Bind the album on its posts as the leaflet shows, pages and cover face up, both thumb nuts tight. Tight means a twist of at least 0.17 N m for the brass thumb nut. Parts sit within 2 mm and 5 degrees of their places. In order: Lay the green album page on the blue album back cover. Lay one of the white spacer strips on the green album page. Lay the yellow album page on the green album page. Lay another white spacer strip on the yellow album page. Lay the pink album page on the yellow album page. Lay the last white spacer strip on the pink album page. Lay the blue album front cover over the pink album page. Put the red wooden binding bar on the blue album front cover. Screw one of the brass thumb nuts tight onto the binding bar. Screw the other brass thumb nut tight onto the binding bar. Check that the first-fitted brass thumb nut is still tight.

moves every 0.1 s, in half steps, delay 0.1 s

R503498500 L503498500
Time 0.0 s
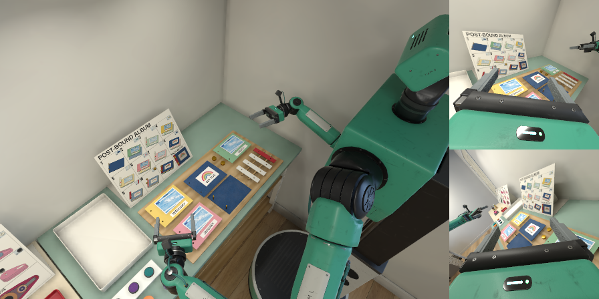C549 R548720490409519464472537589110e666727449 L467719365487512598599501513110e551689262

B501505497
B504518488
B507534477
B510545469
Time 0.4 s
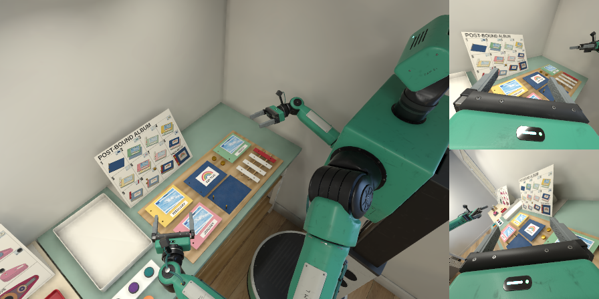C549 R549720490408519465474537589110e665727447 L465718367489513599599501511110e547689261

B511549467
B510546470
B507535477
B503518487
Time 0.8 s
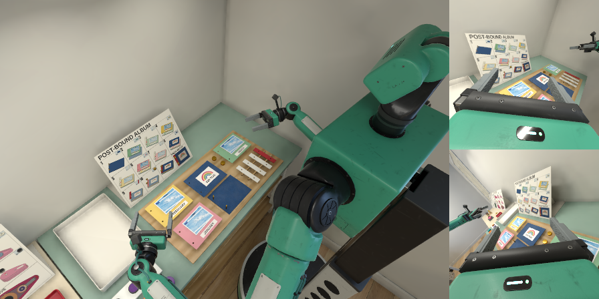C549 R540720484406520474483537591110e655727432 L446720369498512599600500502110e521689258

hold
hold
hold
hold
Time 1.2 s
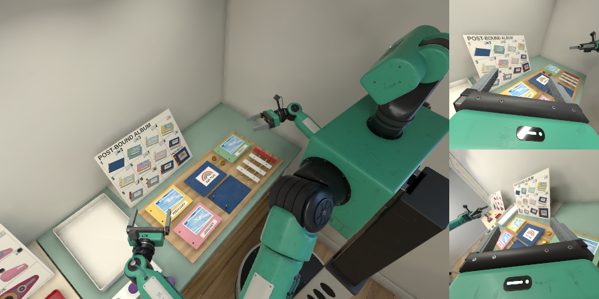C549 R543720485405519475484537591110e654727429 L447719371499513599600501501110e515688258

hold
hold
hold
hold
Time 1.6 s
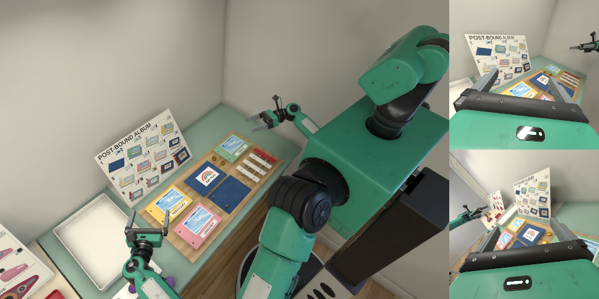C549 R541720484405520475484537591110e653727429 L445720370499512599600501501110e515689258

L506496500
hold
R502502499 L502502499
R502512499e498514501 L502512499e498514501
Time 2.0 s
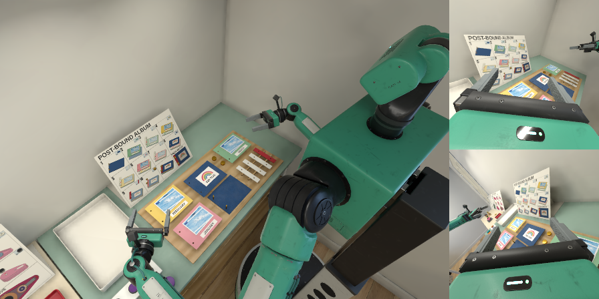C549 R542720484405520475484537591110e653727429 L446719370499512599600501501110e515689258

R503530500e498532501 L503528500e498532501
R503544500e498544501 L504544502e498546501
R503550500e499546498 L503550500e501550504
R503550500e499544498 L503548500e501548504
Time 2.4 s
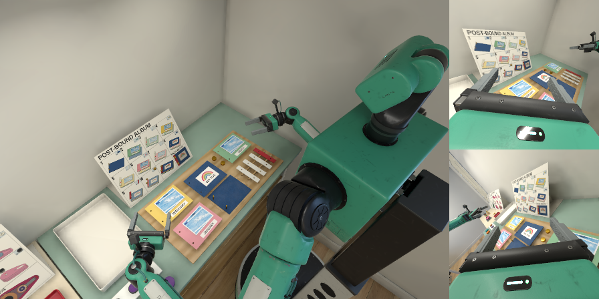C549 R541727484405520475484537591110e653732429 L446727371499512599600501501110e515694258

R504544499e500542500 L504544499e500544503
R504532499e500542503 L504530499e497538497
R503516500e498530504 L503514500e496524495
hold
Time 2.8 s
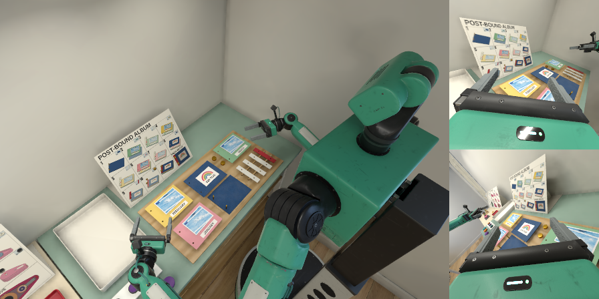C549 R542736484405520475484537591110e653741429 L446735370499512599600501501110e516704258

hold
hold
hold
R500504503503498497488
R495512507507494496500
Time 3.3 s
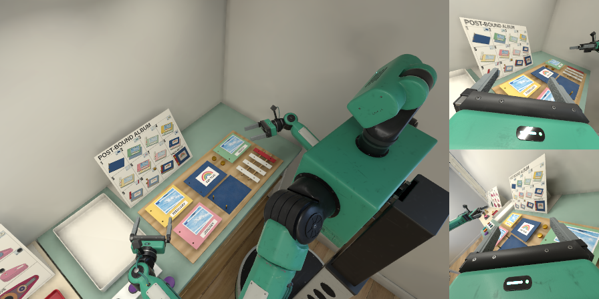C549 R541736484405520475484537591110e653743429 L446735371499512599600501501110e515704258

R488522513515488493500
R481532518521484488500
R477540522524480485500
R477542522525476487500
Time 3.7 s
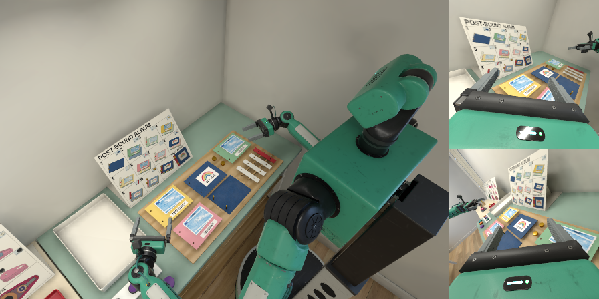C549 R539740487408527470479529593098e651741436 L446735371499512599600501501110e515705258

R477542522524474488500
R477542522524474488500
R478542524524474488500
R478542524522472489500
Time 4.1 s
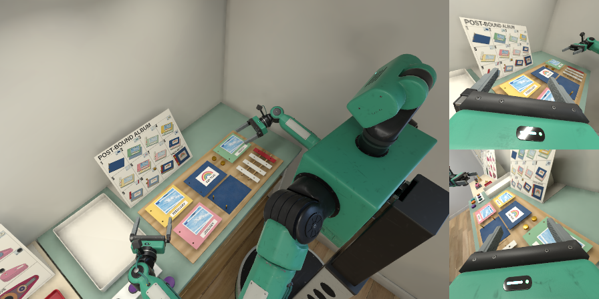C549 R533749492418541460464516592098e645737449 L445735371499512599600501501110e515705258

R478542524519470492500
R475540523518468490500
R475540523516468491500
R478540524516466494500
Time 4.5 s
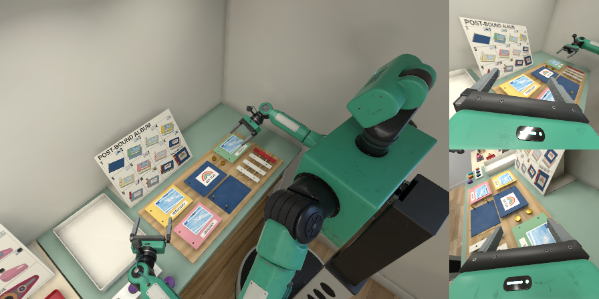C549 R528758497431553451445506583098e635730461 L445735371499512599600501501110e515705258

R480540522513466497500
R481534521512470495500
R487524516507478496500
R494514508506486498500
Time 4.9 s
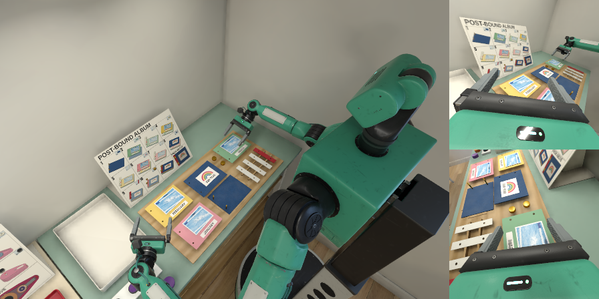C549 R523767501446560441427501568098e620720471 L445735371499513599600501501110e515704258

R500506503
R501500502502498499500
R503498500 L504498499
hold
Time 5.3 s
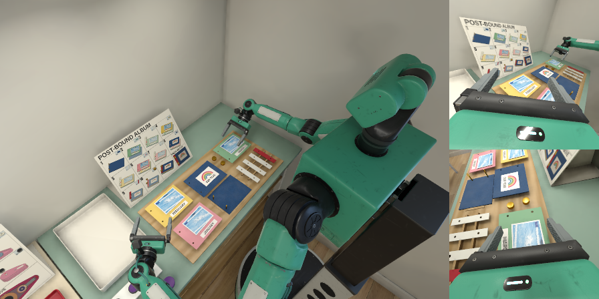C549 R522769503450562439423501564098e615716473 L446735371499512599600501501110e515704258

hold
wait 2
R504496499
hold
hold
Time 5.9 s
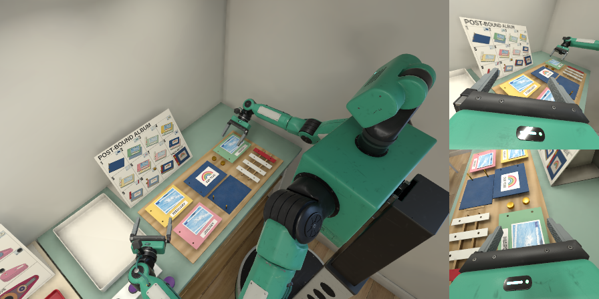C549 R522769503451562439423501563098e615716473 L446735370499512599600501501110e516705258

hold
R504514502
R504530502500500503500
R504540502
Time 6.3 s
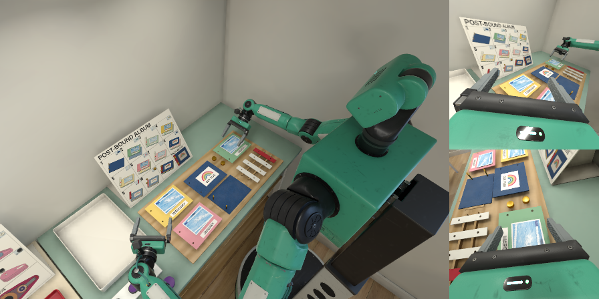C549 R522771503450562439423501563098e615716473 L446735370499512599600501501110e516705258

R504540502
R507534502
R506524500
R503510500
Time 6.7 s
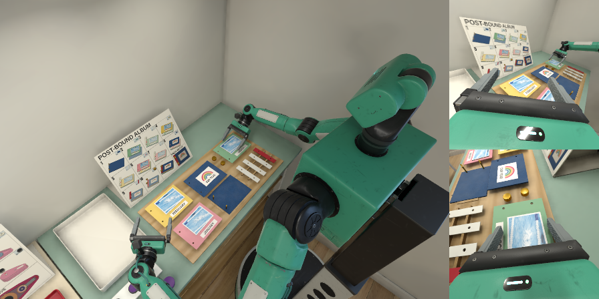C549 R523779503450561439423500563098e611714473 L445735371499512599600501501110e516705258

R502502499
hold
R503498497500500500460
R504498499500500500460
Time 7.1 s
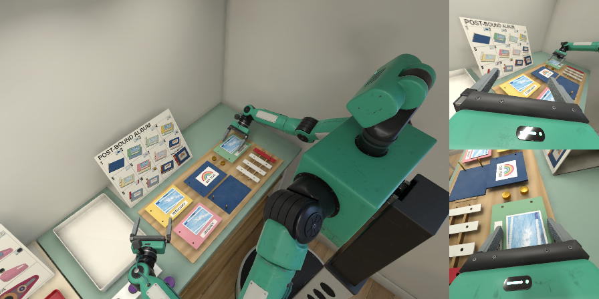C549 R523780503450561439423500564098e610714473 L446735370499512599600501501110e516705258

R503498500500500500460
R503498500500500500490
R502498499500500500490
R503498497500500500490
hold
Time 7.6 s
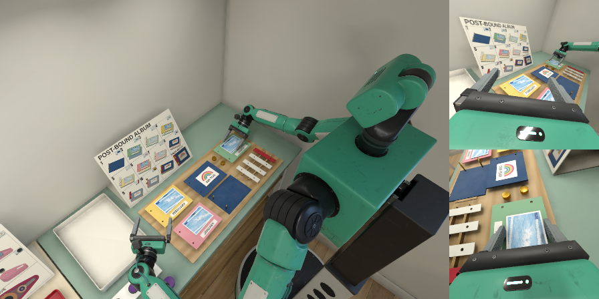C549 R523780503450561439423501563084e610714473 L446735371499512599600501501110e516705258

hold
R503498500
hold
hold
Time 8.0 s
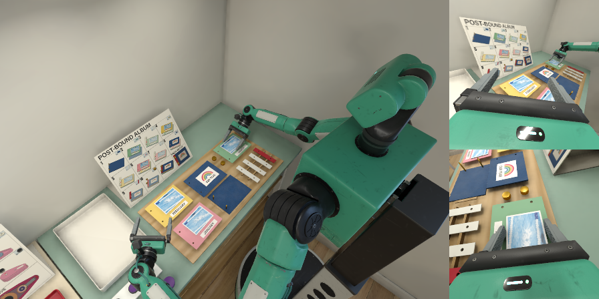C549 R523780503450561439423501563084e610714473 L446735370499512599600501501110e516705258

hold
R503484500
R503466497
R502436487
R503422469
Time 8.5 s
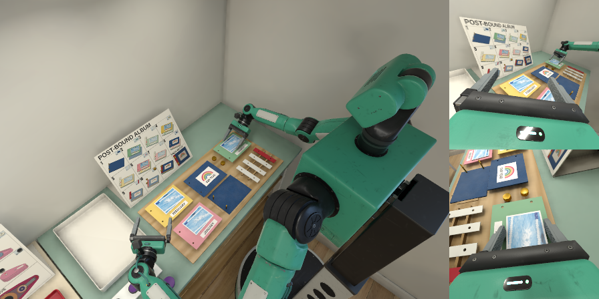C549 R523777503450561439423501563084e612715473 L445736371499512599600501501110e516705258

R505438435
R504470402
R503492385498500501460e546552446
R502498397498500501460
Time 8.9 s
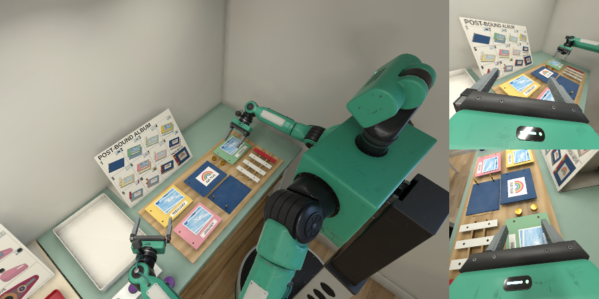C549 R523765491450562439423500564074e623724467 L446735370499512599600501501110e516705258

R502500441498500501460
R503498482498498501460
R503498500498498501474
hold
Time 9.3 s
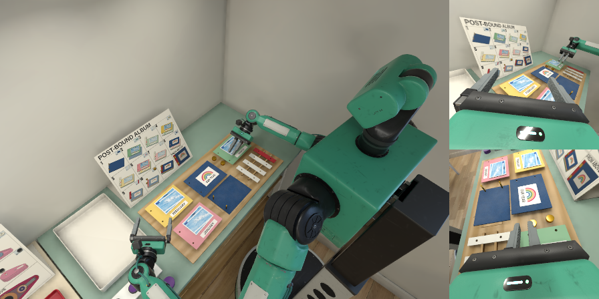C549 R523765478450562439423500564005e628730460 L446735370499512599600501501110e515705258

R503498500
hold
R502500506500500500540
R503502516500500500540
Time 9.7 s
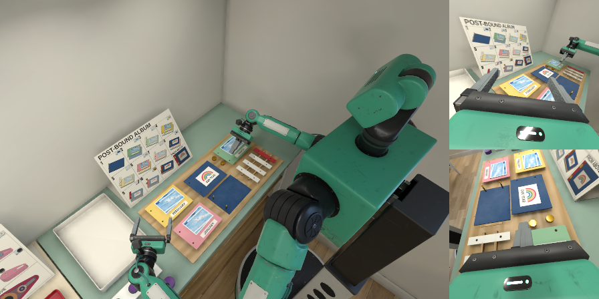C549 R523765478450561439422500563000e628729460 L446735370499512599600501501110e515705258

R503506537500500500540
R502508561500500500540
R501512578502498499540
R500514584502498499534
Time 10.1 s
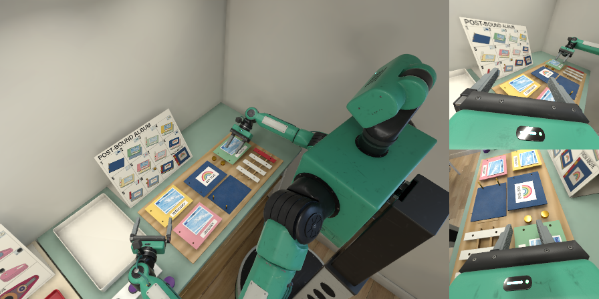C549 R523767485450561438422501563063e625727464 L446735370499512599600501501110e515705258

R501512570
R502508548
R502502527
hold
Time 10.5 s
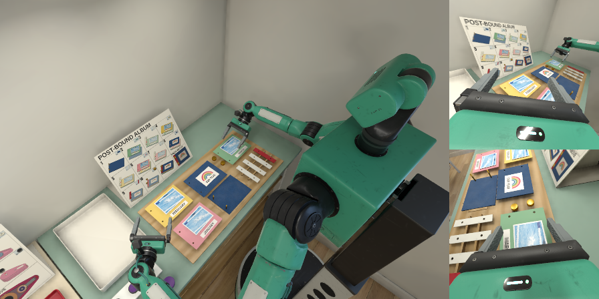C549 R522769499451561438422501562097e617718472 L445736371499513599600501501110e516705258

hold
hold
R504514499
R504528499
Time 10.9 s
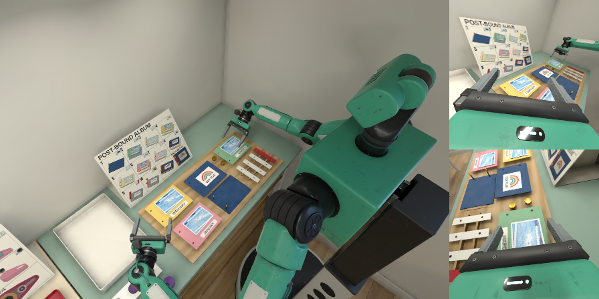C549 R522769501451562438422501562097e616717472 L446735370499512599600501501110e516705258

R503538497
R503536500
R503532500
R503522500
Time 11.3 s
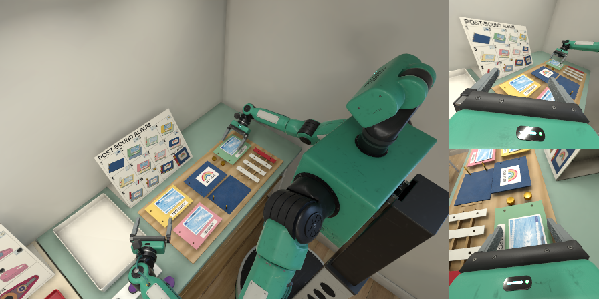C549 R523777501451562438422501562097e613716472 L446735371499512599600501501110e516705258

R502512499
hold
R504500499
R504500499500500500460
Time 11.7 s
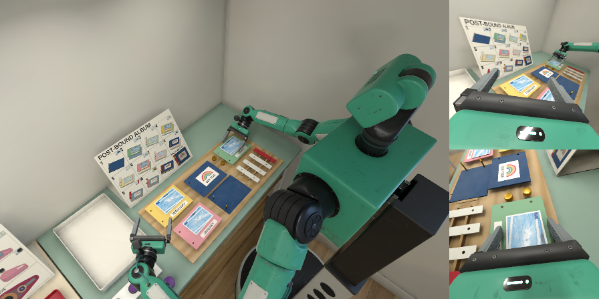C549 R522780501451561438422501562097e611715472 L446735370499512599600501501110e516705258

R504500499500500500460
R504500499500500500460
R504500499502500499490
R503500497502500499490
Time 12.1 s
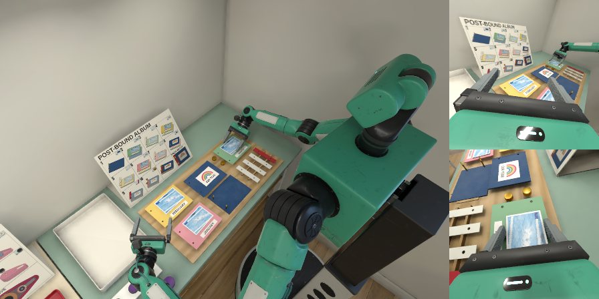C549 R522780501451561438422500562084e611715472 L446735370499512599600501501110e516705258

R503500497500500500490
hold
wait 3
R504486499
R503468497
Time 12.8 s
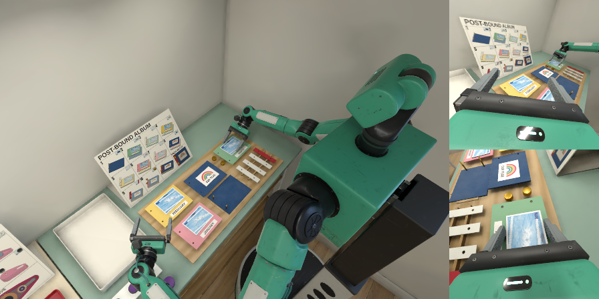C549 R523780501451562438422501562084e611716472 L446735371499512599600501501110e516705258

R502438490
R502422475
R505438441
R503468408e549546459
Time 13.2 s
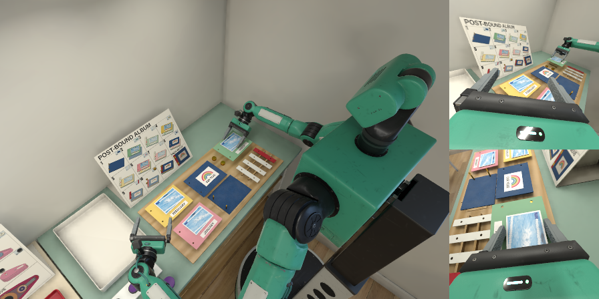C549 R522768497451562439422500563084e618719471 L446735371499512599600501501110e516705258

R504490390498500501500
R504496387
R502496388
R502498388
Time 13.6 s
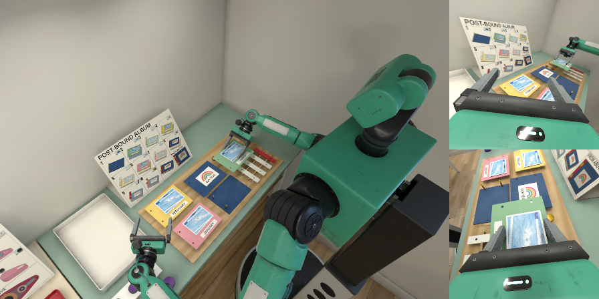C549 R523766475451562439422500563084e628729461 L446735370499512599600501501110e516705258

R502498388
R502498388500502500500
R502504394
R502510407
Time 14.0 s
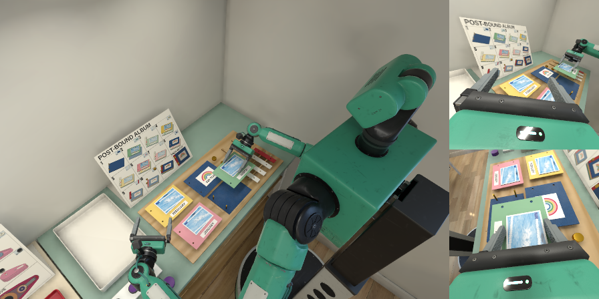C549 R523766452451563440423500563084e634736448 L446735371499512599600501501110e515705258

R502520441
R502526475
R503520495
hold
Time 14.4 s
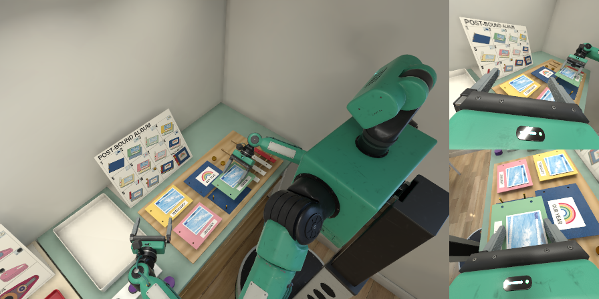C549 R523770441451562439423500563084e636739441 L446735370499512599600501501110e515705258

hold
hold
R497496487
R491496474
R484496453
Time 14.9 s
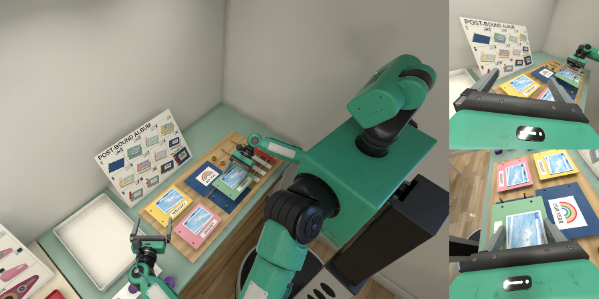C549 R523771440451562439423500563084e636740440 L446735371499512599600501501110e515705258

R479496444
R483500452
R491508474
R499514490
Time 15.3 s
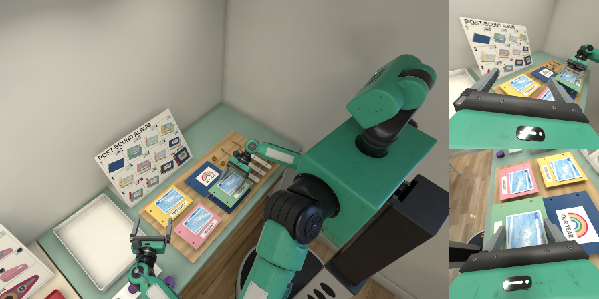C549 R518770430451563440423500563084e634741435 L446735370499512599600501501110e515705258

R503514497
R503510500
hold
hold
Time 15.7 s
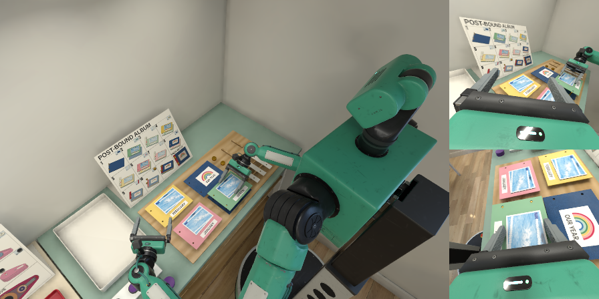C549 R518773429451562439423500563084e634741434 L446735371499512599600501501110e515705258

hold
R503506500
R503516500500500497500
R502524499
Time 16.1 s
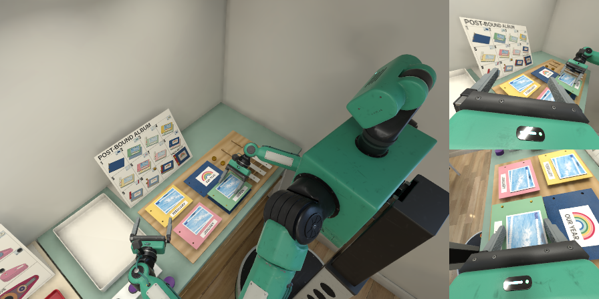C549 R518775429451563439423500563084e634741434 L446735370499512599600501501110e515705258

R502526499
R503524500
R503520500
R503510500
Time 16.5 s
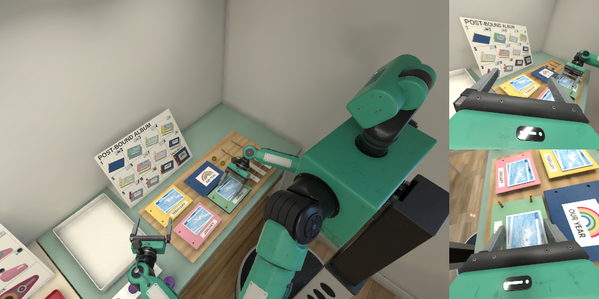C549 R518780429452563439423501563084e633741433 L446735370499512599600501501110e515705258

hold
hold
R503498500500500500512
hold
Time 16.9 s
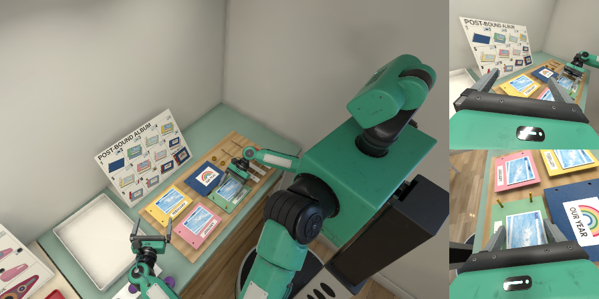C549 R518781429451563440423501563084e633741433 L446735371499512599600501501110e515705258

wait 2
R502496499
R502484499
R503466500
R506438508503502500500
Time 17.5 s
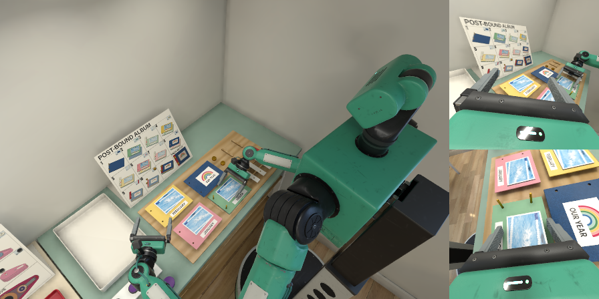C549 R518780429452563439423501563096e633741433 L446735371499512599600501501110e515705258

R514416517504506499460
R527410535510516497460
R538414551515524493460
R546416563519528492478
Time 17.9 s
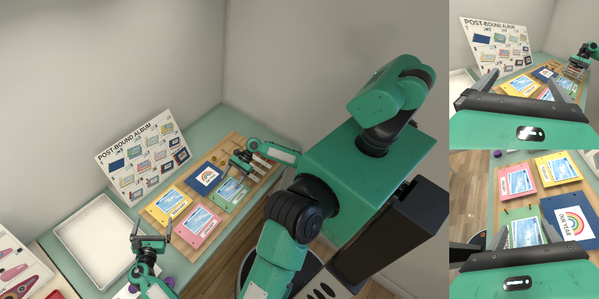C549 R520765433449566445426500567062e636741436 L446735371499512599600501501110e515705258

R546418566518528493500
R545420569519530494500
R545420569519532497500e526492528
R548422569520532499500
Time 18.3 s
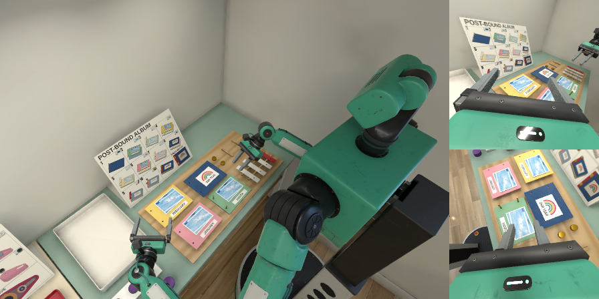C549 R529748447444575466442493581040e643740440 L446735371499512599600501501110e515705258

R549424571518532500500
R549424571517532501500
R548424569517532504500
R548426569518534506500
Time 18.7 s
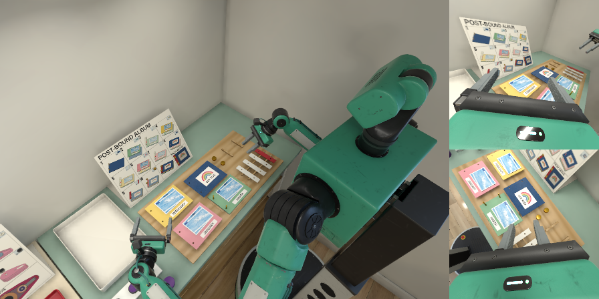C549 R539732462438578490462481591040e648739445 L446735371499512599600501501110e515705258

R549428571518534509500
R549430571516532510500e518490519
R549434571517532511500e520490520
R547438568517530511500e517492514
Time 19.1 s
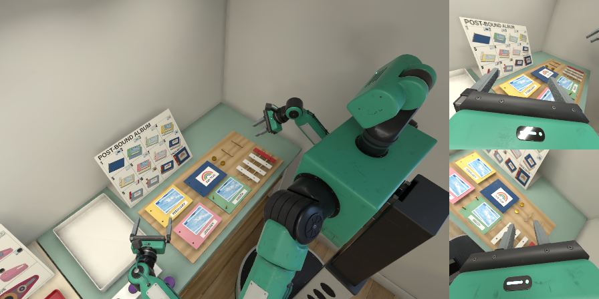C549 R548717476435574515485469594040e652737448 L446735370499512599600501501110e515705258

R543444560516526513500e501504492
R533456545512520511500e484512475
R522474529506514508500e483510477
R512486514
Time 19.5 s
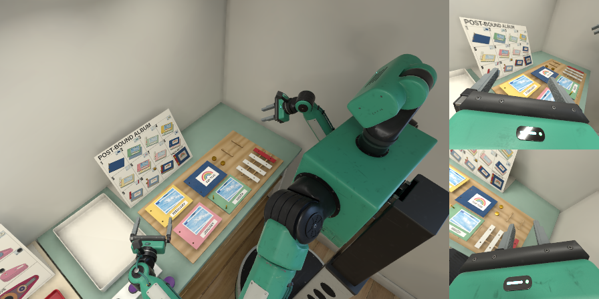C549 R556706489433566535506458591040e652737448 L446735371499512599600501501110e515705258

R507496505501502502500
hold
hold
hold
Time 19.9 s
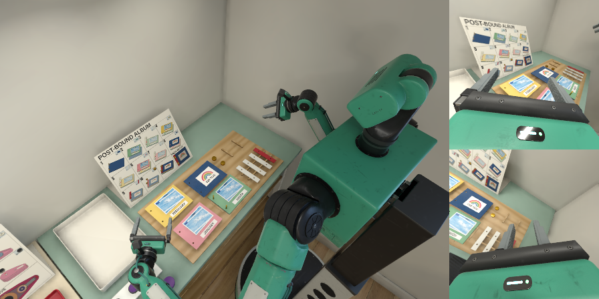C549 R558704491433564537509457590040e652738447 L446735371499512599600501501110e515705258

L503498503
L503502510500498500500
L504504520502494499500
L506508529502490499500e499510508
L508510540500486497500e496510511
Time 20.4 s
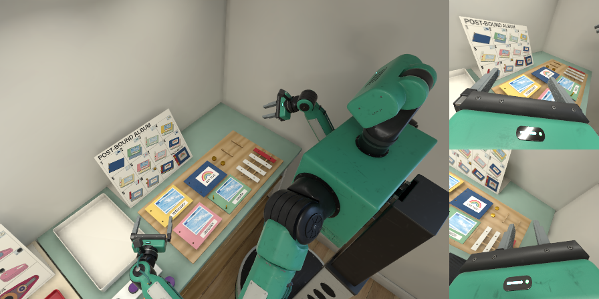C549 R558704490433564537509457590040e652738446 L446736373497512599600500503110e516706259

R503498500 L510512549502484496500e496514514
L514516556500482494500e498520520
L516520562500480494500e498522523
L520520567499478493500e498524525
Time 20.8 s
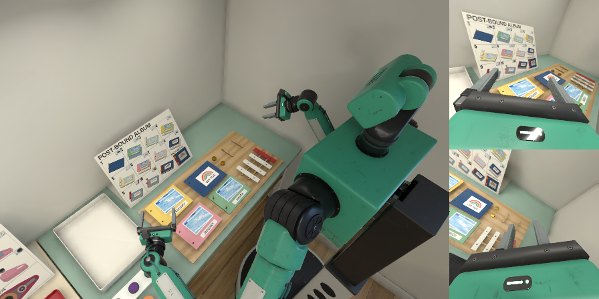C549 R558704491433564537509457590040e652738447 L447740382487511598599497514110e515709262

L528522570498476491500e498526528
L535520572497474490500e497526531
L542520572495474488500e496526535
L548522569494474487500e493528538
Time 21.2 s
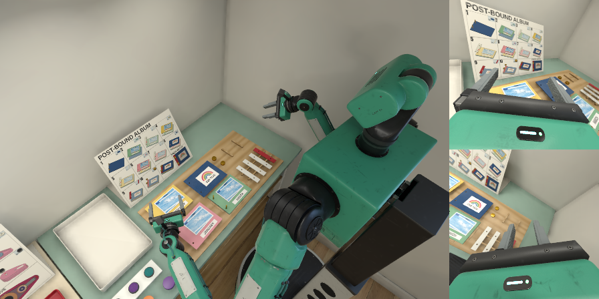C549 R558704491433564537509457590040e652738447 L452744397471514595595491530110e515714268

L554522564491474486500e491528539
L563520559488474486500e491526542
L571520553487476485500e491524545
L577518545484476484500e489524546
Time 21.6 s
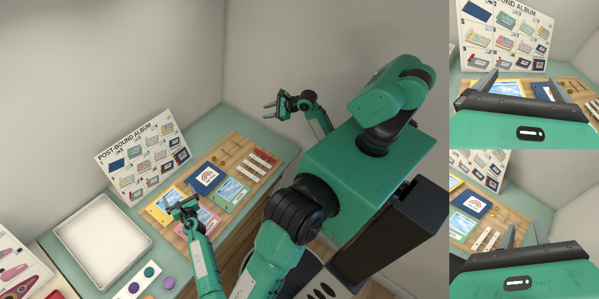C549 R558704491433564537509457590040e652738447 L462749411455522587586484548110e514720276

L582516535481478484500e488522547
L586512527480482486500e488520547
L588512517478484487500e488518547
L587510507477486488500e488516547
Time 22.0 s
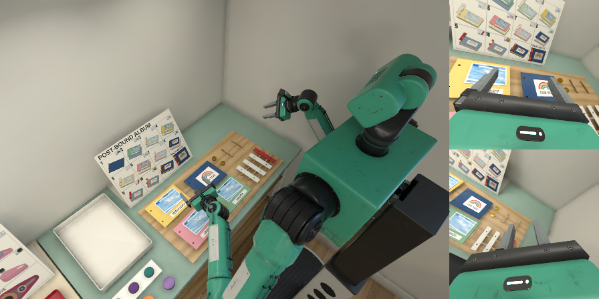C549 R558704491433564537509457590040e652738447 L479753420446537575575482563110e513725285

L582504498478488490500e488514544
L580502493477490491500e489514543
L575500486478492492500e490512540
L567498483479492494500e490510537
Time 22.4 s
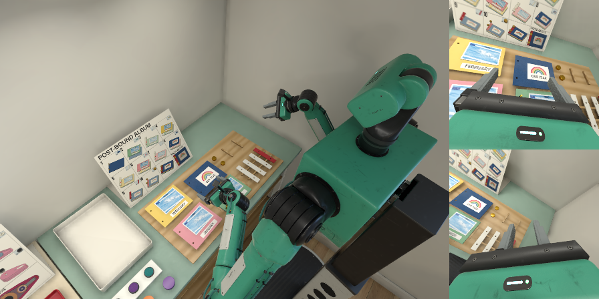C549 R558704491433564537509457590040e652738447 L496755420443553563568487572110e511729294

L558498479481494496500e492508533
L550496479483496496500e493506529
L540496479485496497500e494506524
L533496483487498498500e497504521
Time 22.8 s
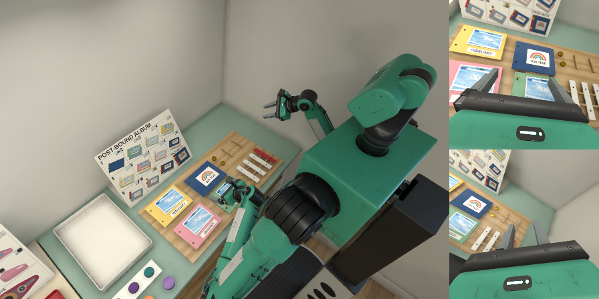C549 R558704491433564537509457590040e652738447 L508754416442563552564495576110e509730301

L524496488490498498500e497502515
L515496490e498502510
hold
hold
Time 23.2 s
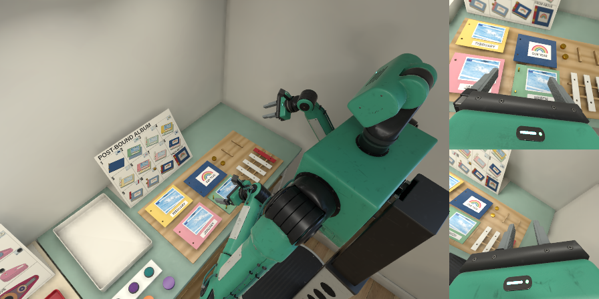C549 R558704491433564537509457590040e652738446 L514754414443567547563500578110e509731304

hold
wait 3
L503498497
hold
hold
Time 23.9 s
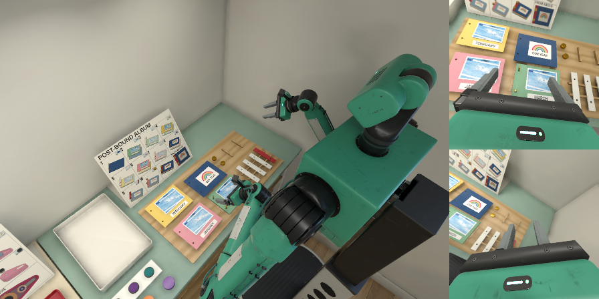C549 R558704491433564537509457590040e652738447 L514754414443567547563500578110e508731304

L502498499
hold
R502498499 L502498499500500500460
R500488503 L507498505500500500460
R495474510 L516500516500500500460
R487450522 L530504532498500501460
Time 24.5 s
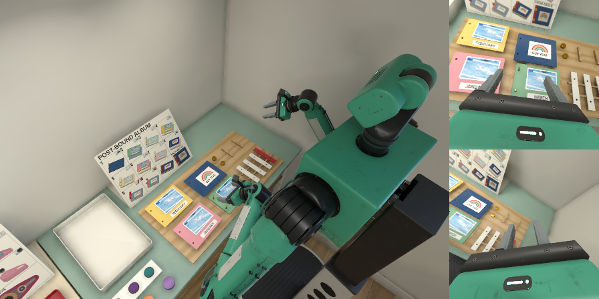C549 R558704491433564537509457590040e651738447 L514754414443567547563500578081e509731304

R480424532 L544508552498500501469
R475406539e419452584 L556514566
R472398542e417440588 L562518573
R472396542e419432584 L565522574
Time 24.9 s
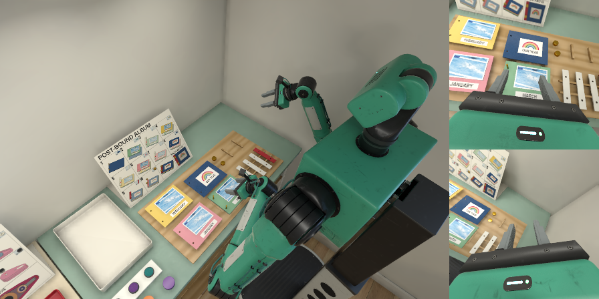C549 R553690497433564537509458590040e638732460 L522756424442568546563501578056e516737316

R472394542e421428577 L566524572
R472394542e426422570 L565530571
R472394542e431416564 L562532570
R471394540e437414559 L558536566
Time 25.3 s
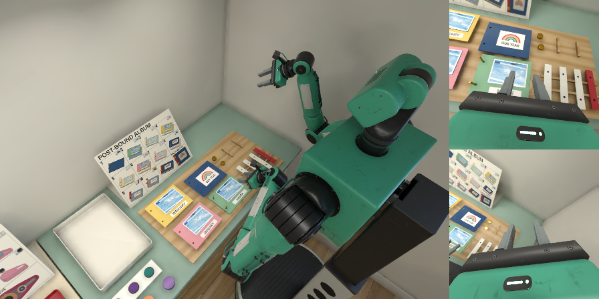C549 R547668507433565537509458590040e622717476 L535761440442567546563501578039e527741332

R471394540e443410553 L553534563
R471394540 L542528546
R472396542 L529518528
R473398539 L515510511
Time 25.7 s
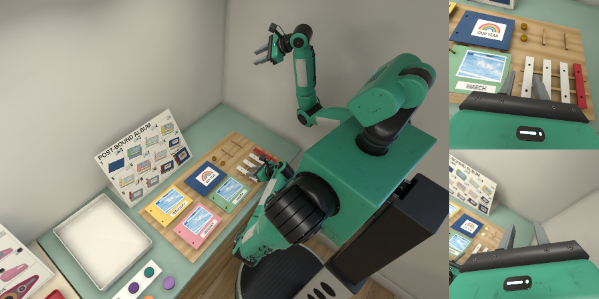C549 R541647516433565537509458590040e609698487 L546768453442567546563501578039e536742345

R471400537 L505502503
R476420528
R484446519
R494472508e498474510
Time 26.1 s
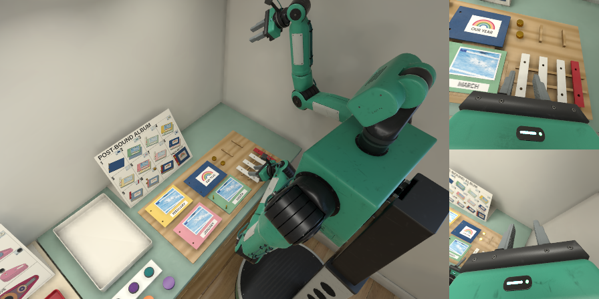C549 R536628524433565537509458590040e601679493 L548770455442568546563501578039e538742347

R498486501 L499498498501500502500
hold
hold
L500498497
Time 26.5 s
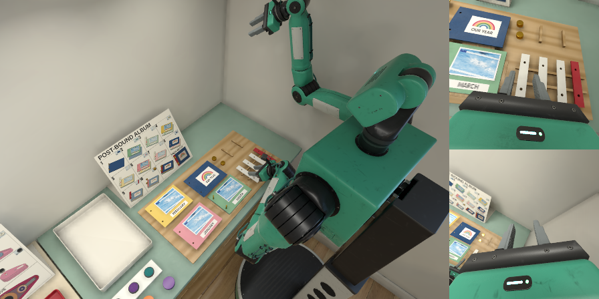C549 R535624526433564537509458590040e601675494 L548770455442567546563501578039e538742347

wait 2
R499498493 L499498496
hold
R498498494
hold
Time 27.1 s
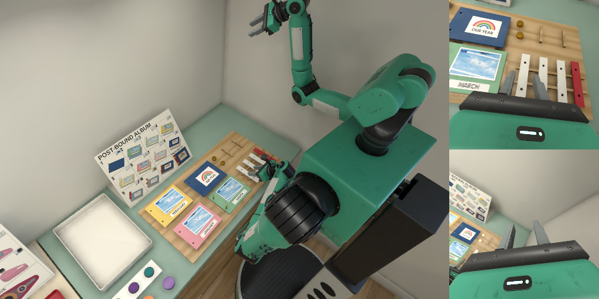C549 R535624526433564537509458590040e601676494 L548770455442567546563501578039e538742346

hold
L498512501
L497524503500502500500
L497532503
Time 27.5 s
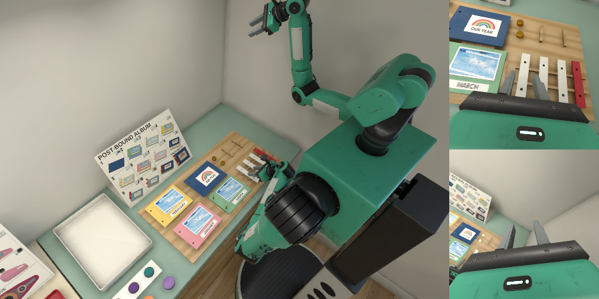C549 R534624526433564537509458590040e600676494 L547772455442567546563501578039e538742346

L496534501
L497528500
L499520498
L500510497
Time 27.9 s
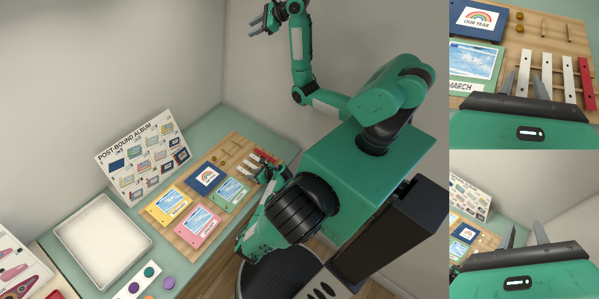C549 R534624526433564537509458590040e600676494 L547778456442567547564501577039e538742346

L500504497
hold
L500498497500500500461
hold
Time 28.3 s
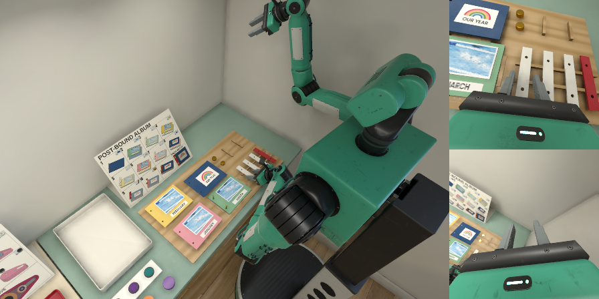C549 R534624526433564537509458590040e600676494 L547779456442567547564501577039e538742346

hold
hold
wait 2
L502486499
L500470497
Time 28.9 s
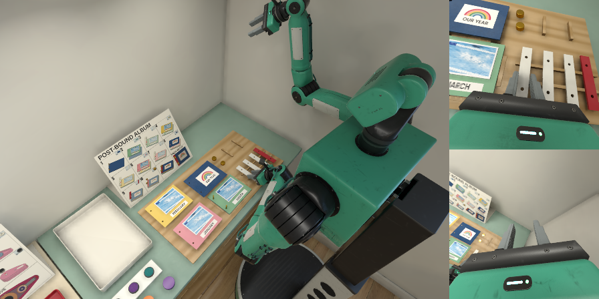C549 R534624526433564537509458590040e600676494 L547779455442567547564501577025e538742346

L495446491
L485432482
L465446459
L447470435
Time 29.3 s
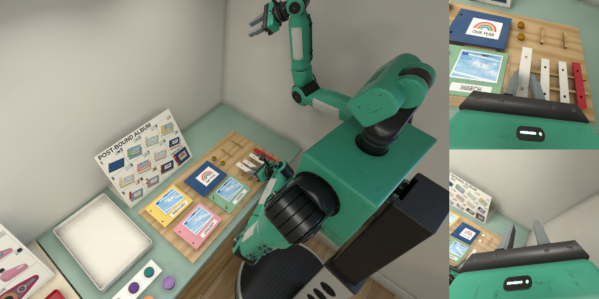C549 R535624526433564537509458590040e600676494 L545768453443567547564501577025e536742345

L436488421
L433494418
L433498418
L437500420
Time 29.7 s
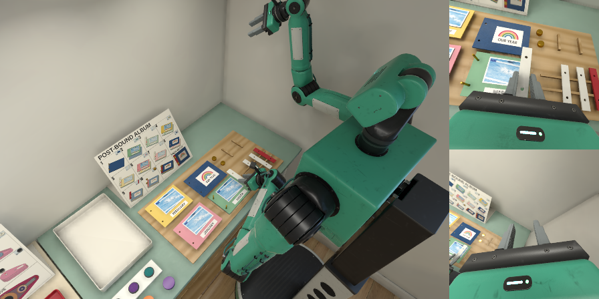C549 R534624525433564537509458590040e600676494 L532766437443567547564501577025e525741331

L441504424
L447510435501498502500
L465518456
L485522479
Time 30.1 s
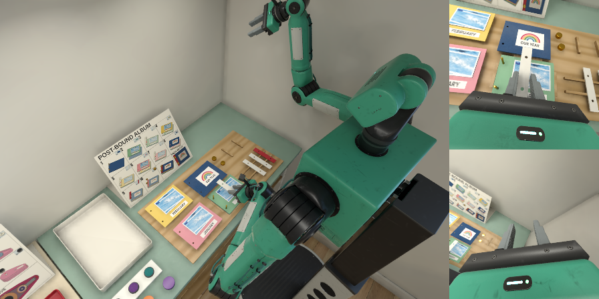C549 R534624525433564537509458590040e600676494 L520767423442567547563501577025e515736314

L498516494
hold
hold
hold
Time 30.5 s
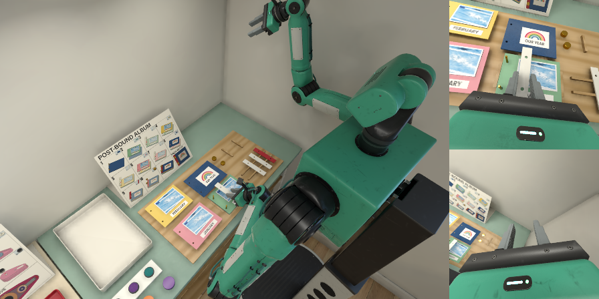C549 R534624526433564537509458590040e600676494 L519770422442566547563501578025e514735311

hold
hold
hold
L501498502
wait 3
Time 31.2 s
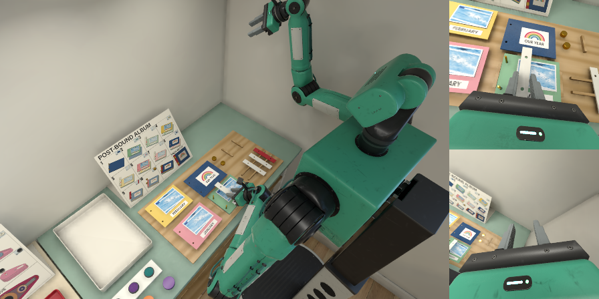C549 R534624525433564537509458590040e600676494 L519770422442566547563501578025e514735311

L494498487
L484498475
L468498459
L459498451502500499500
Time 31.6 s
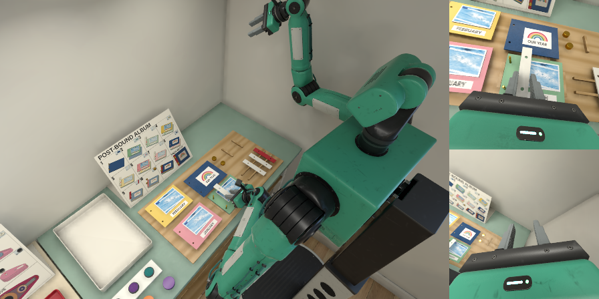C549 R534624526433564537509458590040e600676494 L517770419442567547563501577025e513734309

L465504459
L481512474
L494514490
L500514497
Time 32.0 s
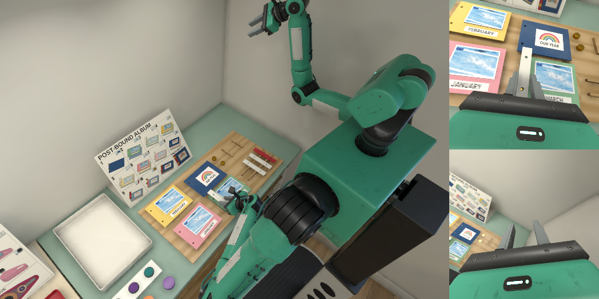C549 R534624525433564537509457590040e600676494 L511771412442567547563500577025e508729300

hold
L502504499
L502500499
hold
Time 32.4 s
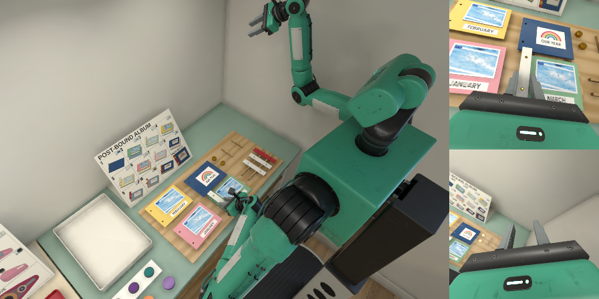C549 R534624525433564537509458590040e600676494 L511773412442567547563500577025e508729300

hold
L502506499
L503514500
L503520500
L502522499
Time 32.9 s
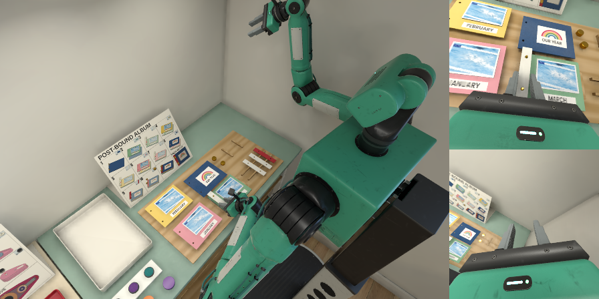C549 R534624525433564537509458590040e600676494 L511775412442567547563500577025e508730300

L500522497
L502518499
L502510499
hold
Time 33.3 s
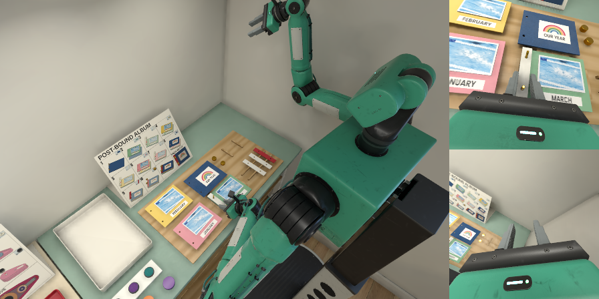C549 R534624525433564537509458590040e600676494 L511779412442567547563500577025e509730300

hold
L502498499500500500512
hold
hold
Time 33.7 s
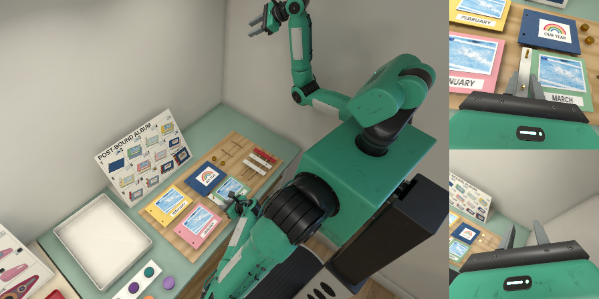C549 R534624525433564537509458590040e600676494 L511780412442567547563500577035e509730300

hold
L502496499
L502486499
L499470498
L490444498500496494500
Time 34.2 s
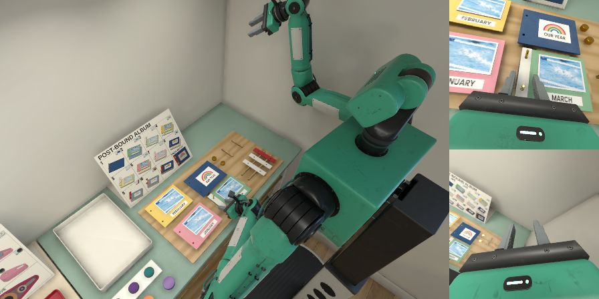C549 R534624525433564537509458590040e600676494 L511779412442567547563500577037e509730300

L479428500502490487540
L452432499506476474540
L428448498509464461540
L414462497508456454534
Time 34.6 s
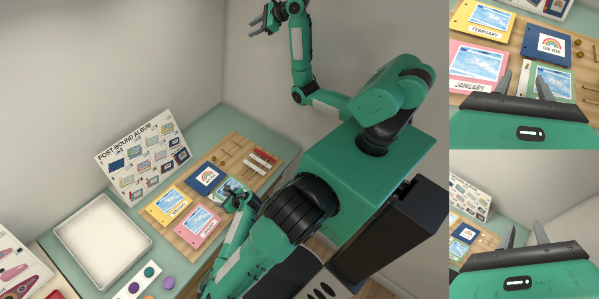C549 R534624525433564537509457590040e600676494 L506766412445571544556492582064e505728300

L414470497508454454500
L414480497507452455500e489498517
L415488496504450458500
L417496494500448460500
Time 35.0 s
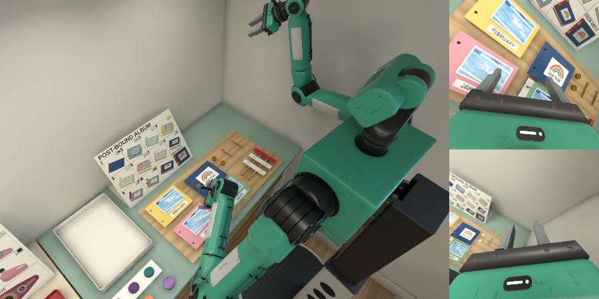C549 R534624525433564537509457590040e600676494 L488760411459585534521473594098e501726301

L415500496499446462500
L415506496496444464500
L415510496494444465500
L415518496491444468500
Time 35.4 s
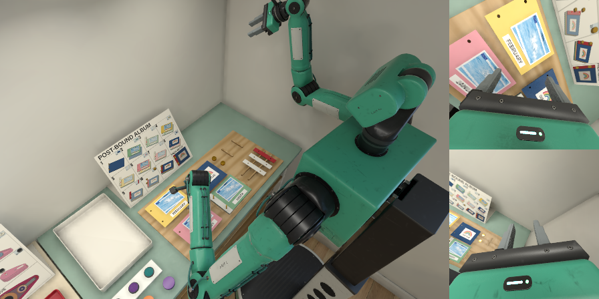C549 R534624525433564537509457590040e600676494 L470761410474594520477473594098e499727309

L417522494488444471500e488504576
L420528495487446475500e488500578
L428530495486450478500
L448524497489462483500
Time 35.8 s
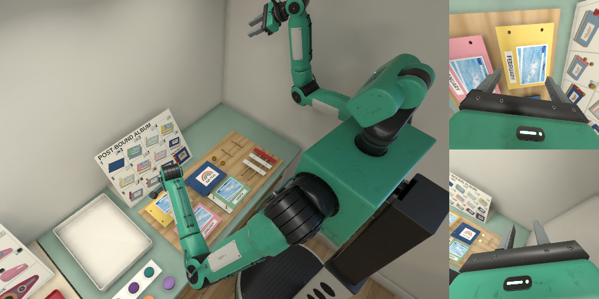C549 R534624525433564537509457590040e600676494 L452766409491599506437490577098e497728323

L466516497492476491500
L485506497496488498500
hold
hold
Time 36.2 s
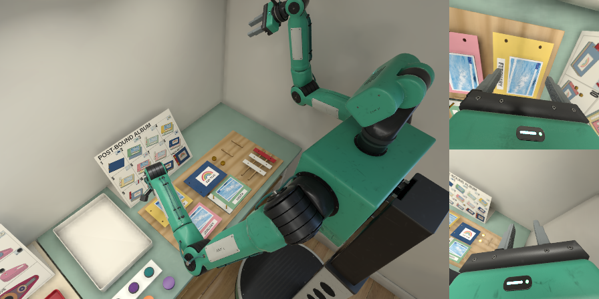C549 R534624525433564537509457590040e600676494 L443770409500600500422500563098e494726331

hold
L502514499
L500528500503502500500
L500538500
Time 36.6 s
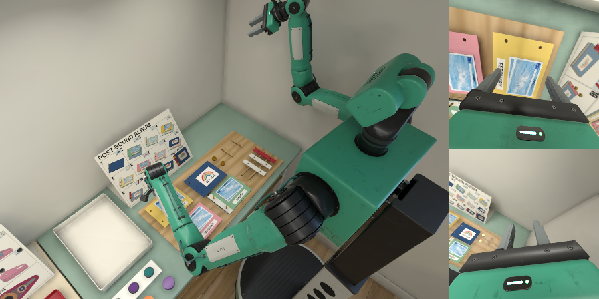C549 R534624525433564537509457590040e601676494 L443771409499600499422500563098e494726331

L500538500
L502532499
L503522500
L502512499
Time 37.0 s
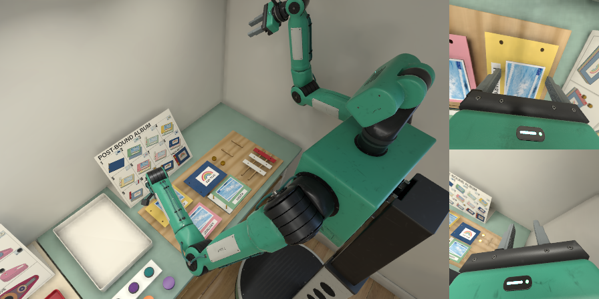C549 R534624525433564537509457590040e600676494 L443779409500600501423499564098e496727331

hold
L502498499
L502498499500500500460
L502498499500500500460
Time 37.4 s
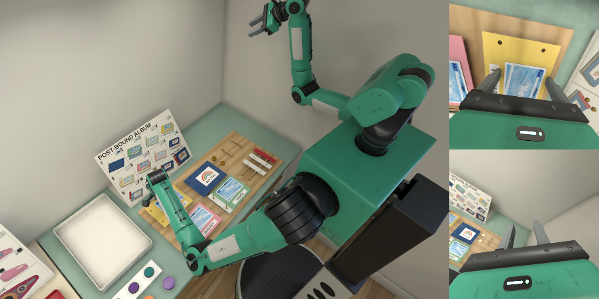C549 R534624525433564537509457590040e600676494 L443780409500600501423499564098e496727331

L502498499501500502460
L502498499501500502490
L502498499500500500490
L502500499500500500490
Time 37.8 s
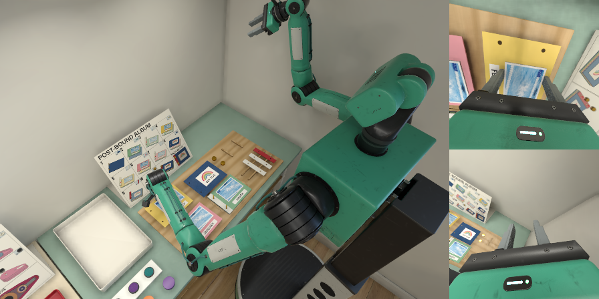C549 R534624525433564537509457590040e600676494 L443780409499600501423499564084e496727331

hold
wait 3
L503486500
L503468500
L507442502
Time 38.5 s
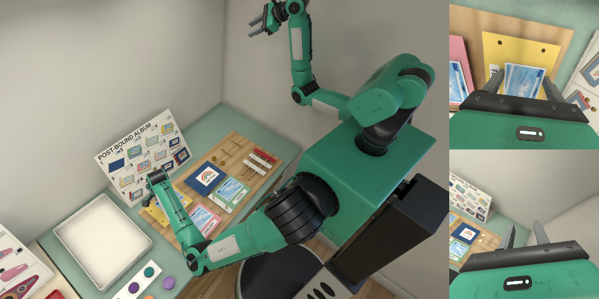C549 R534624525433564537509457590040e600676494 L443780409499600501423499564084e496727331

L517424504
L547436515
L577460526
L597484534e539524525
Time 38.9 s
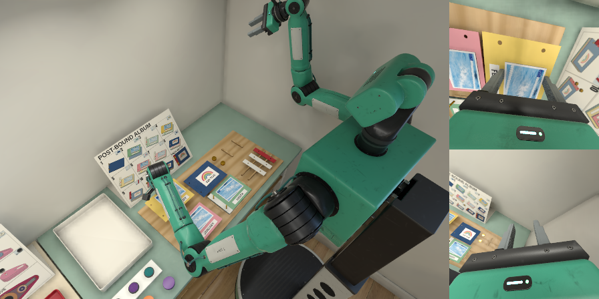C549 R534624525433564537509457590040e600676494 L447767411499600502423498564084e495727330

L600492538499500498500
L602500537
L602500537
L601498535
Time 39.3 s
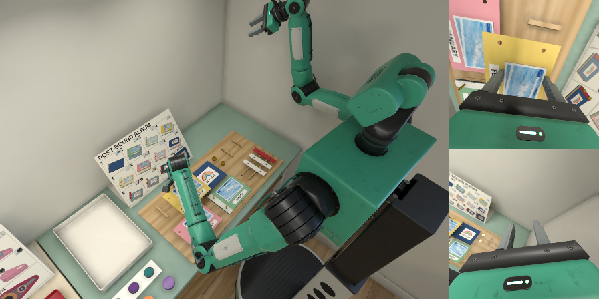C549 R534624525433564537509458590040e601676494 L467765418499600501423499564084e503732334

L601498535
L602498534
L602498537e549518537
L601498535
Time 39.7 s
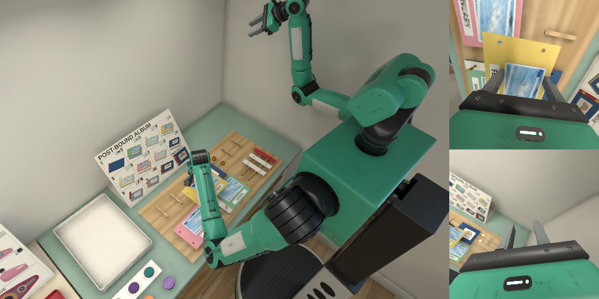C549 R534624525433564537509457590040e601676494 L488766426499600501423499564084e512736339

L599502534499502498500
L590508532
L577518526
L550526516
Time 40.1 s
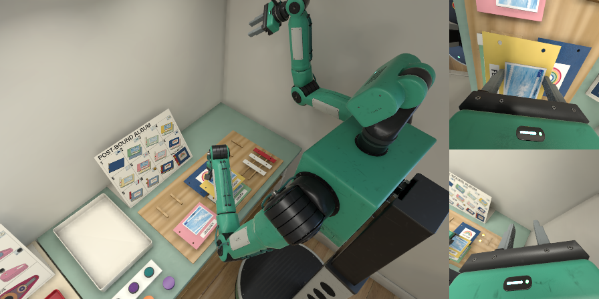C549 R534624526433564537509458590040e600676494 L508766434500600500423500564084e522738345

L521526506
L504516499
hold
hold
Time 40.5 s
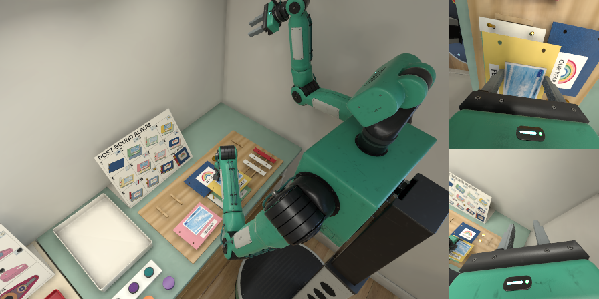C549 R534624526433564537509458590040e600676494 L514771436500600500423500564084e526739346

hold
L501496489
L502496477
L503496463
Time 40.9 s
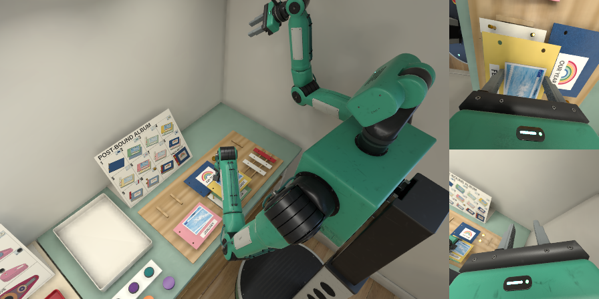C549 R534624526433564537509458590040e600676494 L514771435500600500423500564084e526740346

L505496456502498499500
L503502466
L502512480
L500514494
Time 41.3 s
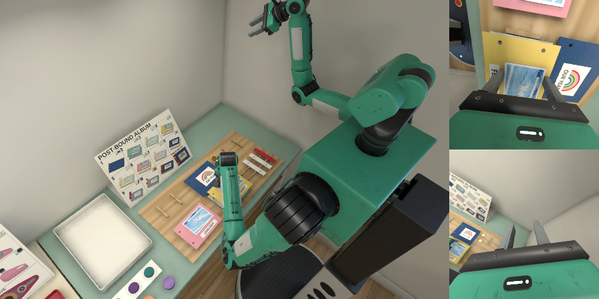C549 R534624525433564537509457590040e600676494 L515772428500600501423500564084e526741338

L500514497
hold
hold
L502498499
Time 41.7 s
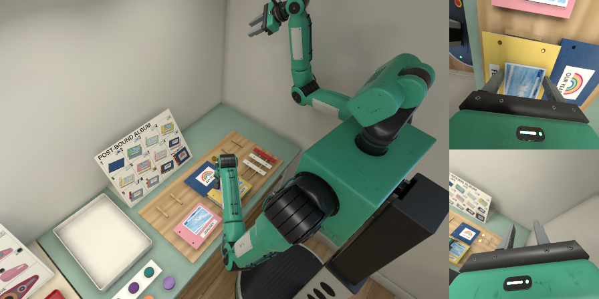C549 R534624526433564537509458590040e600676494 L515774428501600500423500563084e526741337

hold
L502500499
L502504499501500502500
L504510499503500500500
L503518497
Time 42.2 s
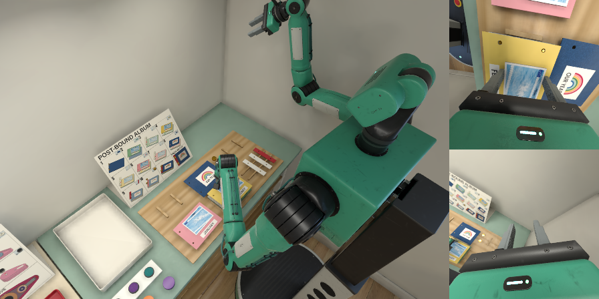C549 R534624526433564537509458590040e600676494 L515775428500600501423500563084e527741337

L500522497e508502501
L499524498
L500522500
L502514499
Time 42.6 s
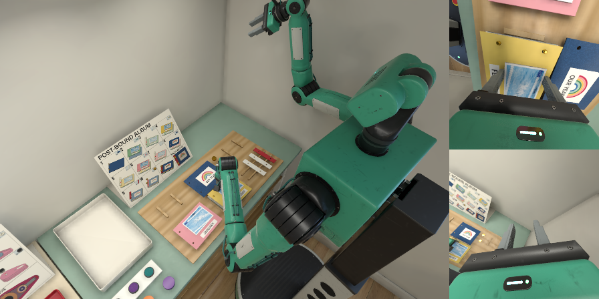C549 R535624525433564537510458590040e600676494 L515779428500600501423499563084e528741336

hold
hold
hold
L500498497498500501512
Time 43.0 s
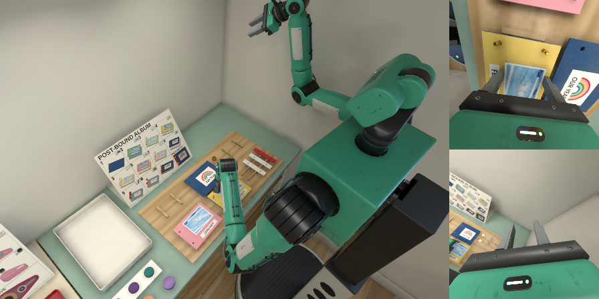C549 R534624525433564537509458590040e600676494 L515781428500600502423499563084e528742336

hold
L502498499
hold
L502492499
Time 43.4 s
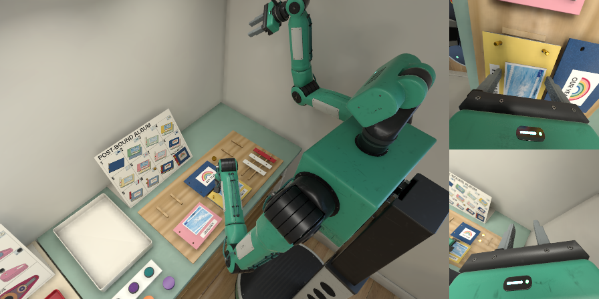C549 R534624525433564537509458590040e600676494 L515781428500600501423499563096e528741336

L500480497
L504458502501506502500
L512436511504514505500
L525430523508528512460
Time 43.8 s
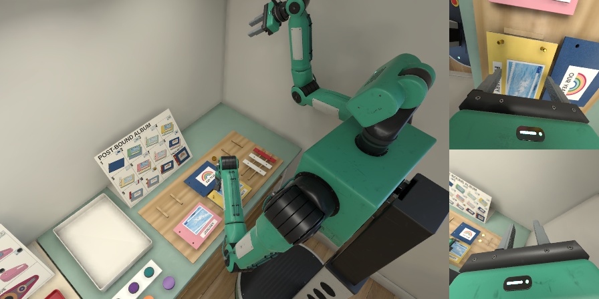C549 R534624525433564537509458590040e600676494 L516775428499600502424498566096e528741336

L539442537512542521460
L549458545512552527460
L551466548512556529468
L551476548510556531500
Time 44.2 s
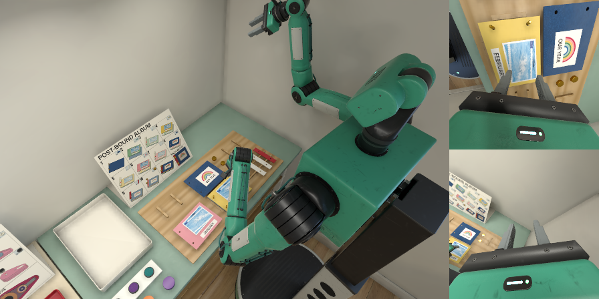C549 R534624525433564537509458590040e600676494 L524764436486598512449483585043e523740341

L552484545507556533500
L552492545506554535500e486486543
L551496548503554537500
L551500548501552538500
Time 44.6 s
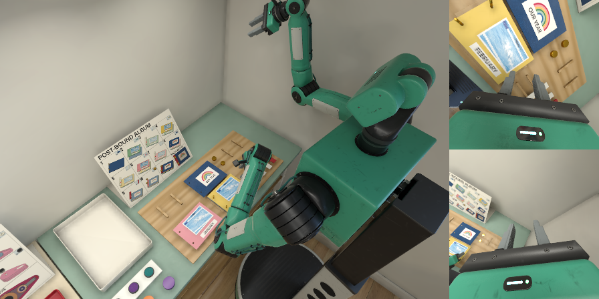C549 R534624526433564537509458590040e600676494 L535761447469592525492471595039e518737349

L553504547498550541500
L552510545495548541500
L553516547494548542500
L550522544492544543500
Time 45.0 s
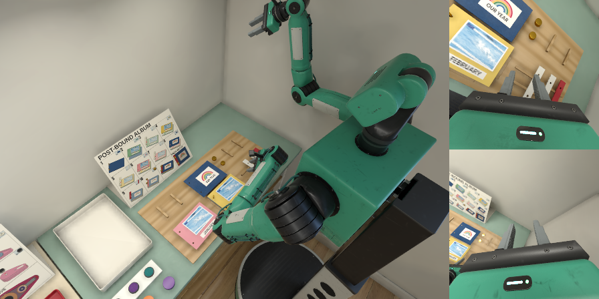C549 R534624526433564537509458590040e600676494 L545763457454581536534478592039e517733361

L548524541492540543500
L540522535493532535500
L528516524494522524500
L515508511498512513500
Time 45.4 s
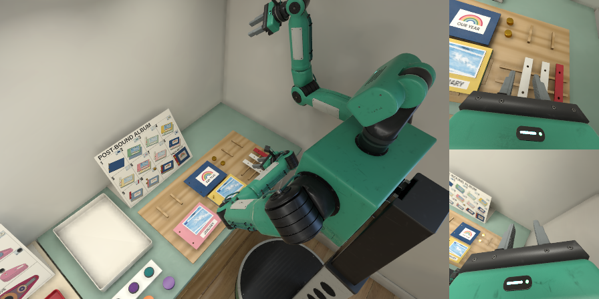C549 R535624526433564537510458590040e600676494 L555768466443569545560497580039e521729373

L506502500500506506500
hold
L500498497
hold
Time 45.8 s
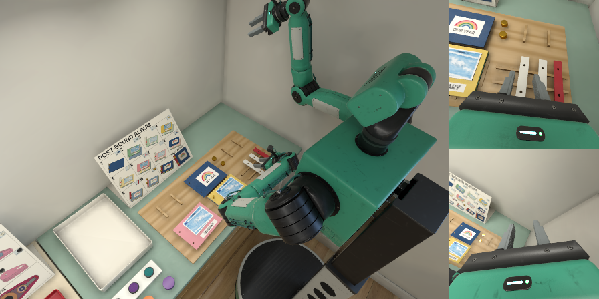C549 R534624526433564537509458590040e600676494 L556769467442567547563501577039e522728375

L502506499
L503520497
L502532496499500498500
L502538496
L500534497
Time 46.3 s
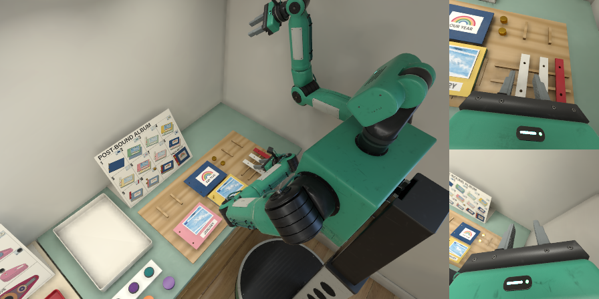C549 R535624526433564537509458590040e600676494 L556773467442567546563501577039e523729375

L500526497502500499500
L500516497
hold
hold
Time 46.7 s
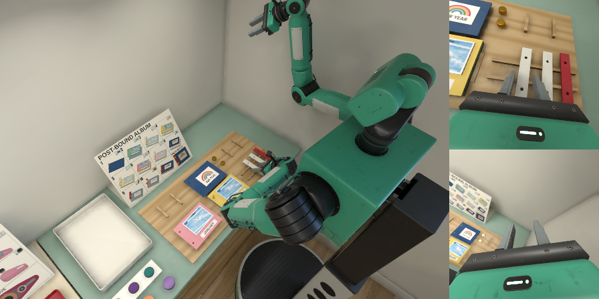C549 R535624526433564537509458590040e600676494 L556779467443568546563500578039e525730374

L500498497
L500500497500500500461
hold
L500498497
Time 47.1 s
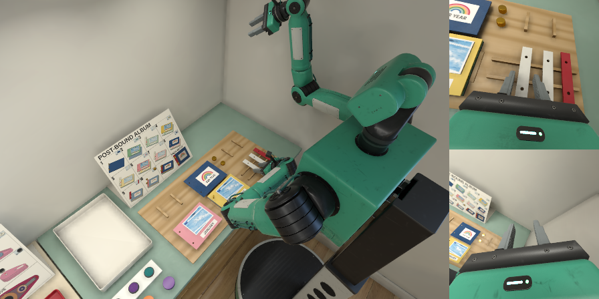C549 R534624526433564537509458590040e600676494 L556779467443568546563500578039e525730374

hold
hold
hold
hold
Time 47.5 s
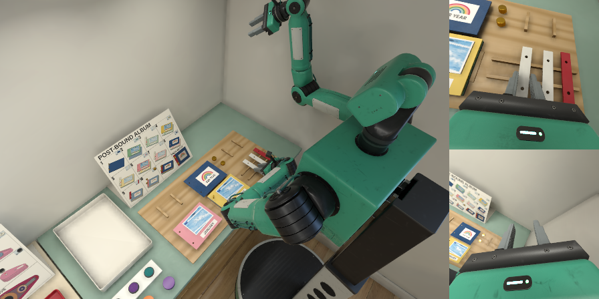C549 R534624526433564537509458590040e600676494 L556779467443568546563500577025e525730374

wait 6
L499498496
hold
hold
hold
L500484497
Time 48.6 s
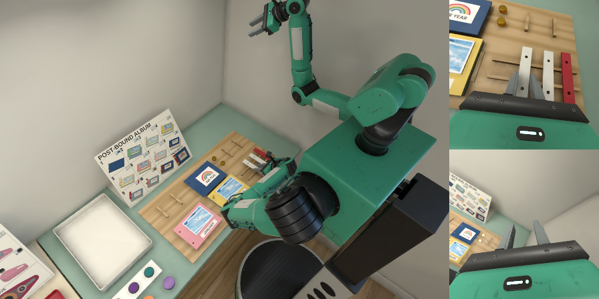C549 R534624526433564537509458590040e600676494 L556779466443568546563500577025e525730374

L500468497
L491442489
L481428477
L459444451
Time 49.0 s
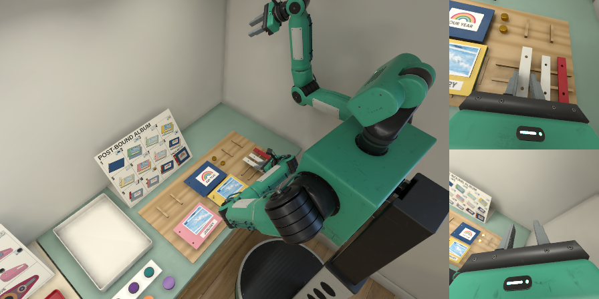C549 R535624526433564537509458590040e600676494 L555771465443568547563500577025e523729374

L441472427
L429492413
L428498412
L429500413
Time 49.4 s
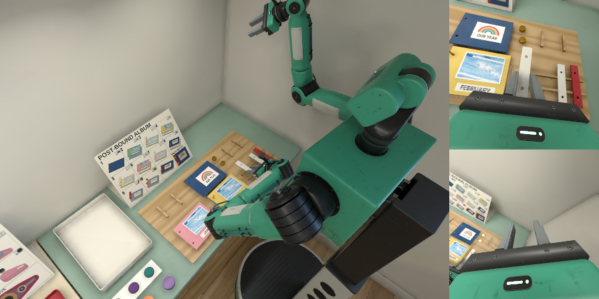C549 R534624526433564537509458590040e600676494 L543765451443568547563500577025e510729363

L431498415
L429498413
L431500415
L434506419
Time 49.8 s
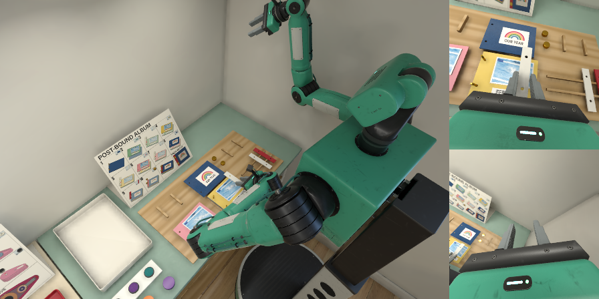C549 R534624526433564537509458590040e601676494 L529765433443568547563500577025e496726345

L442512428
L461520454
L483524480
L498518494
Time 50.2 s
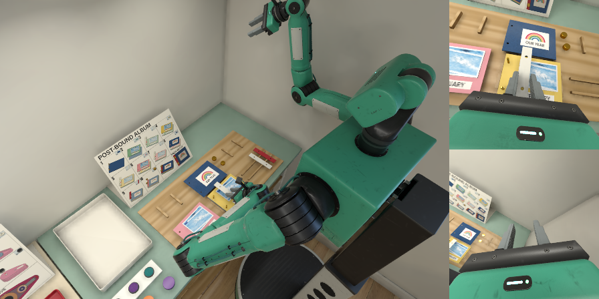C549 R534624525433564537509457590040e600676494 L518769421443567547563500577025e487720329

L503506497498500501500
L502500499
hold
hold
hold
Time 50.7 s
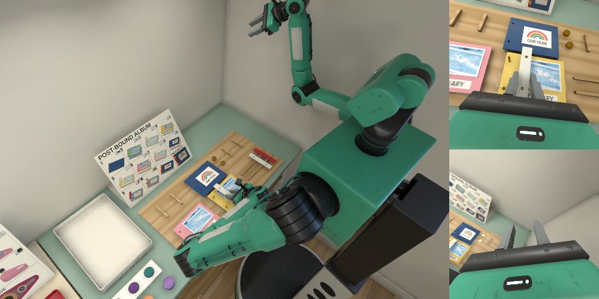C549 R534624525433564537509458590040e600676494 L518770421442567546563501577025e487720329

L503498500
hold
L503498500
hold
hold
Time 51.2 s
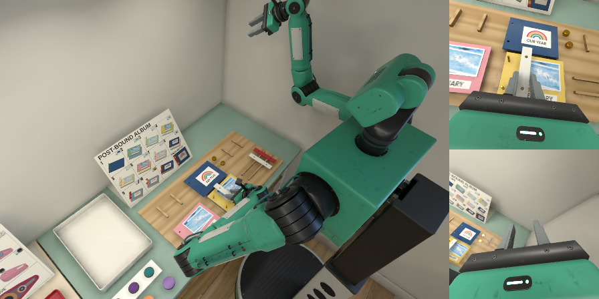C549 R534624525433564537509458590040e600676494 L519770421442567546563501577025e487721329

hold
L494498490
L485498476503500500500
L473496462
R502498496 L466496453
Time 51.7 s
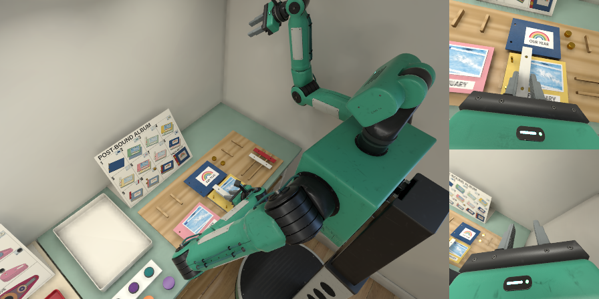C549 R534624526433564537509458590040e600676494 L516770418442567547563500577025e486720327

L472502464502500499500
L485510479
L495514491
L500516497
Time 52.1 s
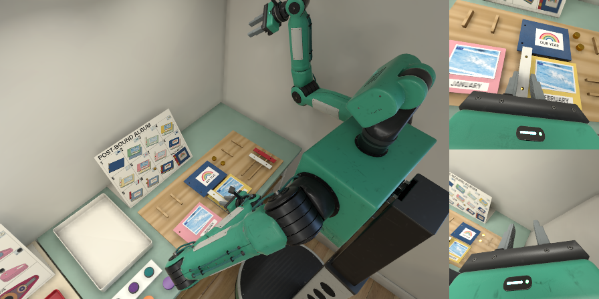C549 R534624525433564537509457590040e601676494 L511771412443567547563499577025e482715319

hold
hold
hold
L500508500
L500520500
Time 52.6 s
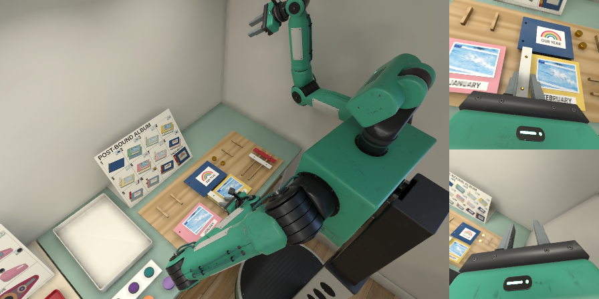C549 R534624525433564537509458590040e601676494 L511773412443567547563499577025e483716318

L502526499
L502522499
L502512499
hold
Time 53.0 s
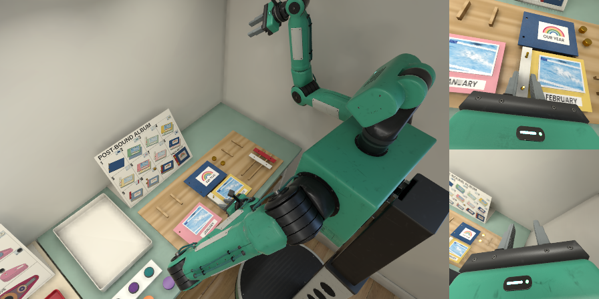C549 R534624525433564537509458590040e601676494 L511778412443567547563499577025e484717318

hold
hold
L500498500501500502512
hold
L502500499
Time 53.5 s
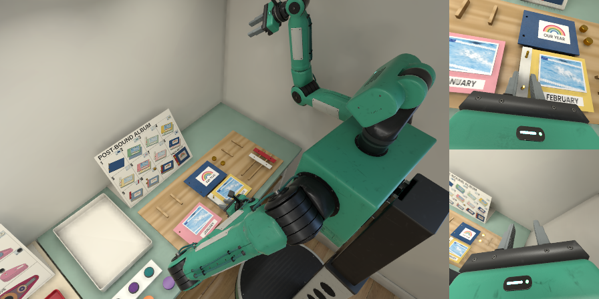C549 R534624525433564537509457590040e601676494 L511778412443567548563499577026e484717318

hold
L502492499
L502478499e491492508
L497458497500496494500
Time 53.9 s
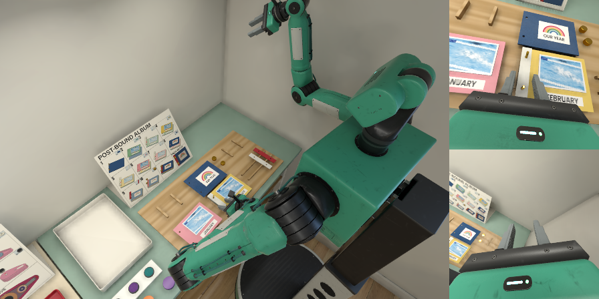C549 R534624525433564537509458590040e601676494 L511778412443566548563499577037e484717318

L491438492502488487500
L479434481505478475540
L470448473507466462540
L462464467509458455540
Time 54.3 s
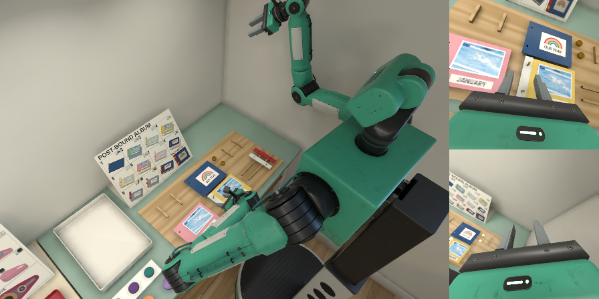C549 R534624525433564537509458590040e601676494 L508766410447573543554489584055e480713316

L460474465509454455532
L460482465506452458500
L460490465504450458500
L460496465502448459500
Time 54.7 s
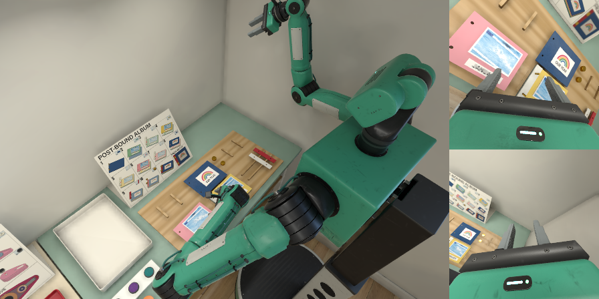C549 R534624525433564537509457590040e601676494 L500761403460586532517472595098e477706306

L462500464499448462500
L462504464499446464500
L460508465496446467500
L462514464493444467500
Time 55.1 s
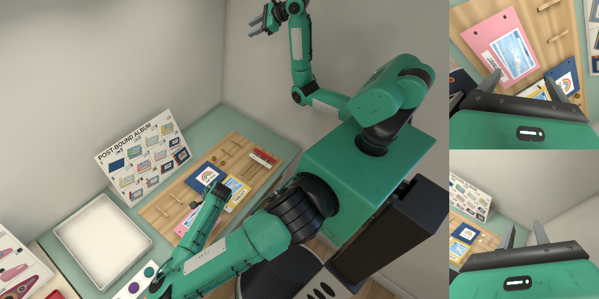C549 R534624525433564537509457590040e601676494 L491762395475595520472473592098e475700298

L462518464490444469500
L463522466488444473500
L466526469487446475500
L472524474489456481500
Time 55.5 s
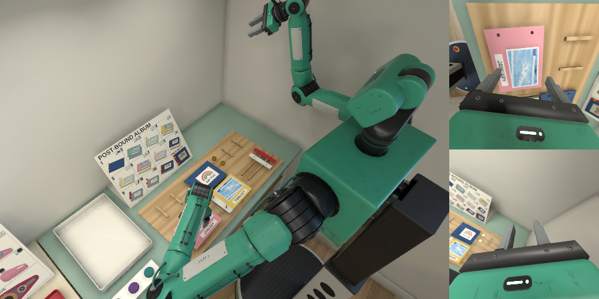C549 R534624525433564537509457590040e601676494 L483766388491599506434490575098e475697294

L480516480490470488500
L490508488495484494500
hold
hold
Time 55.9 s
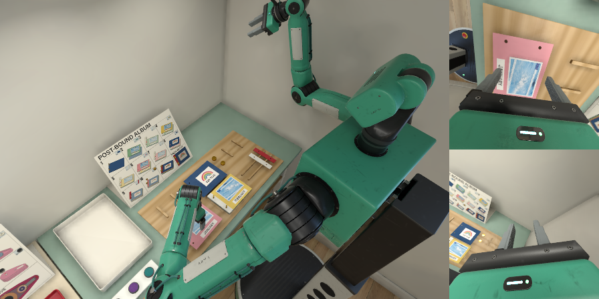C549 R534624525433564537509457590040e601676494 L479770385500600500420500560098e475698294

L503498500498500501500
hold
hold
L503514500
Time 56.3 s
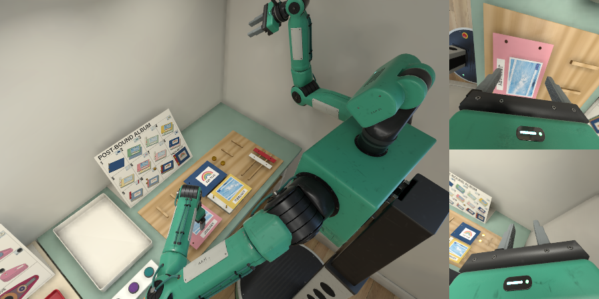C549 R534624525433564537509457590040e601676494 L479770385499600499420500560098e475698294

L503528500503500500500
L503538500
L501538502
L501532502
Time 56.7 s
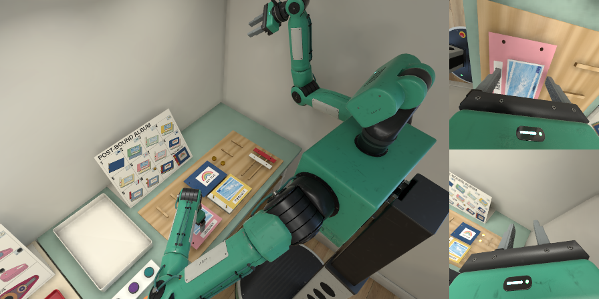C549 R534624525433564537509457590040e600676494 L479776385499600500420499560098e476700294

L502522499
L502512499
hold
L503500500500500500460
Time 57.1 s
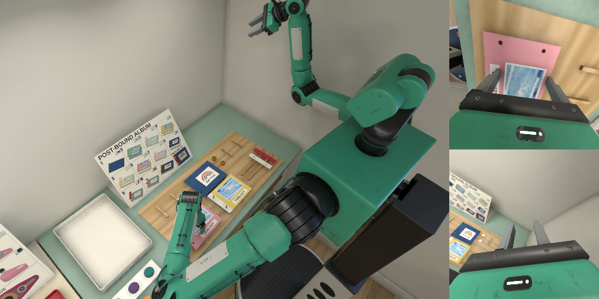C549 R534624525433564537509457590040e600676494 L479780385499600500420499560098e477702295

L503500500500500500460
L503500500500500500460
L503500500500500500490
L503500500500500500490
L502500499500500500490
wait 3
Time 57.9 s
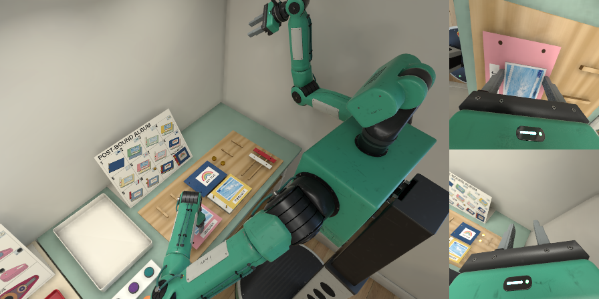C549 R534624525433564537509457590040e601676494 L479780385499600500420499560084e477702295

hold
L503486500
L504466502
L509438511
L521422522
L543440548
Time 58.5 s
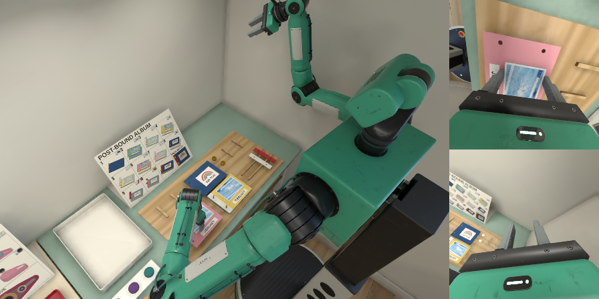C549 R534624525433564537509457590040e600676494 L480774386499600500420499560084e476700295

L564470572500502500500
L575492586
L576496587498502501500
L578498586e523548604
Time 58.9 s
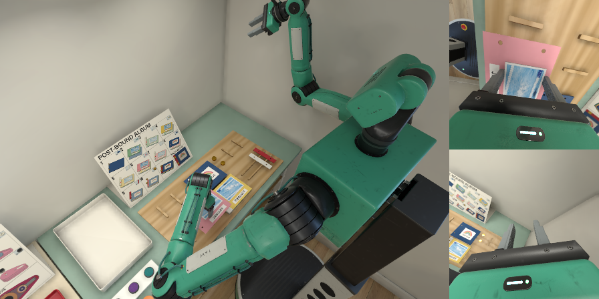C549 R534624525433564537509457590040e601676494 L491766399499600500421499561084e477707307

L578498586500502500500
L578498586500502500500
L577500584500502500500
L573504580
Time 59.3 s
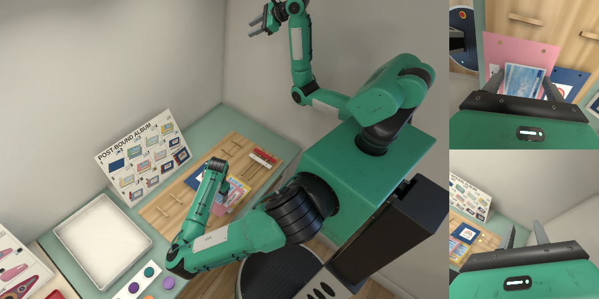C549 R534624525433564537509457590040e601676494 L506766417499600499421500562084e482716328

L564510572500502500500
L542520546
L520526520
L506520500
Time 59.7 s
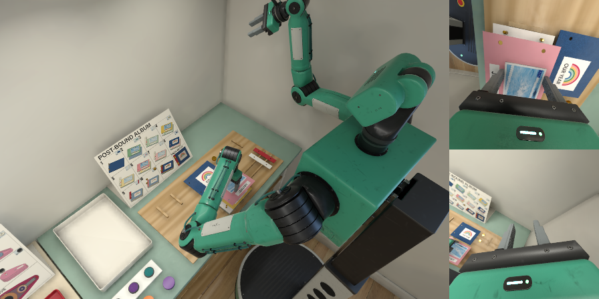C549 R534624526433564537509458590040e601676494 L519769432499600499422500563084e490721345

hold
L500498497
hold
L499498498
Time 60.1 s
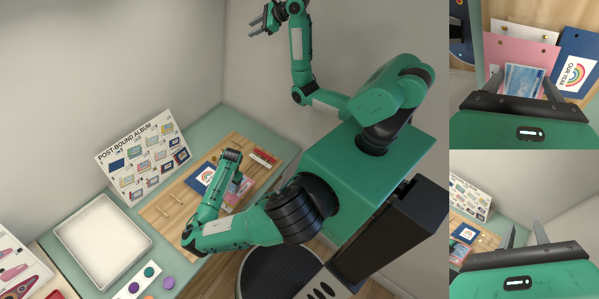C549 R534624525433564537509457590040e601676494 L519772432499600499422500563084e491722345

L492496488
L483496477
L481500474
L485506479
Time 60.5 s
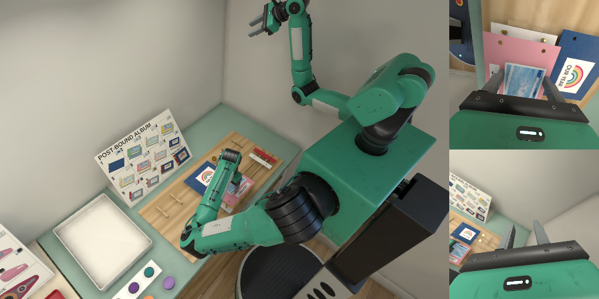C549 R534624526433564537509458590040e601676494 L518771431499600499422500563084e489721342

L492512488
L497514497
L502510499
hold
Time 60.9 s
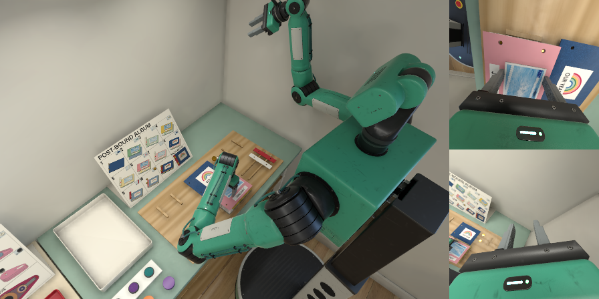C549 R534624525433564537509458590040e601676494 L515774428499600499422500563084e489721339

hold
hold
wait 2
L502506499502500499500
L502516499
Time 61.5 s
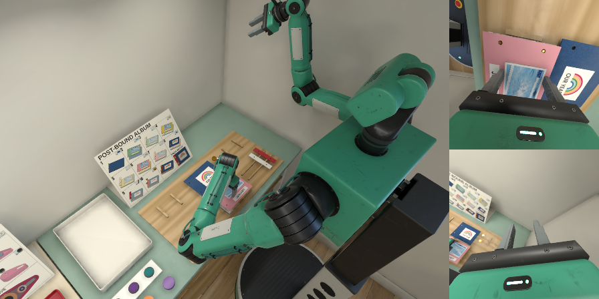C549 R534624525433564537509458590040e601676494 L515774428499600499422500563084e489721339

L500522497503500500500
L502520499
L502512499
hold
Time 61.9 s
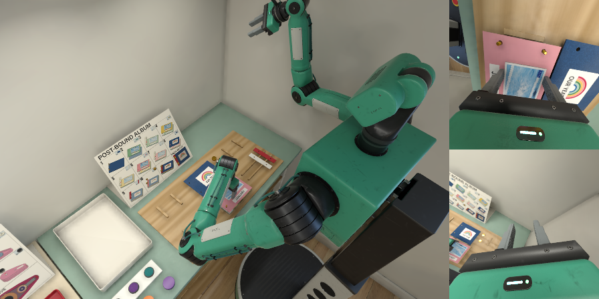C549 R534624525433564537509458590040e601676494 L515778428499600500422499563084e490722338

hold
hold
L500498497500500500512
hold
hold
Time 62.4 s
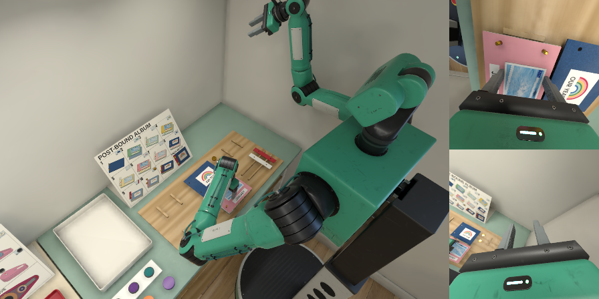C549 R534624525433564537509458590040e601676494 L515779428499600500422499563089e490722338

hold
L502492499
L502480499
L508460506501506502500
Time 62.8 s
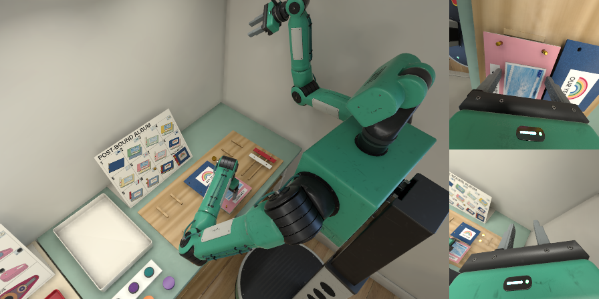C549 R534624525433564537509458590040e601676494 L515778428500600500422499563096e490722338

L518440519505516506500
L534434534509530514460
L551444548512544521460
L560456559512554527460
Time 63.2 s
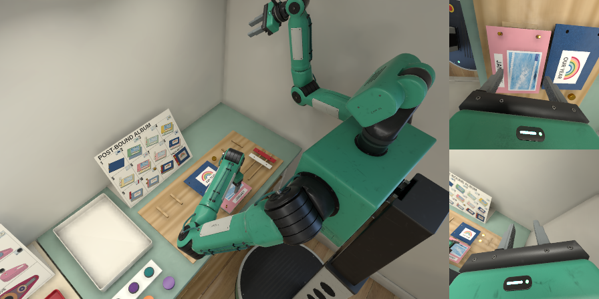C549 R534624525433564537509457590040e601676494 L520767433493600505433492574078e488720343

L564466564510556531472
L564474564509556532500
L564484561506554532500
L562490561504554533500
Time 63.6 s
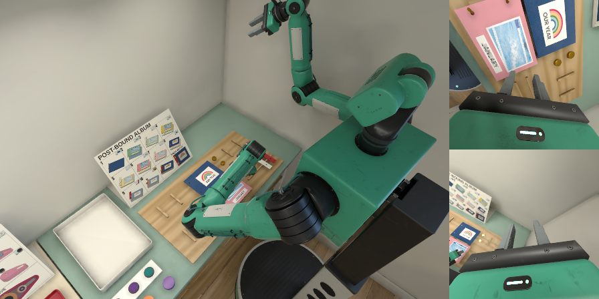C549 R534624526433564537509458590040e601676494 L533761446476595518471475592039e490717360

L562496561503554537500
L563500559501552538500
L563504559500550540500
L564510561496548542500
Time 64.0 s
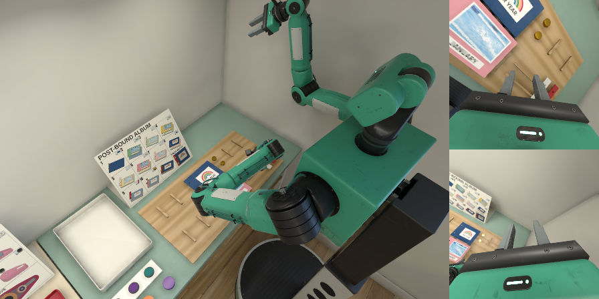C549 R534624526433564537509458590040e601676494 L546761459461587531514473595039e497713378

L564518561494548542500
L562524558492544543500
L558528553491540542500
L549524542493532535500
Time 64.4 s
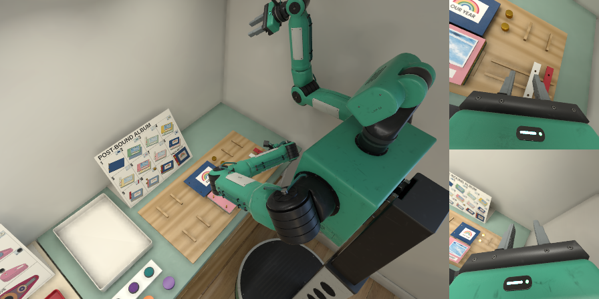C549 R535624526433564537510458590040e601676494 L559765472447574541551488585039e511707395

L533516530495522525500
L517508514498512513500
hold
L500498497500502500500
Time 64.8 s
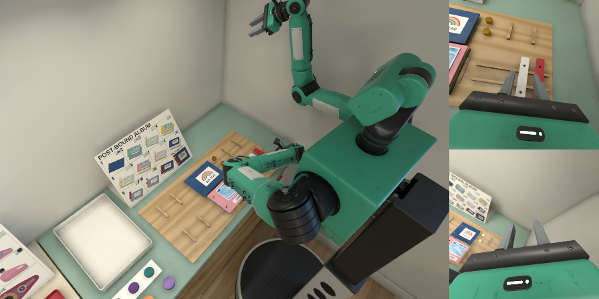C549 R535624526433564537509458590040e600676494 L565769478442567546563501578039e523705403

hold
hold
hold
hold
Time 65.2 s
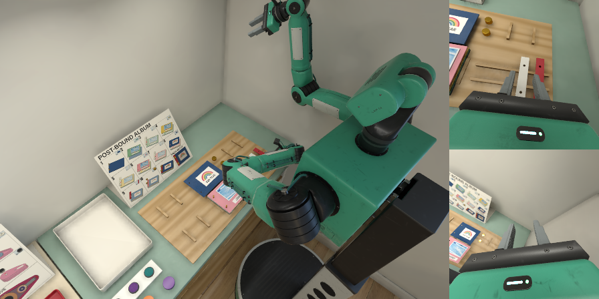C549 R535624526433564537509458590040e600676494 L565769478442567547564501577039e523705403

hold
hold
L500514494
L502528496
L502538496
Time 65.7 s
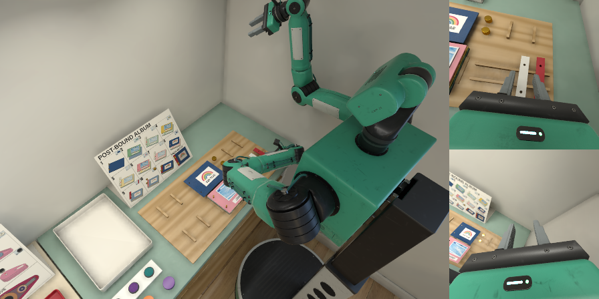C549 R534624526433564537509458590040e600676494 L565771478442567547563501577039e523706403

L503536495500500497500
L500532494
L499522496
L500512497
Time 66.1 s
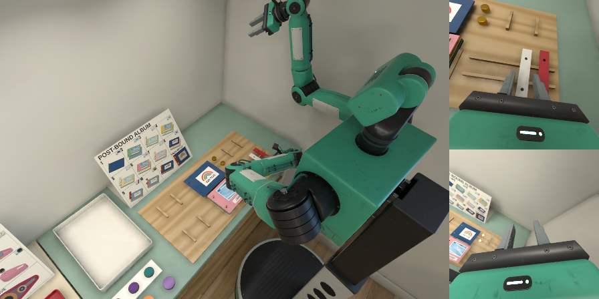C549 R535624526433564537509458590040e600676494 L565778478443568546563500577039e526709401

hold
hold
L500498497500500500461
hold
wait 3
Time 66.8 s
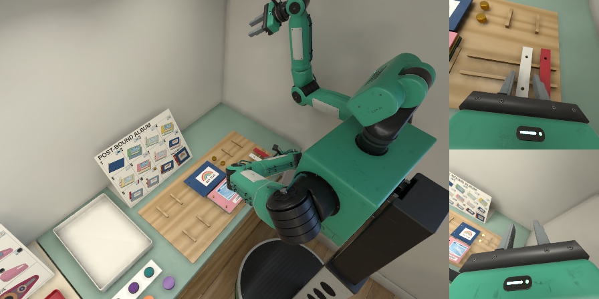C549 R535624526433564537509458590040e600676494 L566779477443568546563500577039e527709401

hold
hold
hold
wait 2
L500482497
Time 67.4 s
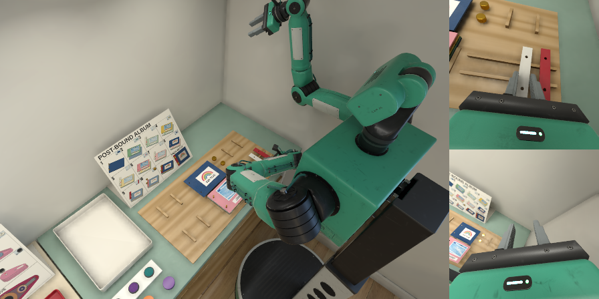C549 R535624526433564537509458590040e600676494 L566779477443568546563500577025e527709401

L499464496e485482510
L491440489
L481426474
L459442448
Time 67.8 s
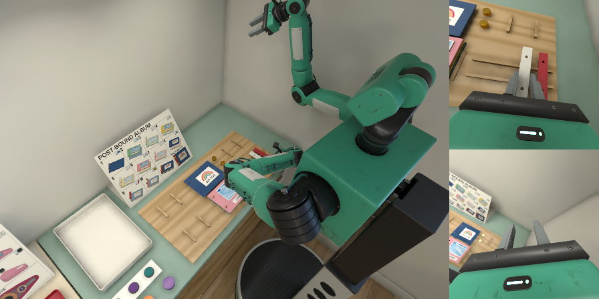C549 R535624526433564537509458590040e600676494 L565773477443568547563500577025e523706402

L440470423
L428492409
L427496407
L428500409500498503500
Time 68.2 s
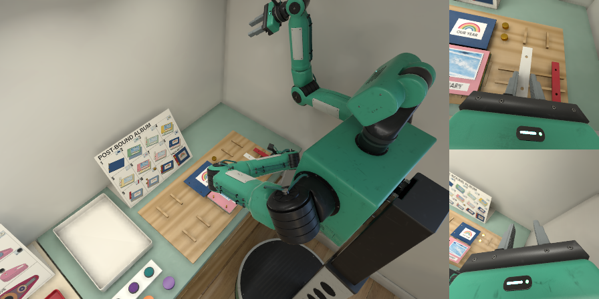C549 R534624526433564537509458590040e600676494 L555765463443568547564500577025e507704395

L430500408e423490442
L430500408e424486438
L427500407e426482431
L427498407500498500500e430480426
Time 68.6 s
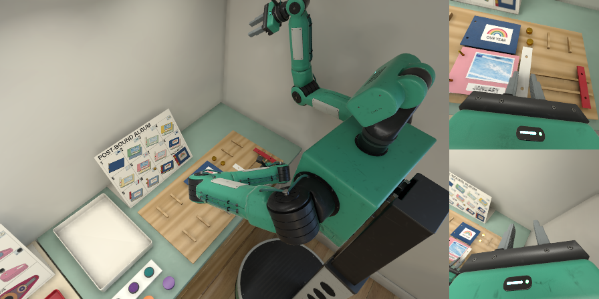C549 R535624526433564537509458590040e601676494 L540765445443567547563500577025e490703383

L428500409e433478423
L435506414e442480426
L443514423e453482432
L463524450
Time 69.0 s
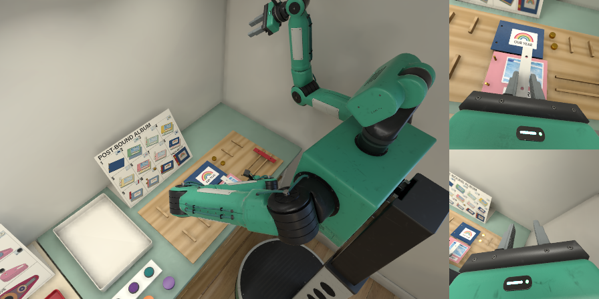C549 R534624525433564537509458590040e601676494 L525765426442567546563500578025e477698367

L483528477
L498520494
hold
hold
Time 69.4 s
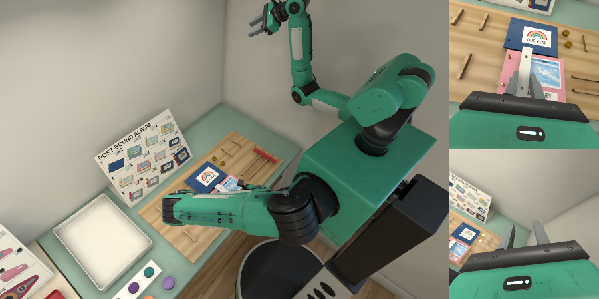C549 R534624525433564537509458590040e601676494 L520770420442567546563500578025e474698360

hold
L492498491
L480498483
L466498469
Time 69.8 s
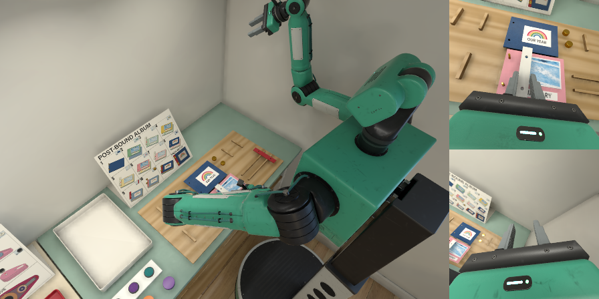C549 R534624525433564537509458590040e601676494 L520770419442567546563500578025e473698360

L459498461
L467504467503500500500
L482510481
L494514492
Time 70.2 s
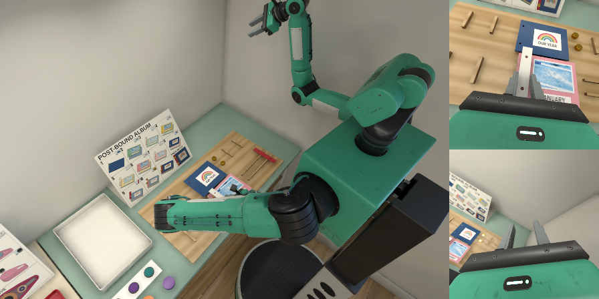C549 R534624525433564537509457590040e601676494 L513770413442567547563500578025e468695352

L499514496
L502510499
hold
hold
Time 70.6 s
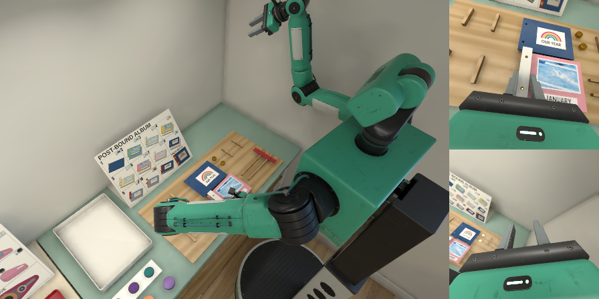C549 R534624525433564537509458590040e601676494 L512773412442567547563500578025e469695351

hold
L503504497
L503512497499500498500
L503518497
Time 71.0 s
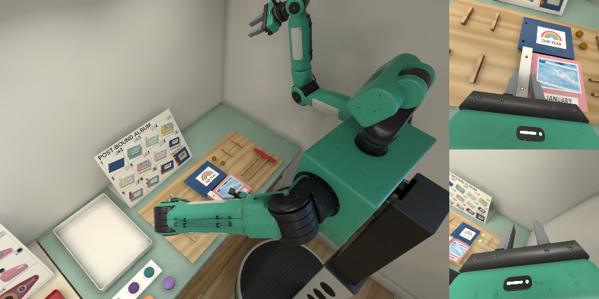C549 R534624525433564537509458590040e601676494 L512774412442567547563499578025e469696351

L502516499
hold
hold
L502510499
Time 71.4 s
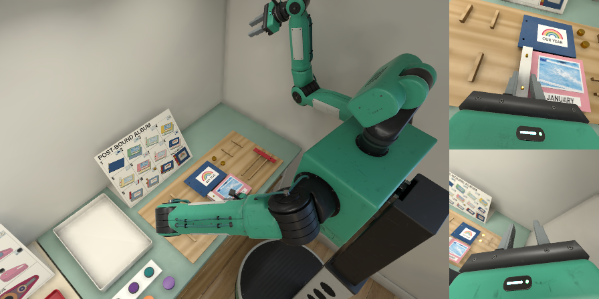C549 R534624525433564537509457590040e601676494 L512776412442566547563499578025e470697351

hold
L502498499500500500500
hold
hold
hold
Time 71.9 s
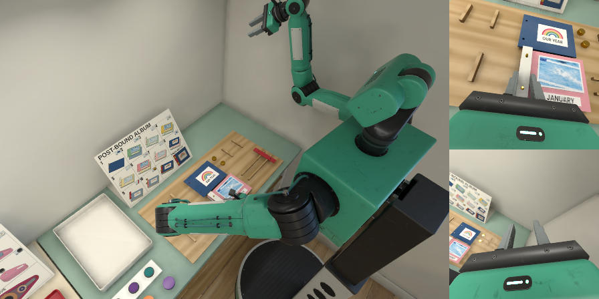C549 R534624525433564537509458590040e601676494 L512776412442567547563499578025e470697351

hold
L502498499500500500512
hold
hold
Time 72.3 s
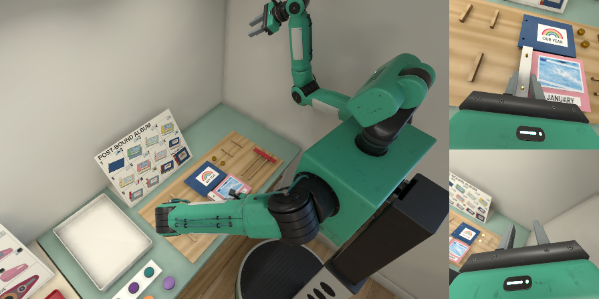C549 R534624525433564537509457590040e601676494 L512776412442567547563499578035e470697351

hold
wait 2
L502490499
L500478500499500498500
L498464501497494490500
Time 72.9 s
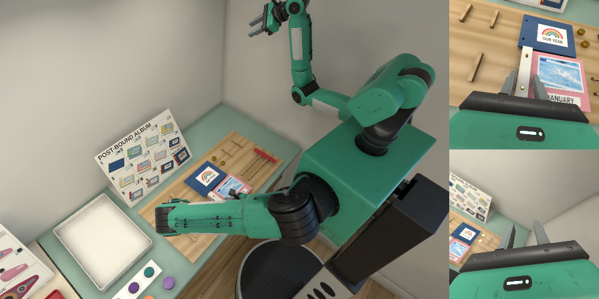C549 R534624525433564537509458590040e601676494 L512775412442567547563499578037e469697351

L498456501497490481469
L498466501496484474500
L497482503495482470500
L497494503493480467500
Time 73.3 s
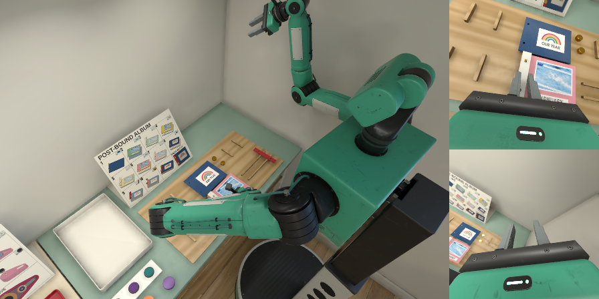C549 R534624525433564537509458590040e601676494 L511768412448574542557494582004e466692348

L497496503491480468500
L498498501493478470500
L498500501491478471500
L498502501491478471500
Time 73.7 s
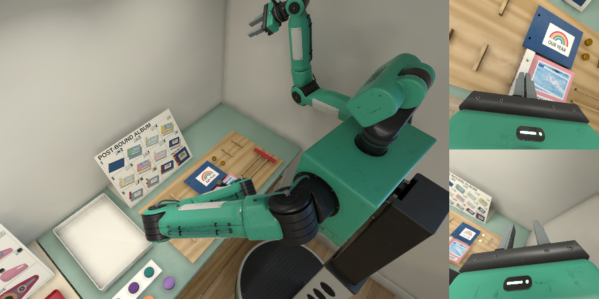C549 R534624525433564537509458590040e601676494 L511767413461587531542487590002e463688343

L497500503490478472500e490482495
L498502501487476472500
L500502503487476472500
L500506503487476475500
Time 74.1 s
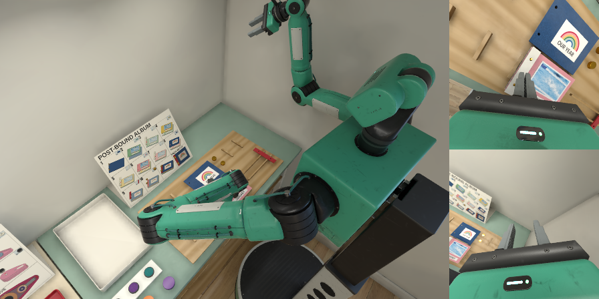C549 R534624525433564537509457590040e601676494 L510768414476595519524487596002e462686341

L498506501485476476500
L500508500485476476500
L500508500486478478500
L500512500490484485500
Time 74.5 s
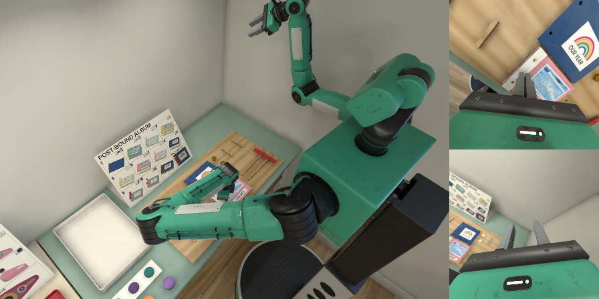C549 R534624525433564537509457590040e601676494 L509769414492600506505495600002e461685341

L500516500494490492500
L502518499
L502518499499500498500
L502518499
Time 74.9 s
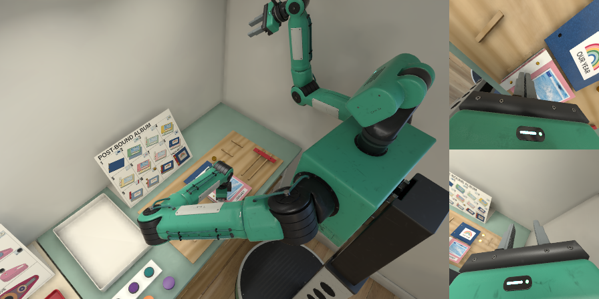C549 R534624525433564537509457590040e601676494 L509773415499600500496500600002e462687341

L502516499500500500500
L503512500
L503508500
L501506502
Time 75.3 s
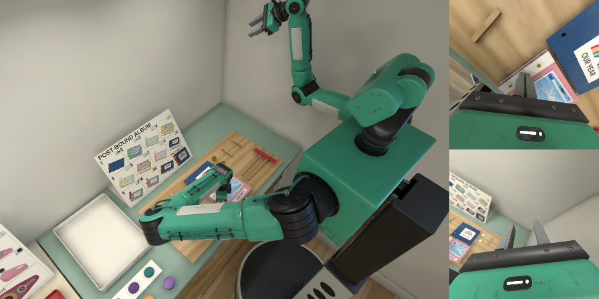C549 R534624525433564537509457590040e601676494 L509776415500600499497501600002e463688341

L498510501
L499512498
L499514496
L502510496
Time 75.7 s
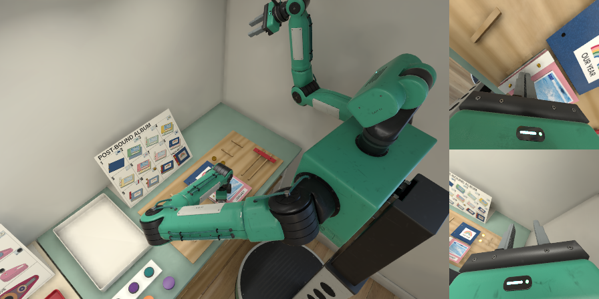C549 R534624525433564537509457590040e601676494 L509777415500600499497501600002e463689342

L506502498
L506502500
L504504502
L500504503
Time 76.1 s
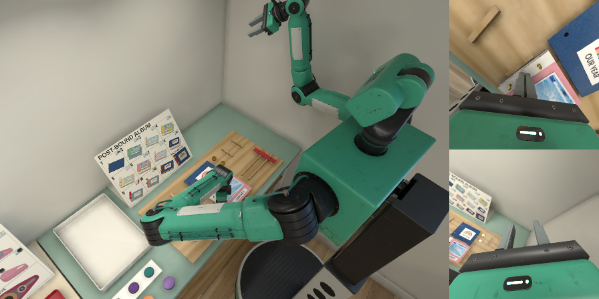C549 R534624525433564537509457590040e601676494 L509779415500600500497500600002e463690342

L498502501500500500538
L498492501
L498480501
L501462502
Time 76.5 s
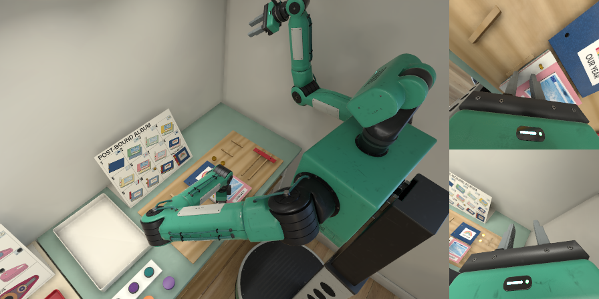C549 R534624525433564537509457590040e601676494 L509778414500600500497500600038e463689341

L503448497
L505452496
L503466497
L502482499
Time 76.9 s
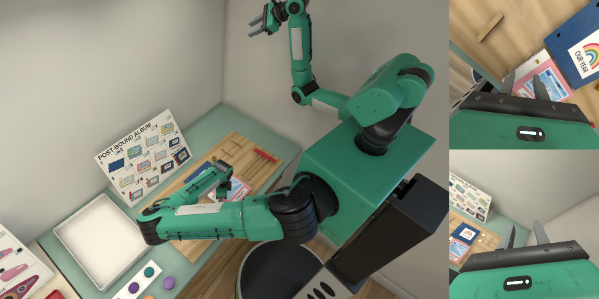C549 R534624525433564537509457590040e601676494 L509770415499600500497500600040e462686341

hold
hold
hold
hold
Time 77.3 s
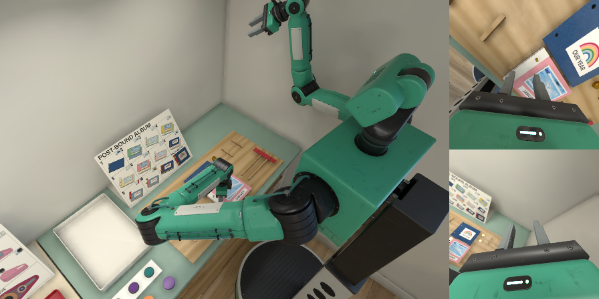C549 R534624525433564537509457590040e601676494 L509768415500600500497500600040e461685340

hold
hold
L503498500
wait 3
B499503502
B494512507
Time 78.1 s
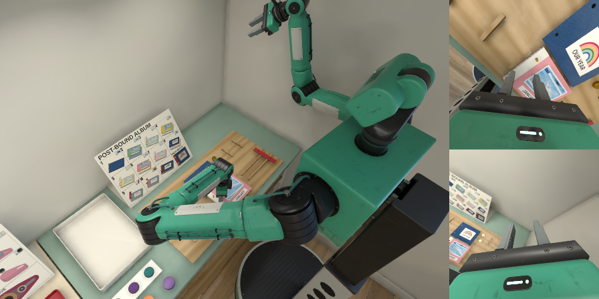C549 R534624525433564537509458590040e601676494 L509767415500600500497500600040e461685341

B488525514
B481538521
B476548526
L497500490 B473554530
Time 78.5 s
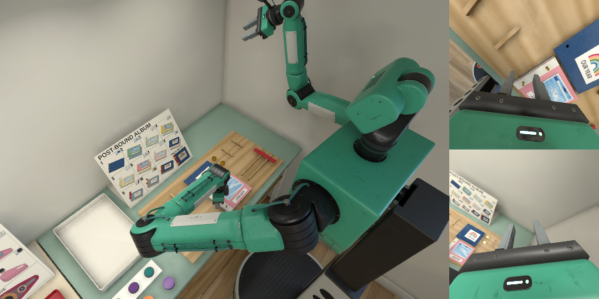C549 R525625515432564534506458591040e591676484 L504767403499600499493501600040e458685326

B473556532
B473553531
R505502506500500500500 B476548527
R508500506 B480539522
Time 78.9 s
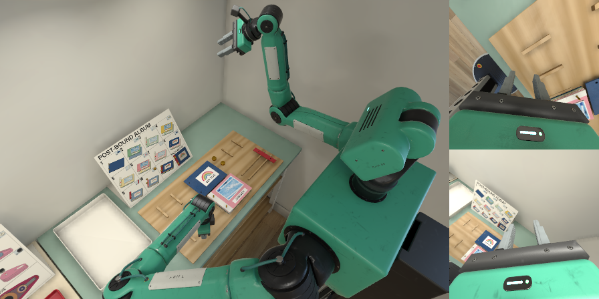C549 R501624481429564529498457590040e571676459 L490768368500600500484500599040e452685289

B487528516
B493515509
hold
hold
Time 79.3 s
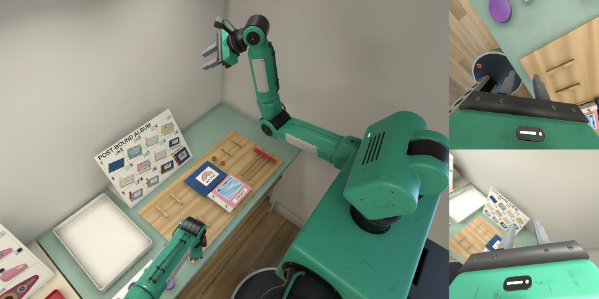C549 R490624462428564526494457590040e561676444 L485767349500600500480500598040e450685269

hold
hold
R500494487
hold
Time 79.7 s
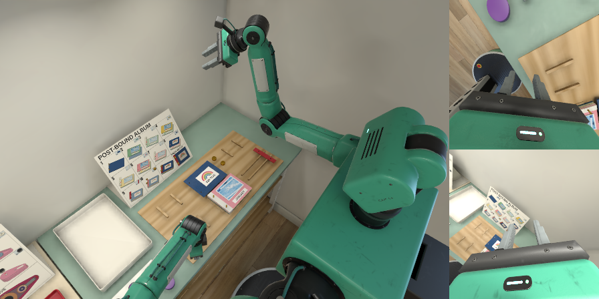C549 R490625464428564525494457590040e561676444 L485768351500600499480501598040e450685269

hold
hold
hold
hold
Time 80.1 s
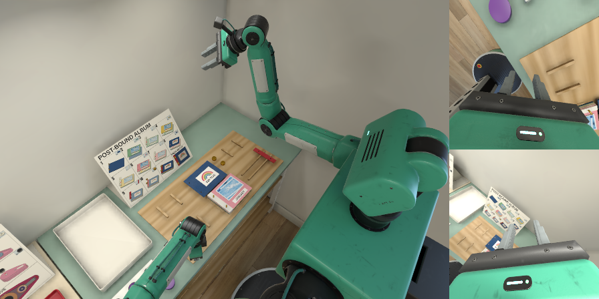C549 R490624463428564525494457590040e561676444 L485768350500600500480500598040e450685269

R505510496505494496500 L500496513500496500500
R506524498514486491500 L497494534500492500500
R507550502523476483500e537526516 L493490566502484499500
R510570505533466477500e572524539 L491488594502476499500
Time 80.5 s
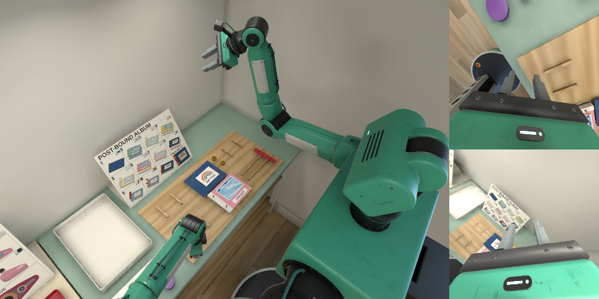C549 R490627463429565525488454588040e563677445 L484767353500600500477500597040e450685272

R512584505538456473500e602510558 L488488613503472500500
R517588504538452471500e613498562 L487490615503472500500
R517592501535450470500e593502542 L487492615503472497500
R513592500536448472500e568512521 L486496614503472497500
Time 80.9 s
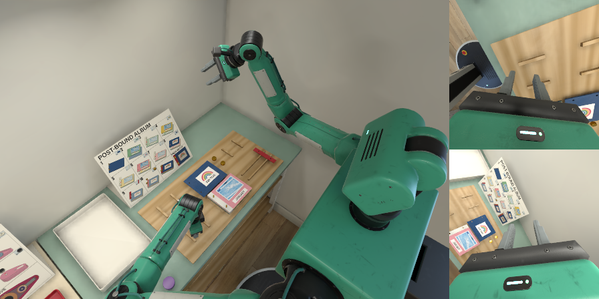C549 R492643464435572523456439566040e581680455 L481765375501600501459500591040e453688288

R509590498535446473500e552518511 L485500615504472499500
R510590499535446473500 L485504615504470499500
R511588501533446474500 L485508615502470499500
R514588501531446474500 L486510614502472499500
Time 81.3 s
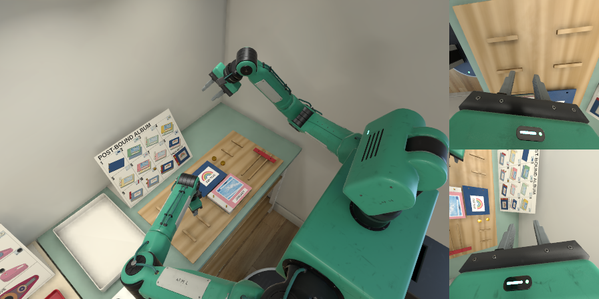C549 R494663465442579519425439527040e594683459 L478766399503600503441499581040e460690308

R514590501529444475500 L488512610504474499500
R513590500529442475500 L486514601504474499500
R512588498529442475500 L488512576503480500500
R510588499527442477500 L493506548503488500500
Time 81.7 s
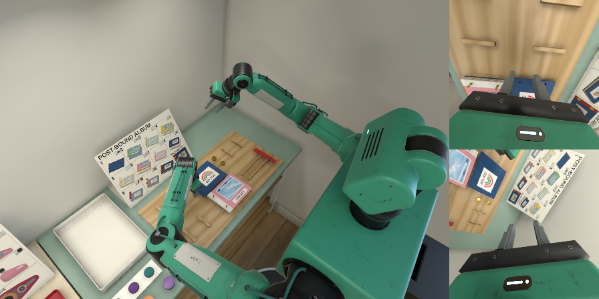C549 R497682466450585515414453482040e602686459 L475768422504600504427501568040e473691329

R509588498523440478500 L496502519501494502500
R510588497523438478500
R512588498522438479500
R513588500520438480500
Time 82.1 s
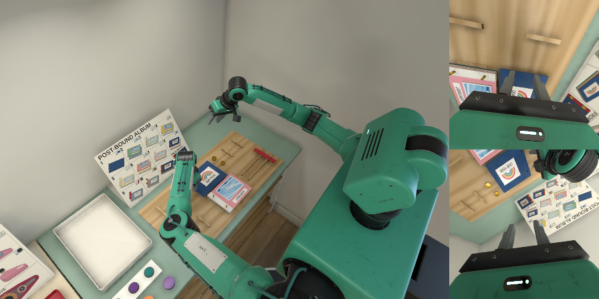C549 R499701467459591511425473439040e607687460 L474770429504600504423501563040e479690336

R511588501517436480500
R511588501517436480500
R511588501517436483500
R512588498516436484500
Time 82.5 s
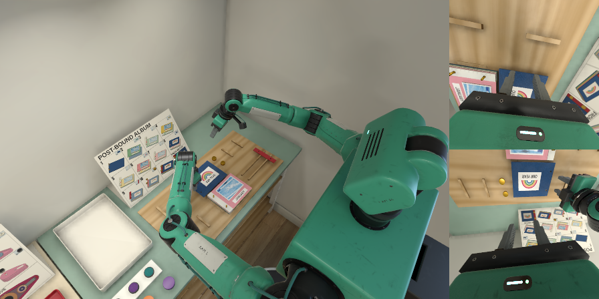C549 R501720467469595506458492410040e609689459 L474770429504600505423500563040e479690336

R513586500513434484500
R510586499510434484500
R511588501508434485500
R510588499508434485500
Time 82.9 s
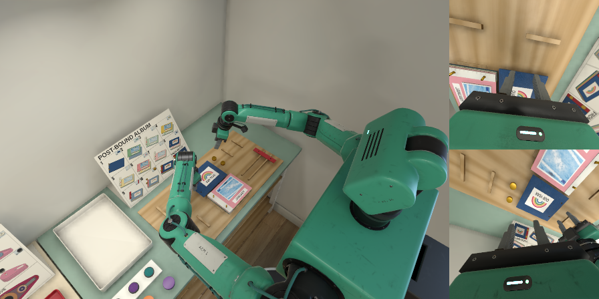C549 R504739468478598502504503400040e608691458 L474770429504600505423500563040e479690336

R513586500507432486500
R513586500505432488500
R511584501504436489500
R510576499502440490500
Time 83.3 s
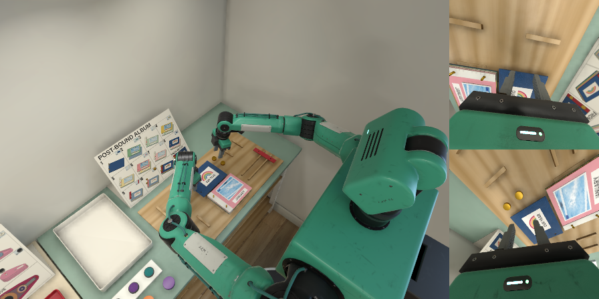C549 R506758468488599497550504414040e604694456 L474770429504600505423500563040e479690336

R507554499499454493500
R504534499499470496500
R502514499
hold
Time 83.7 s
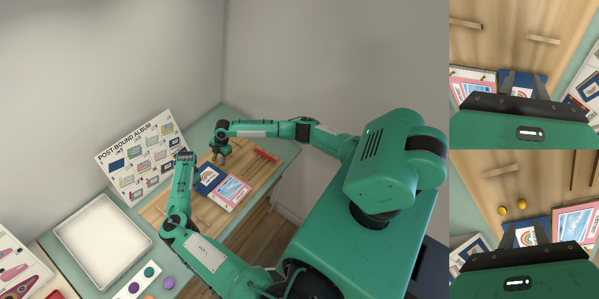C549 R508770469495600494576500435040e600696453 L474770429504600505423500563040e479690336

hold
hold
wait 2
L499498496
L499496496
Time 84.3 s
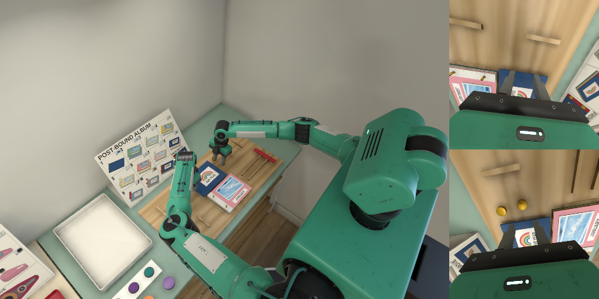C549 R508771469496600494577500436040e599696453 L474770429504600505423500563040e479690336

L499496496
R500496497
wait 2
R503512500 L499512498
R503526503 L500526500
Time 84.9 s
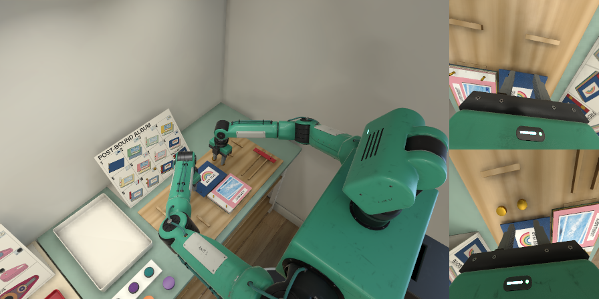C549 R508771469496600494577500436040e599696453 L474770429504600505423500563040e478690336

R504538502 L503538500
R500540500501500502500 L503542500
R500538497 L502538499
R499530496 L500528497
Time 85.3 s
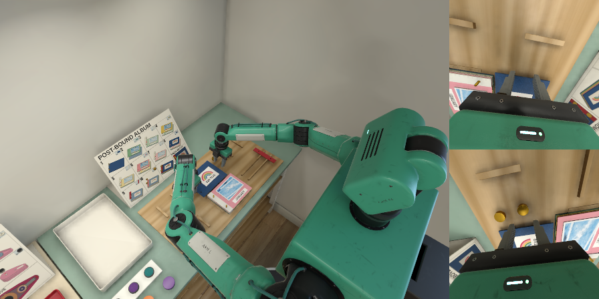C549 R508778470495600494577500436040e598699451 L474777430504600504423500563040e483693339

R498514494 L502514499503500500500
R495504491 L506504500
R492496488498500501500 L508498504503500500500
R493496485 L511496507503500497500
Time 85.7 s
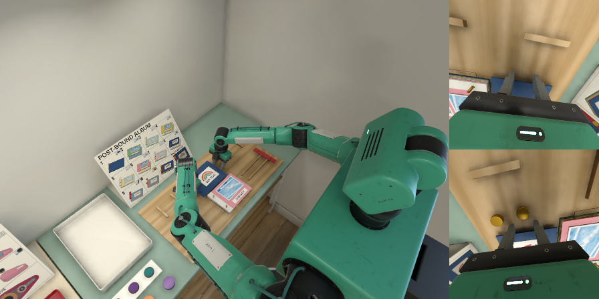C549 R507783469495600494577500436040e597700450 L474781430504600505423500563040e486694340

R492496488497500503500 L509496508
R490496485 L513494510
hold
hold
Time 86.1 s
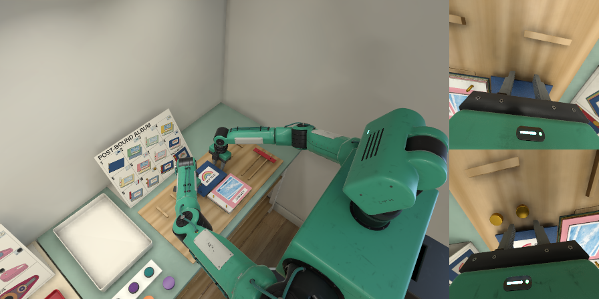C549 R507783469495600494577500436040e596701449 L474782431505600505423500563040e488694341

R490482482 L514480507e498488507
R492466481 L516462507
R503444479 L527440504
R521434472 L544430497
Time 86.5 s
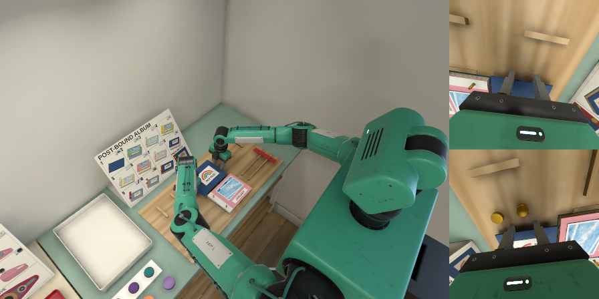C549 R507780469495600494577500436040e597700450 L474779431504600505423500564040e485692341

R550448460e565484524 L575448486
R580476448e586490519 L603476473
R594494444 L619492467
R596498443 L619494467
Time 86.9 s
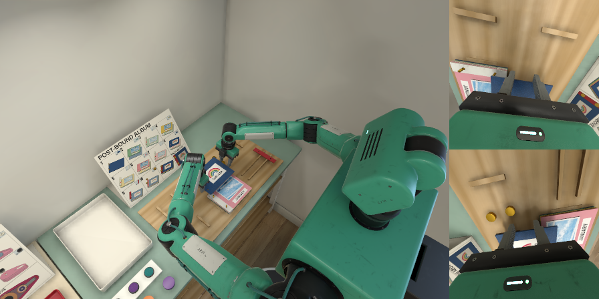C549 R518771465495600495577501436040e612696455 L486770427503600505423500563040e477692333

R590498445 L615494468
R581500447494498502500 L605496472e506518492
R555506459 L578502481
R527512470 L550508494505500496500
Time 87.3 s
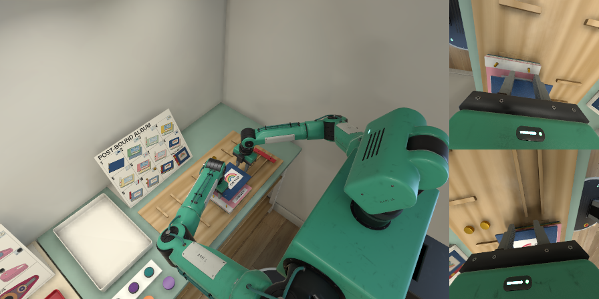C549 R539771457495600495577501436040e632694457 L506770419503600505422500563040e477697329

R505508478 L528506502
L518500506
hold
hold
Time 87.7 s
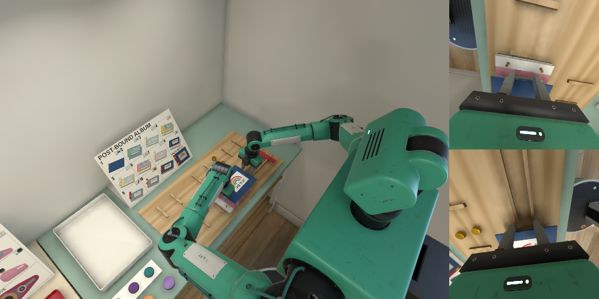C549 R544773456495600495577500436040e636693456 L511772417504600505422500563040e478698329

R484498472 L505492496
R474500459493498504500 L496492485503500497500
R465502449493500504500 L487494475
R463502447493500504500 L482496473503502497500
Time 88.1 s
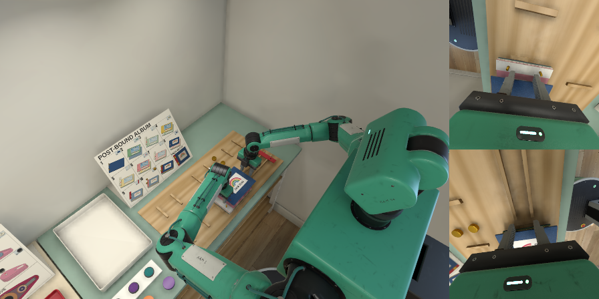C549 R542774453495600494577500436040e634694456 L509772414503600504422500563040e476698327

R471506456 L491502484503502497500
R481510471 L505508496
R489514481 L512510505
R491512484 L514508507
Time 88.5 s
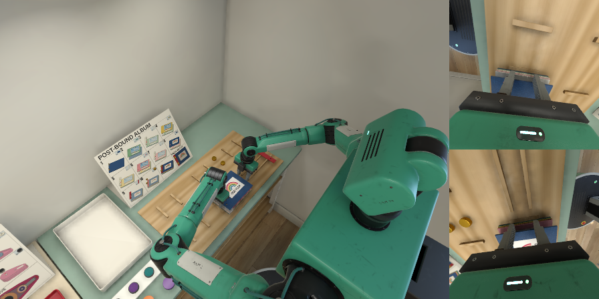C549 R538776448495600493577499436040e631697455 L505774410503600503423501564040e473699322

L512502508
R490498482
hold
hold
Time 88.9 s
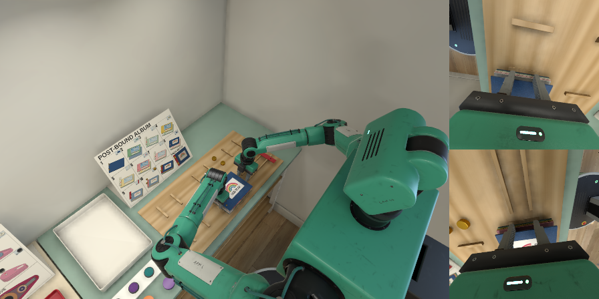C549 R538778448495600493577499436040e631698454 L505775410503600503423501564040e474699322

R490502485 L512502508
R490508485 L512508508
R490512485 L512510508
R490512485 L512508508
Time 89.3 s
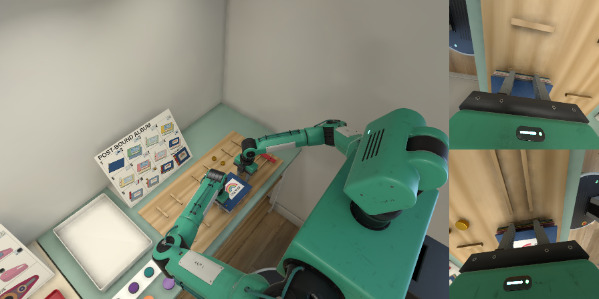C549 R538779448495600493577499436040e630698454 L505777410503600503423501564040e474700322

L514504507
hold
hold
R490500482495500504500
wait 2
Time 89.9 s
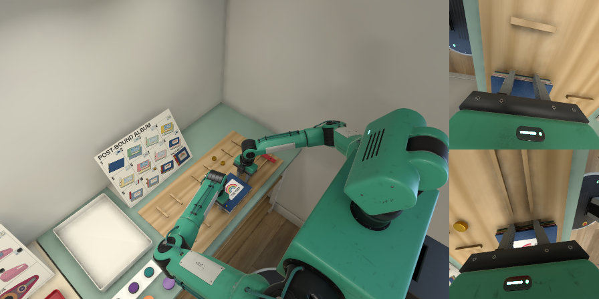C549 R538780448494600493577499436040e630699453 L505778410503600503423500563040e475701322

R495500488 L507496502
R500500494 L503496497
R504502499 L499496493
R508500504 L495496488
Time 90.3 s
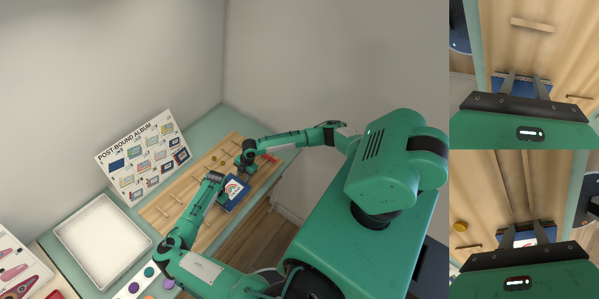C549 R538781448494599491577499436040e630699453 L505778410504600504423500564040e474701322

R508486506 L495486488
R504470502 L496470493
R502444499 L499446498e483474504
R503430497 L500432497e480466507
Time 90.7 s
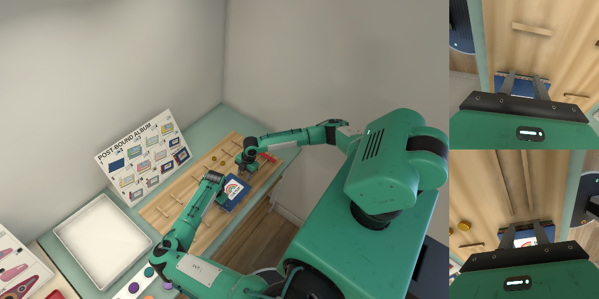C549 R539777449493599491577499436040e632698454 L504774408504600505423500564040e472700320

R502434499 L500438497
R500454497 L500458497
R500476497 L500478497
hold
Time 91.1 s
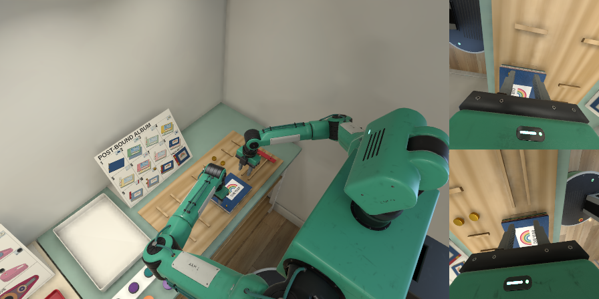C549 R539765449493599491577499436040e634693457 L504763409504600505423500564040e469695320

hold
hold
Re496510495
Re500536479
R500498497e503558463
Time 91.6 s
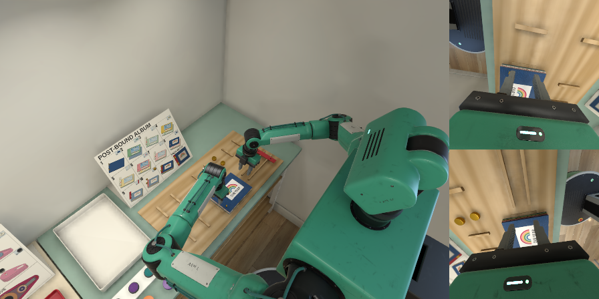C549 R539765449493599491577499436040e634693456 L504763408505600505423500564040e468694320

Re501568455
Re497568450
Re493570446
Re489570441
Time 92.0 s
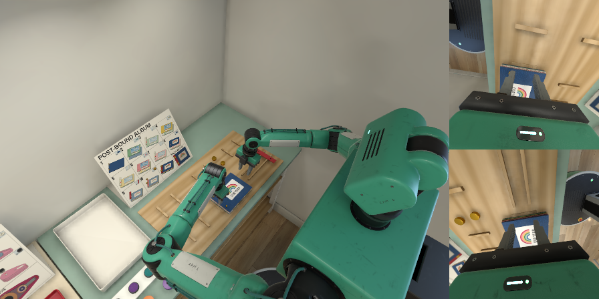C549 R539765449493599490577499436040e636706448 L505763408505600505423500564040e468694320

Re483568436
R499498498e477566433
Re472564430
Re466560426
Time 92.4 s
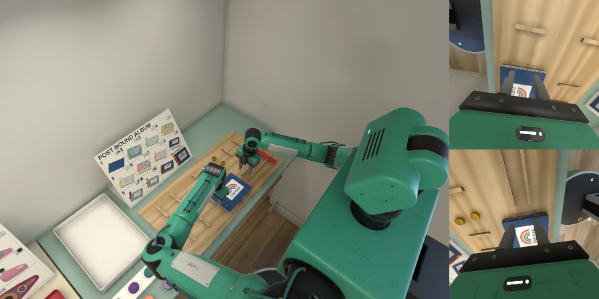C549 R539765449493599490577499436040e633719435 L504763409505600505423500564040e468694320

R502498499e461556426
Re455552425
Re450546425
Re444538424
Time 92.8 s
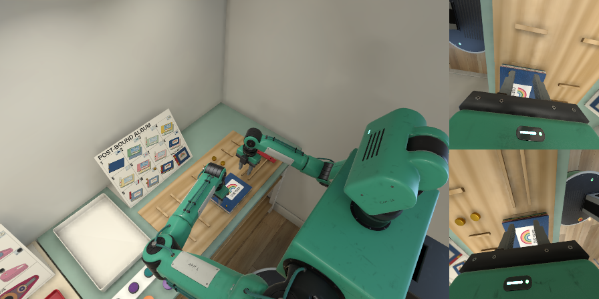C549 R539765449493599490577499436040e627731419 L505763408505600505423500564040e468694320

Re456524445
hold
hold
R500498500
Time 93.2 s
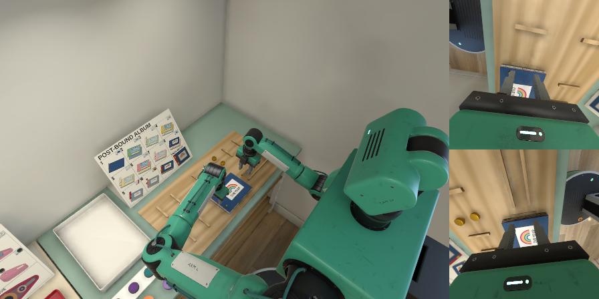C549 R539765449493599490577499436040e619737408 L504763408505600505423500564040e468694320

hold
hold
R504496502505494503500 L495488491504496502500
R512496511509486508500 L487476485508490504500
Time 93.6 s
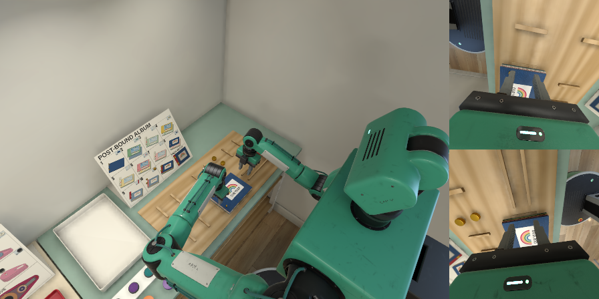C549 R539765449493599490577499436040e619737408 L505763409505600505423500564040e468694320

R523494525516470513500 L475454474516482507500
R534492534523458518500 L465434462523474509500
R542494543530450520500e585482520 L456420454531468508500
R543494545534446518500e592478516 L453414451533466508500
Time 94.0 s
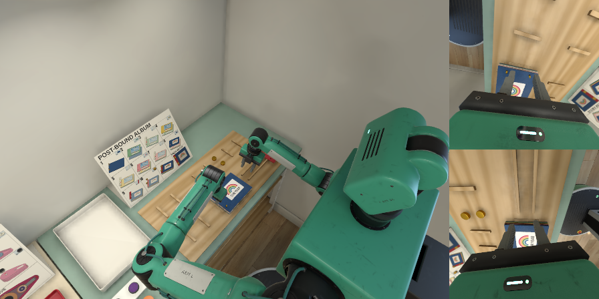C549 R543765454486599499587512453040e630735411 L500755404499599516416490553040e462692311

R544496546537444516500e595470516 L452412449535466507500
R546498548539446515500e597464515 L450412450535466504500
R544502549540448513500e594460512 L450412450537468500500
R544502549543448511500e590458510 L452412449538468499500
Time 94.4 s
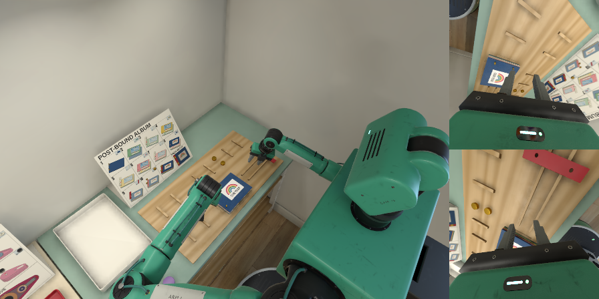C549 R551764463473596513595528490040e650729415 L491739395489593535408477531040e454689291

R546504548546450508500 L452410449538470499500
R546508545548450507500 L450410450540470498500
R546508548549452503500 L453412453539474496500
R546510548551454501500e562450505 L456420454537476495500
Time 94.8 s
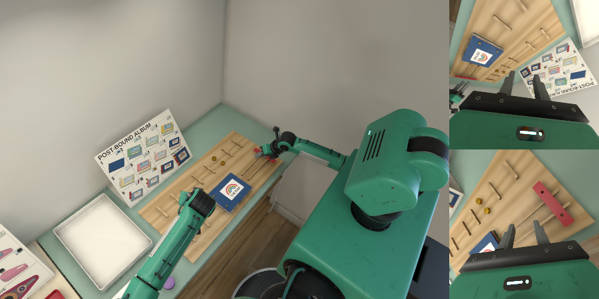C549 R561766475457585530587530540040e668719417 L480718384478578558404473499040e451686269

R543512545550458500500e554454504 L466438463529482497500
R540514542548464498500e546442521 L479458476519488497500
R531510531538472499500e534442534 L491480489510494499500
R521506522526482499500e519456529
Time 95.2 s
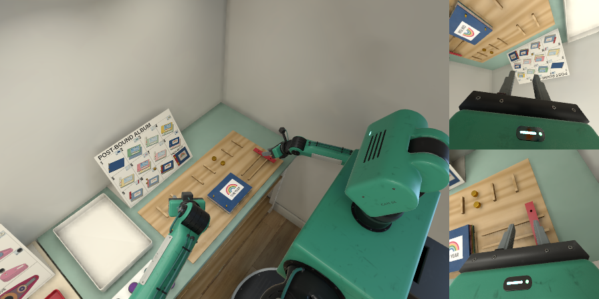C549 R570768485446572543570509571040e680708419 L473705376471566570404478481040e452684254

R511502509513492500500e507480515
L500498497
hold
hold
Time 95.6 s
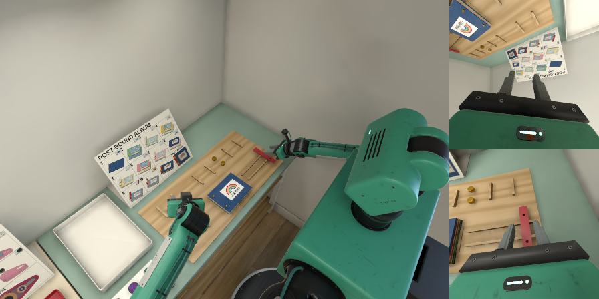C549 R573770488443567547563500577040e683702423 L472704376470565570404478480040e452684253

R500514497
R500528497
R500536497500500497500
R500534497
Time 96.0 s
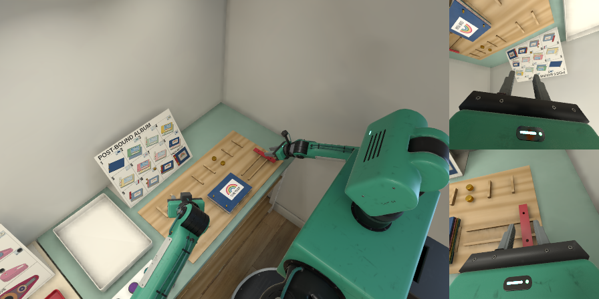C549 R573773488443567547563500577040e682703422 L472704376470565570405478480040e452684253

R500530497
R502524496
R502510499
R502502499
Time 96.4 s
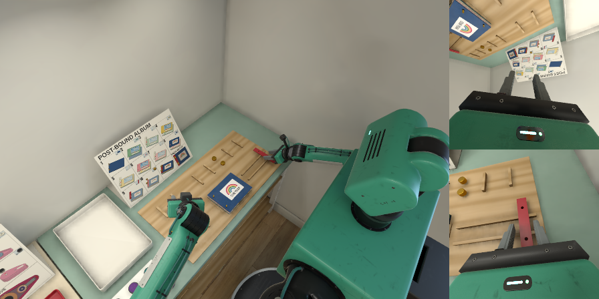C549 R573779487444568547563499577040e680706421 L472704376470565570405478480040e452684253

hold
R500498497500500500460
hold
hold
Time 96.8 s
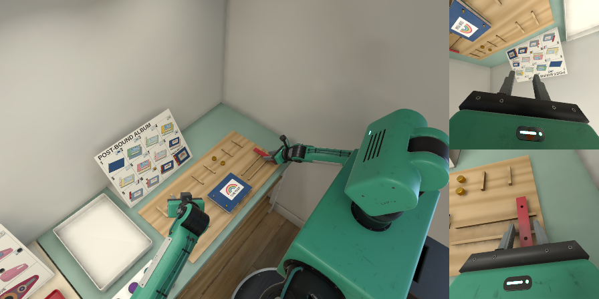C549 R573780488444568547563499577039e680707421 L472704376470565570404478480040e452684253

hold
hold
hold
R502484499
R500466497e508492501
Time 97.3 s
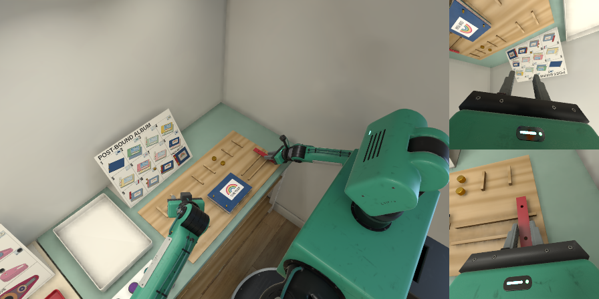C549 R573780487444568547563499577025e680707421 L472704376470565570404478480040e452684253

R494440490e514484501
R487424475e514482501
R467440449e502508487
R450470422 L500498497
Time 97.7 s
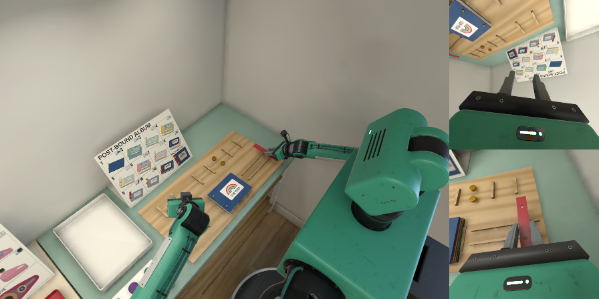C549 R571767484444568547563499577025e683703421 L472704376470565570405478480040e452684253

R437490410
R435494408e462568446
R436498405e457570440
R438498405500500503500
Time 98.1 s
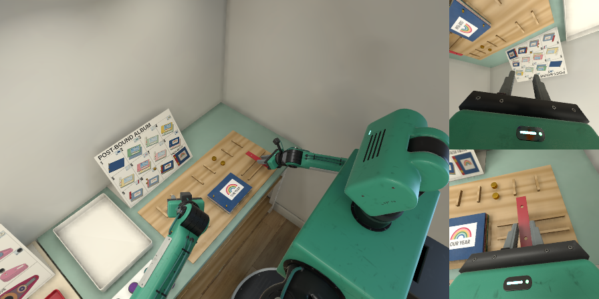C549 R558766466444568547563499577025e678714413 L472704376470565570405478480040e452684253

R438498405
R437498407e447558443
R437498407e441556440
R438498405e440550438
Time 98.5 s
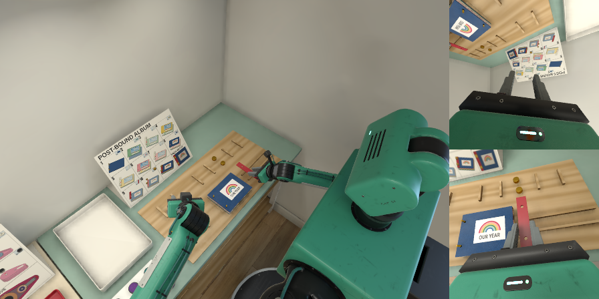C549 R545766447443567547564500577025e669727401 L472704376470565570405478480040e452684253

R438496408e440544438
R439500410e439540437
R443510414e443534438
R451518424e451526445
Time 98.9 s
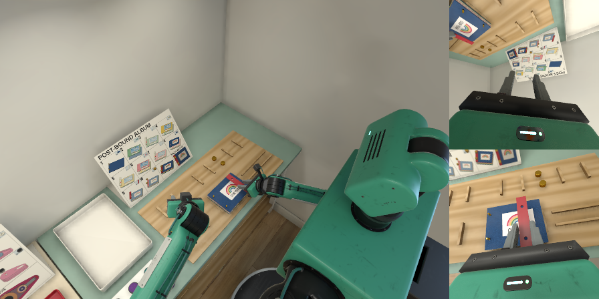C549 R532766428443567547563500577025e656736387 L472704376470565570404478480040e452684253

R470526452
R489528481
R500520497
hold
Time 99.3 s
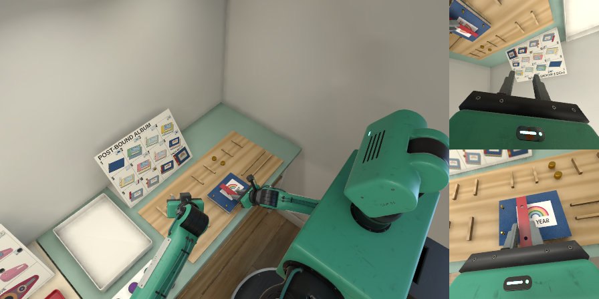C549 R527771419443567547563500577025e650740379 L472704375470565570404478480040e452684253

hold
hold
hold
hold
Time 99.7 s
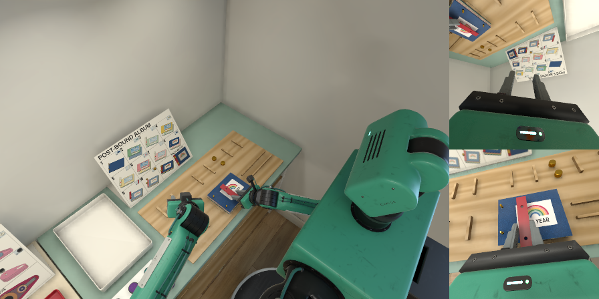C549 R527772419443567547563500577025e650740379 L472704375470565570404478480040e452684253

hold
R504500502
hold
hold
hold
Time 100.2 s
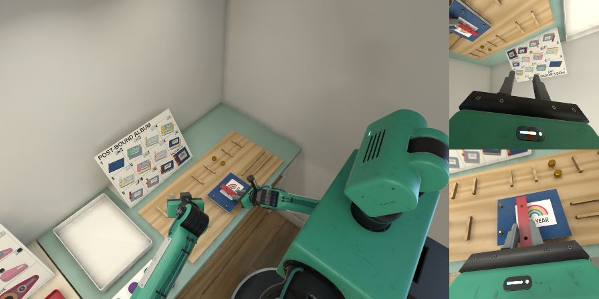C549 R527772420443567547563500577025e650740379 L472704376470565570404478480040e452684253

R493496495
R480496488
R461494478
R446494470e444516480
R443494470e439514478
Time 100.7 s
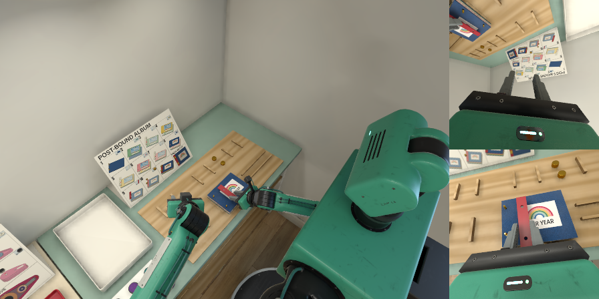C549 R523771417443567547563500577025e646741378 L472704376470565570404478480040e452684253

R451496473e448510481
R470504483e465506490
R488512492e483504496
R497514497e494502500
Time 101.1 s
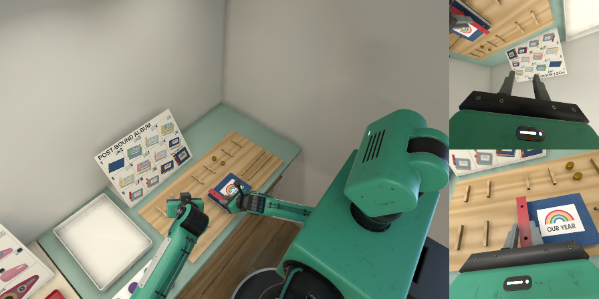C549 R512771412443567547563500577025e636743374 L472704375470565570404478480040e452684253

R502512499e497500500
Re498500501
R503502500
hold
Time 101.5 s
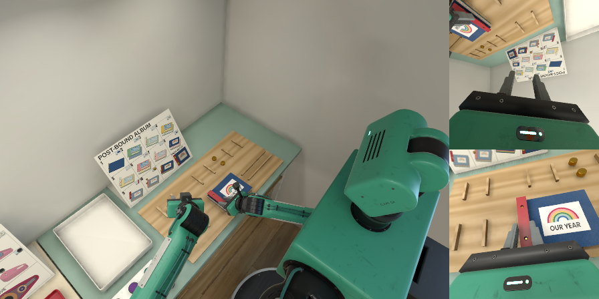C549 R512774412443567547563500577025e635743373 L472704376470565570404478480040e452684253

hold
R503502500499498498500
R504508499
R504510499
R502510499
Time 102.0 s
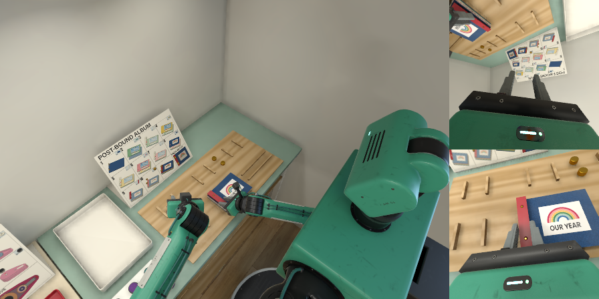C549 R512775412443568546563500578025e635743374 L472704375470565570404478480040e452684253

R502506499
hold
hold
hold
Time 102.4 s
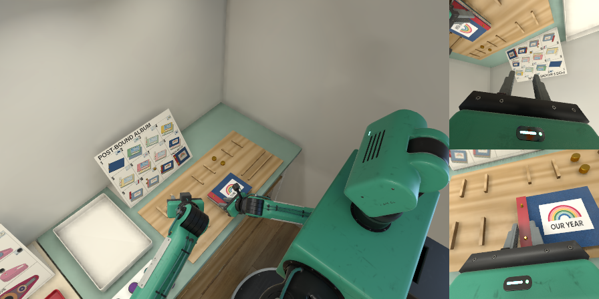C549 R512777412443568546563500578025e636743374 L472704375470565570404478480040e452684253

R503498500500500500512
hold
hold
hold
R500492500
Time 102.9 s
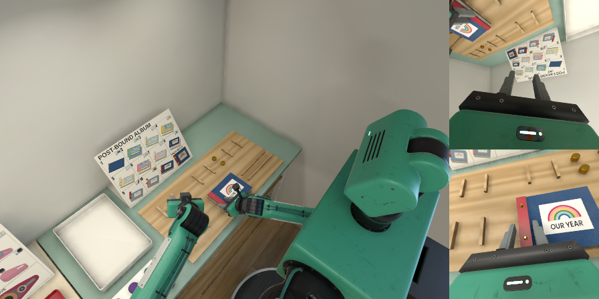C549 R512777412443568546563500578037e636743374 L472704375470565570404478480040e452684253

R501476502
R503462516493504498500e485500510
R504454541484508493500e469502529
R501458567477510488500e452502546
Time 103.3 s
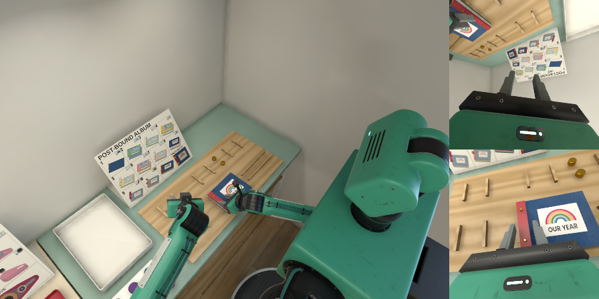C549 R512771414445570545564501577037e635743375 L472704375470564571404478480040e452684253

R500468581471514485500
R503480587469516482500
R504488588469518482500
R504492588472518482500e429488555
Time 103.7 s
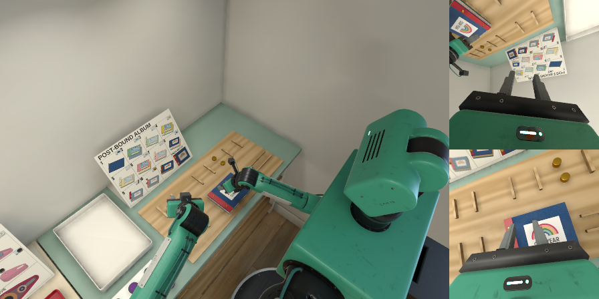C549 R512766431458584534572508569037e624743386 L472704376470565570404478480040e452684253

R504498586472518482500e426484552
R504500586472518479500e424478556
R504504588473520478500
R504506588476520478500
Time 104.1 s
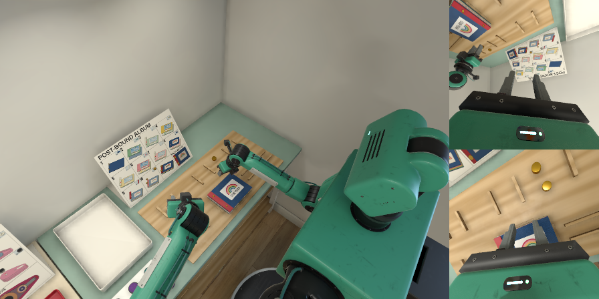C549 R512766449474594520582510556037e609740397 L472704375470565570404478480040e452684253

R505512587476522478500
R506518584478520477500
R503522581479520478500
R503522566485516482500
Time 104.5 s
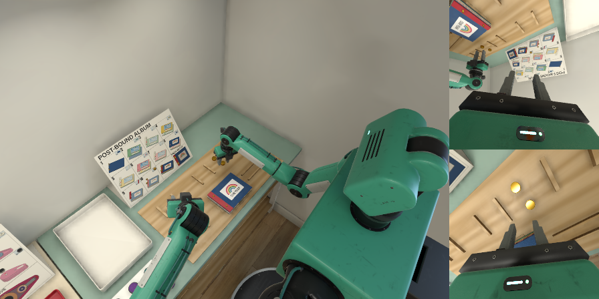C549 R513769467492599506591505542037e595732410 L472704376470565570404478480040e452684253

R504522541490510488500
R504516517
R504506505499502498500
hold
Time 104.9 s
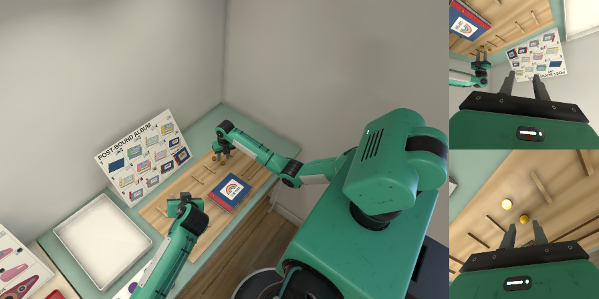C549 R513774475500600499593500536037e587725418 L472704376470565570404478480040e452684253

R501498502
hold
hold
R502512499e492502494
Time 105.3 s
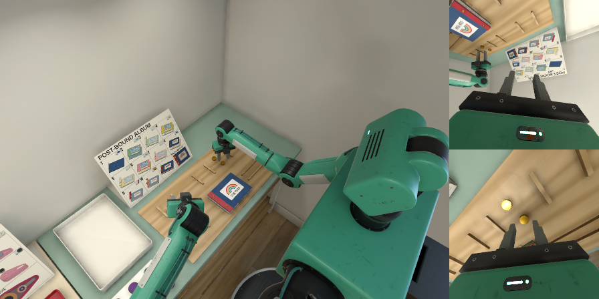C549 R513774475500600499593500536037e587725418 L472704376470565570404478480040e452684253

R502528499
R502538499
R501536502
R503530500
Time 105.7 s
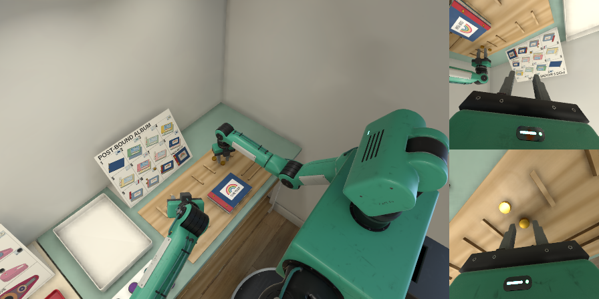C549 R513780475500600499593500536037e586726417 L472704376470565570404478480040e452684253

R502522499
R502510499
hold
hold
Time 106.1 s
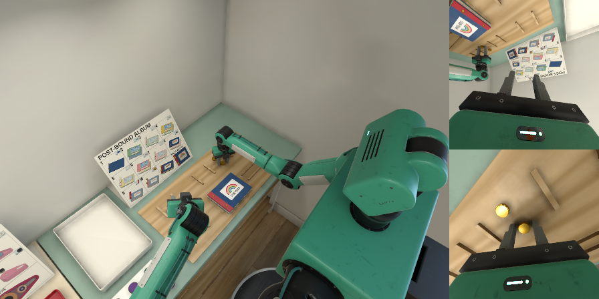C549 R513784475500600499593500536037e586726417 L472704376470565570404478480040e452684253

R503498500501500502463
hold
R502498499500500500500
hold
hold
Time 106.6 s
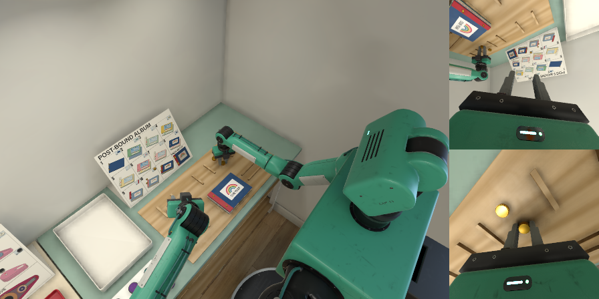C549 R513784475500600500593500536024e586726417 L472704376470565570404478480040e452684253

hold
R502484499
R503466497
R505438496
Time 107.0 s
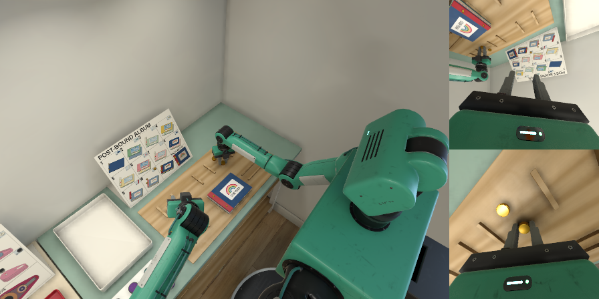C549 R513782475500600500593500536024e586726417 L472704376470565570404478480040e452684253

R504420486500496500500
R508428454500486500500e508510485
R511456417500476500500
R515480393499470498500e540530466
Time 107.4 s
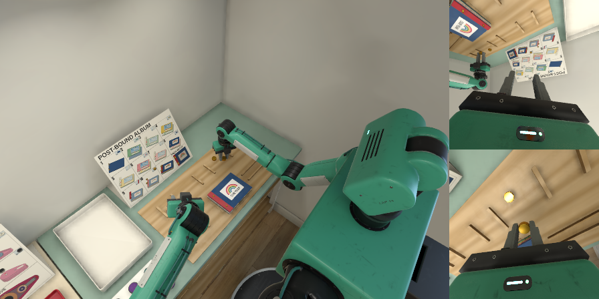C549 R514768469499600500591500541024e588727417 L472704376470565570404478480040e452684253

R514492389499468498500e556522495
R515500388499466498500e565510515
R515502388497466500500e564500530
R515500388497466500500e557492536
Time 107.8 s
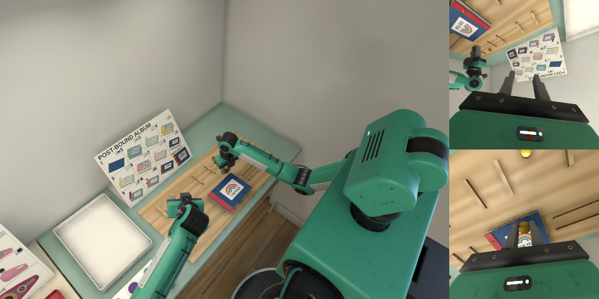C549 R516767447500600501579499561024e600732414 L472704375471565570404478480040e452684253

R517500386497468500500e546486542
R515500385497468500500e533488530
R517502386498468501500
R513506392498468501500e510500499
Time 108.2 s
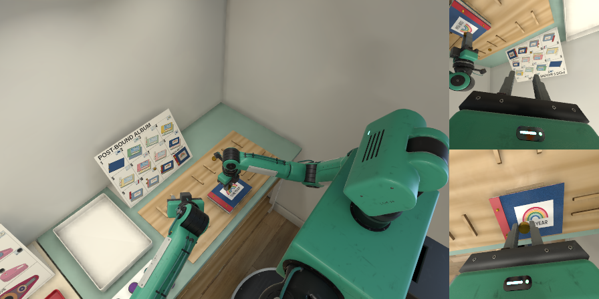C549 R519767424500600500563500578024e610730421 L472704376470565570404478480040e452684253

R512512403499472498500e502496506
R509520440499482498500
R505528472
R502520493498498501500
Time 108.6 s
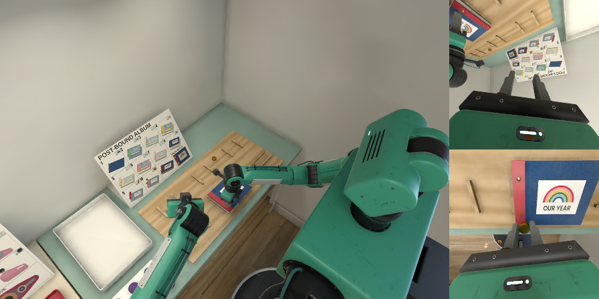C549 R521770407500600500549500587024e612730421 L472704375470565570404478480040e452684253

hold
hold
hold
R493500501
R484502503
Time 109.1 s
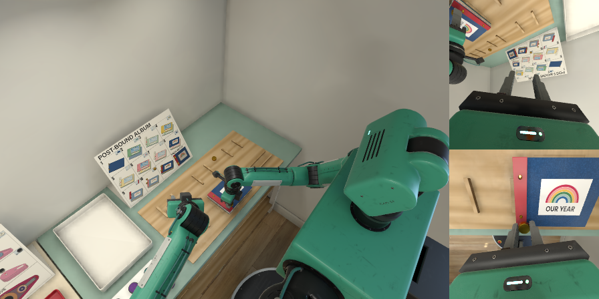C549 R521772407500600500549500587024e612731420 L472704376470565570404478480040e452684253

R480504504
R485506504
R491508502
R498508501
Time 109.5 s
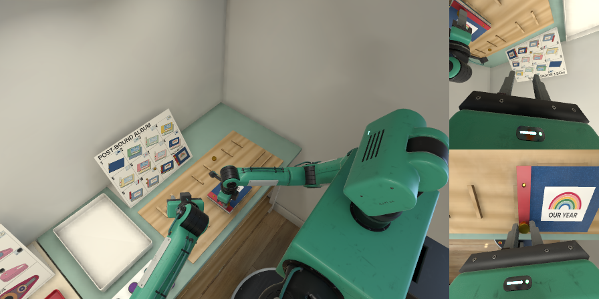C549 R517773408500600500549500587024e609730420 L472704376470565570404478480040e452684253

R502508499
R503510500
R502508499
R502506499
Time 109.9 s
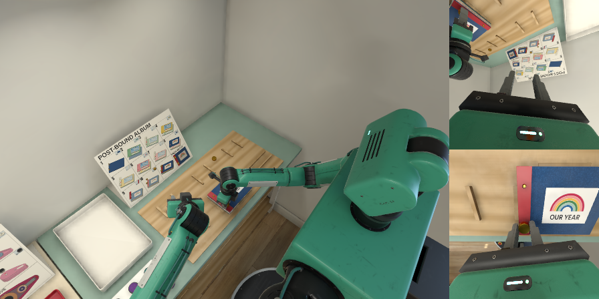C549 R517776408500600500549500587024e609731420 L472704376470565570404478480040e452684253

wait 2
R502502499500502500500
R502502499500510500500
R502502499500526500500
R502502499500560500500
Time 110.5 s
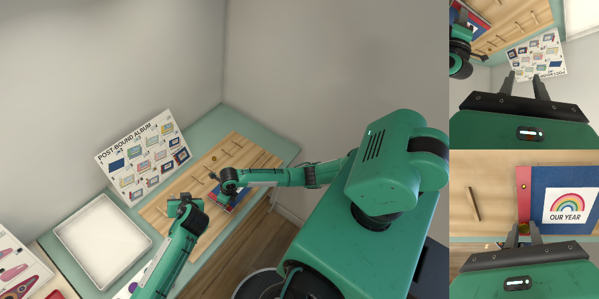C549 R517776408500600500551500586024e609731419 L472704376470565570404478480040e452684253

R502502499500590500500e498530442
R502502499498606501500
R502502499497610500500e492532423
R502502499497610500500
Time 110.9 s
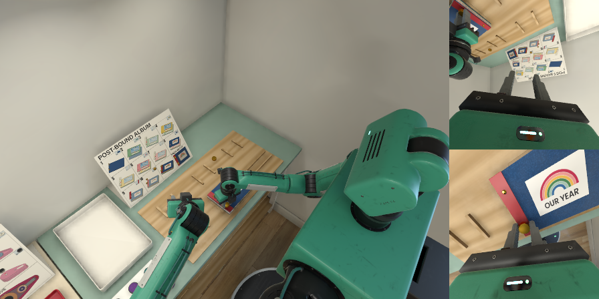C549 R517776408500600500589500546024e609736409 L472704376470565570404478480040e452684253

R500502500498610501500
R500502500500610500500e481520416
R500502500500610500500
R500502500498610501500
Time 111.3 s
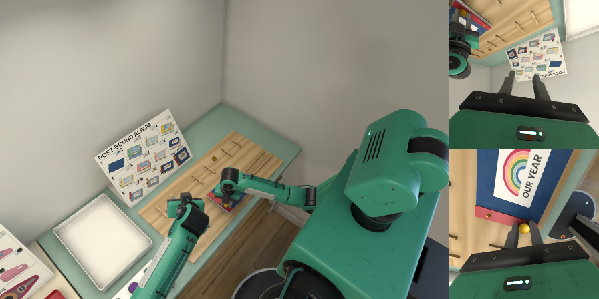C549 R517776408500600500596500471024e607741393 L472704375470565570404478480040e452684253

R500502500498612501500e470506412
R498502501498612501500
R500502503500610500500
R500502503500610500500e467496436
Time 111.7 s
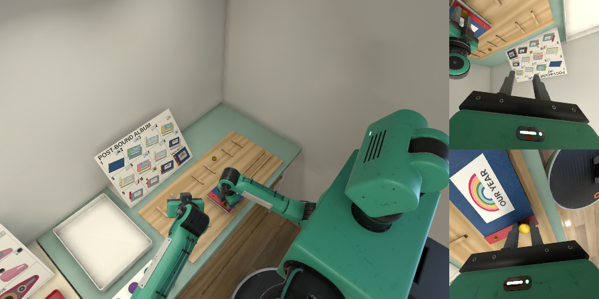C549 R517776408500600500547500412024e602742375 L472704375470564571404478480040e452684253

R500502503498610501500e480496464
R500502506498610501500e491498489
R500502506498610501500e494498500
R500502506500610500500e497500503
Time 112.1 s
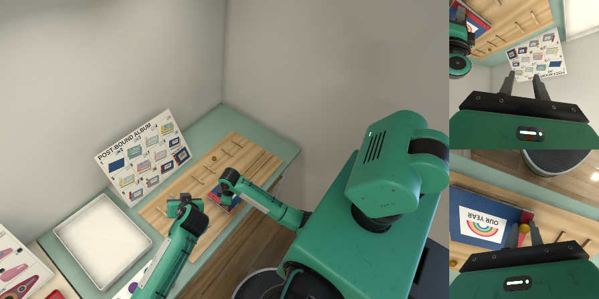C549 R517776407500600499472500404024e598742366 L472704375470564571404478480040e452684253

R501500507501610502500e501500510
R501500507501612502500e502500509
R502500509501608502500e501500507
R502500509500590500500e497500503
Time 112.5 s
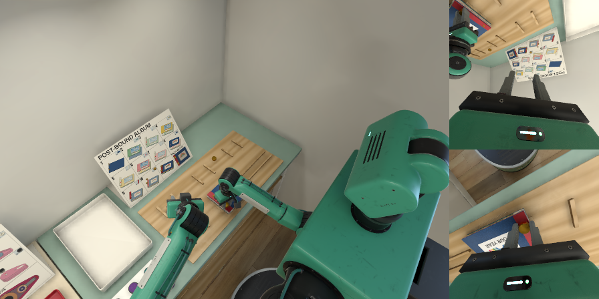C549 R517776407500600499412500452024e598742367 L472704375470564571404478480040e452684253

R502502509500564500512e499500508
R501504510503526500500e504502517
R502508512503488500500e510502531
R502504506501442502500
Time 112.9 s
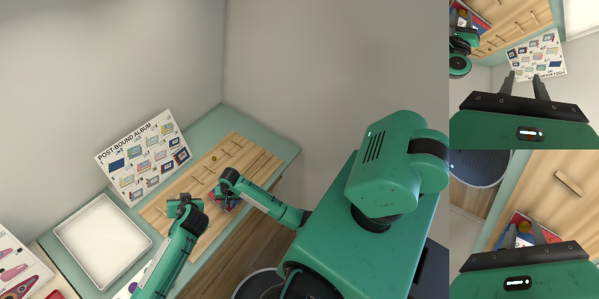C549 R517776408500600500400500495036e598742368 L472704375471564571404478480040e452684253

R503498500501408502500
R503498497501392502500
R503498497500388500500
R501498502500388500500
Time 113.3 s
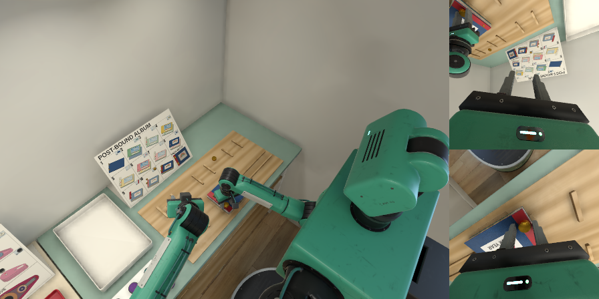C549 R517777408500600500418500443036e604742381 L472704375470564570404478480040e452684253

R501498502500388500500
R503500500500388500500
R502498499500388500500
R502498499500388500500
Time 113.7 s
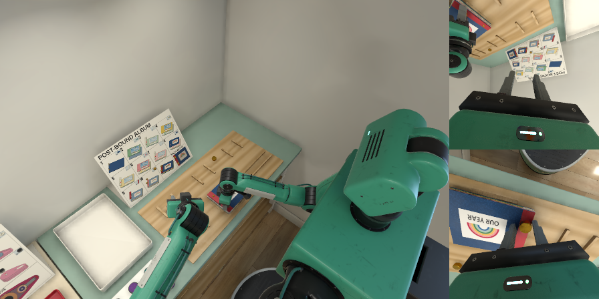C549 R517777408500600500485500401036e608739399 L472704376471565570404478480040e452684253

R502498499498388501500
R503498500500388500500
R503498500501388502500
R502498499500388500500
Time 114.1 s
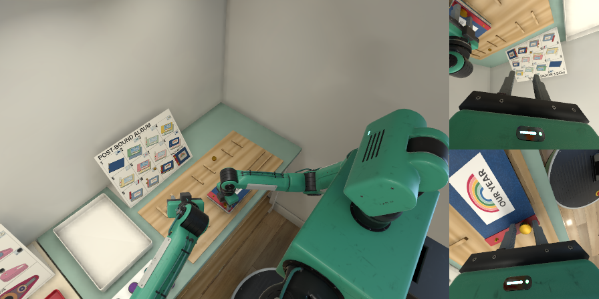C549 R517777408500600500561500421036e609733415 L472704376470565570404478480040e452684253

R503498497500388500500
R502498499500388500500
R502498499498388501500e490464547
R502498499498388501500
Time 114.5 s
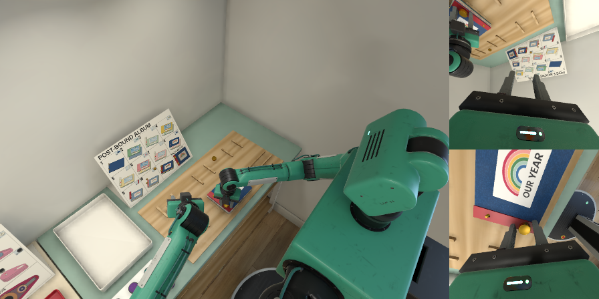C549 R517777408500600501599500490036e608725428 L472704376470565570404478480040e452684253

R503498500500392500500
R503498500501412502500
R502498499500438500485
R503500497500476500500
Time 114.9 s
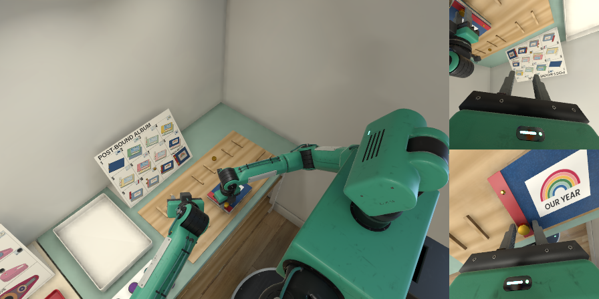C549 R517777409500600500580500560036e605718437 L472704376470565570404478480040e452684253

R500500500498514501500
R503500500498558501500
R503500500500594500500
R503500500499610498500e510542453
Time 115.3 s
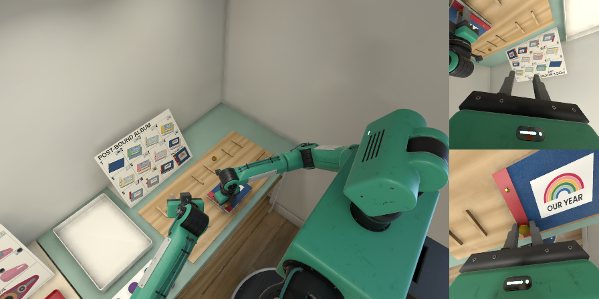C549 R517777408500600500583500555024e606718436 L472704375470565570404478480040e452684253

R501500502499612498500
R501500502500614500500
R501500502500614500500
R500498500498614501500
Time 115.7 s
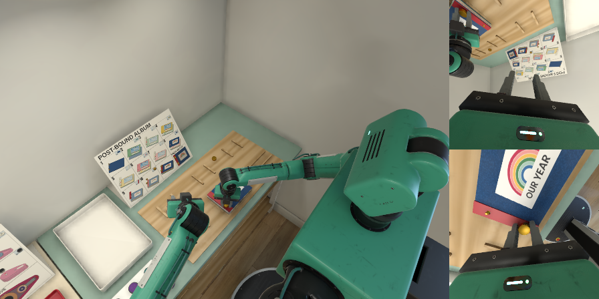C549 R517777408500600500598500479024e608726426 L472704375470565570404478480040e452684253

R498498501498612501500
R498498501500612500500e497538429
R498498504500612500500
R498500504500614500500
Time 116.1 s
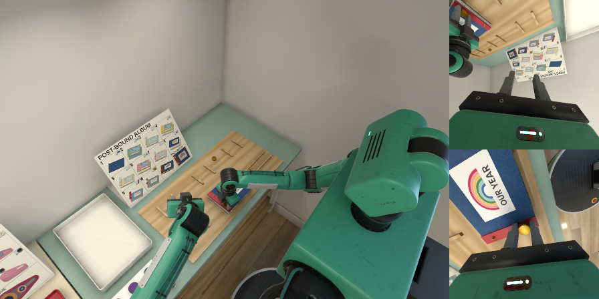C549 R517777408500600500553499415024e609734414 L472704375470565570404478480040e452684253

R498498504500614500500
R498498507500614500500
R498498507501612502500
R499500508501612502500
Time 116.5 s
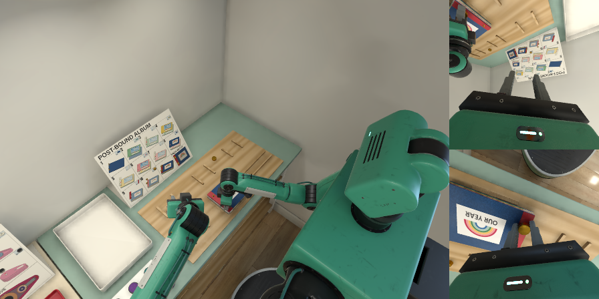C549 R517777407501600499475499403024e608740397 L472704375470564571404478480040e452684253

R501498507501614502500
R502498506500614500500
R502498506500610500500
R504498505500590500500
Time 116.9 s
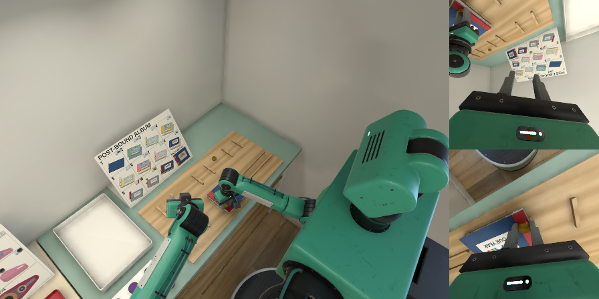C549 R517777408500600500412500452024e603743380 L472704375471565570404478480040e452684253

R503498503500564500500
R504498502501536502500
hold
hold
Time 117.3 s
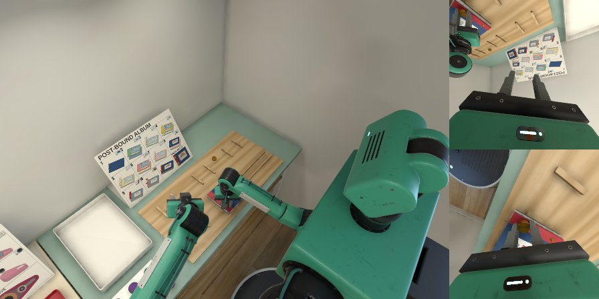C549 R517777408500600500400500499024e599742368 L472704375471564571404478480040e452684253

hold
R503498500500500500500
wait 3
R503498500500486500512
R501498502500470500500
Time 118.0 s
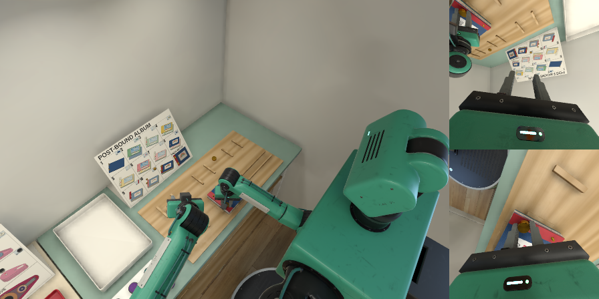C549 R517777408500600500400500501024e599742368 L472704375471565570404478480040e452684253

R501496502500438500500
R500496500500408500500
R503498500501390502500
R502500499501386502500
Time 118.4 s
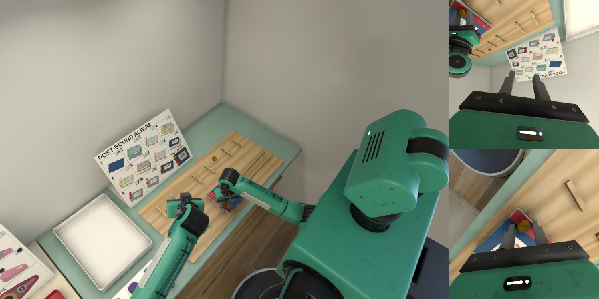C549 R517777408500600500408500461036e602743377 L472704375471564571404478480040e452684253

R502500499500388500500
R502498499500388500500
R502498499500388500500
R502498499500388500500
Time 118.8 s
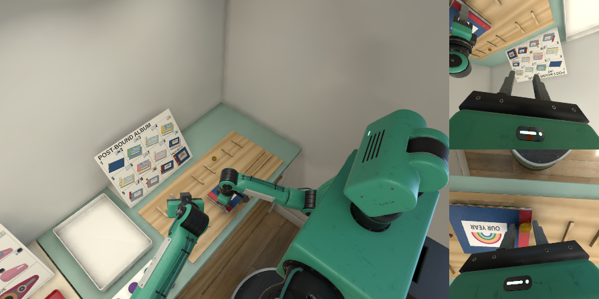C549 R517777408500600501466501406036e607741395 L472704375470565570404478480040e452684253

R503498500500388500500
R503498500498388501500
R502498499500388500500
R502498499500388500500
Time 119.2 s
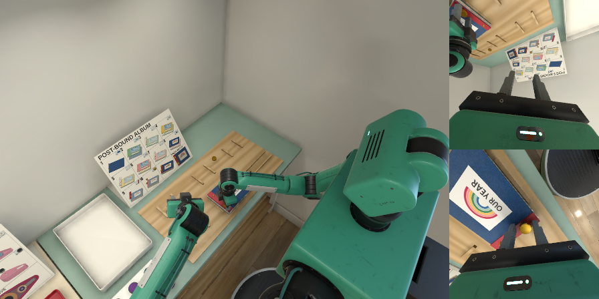C549 R517777408500600500544500410036e609735412 L472704376470565570404478480040e452684253

R502498499500388500500
R503498500500388500500
R502498499500390500500
R502498499498388501500
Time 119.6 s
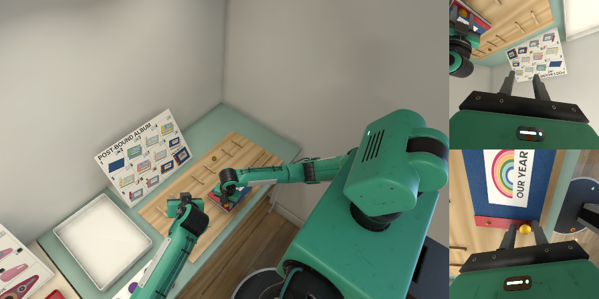C549 R517777408500600501595500470036e608727425 L472704376470565570404478480040e452684253

R502498499498388501500
R503498500501392502500e488466539
R502498499501410502500
R503498497500436500485
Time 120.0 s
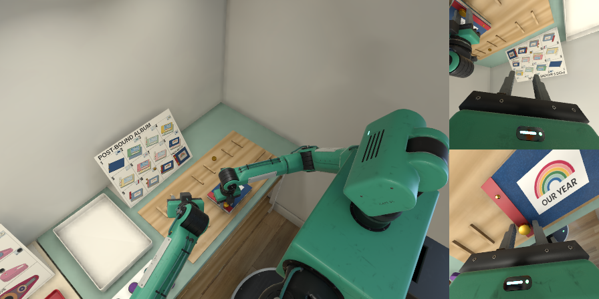C549 R517777409500600500588500547036e606719435 L472704376470565570404478480040e452684253

R503498500500476500500
R503500500498514501500
R503500500498560501500
R503500500499594498500
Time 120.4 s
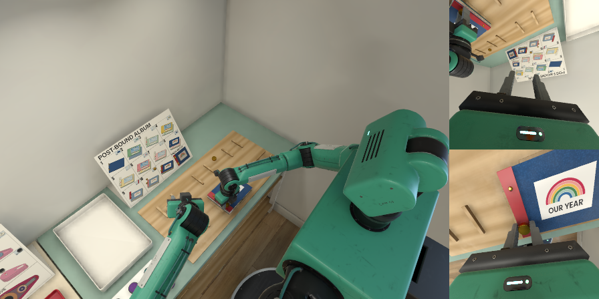C549 R517777408500600500575500566024e605717438 L472704375470565570404478480040e452684253

R501500502499610498496
R500500500500614500500e509542448
R500500500500614500500
R500500500500612500500
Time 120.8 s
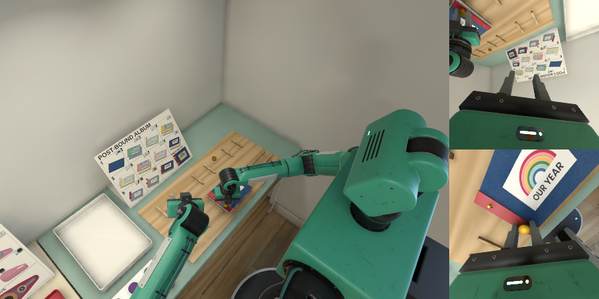C549 R517777408500600500600500499024e607724429 L472704375470565570404478480040e452684253

R500500500498612501500
R500500500498612501500
R498500501498612501500
R498498501500614500500e494536424
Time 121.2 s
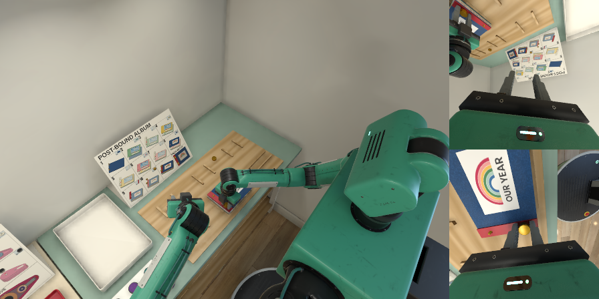C549 R517777408500600500569500427024e609732418 L472704375470565570404478480040e452684253

R497498503500614500500
R498498504500614500500
R497498505500612500500
R498500507501612502500
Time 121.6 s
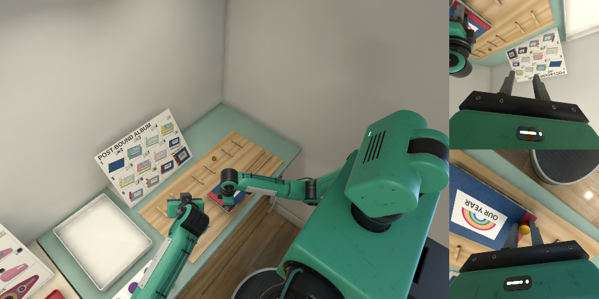C549 R517777408501600499494499400024e608739402 L472704375470564570404478480040e452684253

R498498507501614502500
R501498507501614502500
R501498507500612500500
R502498506500608500500
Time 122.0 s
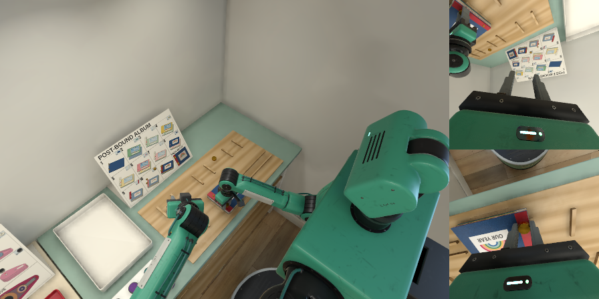C549 R517778408500600500424500435024e605742384 L472704375470565570404478480040e452684253

R502498506500590500500
R504498505501564502511
R504498505501526502500
R501498502501486502500
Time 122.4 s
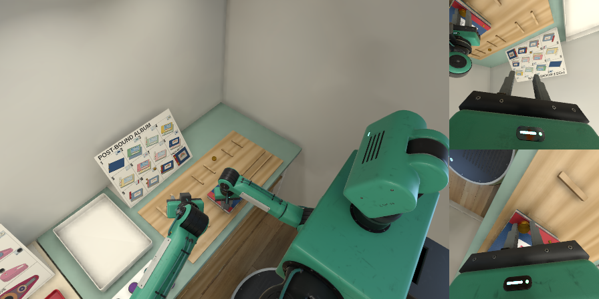C549 R517778408500600500400500493032e599742370 L472704375471564571404478480040e452684253

R500496500500440500500
R502496499500406500500
R503498500501392502500
R502500499501388502500
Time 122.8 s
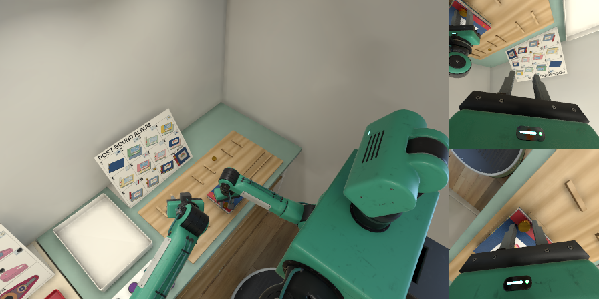C549 R517777408500600500408500460035e602743378 L472704375471564571404478480040e452684253

R502498499500388500500
R502498499500386500500
R503498500500388500500
R503498500500388500500
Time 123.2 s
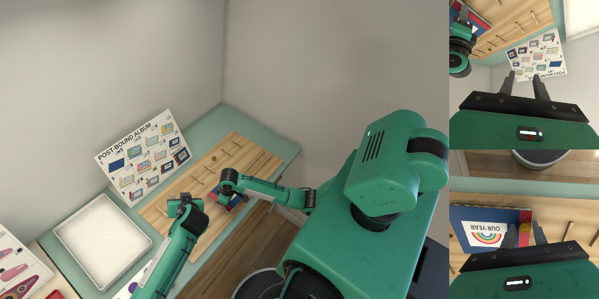C549 R517777408500600500465500406035e607741395 L472704375470565570404478480040e452684253

R502498499500388500500
R502498499498388501500
R502498499498388501500
R502498499501388502500
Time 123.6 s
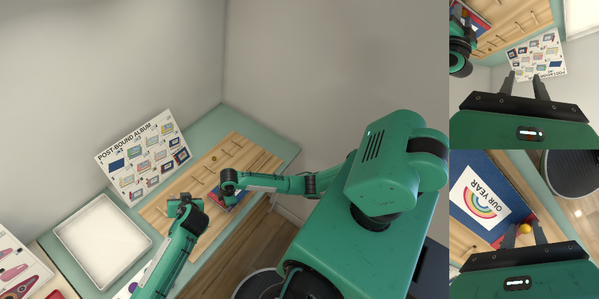C549 R517777408500600500544500410035e609735412 L472704376470565570404478480040e452684253

R502498499501388502500
R503498500500388500500
R503498500500388500500
R502500499500388500500
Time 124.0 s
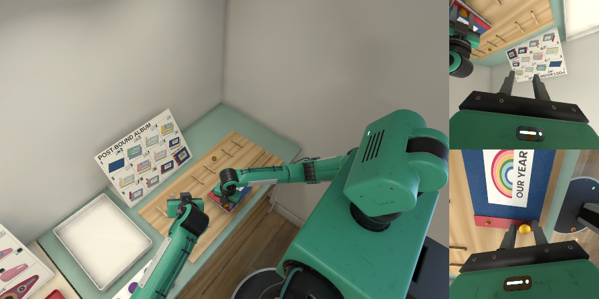C549 R517777408500600500595500470035e608727426 L472704376470565570404478480040e452684253

R502498499500388500500
R502498499500392500500
R503498500498410501500e490472529
R502498499498436501500
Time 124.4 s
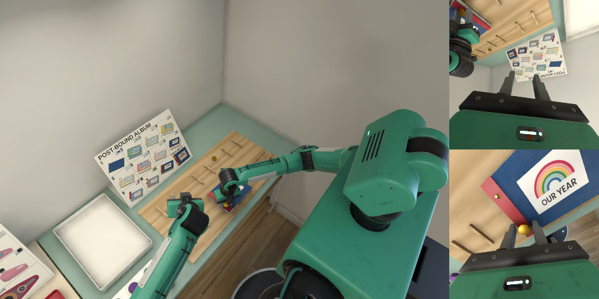C549 R517777408500600500588499547035e605718436 L472704376470565570404478480040e452684253

R502498499500466500500
hold
R503498500500498500500
hold
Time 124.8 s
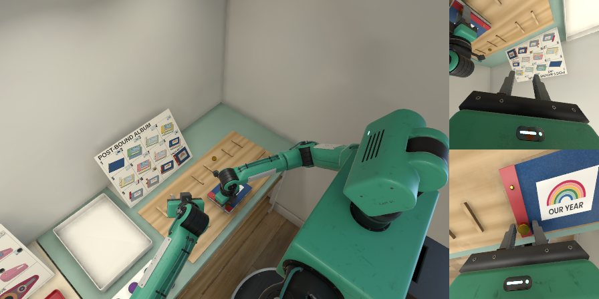C549 R517778408501600500570500572035e604716438 L472704376470565570404478480040e452684253

hold
R502500499501512502485
R502500499500528500500
R502500499498560501500
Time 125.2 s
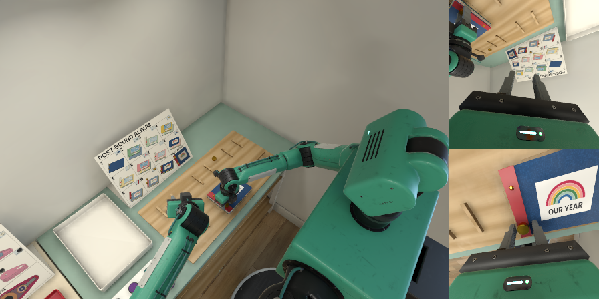C549 R517777409500600500572500570028e605716438 L472704376470565570404478480040e452684253

R501500502500592500500
R501500502500610500500
R500500500500614500500
R502500499498612501500e509542445
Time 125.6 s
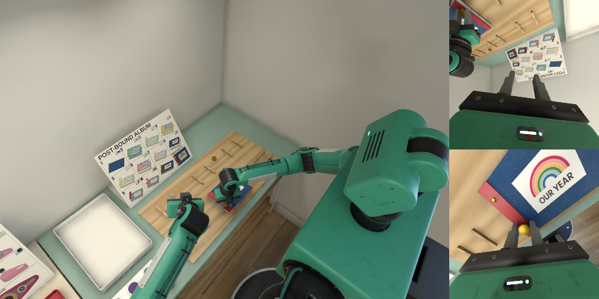C549 R517777408500600500598500519024e607722432 L472704375470565570404478480040e452684253

R500500500498612501500
R500498500497612500500
R500498500499612498500
R500498503500612500500
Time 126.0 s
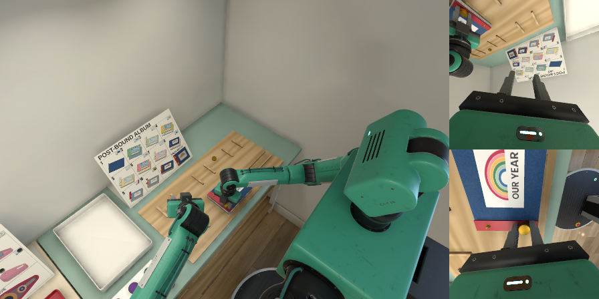C549 R517778408500600500582500442024e609730421 L472704375470565570404478480040e452684253

R500498503500614500500
R498498504500614500500
R498498504500612500500e488530418
R497498505501612502500
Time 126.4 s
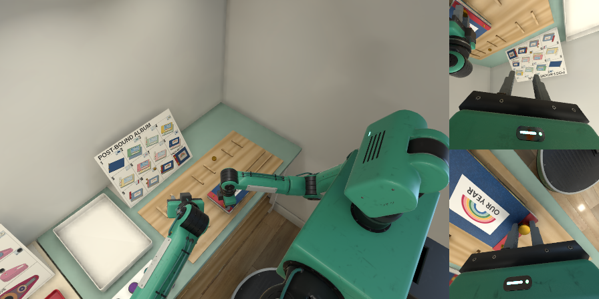C549 R517778408501600500515499401024e609737407 L472704375470564570404478480040e452684253

R498500507501614502500
R498498507501614502500
R501498507500612500500
R502498506500612500500
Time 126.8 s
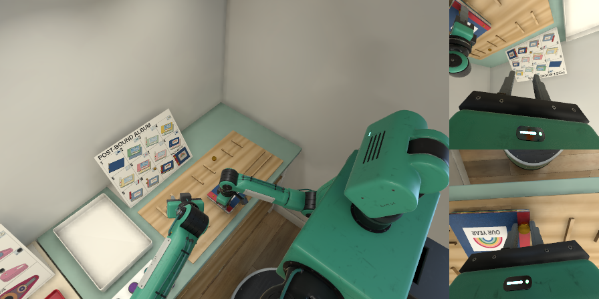C549 R517778407500600500447500415024e606742389 L472704375470564571404478480040e452684253

R502498506501610502500
R502498506501590502500
R504498505500564500511
R503498503500524500500
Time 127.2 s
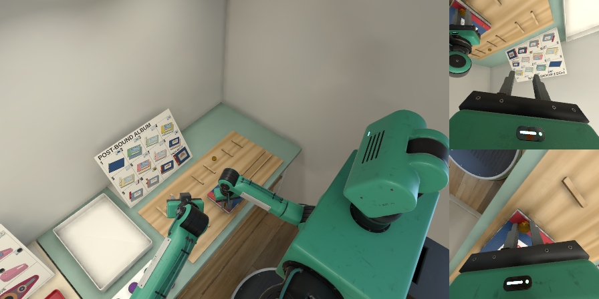C549 R517778408500600500401500484024e600743373 L472704375471564571404478480040e452684253

R501498502501486502500
R500496500501440502500
R502496499501406502500
R502498499501390502500
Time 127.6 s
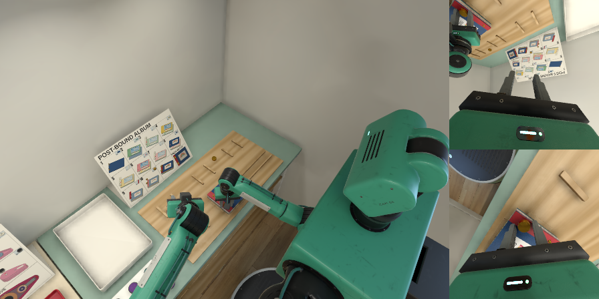C549 R517777408500600500402500479035e601743374 L472704376471565570404478480040e452684253

R502500499500388500500e526492593
R503498500500386500500
R503498500500386500500
R502498499500388500500
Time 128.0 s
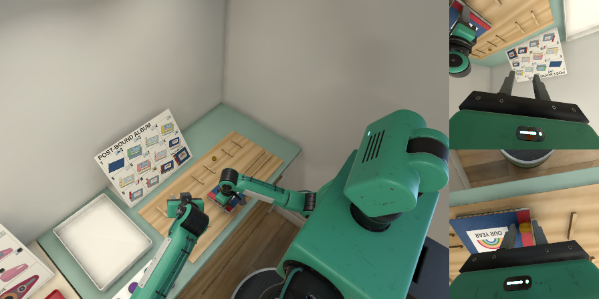C549 R517777408500600501447501415035e607741392 L472704375471565570404478480040e452684253

R502498499500388500500
R502498499500388500500
R502498499498388501500
R502498499498390501500
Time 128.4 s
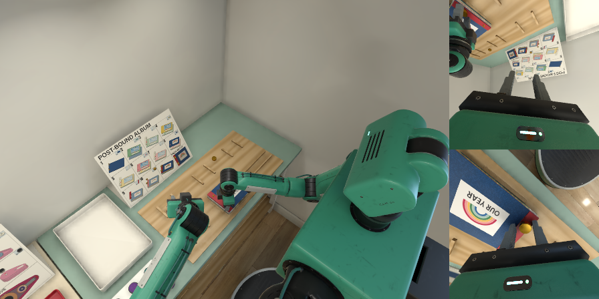C549 R517777408500600501525501403035e609736409 L472704375470565570404478480040e452684253

R503498500500388500500
R502498499500388500500
R502498499500388500500
R502498499500388500500
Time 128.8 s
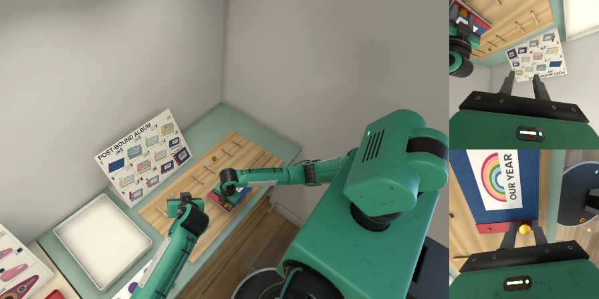C549 R517777408500600500587500451035e608728423 L472704376470565570404478480040e452684253

R503498500501388502500e491464545
R502498499500388503500
R502498499498392501500
R503498500500412500500
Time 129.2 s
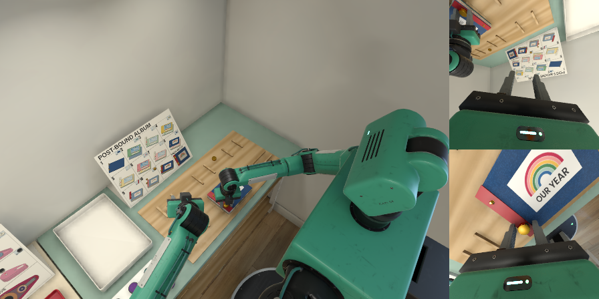C549 R517778408500600500596500529035e606721433 L472704376470565570404478480040e452684253

R502498499500436500485
R502498499500476500500
R503500500500514500500
R501500502500560500500
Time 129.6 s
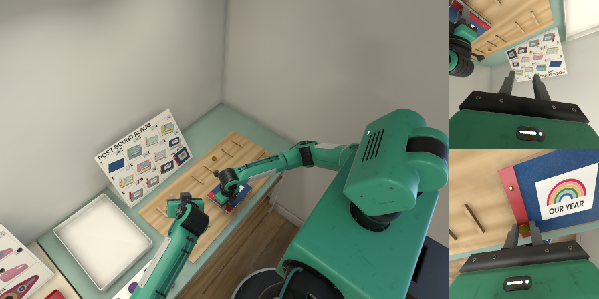C549 R517778408500600500572500569024e604716438 L472704376470565570404478480040e452684253

R501500502500594500500
R501500502498610501500
R501500502498612501500e513542450
R501500502500614500500
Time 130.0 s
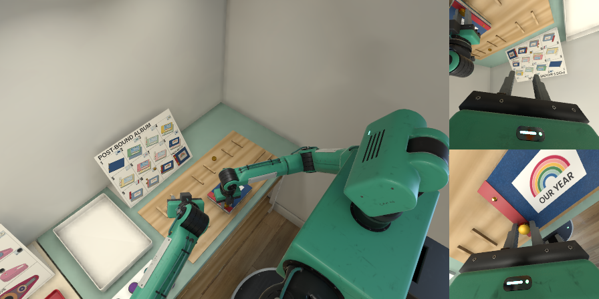C549 R517778408500600500598500519024e607721433 L472704375470565570404478480040e452684253

R503498500500614500500
R500498500500612500500
R500498500498612501500
R498498501498614501500
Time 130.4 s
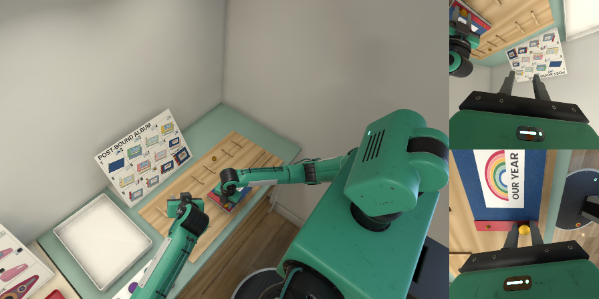C549 R517778408500600500582500442024e609729422 L472704376470565570404478480040e452684253

R498498501500614500500
R497498503500612500500
R497498503498612501500e488532418
R497498505498612501500
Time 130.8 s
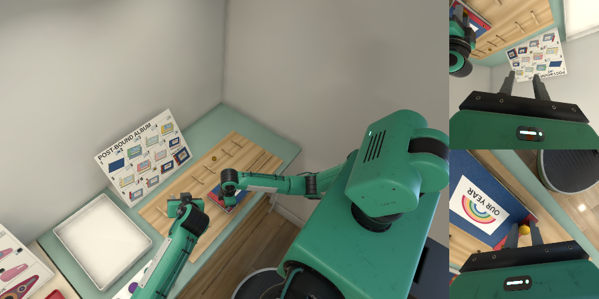C549 R518778408501600500515500401025e609736408 L472704375470564570404478480040e452684253

R498500507500614500500
R499498508500614500500
R501498507501612502500
R502498506501612502500
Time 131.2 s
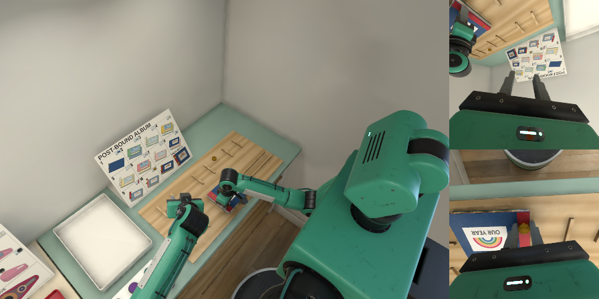C549 R517778408500600499439499421025e606742390 L472704375470564571404478480040e452684253

R504498505500610500500
R504498505500590500500
R503498503500566500500
R503498503500536500500
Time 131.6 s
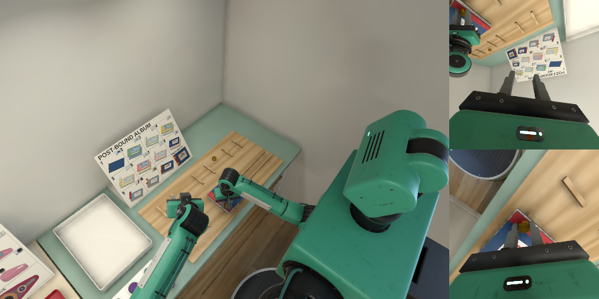C549 R517778408500600500401500484024e601743373 L472704375471564571404478480040e452684253

hold
hold
R503498500500500500500
hold
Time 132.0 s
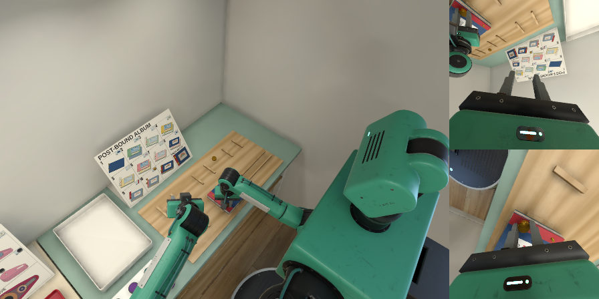C549 R517778408500600499400500500024e599742370 L472704375471564571404478480040e452684253

hold
hold
R503498500500500500500
hold
hold
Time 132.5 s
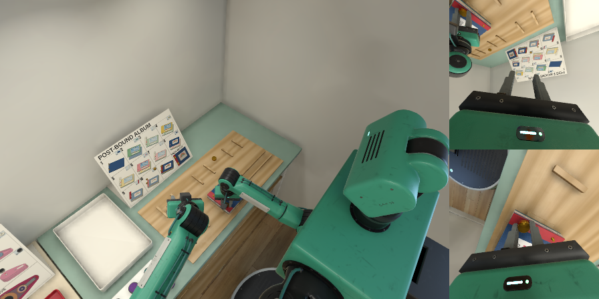C549 R517778408500600499400500501024e599742369 L472704375471565570404478480040e452684253

hold
R503498500500496500512
R503498500500486500500
R501498502501470502500
R501498502501436502500
R501498502503404500500
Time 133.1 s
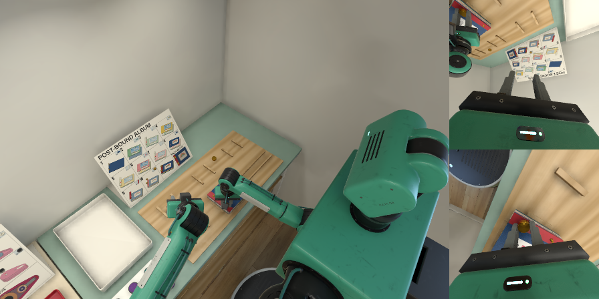C549 R517778408500600500400500492024e600743371 L472704375471565570404478480040e452684253

R503498500502388499500
R502498499500386500500
R500498497498386501500
R502498499500386500500
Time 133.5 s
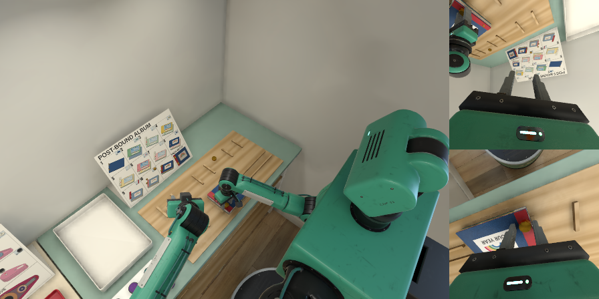C549 R517778409500600500431501428036e605742387 L472704376471565570404478480040e452684253

R503498497500386500500
R502498499500388500500
R502498499498388501500
R503498500498388501500
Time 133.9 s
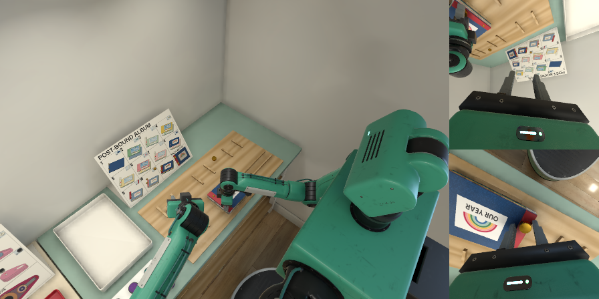C549 R517778408500600500505500400036e608738404 L472704375470565570404478480040e452684253

R503498500500388500500
R502498499501388502500
R502498499501388502500
R502498499500388500500
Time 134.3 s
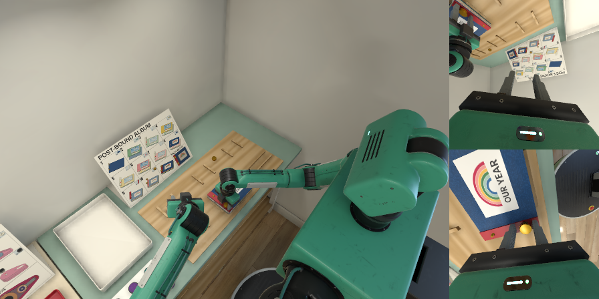C549 R517778408500600500576500435036e609731420 L472704376470565570404478480040e452684253

R502498499500388500500
R502498499500388500500
R502498499500388500500
R502498499500392500500e487466537
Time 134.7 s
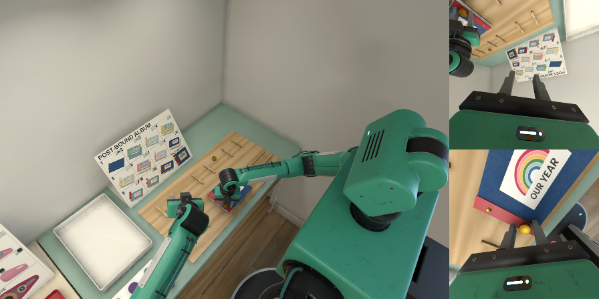C549 R517778408500600500600500510036e607722432 L472704376470565570404478480040e452684253

R503498500498410501500
R502498499498436501485
R503498500500476500500
R502500499500514500500
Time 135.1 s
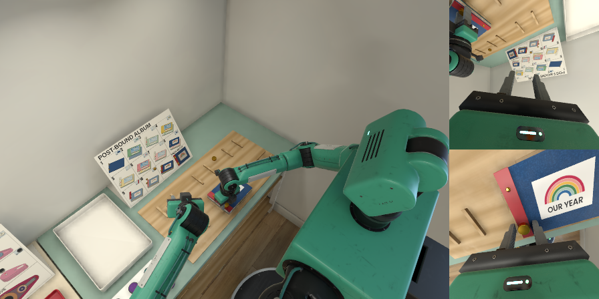C549 R517778408500600500574500567035e605716438 L472704376470565570404478480040e452684253

R503500500500560500500
R503500500500594500500
R503500500500610500496
R502500499498614501500
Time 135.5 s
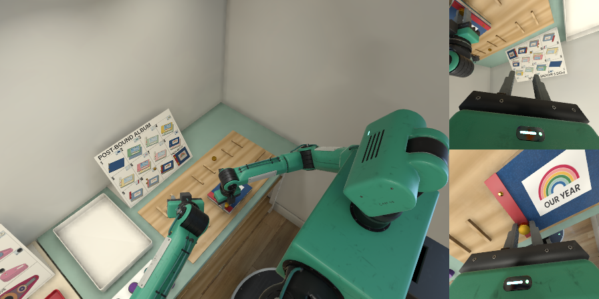C549 R517778408500600500592500539024e606719435 L472704375471565570404478480040e452684253

R500500500498614501500e509542445
R500500500499612498500
R500500500499612498500
R500498500500614500500
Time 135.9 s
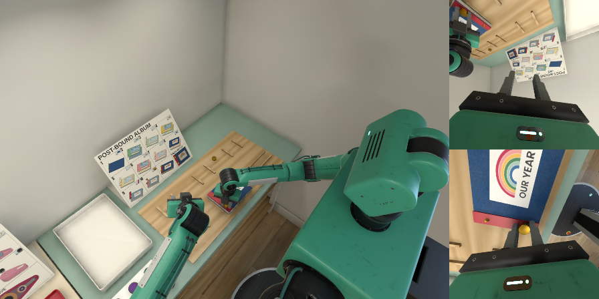C549 R517778408500600500592500460024e608728425 L472704376470565570404478480040e452684253

R498498501500614500500
R500498503498612501500
R498498504498612501500
R498498504500614500500e490532420
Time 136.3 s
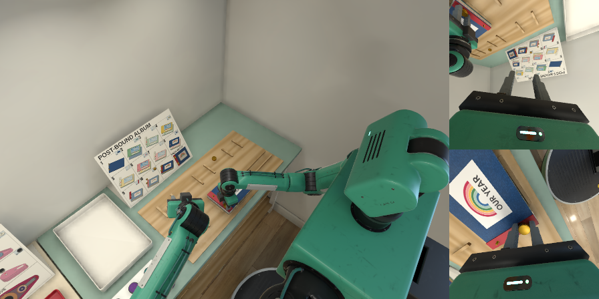C549 R517778408500600499535499406024e609735412 L472704375470565570404478480040e452684253

R498500504500614500500
R500500506500614500500
R499498508500614500500
R499498508501614502500
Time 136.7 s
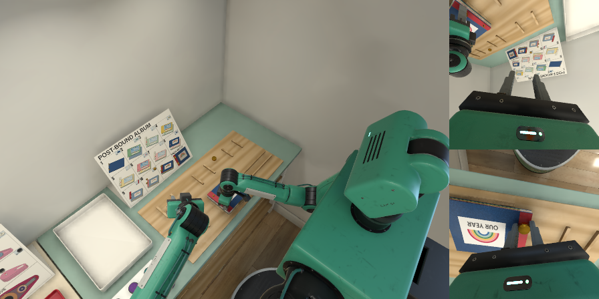C549 R517778407500600499456499410024e607741395 L472704375470564571404478480040e452684253

R501498507501614502500
R502500506502610499500
R502500506500590500500
R504500505500564500511
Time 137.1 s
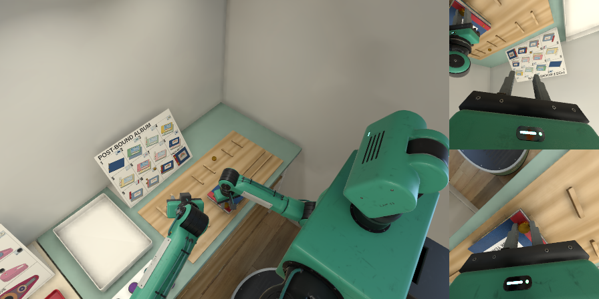C549 R517778408500600499405500469024e602743377 L472704375470564570404478480040e452684253

R504498505501526502500
R503498503501486502500
R501498502501440502500
R502498499500406500500
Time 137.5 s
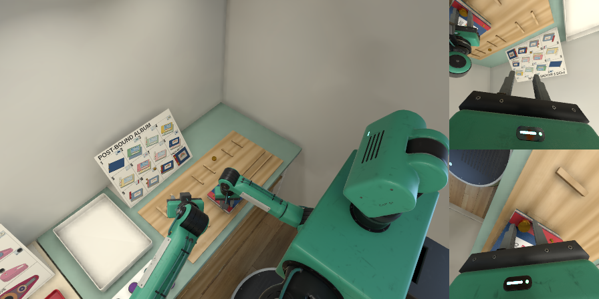C549 R517778408500600500400500491035e600743372 L472704376471565570404478480040e452684253

R502498499500390500500
R502498499500388500500
R502498499501388502500
R503498500501388502500
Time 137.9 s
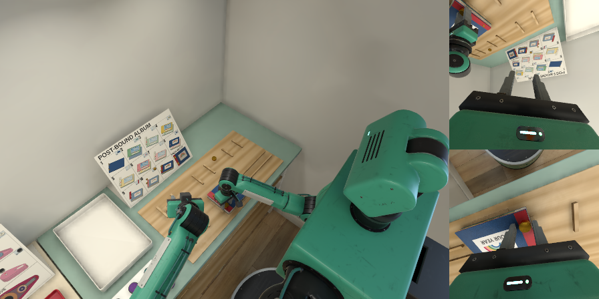C549 R517778408500600500431500427035e605742388 L472704376471565570404478480040e452684253

R503498500500388500500
R502498499500388500500
R502498499500388500500
R502498499500388500500
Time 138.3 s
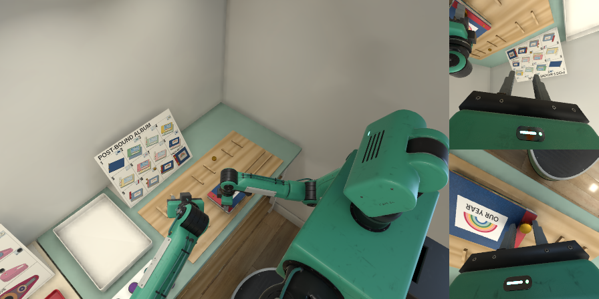C549 R517778408500600501505501400035e609738405 L472704375470565570404478480040e452684253

R500498500500388500500
R502498499498388501500
R503498500498388501500
R503498500500388500500
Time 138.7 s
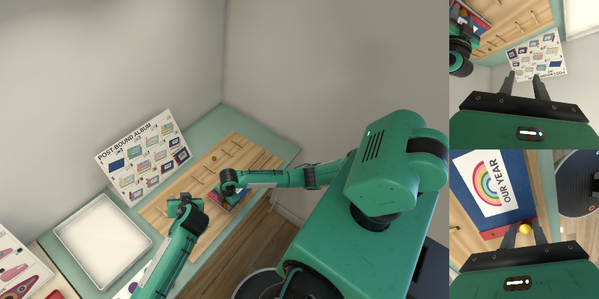C549 R517778408500600500576500435035e609731420 L472704376470565570404478480040e452684253

R502498499500388500500
R502498499501388502500
R502498499501388502500
R502498499500392500500
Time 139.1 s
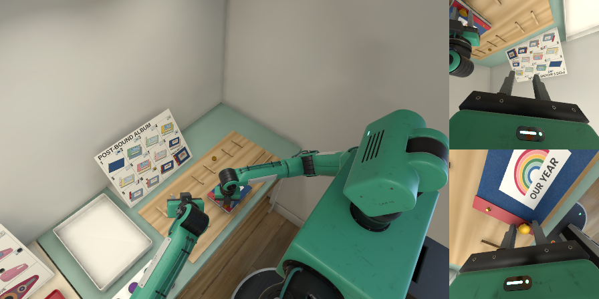C549 R517778408500600500600500510035e607722432 L472704376470565570404478480040e452684253

R501498502500412500500
R503498500498434501500
R502498499498464501500
R502498499
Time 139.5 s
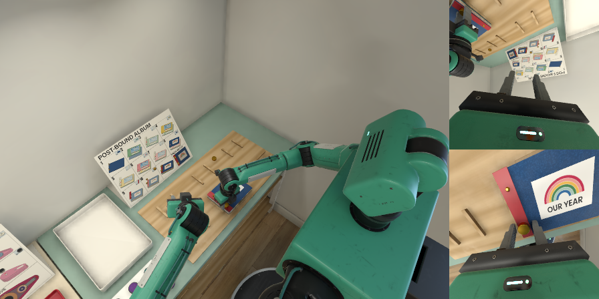C549 R517778408500600500574500568035e604715439 L472704376470565570404478480040e452684253

hold
hold
R502498499500512500464
R503500500500528500500e503514485
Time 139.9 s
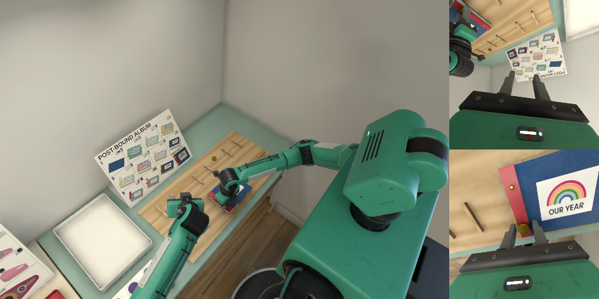C549 R517778408500600500570500571035e604715440 L472704376470565570404478480040e452684253

R503500500500560500500
R501500502500592500500
R501500502500610500500
R501500502499614498500
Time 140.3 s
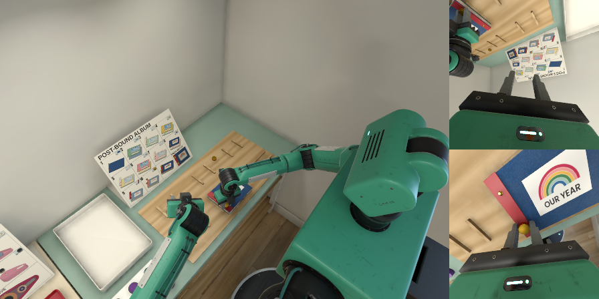C549 R517778408500600500592500539024e606719435 L472704375470564570404478480040e452684253

R501500502499614498500
R501500502500612500500e506542442
R501500502500612500500
R501500502500608500500
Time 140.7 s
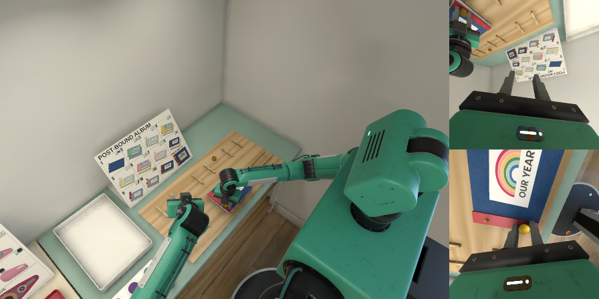C549 R517778408500600500592500460024e608727425 L472704375470565570404478480040e452684253

R500500503500584500500
R500500503500556500500
R500500503498540501500
R500500503498536501500
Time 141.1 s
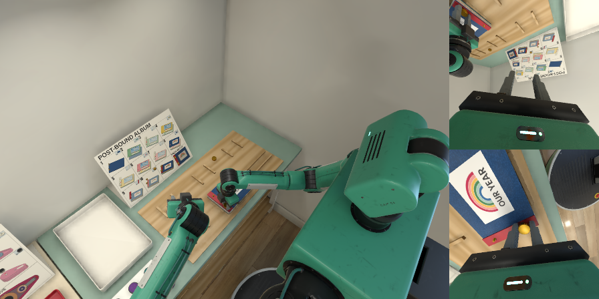C549 R517778408500600500552500415024e609733415 L472704375470564571404478480040e452684253

R500500503500536500500
R498498504500542500500
R498498504500568500500
R498498504500596500500
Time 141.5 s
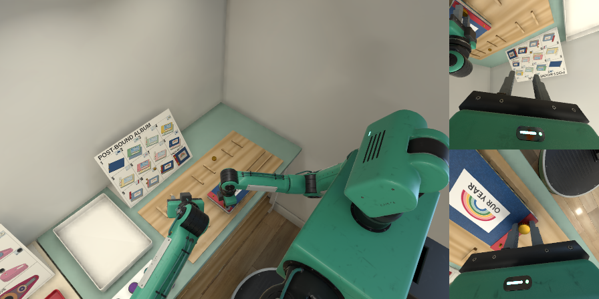C549 R517778408500600500527499404024e609735410 L472704375470564570404478480040e452684253

R500500506501610502500
R500500506501608502500
R501498507500584500500
R501498507500556500500
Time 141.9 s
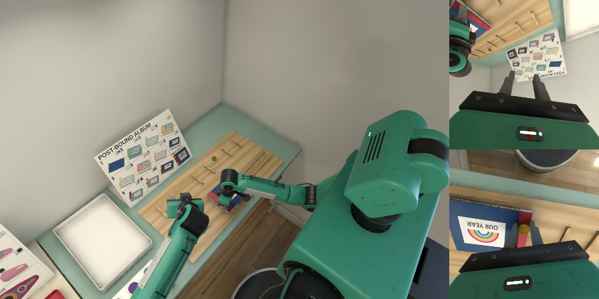C549 R517778407500600500457500410024e608740396 L472704375470564571404478480040e452684253

R501500507501540502500
R501498507501538502500
R501498507501538502500
R501498507501542502500
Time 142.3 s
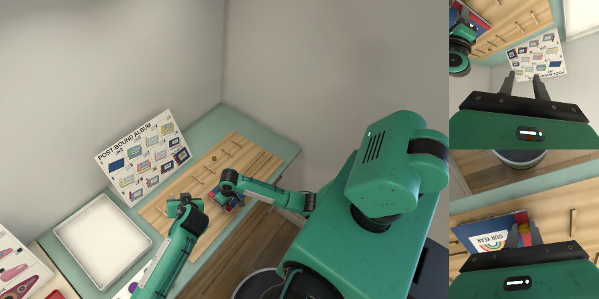C549 R517778407500600499429500430024e606742388 L472704375470564571404478480040e452684253

R501498507501568502500
R502498509500592500500
R502500506500588500500
R504500502502564499500
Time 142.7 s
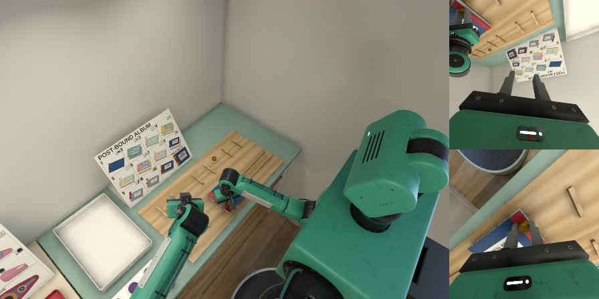C549 R517778408500600499405500470024e603743378 L472704375471565570404478480040e452684253

R504500502500536500500
hold
hold
R503498500501516502500
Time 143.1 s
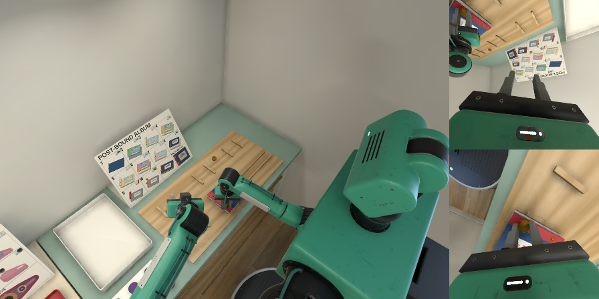C549 R517778408500600499400500500024e600742371 L472704375471564571404478480040e452684253

R503498500501530502500
R503500500500536500500
R502500499500536500500e491498492
R502500499500538500500e498500504
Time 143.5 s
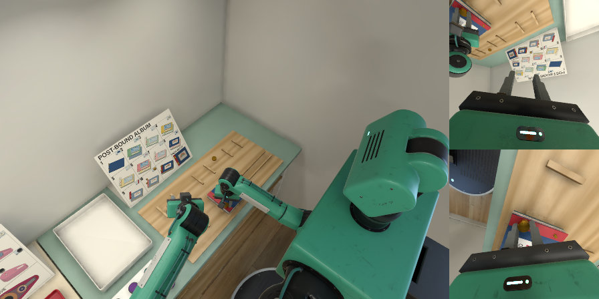C549 R517778408500600500401500516024e598742367 L472704375471565570404478480040e452684253

R500498500500536500500
R500498500498524501500
hold
hold
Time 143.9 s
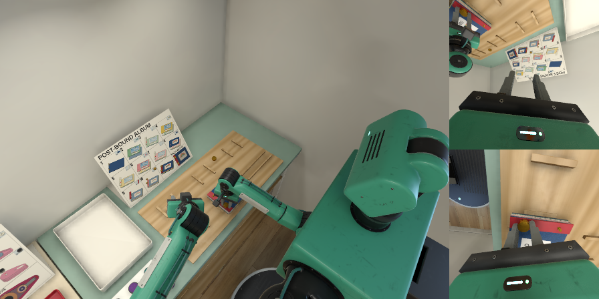C549 R517778408500600500408500539024e598742366 L472704375471565570404478480040e452684253

hold
R500498500501514502500e502500509
R500498500501530502500e502500512
R500498500500538500500
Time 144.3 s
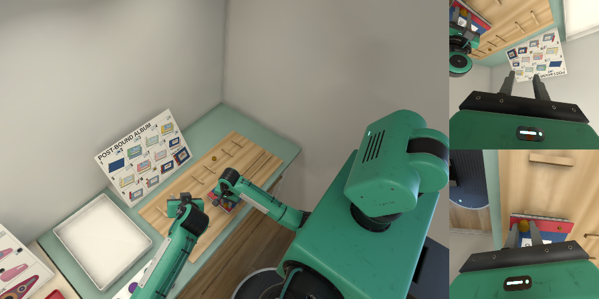C549 R517778408500600500409500542024e598742366 L472704375470564570404478480040e452684253

R500498500498536501500e494500500
R498498501500522503500
R498498501
hold
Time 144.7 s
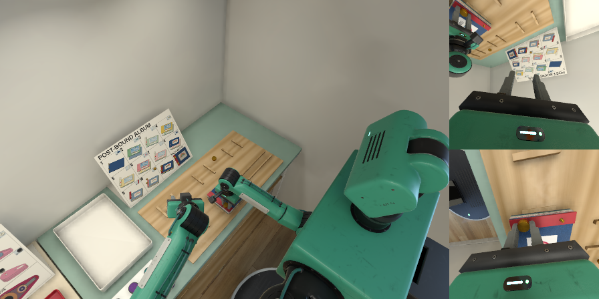C549 R517778408500600500421501561024e598742367 L472704375470565570404478480040e452684253

hold
R503498500500500500500
hold
hold
hold
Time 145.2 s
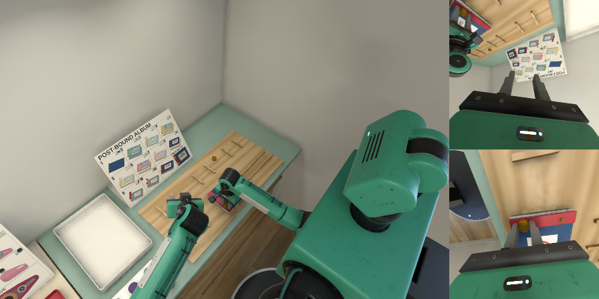C549 R517778408500600500422500562024e598742366 L472704375470565570404478480040e452684253

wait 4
R500498500501490502512
R498498501501474502500
R498498501500442500500
R501498502500414500500
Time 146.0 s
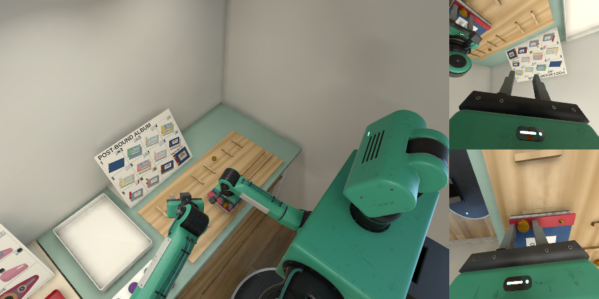C549 R517778408500600500417500555036e599742368 L472704375471564571404478480040e452684253

R503498500500400500500
R503498500500398500500e527496585
R502498499500398500500
R503498500500402500500
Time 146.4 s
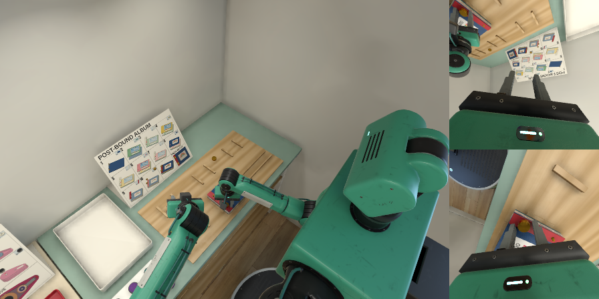C549 R517778408500600500400500492036e604743383 L472704376471565570404478480040e452684253

R503500500498418501500
R503500500498438501500
R502498499500466500500
R502498499500488500500
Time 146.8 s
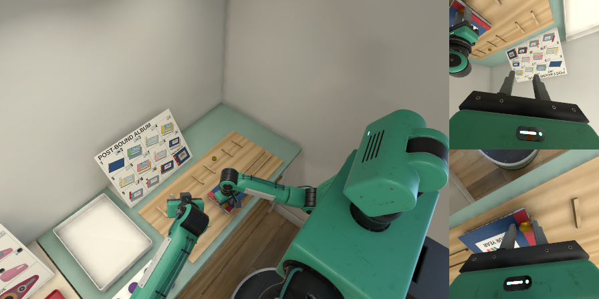C549 R517778408500600500422500437036e608740396 L472704376471565570404478480040e452684253

R502498499
hold
R503498500500504500464
R503498500500516500500
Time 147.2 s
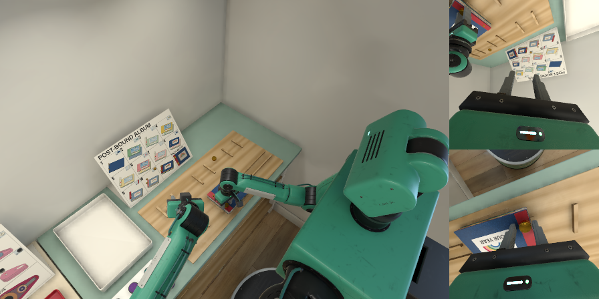C549 R517778408500600500426500433036e608740397 L472704375470565570404478480040e452684253

R503500503500528500500
R503500500500536500500
R503500500500536500500
R503500500500524500500
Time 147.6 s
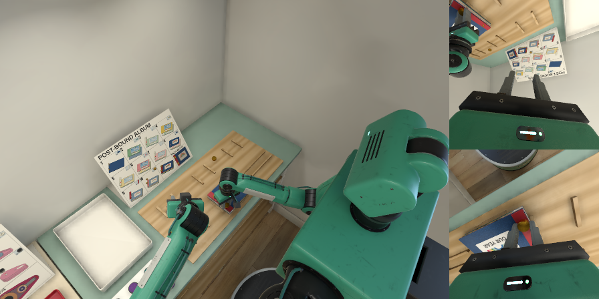C549 R517778408500600500416500446024e607741393 L472704375470565570404478480040e452684253

hold
hold
R502500499498516501500
R502500499498530501500
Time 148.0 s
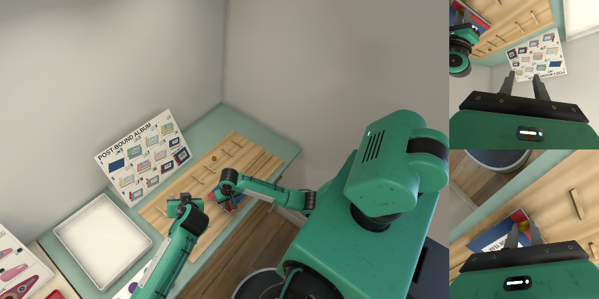C549 R517778408501600500410501456024e606741391 L472704375470565570404478480040e452684253

R502500499500536500500
R502500499501536502500
R502500499501524502500
hold
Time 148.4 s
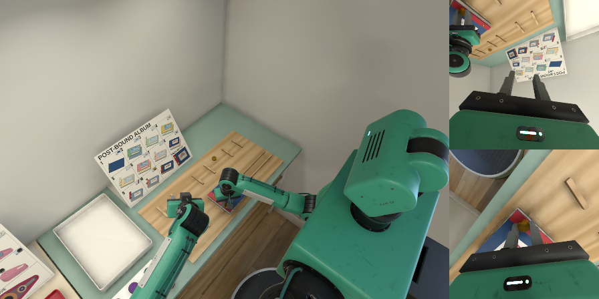C549 R517778409500600500403500477024e605742386 L472704376470565570404478480040e452684253

hold
R500498500500504500500
R500498500500516500500
R502498499498528501500
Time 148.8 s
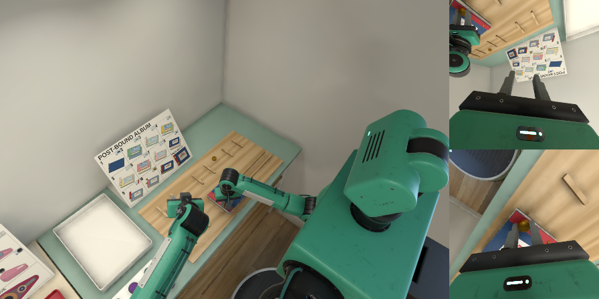C549 R517778408500600500402500482024e605742385 L472704375470565570404478480040e452684253

R502498499498536501500e490502479
R503498500500536500500
R503498500500524500500
hold
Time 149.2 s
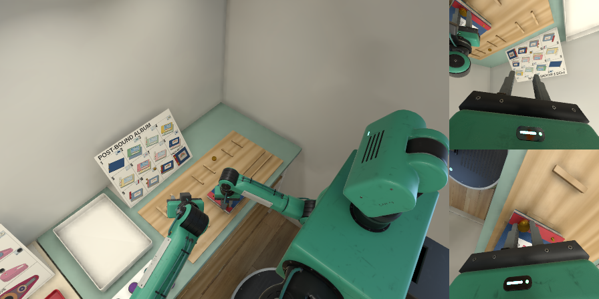C549 R517778408500600500400500503024e603743380 L472704375471565570404478480040e452684253

hold
R503500500500516500500
R503500500500532500500
R503500500500538500500
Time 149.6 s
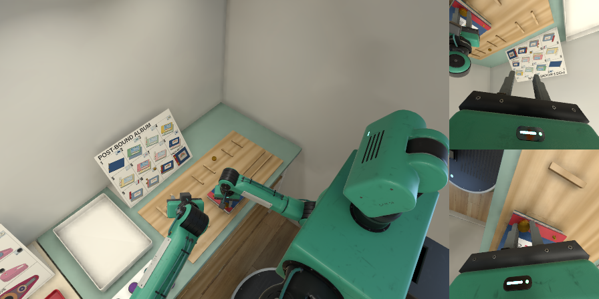C549 R517778408500600500401500511024e603743379 L472704375470565570404478480040e452684253

R503498500500536500500
R502498499500524500500
hold
hold
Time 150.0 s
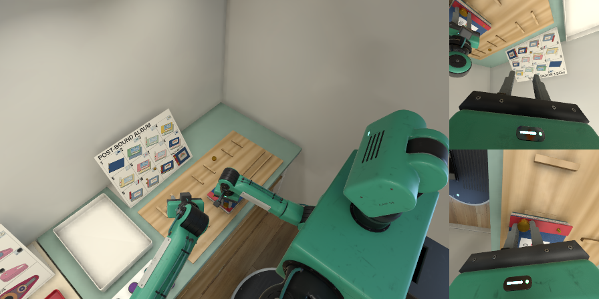C549 R517778408501600500406501534024e601743373 L472704375470565570404478480040e452684253

R500498500500514503500
R500498500500530503500
R500498500498538501500
R499498498500536500500
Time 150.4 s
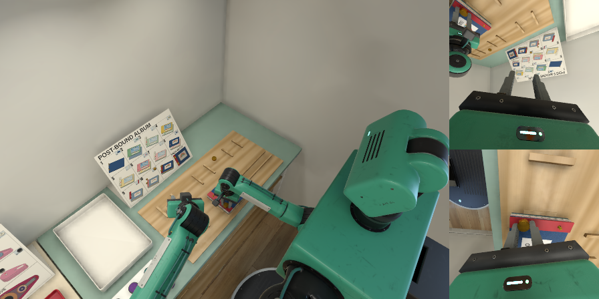C549 R517778409500600500410500543024e600743371 L472704376470565570404478480040e452684253

R499498498501524502500
hold
hold
R503498500500500500500
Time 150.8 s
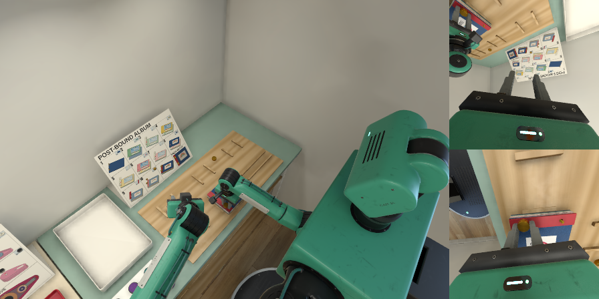C549 R517778408501600500419500558024e598742367 L472704375470565570404478480040e452684253

hold
hold
hold
R500498500498488501512
R497498500498472501500
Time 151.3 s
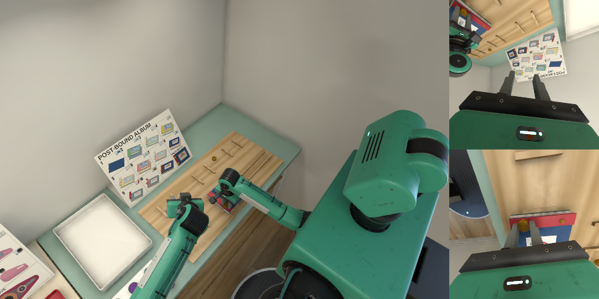C549 R517778408501600500418500558024e598742367 L472704375470565570404478480040e452684253

R497498500501442502500
R501498502501416502500
R503498500500402500500
R503498500500398500500e524496584
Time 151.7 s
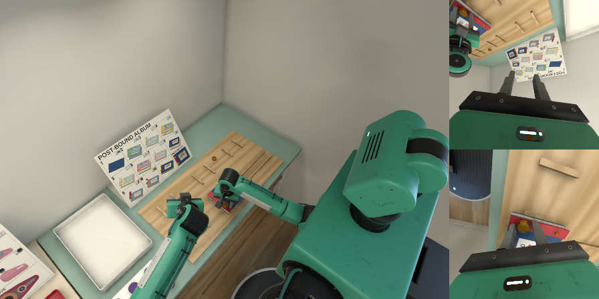C549 R517778408500600500401500515036e601743374 L472704375471565570404478480040e452684253

R503498500500398500500
R503498500500402500500
R503498500498416501500
R503500500498438501500
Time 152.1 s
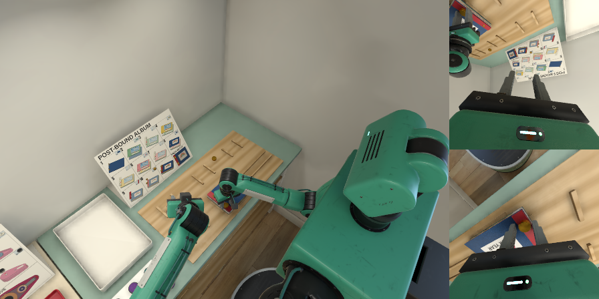C549 R517778408500600501415501447036e606742391 L472704376471565570404478480040e452684253

R502498499500466500500
R502498499500488500500
R502498499
hold
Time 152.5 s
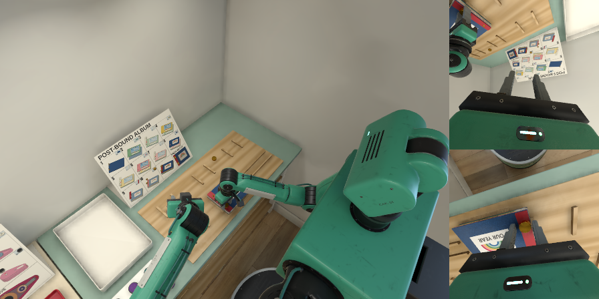C549 R517778408500600500429500429036e608740397 L472704375470565570404478480040e452684253

R503498500500504500464
R503500500500516500500
R504500502500528500500
R504500502500536500500
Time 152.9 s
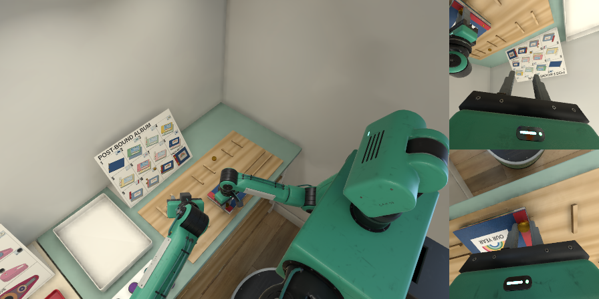C549 R517778408500600500424500435024e607740396 L472704375470565570404478480040e452684253

R503500500500536500500
R503500500500524500500
hold
hold
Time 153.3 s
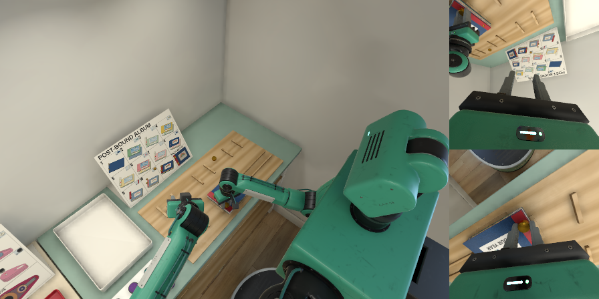C549 R517778408500600500413500451024e606742391 L472704375470565570404478480040e452684253

R501500502500516500500
R501500502498532501500
R503500500498538501500
R503500500500536500500
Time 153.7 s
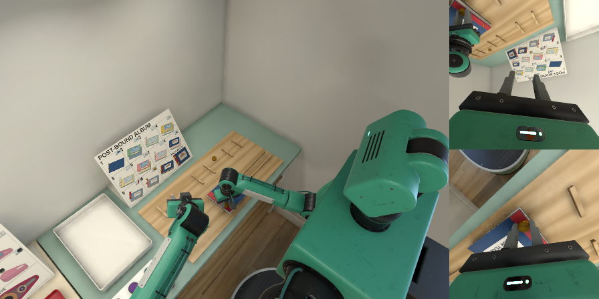C549 R517778408500600500407500463024e606742389 L472704375470565570404478480040e452684253

R502500499500524500500
hold
hold
R502500499500514500500
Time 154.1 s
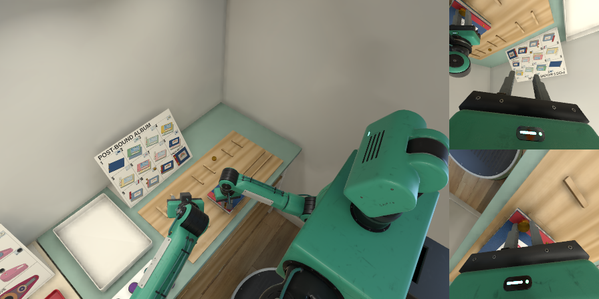C549 R517778408500600500403500476024e605742385 L472704375470565570404478480040e452684253

R502500499500530500500
R502500499500538500500e492502478
R502500499501536502500
R500498500501524502500
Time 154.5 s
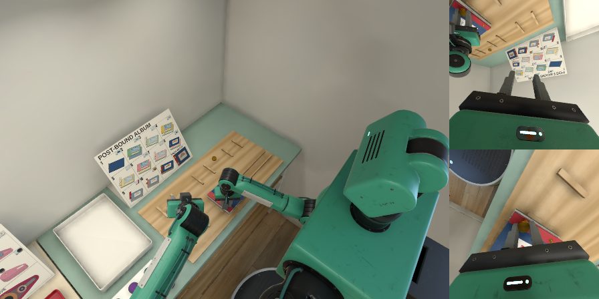C549 R517778408501600500400501496024e604743382 L472704375470565570404478480040e452684253

hold
R503498500498502501500
hold
hold
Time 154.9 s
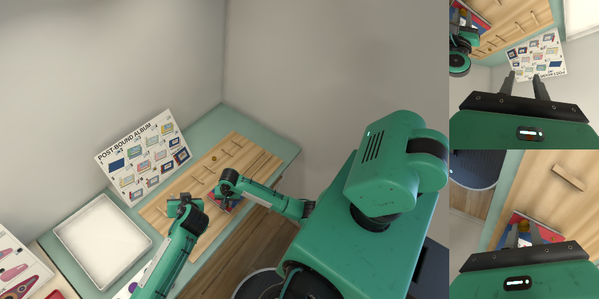C549 R517778408500600500400500503024e603743380 L472704375471565570404478480040e452684253

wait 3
R504498502
hold
hold
R503498500500516500500
R503498500500530500500
R503498500500538500500
R503498500500536500500
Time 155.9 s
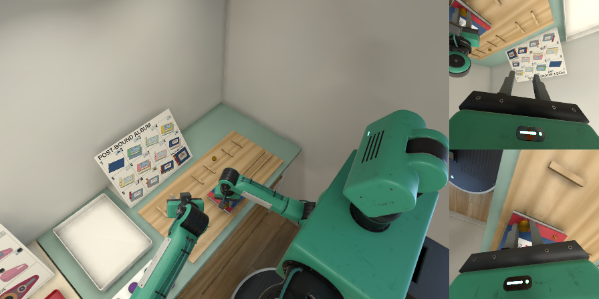C549 R517778408500600500401500513024e603743378 L472704375470565570404478480040e452684253

R503498500500524500500
hold
hold
R502498499500504500500
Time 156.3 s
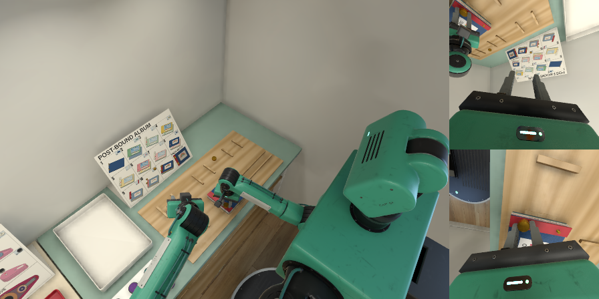C549 R517778409500600500404500529024e601743374 L472704375471565570404478480040e452684253

R502498499500516500500
R502498499498528501500
R502498499498536501500
R502498499501536502500
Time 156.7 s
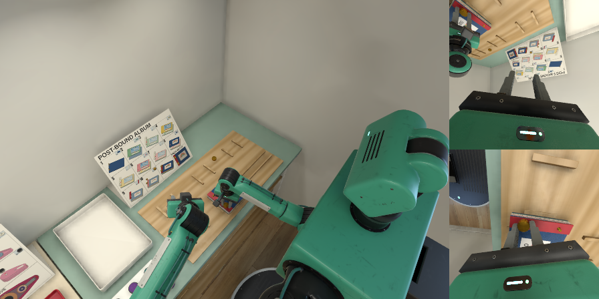C549 R517778409501600500408501539024e600743371 L472704376470565570404478480040e452684253

R500498500500524500500
hold
hold
R500498500500490503512
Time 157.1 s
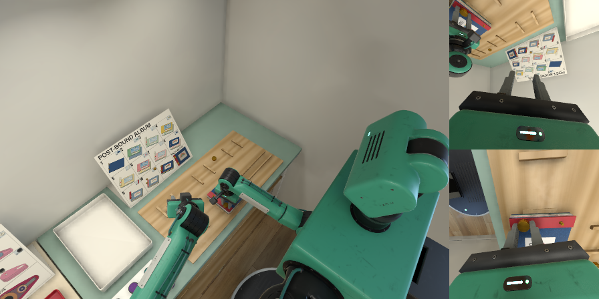C549 R517778408501600500416501554024e598742367 L472704375470564570404478480040e452684253

R500496500500474503500
R500496500501442502500e518502553
R501498502500414500500
R504500502500400500500
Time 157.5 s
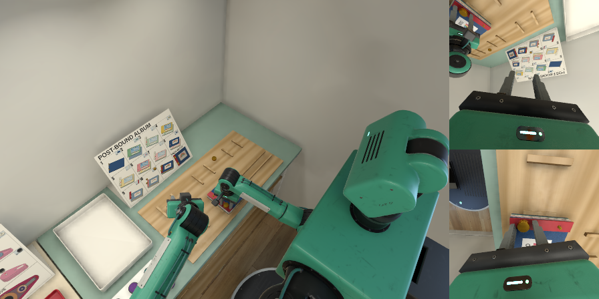C549 R517777408500600500407500536036e600743372 L472704375471564571404478480040e452684253

R503500500500398500500
R503498500501398502500
R503498500500402500500
R503498500500418500500
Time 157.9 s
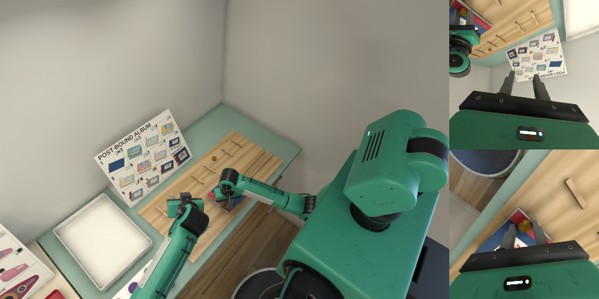C549 R517778408500600501406500465036e606742388 L472704376471565570404478480040e452684253

R502498499500438500500
R502498499498464501500
hold
hold
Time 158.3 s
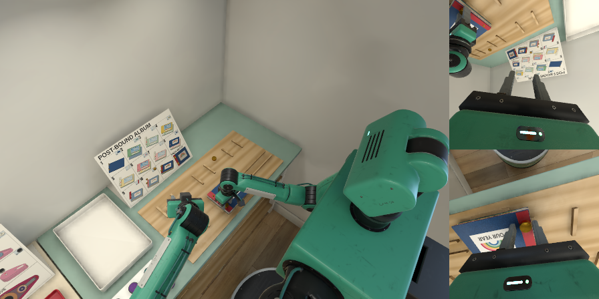C549 R517778408500600500432500426036e608740398 L472704376470565570404478480040e452684253

hold
hold
hold
R502500499
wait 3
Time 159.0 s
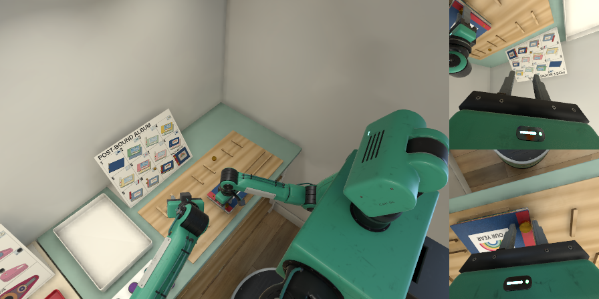C549 R517778408500600500433500426036e608740398 L472704375470565570404478480040e452684253

R501498502500516500464
R501500502500530500500
R502500499500536500500
R504500502500536500500
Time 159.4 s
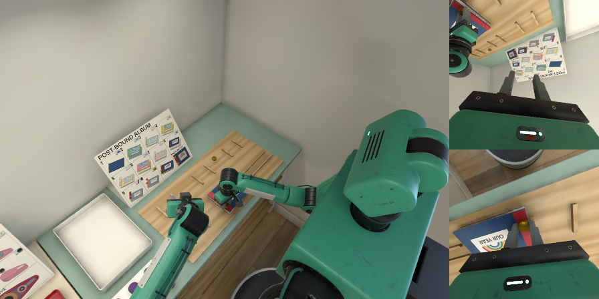C549 R517778408500600500423500436024e607740396 L472704375470565570404478480040e452684253

R504500502500524500500
R503500500
hold
hold
R503500500500516500500e497500497
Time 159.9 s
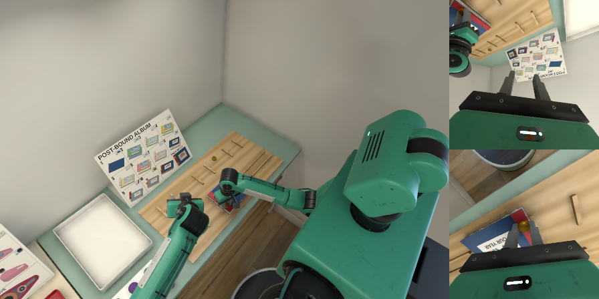C549 R517778408500600500416500446024e607741392 L472704375470565570404478480040e452684253

R503500500500530500500
R503500500500538500500
R503500500500536500500
R503500500500524500500
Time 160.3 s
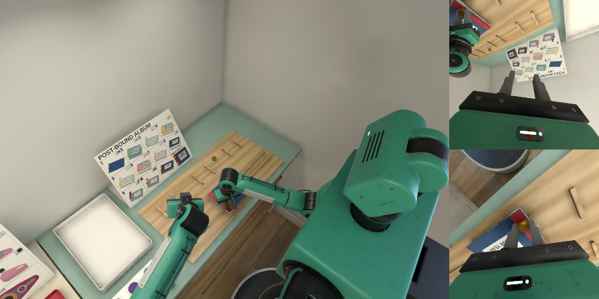C549 R517778408500600500408500461024e606742389 L472704375470565570404478480040e452684253

hold
hold
R502500499498516501500
R502500499498532501500
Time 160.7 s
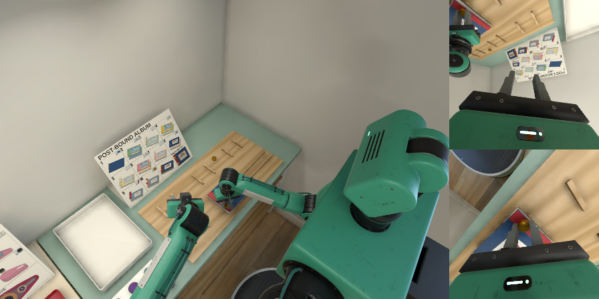C549 R517778408500600500404500471024e605742387 L472704375471565570404478480040e452684253

R502500499500538500500
R502498499500536500500
R502498499498524501500
hold
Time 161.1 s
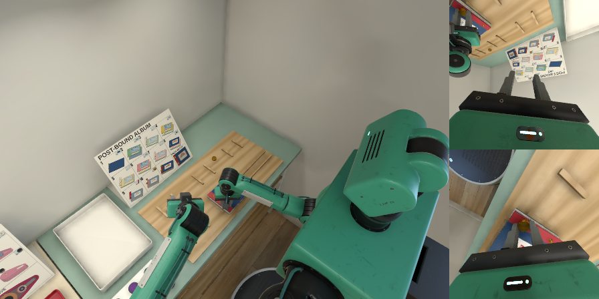C549 R517778409501600500400501494024e604743382 L472704376470565570404478480040e452684253

hold
R500498497501514502500
R500498497500530500500
R502498499500538500500
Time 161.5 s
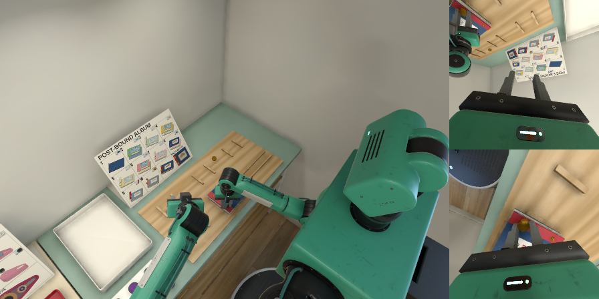C549 R517778409500600500400500501024e603743380 L472704376470565570404478480040e452684253

R502500499500536500500
R502498499501524502500
hold
hold
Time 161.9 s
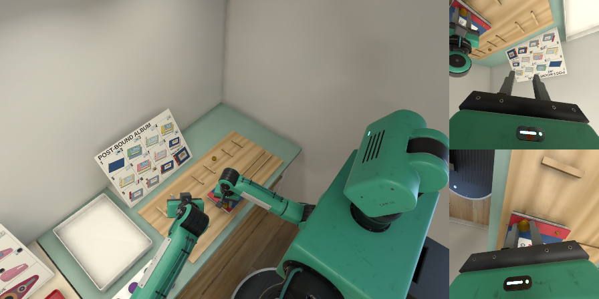C549 R517778408501600500403500523024e602743375 L472704375470565570404478480040e452684253

R500498500498502501513
hold
hold
hold
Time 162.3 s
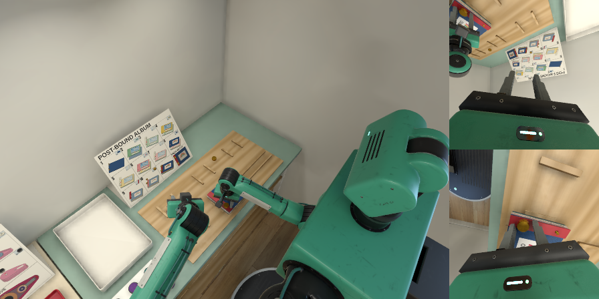C549 R517778408500600500403500524037e601743375 L472704375470565570404478480040e452684253

R503498500
R503486500
R503472503500498500500
R497456521500490500500
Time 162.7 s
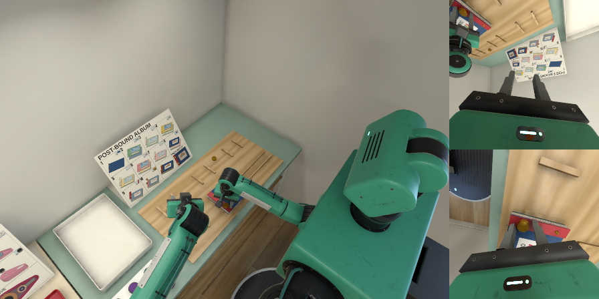C549 R517777408500600500403500525037e601743374 L472704375470565570404478480040e452684253

R492452543500480500500
R487458566501472502500e478488573
R486474577500466500500
R486484583500464500500
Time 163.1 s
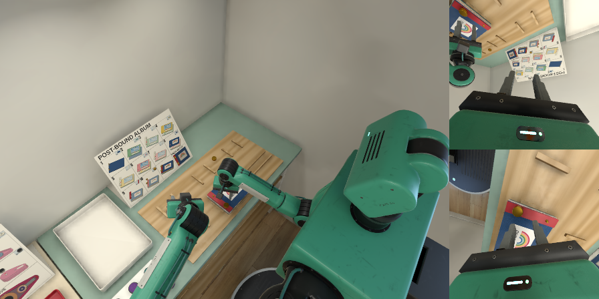C549 R515768416500600500401500513037e598741383 L472704375471564571404478480040e452684253

R486486583500464500500
R485490581500464500500
R485492581501464502500
R485496581501464502500
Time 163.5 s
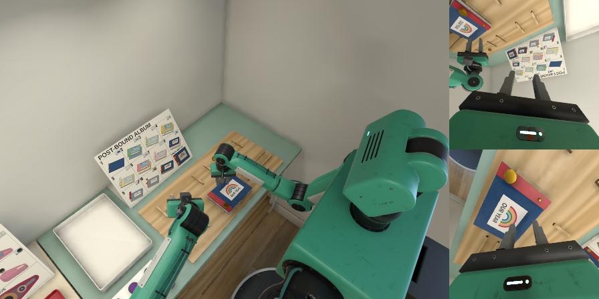C549 R511766433501600500401501486037e594737399 L472704376470565570404478480040e452684253

R486498583501464502500
R485498581500464500500
R485500581500464500500
R485502581501464502500
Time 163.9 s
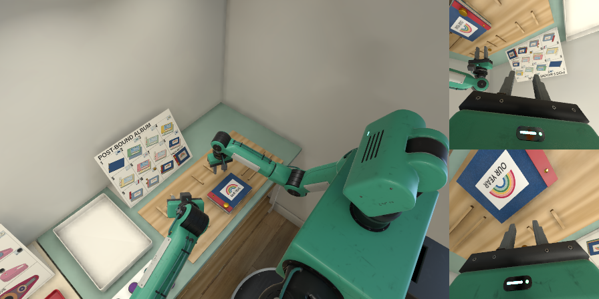C549 R508766450500600500408500461037e591730413 L472704376470565570404478480040e452684253

R485504581501464502500
R485508581501464502500
R485512581501464502500
R485516575501466502500
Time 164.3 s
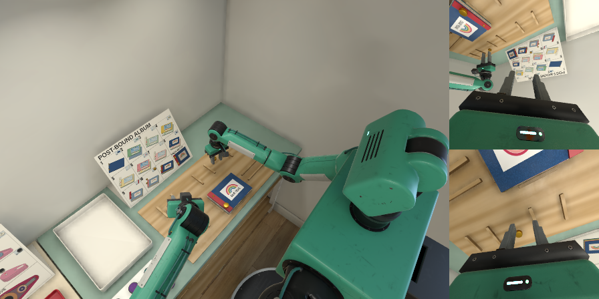C549 R504767468500600500421500438037e586722424 L472704376470565570404478480040e452684253

R487518568501470502500
R492522546500480500500
R497524521500490500500
R500516503
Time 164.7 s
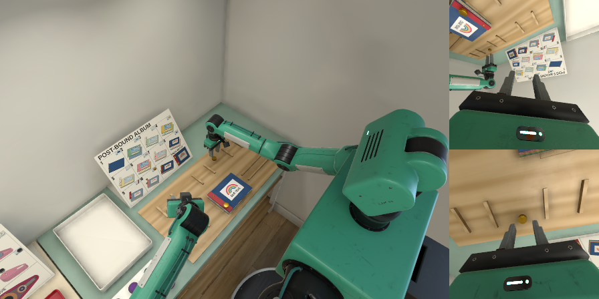C549 R501771482500600499436500424037e580713431 L472704376470565570404478480040e452684253

hold
hold
hold
hold
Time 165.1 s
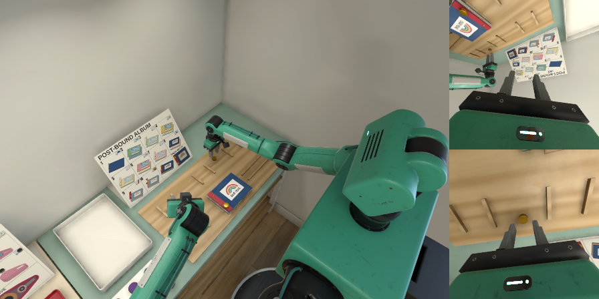C549 R501774482500600500437500423037e579712431 L472704376470565570404478480040e452684253

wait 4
R504512499
R506526498
R506536498
R504534499
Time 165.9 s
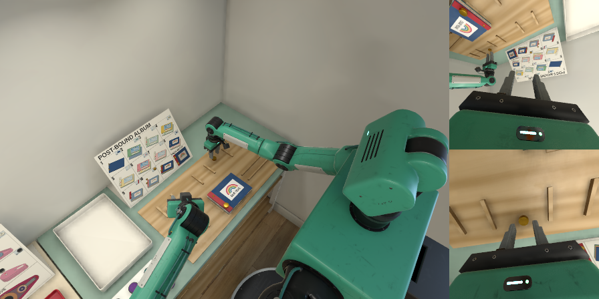C549 R501777482500600500437500423037e579713431 L472704376470565570404478480040e452684253

R503530500
R502522499
R502510499
hold
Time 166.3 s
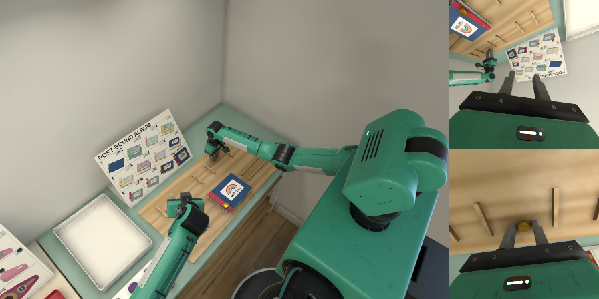C549 R502783482500600499437500423037e577712430 L472704376470565570404478480040e452684253

hold
R504498499501500502463
hold
hold
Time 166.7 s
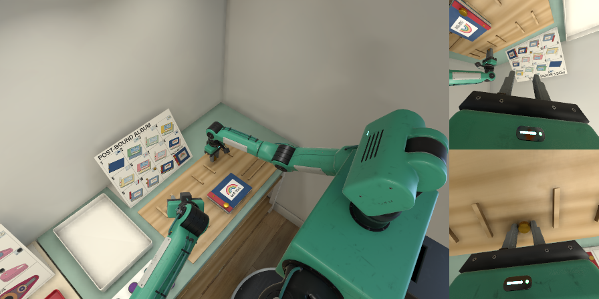C549 R502784482500600500437500423024e577713430 L472704376470565570404478480040e452684253

R502498499
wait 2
R502484499
R502466499
R502436493500498500500
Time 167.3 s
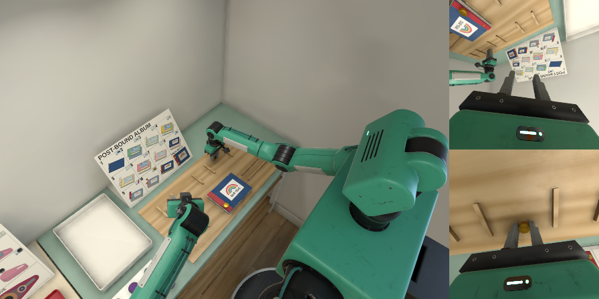C549 R502782482500600500437500423024e578713430 L472704376470565570404478480040e452684253

R502418480500494500500
R500430450500482500500
R500458416499470498500
R496484393499462498500
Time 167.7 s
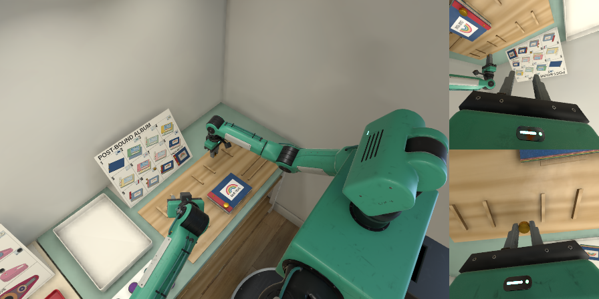C549 R501769475499600500444500417024e582715430 L472704376470565570404478480040e452684253

R494494390499462498500
R495498389499462498500e516526476
R495498392500462500500e515522477
R496498393498462501500
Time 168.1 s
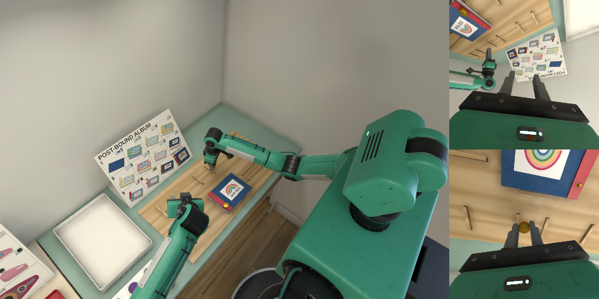C549 R500767453500600500468501405024e587722424 L472704375471565570404478480040e452684253

R496500390498462501500
R496502396500462500500
R497506406500466500500
R498516439499478498500
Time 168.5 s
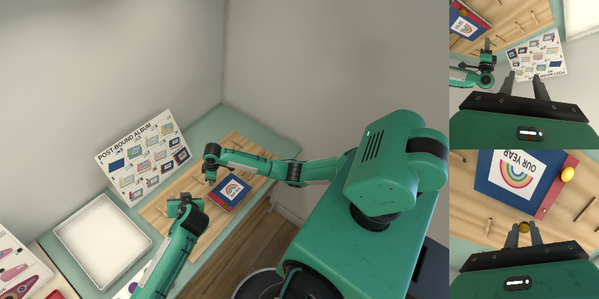C549 R499768431500600501495501400024e590727419 L472704375470565570404478480040e452684253

R500524472
R502518493498498501500
R502506499
hold
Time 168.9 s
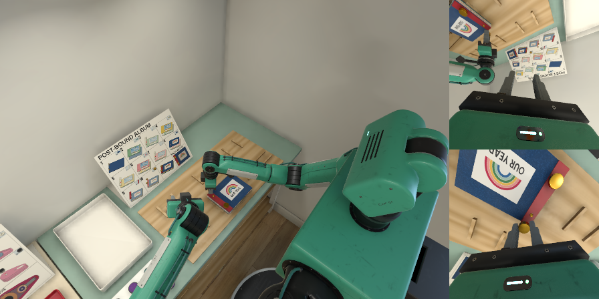C549 R498772425500600500502500400024e590728416 L472704376471565570404478480040e452684253

hold
R509498489
R516500481
R522504476
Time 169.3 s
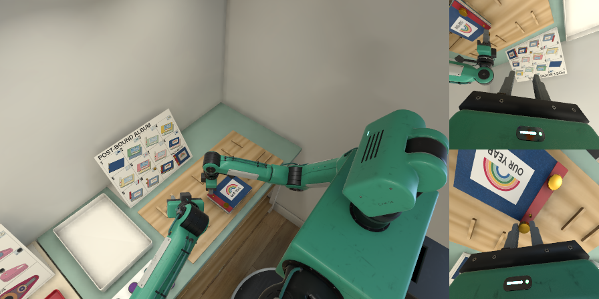C549 R499772424500600500502500400024e591729416 L472704376471565570404478480040e452684253

R520506478
R514508486
R506510495
R502512499
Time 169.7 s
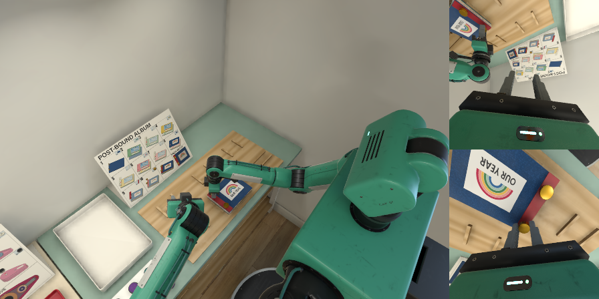C549 R502773420500600500502500400024e594731414 L472704375470565570404478480040e452684253

R502512499
R503508500
R503506500
hold
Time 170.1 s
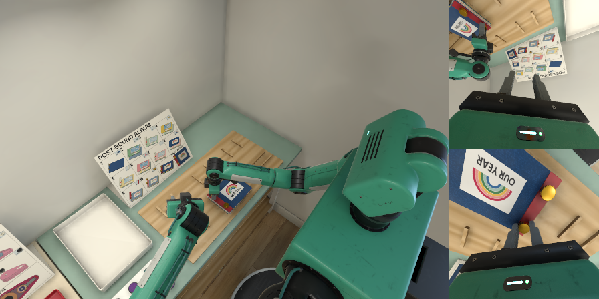C549 R502776420500600500502500400024e595731413 L472704375470565570404478480040e452684253

hold
hold
R503502500500510500500
R503502500500528500500
R503502500500562500500
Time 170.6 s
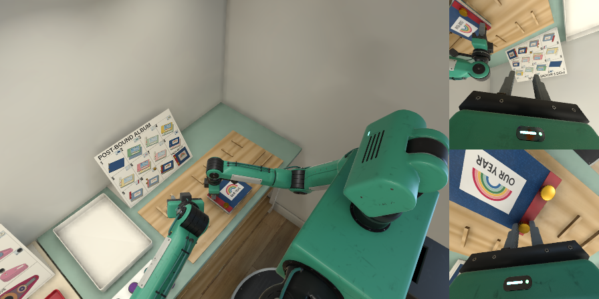C549 R502776420500600500499500400024e595731413 L472704375470565570404478480040e452684253

R503502500500592500500
R503502500499608498500
R503502500499612498500
R504502502499614498500
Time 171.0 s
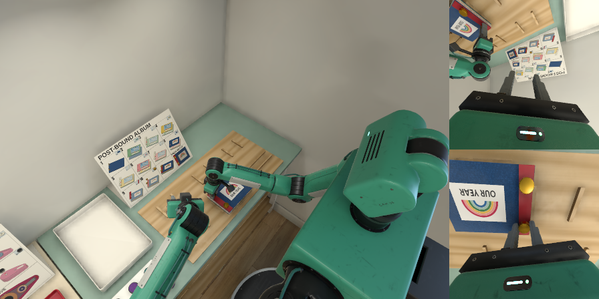C549 R502776420500600500446500416024e593735404 L472704375470565570404478480040e452684253

R504502502498614501500
R504502502498614501500
R505502503500612500500
R505502503499612498500
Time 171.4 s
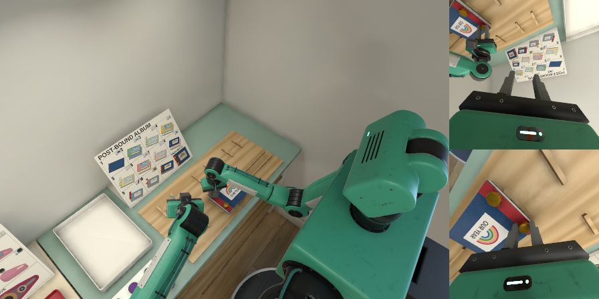C549 R502776420500600500402500481024e588738389 L472704375470565570404478480040e452684253

R507502502499614498500e477498454
R507502502500614500500e490498482
R508502504500612500500e500500500
R508502504497612500500e501500504
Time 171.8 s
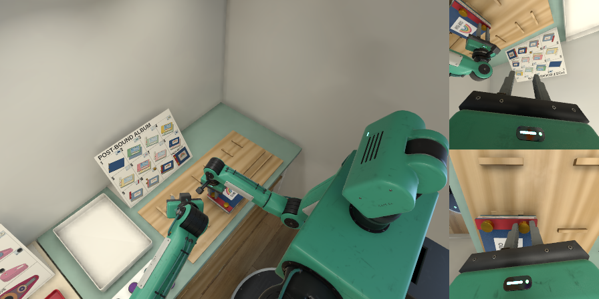C549 R501776420500600500418500557024e584738379 L472704375471565571404478480040e452684253

R510502502499610498500e496498495
R510502502499590498500e496498498
R508502501499564498512e497498500
R510506502499526498500
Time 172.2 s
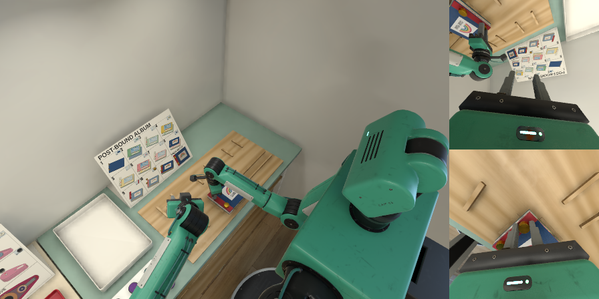C549 R502776420499600500478500598024e584737378 L472704375471564571404478480040e452684253

R510508502500488497500
R503504500502444499500
R502500499501412502500
R503498500501398502500e526498567
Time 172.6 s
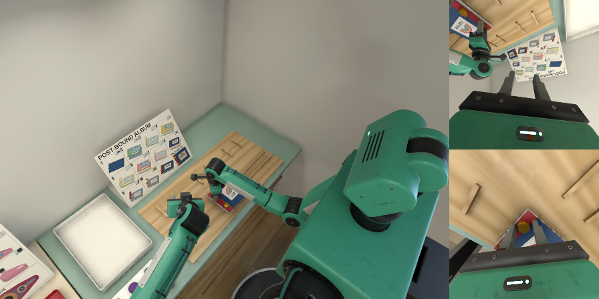C549 R503777420500600500473500596036e586738381 L472704376471564571404478480040e452684253

R503498500500394500500
R503498500500394500500
R502498499498394501500
R502498499498394501500e517484570
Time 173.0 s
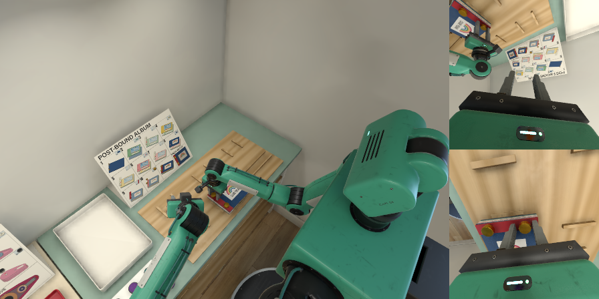C549 R503777420500600500415500552036e591737395 L472704376471565570404478480040e452684253

R503498500500394500500
R503498500500394500500
R502498499500394500500
R502498499500394500500
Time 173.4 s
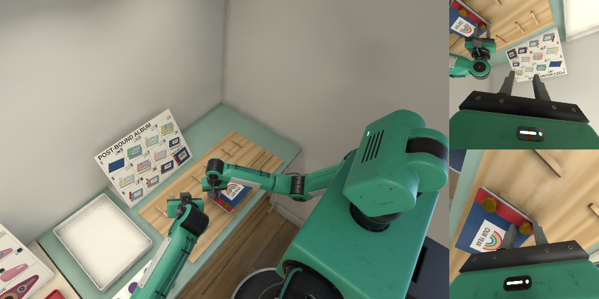C549 R503777420500600500402500479036e594734408 L472704375471565570404478480040e452684253

R501498502501394502500
R503498500498394501500
R502498499498396501500
R502496499500394500500
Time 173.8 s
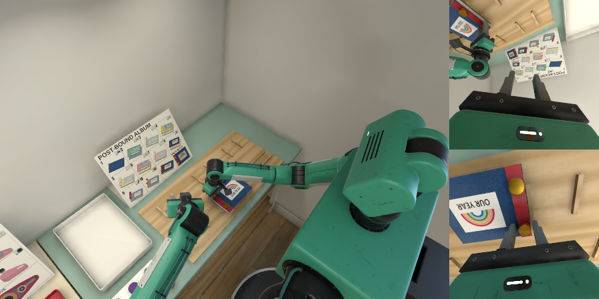C549 R503777420500600500444500417036e596728419 L472704375470564570404478480040e452684253

R502498499501394502500
R503498500500394500500
R503498500500394500500
R503498500500394500500
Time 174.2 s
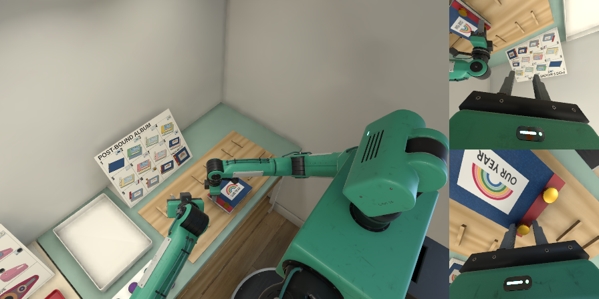C549 R503777420500600500517500401036e595722428 L472704376470565570404478480040e452684253

R503498497500398500500
R502498499501414502500
R502498499501438502485
R503498500500476500500
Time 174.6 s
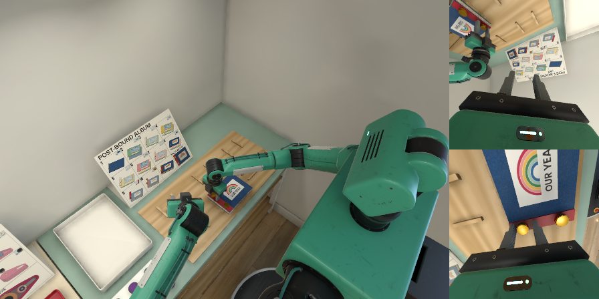C549 R503777420500600500577500436036e594716435 L472704376470565570404478480040e452684253

R503500500499514498500
R504500499499558498500
R504500499498590501500e503522476
R504500499498604501500
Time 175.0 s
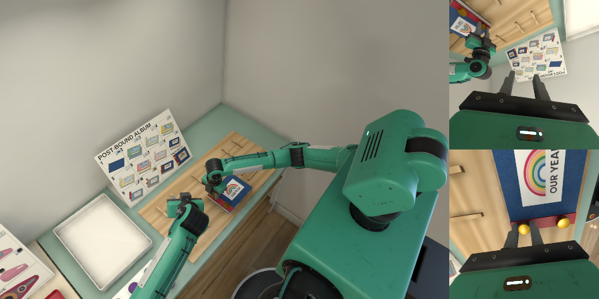C549 R502777421500600500574500433024e594716435 L472704376471565570404478480040e452684253

R504500499499608498500
R504500499499608498500
R504500499499608498500
R503500500497608500500
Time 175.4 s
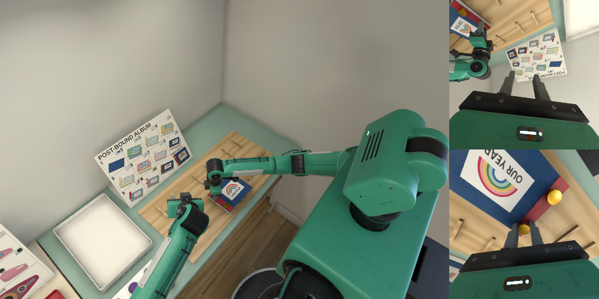C549 R502777420500600500508500400024e595722428 L472704375470565570404478480040e452684253

R503500500497608500500
R503500500500608500500
R503500500500608500500
R503500500500608500500
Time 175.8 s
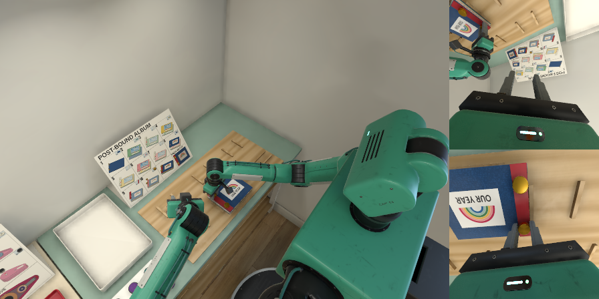C549 R502777420500600500437500423024e595729418 L472704375470565570404478480040e452684253

R504500502498606501500
R504500502498606501500e487520448
R504500502499606498500
R504498502499606498500
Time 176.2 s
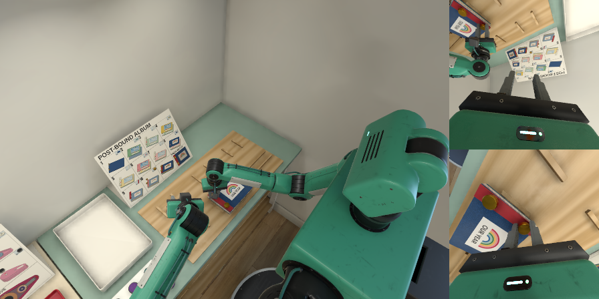C549 R502777420499600500401499488024e594734406 L472704375471565570404478480040e452684253

R504498502500606500500
R504500502500606500500
R505500503500606500500e477508441
R504498502500606500500
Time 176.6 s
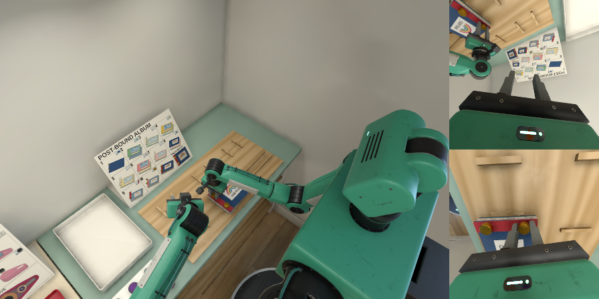C549 R502777420500600500420500560024e590737393 L472704375471565570404478480040e452684253

R504498502500604500500
R504500502500586500500
R504500502498564501500e481496469
R504498502500534500500
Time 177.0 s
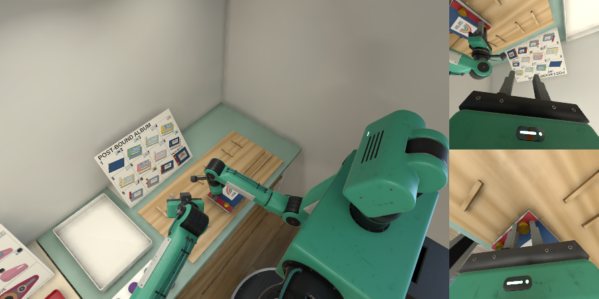C549 R502777420500600500479500598024e585738380 L472704375471564571404478480040e452684253

R504498502500512500500
hold
hold
R503498500500500500500
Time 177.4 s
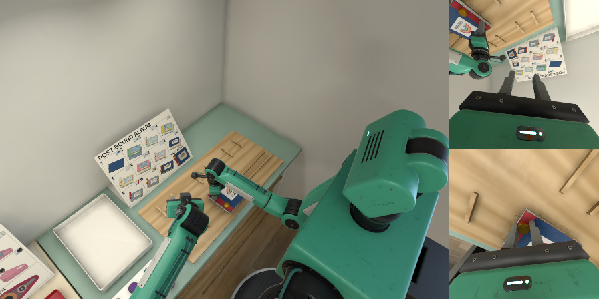C549 R503778420500600500495500600024e584738378 L472704375471565570404478480040e452684253

hold
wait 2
R503498500500500500500
hold
hold
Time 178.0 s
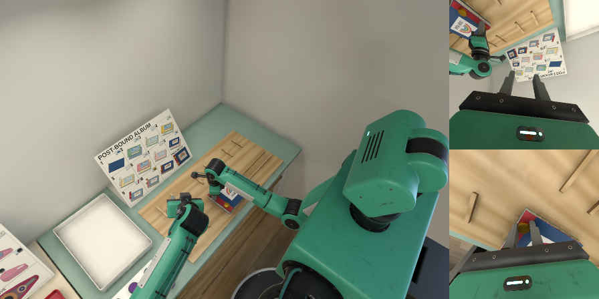C549 R503778420500600500496500600024e584738378 L472704375471565570404478480040e452684253

hold
R503498500500484500512
R503498503500468500500
R501498502501438502500
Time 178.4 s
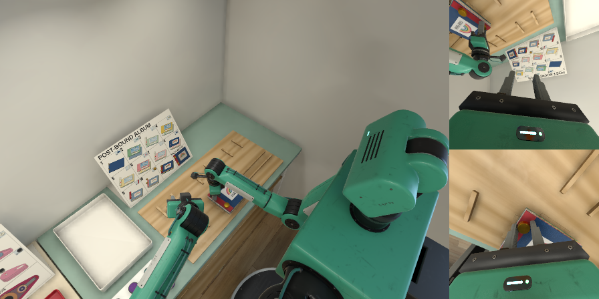C549 R503778420500600500490500599036e584738378 L472704375471565570404478480040e452684253

R500496500501410502500
R502496499501396502500e524496569
R503498500500394500500
R503500500500394500500
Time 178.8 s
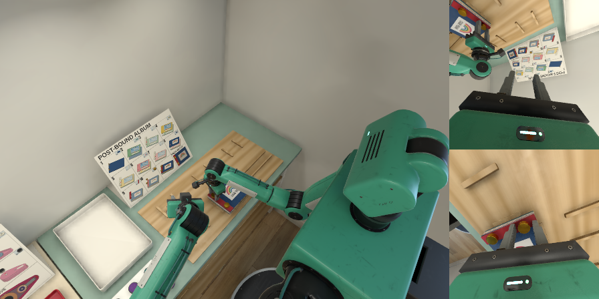C549 R503777420500600501433500574036e589738388 L472704375471564571404478480040e452684253

R502498499500394500500
R502498499500394500500e515484571
R502498499500394500500
R503498500498394501500
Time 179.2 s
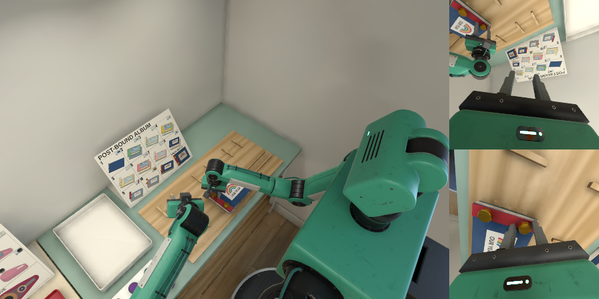C549 R503777420500600501400500507036e593735402 L472704375471565570404478480040e452684253

R503496500498394501500
R503498500500394500500
R502498499500394500500
R502498499500394500500
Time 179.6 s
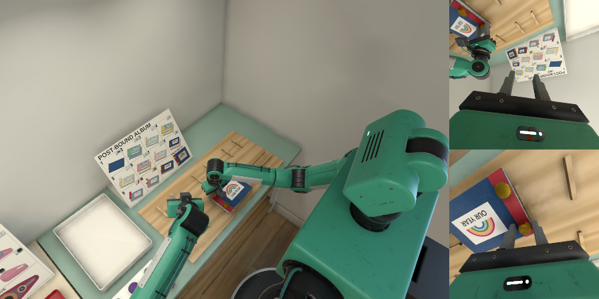C549 R503777420500600500423500436036e595731414 L472704376470564570404478480040e452684253

R502498499500394500500
R502498499500394500500
R503498500500394500500
R503498500500394500500
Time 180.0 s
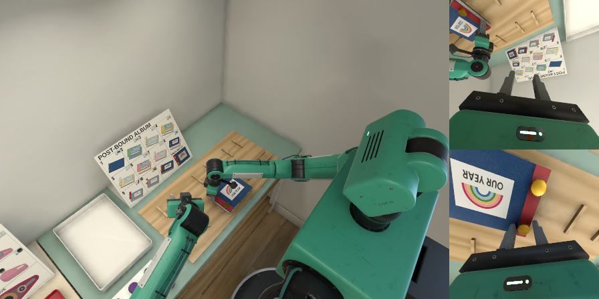C549 R503777420500600500489500401036e595725424 L472704376470565570404478480040e452684253

R502498499500394500500
R502498499501394502500
R502498499501398502500
R503498500500414500500
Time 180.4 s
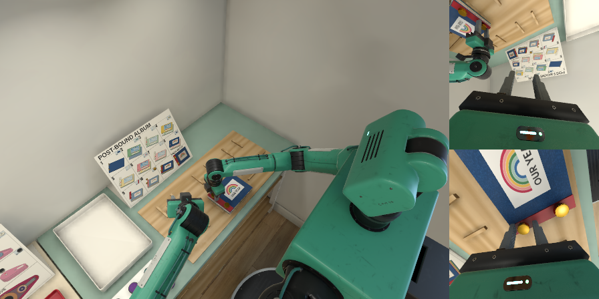C549 R503778420500600501560501420036e595718433 L472704376470565570404478480040e452684253

R503498500500438500485
R503498500498476501500
R503500497498514501500
R503500497499558498500
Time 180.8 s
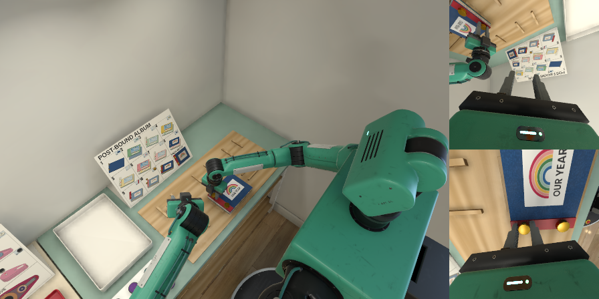C549 R502777421500600500583500445024e594714437 L472704376471565570404478480040e452684253

R503500497499590498500e499522474
R503500497499604498496
R503500497500608500500
R503500497500608500500
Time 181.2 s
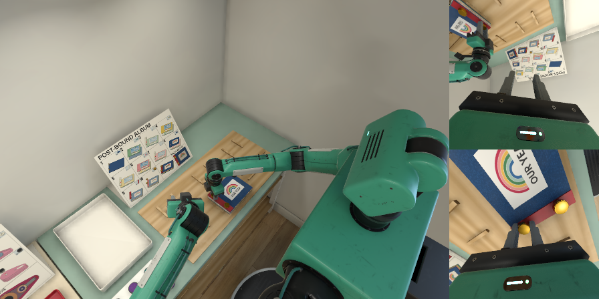C549 R502777421500600500536500407024e595718433 L472704376470565570404478480040e452684253

R503500500498608501500
R503500500497608500500
R503500500497608500500
R503498500500608500500
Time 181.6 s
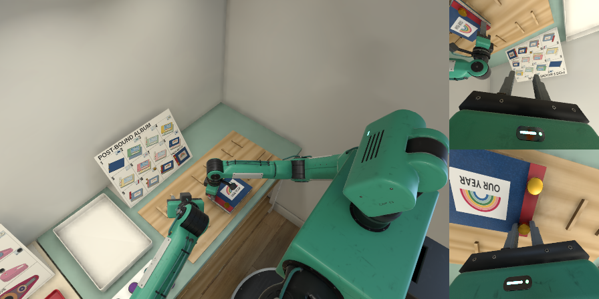C549 R502778420500600500461500408024e596725424 L472704375470565570404478480040e452684253

R503498500500608500500
R503498500498606501500
R504498502498606501500e491522450
R504498502500606500500
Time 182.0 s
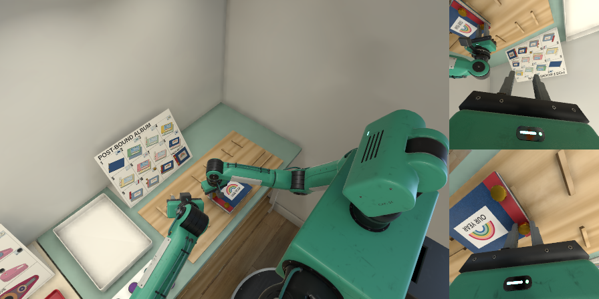C549 R502778420500600500408500460024e595732413 L472704375471565570404478480040e452684253

R504498502500606500500
R504498502500606500500
R505498503500606500500
R505498503500606500500e479510442
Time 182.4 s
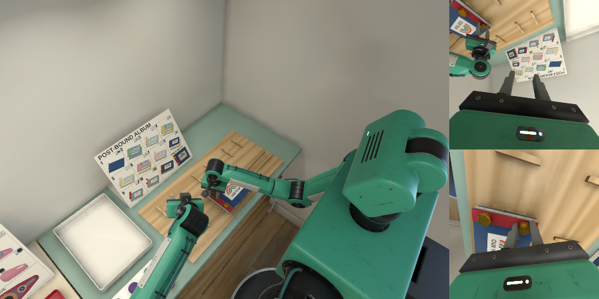C549 R502778420500600500406500535024e593736400 L472704375471565570404478480040e452684253

R505498503500606500500
R504498502500606500500
R504498502500604500500e471502441
R503498500498586501500
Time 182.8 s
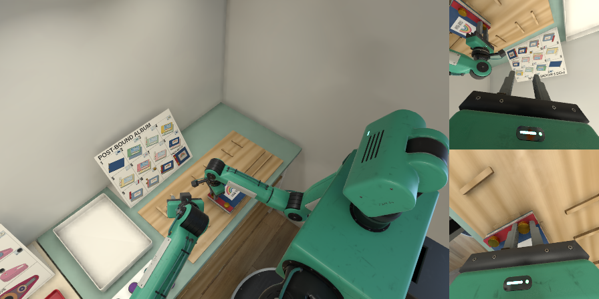C549 R502778420500600500456500590024e588738387 L472704375470564570404478480040e452684253

R504498502498562501512
R504498502500524500500
R504498502500486500500
R500498500500442500500
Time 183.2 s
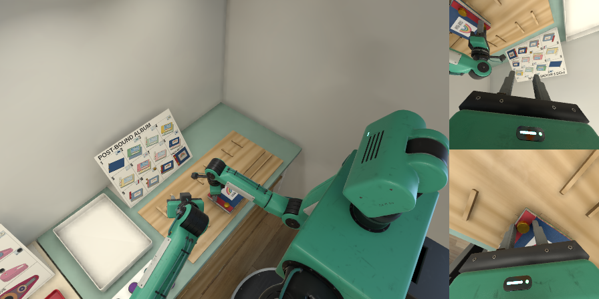C549 R503778420500600500489500599036e585738379 L472704375471565570404478480040e452684253

R500496500500412500500e519498560
R502496499500396500500
R502498499500394500500
R502498499500394500500
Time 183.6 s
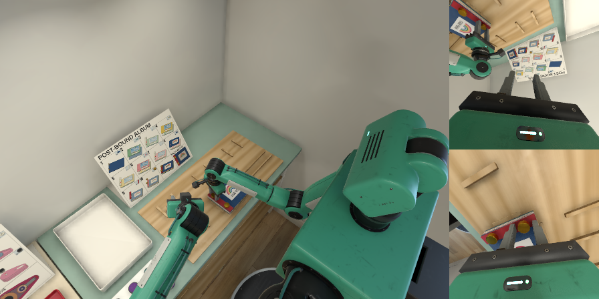C549 R503777420500600500433500574036e589738389 L472704376471565570404478480040e452684253

R502498499501394502500e518486571
R503498500498394501500
R503498500498394501500
R502498499500394500500
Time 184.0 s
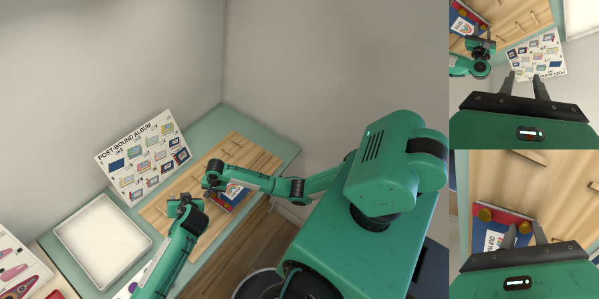C549 R503777420500600500400500507036e593735403 L472704375471565570404478480040e452684253

R502498499500394500500
R503498500500394500500
R503498500500394500500
R502498499500394500500
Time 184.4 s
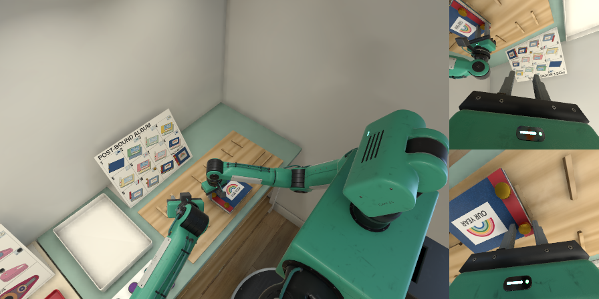C549 R503778420500600501423501436036e595731414 L472704375470565570404478480040e452684253

R502498499498394501500
R502498499498394501500e499464551
R503498500500394500500
R503498500501394502500
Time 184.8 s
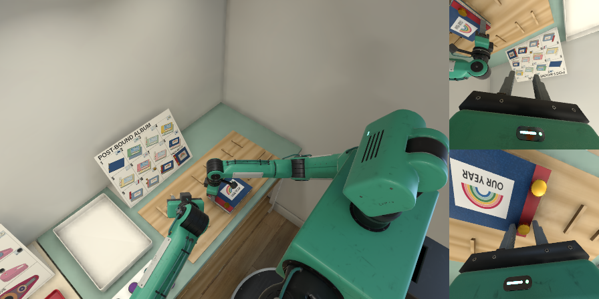C549 R503777420500600500489500401036e596725425 L472704376470564570404478480040e452684253

R502498499501394502500
R502498499500394500500
R503498500500398500500
R503498500500414500500
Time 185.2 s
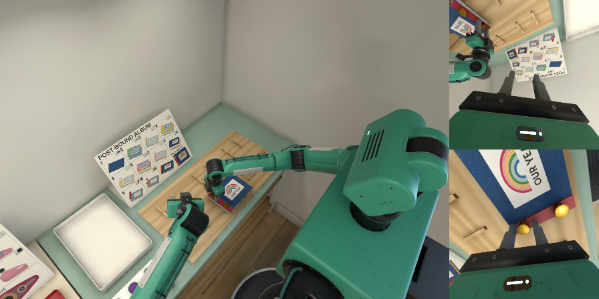C549 R503778420500600500560500420036e595718433 L472704376470565570404478480040e452684253

R502498499501436502500
R502498499500466500500
R502496499500488500500
hold
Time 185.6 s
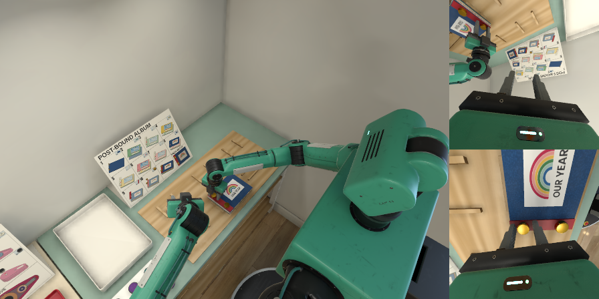C549 R503777421500600500586500449036e594714437 L472704376470565570404478480040e452684253

hold
R503500500500512500485
R503500500500528500500
R502500499498560501500
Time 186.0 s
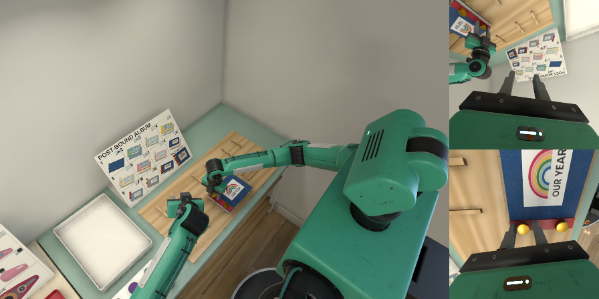C549 R503777421500600500583500445026e594714437 L472704376470565570404478480040e452684253

R503500497498588501500
R503500497499604498500
R504500499499608498496
R504498499499608498500
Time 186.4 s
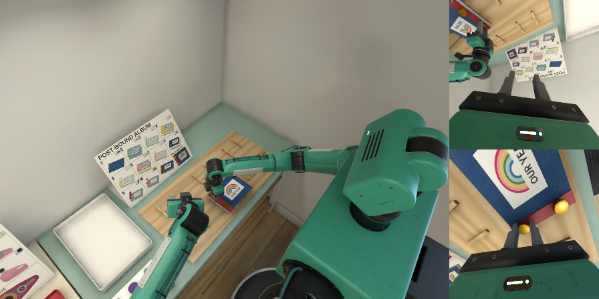C549 R502778421500600500536500407024e595719432 L472704376470565570404478480040e452684253

R503498500498608501500
R503498500498608501500
R503498500499606498500e496528459
R503498500499606498500
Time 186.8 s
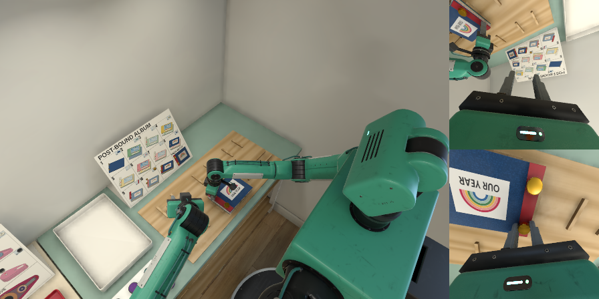C549 R502778420500600500461500408024e596725423 L472704375470565570404478480040e452684253

R503498500500606500500
R503498500498606501500
R504498502498606501500
R504498502500606500500
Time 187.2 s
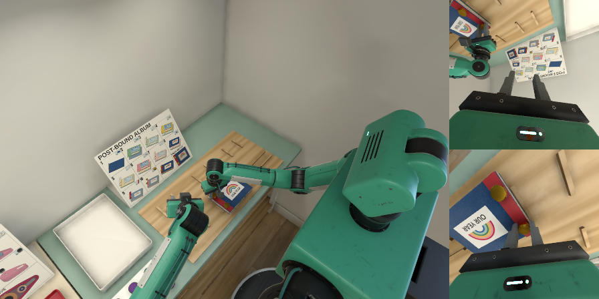C549 R502778420500600500408500460024e595731413 L472704375471565570404478480040e452684253

R504498502500606500500e486518446
R504498502500608500500
R504498502500608500500
R505498503500606500500
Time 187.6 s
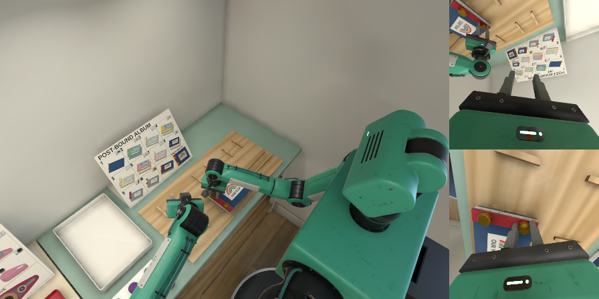C549 R502778420500600500407500535024e593736401 L472704375471565570404478480040e452684253

R505498503500606500500e477506441
R504498502499606498500
R504498502500602500500
R503498500500584500500
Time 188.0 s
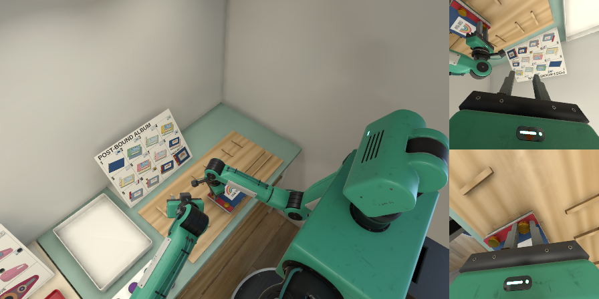C549 R503778420500600500457501590024e588738388 L472704375470564570404478480040e452684253

R504498502500562500511
R504498502500524500500e492498494
R501498502500486500500
R500496500501444502500
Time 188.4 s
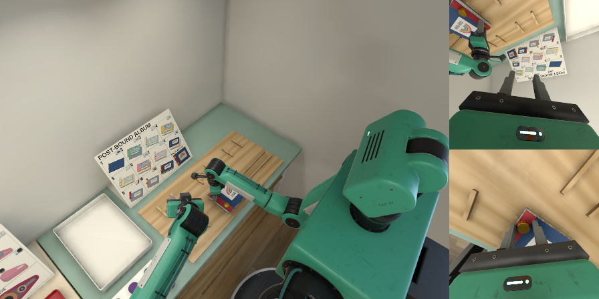C549 R503778420500600500489500599035e585738379 L472704375471565571404478480040e452684253

R502496499501412502500
R502498499500396500500e524496569
R502498499500394500500
R503498500500394500500
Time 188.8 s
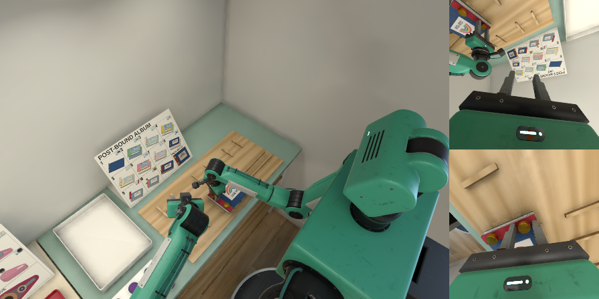C549 R503778420500600501433500574035e589738389 L472704375471564570404478480040e452684253

R503498500498394501500
R502498499500394500500e514482569
R502498499500394500500
R503498500500394500500
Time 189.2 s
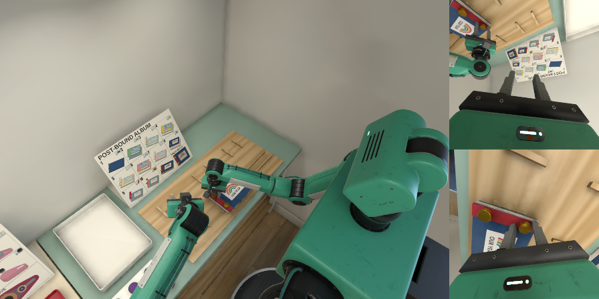C549 R503777420500600501400500507035e593735403 L472704375471565570404478480040e452684253

R503498500498394501500
R502498499498394501500
R502498499500394500500
R502498499500394500500
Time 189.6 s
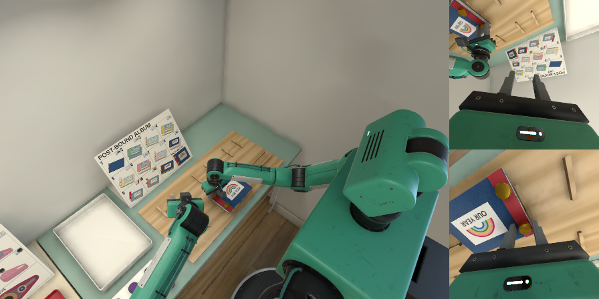C549 R503778420500600500423500436035e595730415 L472704376470565570404478480040e452684253

R503498500500394500500
R503498500500394500500
R502498499501394502500
R502498499501394502500
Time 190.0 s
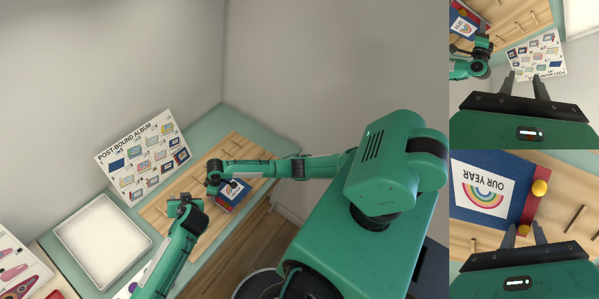C549 R503778421500600500489500401035e596724425 L472704376470565570404478480040e452684253

R502498499500394500500
R502498499500394500500
R503498500500398500500
R503498500500416500500
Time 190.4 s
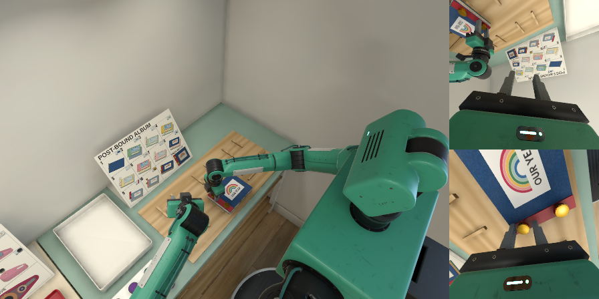C549 R503778420500600500560500420035e595718433 L472704376470565570404478480040e452684253

R502498499500438500486
R502498499500476500500
R503500497500514500500
R503500497498556501500e502512487
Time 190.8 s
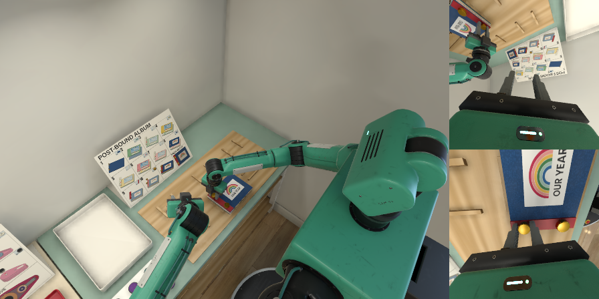C549 R502778421500600500583500445024e594714437 L472704376471565570404478480040e452684253

R503498497498588501496
R504498499499606498500
R504498499499608498500
R504498499499608498500
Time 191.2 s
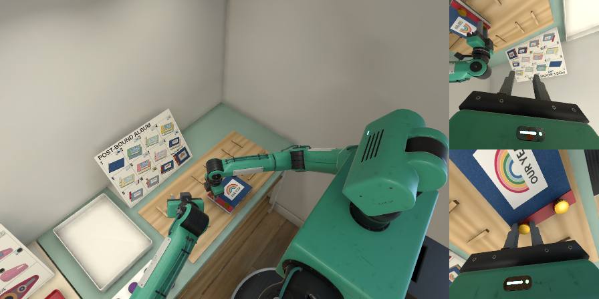C549 R502778421500600500536500407024e595718433 L472704376470565570404478480040e452684253

R503498500500608500500
R503498500500608500500
R503498500498606501500
R503498500498606501500
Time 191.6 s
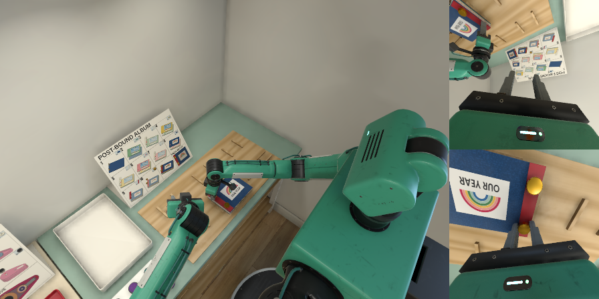C549 R502778420500600500461500408024e595725424 L472704375470565570404478480040e452684253

R503498500500606500500
R503498500499606498500
R504498502498606501500
R504498502498606501500e490522448
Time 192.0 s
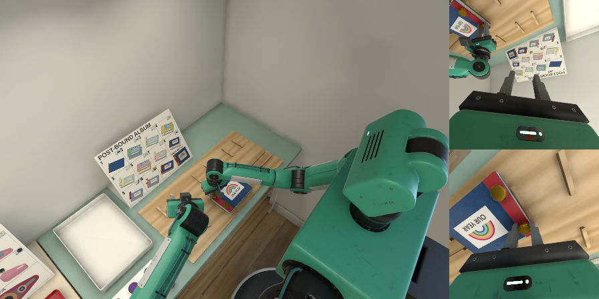C549 R502778420500600500408500460024e595731413 L472704375471565570404478480040e452684253

R504498502500606500500
R504498502500606500500
R504498502500606500500
R504498502500608500500e479510442
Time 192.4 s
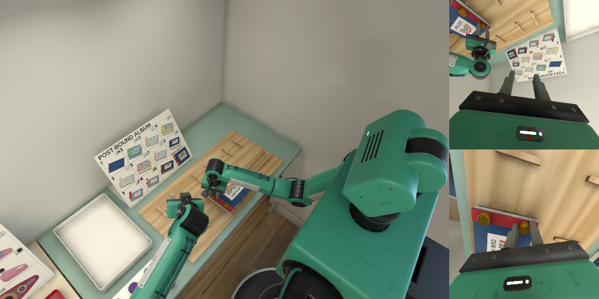C549 R502778420500600500406500535024e593736401 L472704375471565570404478480040e452684253

R504498502499606498500
R504498502499606498500
R504498502500602500500
R504498502500586500500
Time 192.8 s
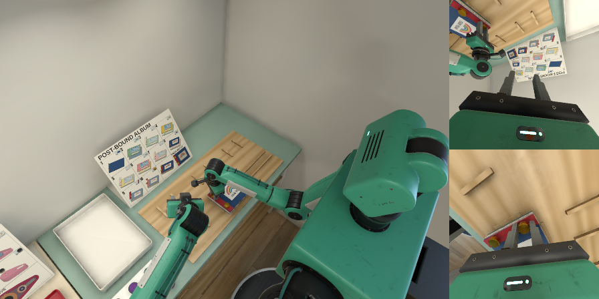C549 R502778420500600500457501590024e588738388 L472704375470565570404478480040e452684253

R504500502500564500500e483498467
R504500502500536500500
hold
hold
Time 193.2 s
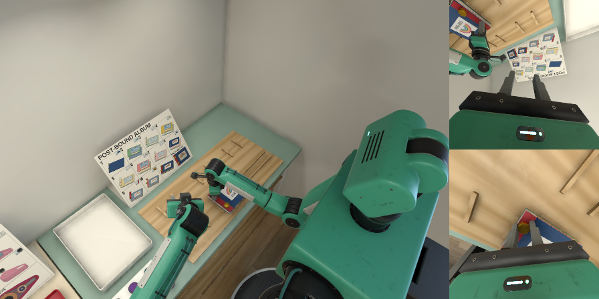C549 R502778420500600500495500600024e585738380 L472704375471564571404478480040e452684253

hold
R503498500500500500500
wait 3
R503498500500500500500
hold
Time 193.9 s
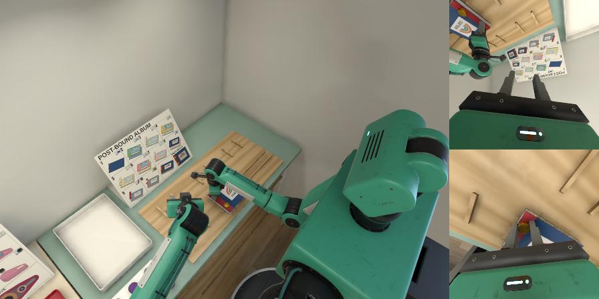C549 R502778420500600500496500600024e585738379 L472704375471565570404478480040e452684253

hold
hold
R504498502500484500512
R504498502501468502500
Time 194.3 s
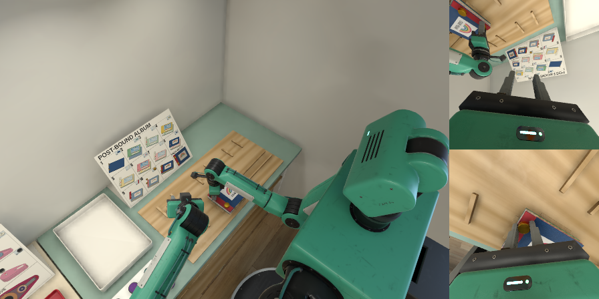C549 R502778420500600500495500600024e585738379 L472704375471565570404478480040e452684253

R501498502501438502500
R500496500500412500500
R501498502500396500500e523494570
R503498500500394500500
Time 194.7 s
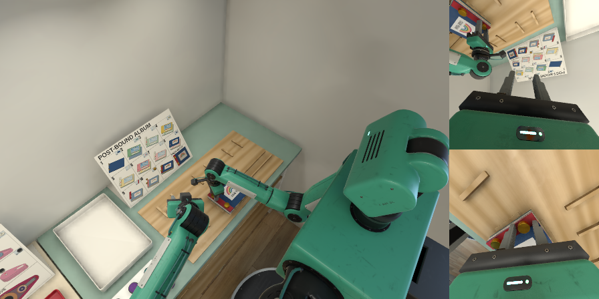C549 R503777420500600500449500586036e588738386 L472704375471564571404478480040e452684253

R503498500500394500500
R502498499498394501500
R502498499498394501500e516482568
R502498499500394500500
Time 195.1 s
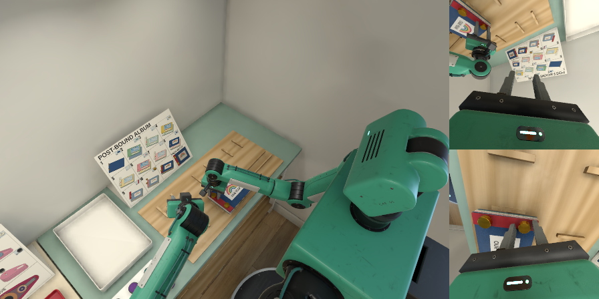C549 R503778420500600500403500526036e592736399 L472704375470565570404478480040e452684253

R502498499501394502500
R502498499500394500500
R502498499498394501500
R503498500500394500500
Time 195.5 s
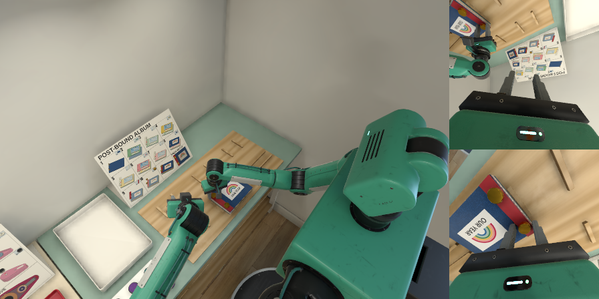C549 R502778420500600501412500452036e595732412 L472704375470565570404478480040e452684253

R503498500500394500500
R503498500500394500500
R502498499500394500500
R502498499500394500500
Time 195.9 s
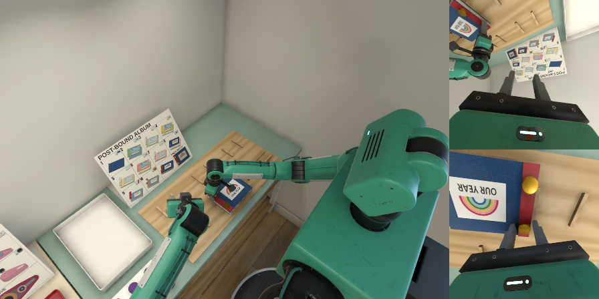C549 R503778420500600500470500405036e596726423 L472704376470565570404478480040e452684253

R502498499500394500500
R503498500500394500500
R502498499498394501500e492464541
R503498500500398500500
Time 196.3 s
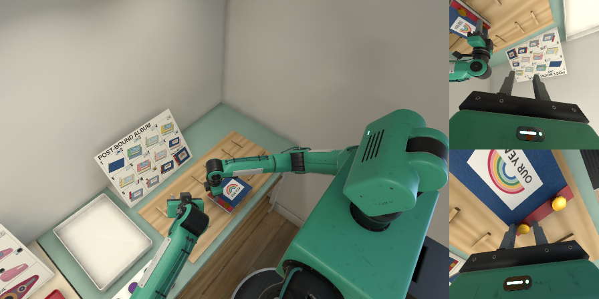C549 R503778420500600500544500410036e595719431 L472704376470565570404478480040e452684253

R503498500501416502500
R502498499501438502485
R502498499500476500500
R502500499500514500500
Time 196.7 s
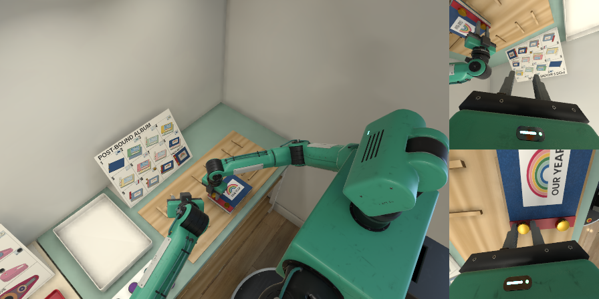C549 R502778421500600500584500446024e594714437 L472704376470565570404478480040e452684253

R503500497498556501500
R503500497498588501500
R504500499499604498496
R504500499499608498500
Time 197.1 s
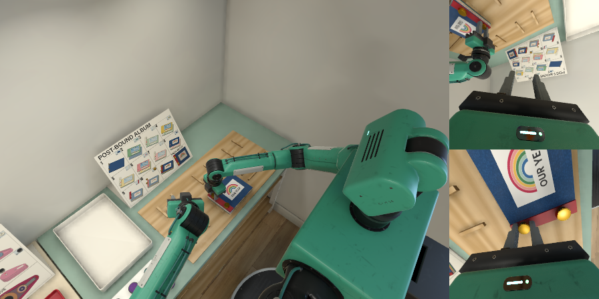C549 R502778421499600500553501415024e595717435 L472704376470565570404478480040e452684253

R504500499499608498500
R503500500497608500500
R503500500497608500500
R503498500498608501500
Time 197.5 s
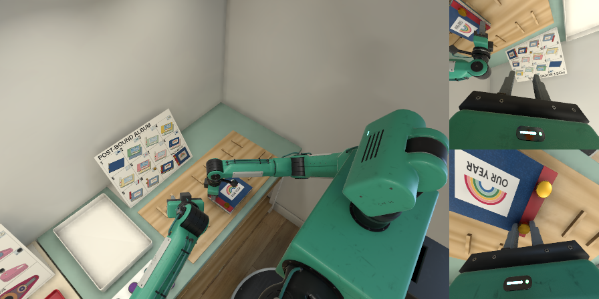C549 R502778420500600500480500402024e595723427 L472704375470565570404478480040e452684253

R503498500500608500500e497526456
R503498500499608498500
R503500500497608500500
R503498500500606500500
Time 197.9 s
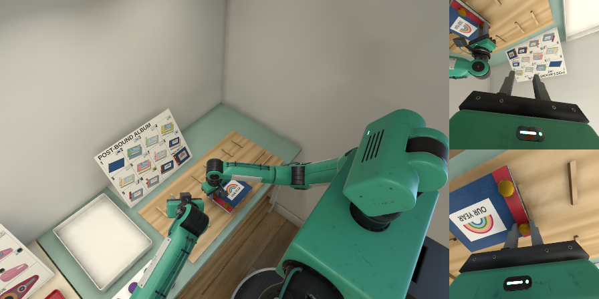C549 R502778420500600500417500444024e595729417 L472704375470565570404478480040e452684253

R504498502500606500500
R504498502500606500500
R504498502500606500500e486518444
R504498502500606500500
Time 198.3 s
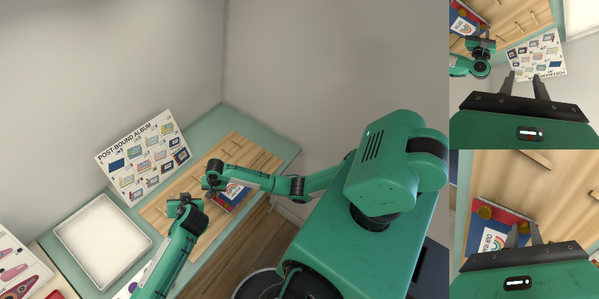C549 R502778420500600500401500517024e593734405 L472704375471565570404478480040e452684253

R504500502500606500500
R504498502500608500500
R504498502500606500500e475506440
R504500502500602500500
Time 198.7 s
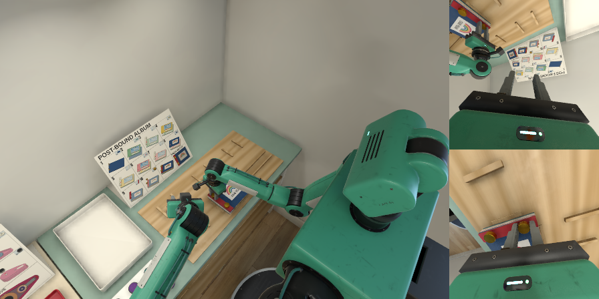C549 R502778420500600500441500580024e590737391 L472704375471565570404478480040e452684253

R503500500498586501500
R503500500498562501512
R501498502500524500500
R503498503500488500500e501498517
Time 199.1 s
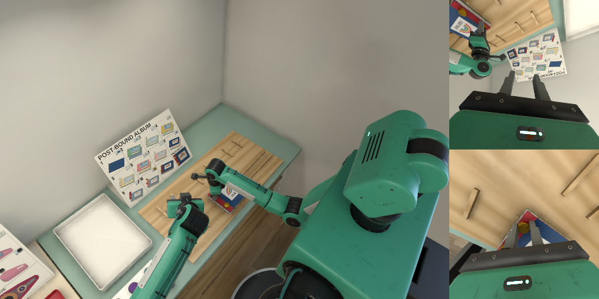C549 R503778420500600500491500600033e586738380 L472704375470564571404478480040e452684253

R501498502500444500500
R502498499501412502500
R502498499501396502500
R502498499500392500500e522490573
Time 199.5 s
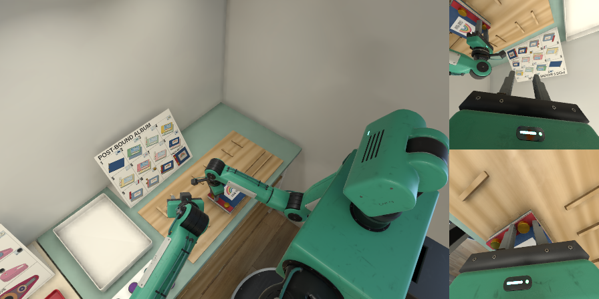C549 R503778420500600500449500586036e588738386 L472704376471565570404478480040e452684253

R503498500500392500500
R503498500500394500500
R502498499498394501500
R500498500500394500500
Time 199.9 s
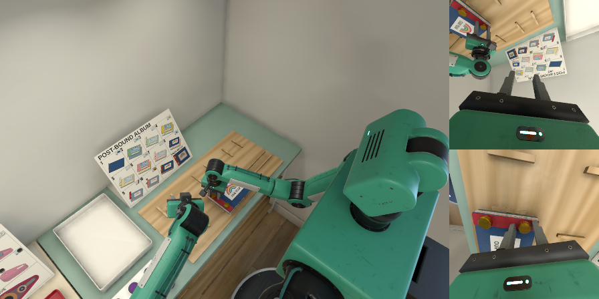C549 R503778420500600500404500526036e593736400 L472704376470565570404478480040e452684253

R503498500500394500500
R503498500500394500500e507474564
R502498499498394501500
R502498499498394501500
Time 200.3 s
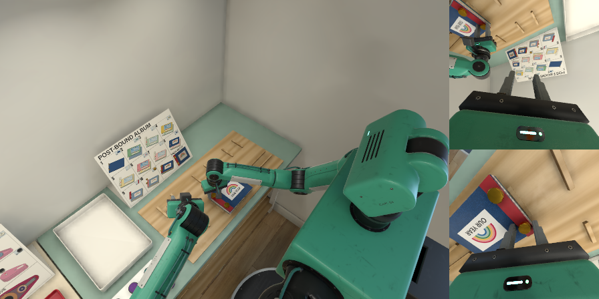C549 R503778420500600501412501452036e595731413 L472704375471565570404478480040e452684253

R502498499498394501500
R503498500501394502500
R503498500501394502500
R503498497500394500500
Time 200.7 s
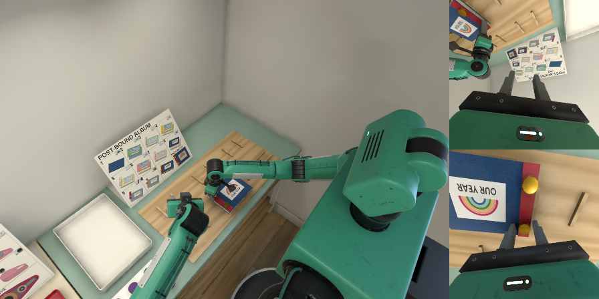C549 R503778420500600500470500405037e596726424 L472704376470565570404478480040e452684253

R503498500500394500500
R502498499500394500500
R502498499500394500500
R502498499501398502500
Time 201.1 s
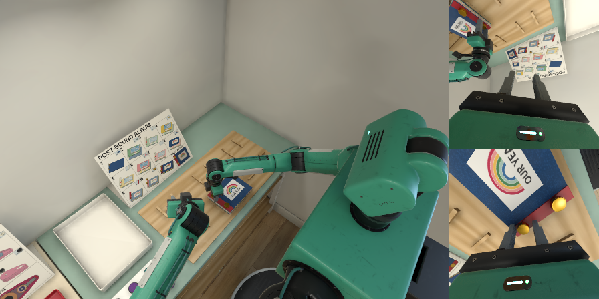C549 R503778420500600500544500410036e595719432 L472704376470565570404478480040e452684253

R502498499501414502500
R502498499500436500500
R503498500500466500500
R501498502500488500500
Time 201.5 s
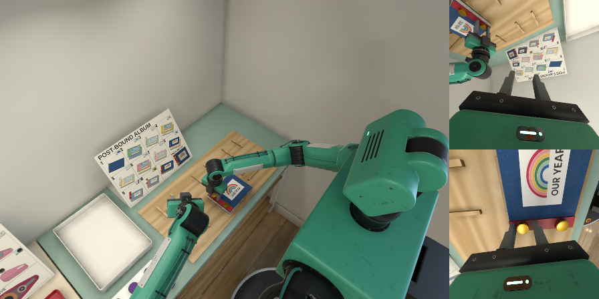C549 R503778420500600500585500447036e594714437 L472704376470565570404478480040e452684253

hold
hold
R502500499500512500464
R502500499500528500500
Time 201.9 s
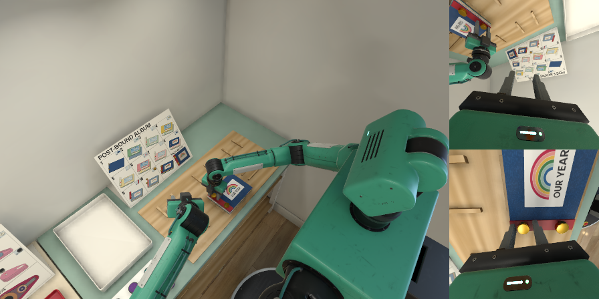C549 R503778421500600500586500449036e593713438 L472704376470565570404478480040e452684253

R502500499500558500500
R503500497500588500500
R503500497498604501500e504526471
R503500500498608501500
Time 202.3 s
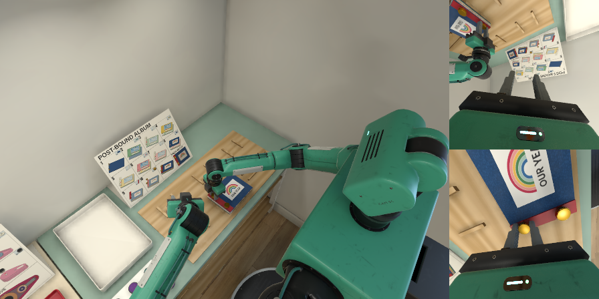C549 R503778420500600500553500415024e594717434 L472704376470565570404478480040e452684253

R503500500500608500500
R503500500499608498500
R503500500497606500500
R503500500498606501500
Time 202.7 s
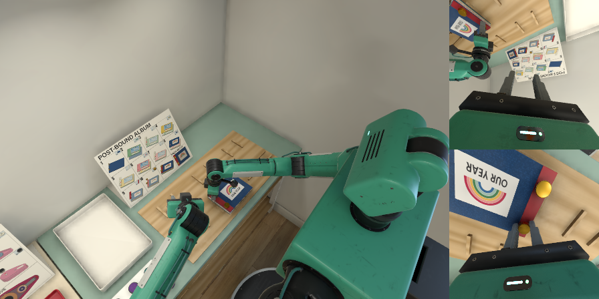C549 R503778420500600500479500402024e595723427 L472704375470565570404478480040e452684253

R503500500498606501500
R503500500497608500500
R503500500497608500500
R503500500498606501500
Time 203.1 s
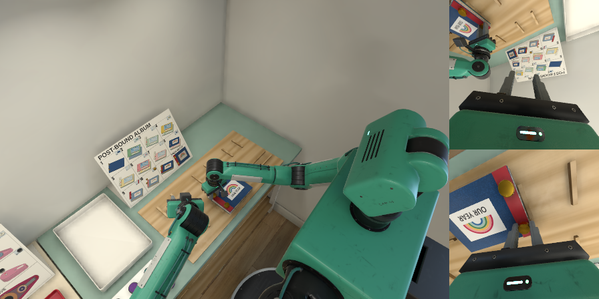C549 R502778420500600500417500444024e595729417 L472704375470565570404478480040e452684253

R504500502500606500500e491522450
R504500502500606500500
R504500502498608501500
R504500502498606501500
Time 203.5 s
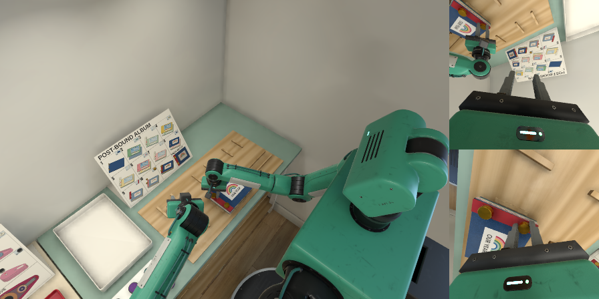C549 R502778420500600500401500516024e594734406 L472704375471565570404478480040e452684253

R504500502500606500500
R505500503500606500500e478510440
R505500503500608500500
R505500503500604500500
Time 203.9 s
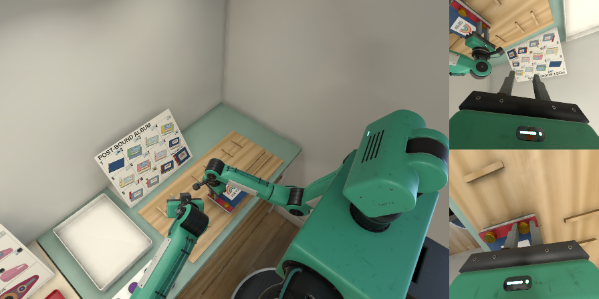C549 R502778420500600500440500580024e590737392 L472704375471564571404478480040e452684253

R504500502500586500500e477500451
R504500502500564500500
R504500502500536500500
R504500502500514500500
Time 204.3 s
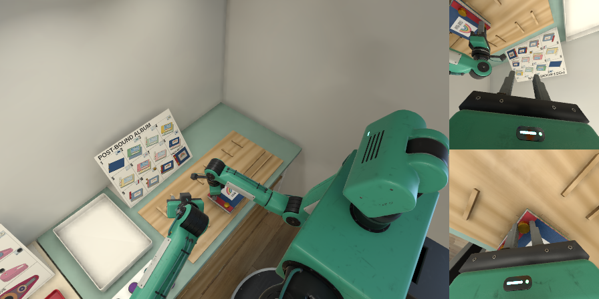C549 R502778420500600500492500600024e586738381 L472704375471564571404478480040e452684253

hold
hold
R503500500500488500512
R502498499500472500500
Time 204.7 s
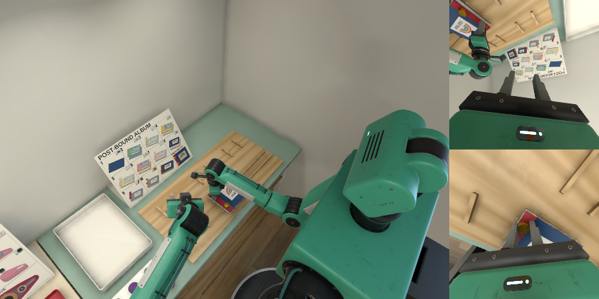C549 R502778420500600500494500600024e585738380 L472704375471565570404478480040e452684253

R502498499500438500500
R502498499501406502500e522496563
R500498500501390502500
R500498500501386502500
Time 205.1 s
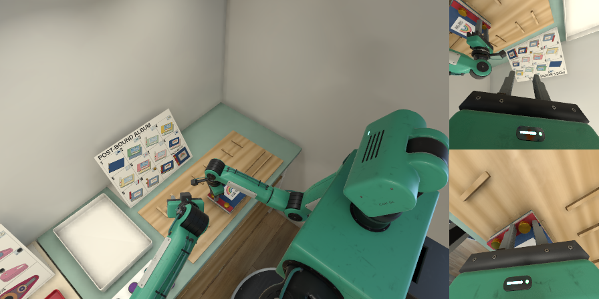C549 R502778420500600500448500585036e588738387 L472704375471564571404478480040e452684253

R502498499500386500500
R503500500500386500500e516484575
R501500502500386500500
R503498503500390500500
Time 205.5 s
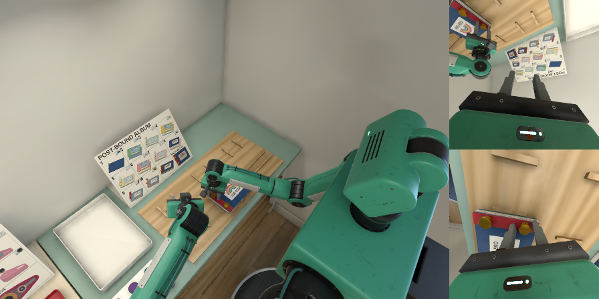C549 R502778420500600500402500521036e593735401 L472704375471564570404478480040e452684253

R503498503500410500500
R503500500498434501500
R502498499498464501500
R502498499
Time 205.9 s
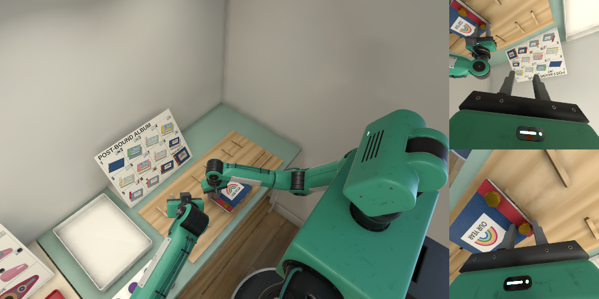C549 R502778420500600500406500465036e594732412 L472704376470565570404478480040e452684253

hold
hold
R501500502501502502464
R500500503501506502500
R501500502500514500500
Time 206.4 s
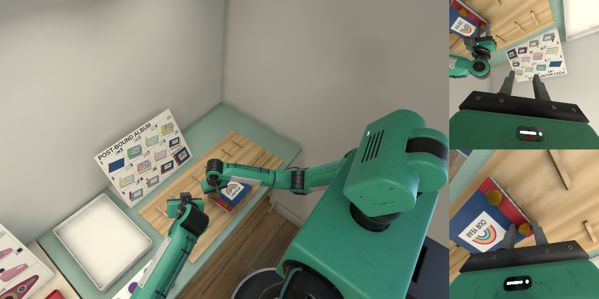C549 R502778420500600500407500463033e595732412 L472704375470565570404478480040e452684253

R501500502500524500500
R501500502500530500500
R501500502500530500500
R503500500500524500500
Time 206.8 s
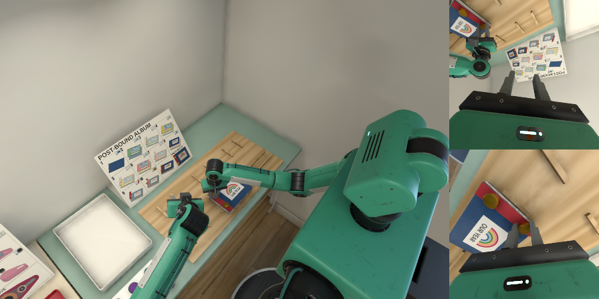C549 R502778420500600500403500477024e594732410 L472704375470565570404478480040e452684253

R503500500500516500500
R503500500500512500500
R503500500500510500500e498498501
R503500500500510500500
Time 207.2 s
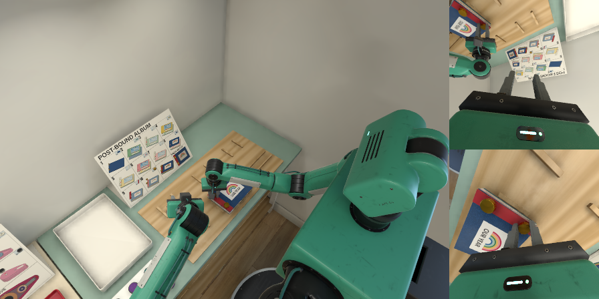C549 R502778420500600500401500490024e594733408 L472704375470565570404478480040e452684253

R503500500498512501500
R503500500498520501500
R503500500500526500500
R503500500500522500500
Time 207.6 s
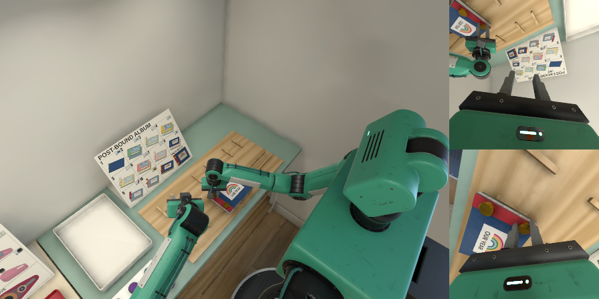C549 R502778420500600500400500499024e594734407 L472704375471565570404478480040e452684253

R503500500500514500500
R503500500500512500500
R503500500500512500500
R503500500500512500500
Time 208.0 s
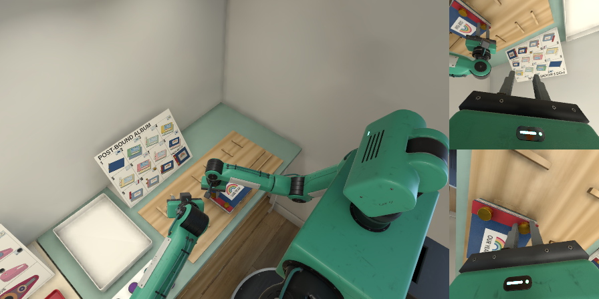C549 R502778420500600500401500511024e593734405 L472704375471565570404478480040e452684253

R503500500500510500500
R503500500500510500500
R503500500500510500500
R503500500500512500500
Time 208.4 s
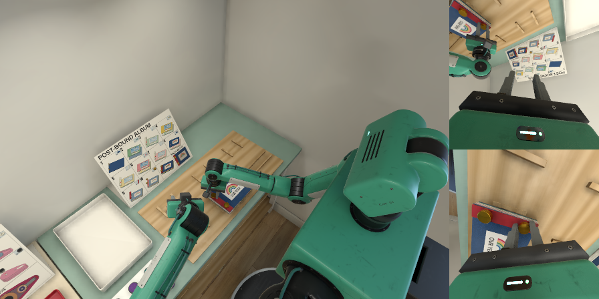C549 R502778420500600500402500519024e593735404 L472704375470565570404478480040e452684253

R503500500500512500500
R503500500500510500500
R504500502500510500500
R503500500500512500500
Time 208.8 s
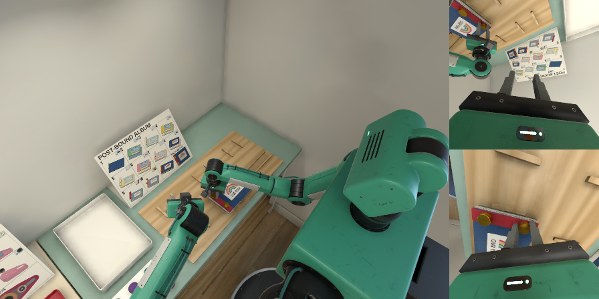C549 R502778420500600500403500526024e593735402 L472704375470565570404478480040e452684253

R503500500500512500500
R503500500500510500500
R503500500500510500500
R504500502500512500500
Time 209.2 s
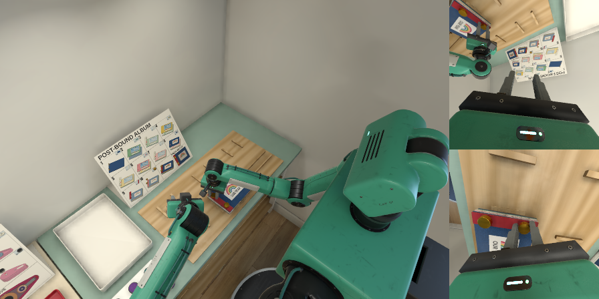C549 R502778420500600500406500533024e592735401 L472704375470565570404478480040e452684253

R504500502498512501500
R504500502498510501500
R504500502500510500500
R504500502500512500500
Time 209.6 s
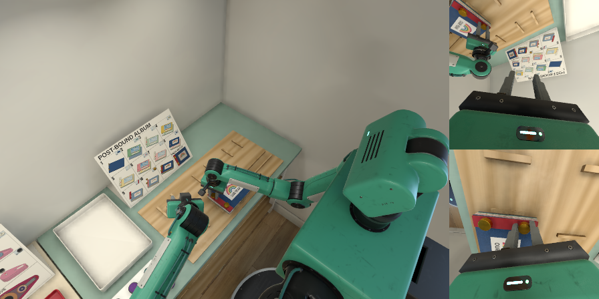C549 R502778420500600499408500539024e592736400 L472704375471564570404478480040e452684253

R503500500500512500500
R503500500500512500500
R504500502500512500500
R504500502501510502500
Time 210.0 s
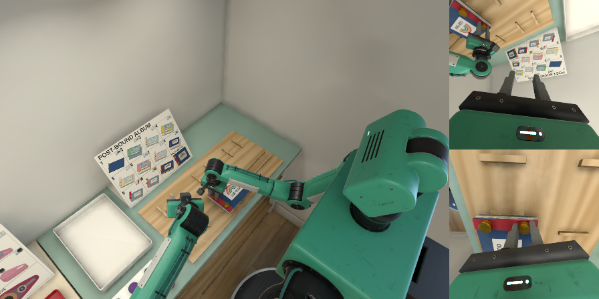C549 R502778420500600500411500546024e591736398 L472704375470565570404478480040e452684253

R504500502501510502500
R504500502500512500500
R504500502500512500500
R503500500500512500500
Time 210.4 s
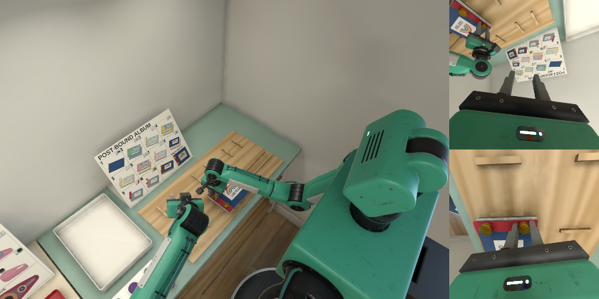C549 R502778420500600500415500553024e591736397 L472704375471565570404478480040e452684253

R503500500500512500500e498498501
R503500500500518500500
R503500500500526500500
R503500500500532500500
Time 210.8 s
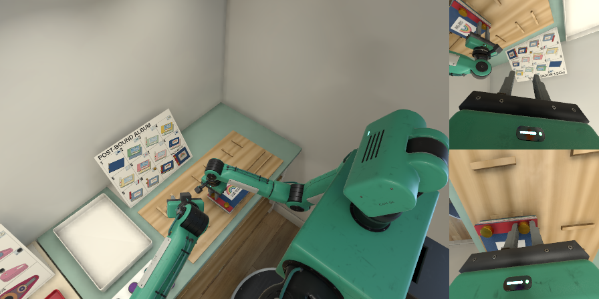C549 R502778420500600500420500560024e591736396 L472704375471564571404478480040e452684253

R503500500500532500500
R503500500498532501500
R503500500498530501500
R502500499501524502500
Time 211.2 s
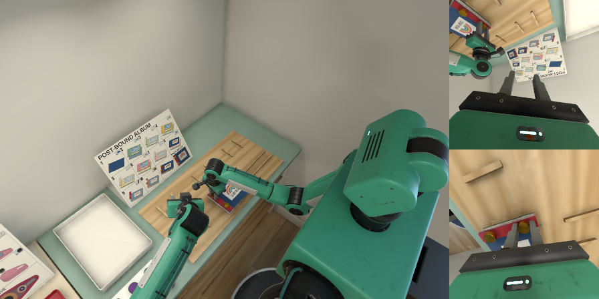C549 R502778420500600500435500576024e590737392 L472704375471565570404478480040e452684253

R502500499501516502500
R502500499500512500500
R502500499498510501500
R502500499500510500500
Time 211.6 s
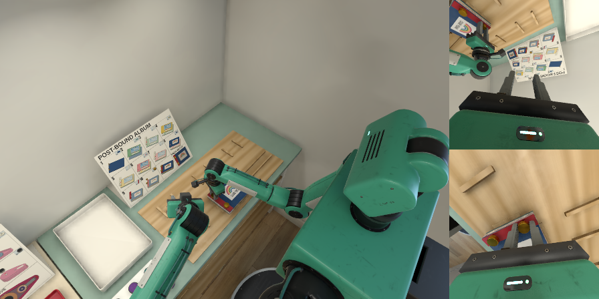C549 R502778420500600500446500584024e589737390 L472704375470565570404478480040e452684253

R502500499500510500500
hold
hold
R502500499498516501500
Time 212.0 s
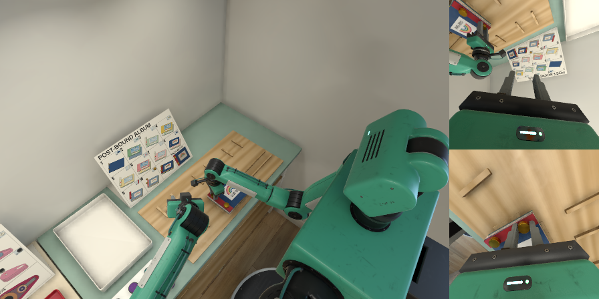C549 R502778420501600500451500587024e588737388 L472704375470565570404478480040e452684253

R502500499498530501500
R502500499501524502500
hold
hold
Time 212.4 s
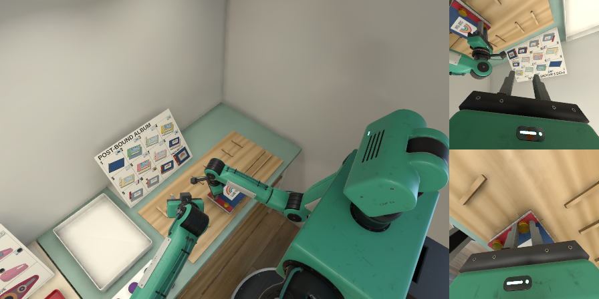C549 R502778420500600500463500593024e587738386 L472704375470565570404478480040e452684253

R500500500498516501500e496498498
R500500500498528501500
R500500500500524500500
hold
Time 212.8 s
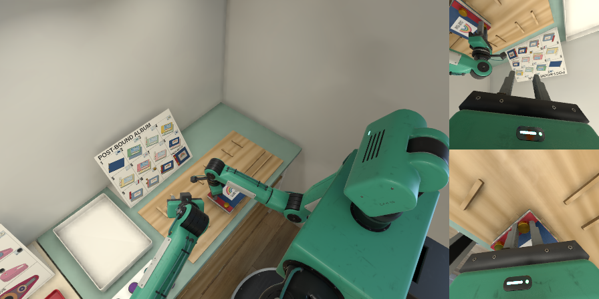C549 R502778420500600500473500596024e587738385 L472704375470564570404478480040e452684253

hold
hold
R502500499501516502500
R502500499500528500500
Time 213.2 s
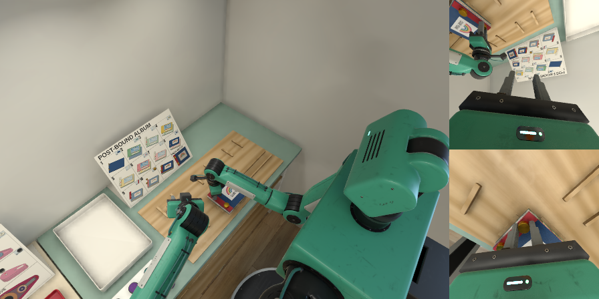C549 R502778420501600500477500597024e586737384 L472704375470565570404478480040e452684253

R502500499498522501500
hold
hold
R503500500500502500500
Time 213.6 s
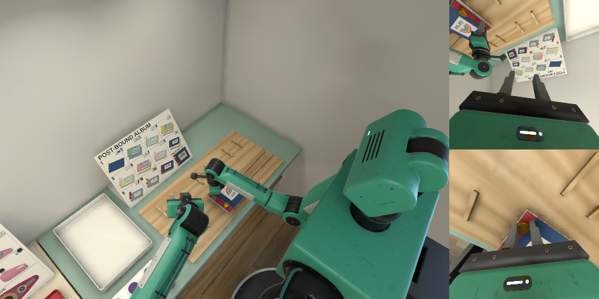C549 R502778420500600500490500600024e586738381 L472704375471565570404478480040e452684253

hold
hold
R501500502500514500500
R501500502500526500500
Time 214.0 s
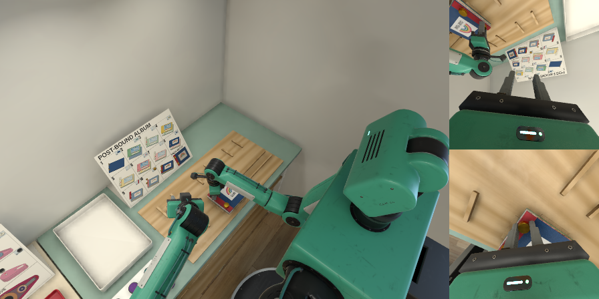C549 R502778420500600500491500600024e585738381 L472704375470564570404478480040e452684253

R501500502500522500500
hold
hold
R503498500
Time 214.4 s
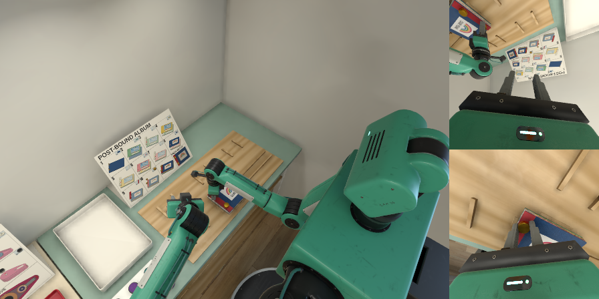C549 R502778420500600500504500600024e584737379 L472704375470564571404478480040e452684253

hold
hold
hold
R503498500500500500510
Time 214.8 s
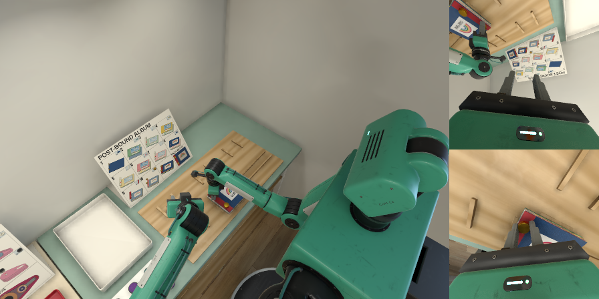C549 R502778420500600500504500600024e584737378 L472704375471565570404478480040e452684253

hold
hold
hold
hold
hold
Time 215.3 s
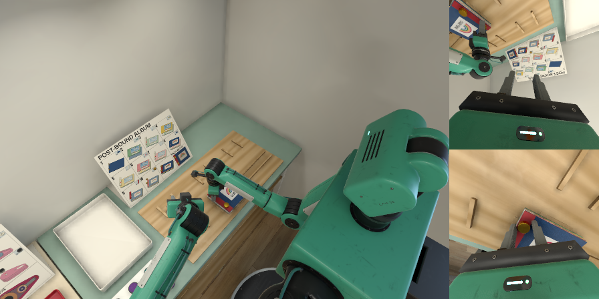C549 R502778420500600500504500600034e584737379 L472704375471565570404478480040e452684253

hold
hold
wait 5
R501500502500490500500
R500500500501474502500
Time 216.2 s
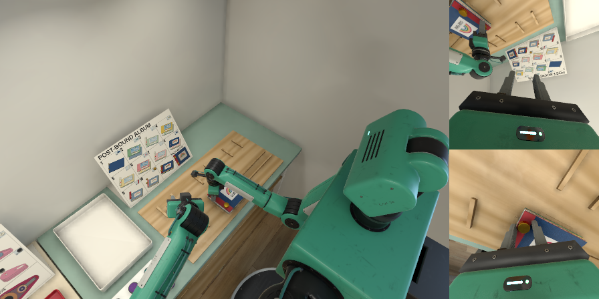C549 R502778420500600500504500600034e584737379 L472704375470565570404478480040e452684253

R500498500501440502500
R501498502500408500500
R501500502500392500500e525496573
R503500500500388500500
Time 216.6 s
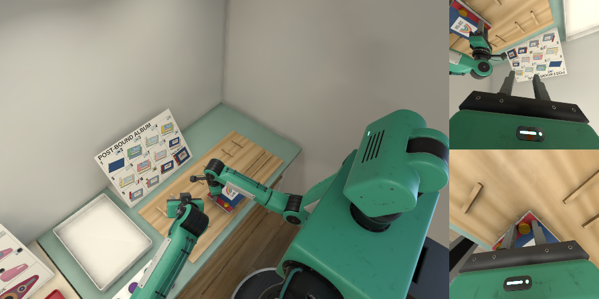C549 R502778420500600500474500597034e587737385 L472704375471564571404478480040e452684253

R504500499500388500500
R503500500500392500500
R504500502500412500500
R503500503498436501500e509488545
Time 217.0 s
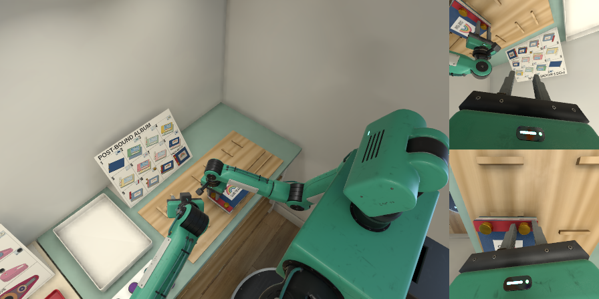C549 R502778420500600500409500541034e591736399 L472704375470564571404478480040e452684253

R503500500498464501500
hold
hold
R503500500500502500466
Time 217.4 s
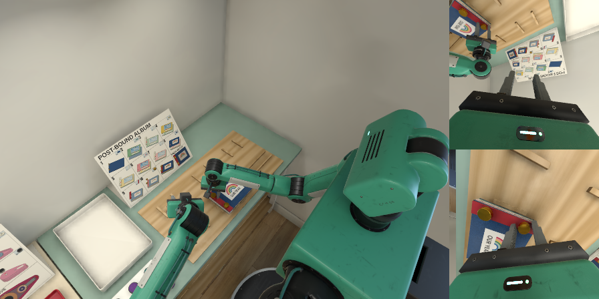C549 R502778420500600500401500511033e593734405 L472704375470565570404478480040e452684253

R503500500500504500500
R501500502501512502500
R501500502501522502500
R501500502500528500500
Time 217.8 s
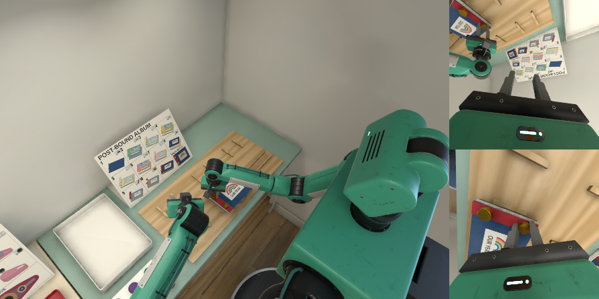C549 R502778420500600500401500514024e593734404 L472704375470564570404478480040e452684253

R501500502498528501500
R502498499498530501500
R502498499501528502500
R502500499501518502500
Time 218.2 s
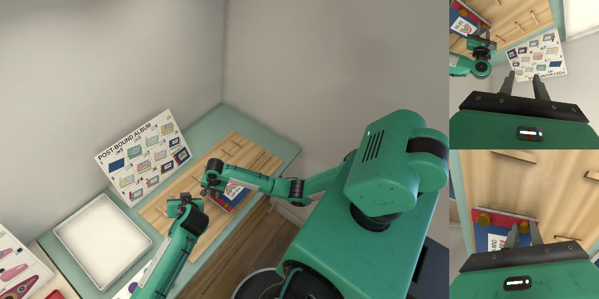C549 R502778421500600500405500533024e592735401 L472704375470565570404478480040e452684253

hold
hold
hold
R502500499498512501500
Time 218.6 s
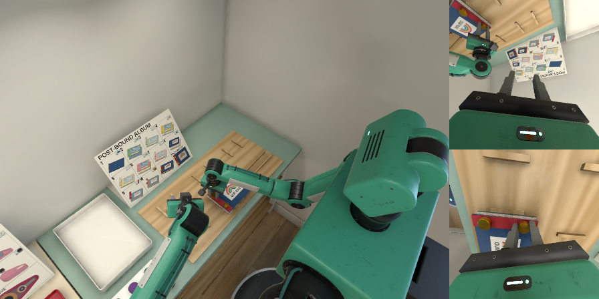C549 R502778421500600500408500540024e592736399 L472704375470564570404478480040e452684253

R502500499498522501500
R502500499500518500500
hold
hold
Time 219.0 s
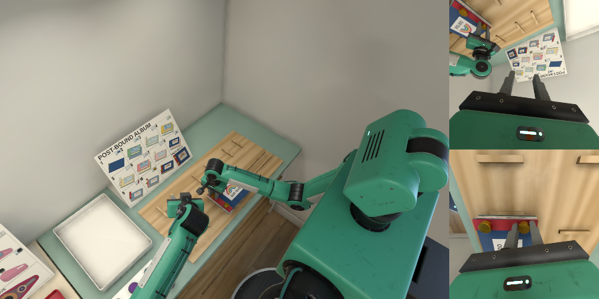C549 R502778420500600500413500549024e591736398 L472704375470565570404478480040e452684253

hold
R503500500500504500500
R503500500500512500500
R503500500498520501500
R503500500498516501500
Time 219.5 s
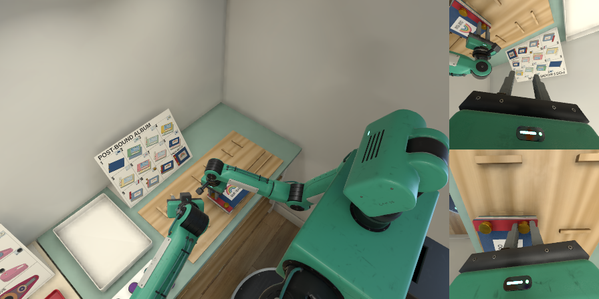C549 R502778420500600500414500552024e591736397 L472704375470565570404478480040e452684253

hold
hold
R502500499500516500500
R502500499500532500500e492500488
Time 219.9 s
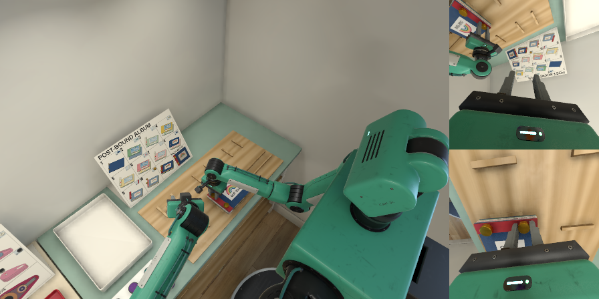C549 R502778420500600500418500557024e591737396 L472704375470565570404478480040e452684253

R502500499500540500500
R501500502500538500500
R503500500501524502500
R502500499501510502500
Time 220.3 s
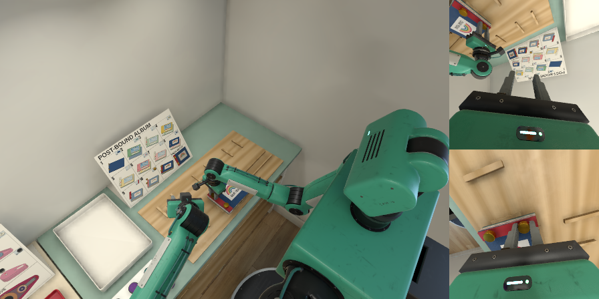C549 R502778420501600500434501575024e589737392 L472704375470565570404478480040e452684253

hold
hold
R500500500498510501500
R500500500498518501500
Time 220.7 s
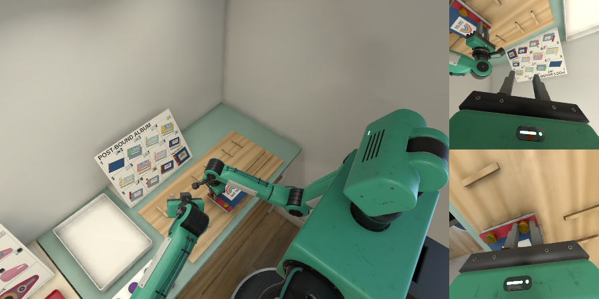C549 R502778420500600500437500578024e589737391 L472704376470565570404478480040e452684253

hold
hold
hold
R501498502500534500500
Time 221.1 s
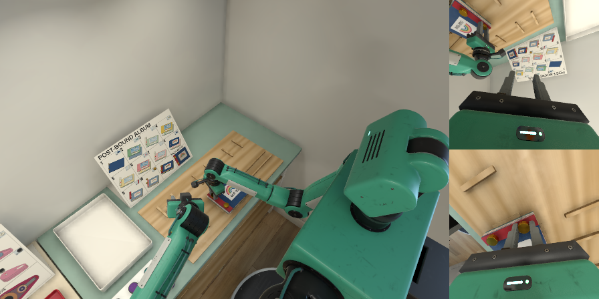C549 R502778420500600500443500582024e589737390 L472704375470565570404478480040e452684253

R501500502500562500500
R502500499500552500500
hold
hold
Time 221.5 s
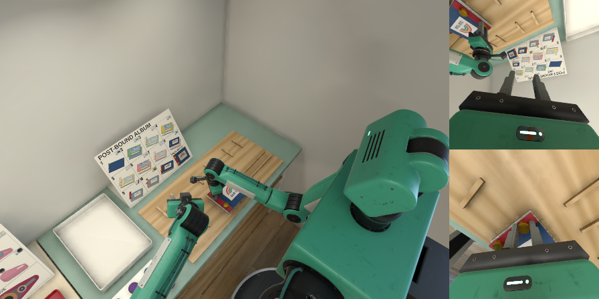C549 R502778420500600500469500595024e586737384 L472704375470564570404478480040e452684253

hold
hold
R503498500501500502510
R503498500501500502508
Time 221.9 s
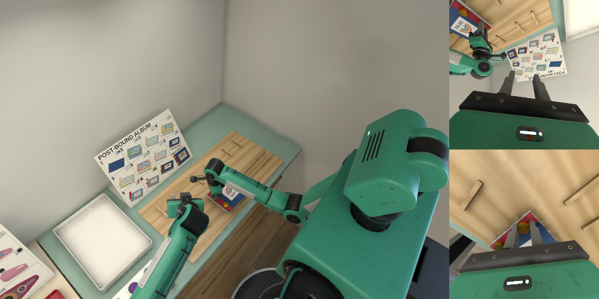C549 R502778420500600500471500596024e586737384 L472704375470565570404478480040e452684253

hold
R501500502
R501494502500494500500
R500478500500480500500
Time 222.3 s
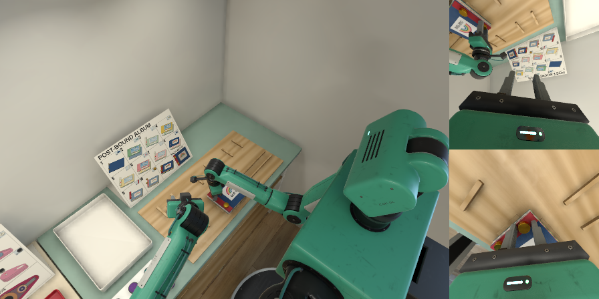C549 R502778420500600500471500596032e587738384 L472704375470564570404478480040e452684253

R500468500500456500500e504494536
R501476502500424500500e515492558
R503492500500398500487e520490570
R503498500500388500500e521488571
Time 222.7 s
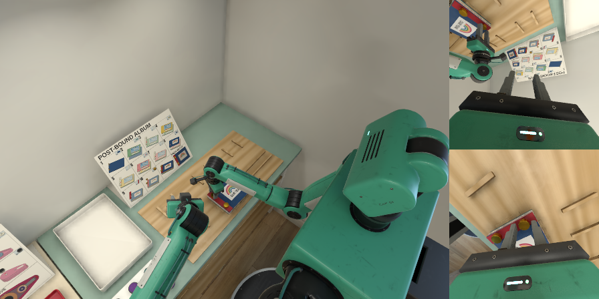C549 R502773420500600500443500582032e588737391 L472704375471564571404478480040e452684253

R503500500500392500500
R503498500498404501500
R502498499498428501500
R502498499498462501500
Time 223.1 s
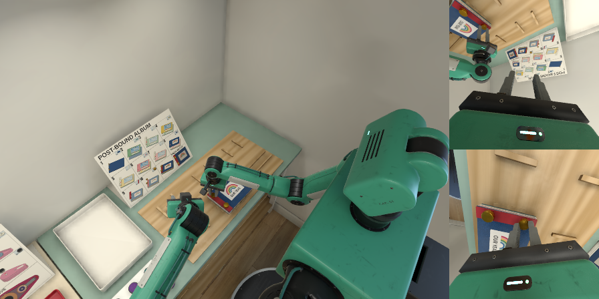C549 R502774420500600500402500520019e592734404 L472704376471565570404478480040e452684253

hold
R503498500
hold
hold
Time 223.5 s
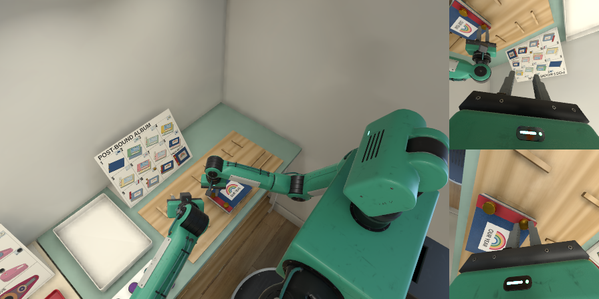C549 R502774420500600500400500503019e593733406 L472704375470565570404478480040e452684253

R503504500
R503508500
R502512499
R502514499
R502518499
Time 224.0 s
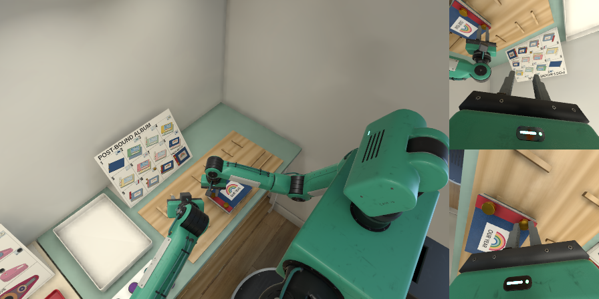C549 R502774420500600500400500504019e593733406 L472704375470564571404478480040e452684253

R502524499500502500500
R503524500500516500500
R503524500500528500500
R503524500500522500500
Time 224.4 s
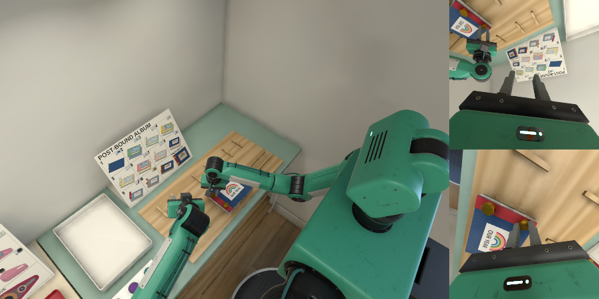C549 R502774421500600500400500507019e592733406 L472704375470564571405478480040e452684253

hold
hold
R505530496
R506536498
R506542498
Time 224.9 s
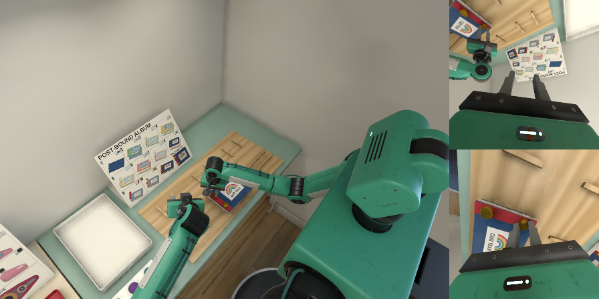C549 R502774421500600501401500517019e592734404 L472704375470564571404478480040e452684253

R507546496497504500500
R507548496497518500500
R507548496499528498500e507510481
R507548496499524498500e508510485
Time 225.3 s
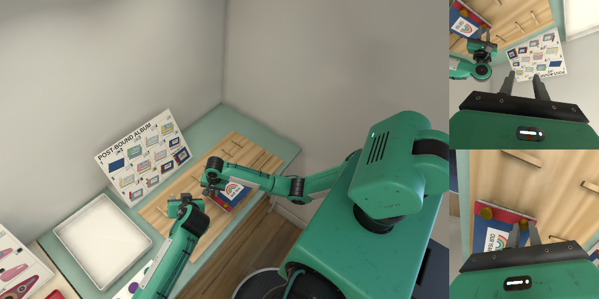C549 R502774421499600500402499521019e591734403 L472704375470564571405478480040e452684253

hold
hold
hold
R507548496499512498500
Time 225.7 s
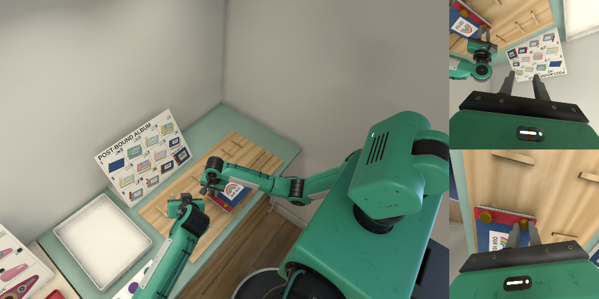C549 R502775421500600500405500530019e591734403 L472704375470564571405478480040e452684253

R507550496497524500500
R507550496498534501500
R509550495500536500500
R509550495499526498500
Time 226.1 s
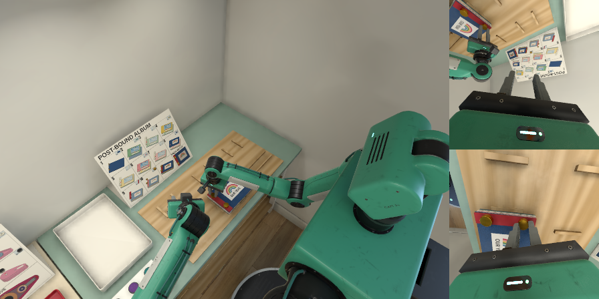C549 R502774421499600500410499543019e591735400 L472704375470564571405478480040e452684253

hold
hold
R506532495
R505514493
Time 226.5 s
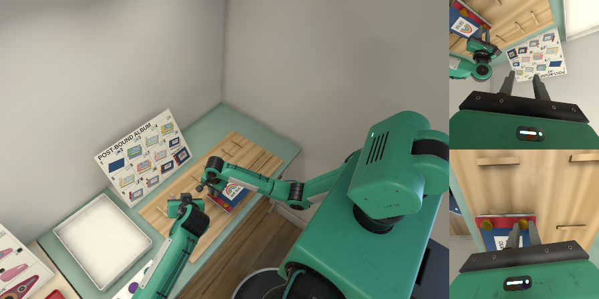C549 R502775421500600500415500552019e590736398 L472704375470564571405478480040e452684253

R505498493
R511484488
R535480470
R559486452e554518478
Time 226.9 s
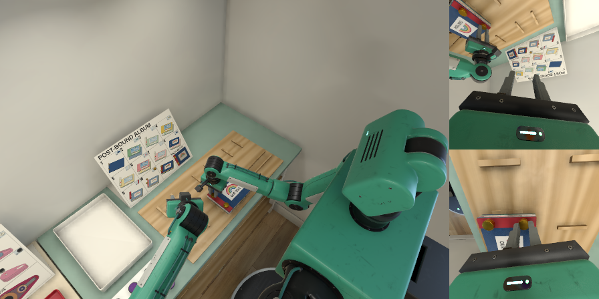C549 R502774420501600500415501552019e590736397 L471704376471565570404478480040e452684253

R571498445e565520474
R564506449e559518474
R543510464
R521508482
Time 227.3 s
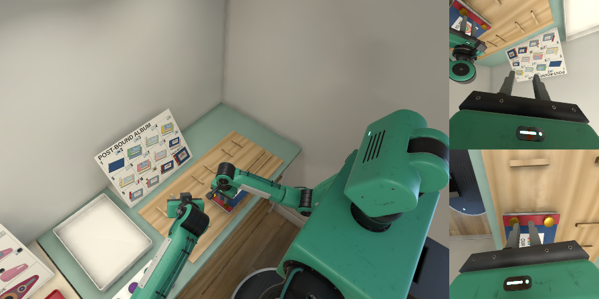C549 R514772410500600500415500552019e603740392 L472704375470564571405478480040e452684253

R508504494
hold
R503500500
hold
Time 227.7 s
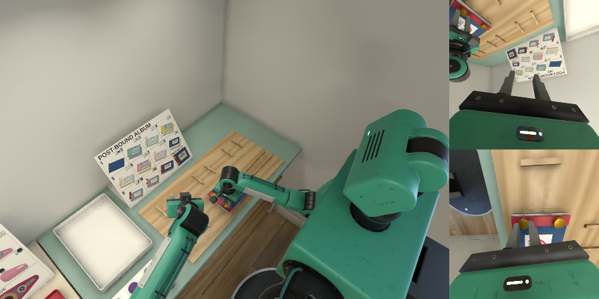C549 R517773408500600500415500553019e606741390 L472704375471565570404478480040e452684253

hold
hold
R501500502
hold
hold
R503500500
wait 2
R503500497
R502502496
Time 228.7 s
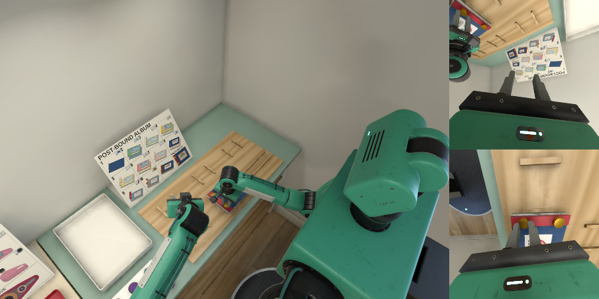C549 R517773408500600500415500553019e606741391 L472704375470565570404478480040e452684253

R502508496
R503512497
R504518499
R504526499
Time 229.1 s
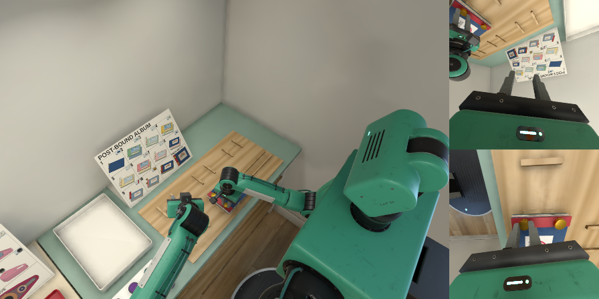C549 R517774407500600500415500553019e606741390 L472704375470564570404478480040e452684253

R504536499
R506542498499502498500
R506544498499514498500
R506544498499526498500
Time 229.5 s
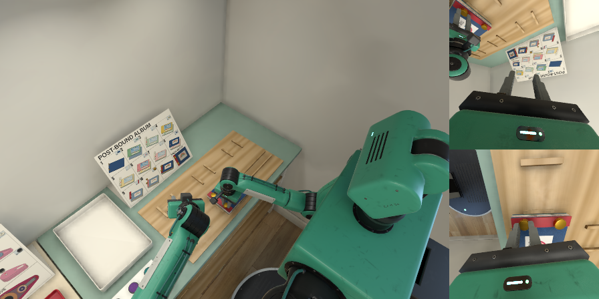C549 R517774407499600501415499553019e606741390 L473704375470564571405478480040e452684253

R506544498499534498500
R506544498497532500500
R506544498497522500500
hold
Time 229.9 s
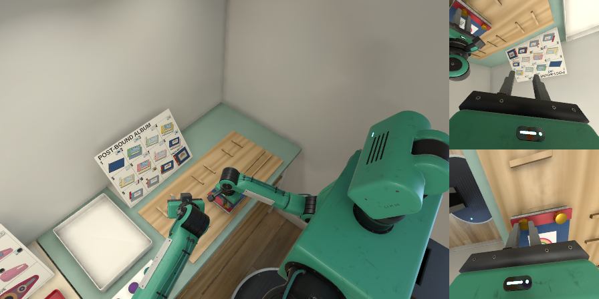C549 R517774407499600501427499568019e604742385 L472704375470564571405478480040e452684253

hold
R506528498
R504512499e505500503
R504494499
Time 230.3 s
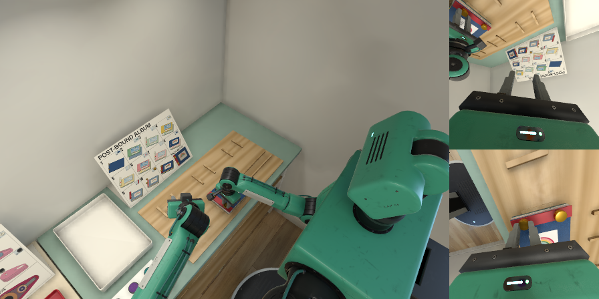C549 R517774407499600500429499571019e604742384 L472704375470564571404478480040e452684253

R503478500
R508468506503502503500
R517468514506500508540
R537468531513500515540
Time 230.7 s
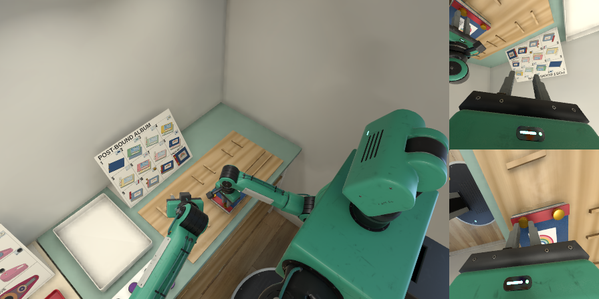C549 R517771408499600500430499571019e604742385 L472704376471565570404478480040e452684253

R554462551518500521536
R566460565520500527500e597502522
R569462570523500530500e610496522
R571466571525500529500e615490515
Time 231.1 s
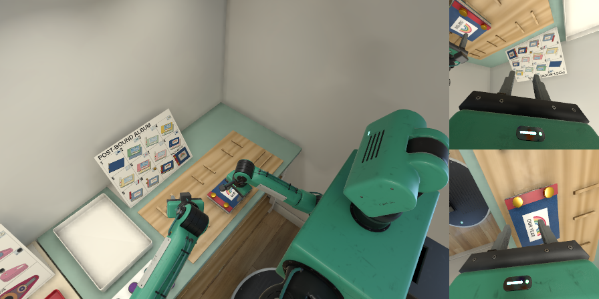C549 R526764417485598512431481570060e618743388 L472704375471564571404478480040e452684253

R571470568525500529500e616484507
R570474567525500529500e619478501
R571476568525502529500e620472496
R569476570526502531500e619464489
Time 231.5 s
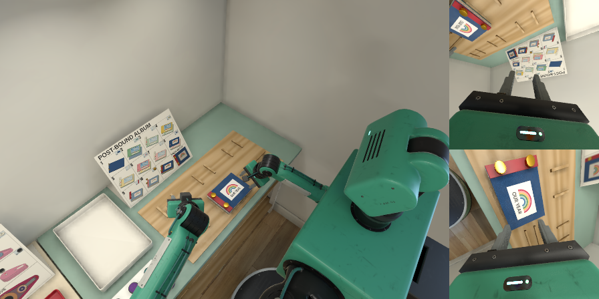C549 R541757432465590528438456565060e643740390 L472704376471565570404478480040e452684253

R571480568526500531500
R567486564523500527500
R563488559522500526500
R547490544517500520500
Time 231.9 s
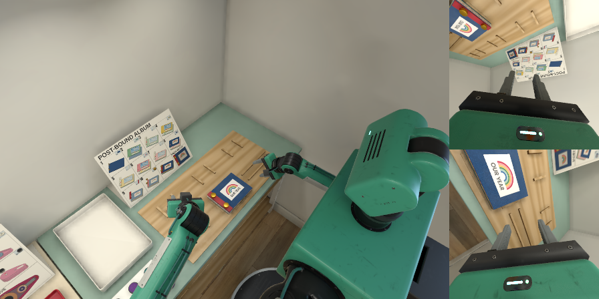C549 R555753446448574542450434555060e667731387 L472704376470564570404478480040e452684253

R532494528512500514500
R514496514
R505500503
hold
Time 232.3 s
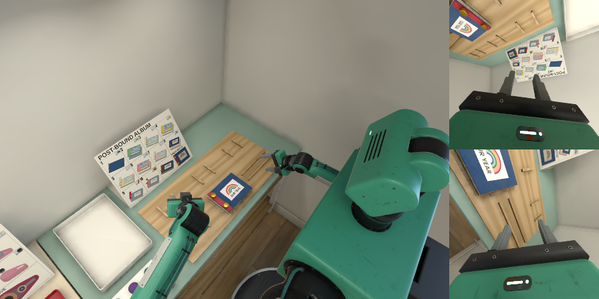C549 R562752453440565547457424549060e677726384 L472704376470565570404478480040e452684253

hold
hold
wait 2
R500498497e500500503
Re500500503
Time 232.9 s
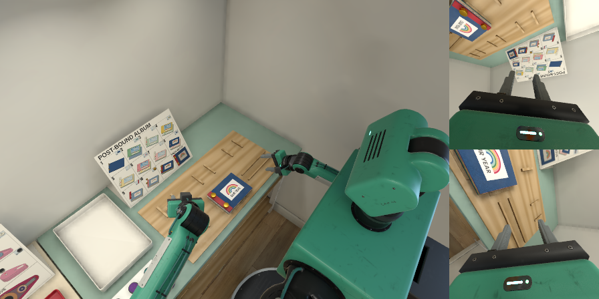C549 R562752453440565548457424549060e676726384 L472704376470565570404478480040e452684253

hold
hold
hold
hold
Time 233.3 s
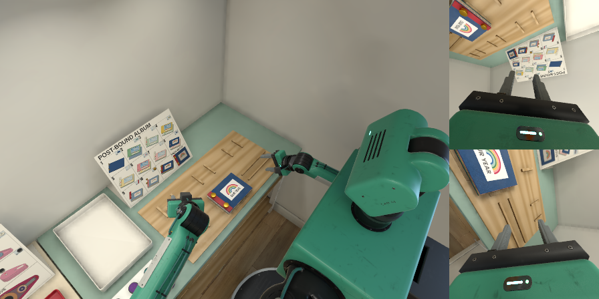C549 R562752453440565548457424549060e677726384 L472704376470565570404478480040e452684253

hold
hold
hold
hold
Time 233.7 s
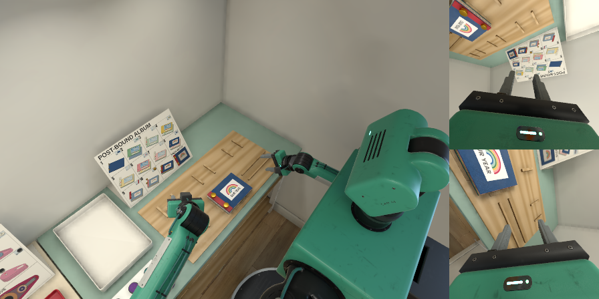C549 R562752453440565548457424549060e677726384 L472704376470565570404478480040e452684253

done
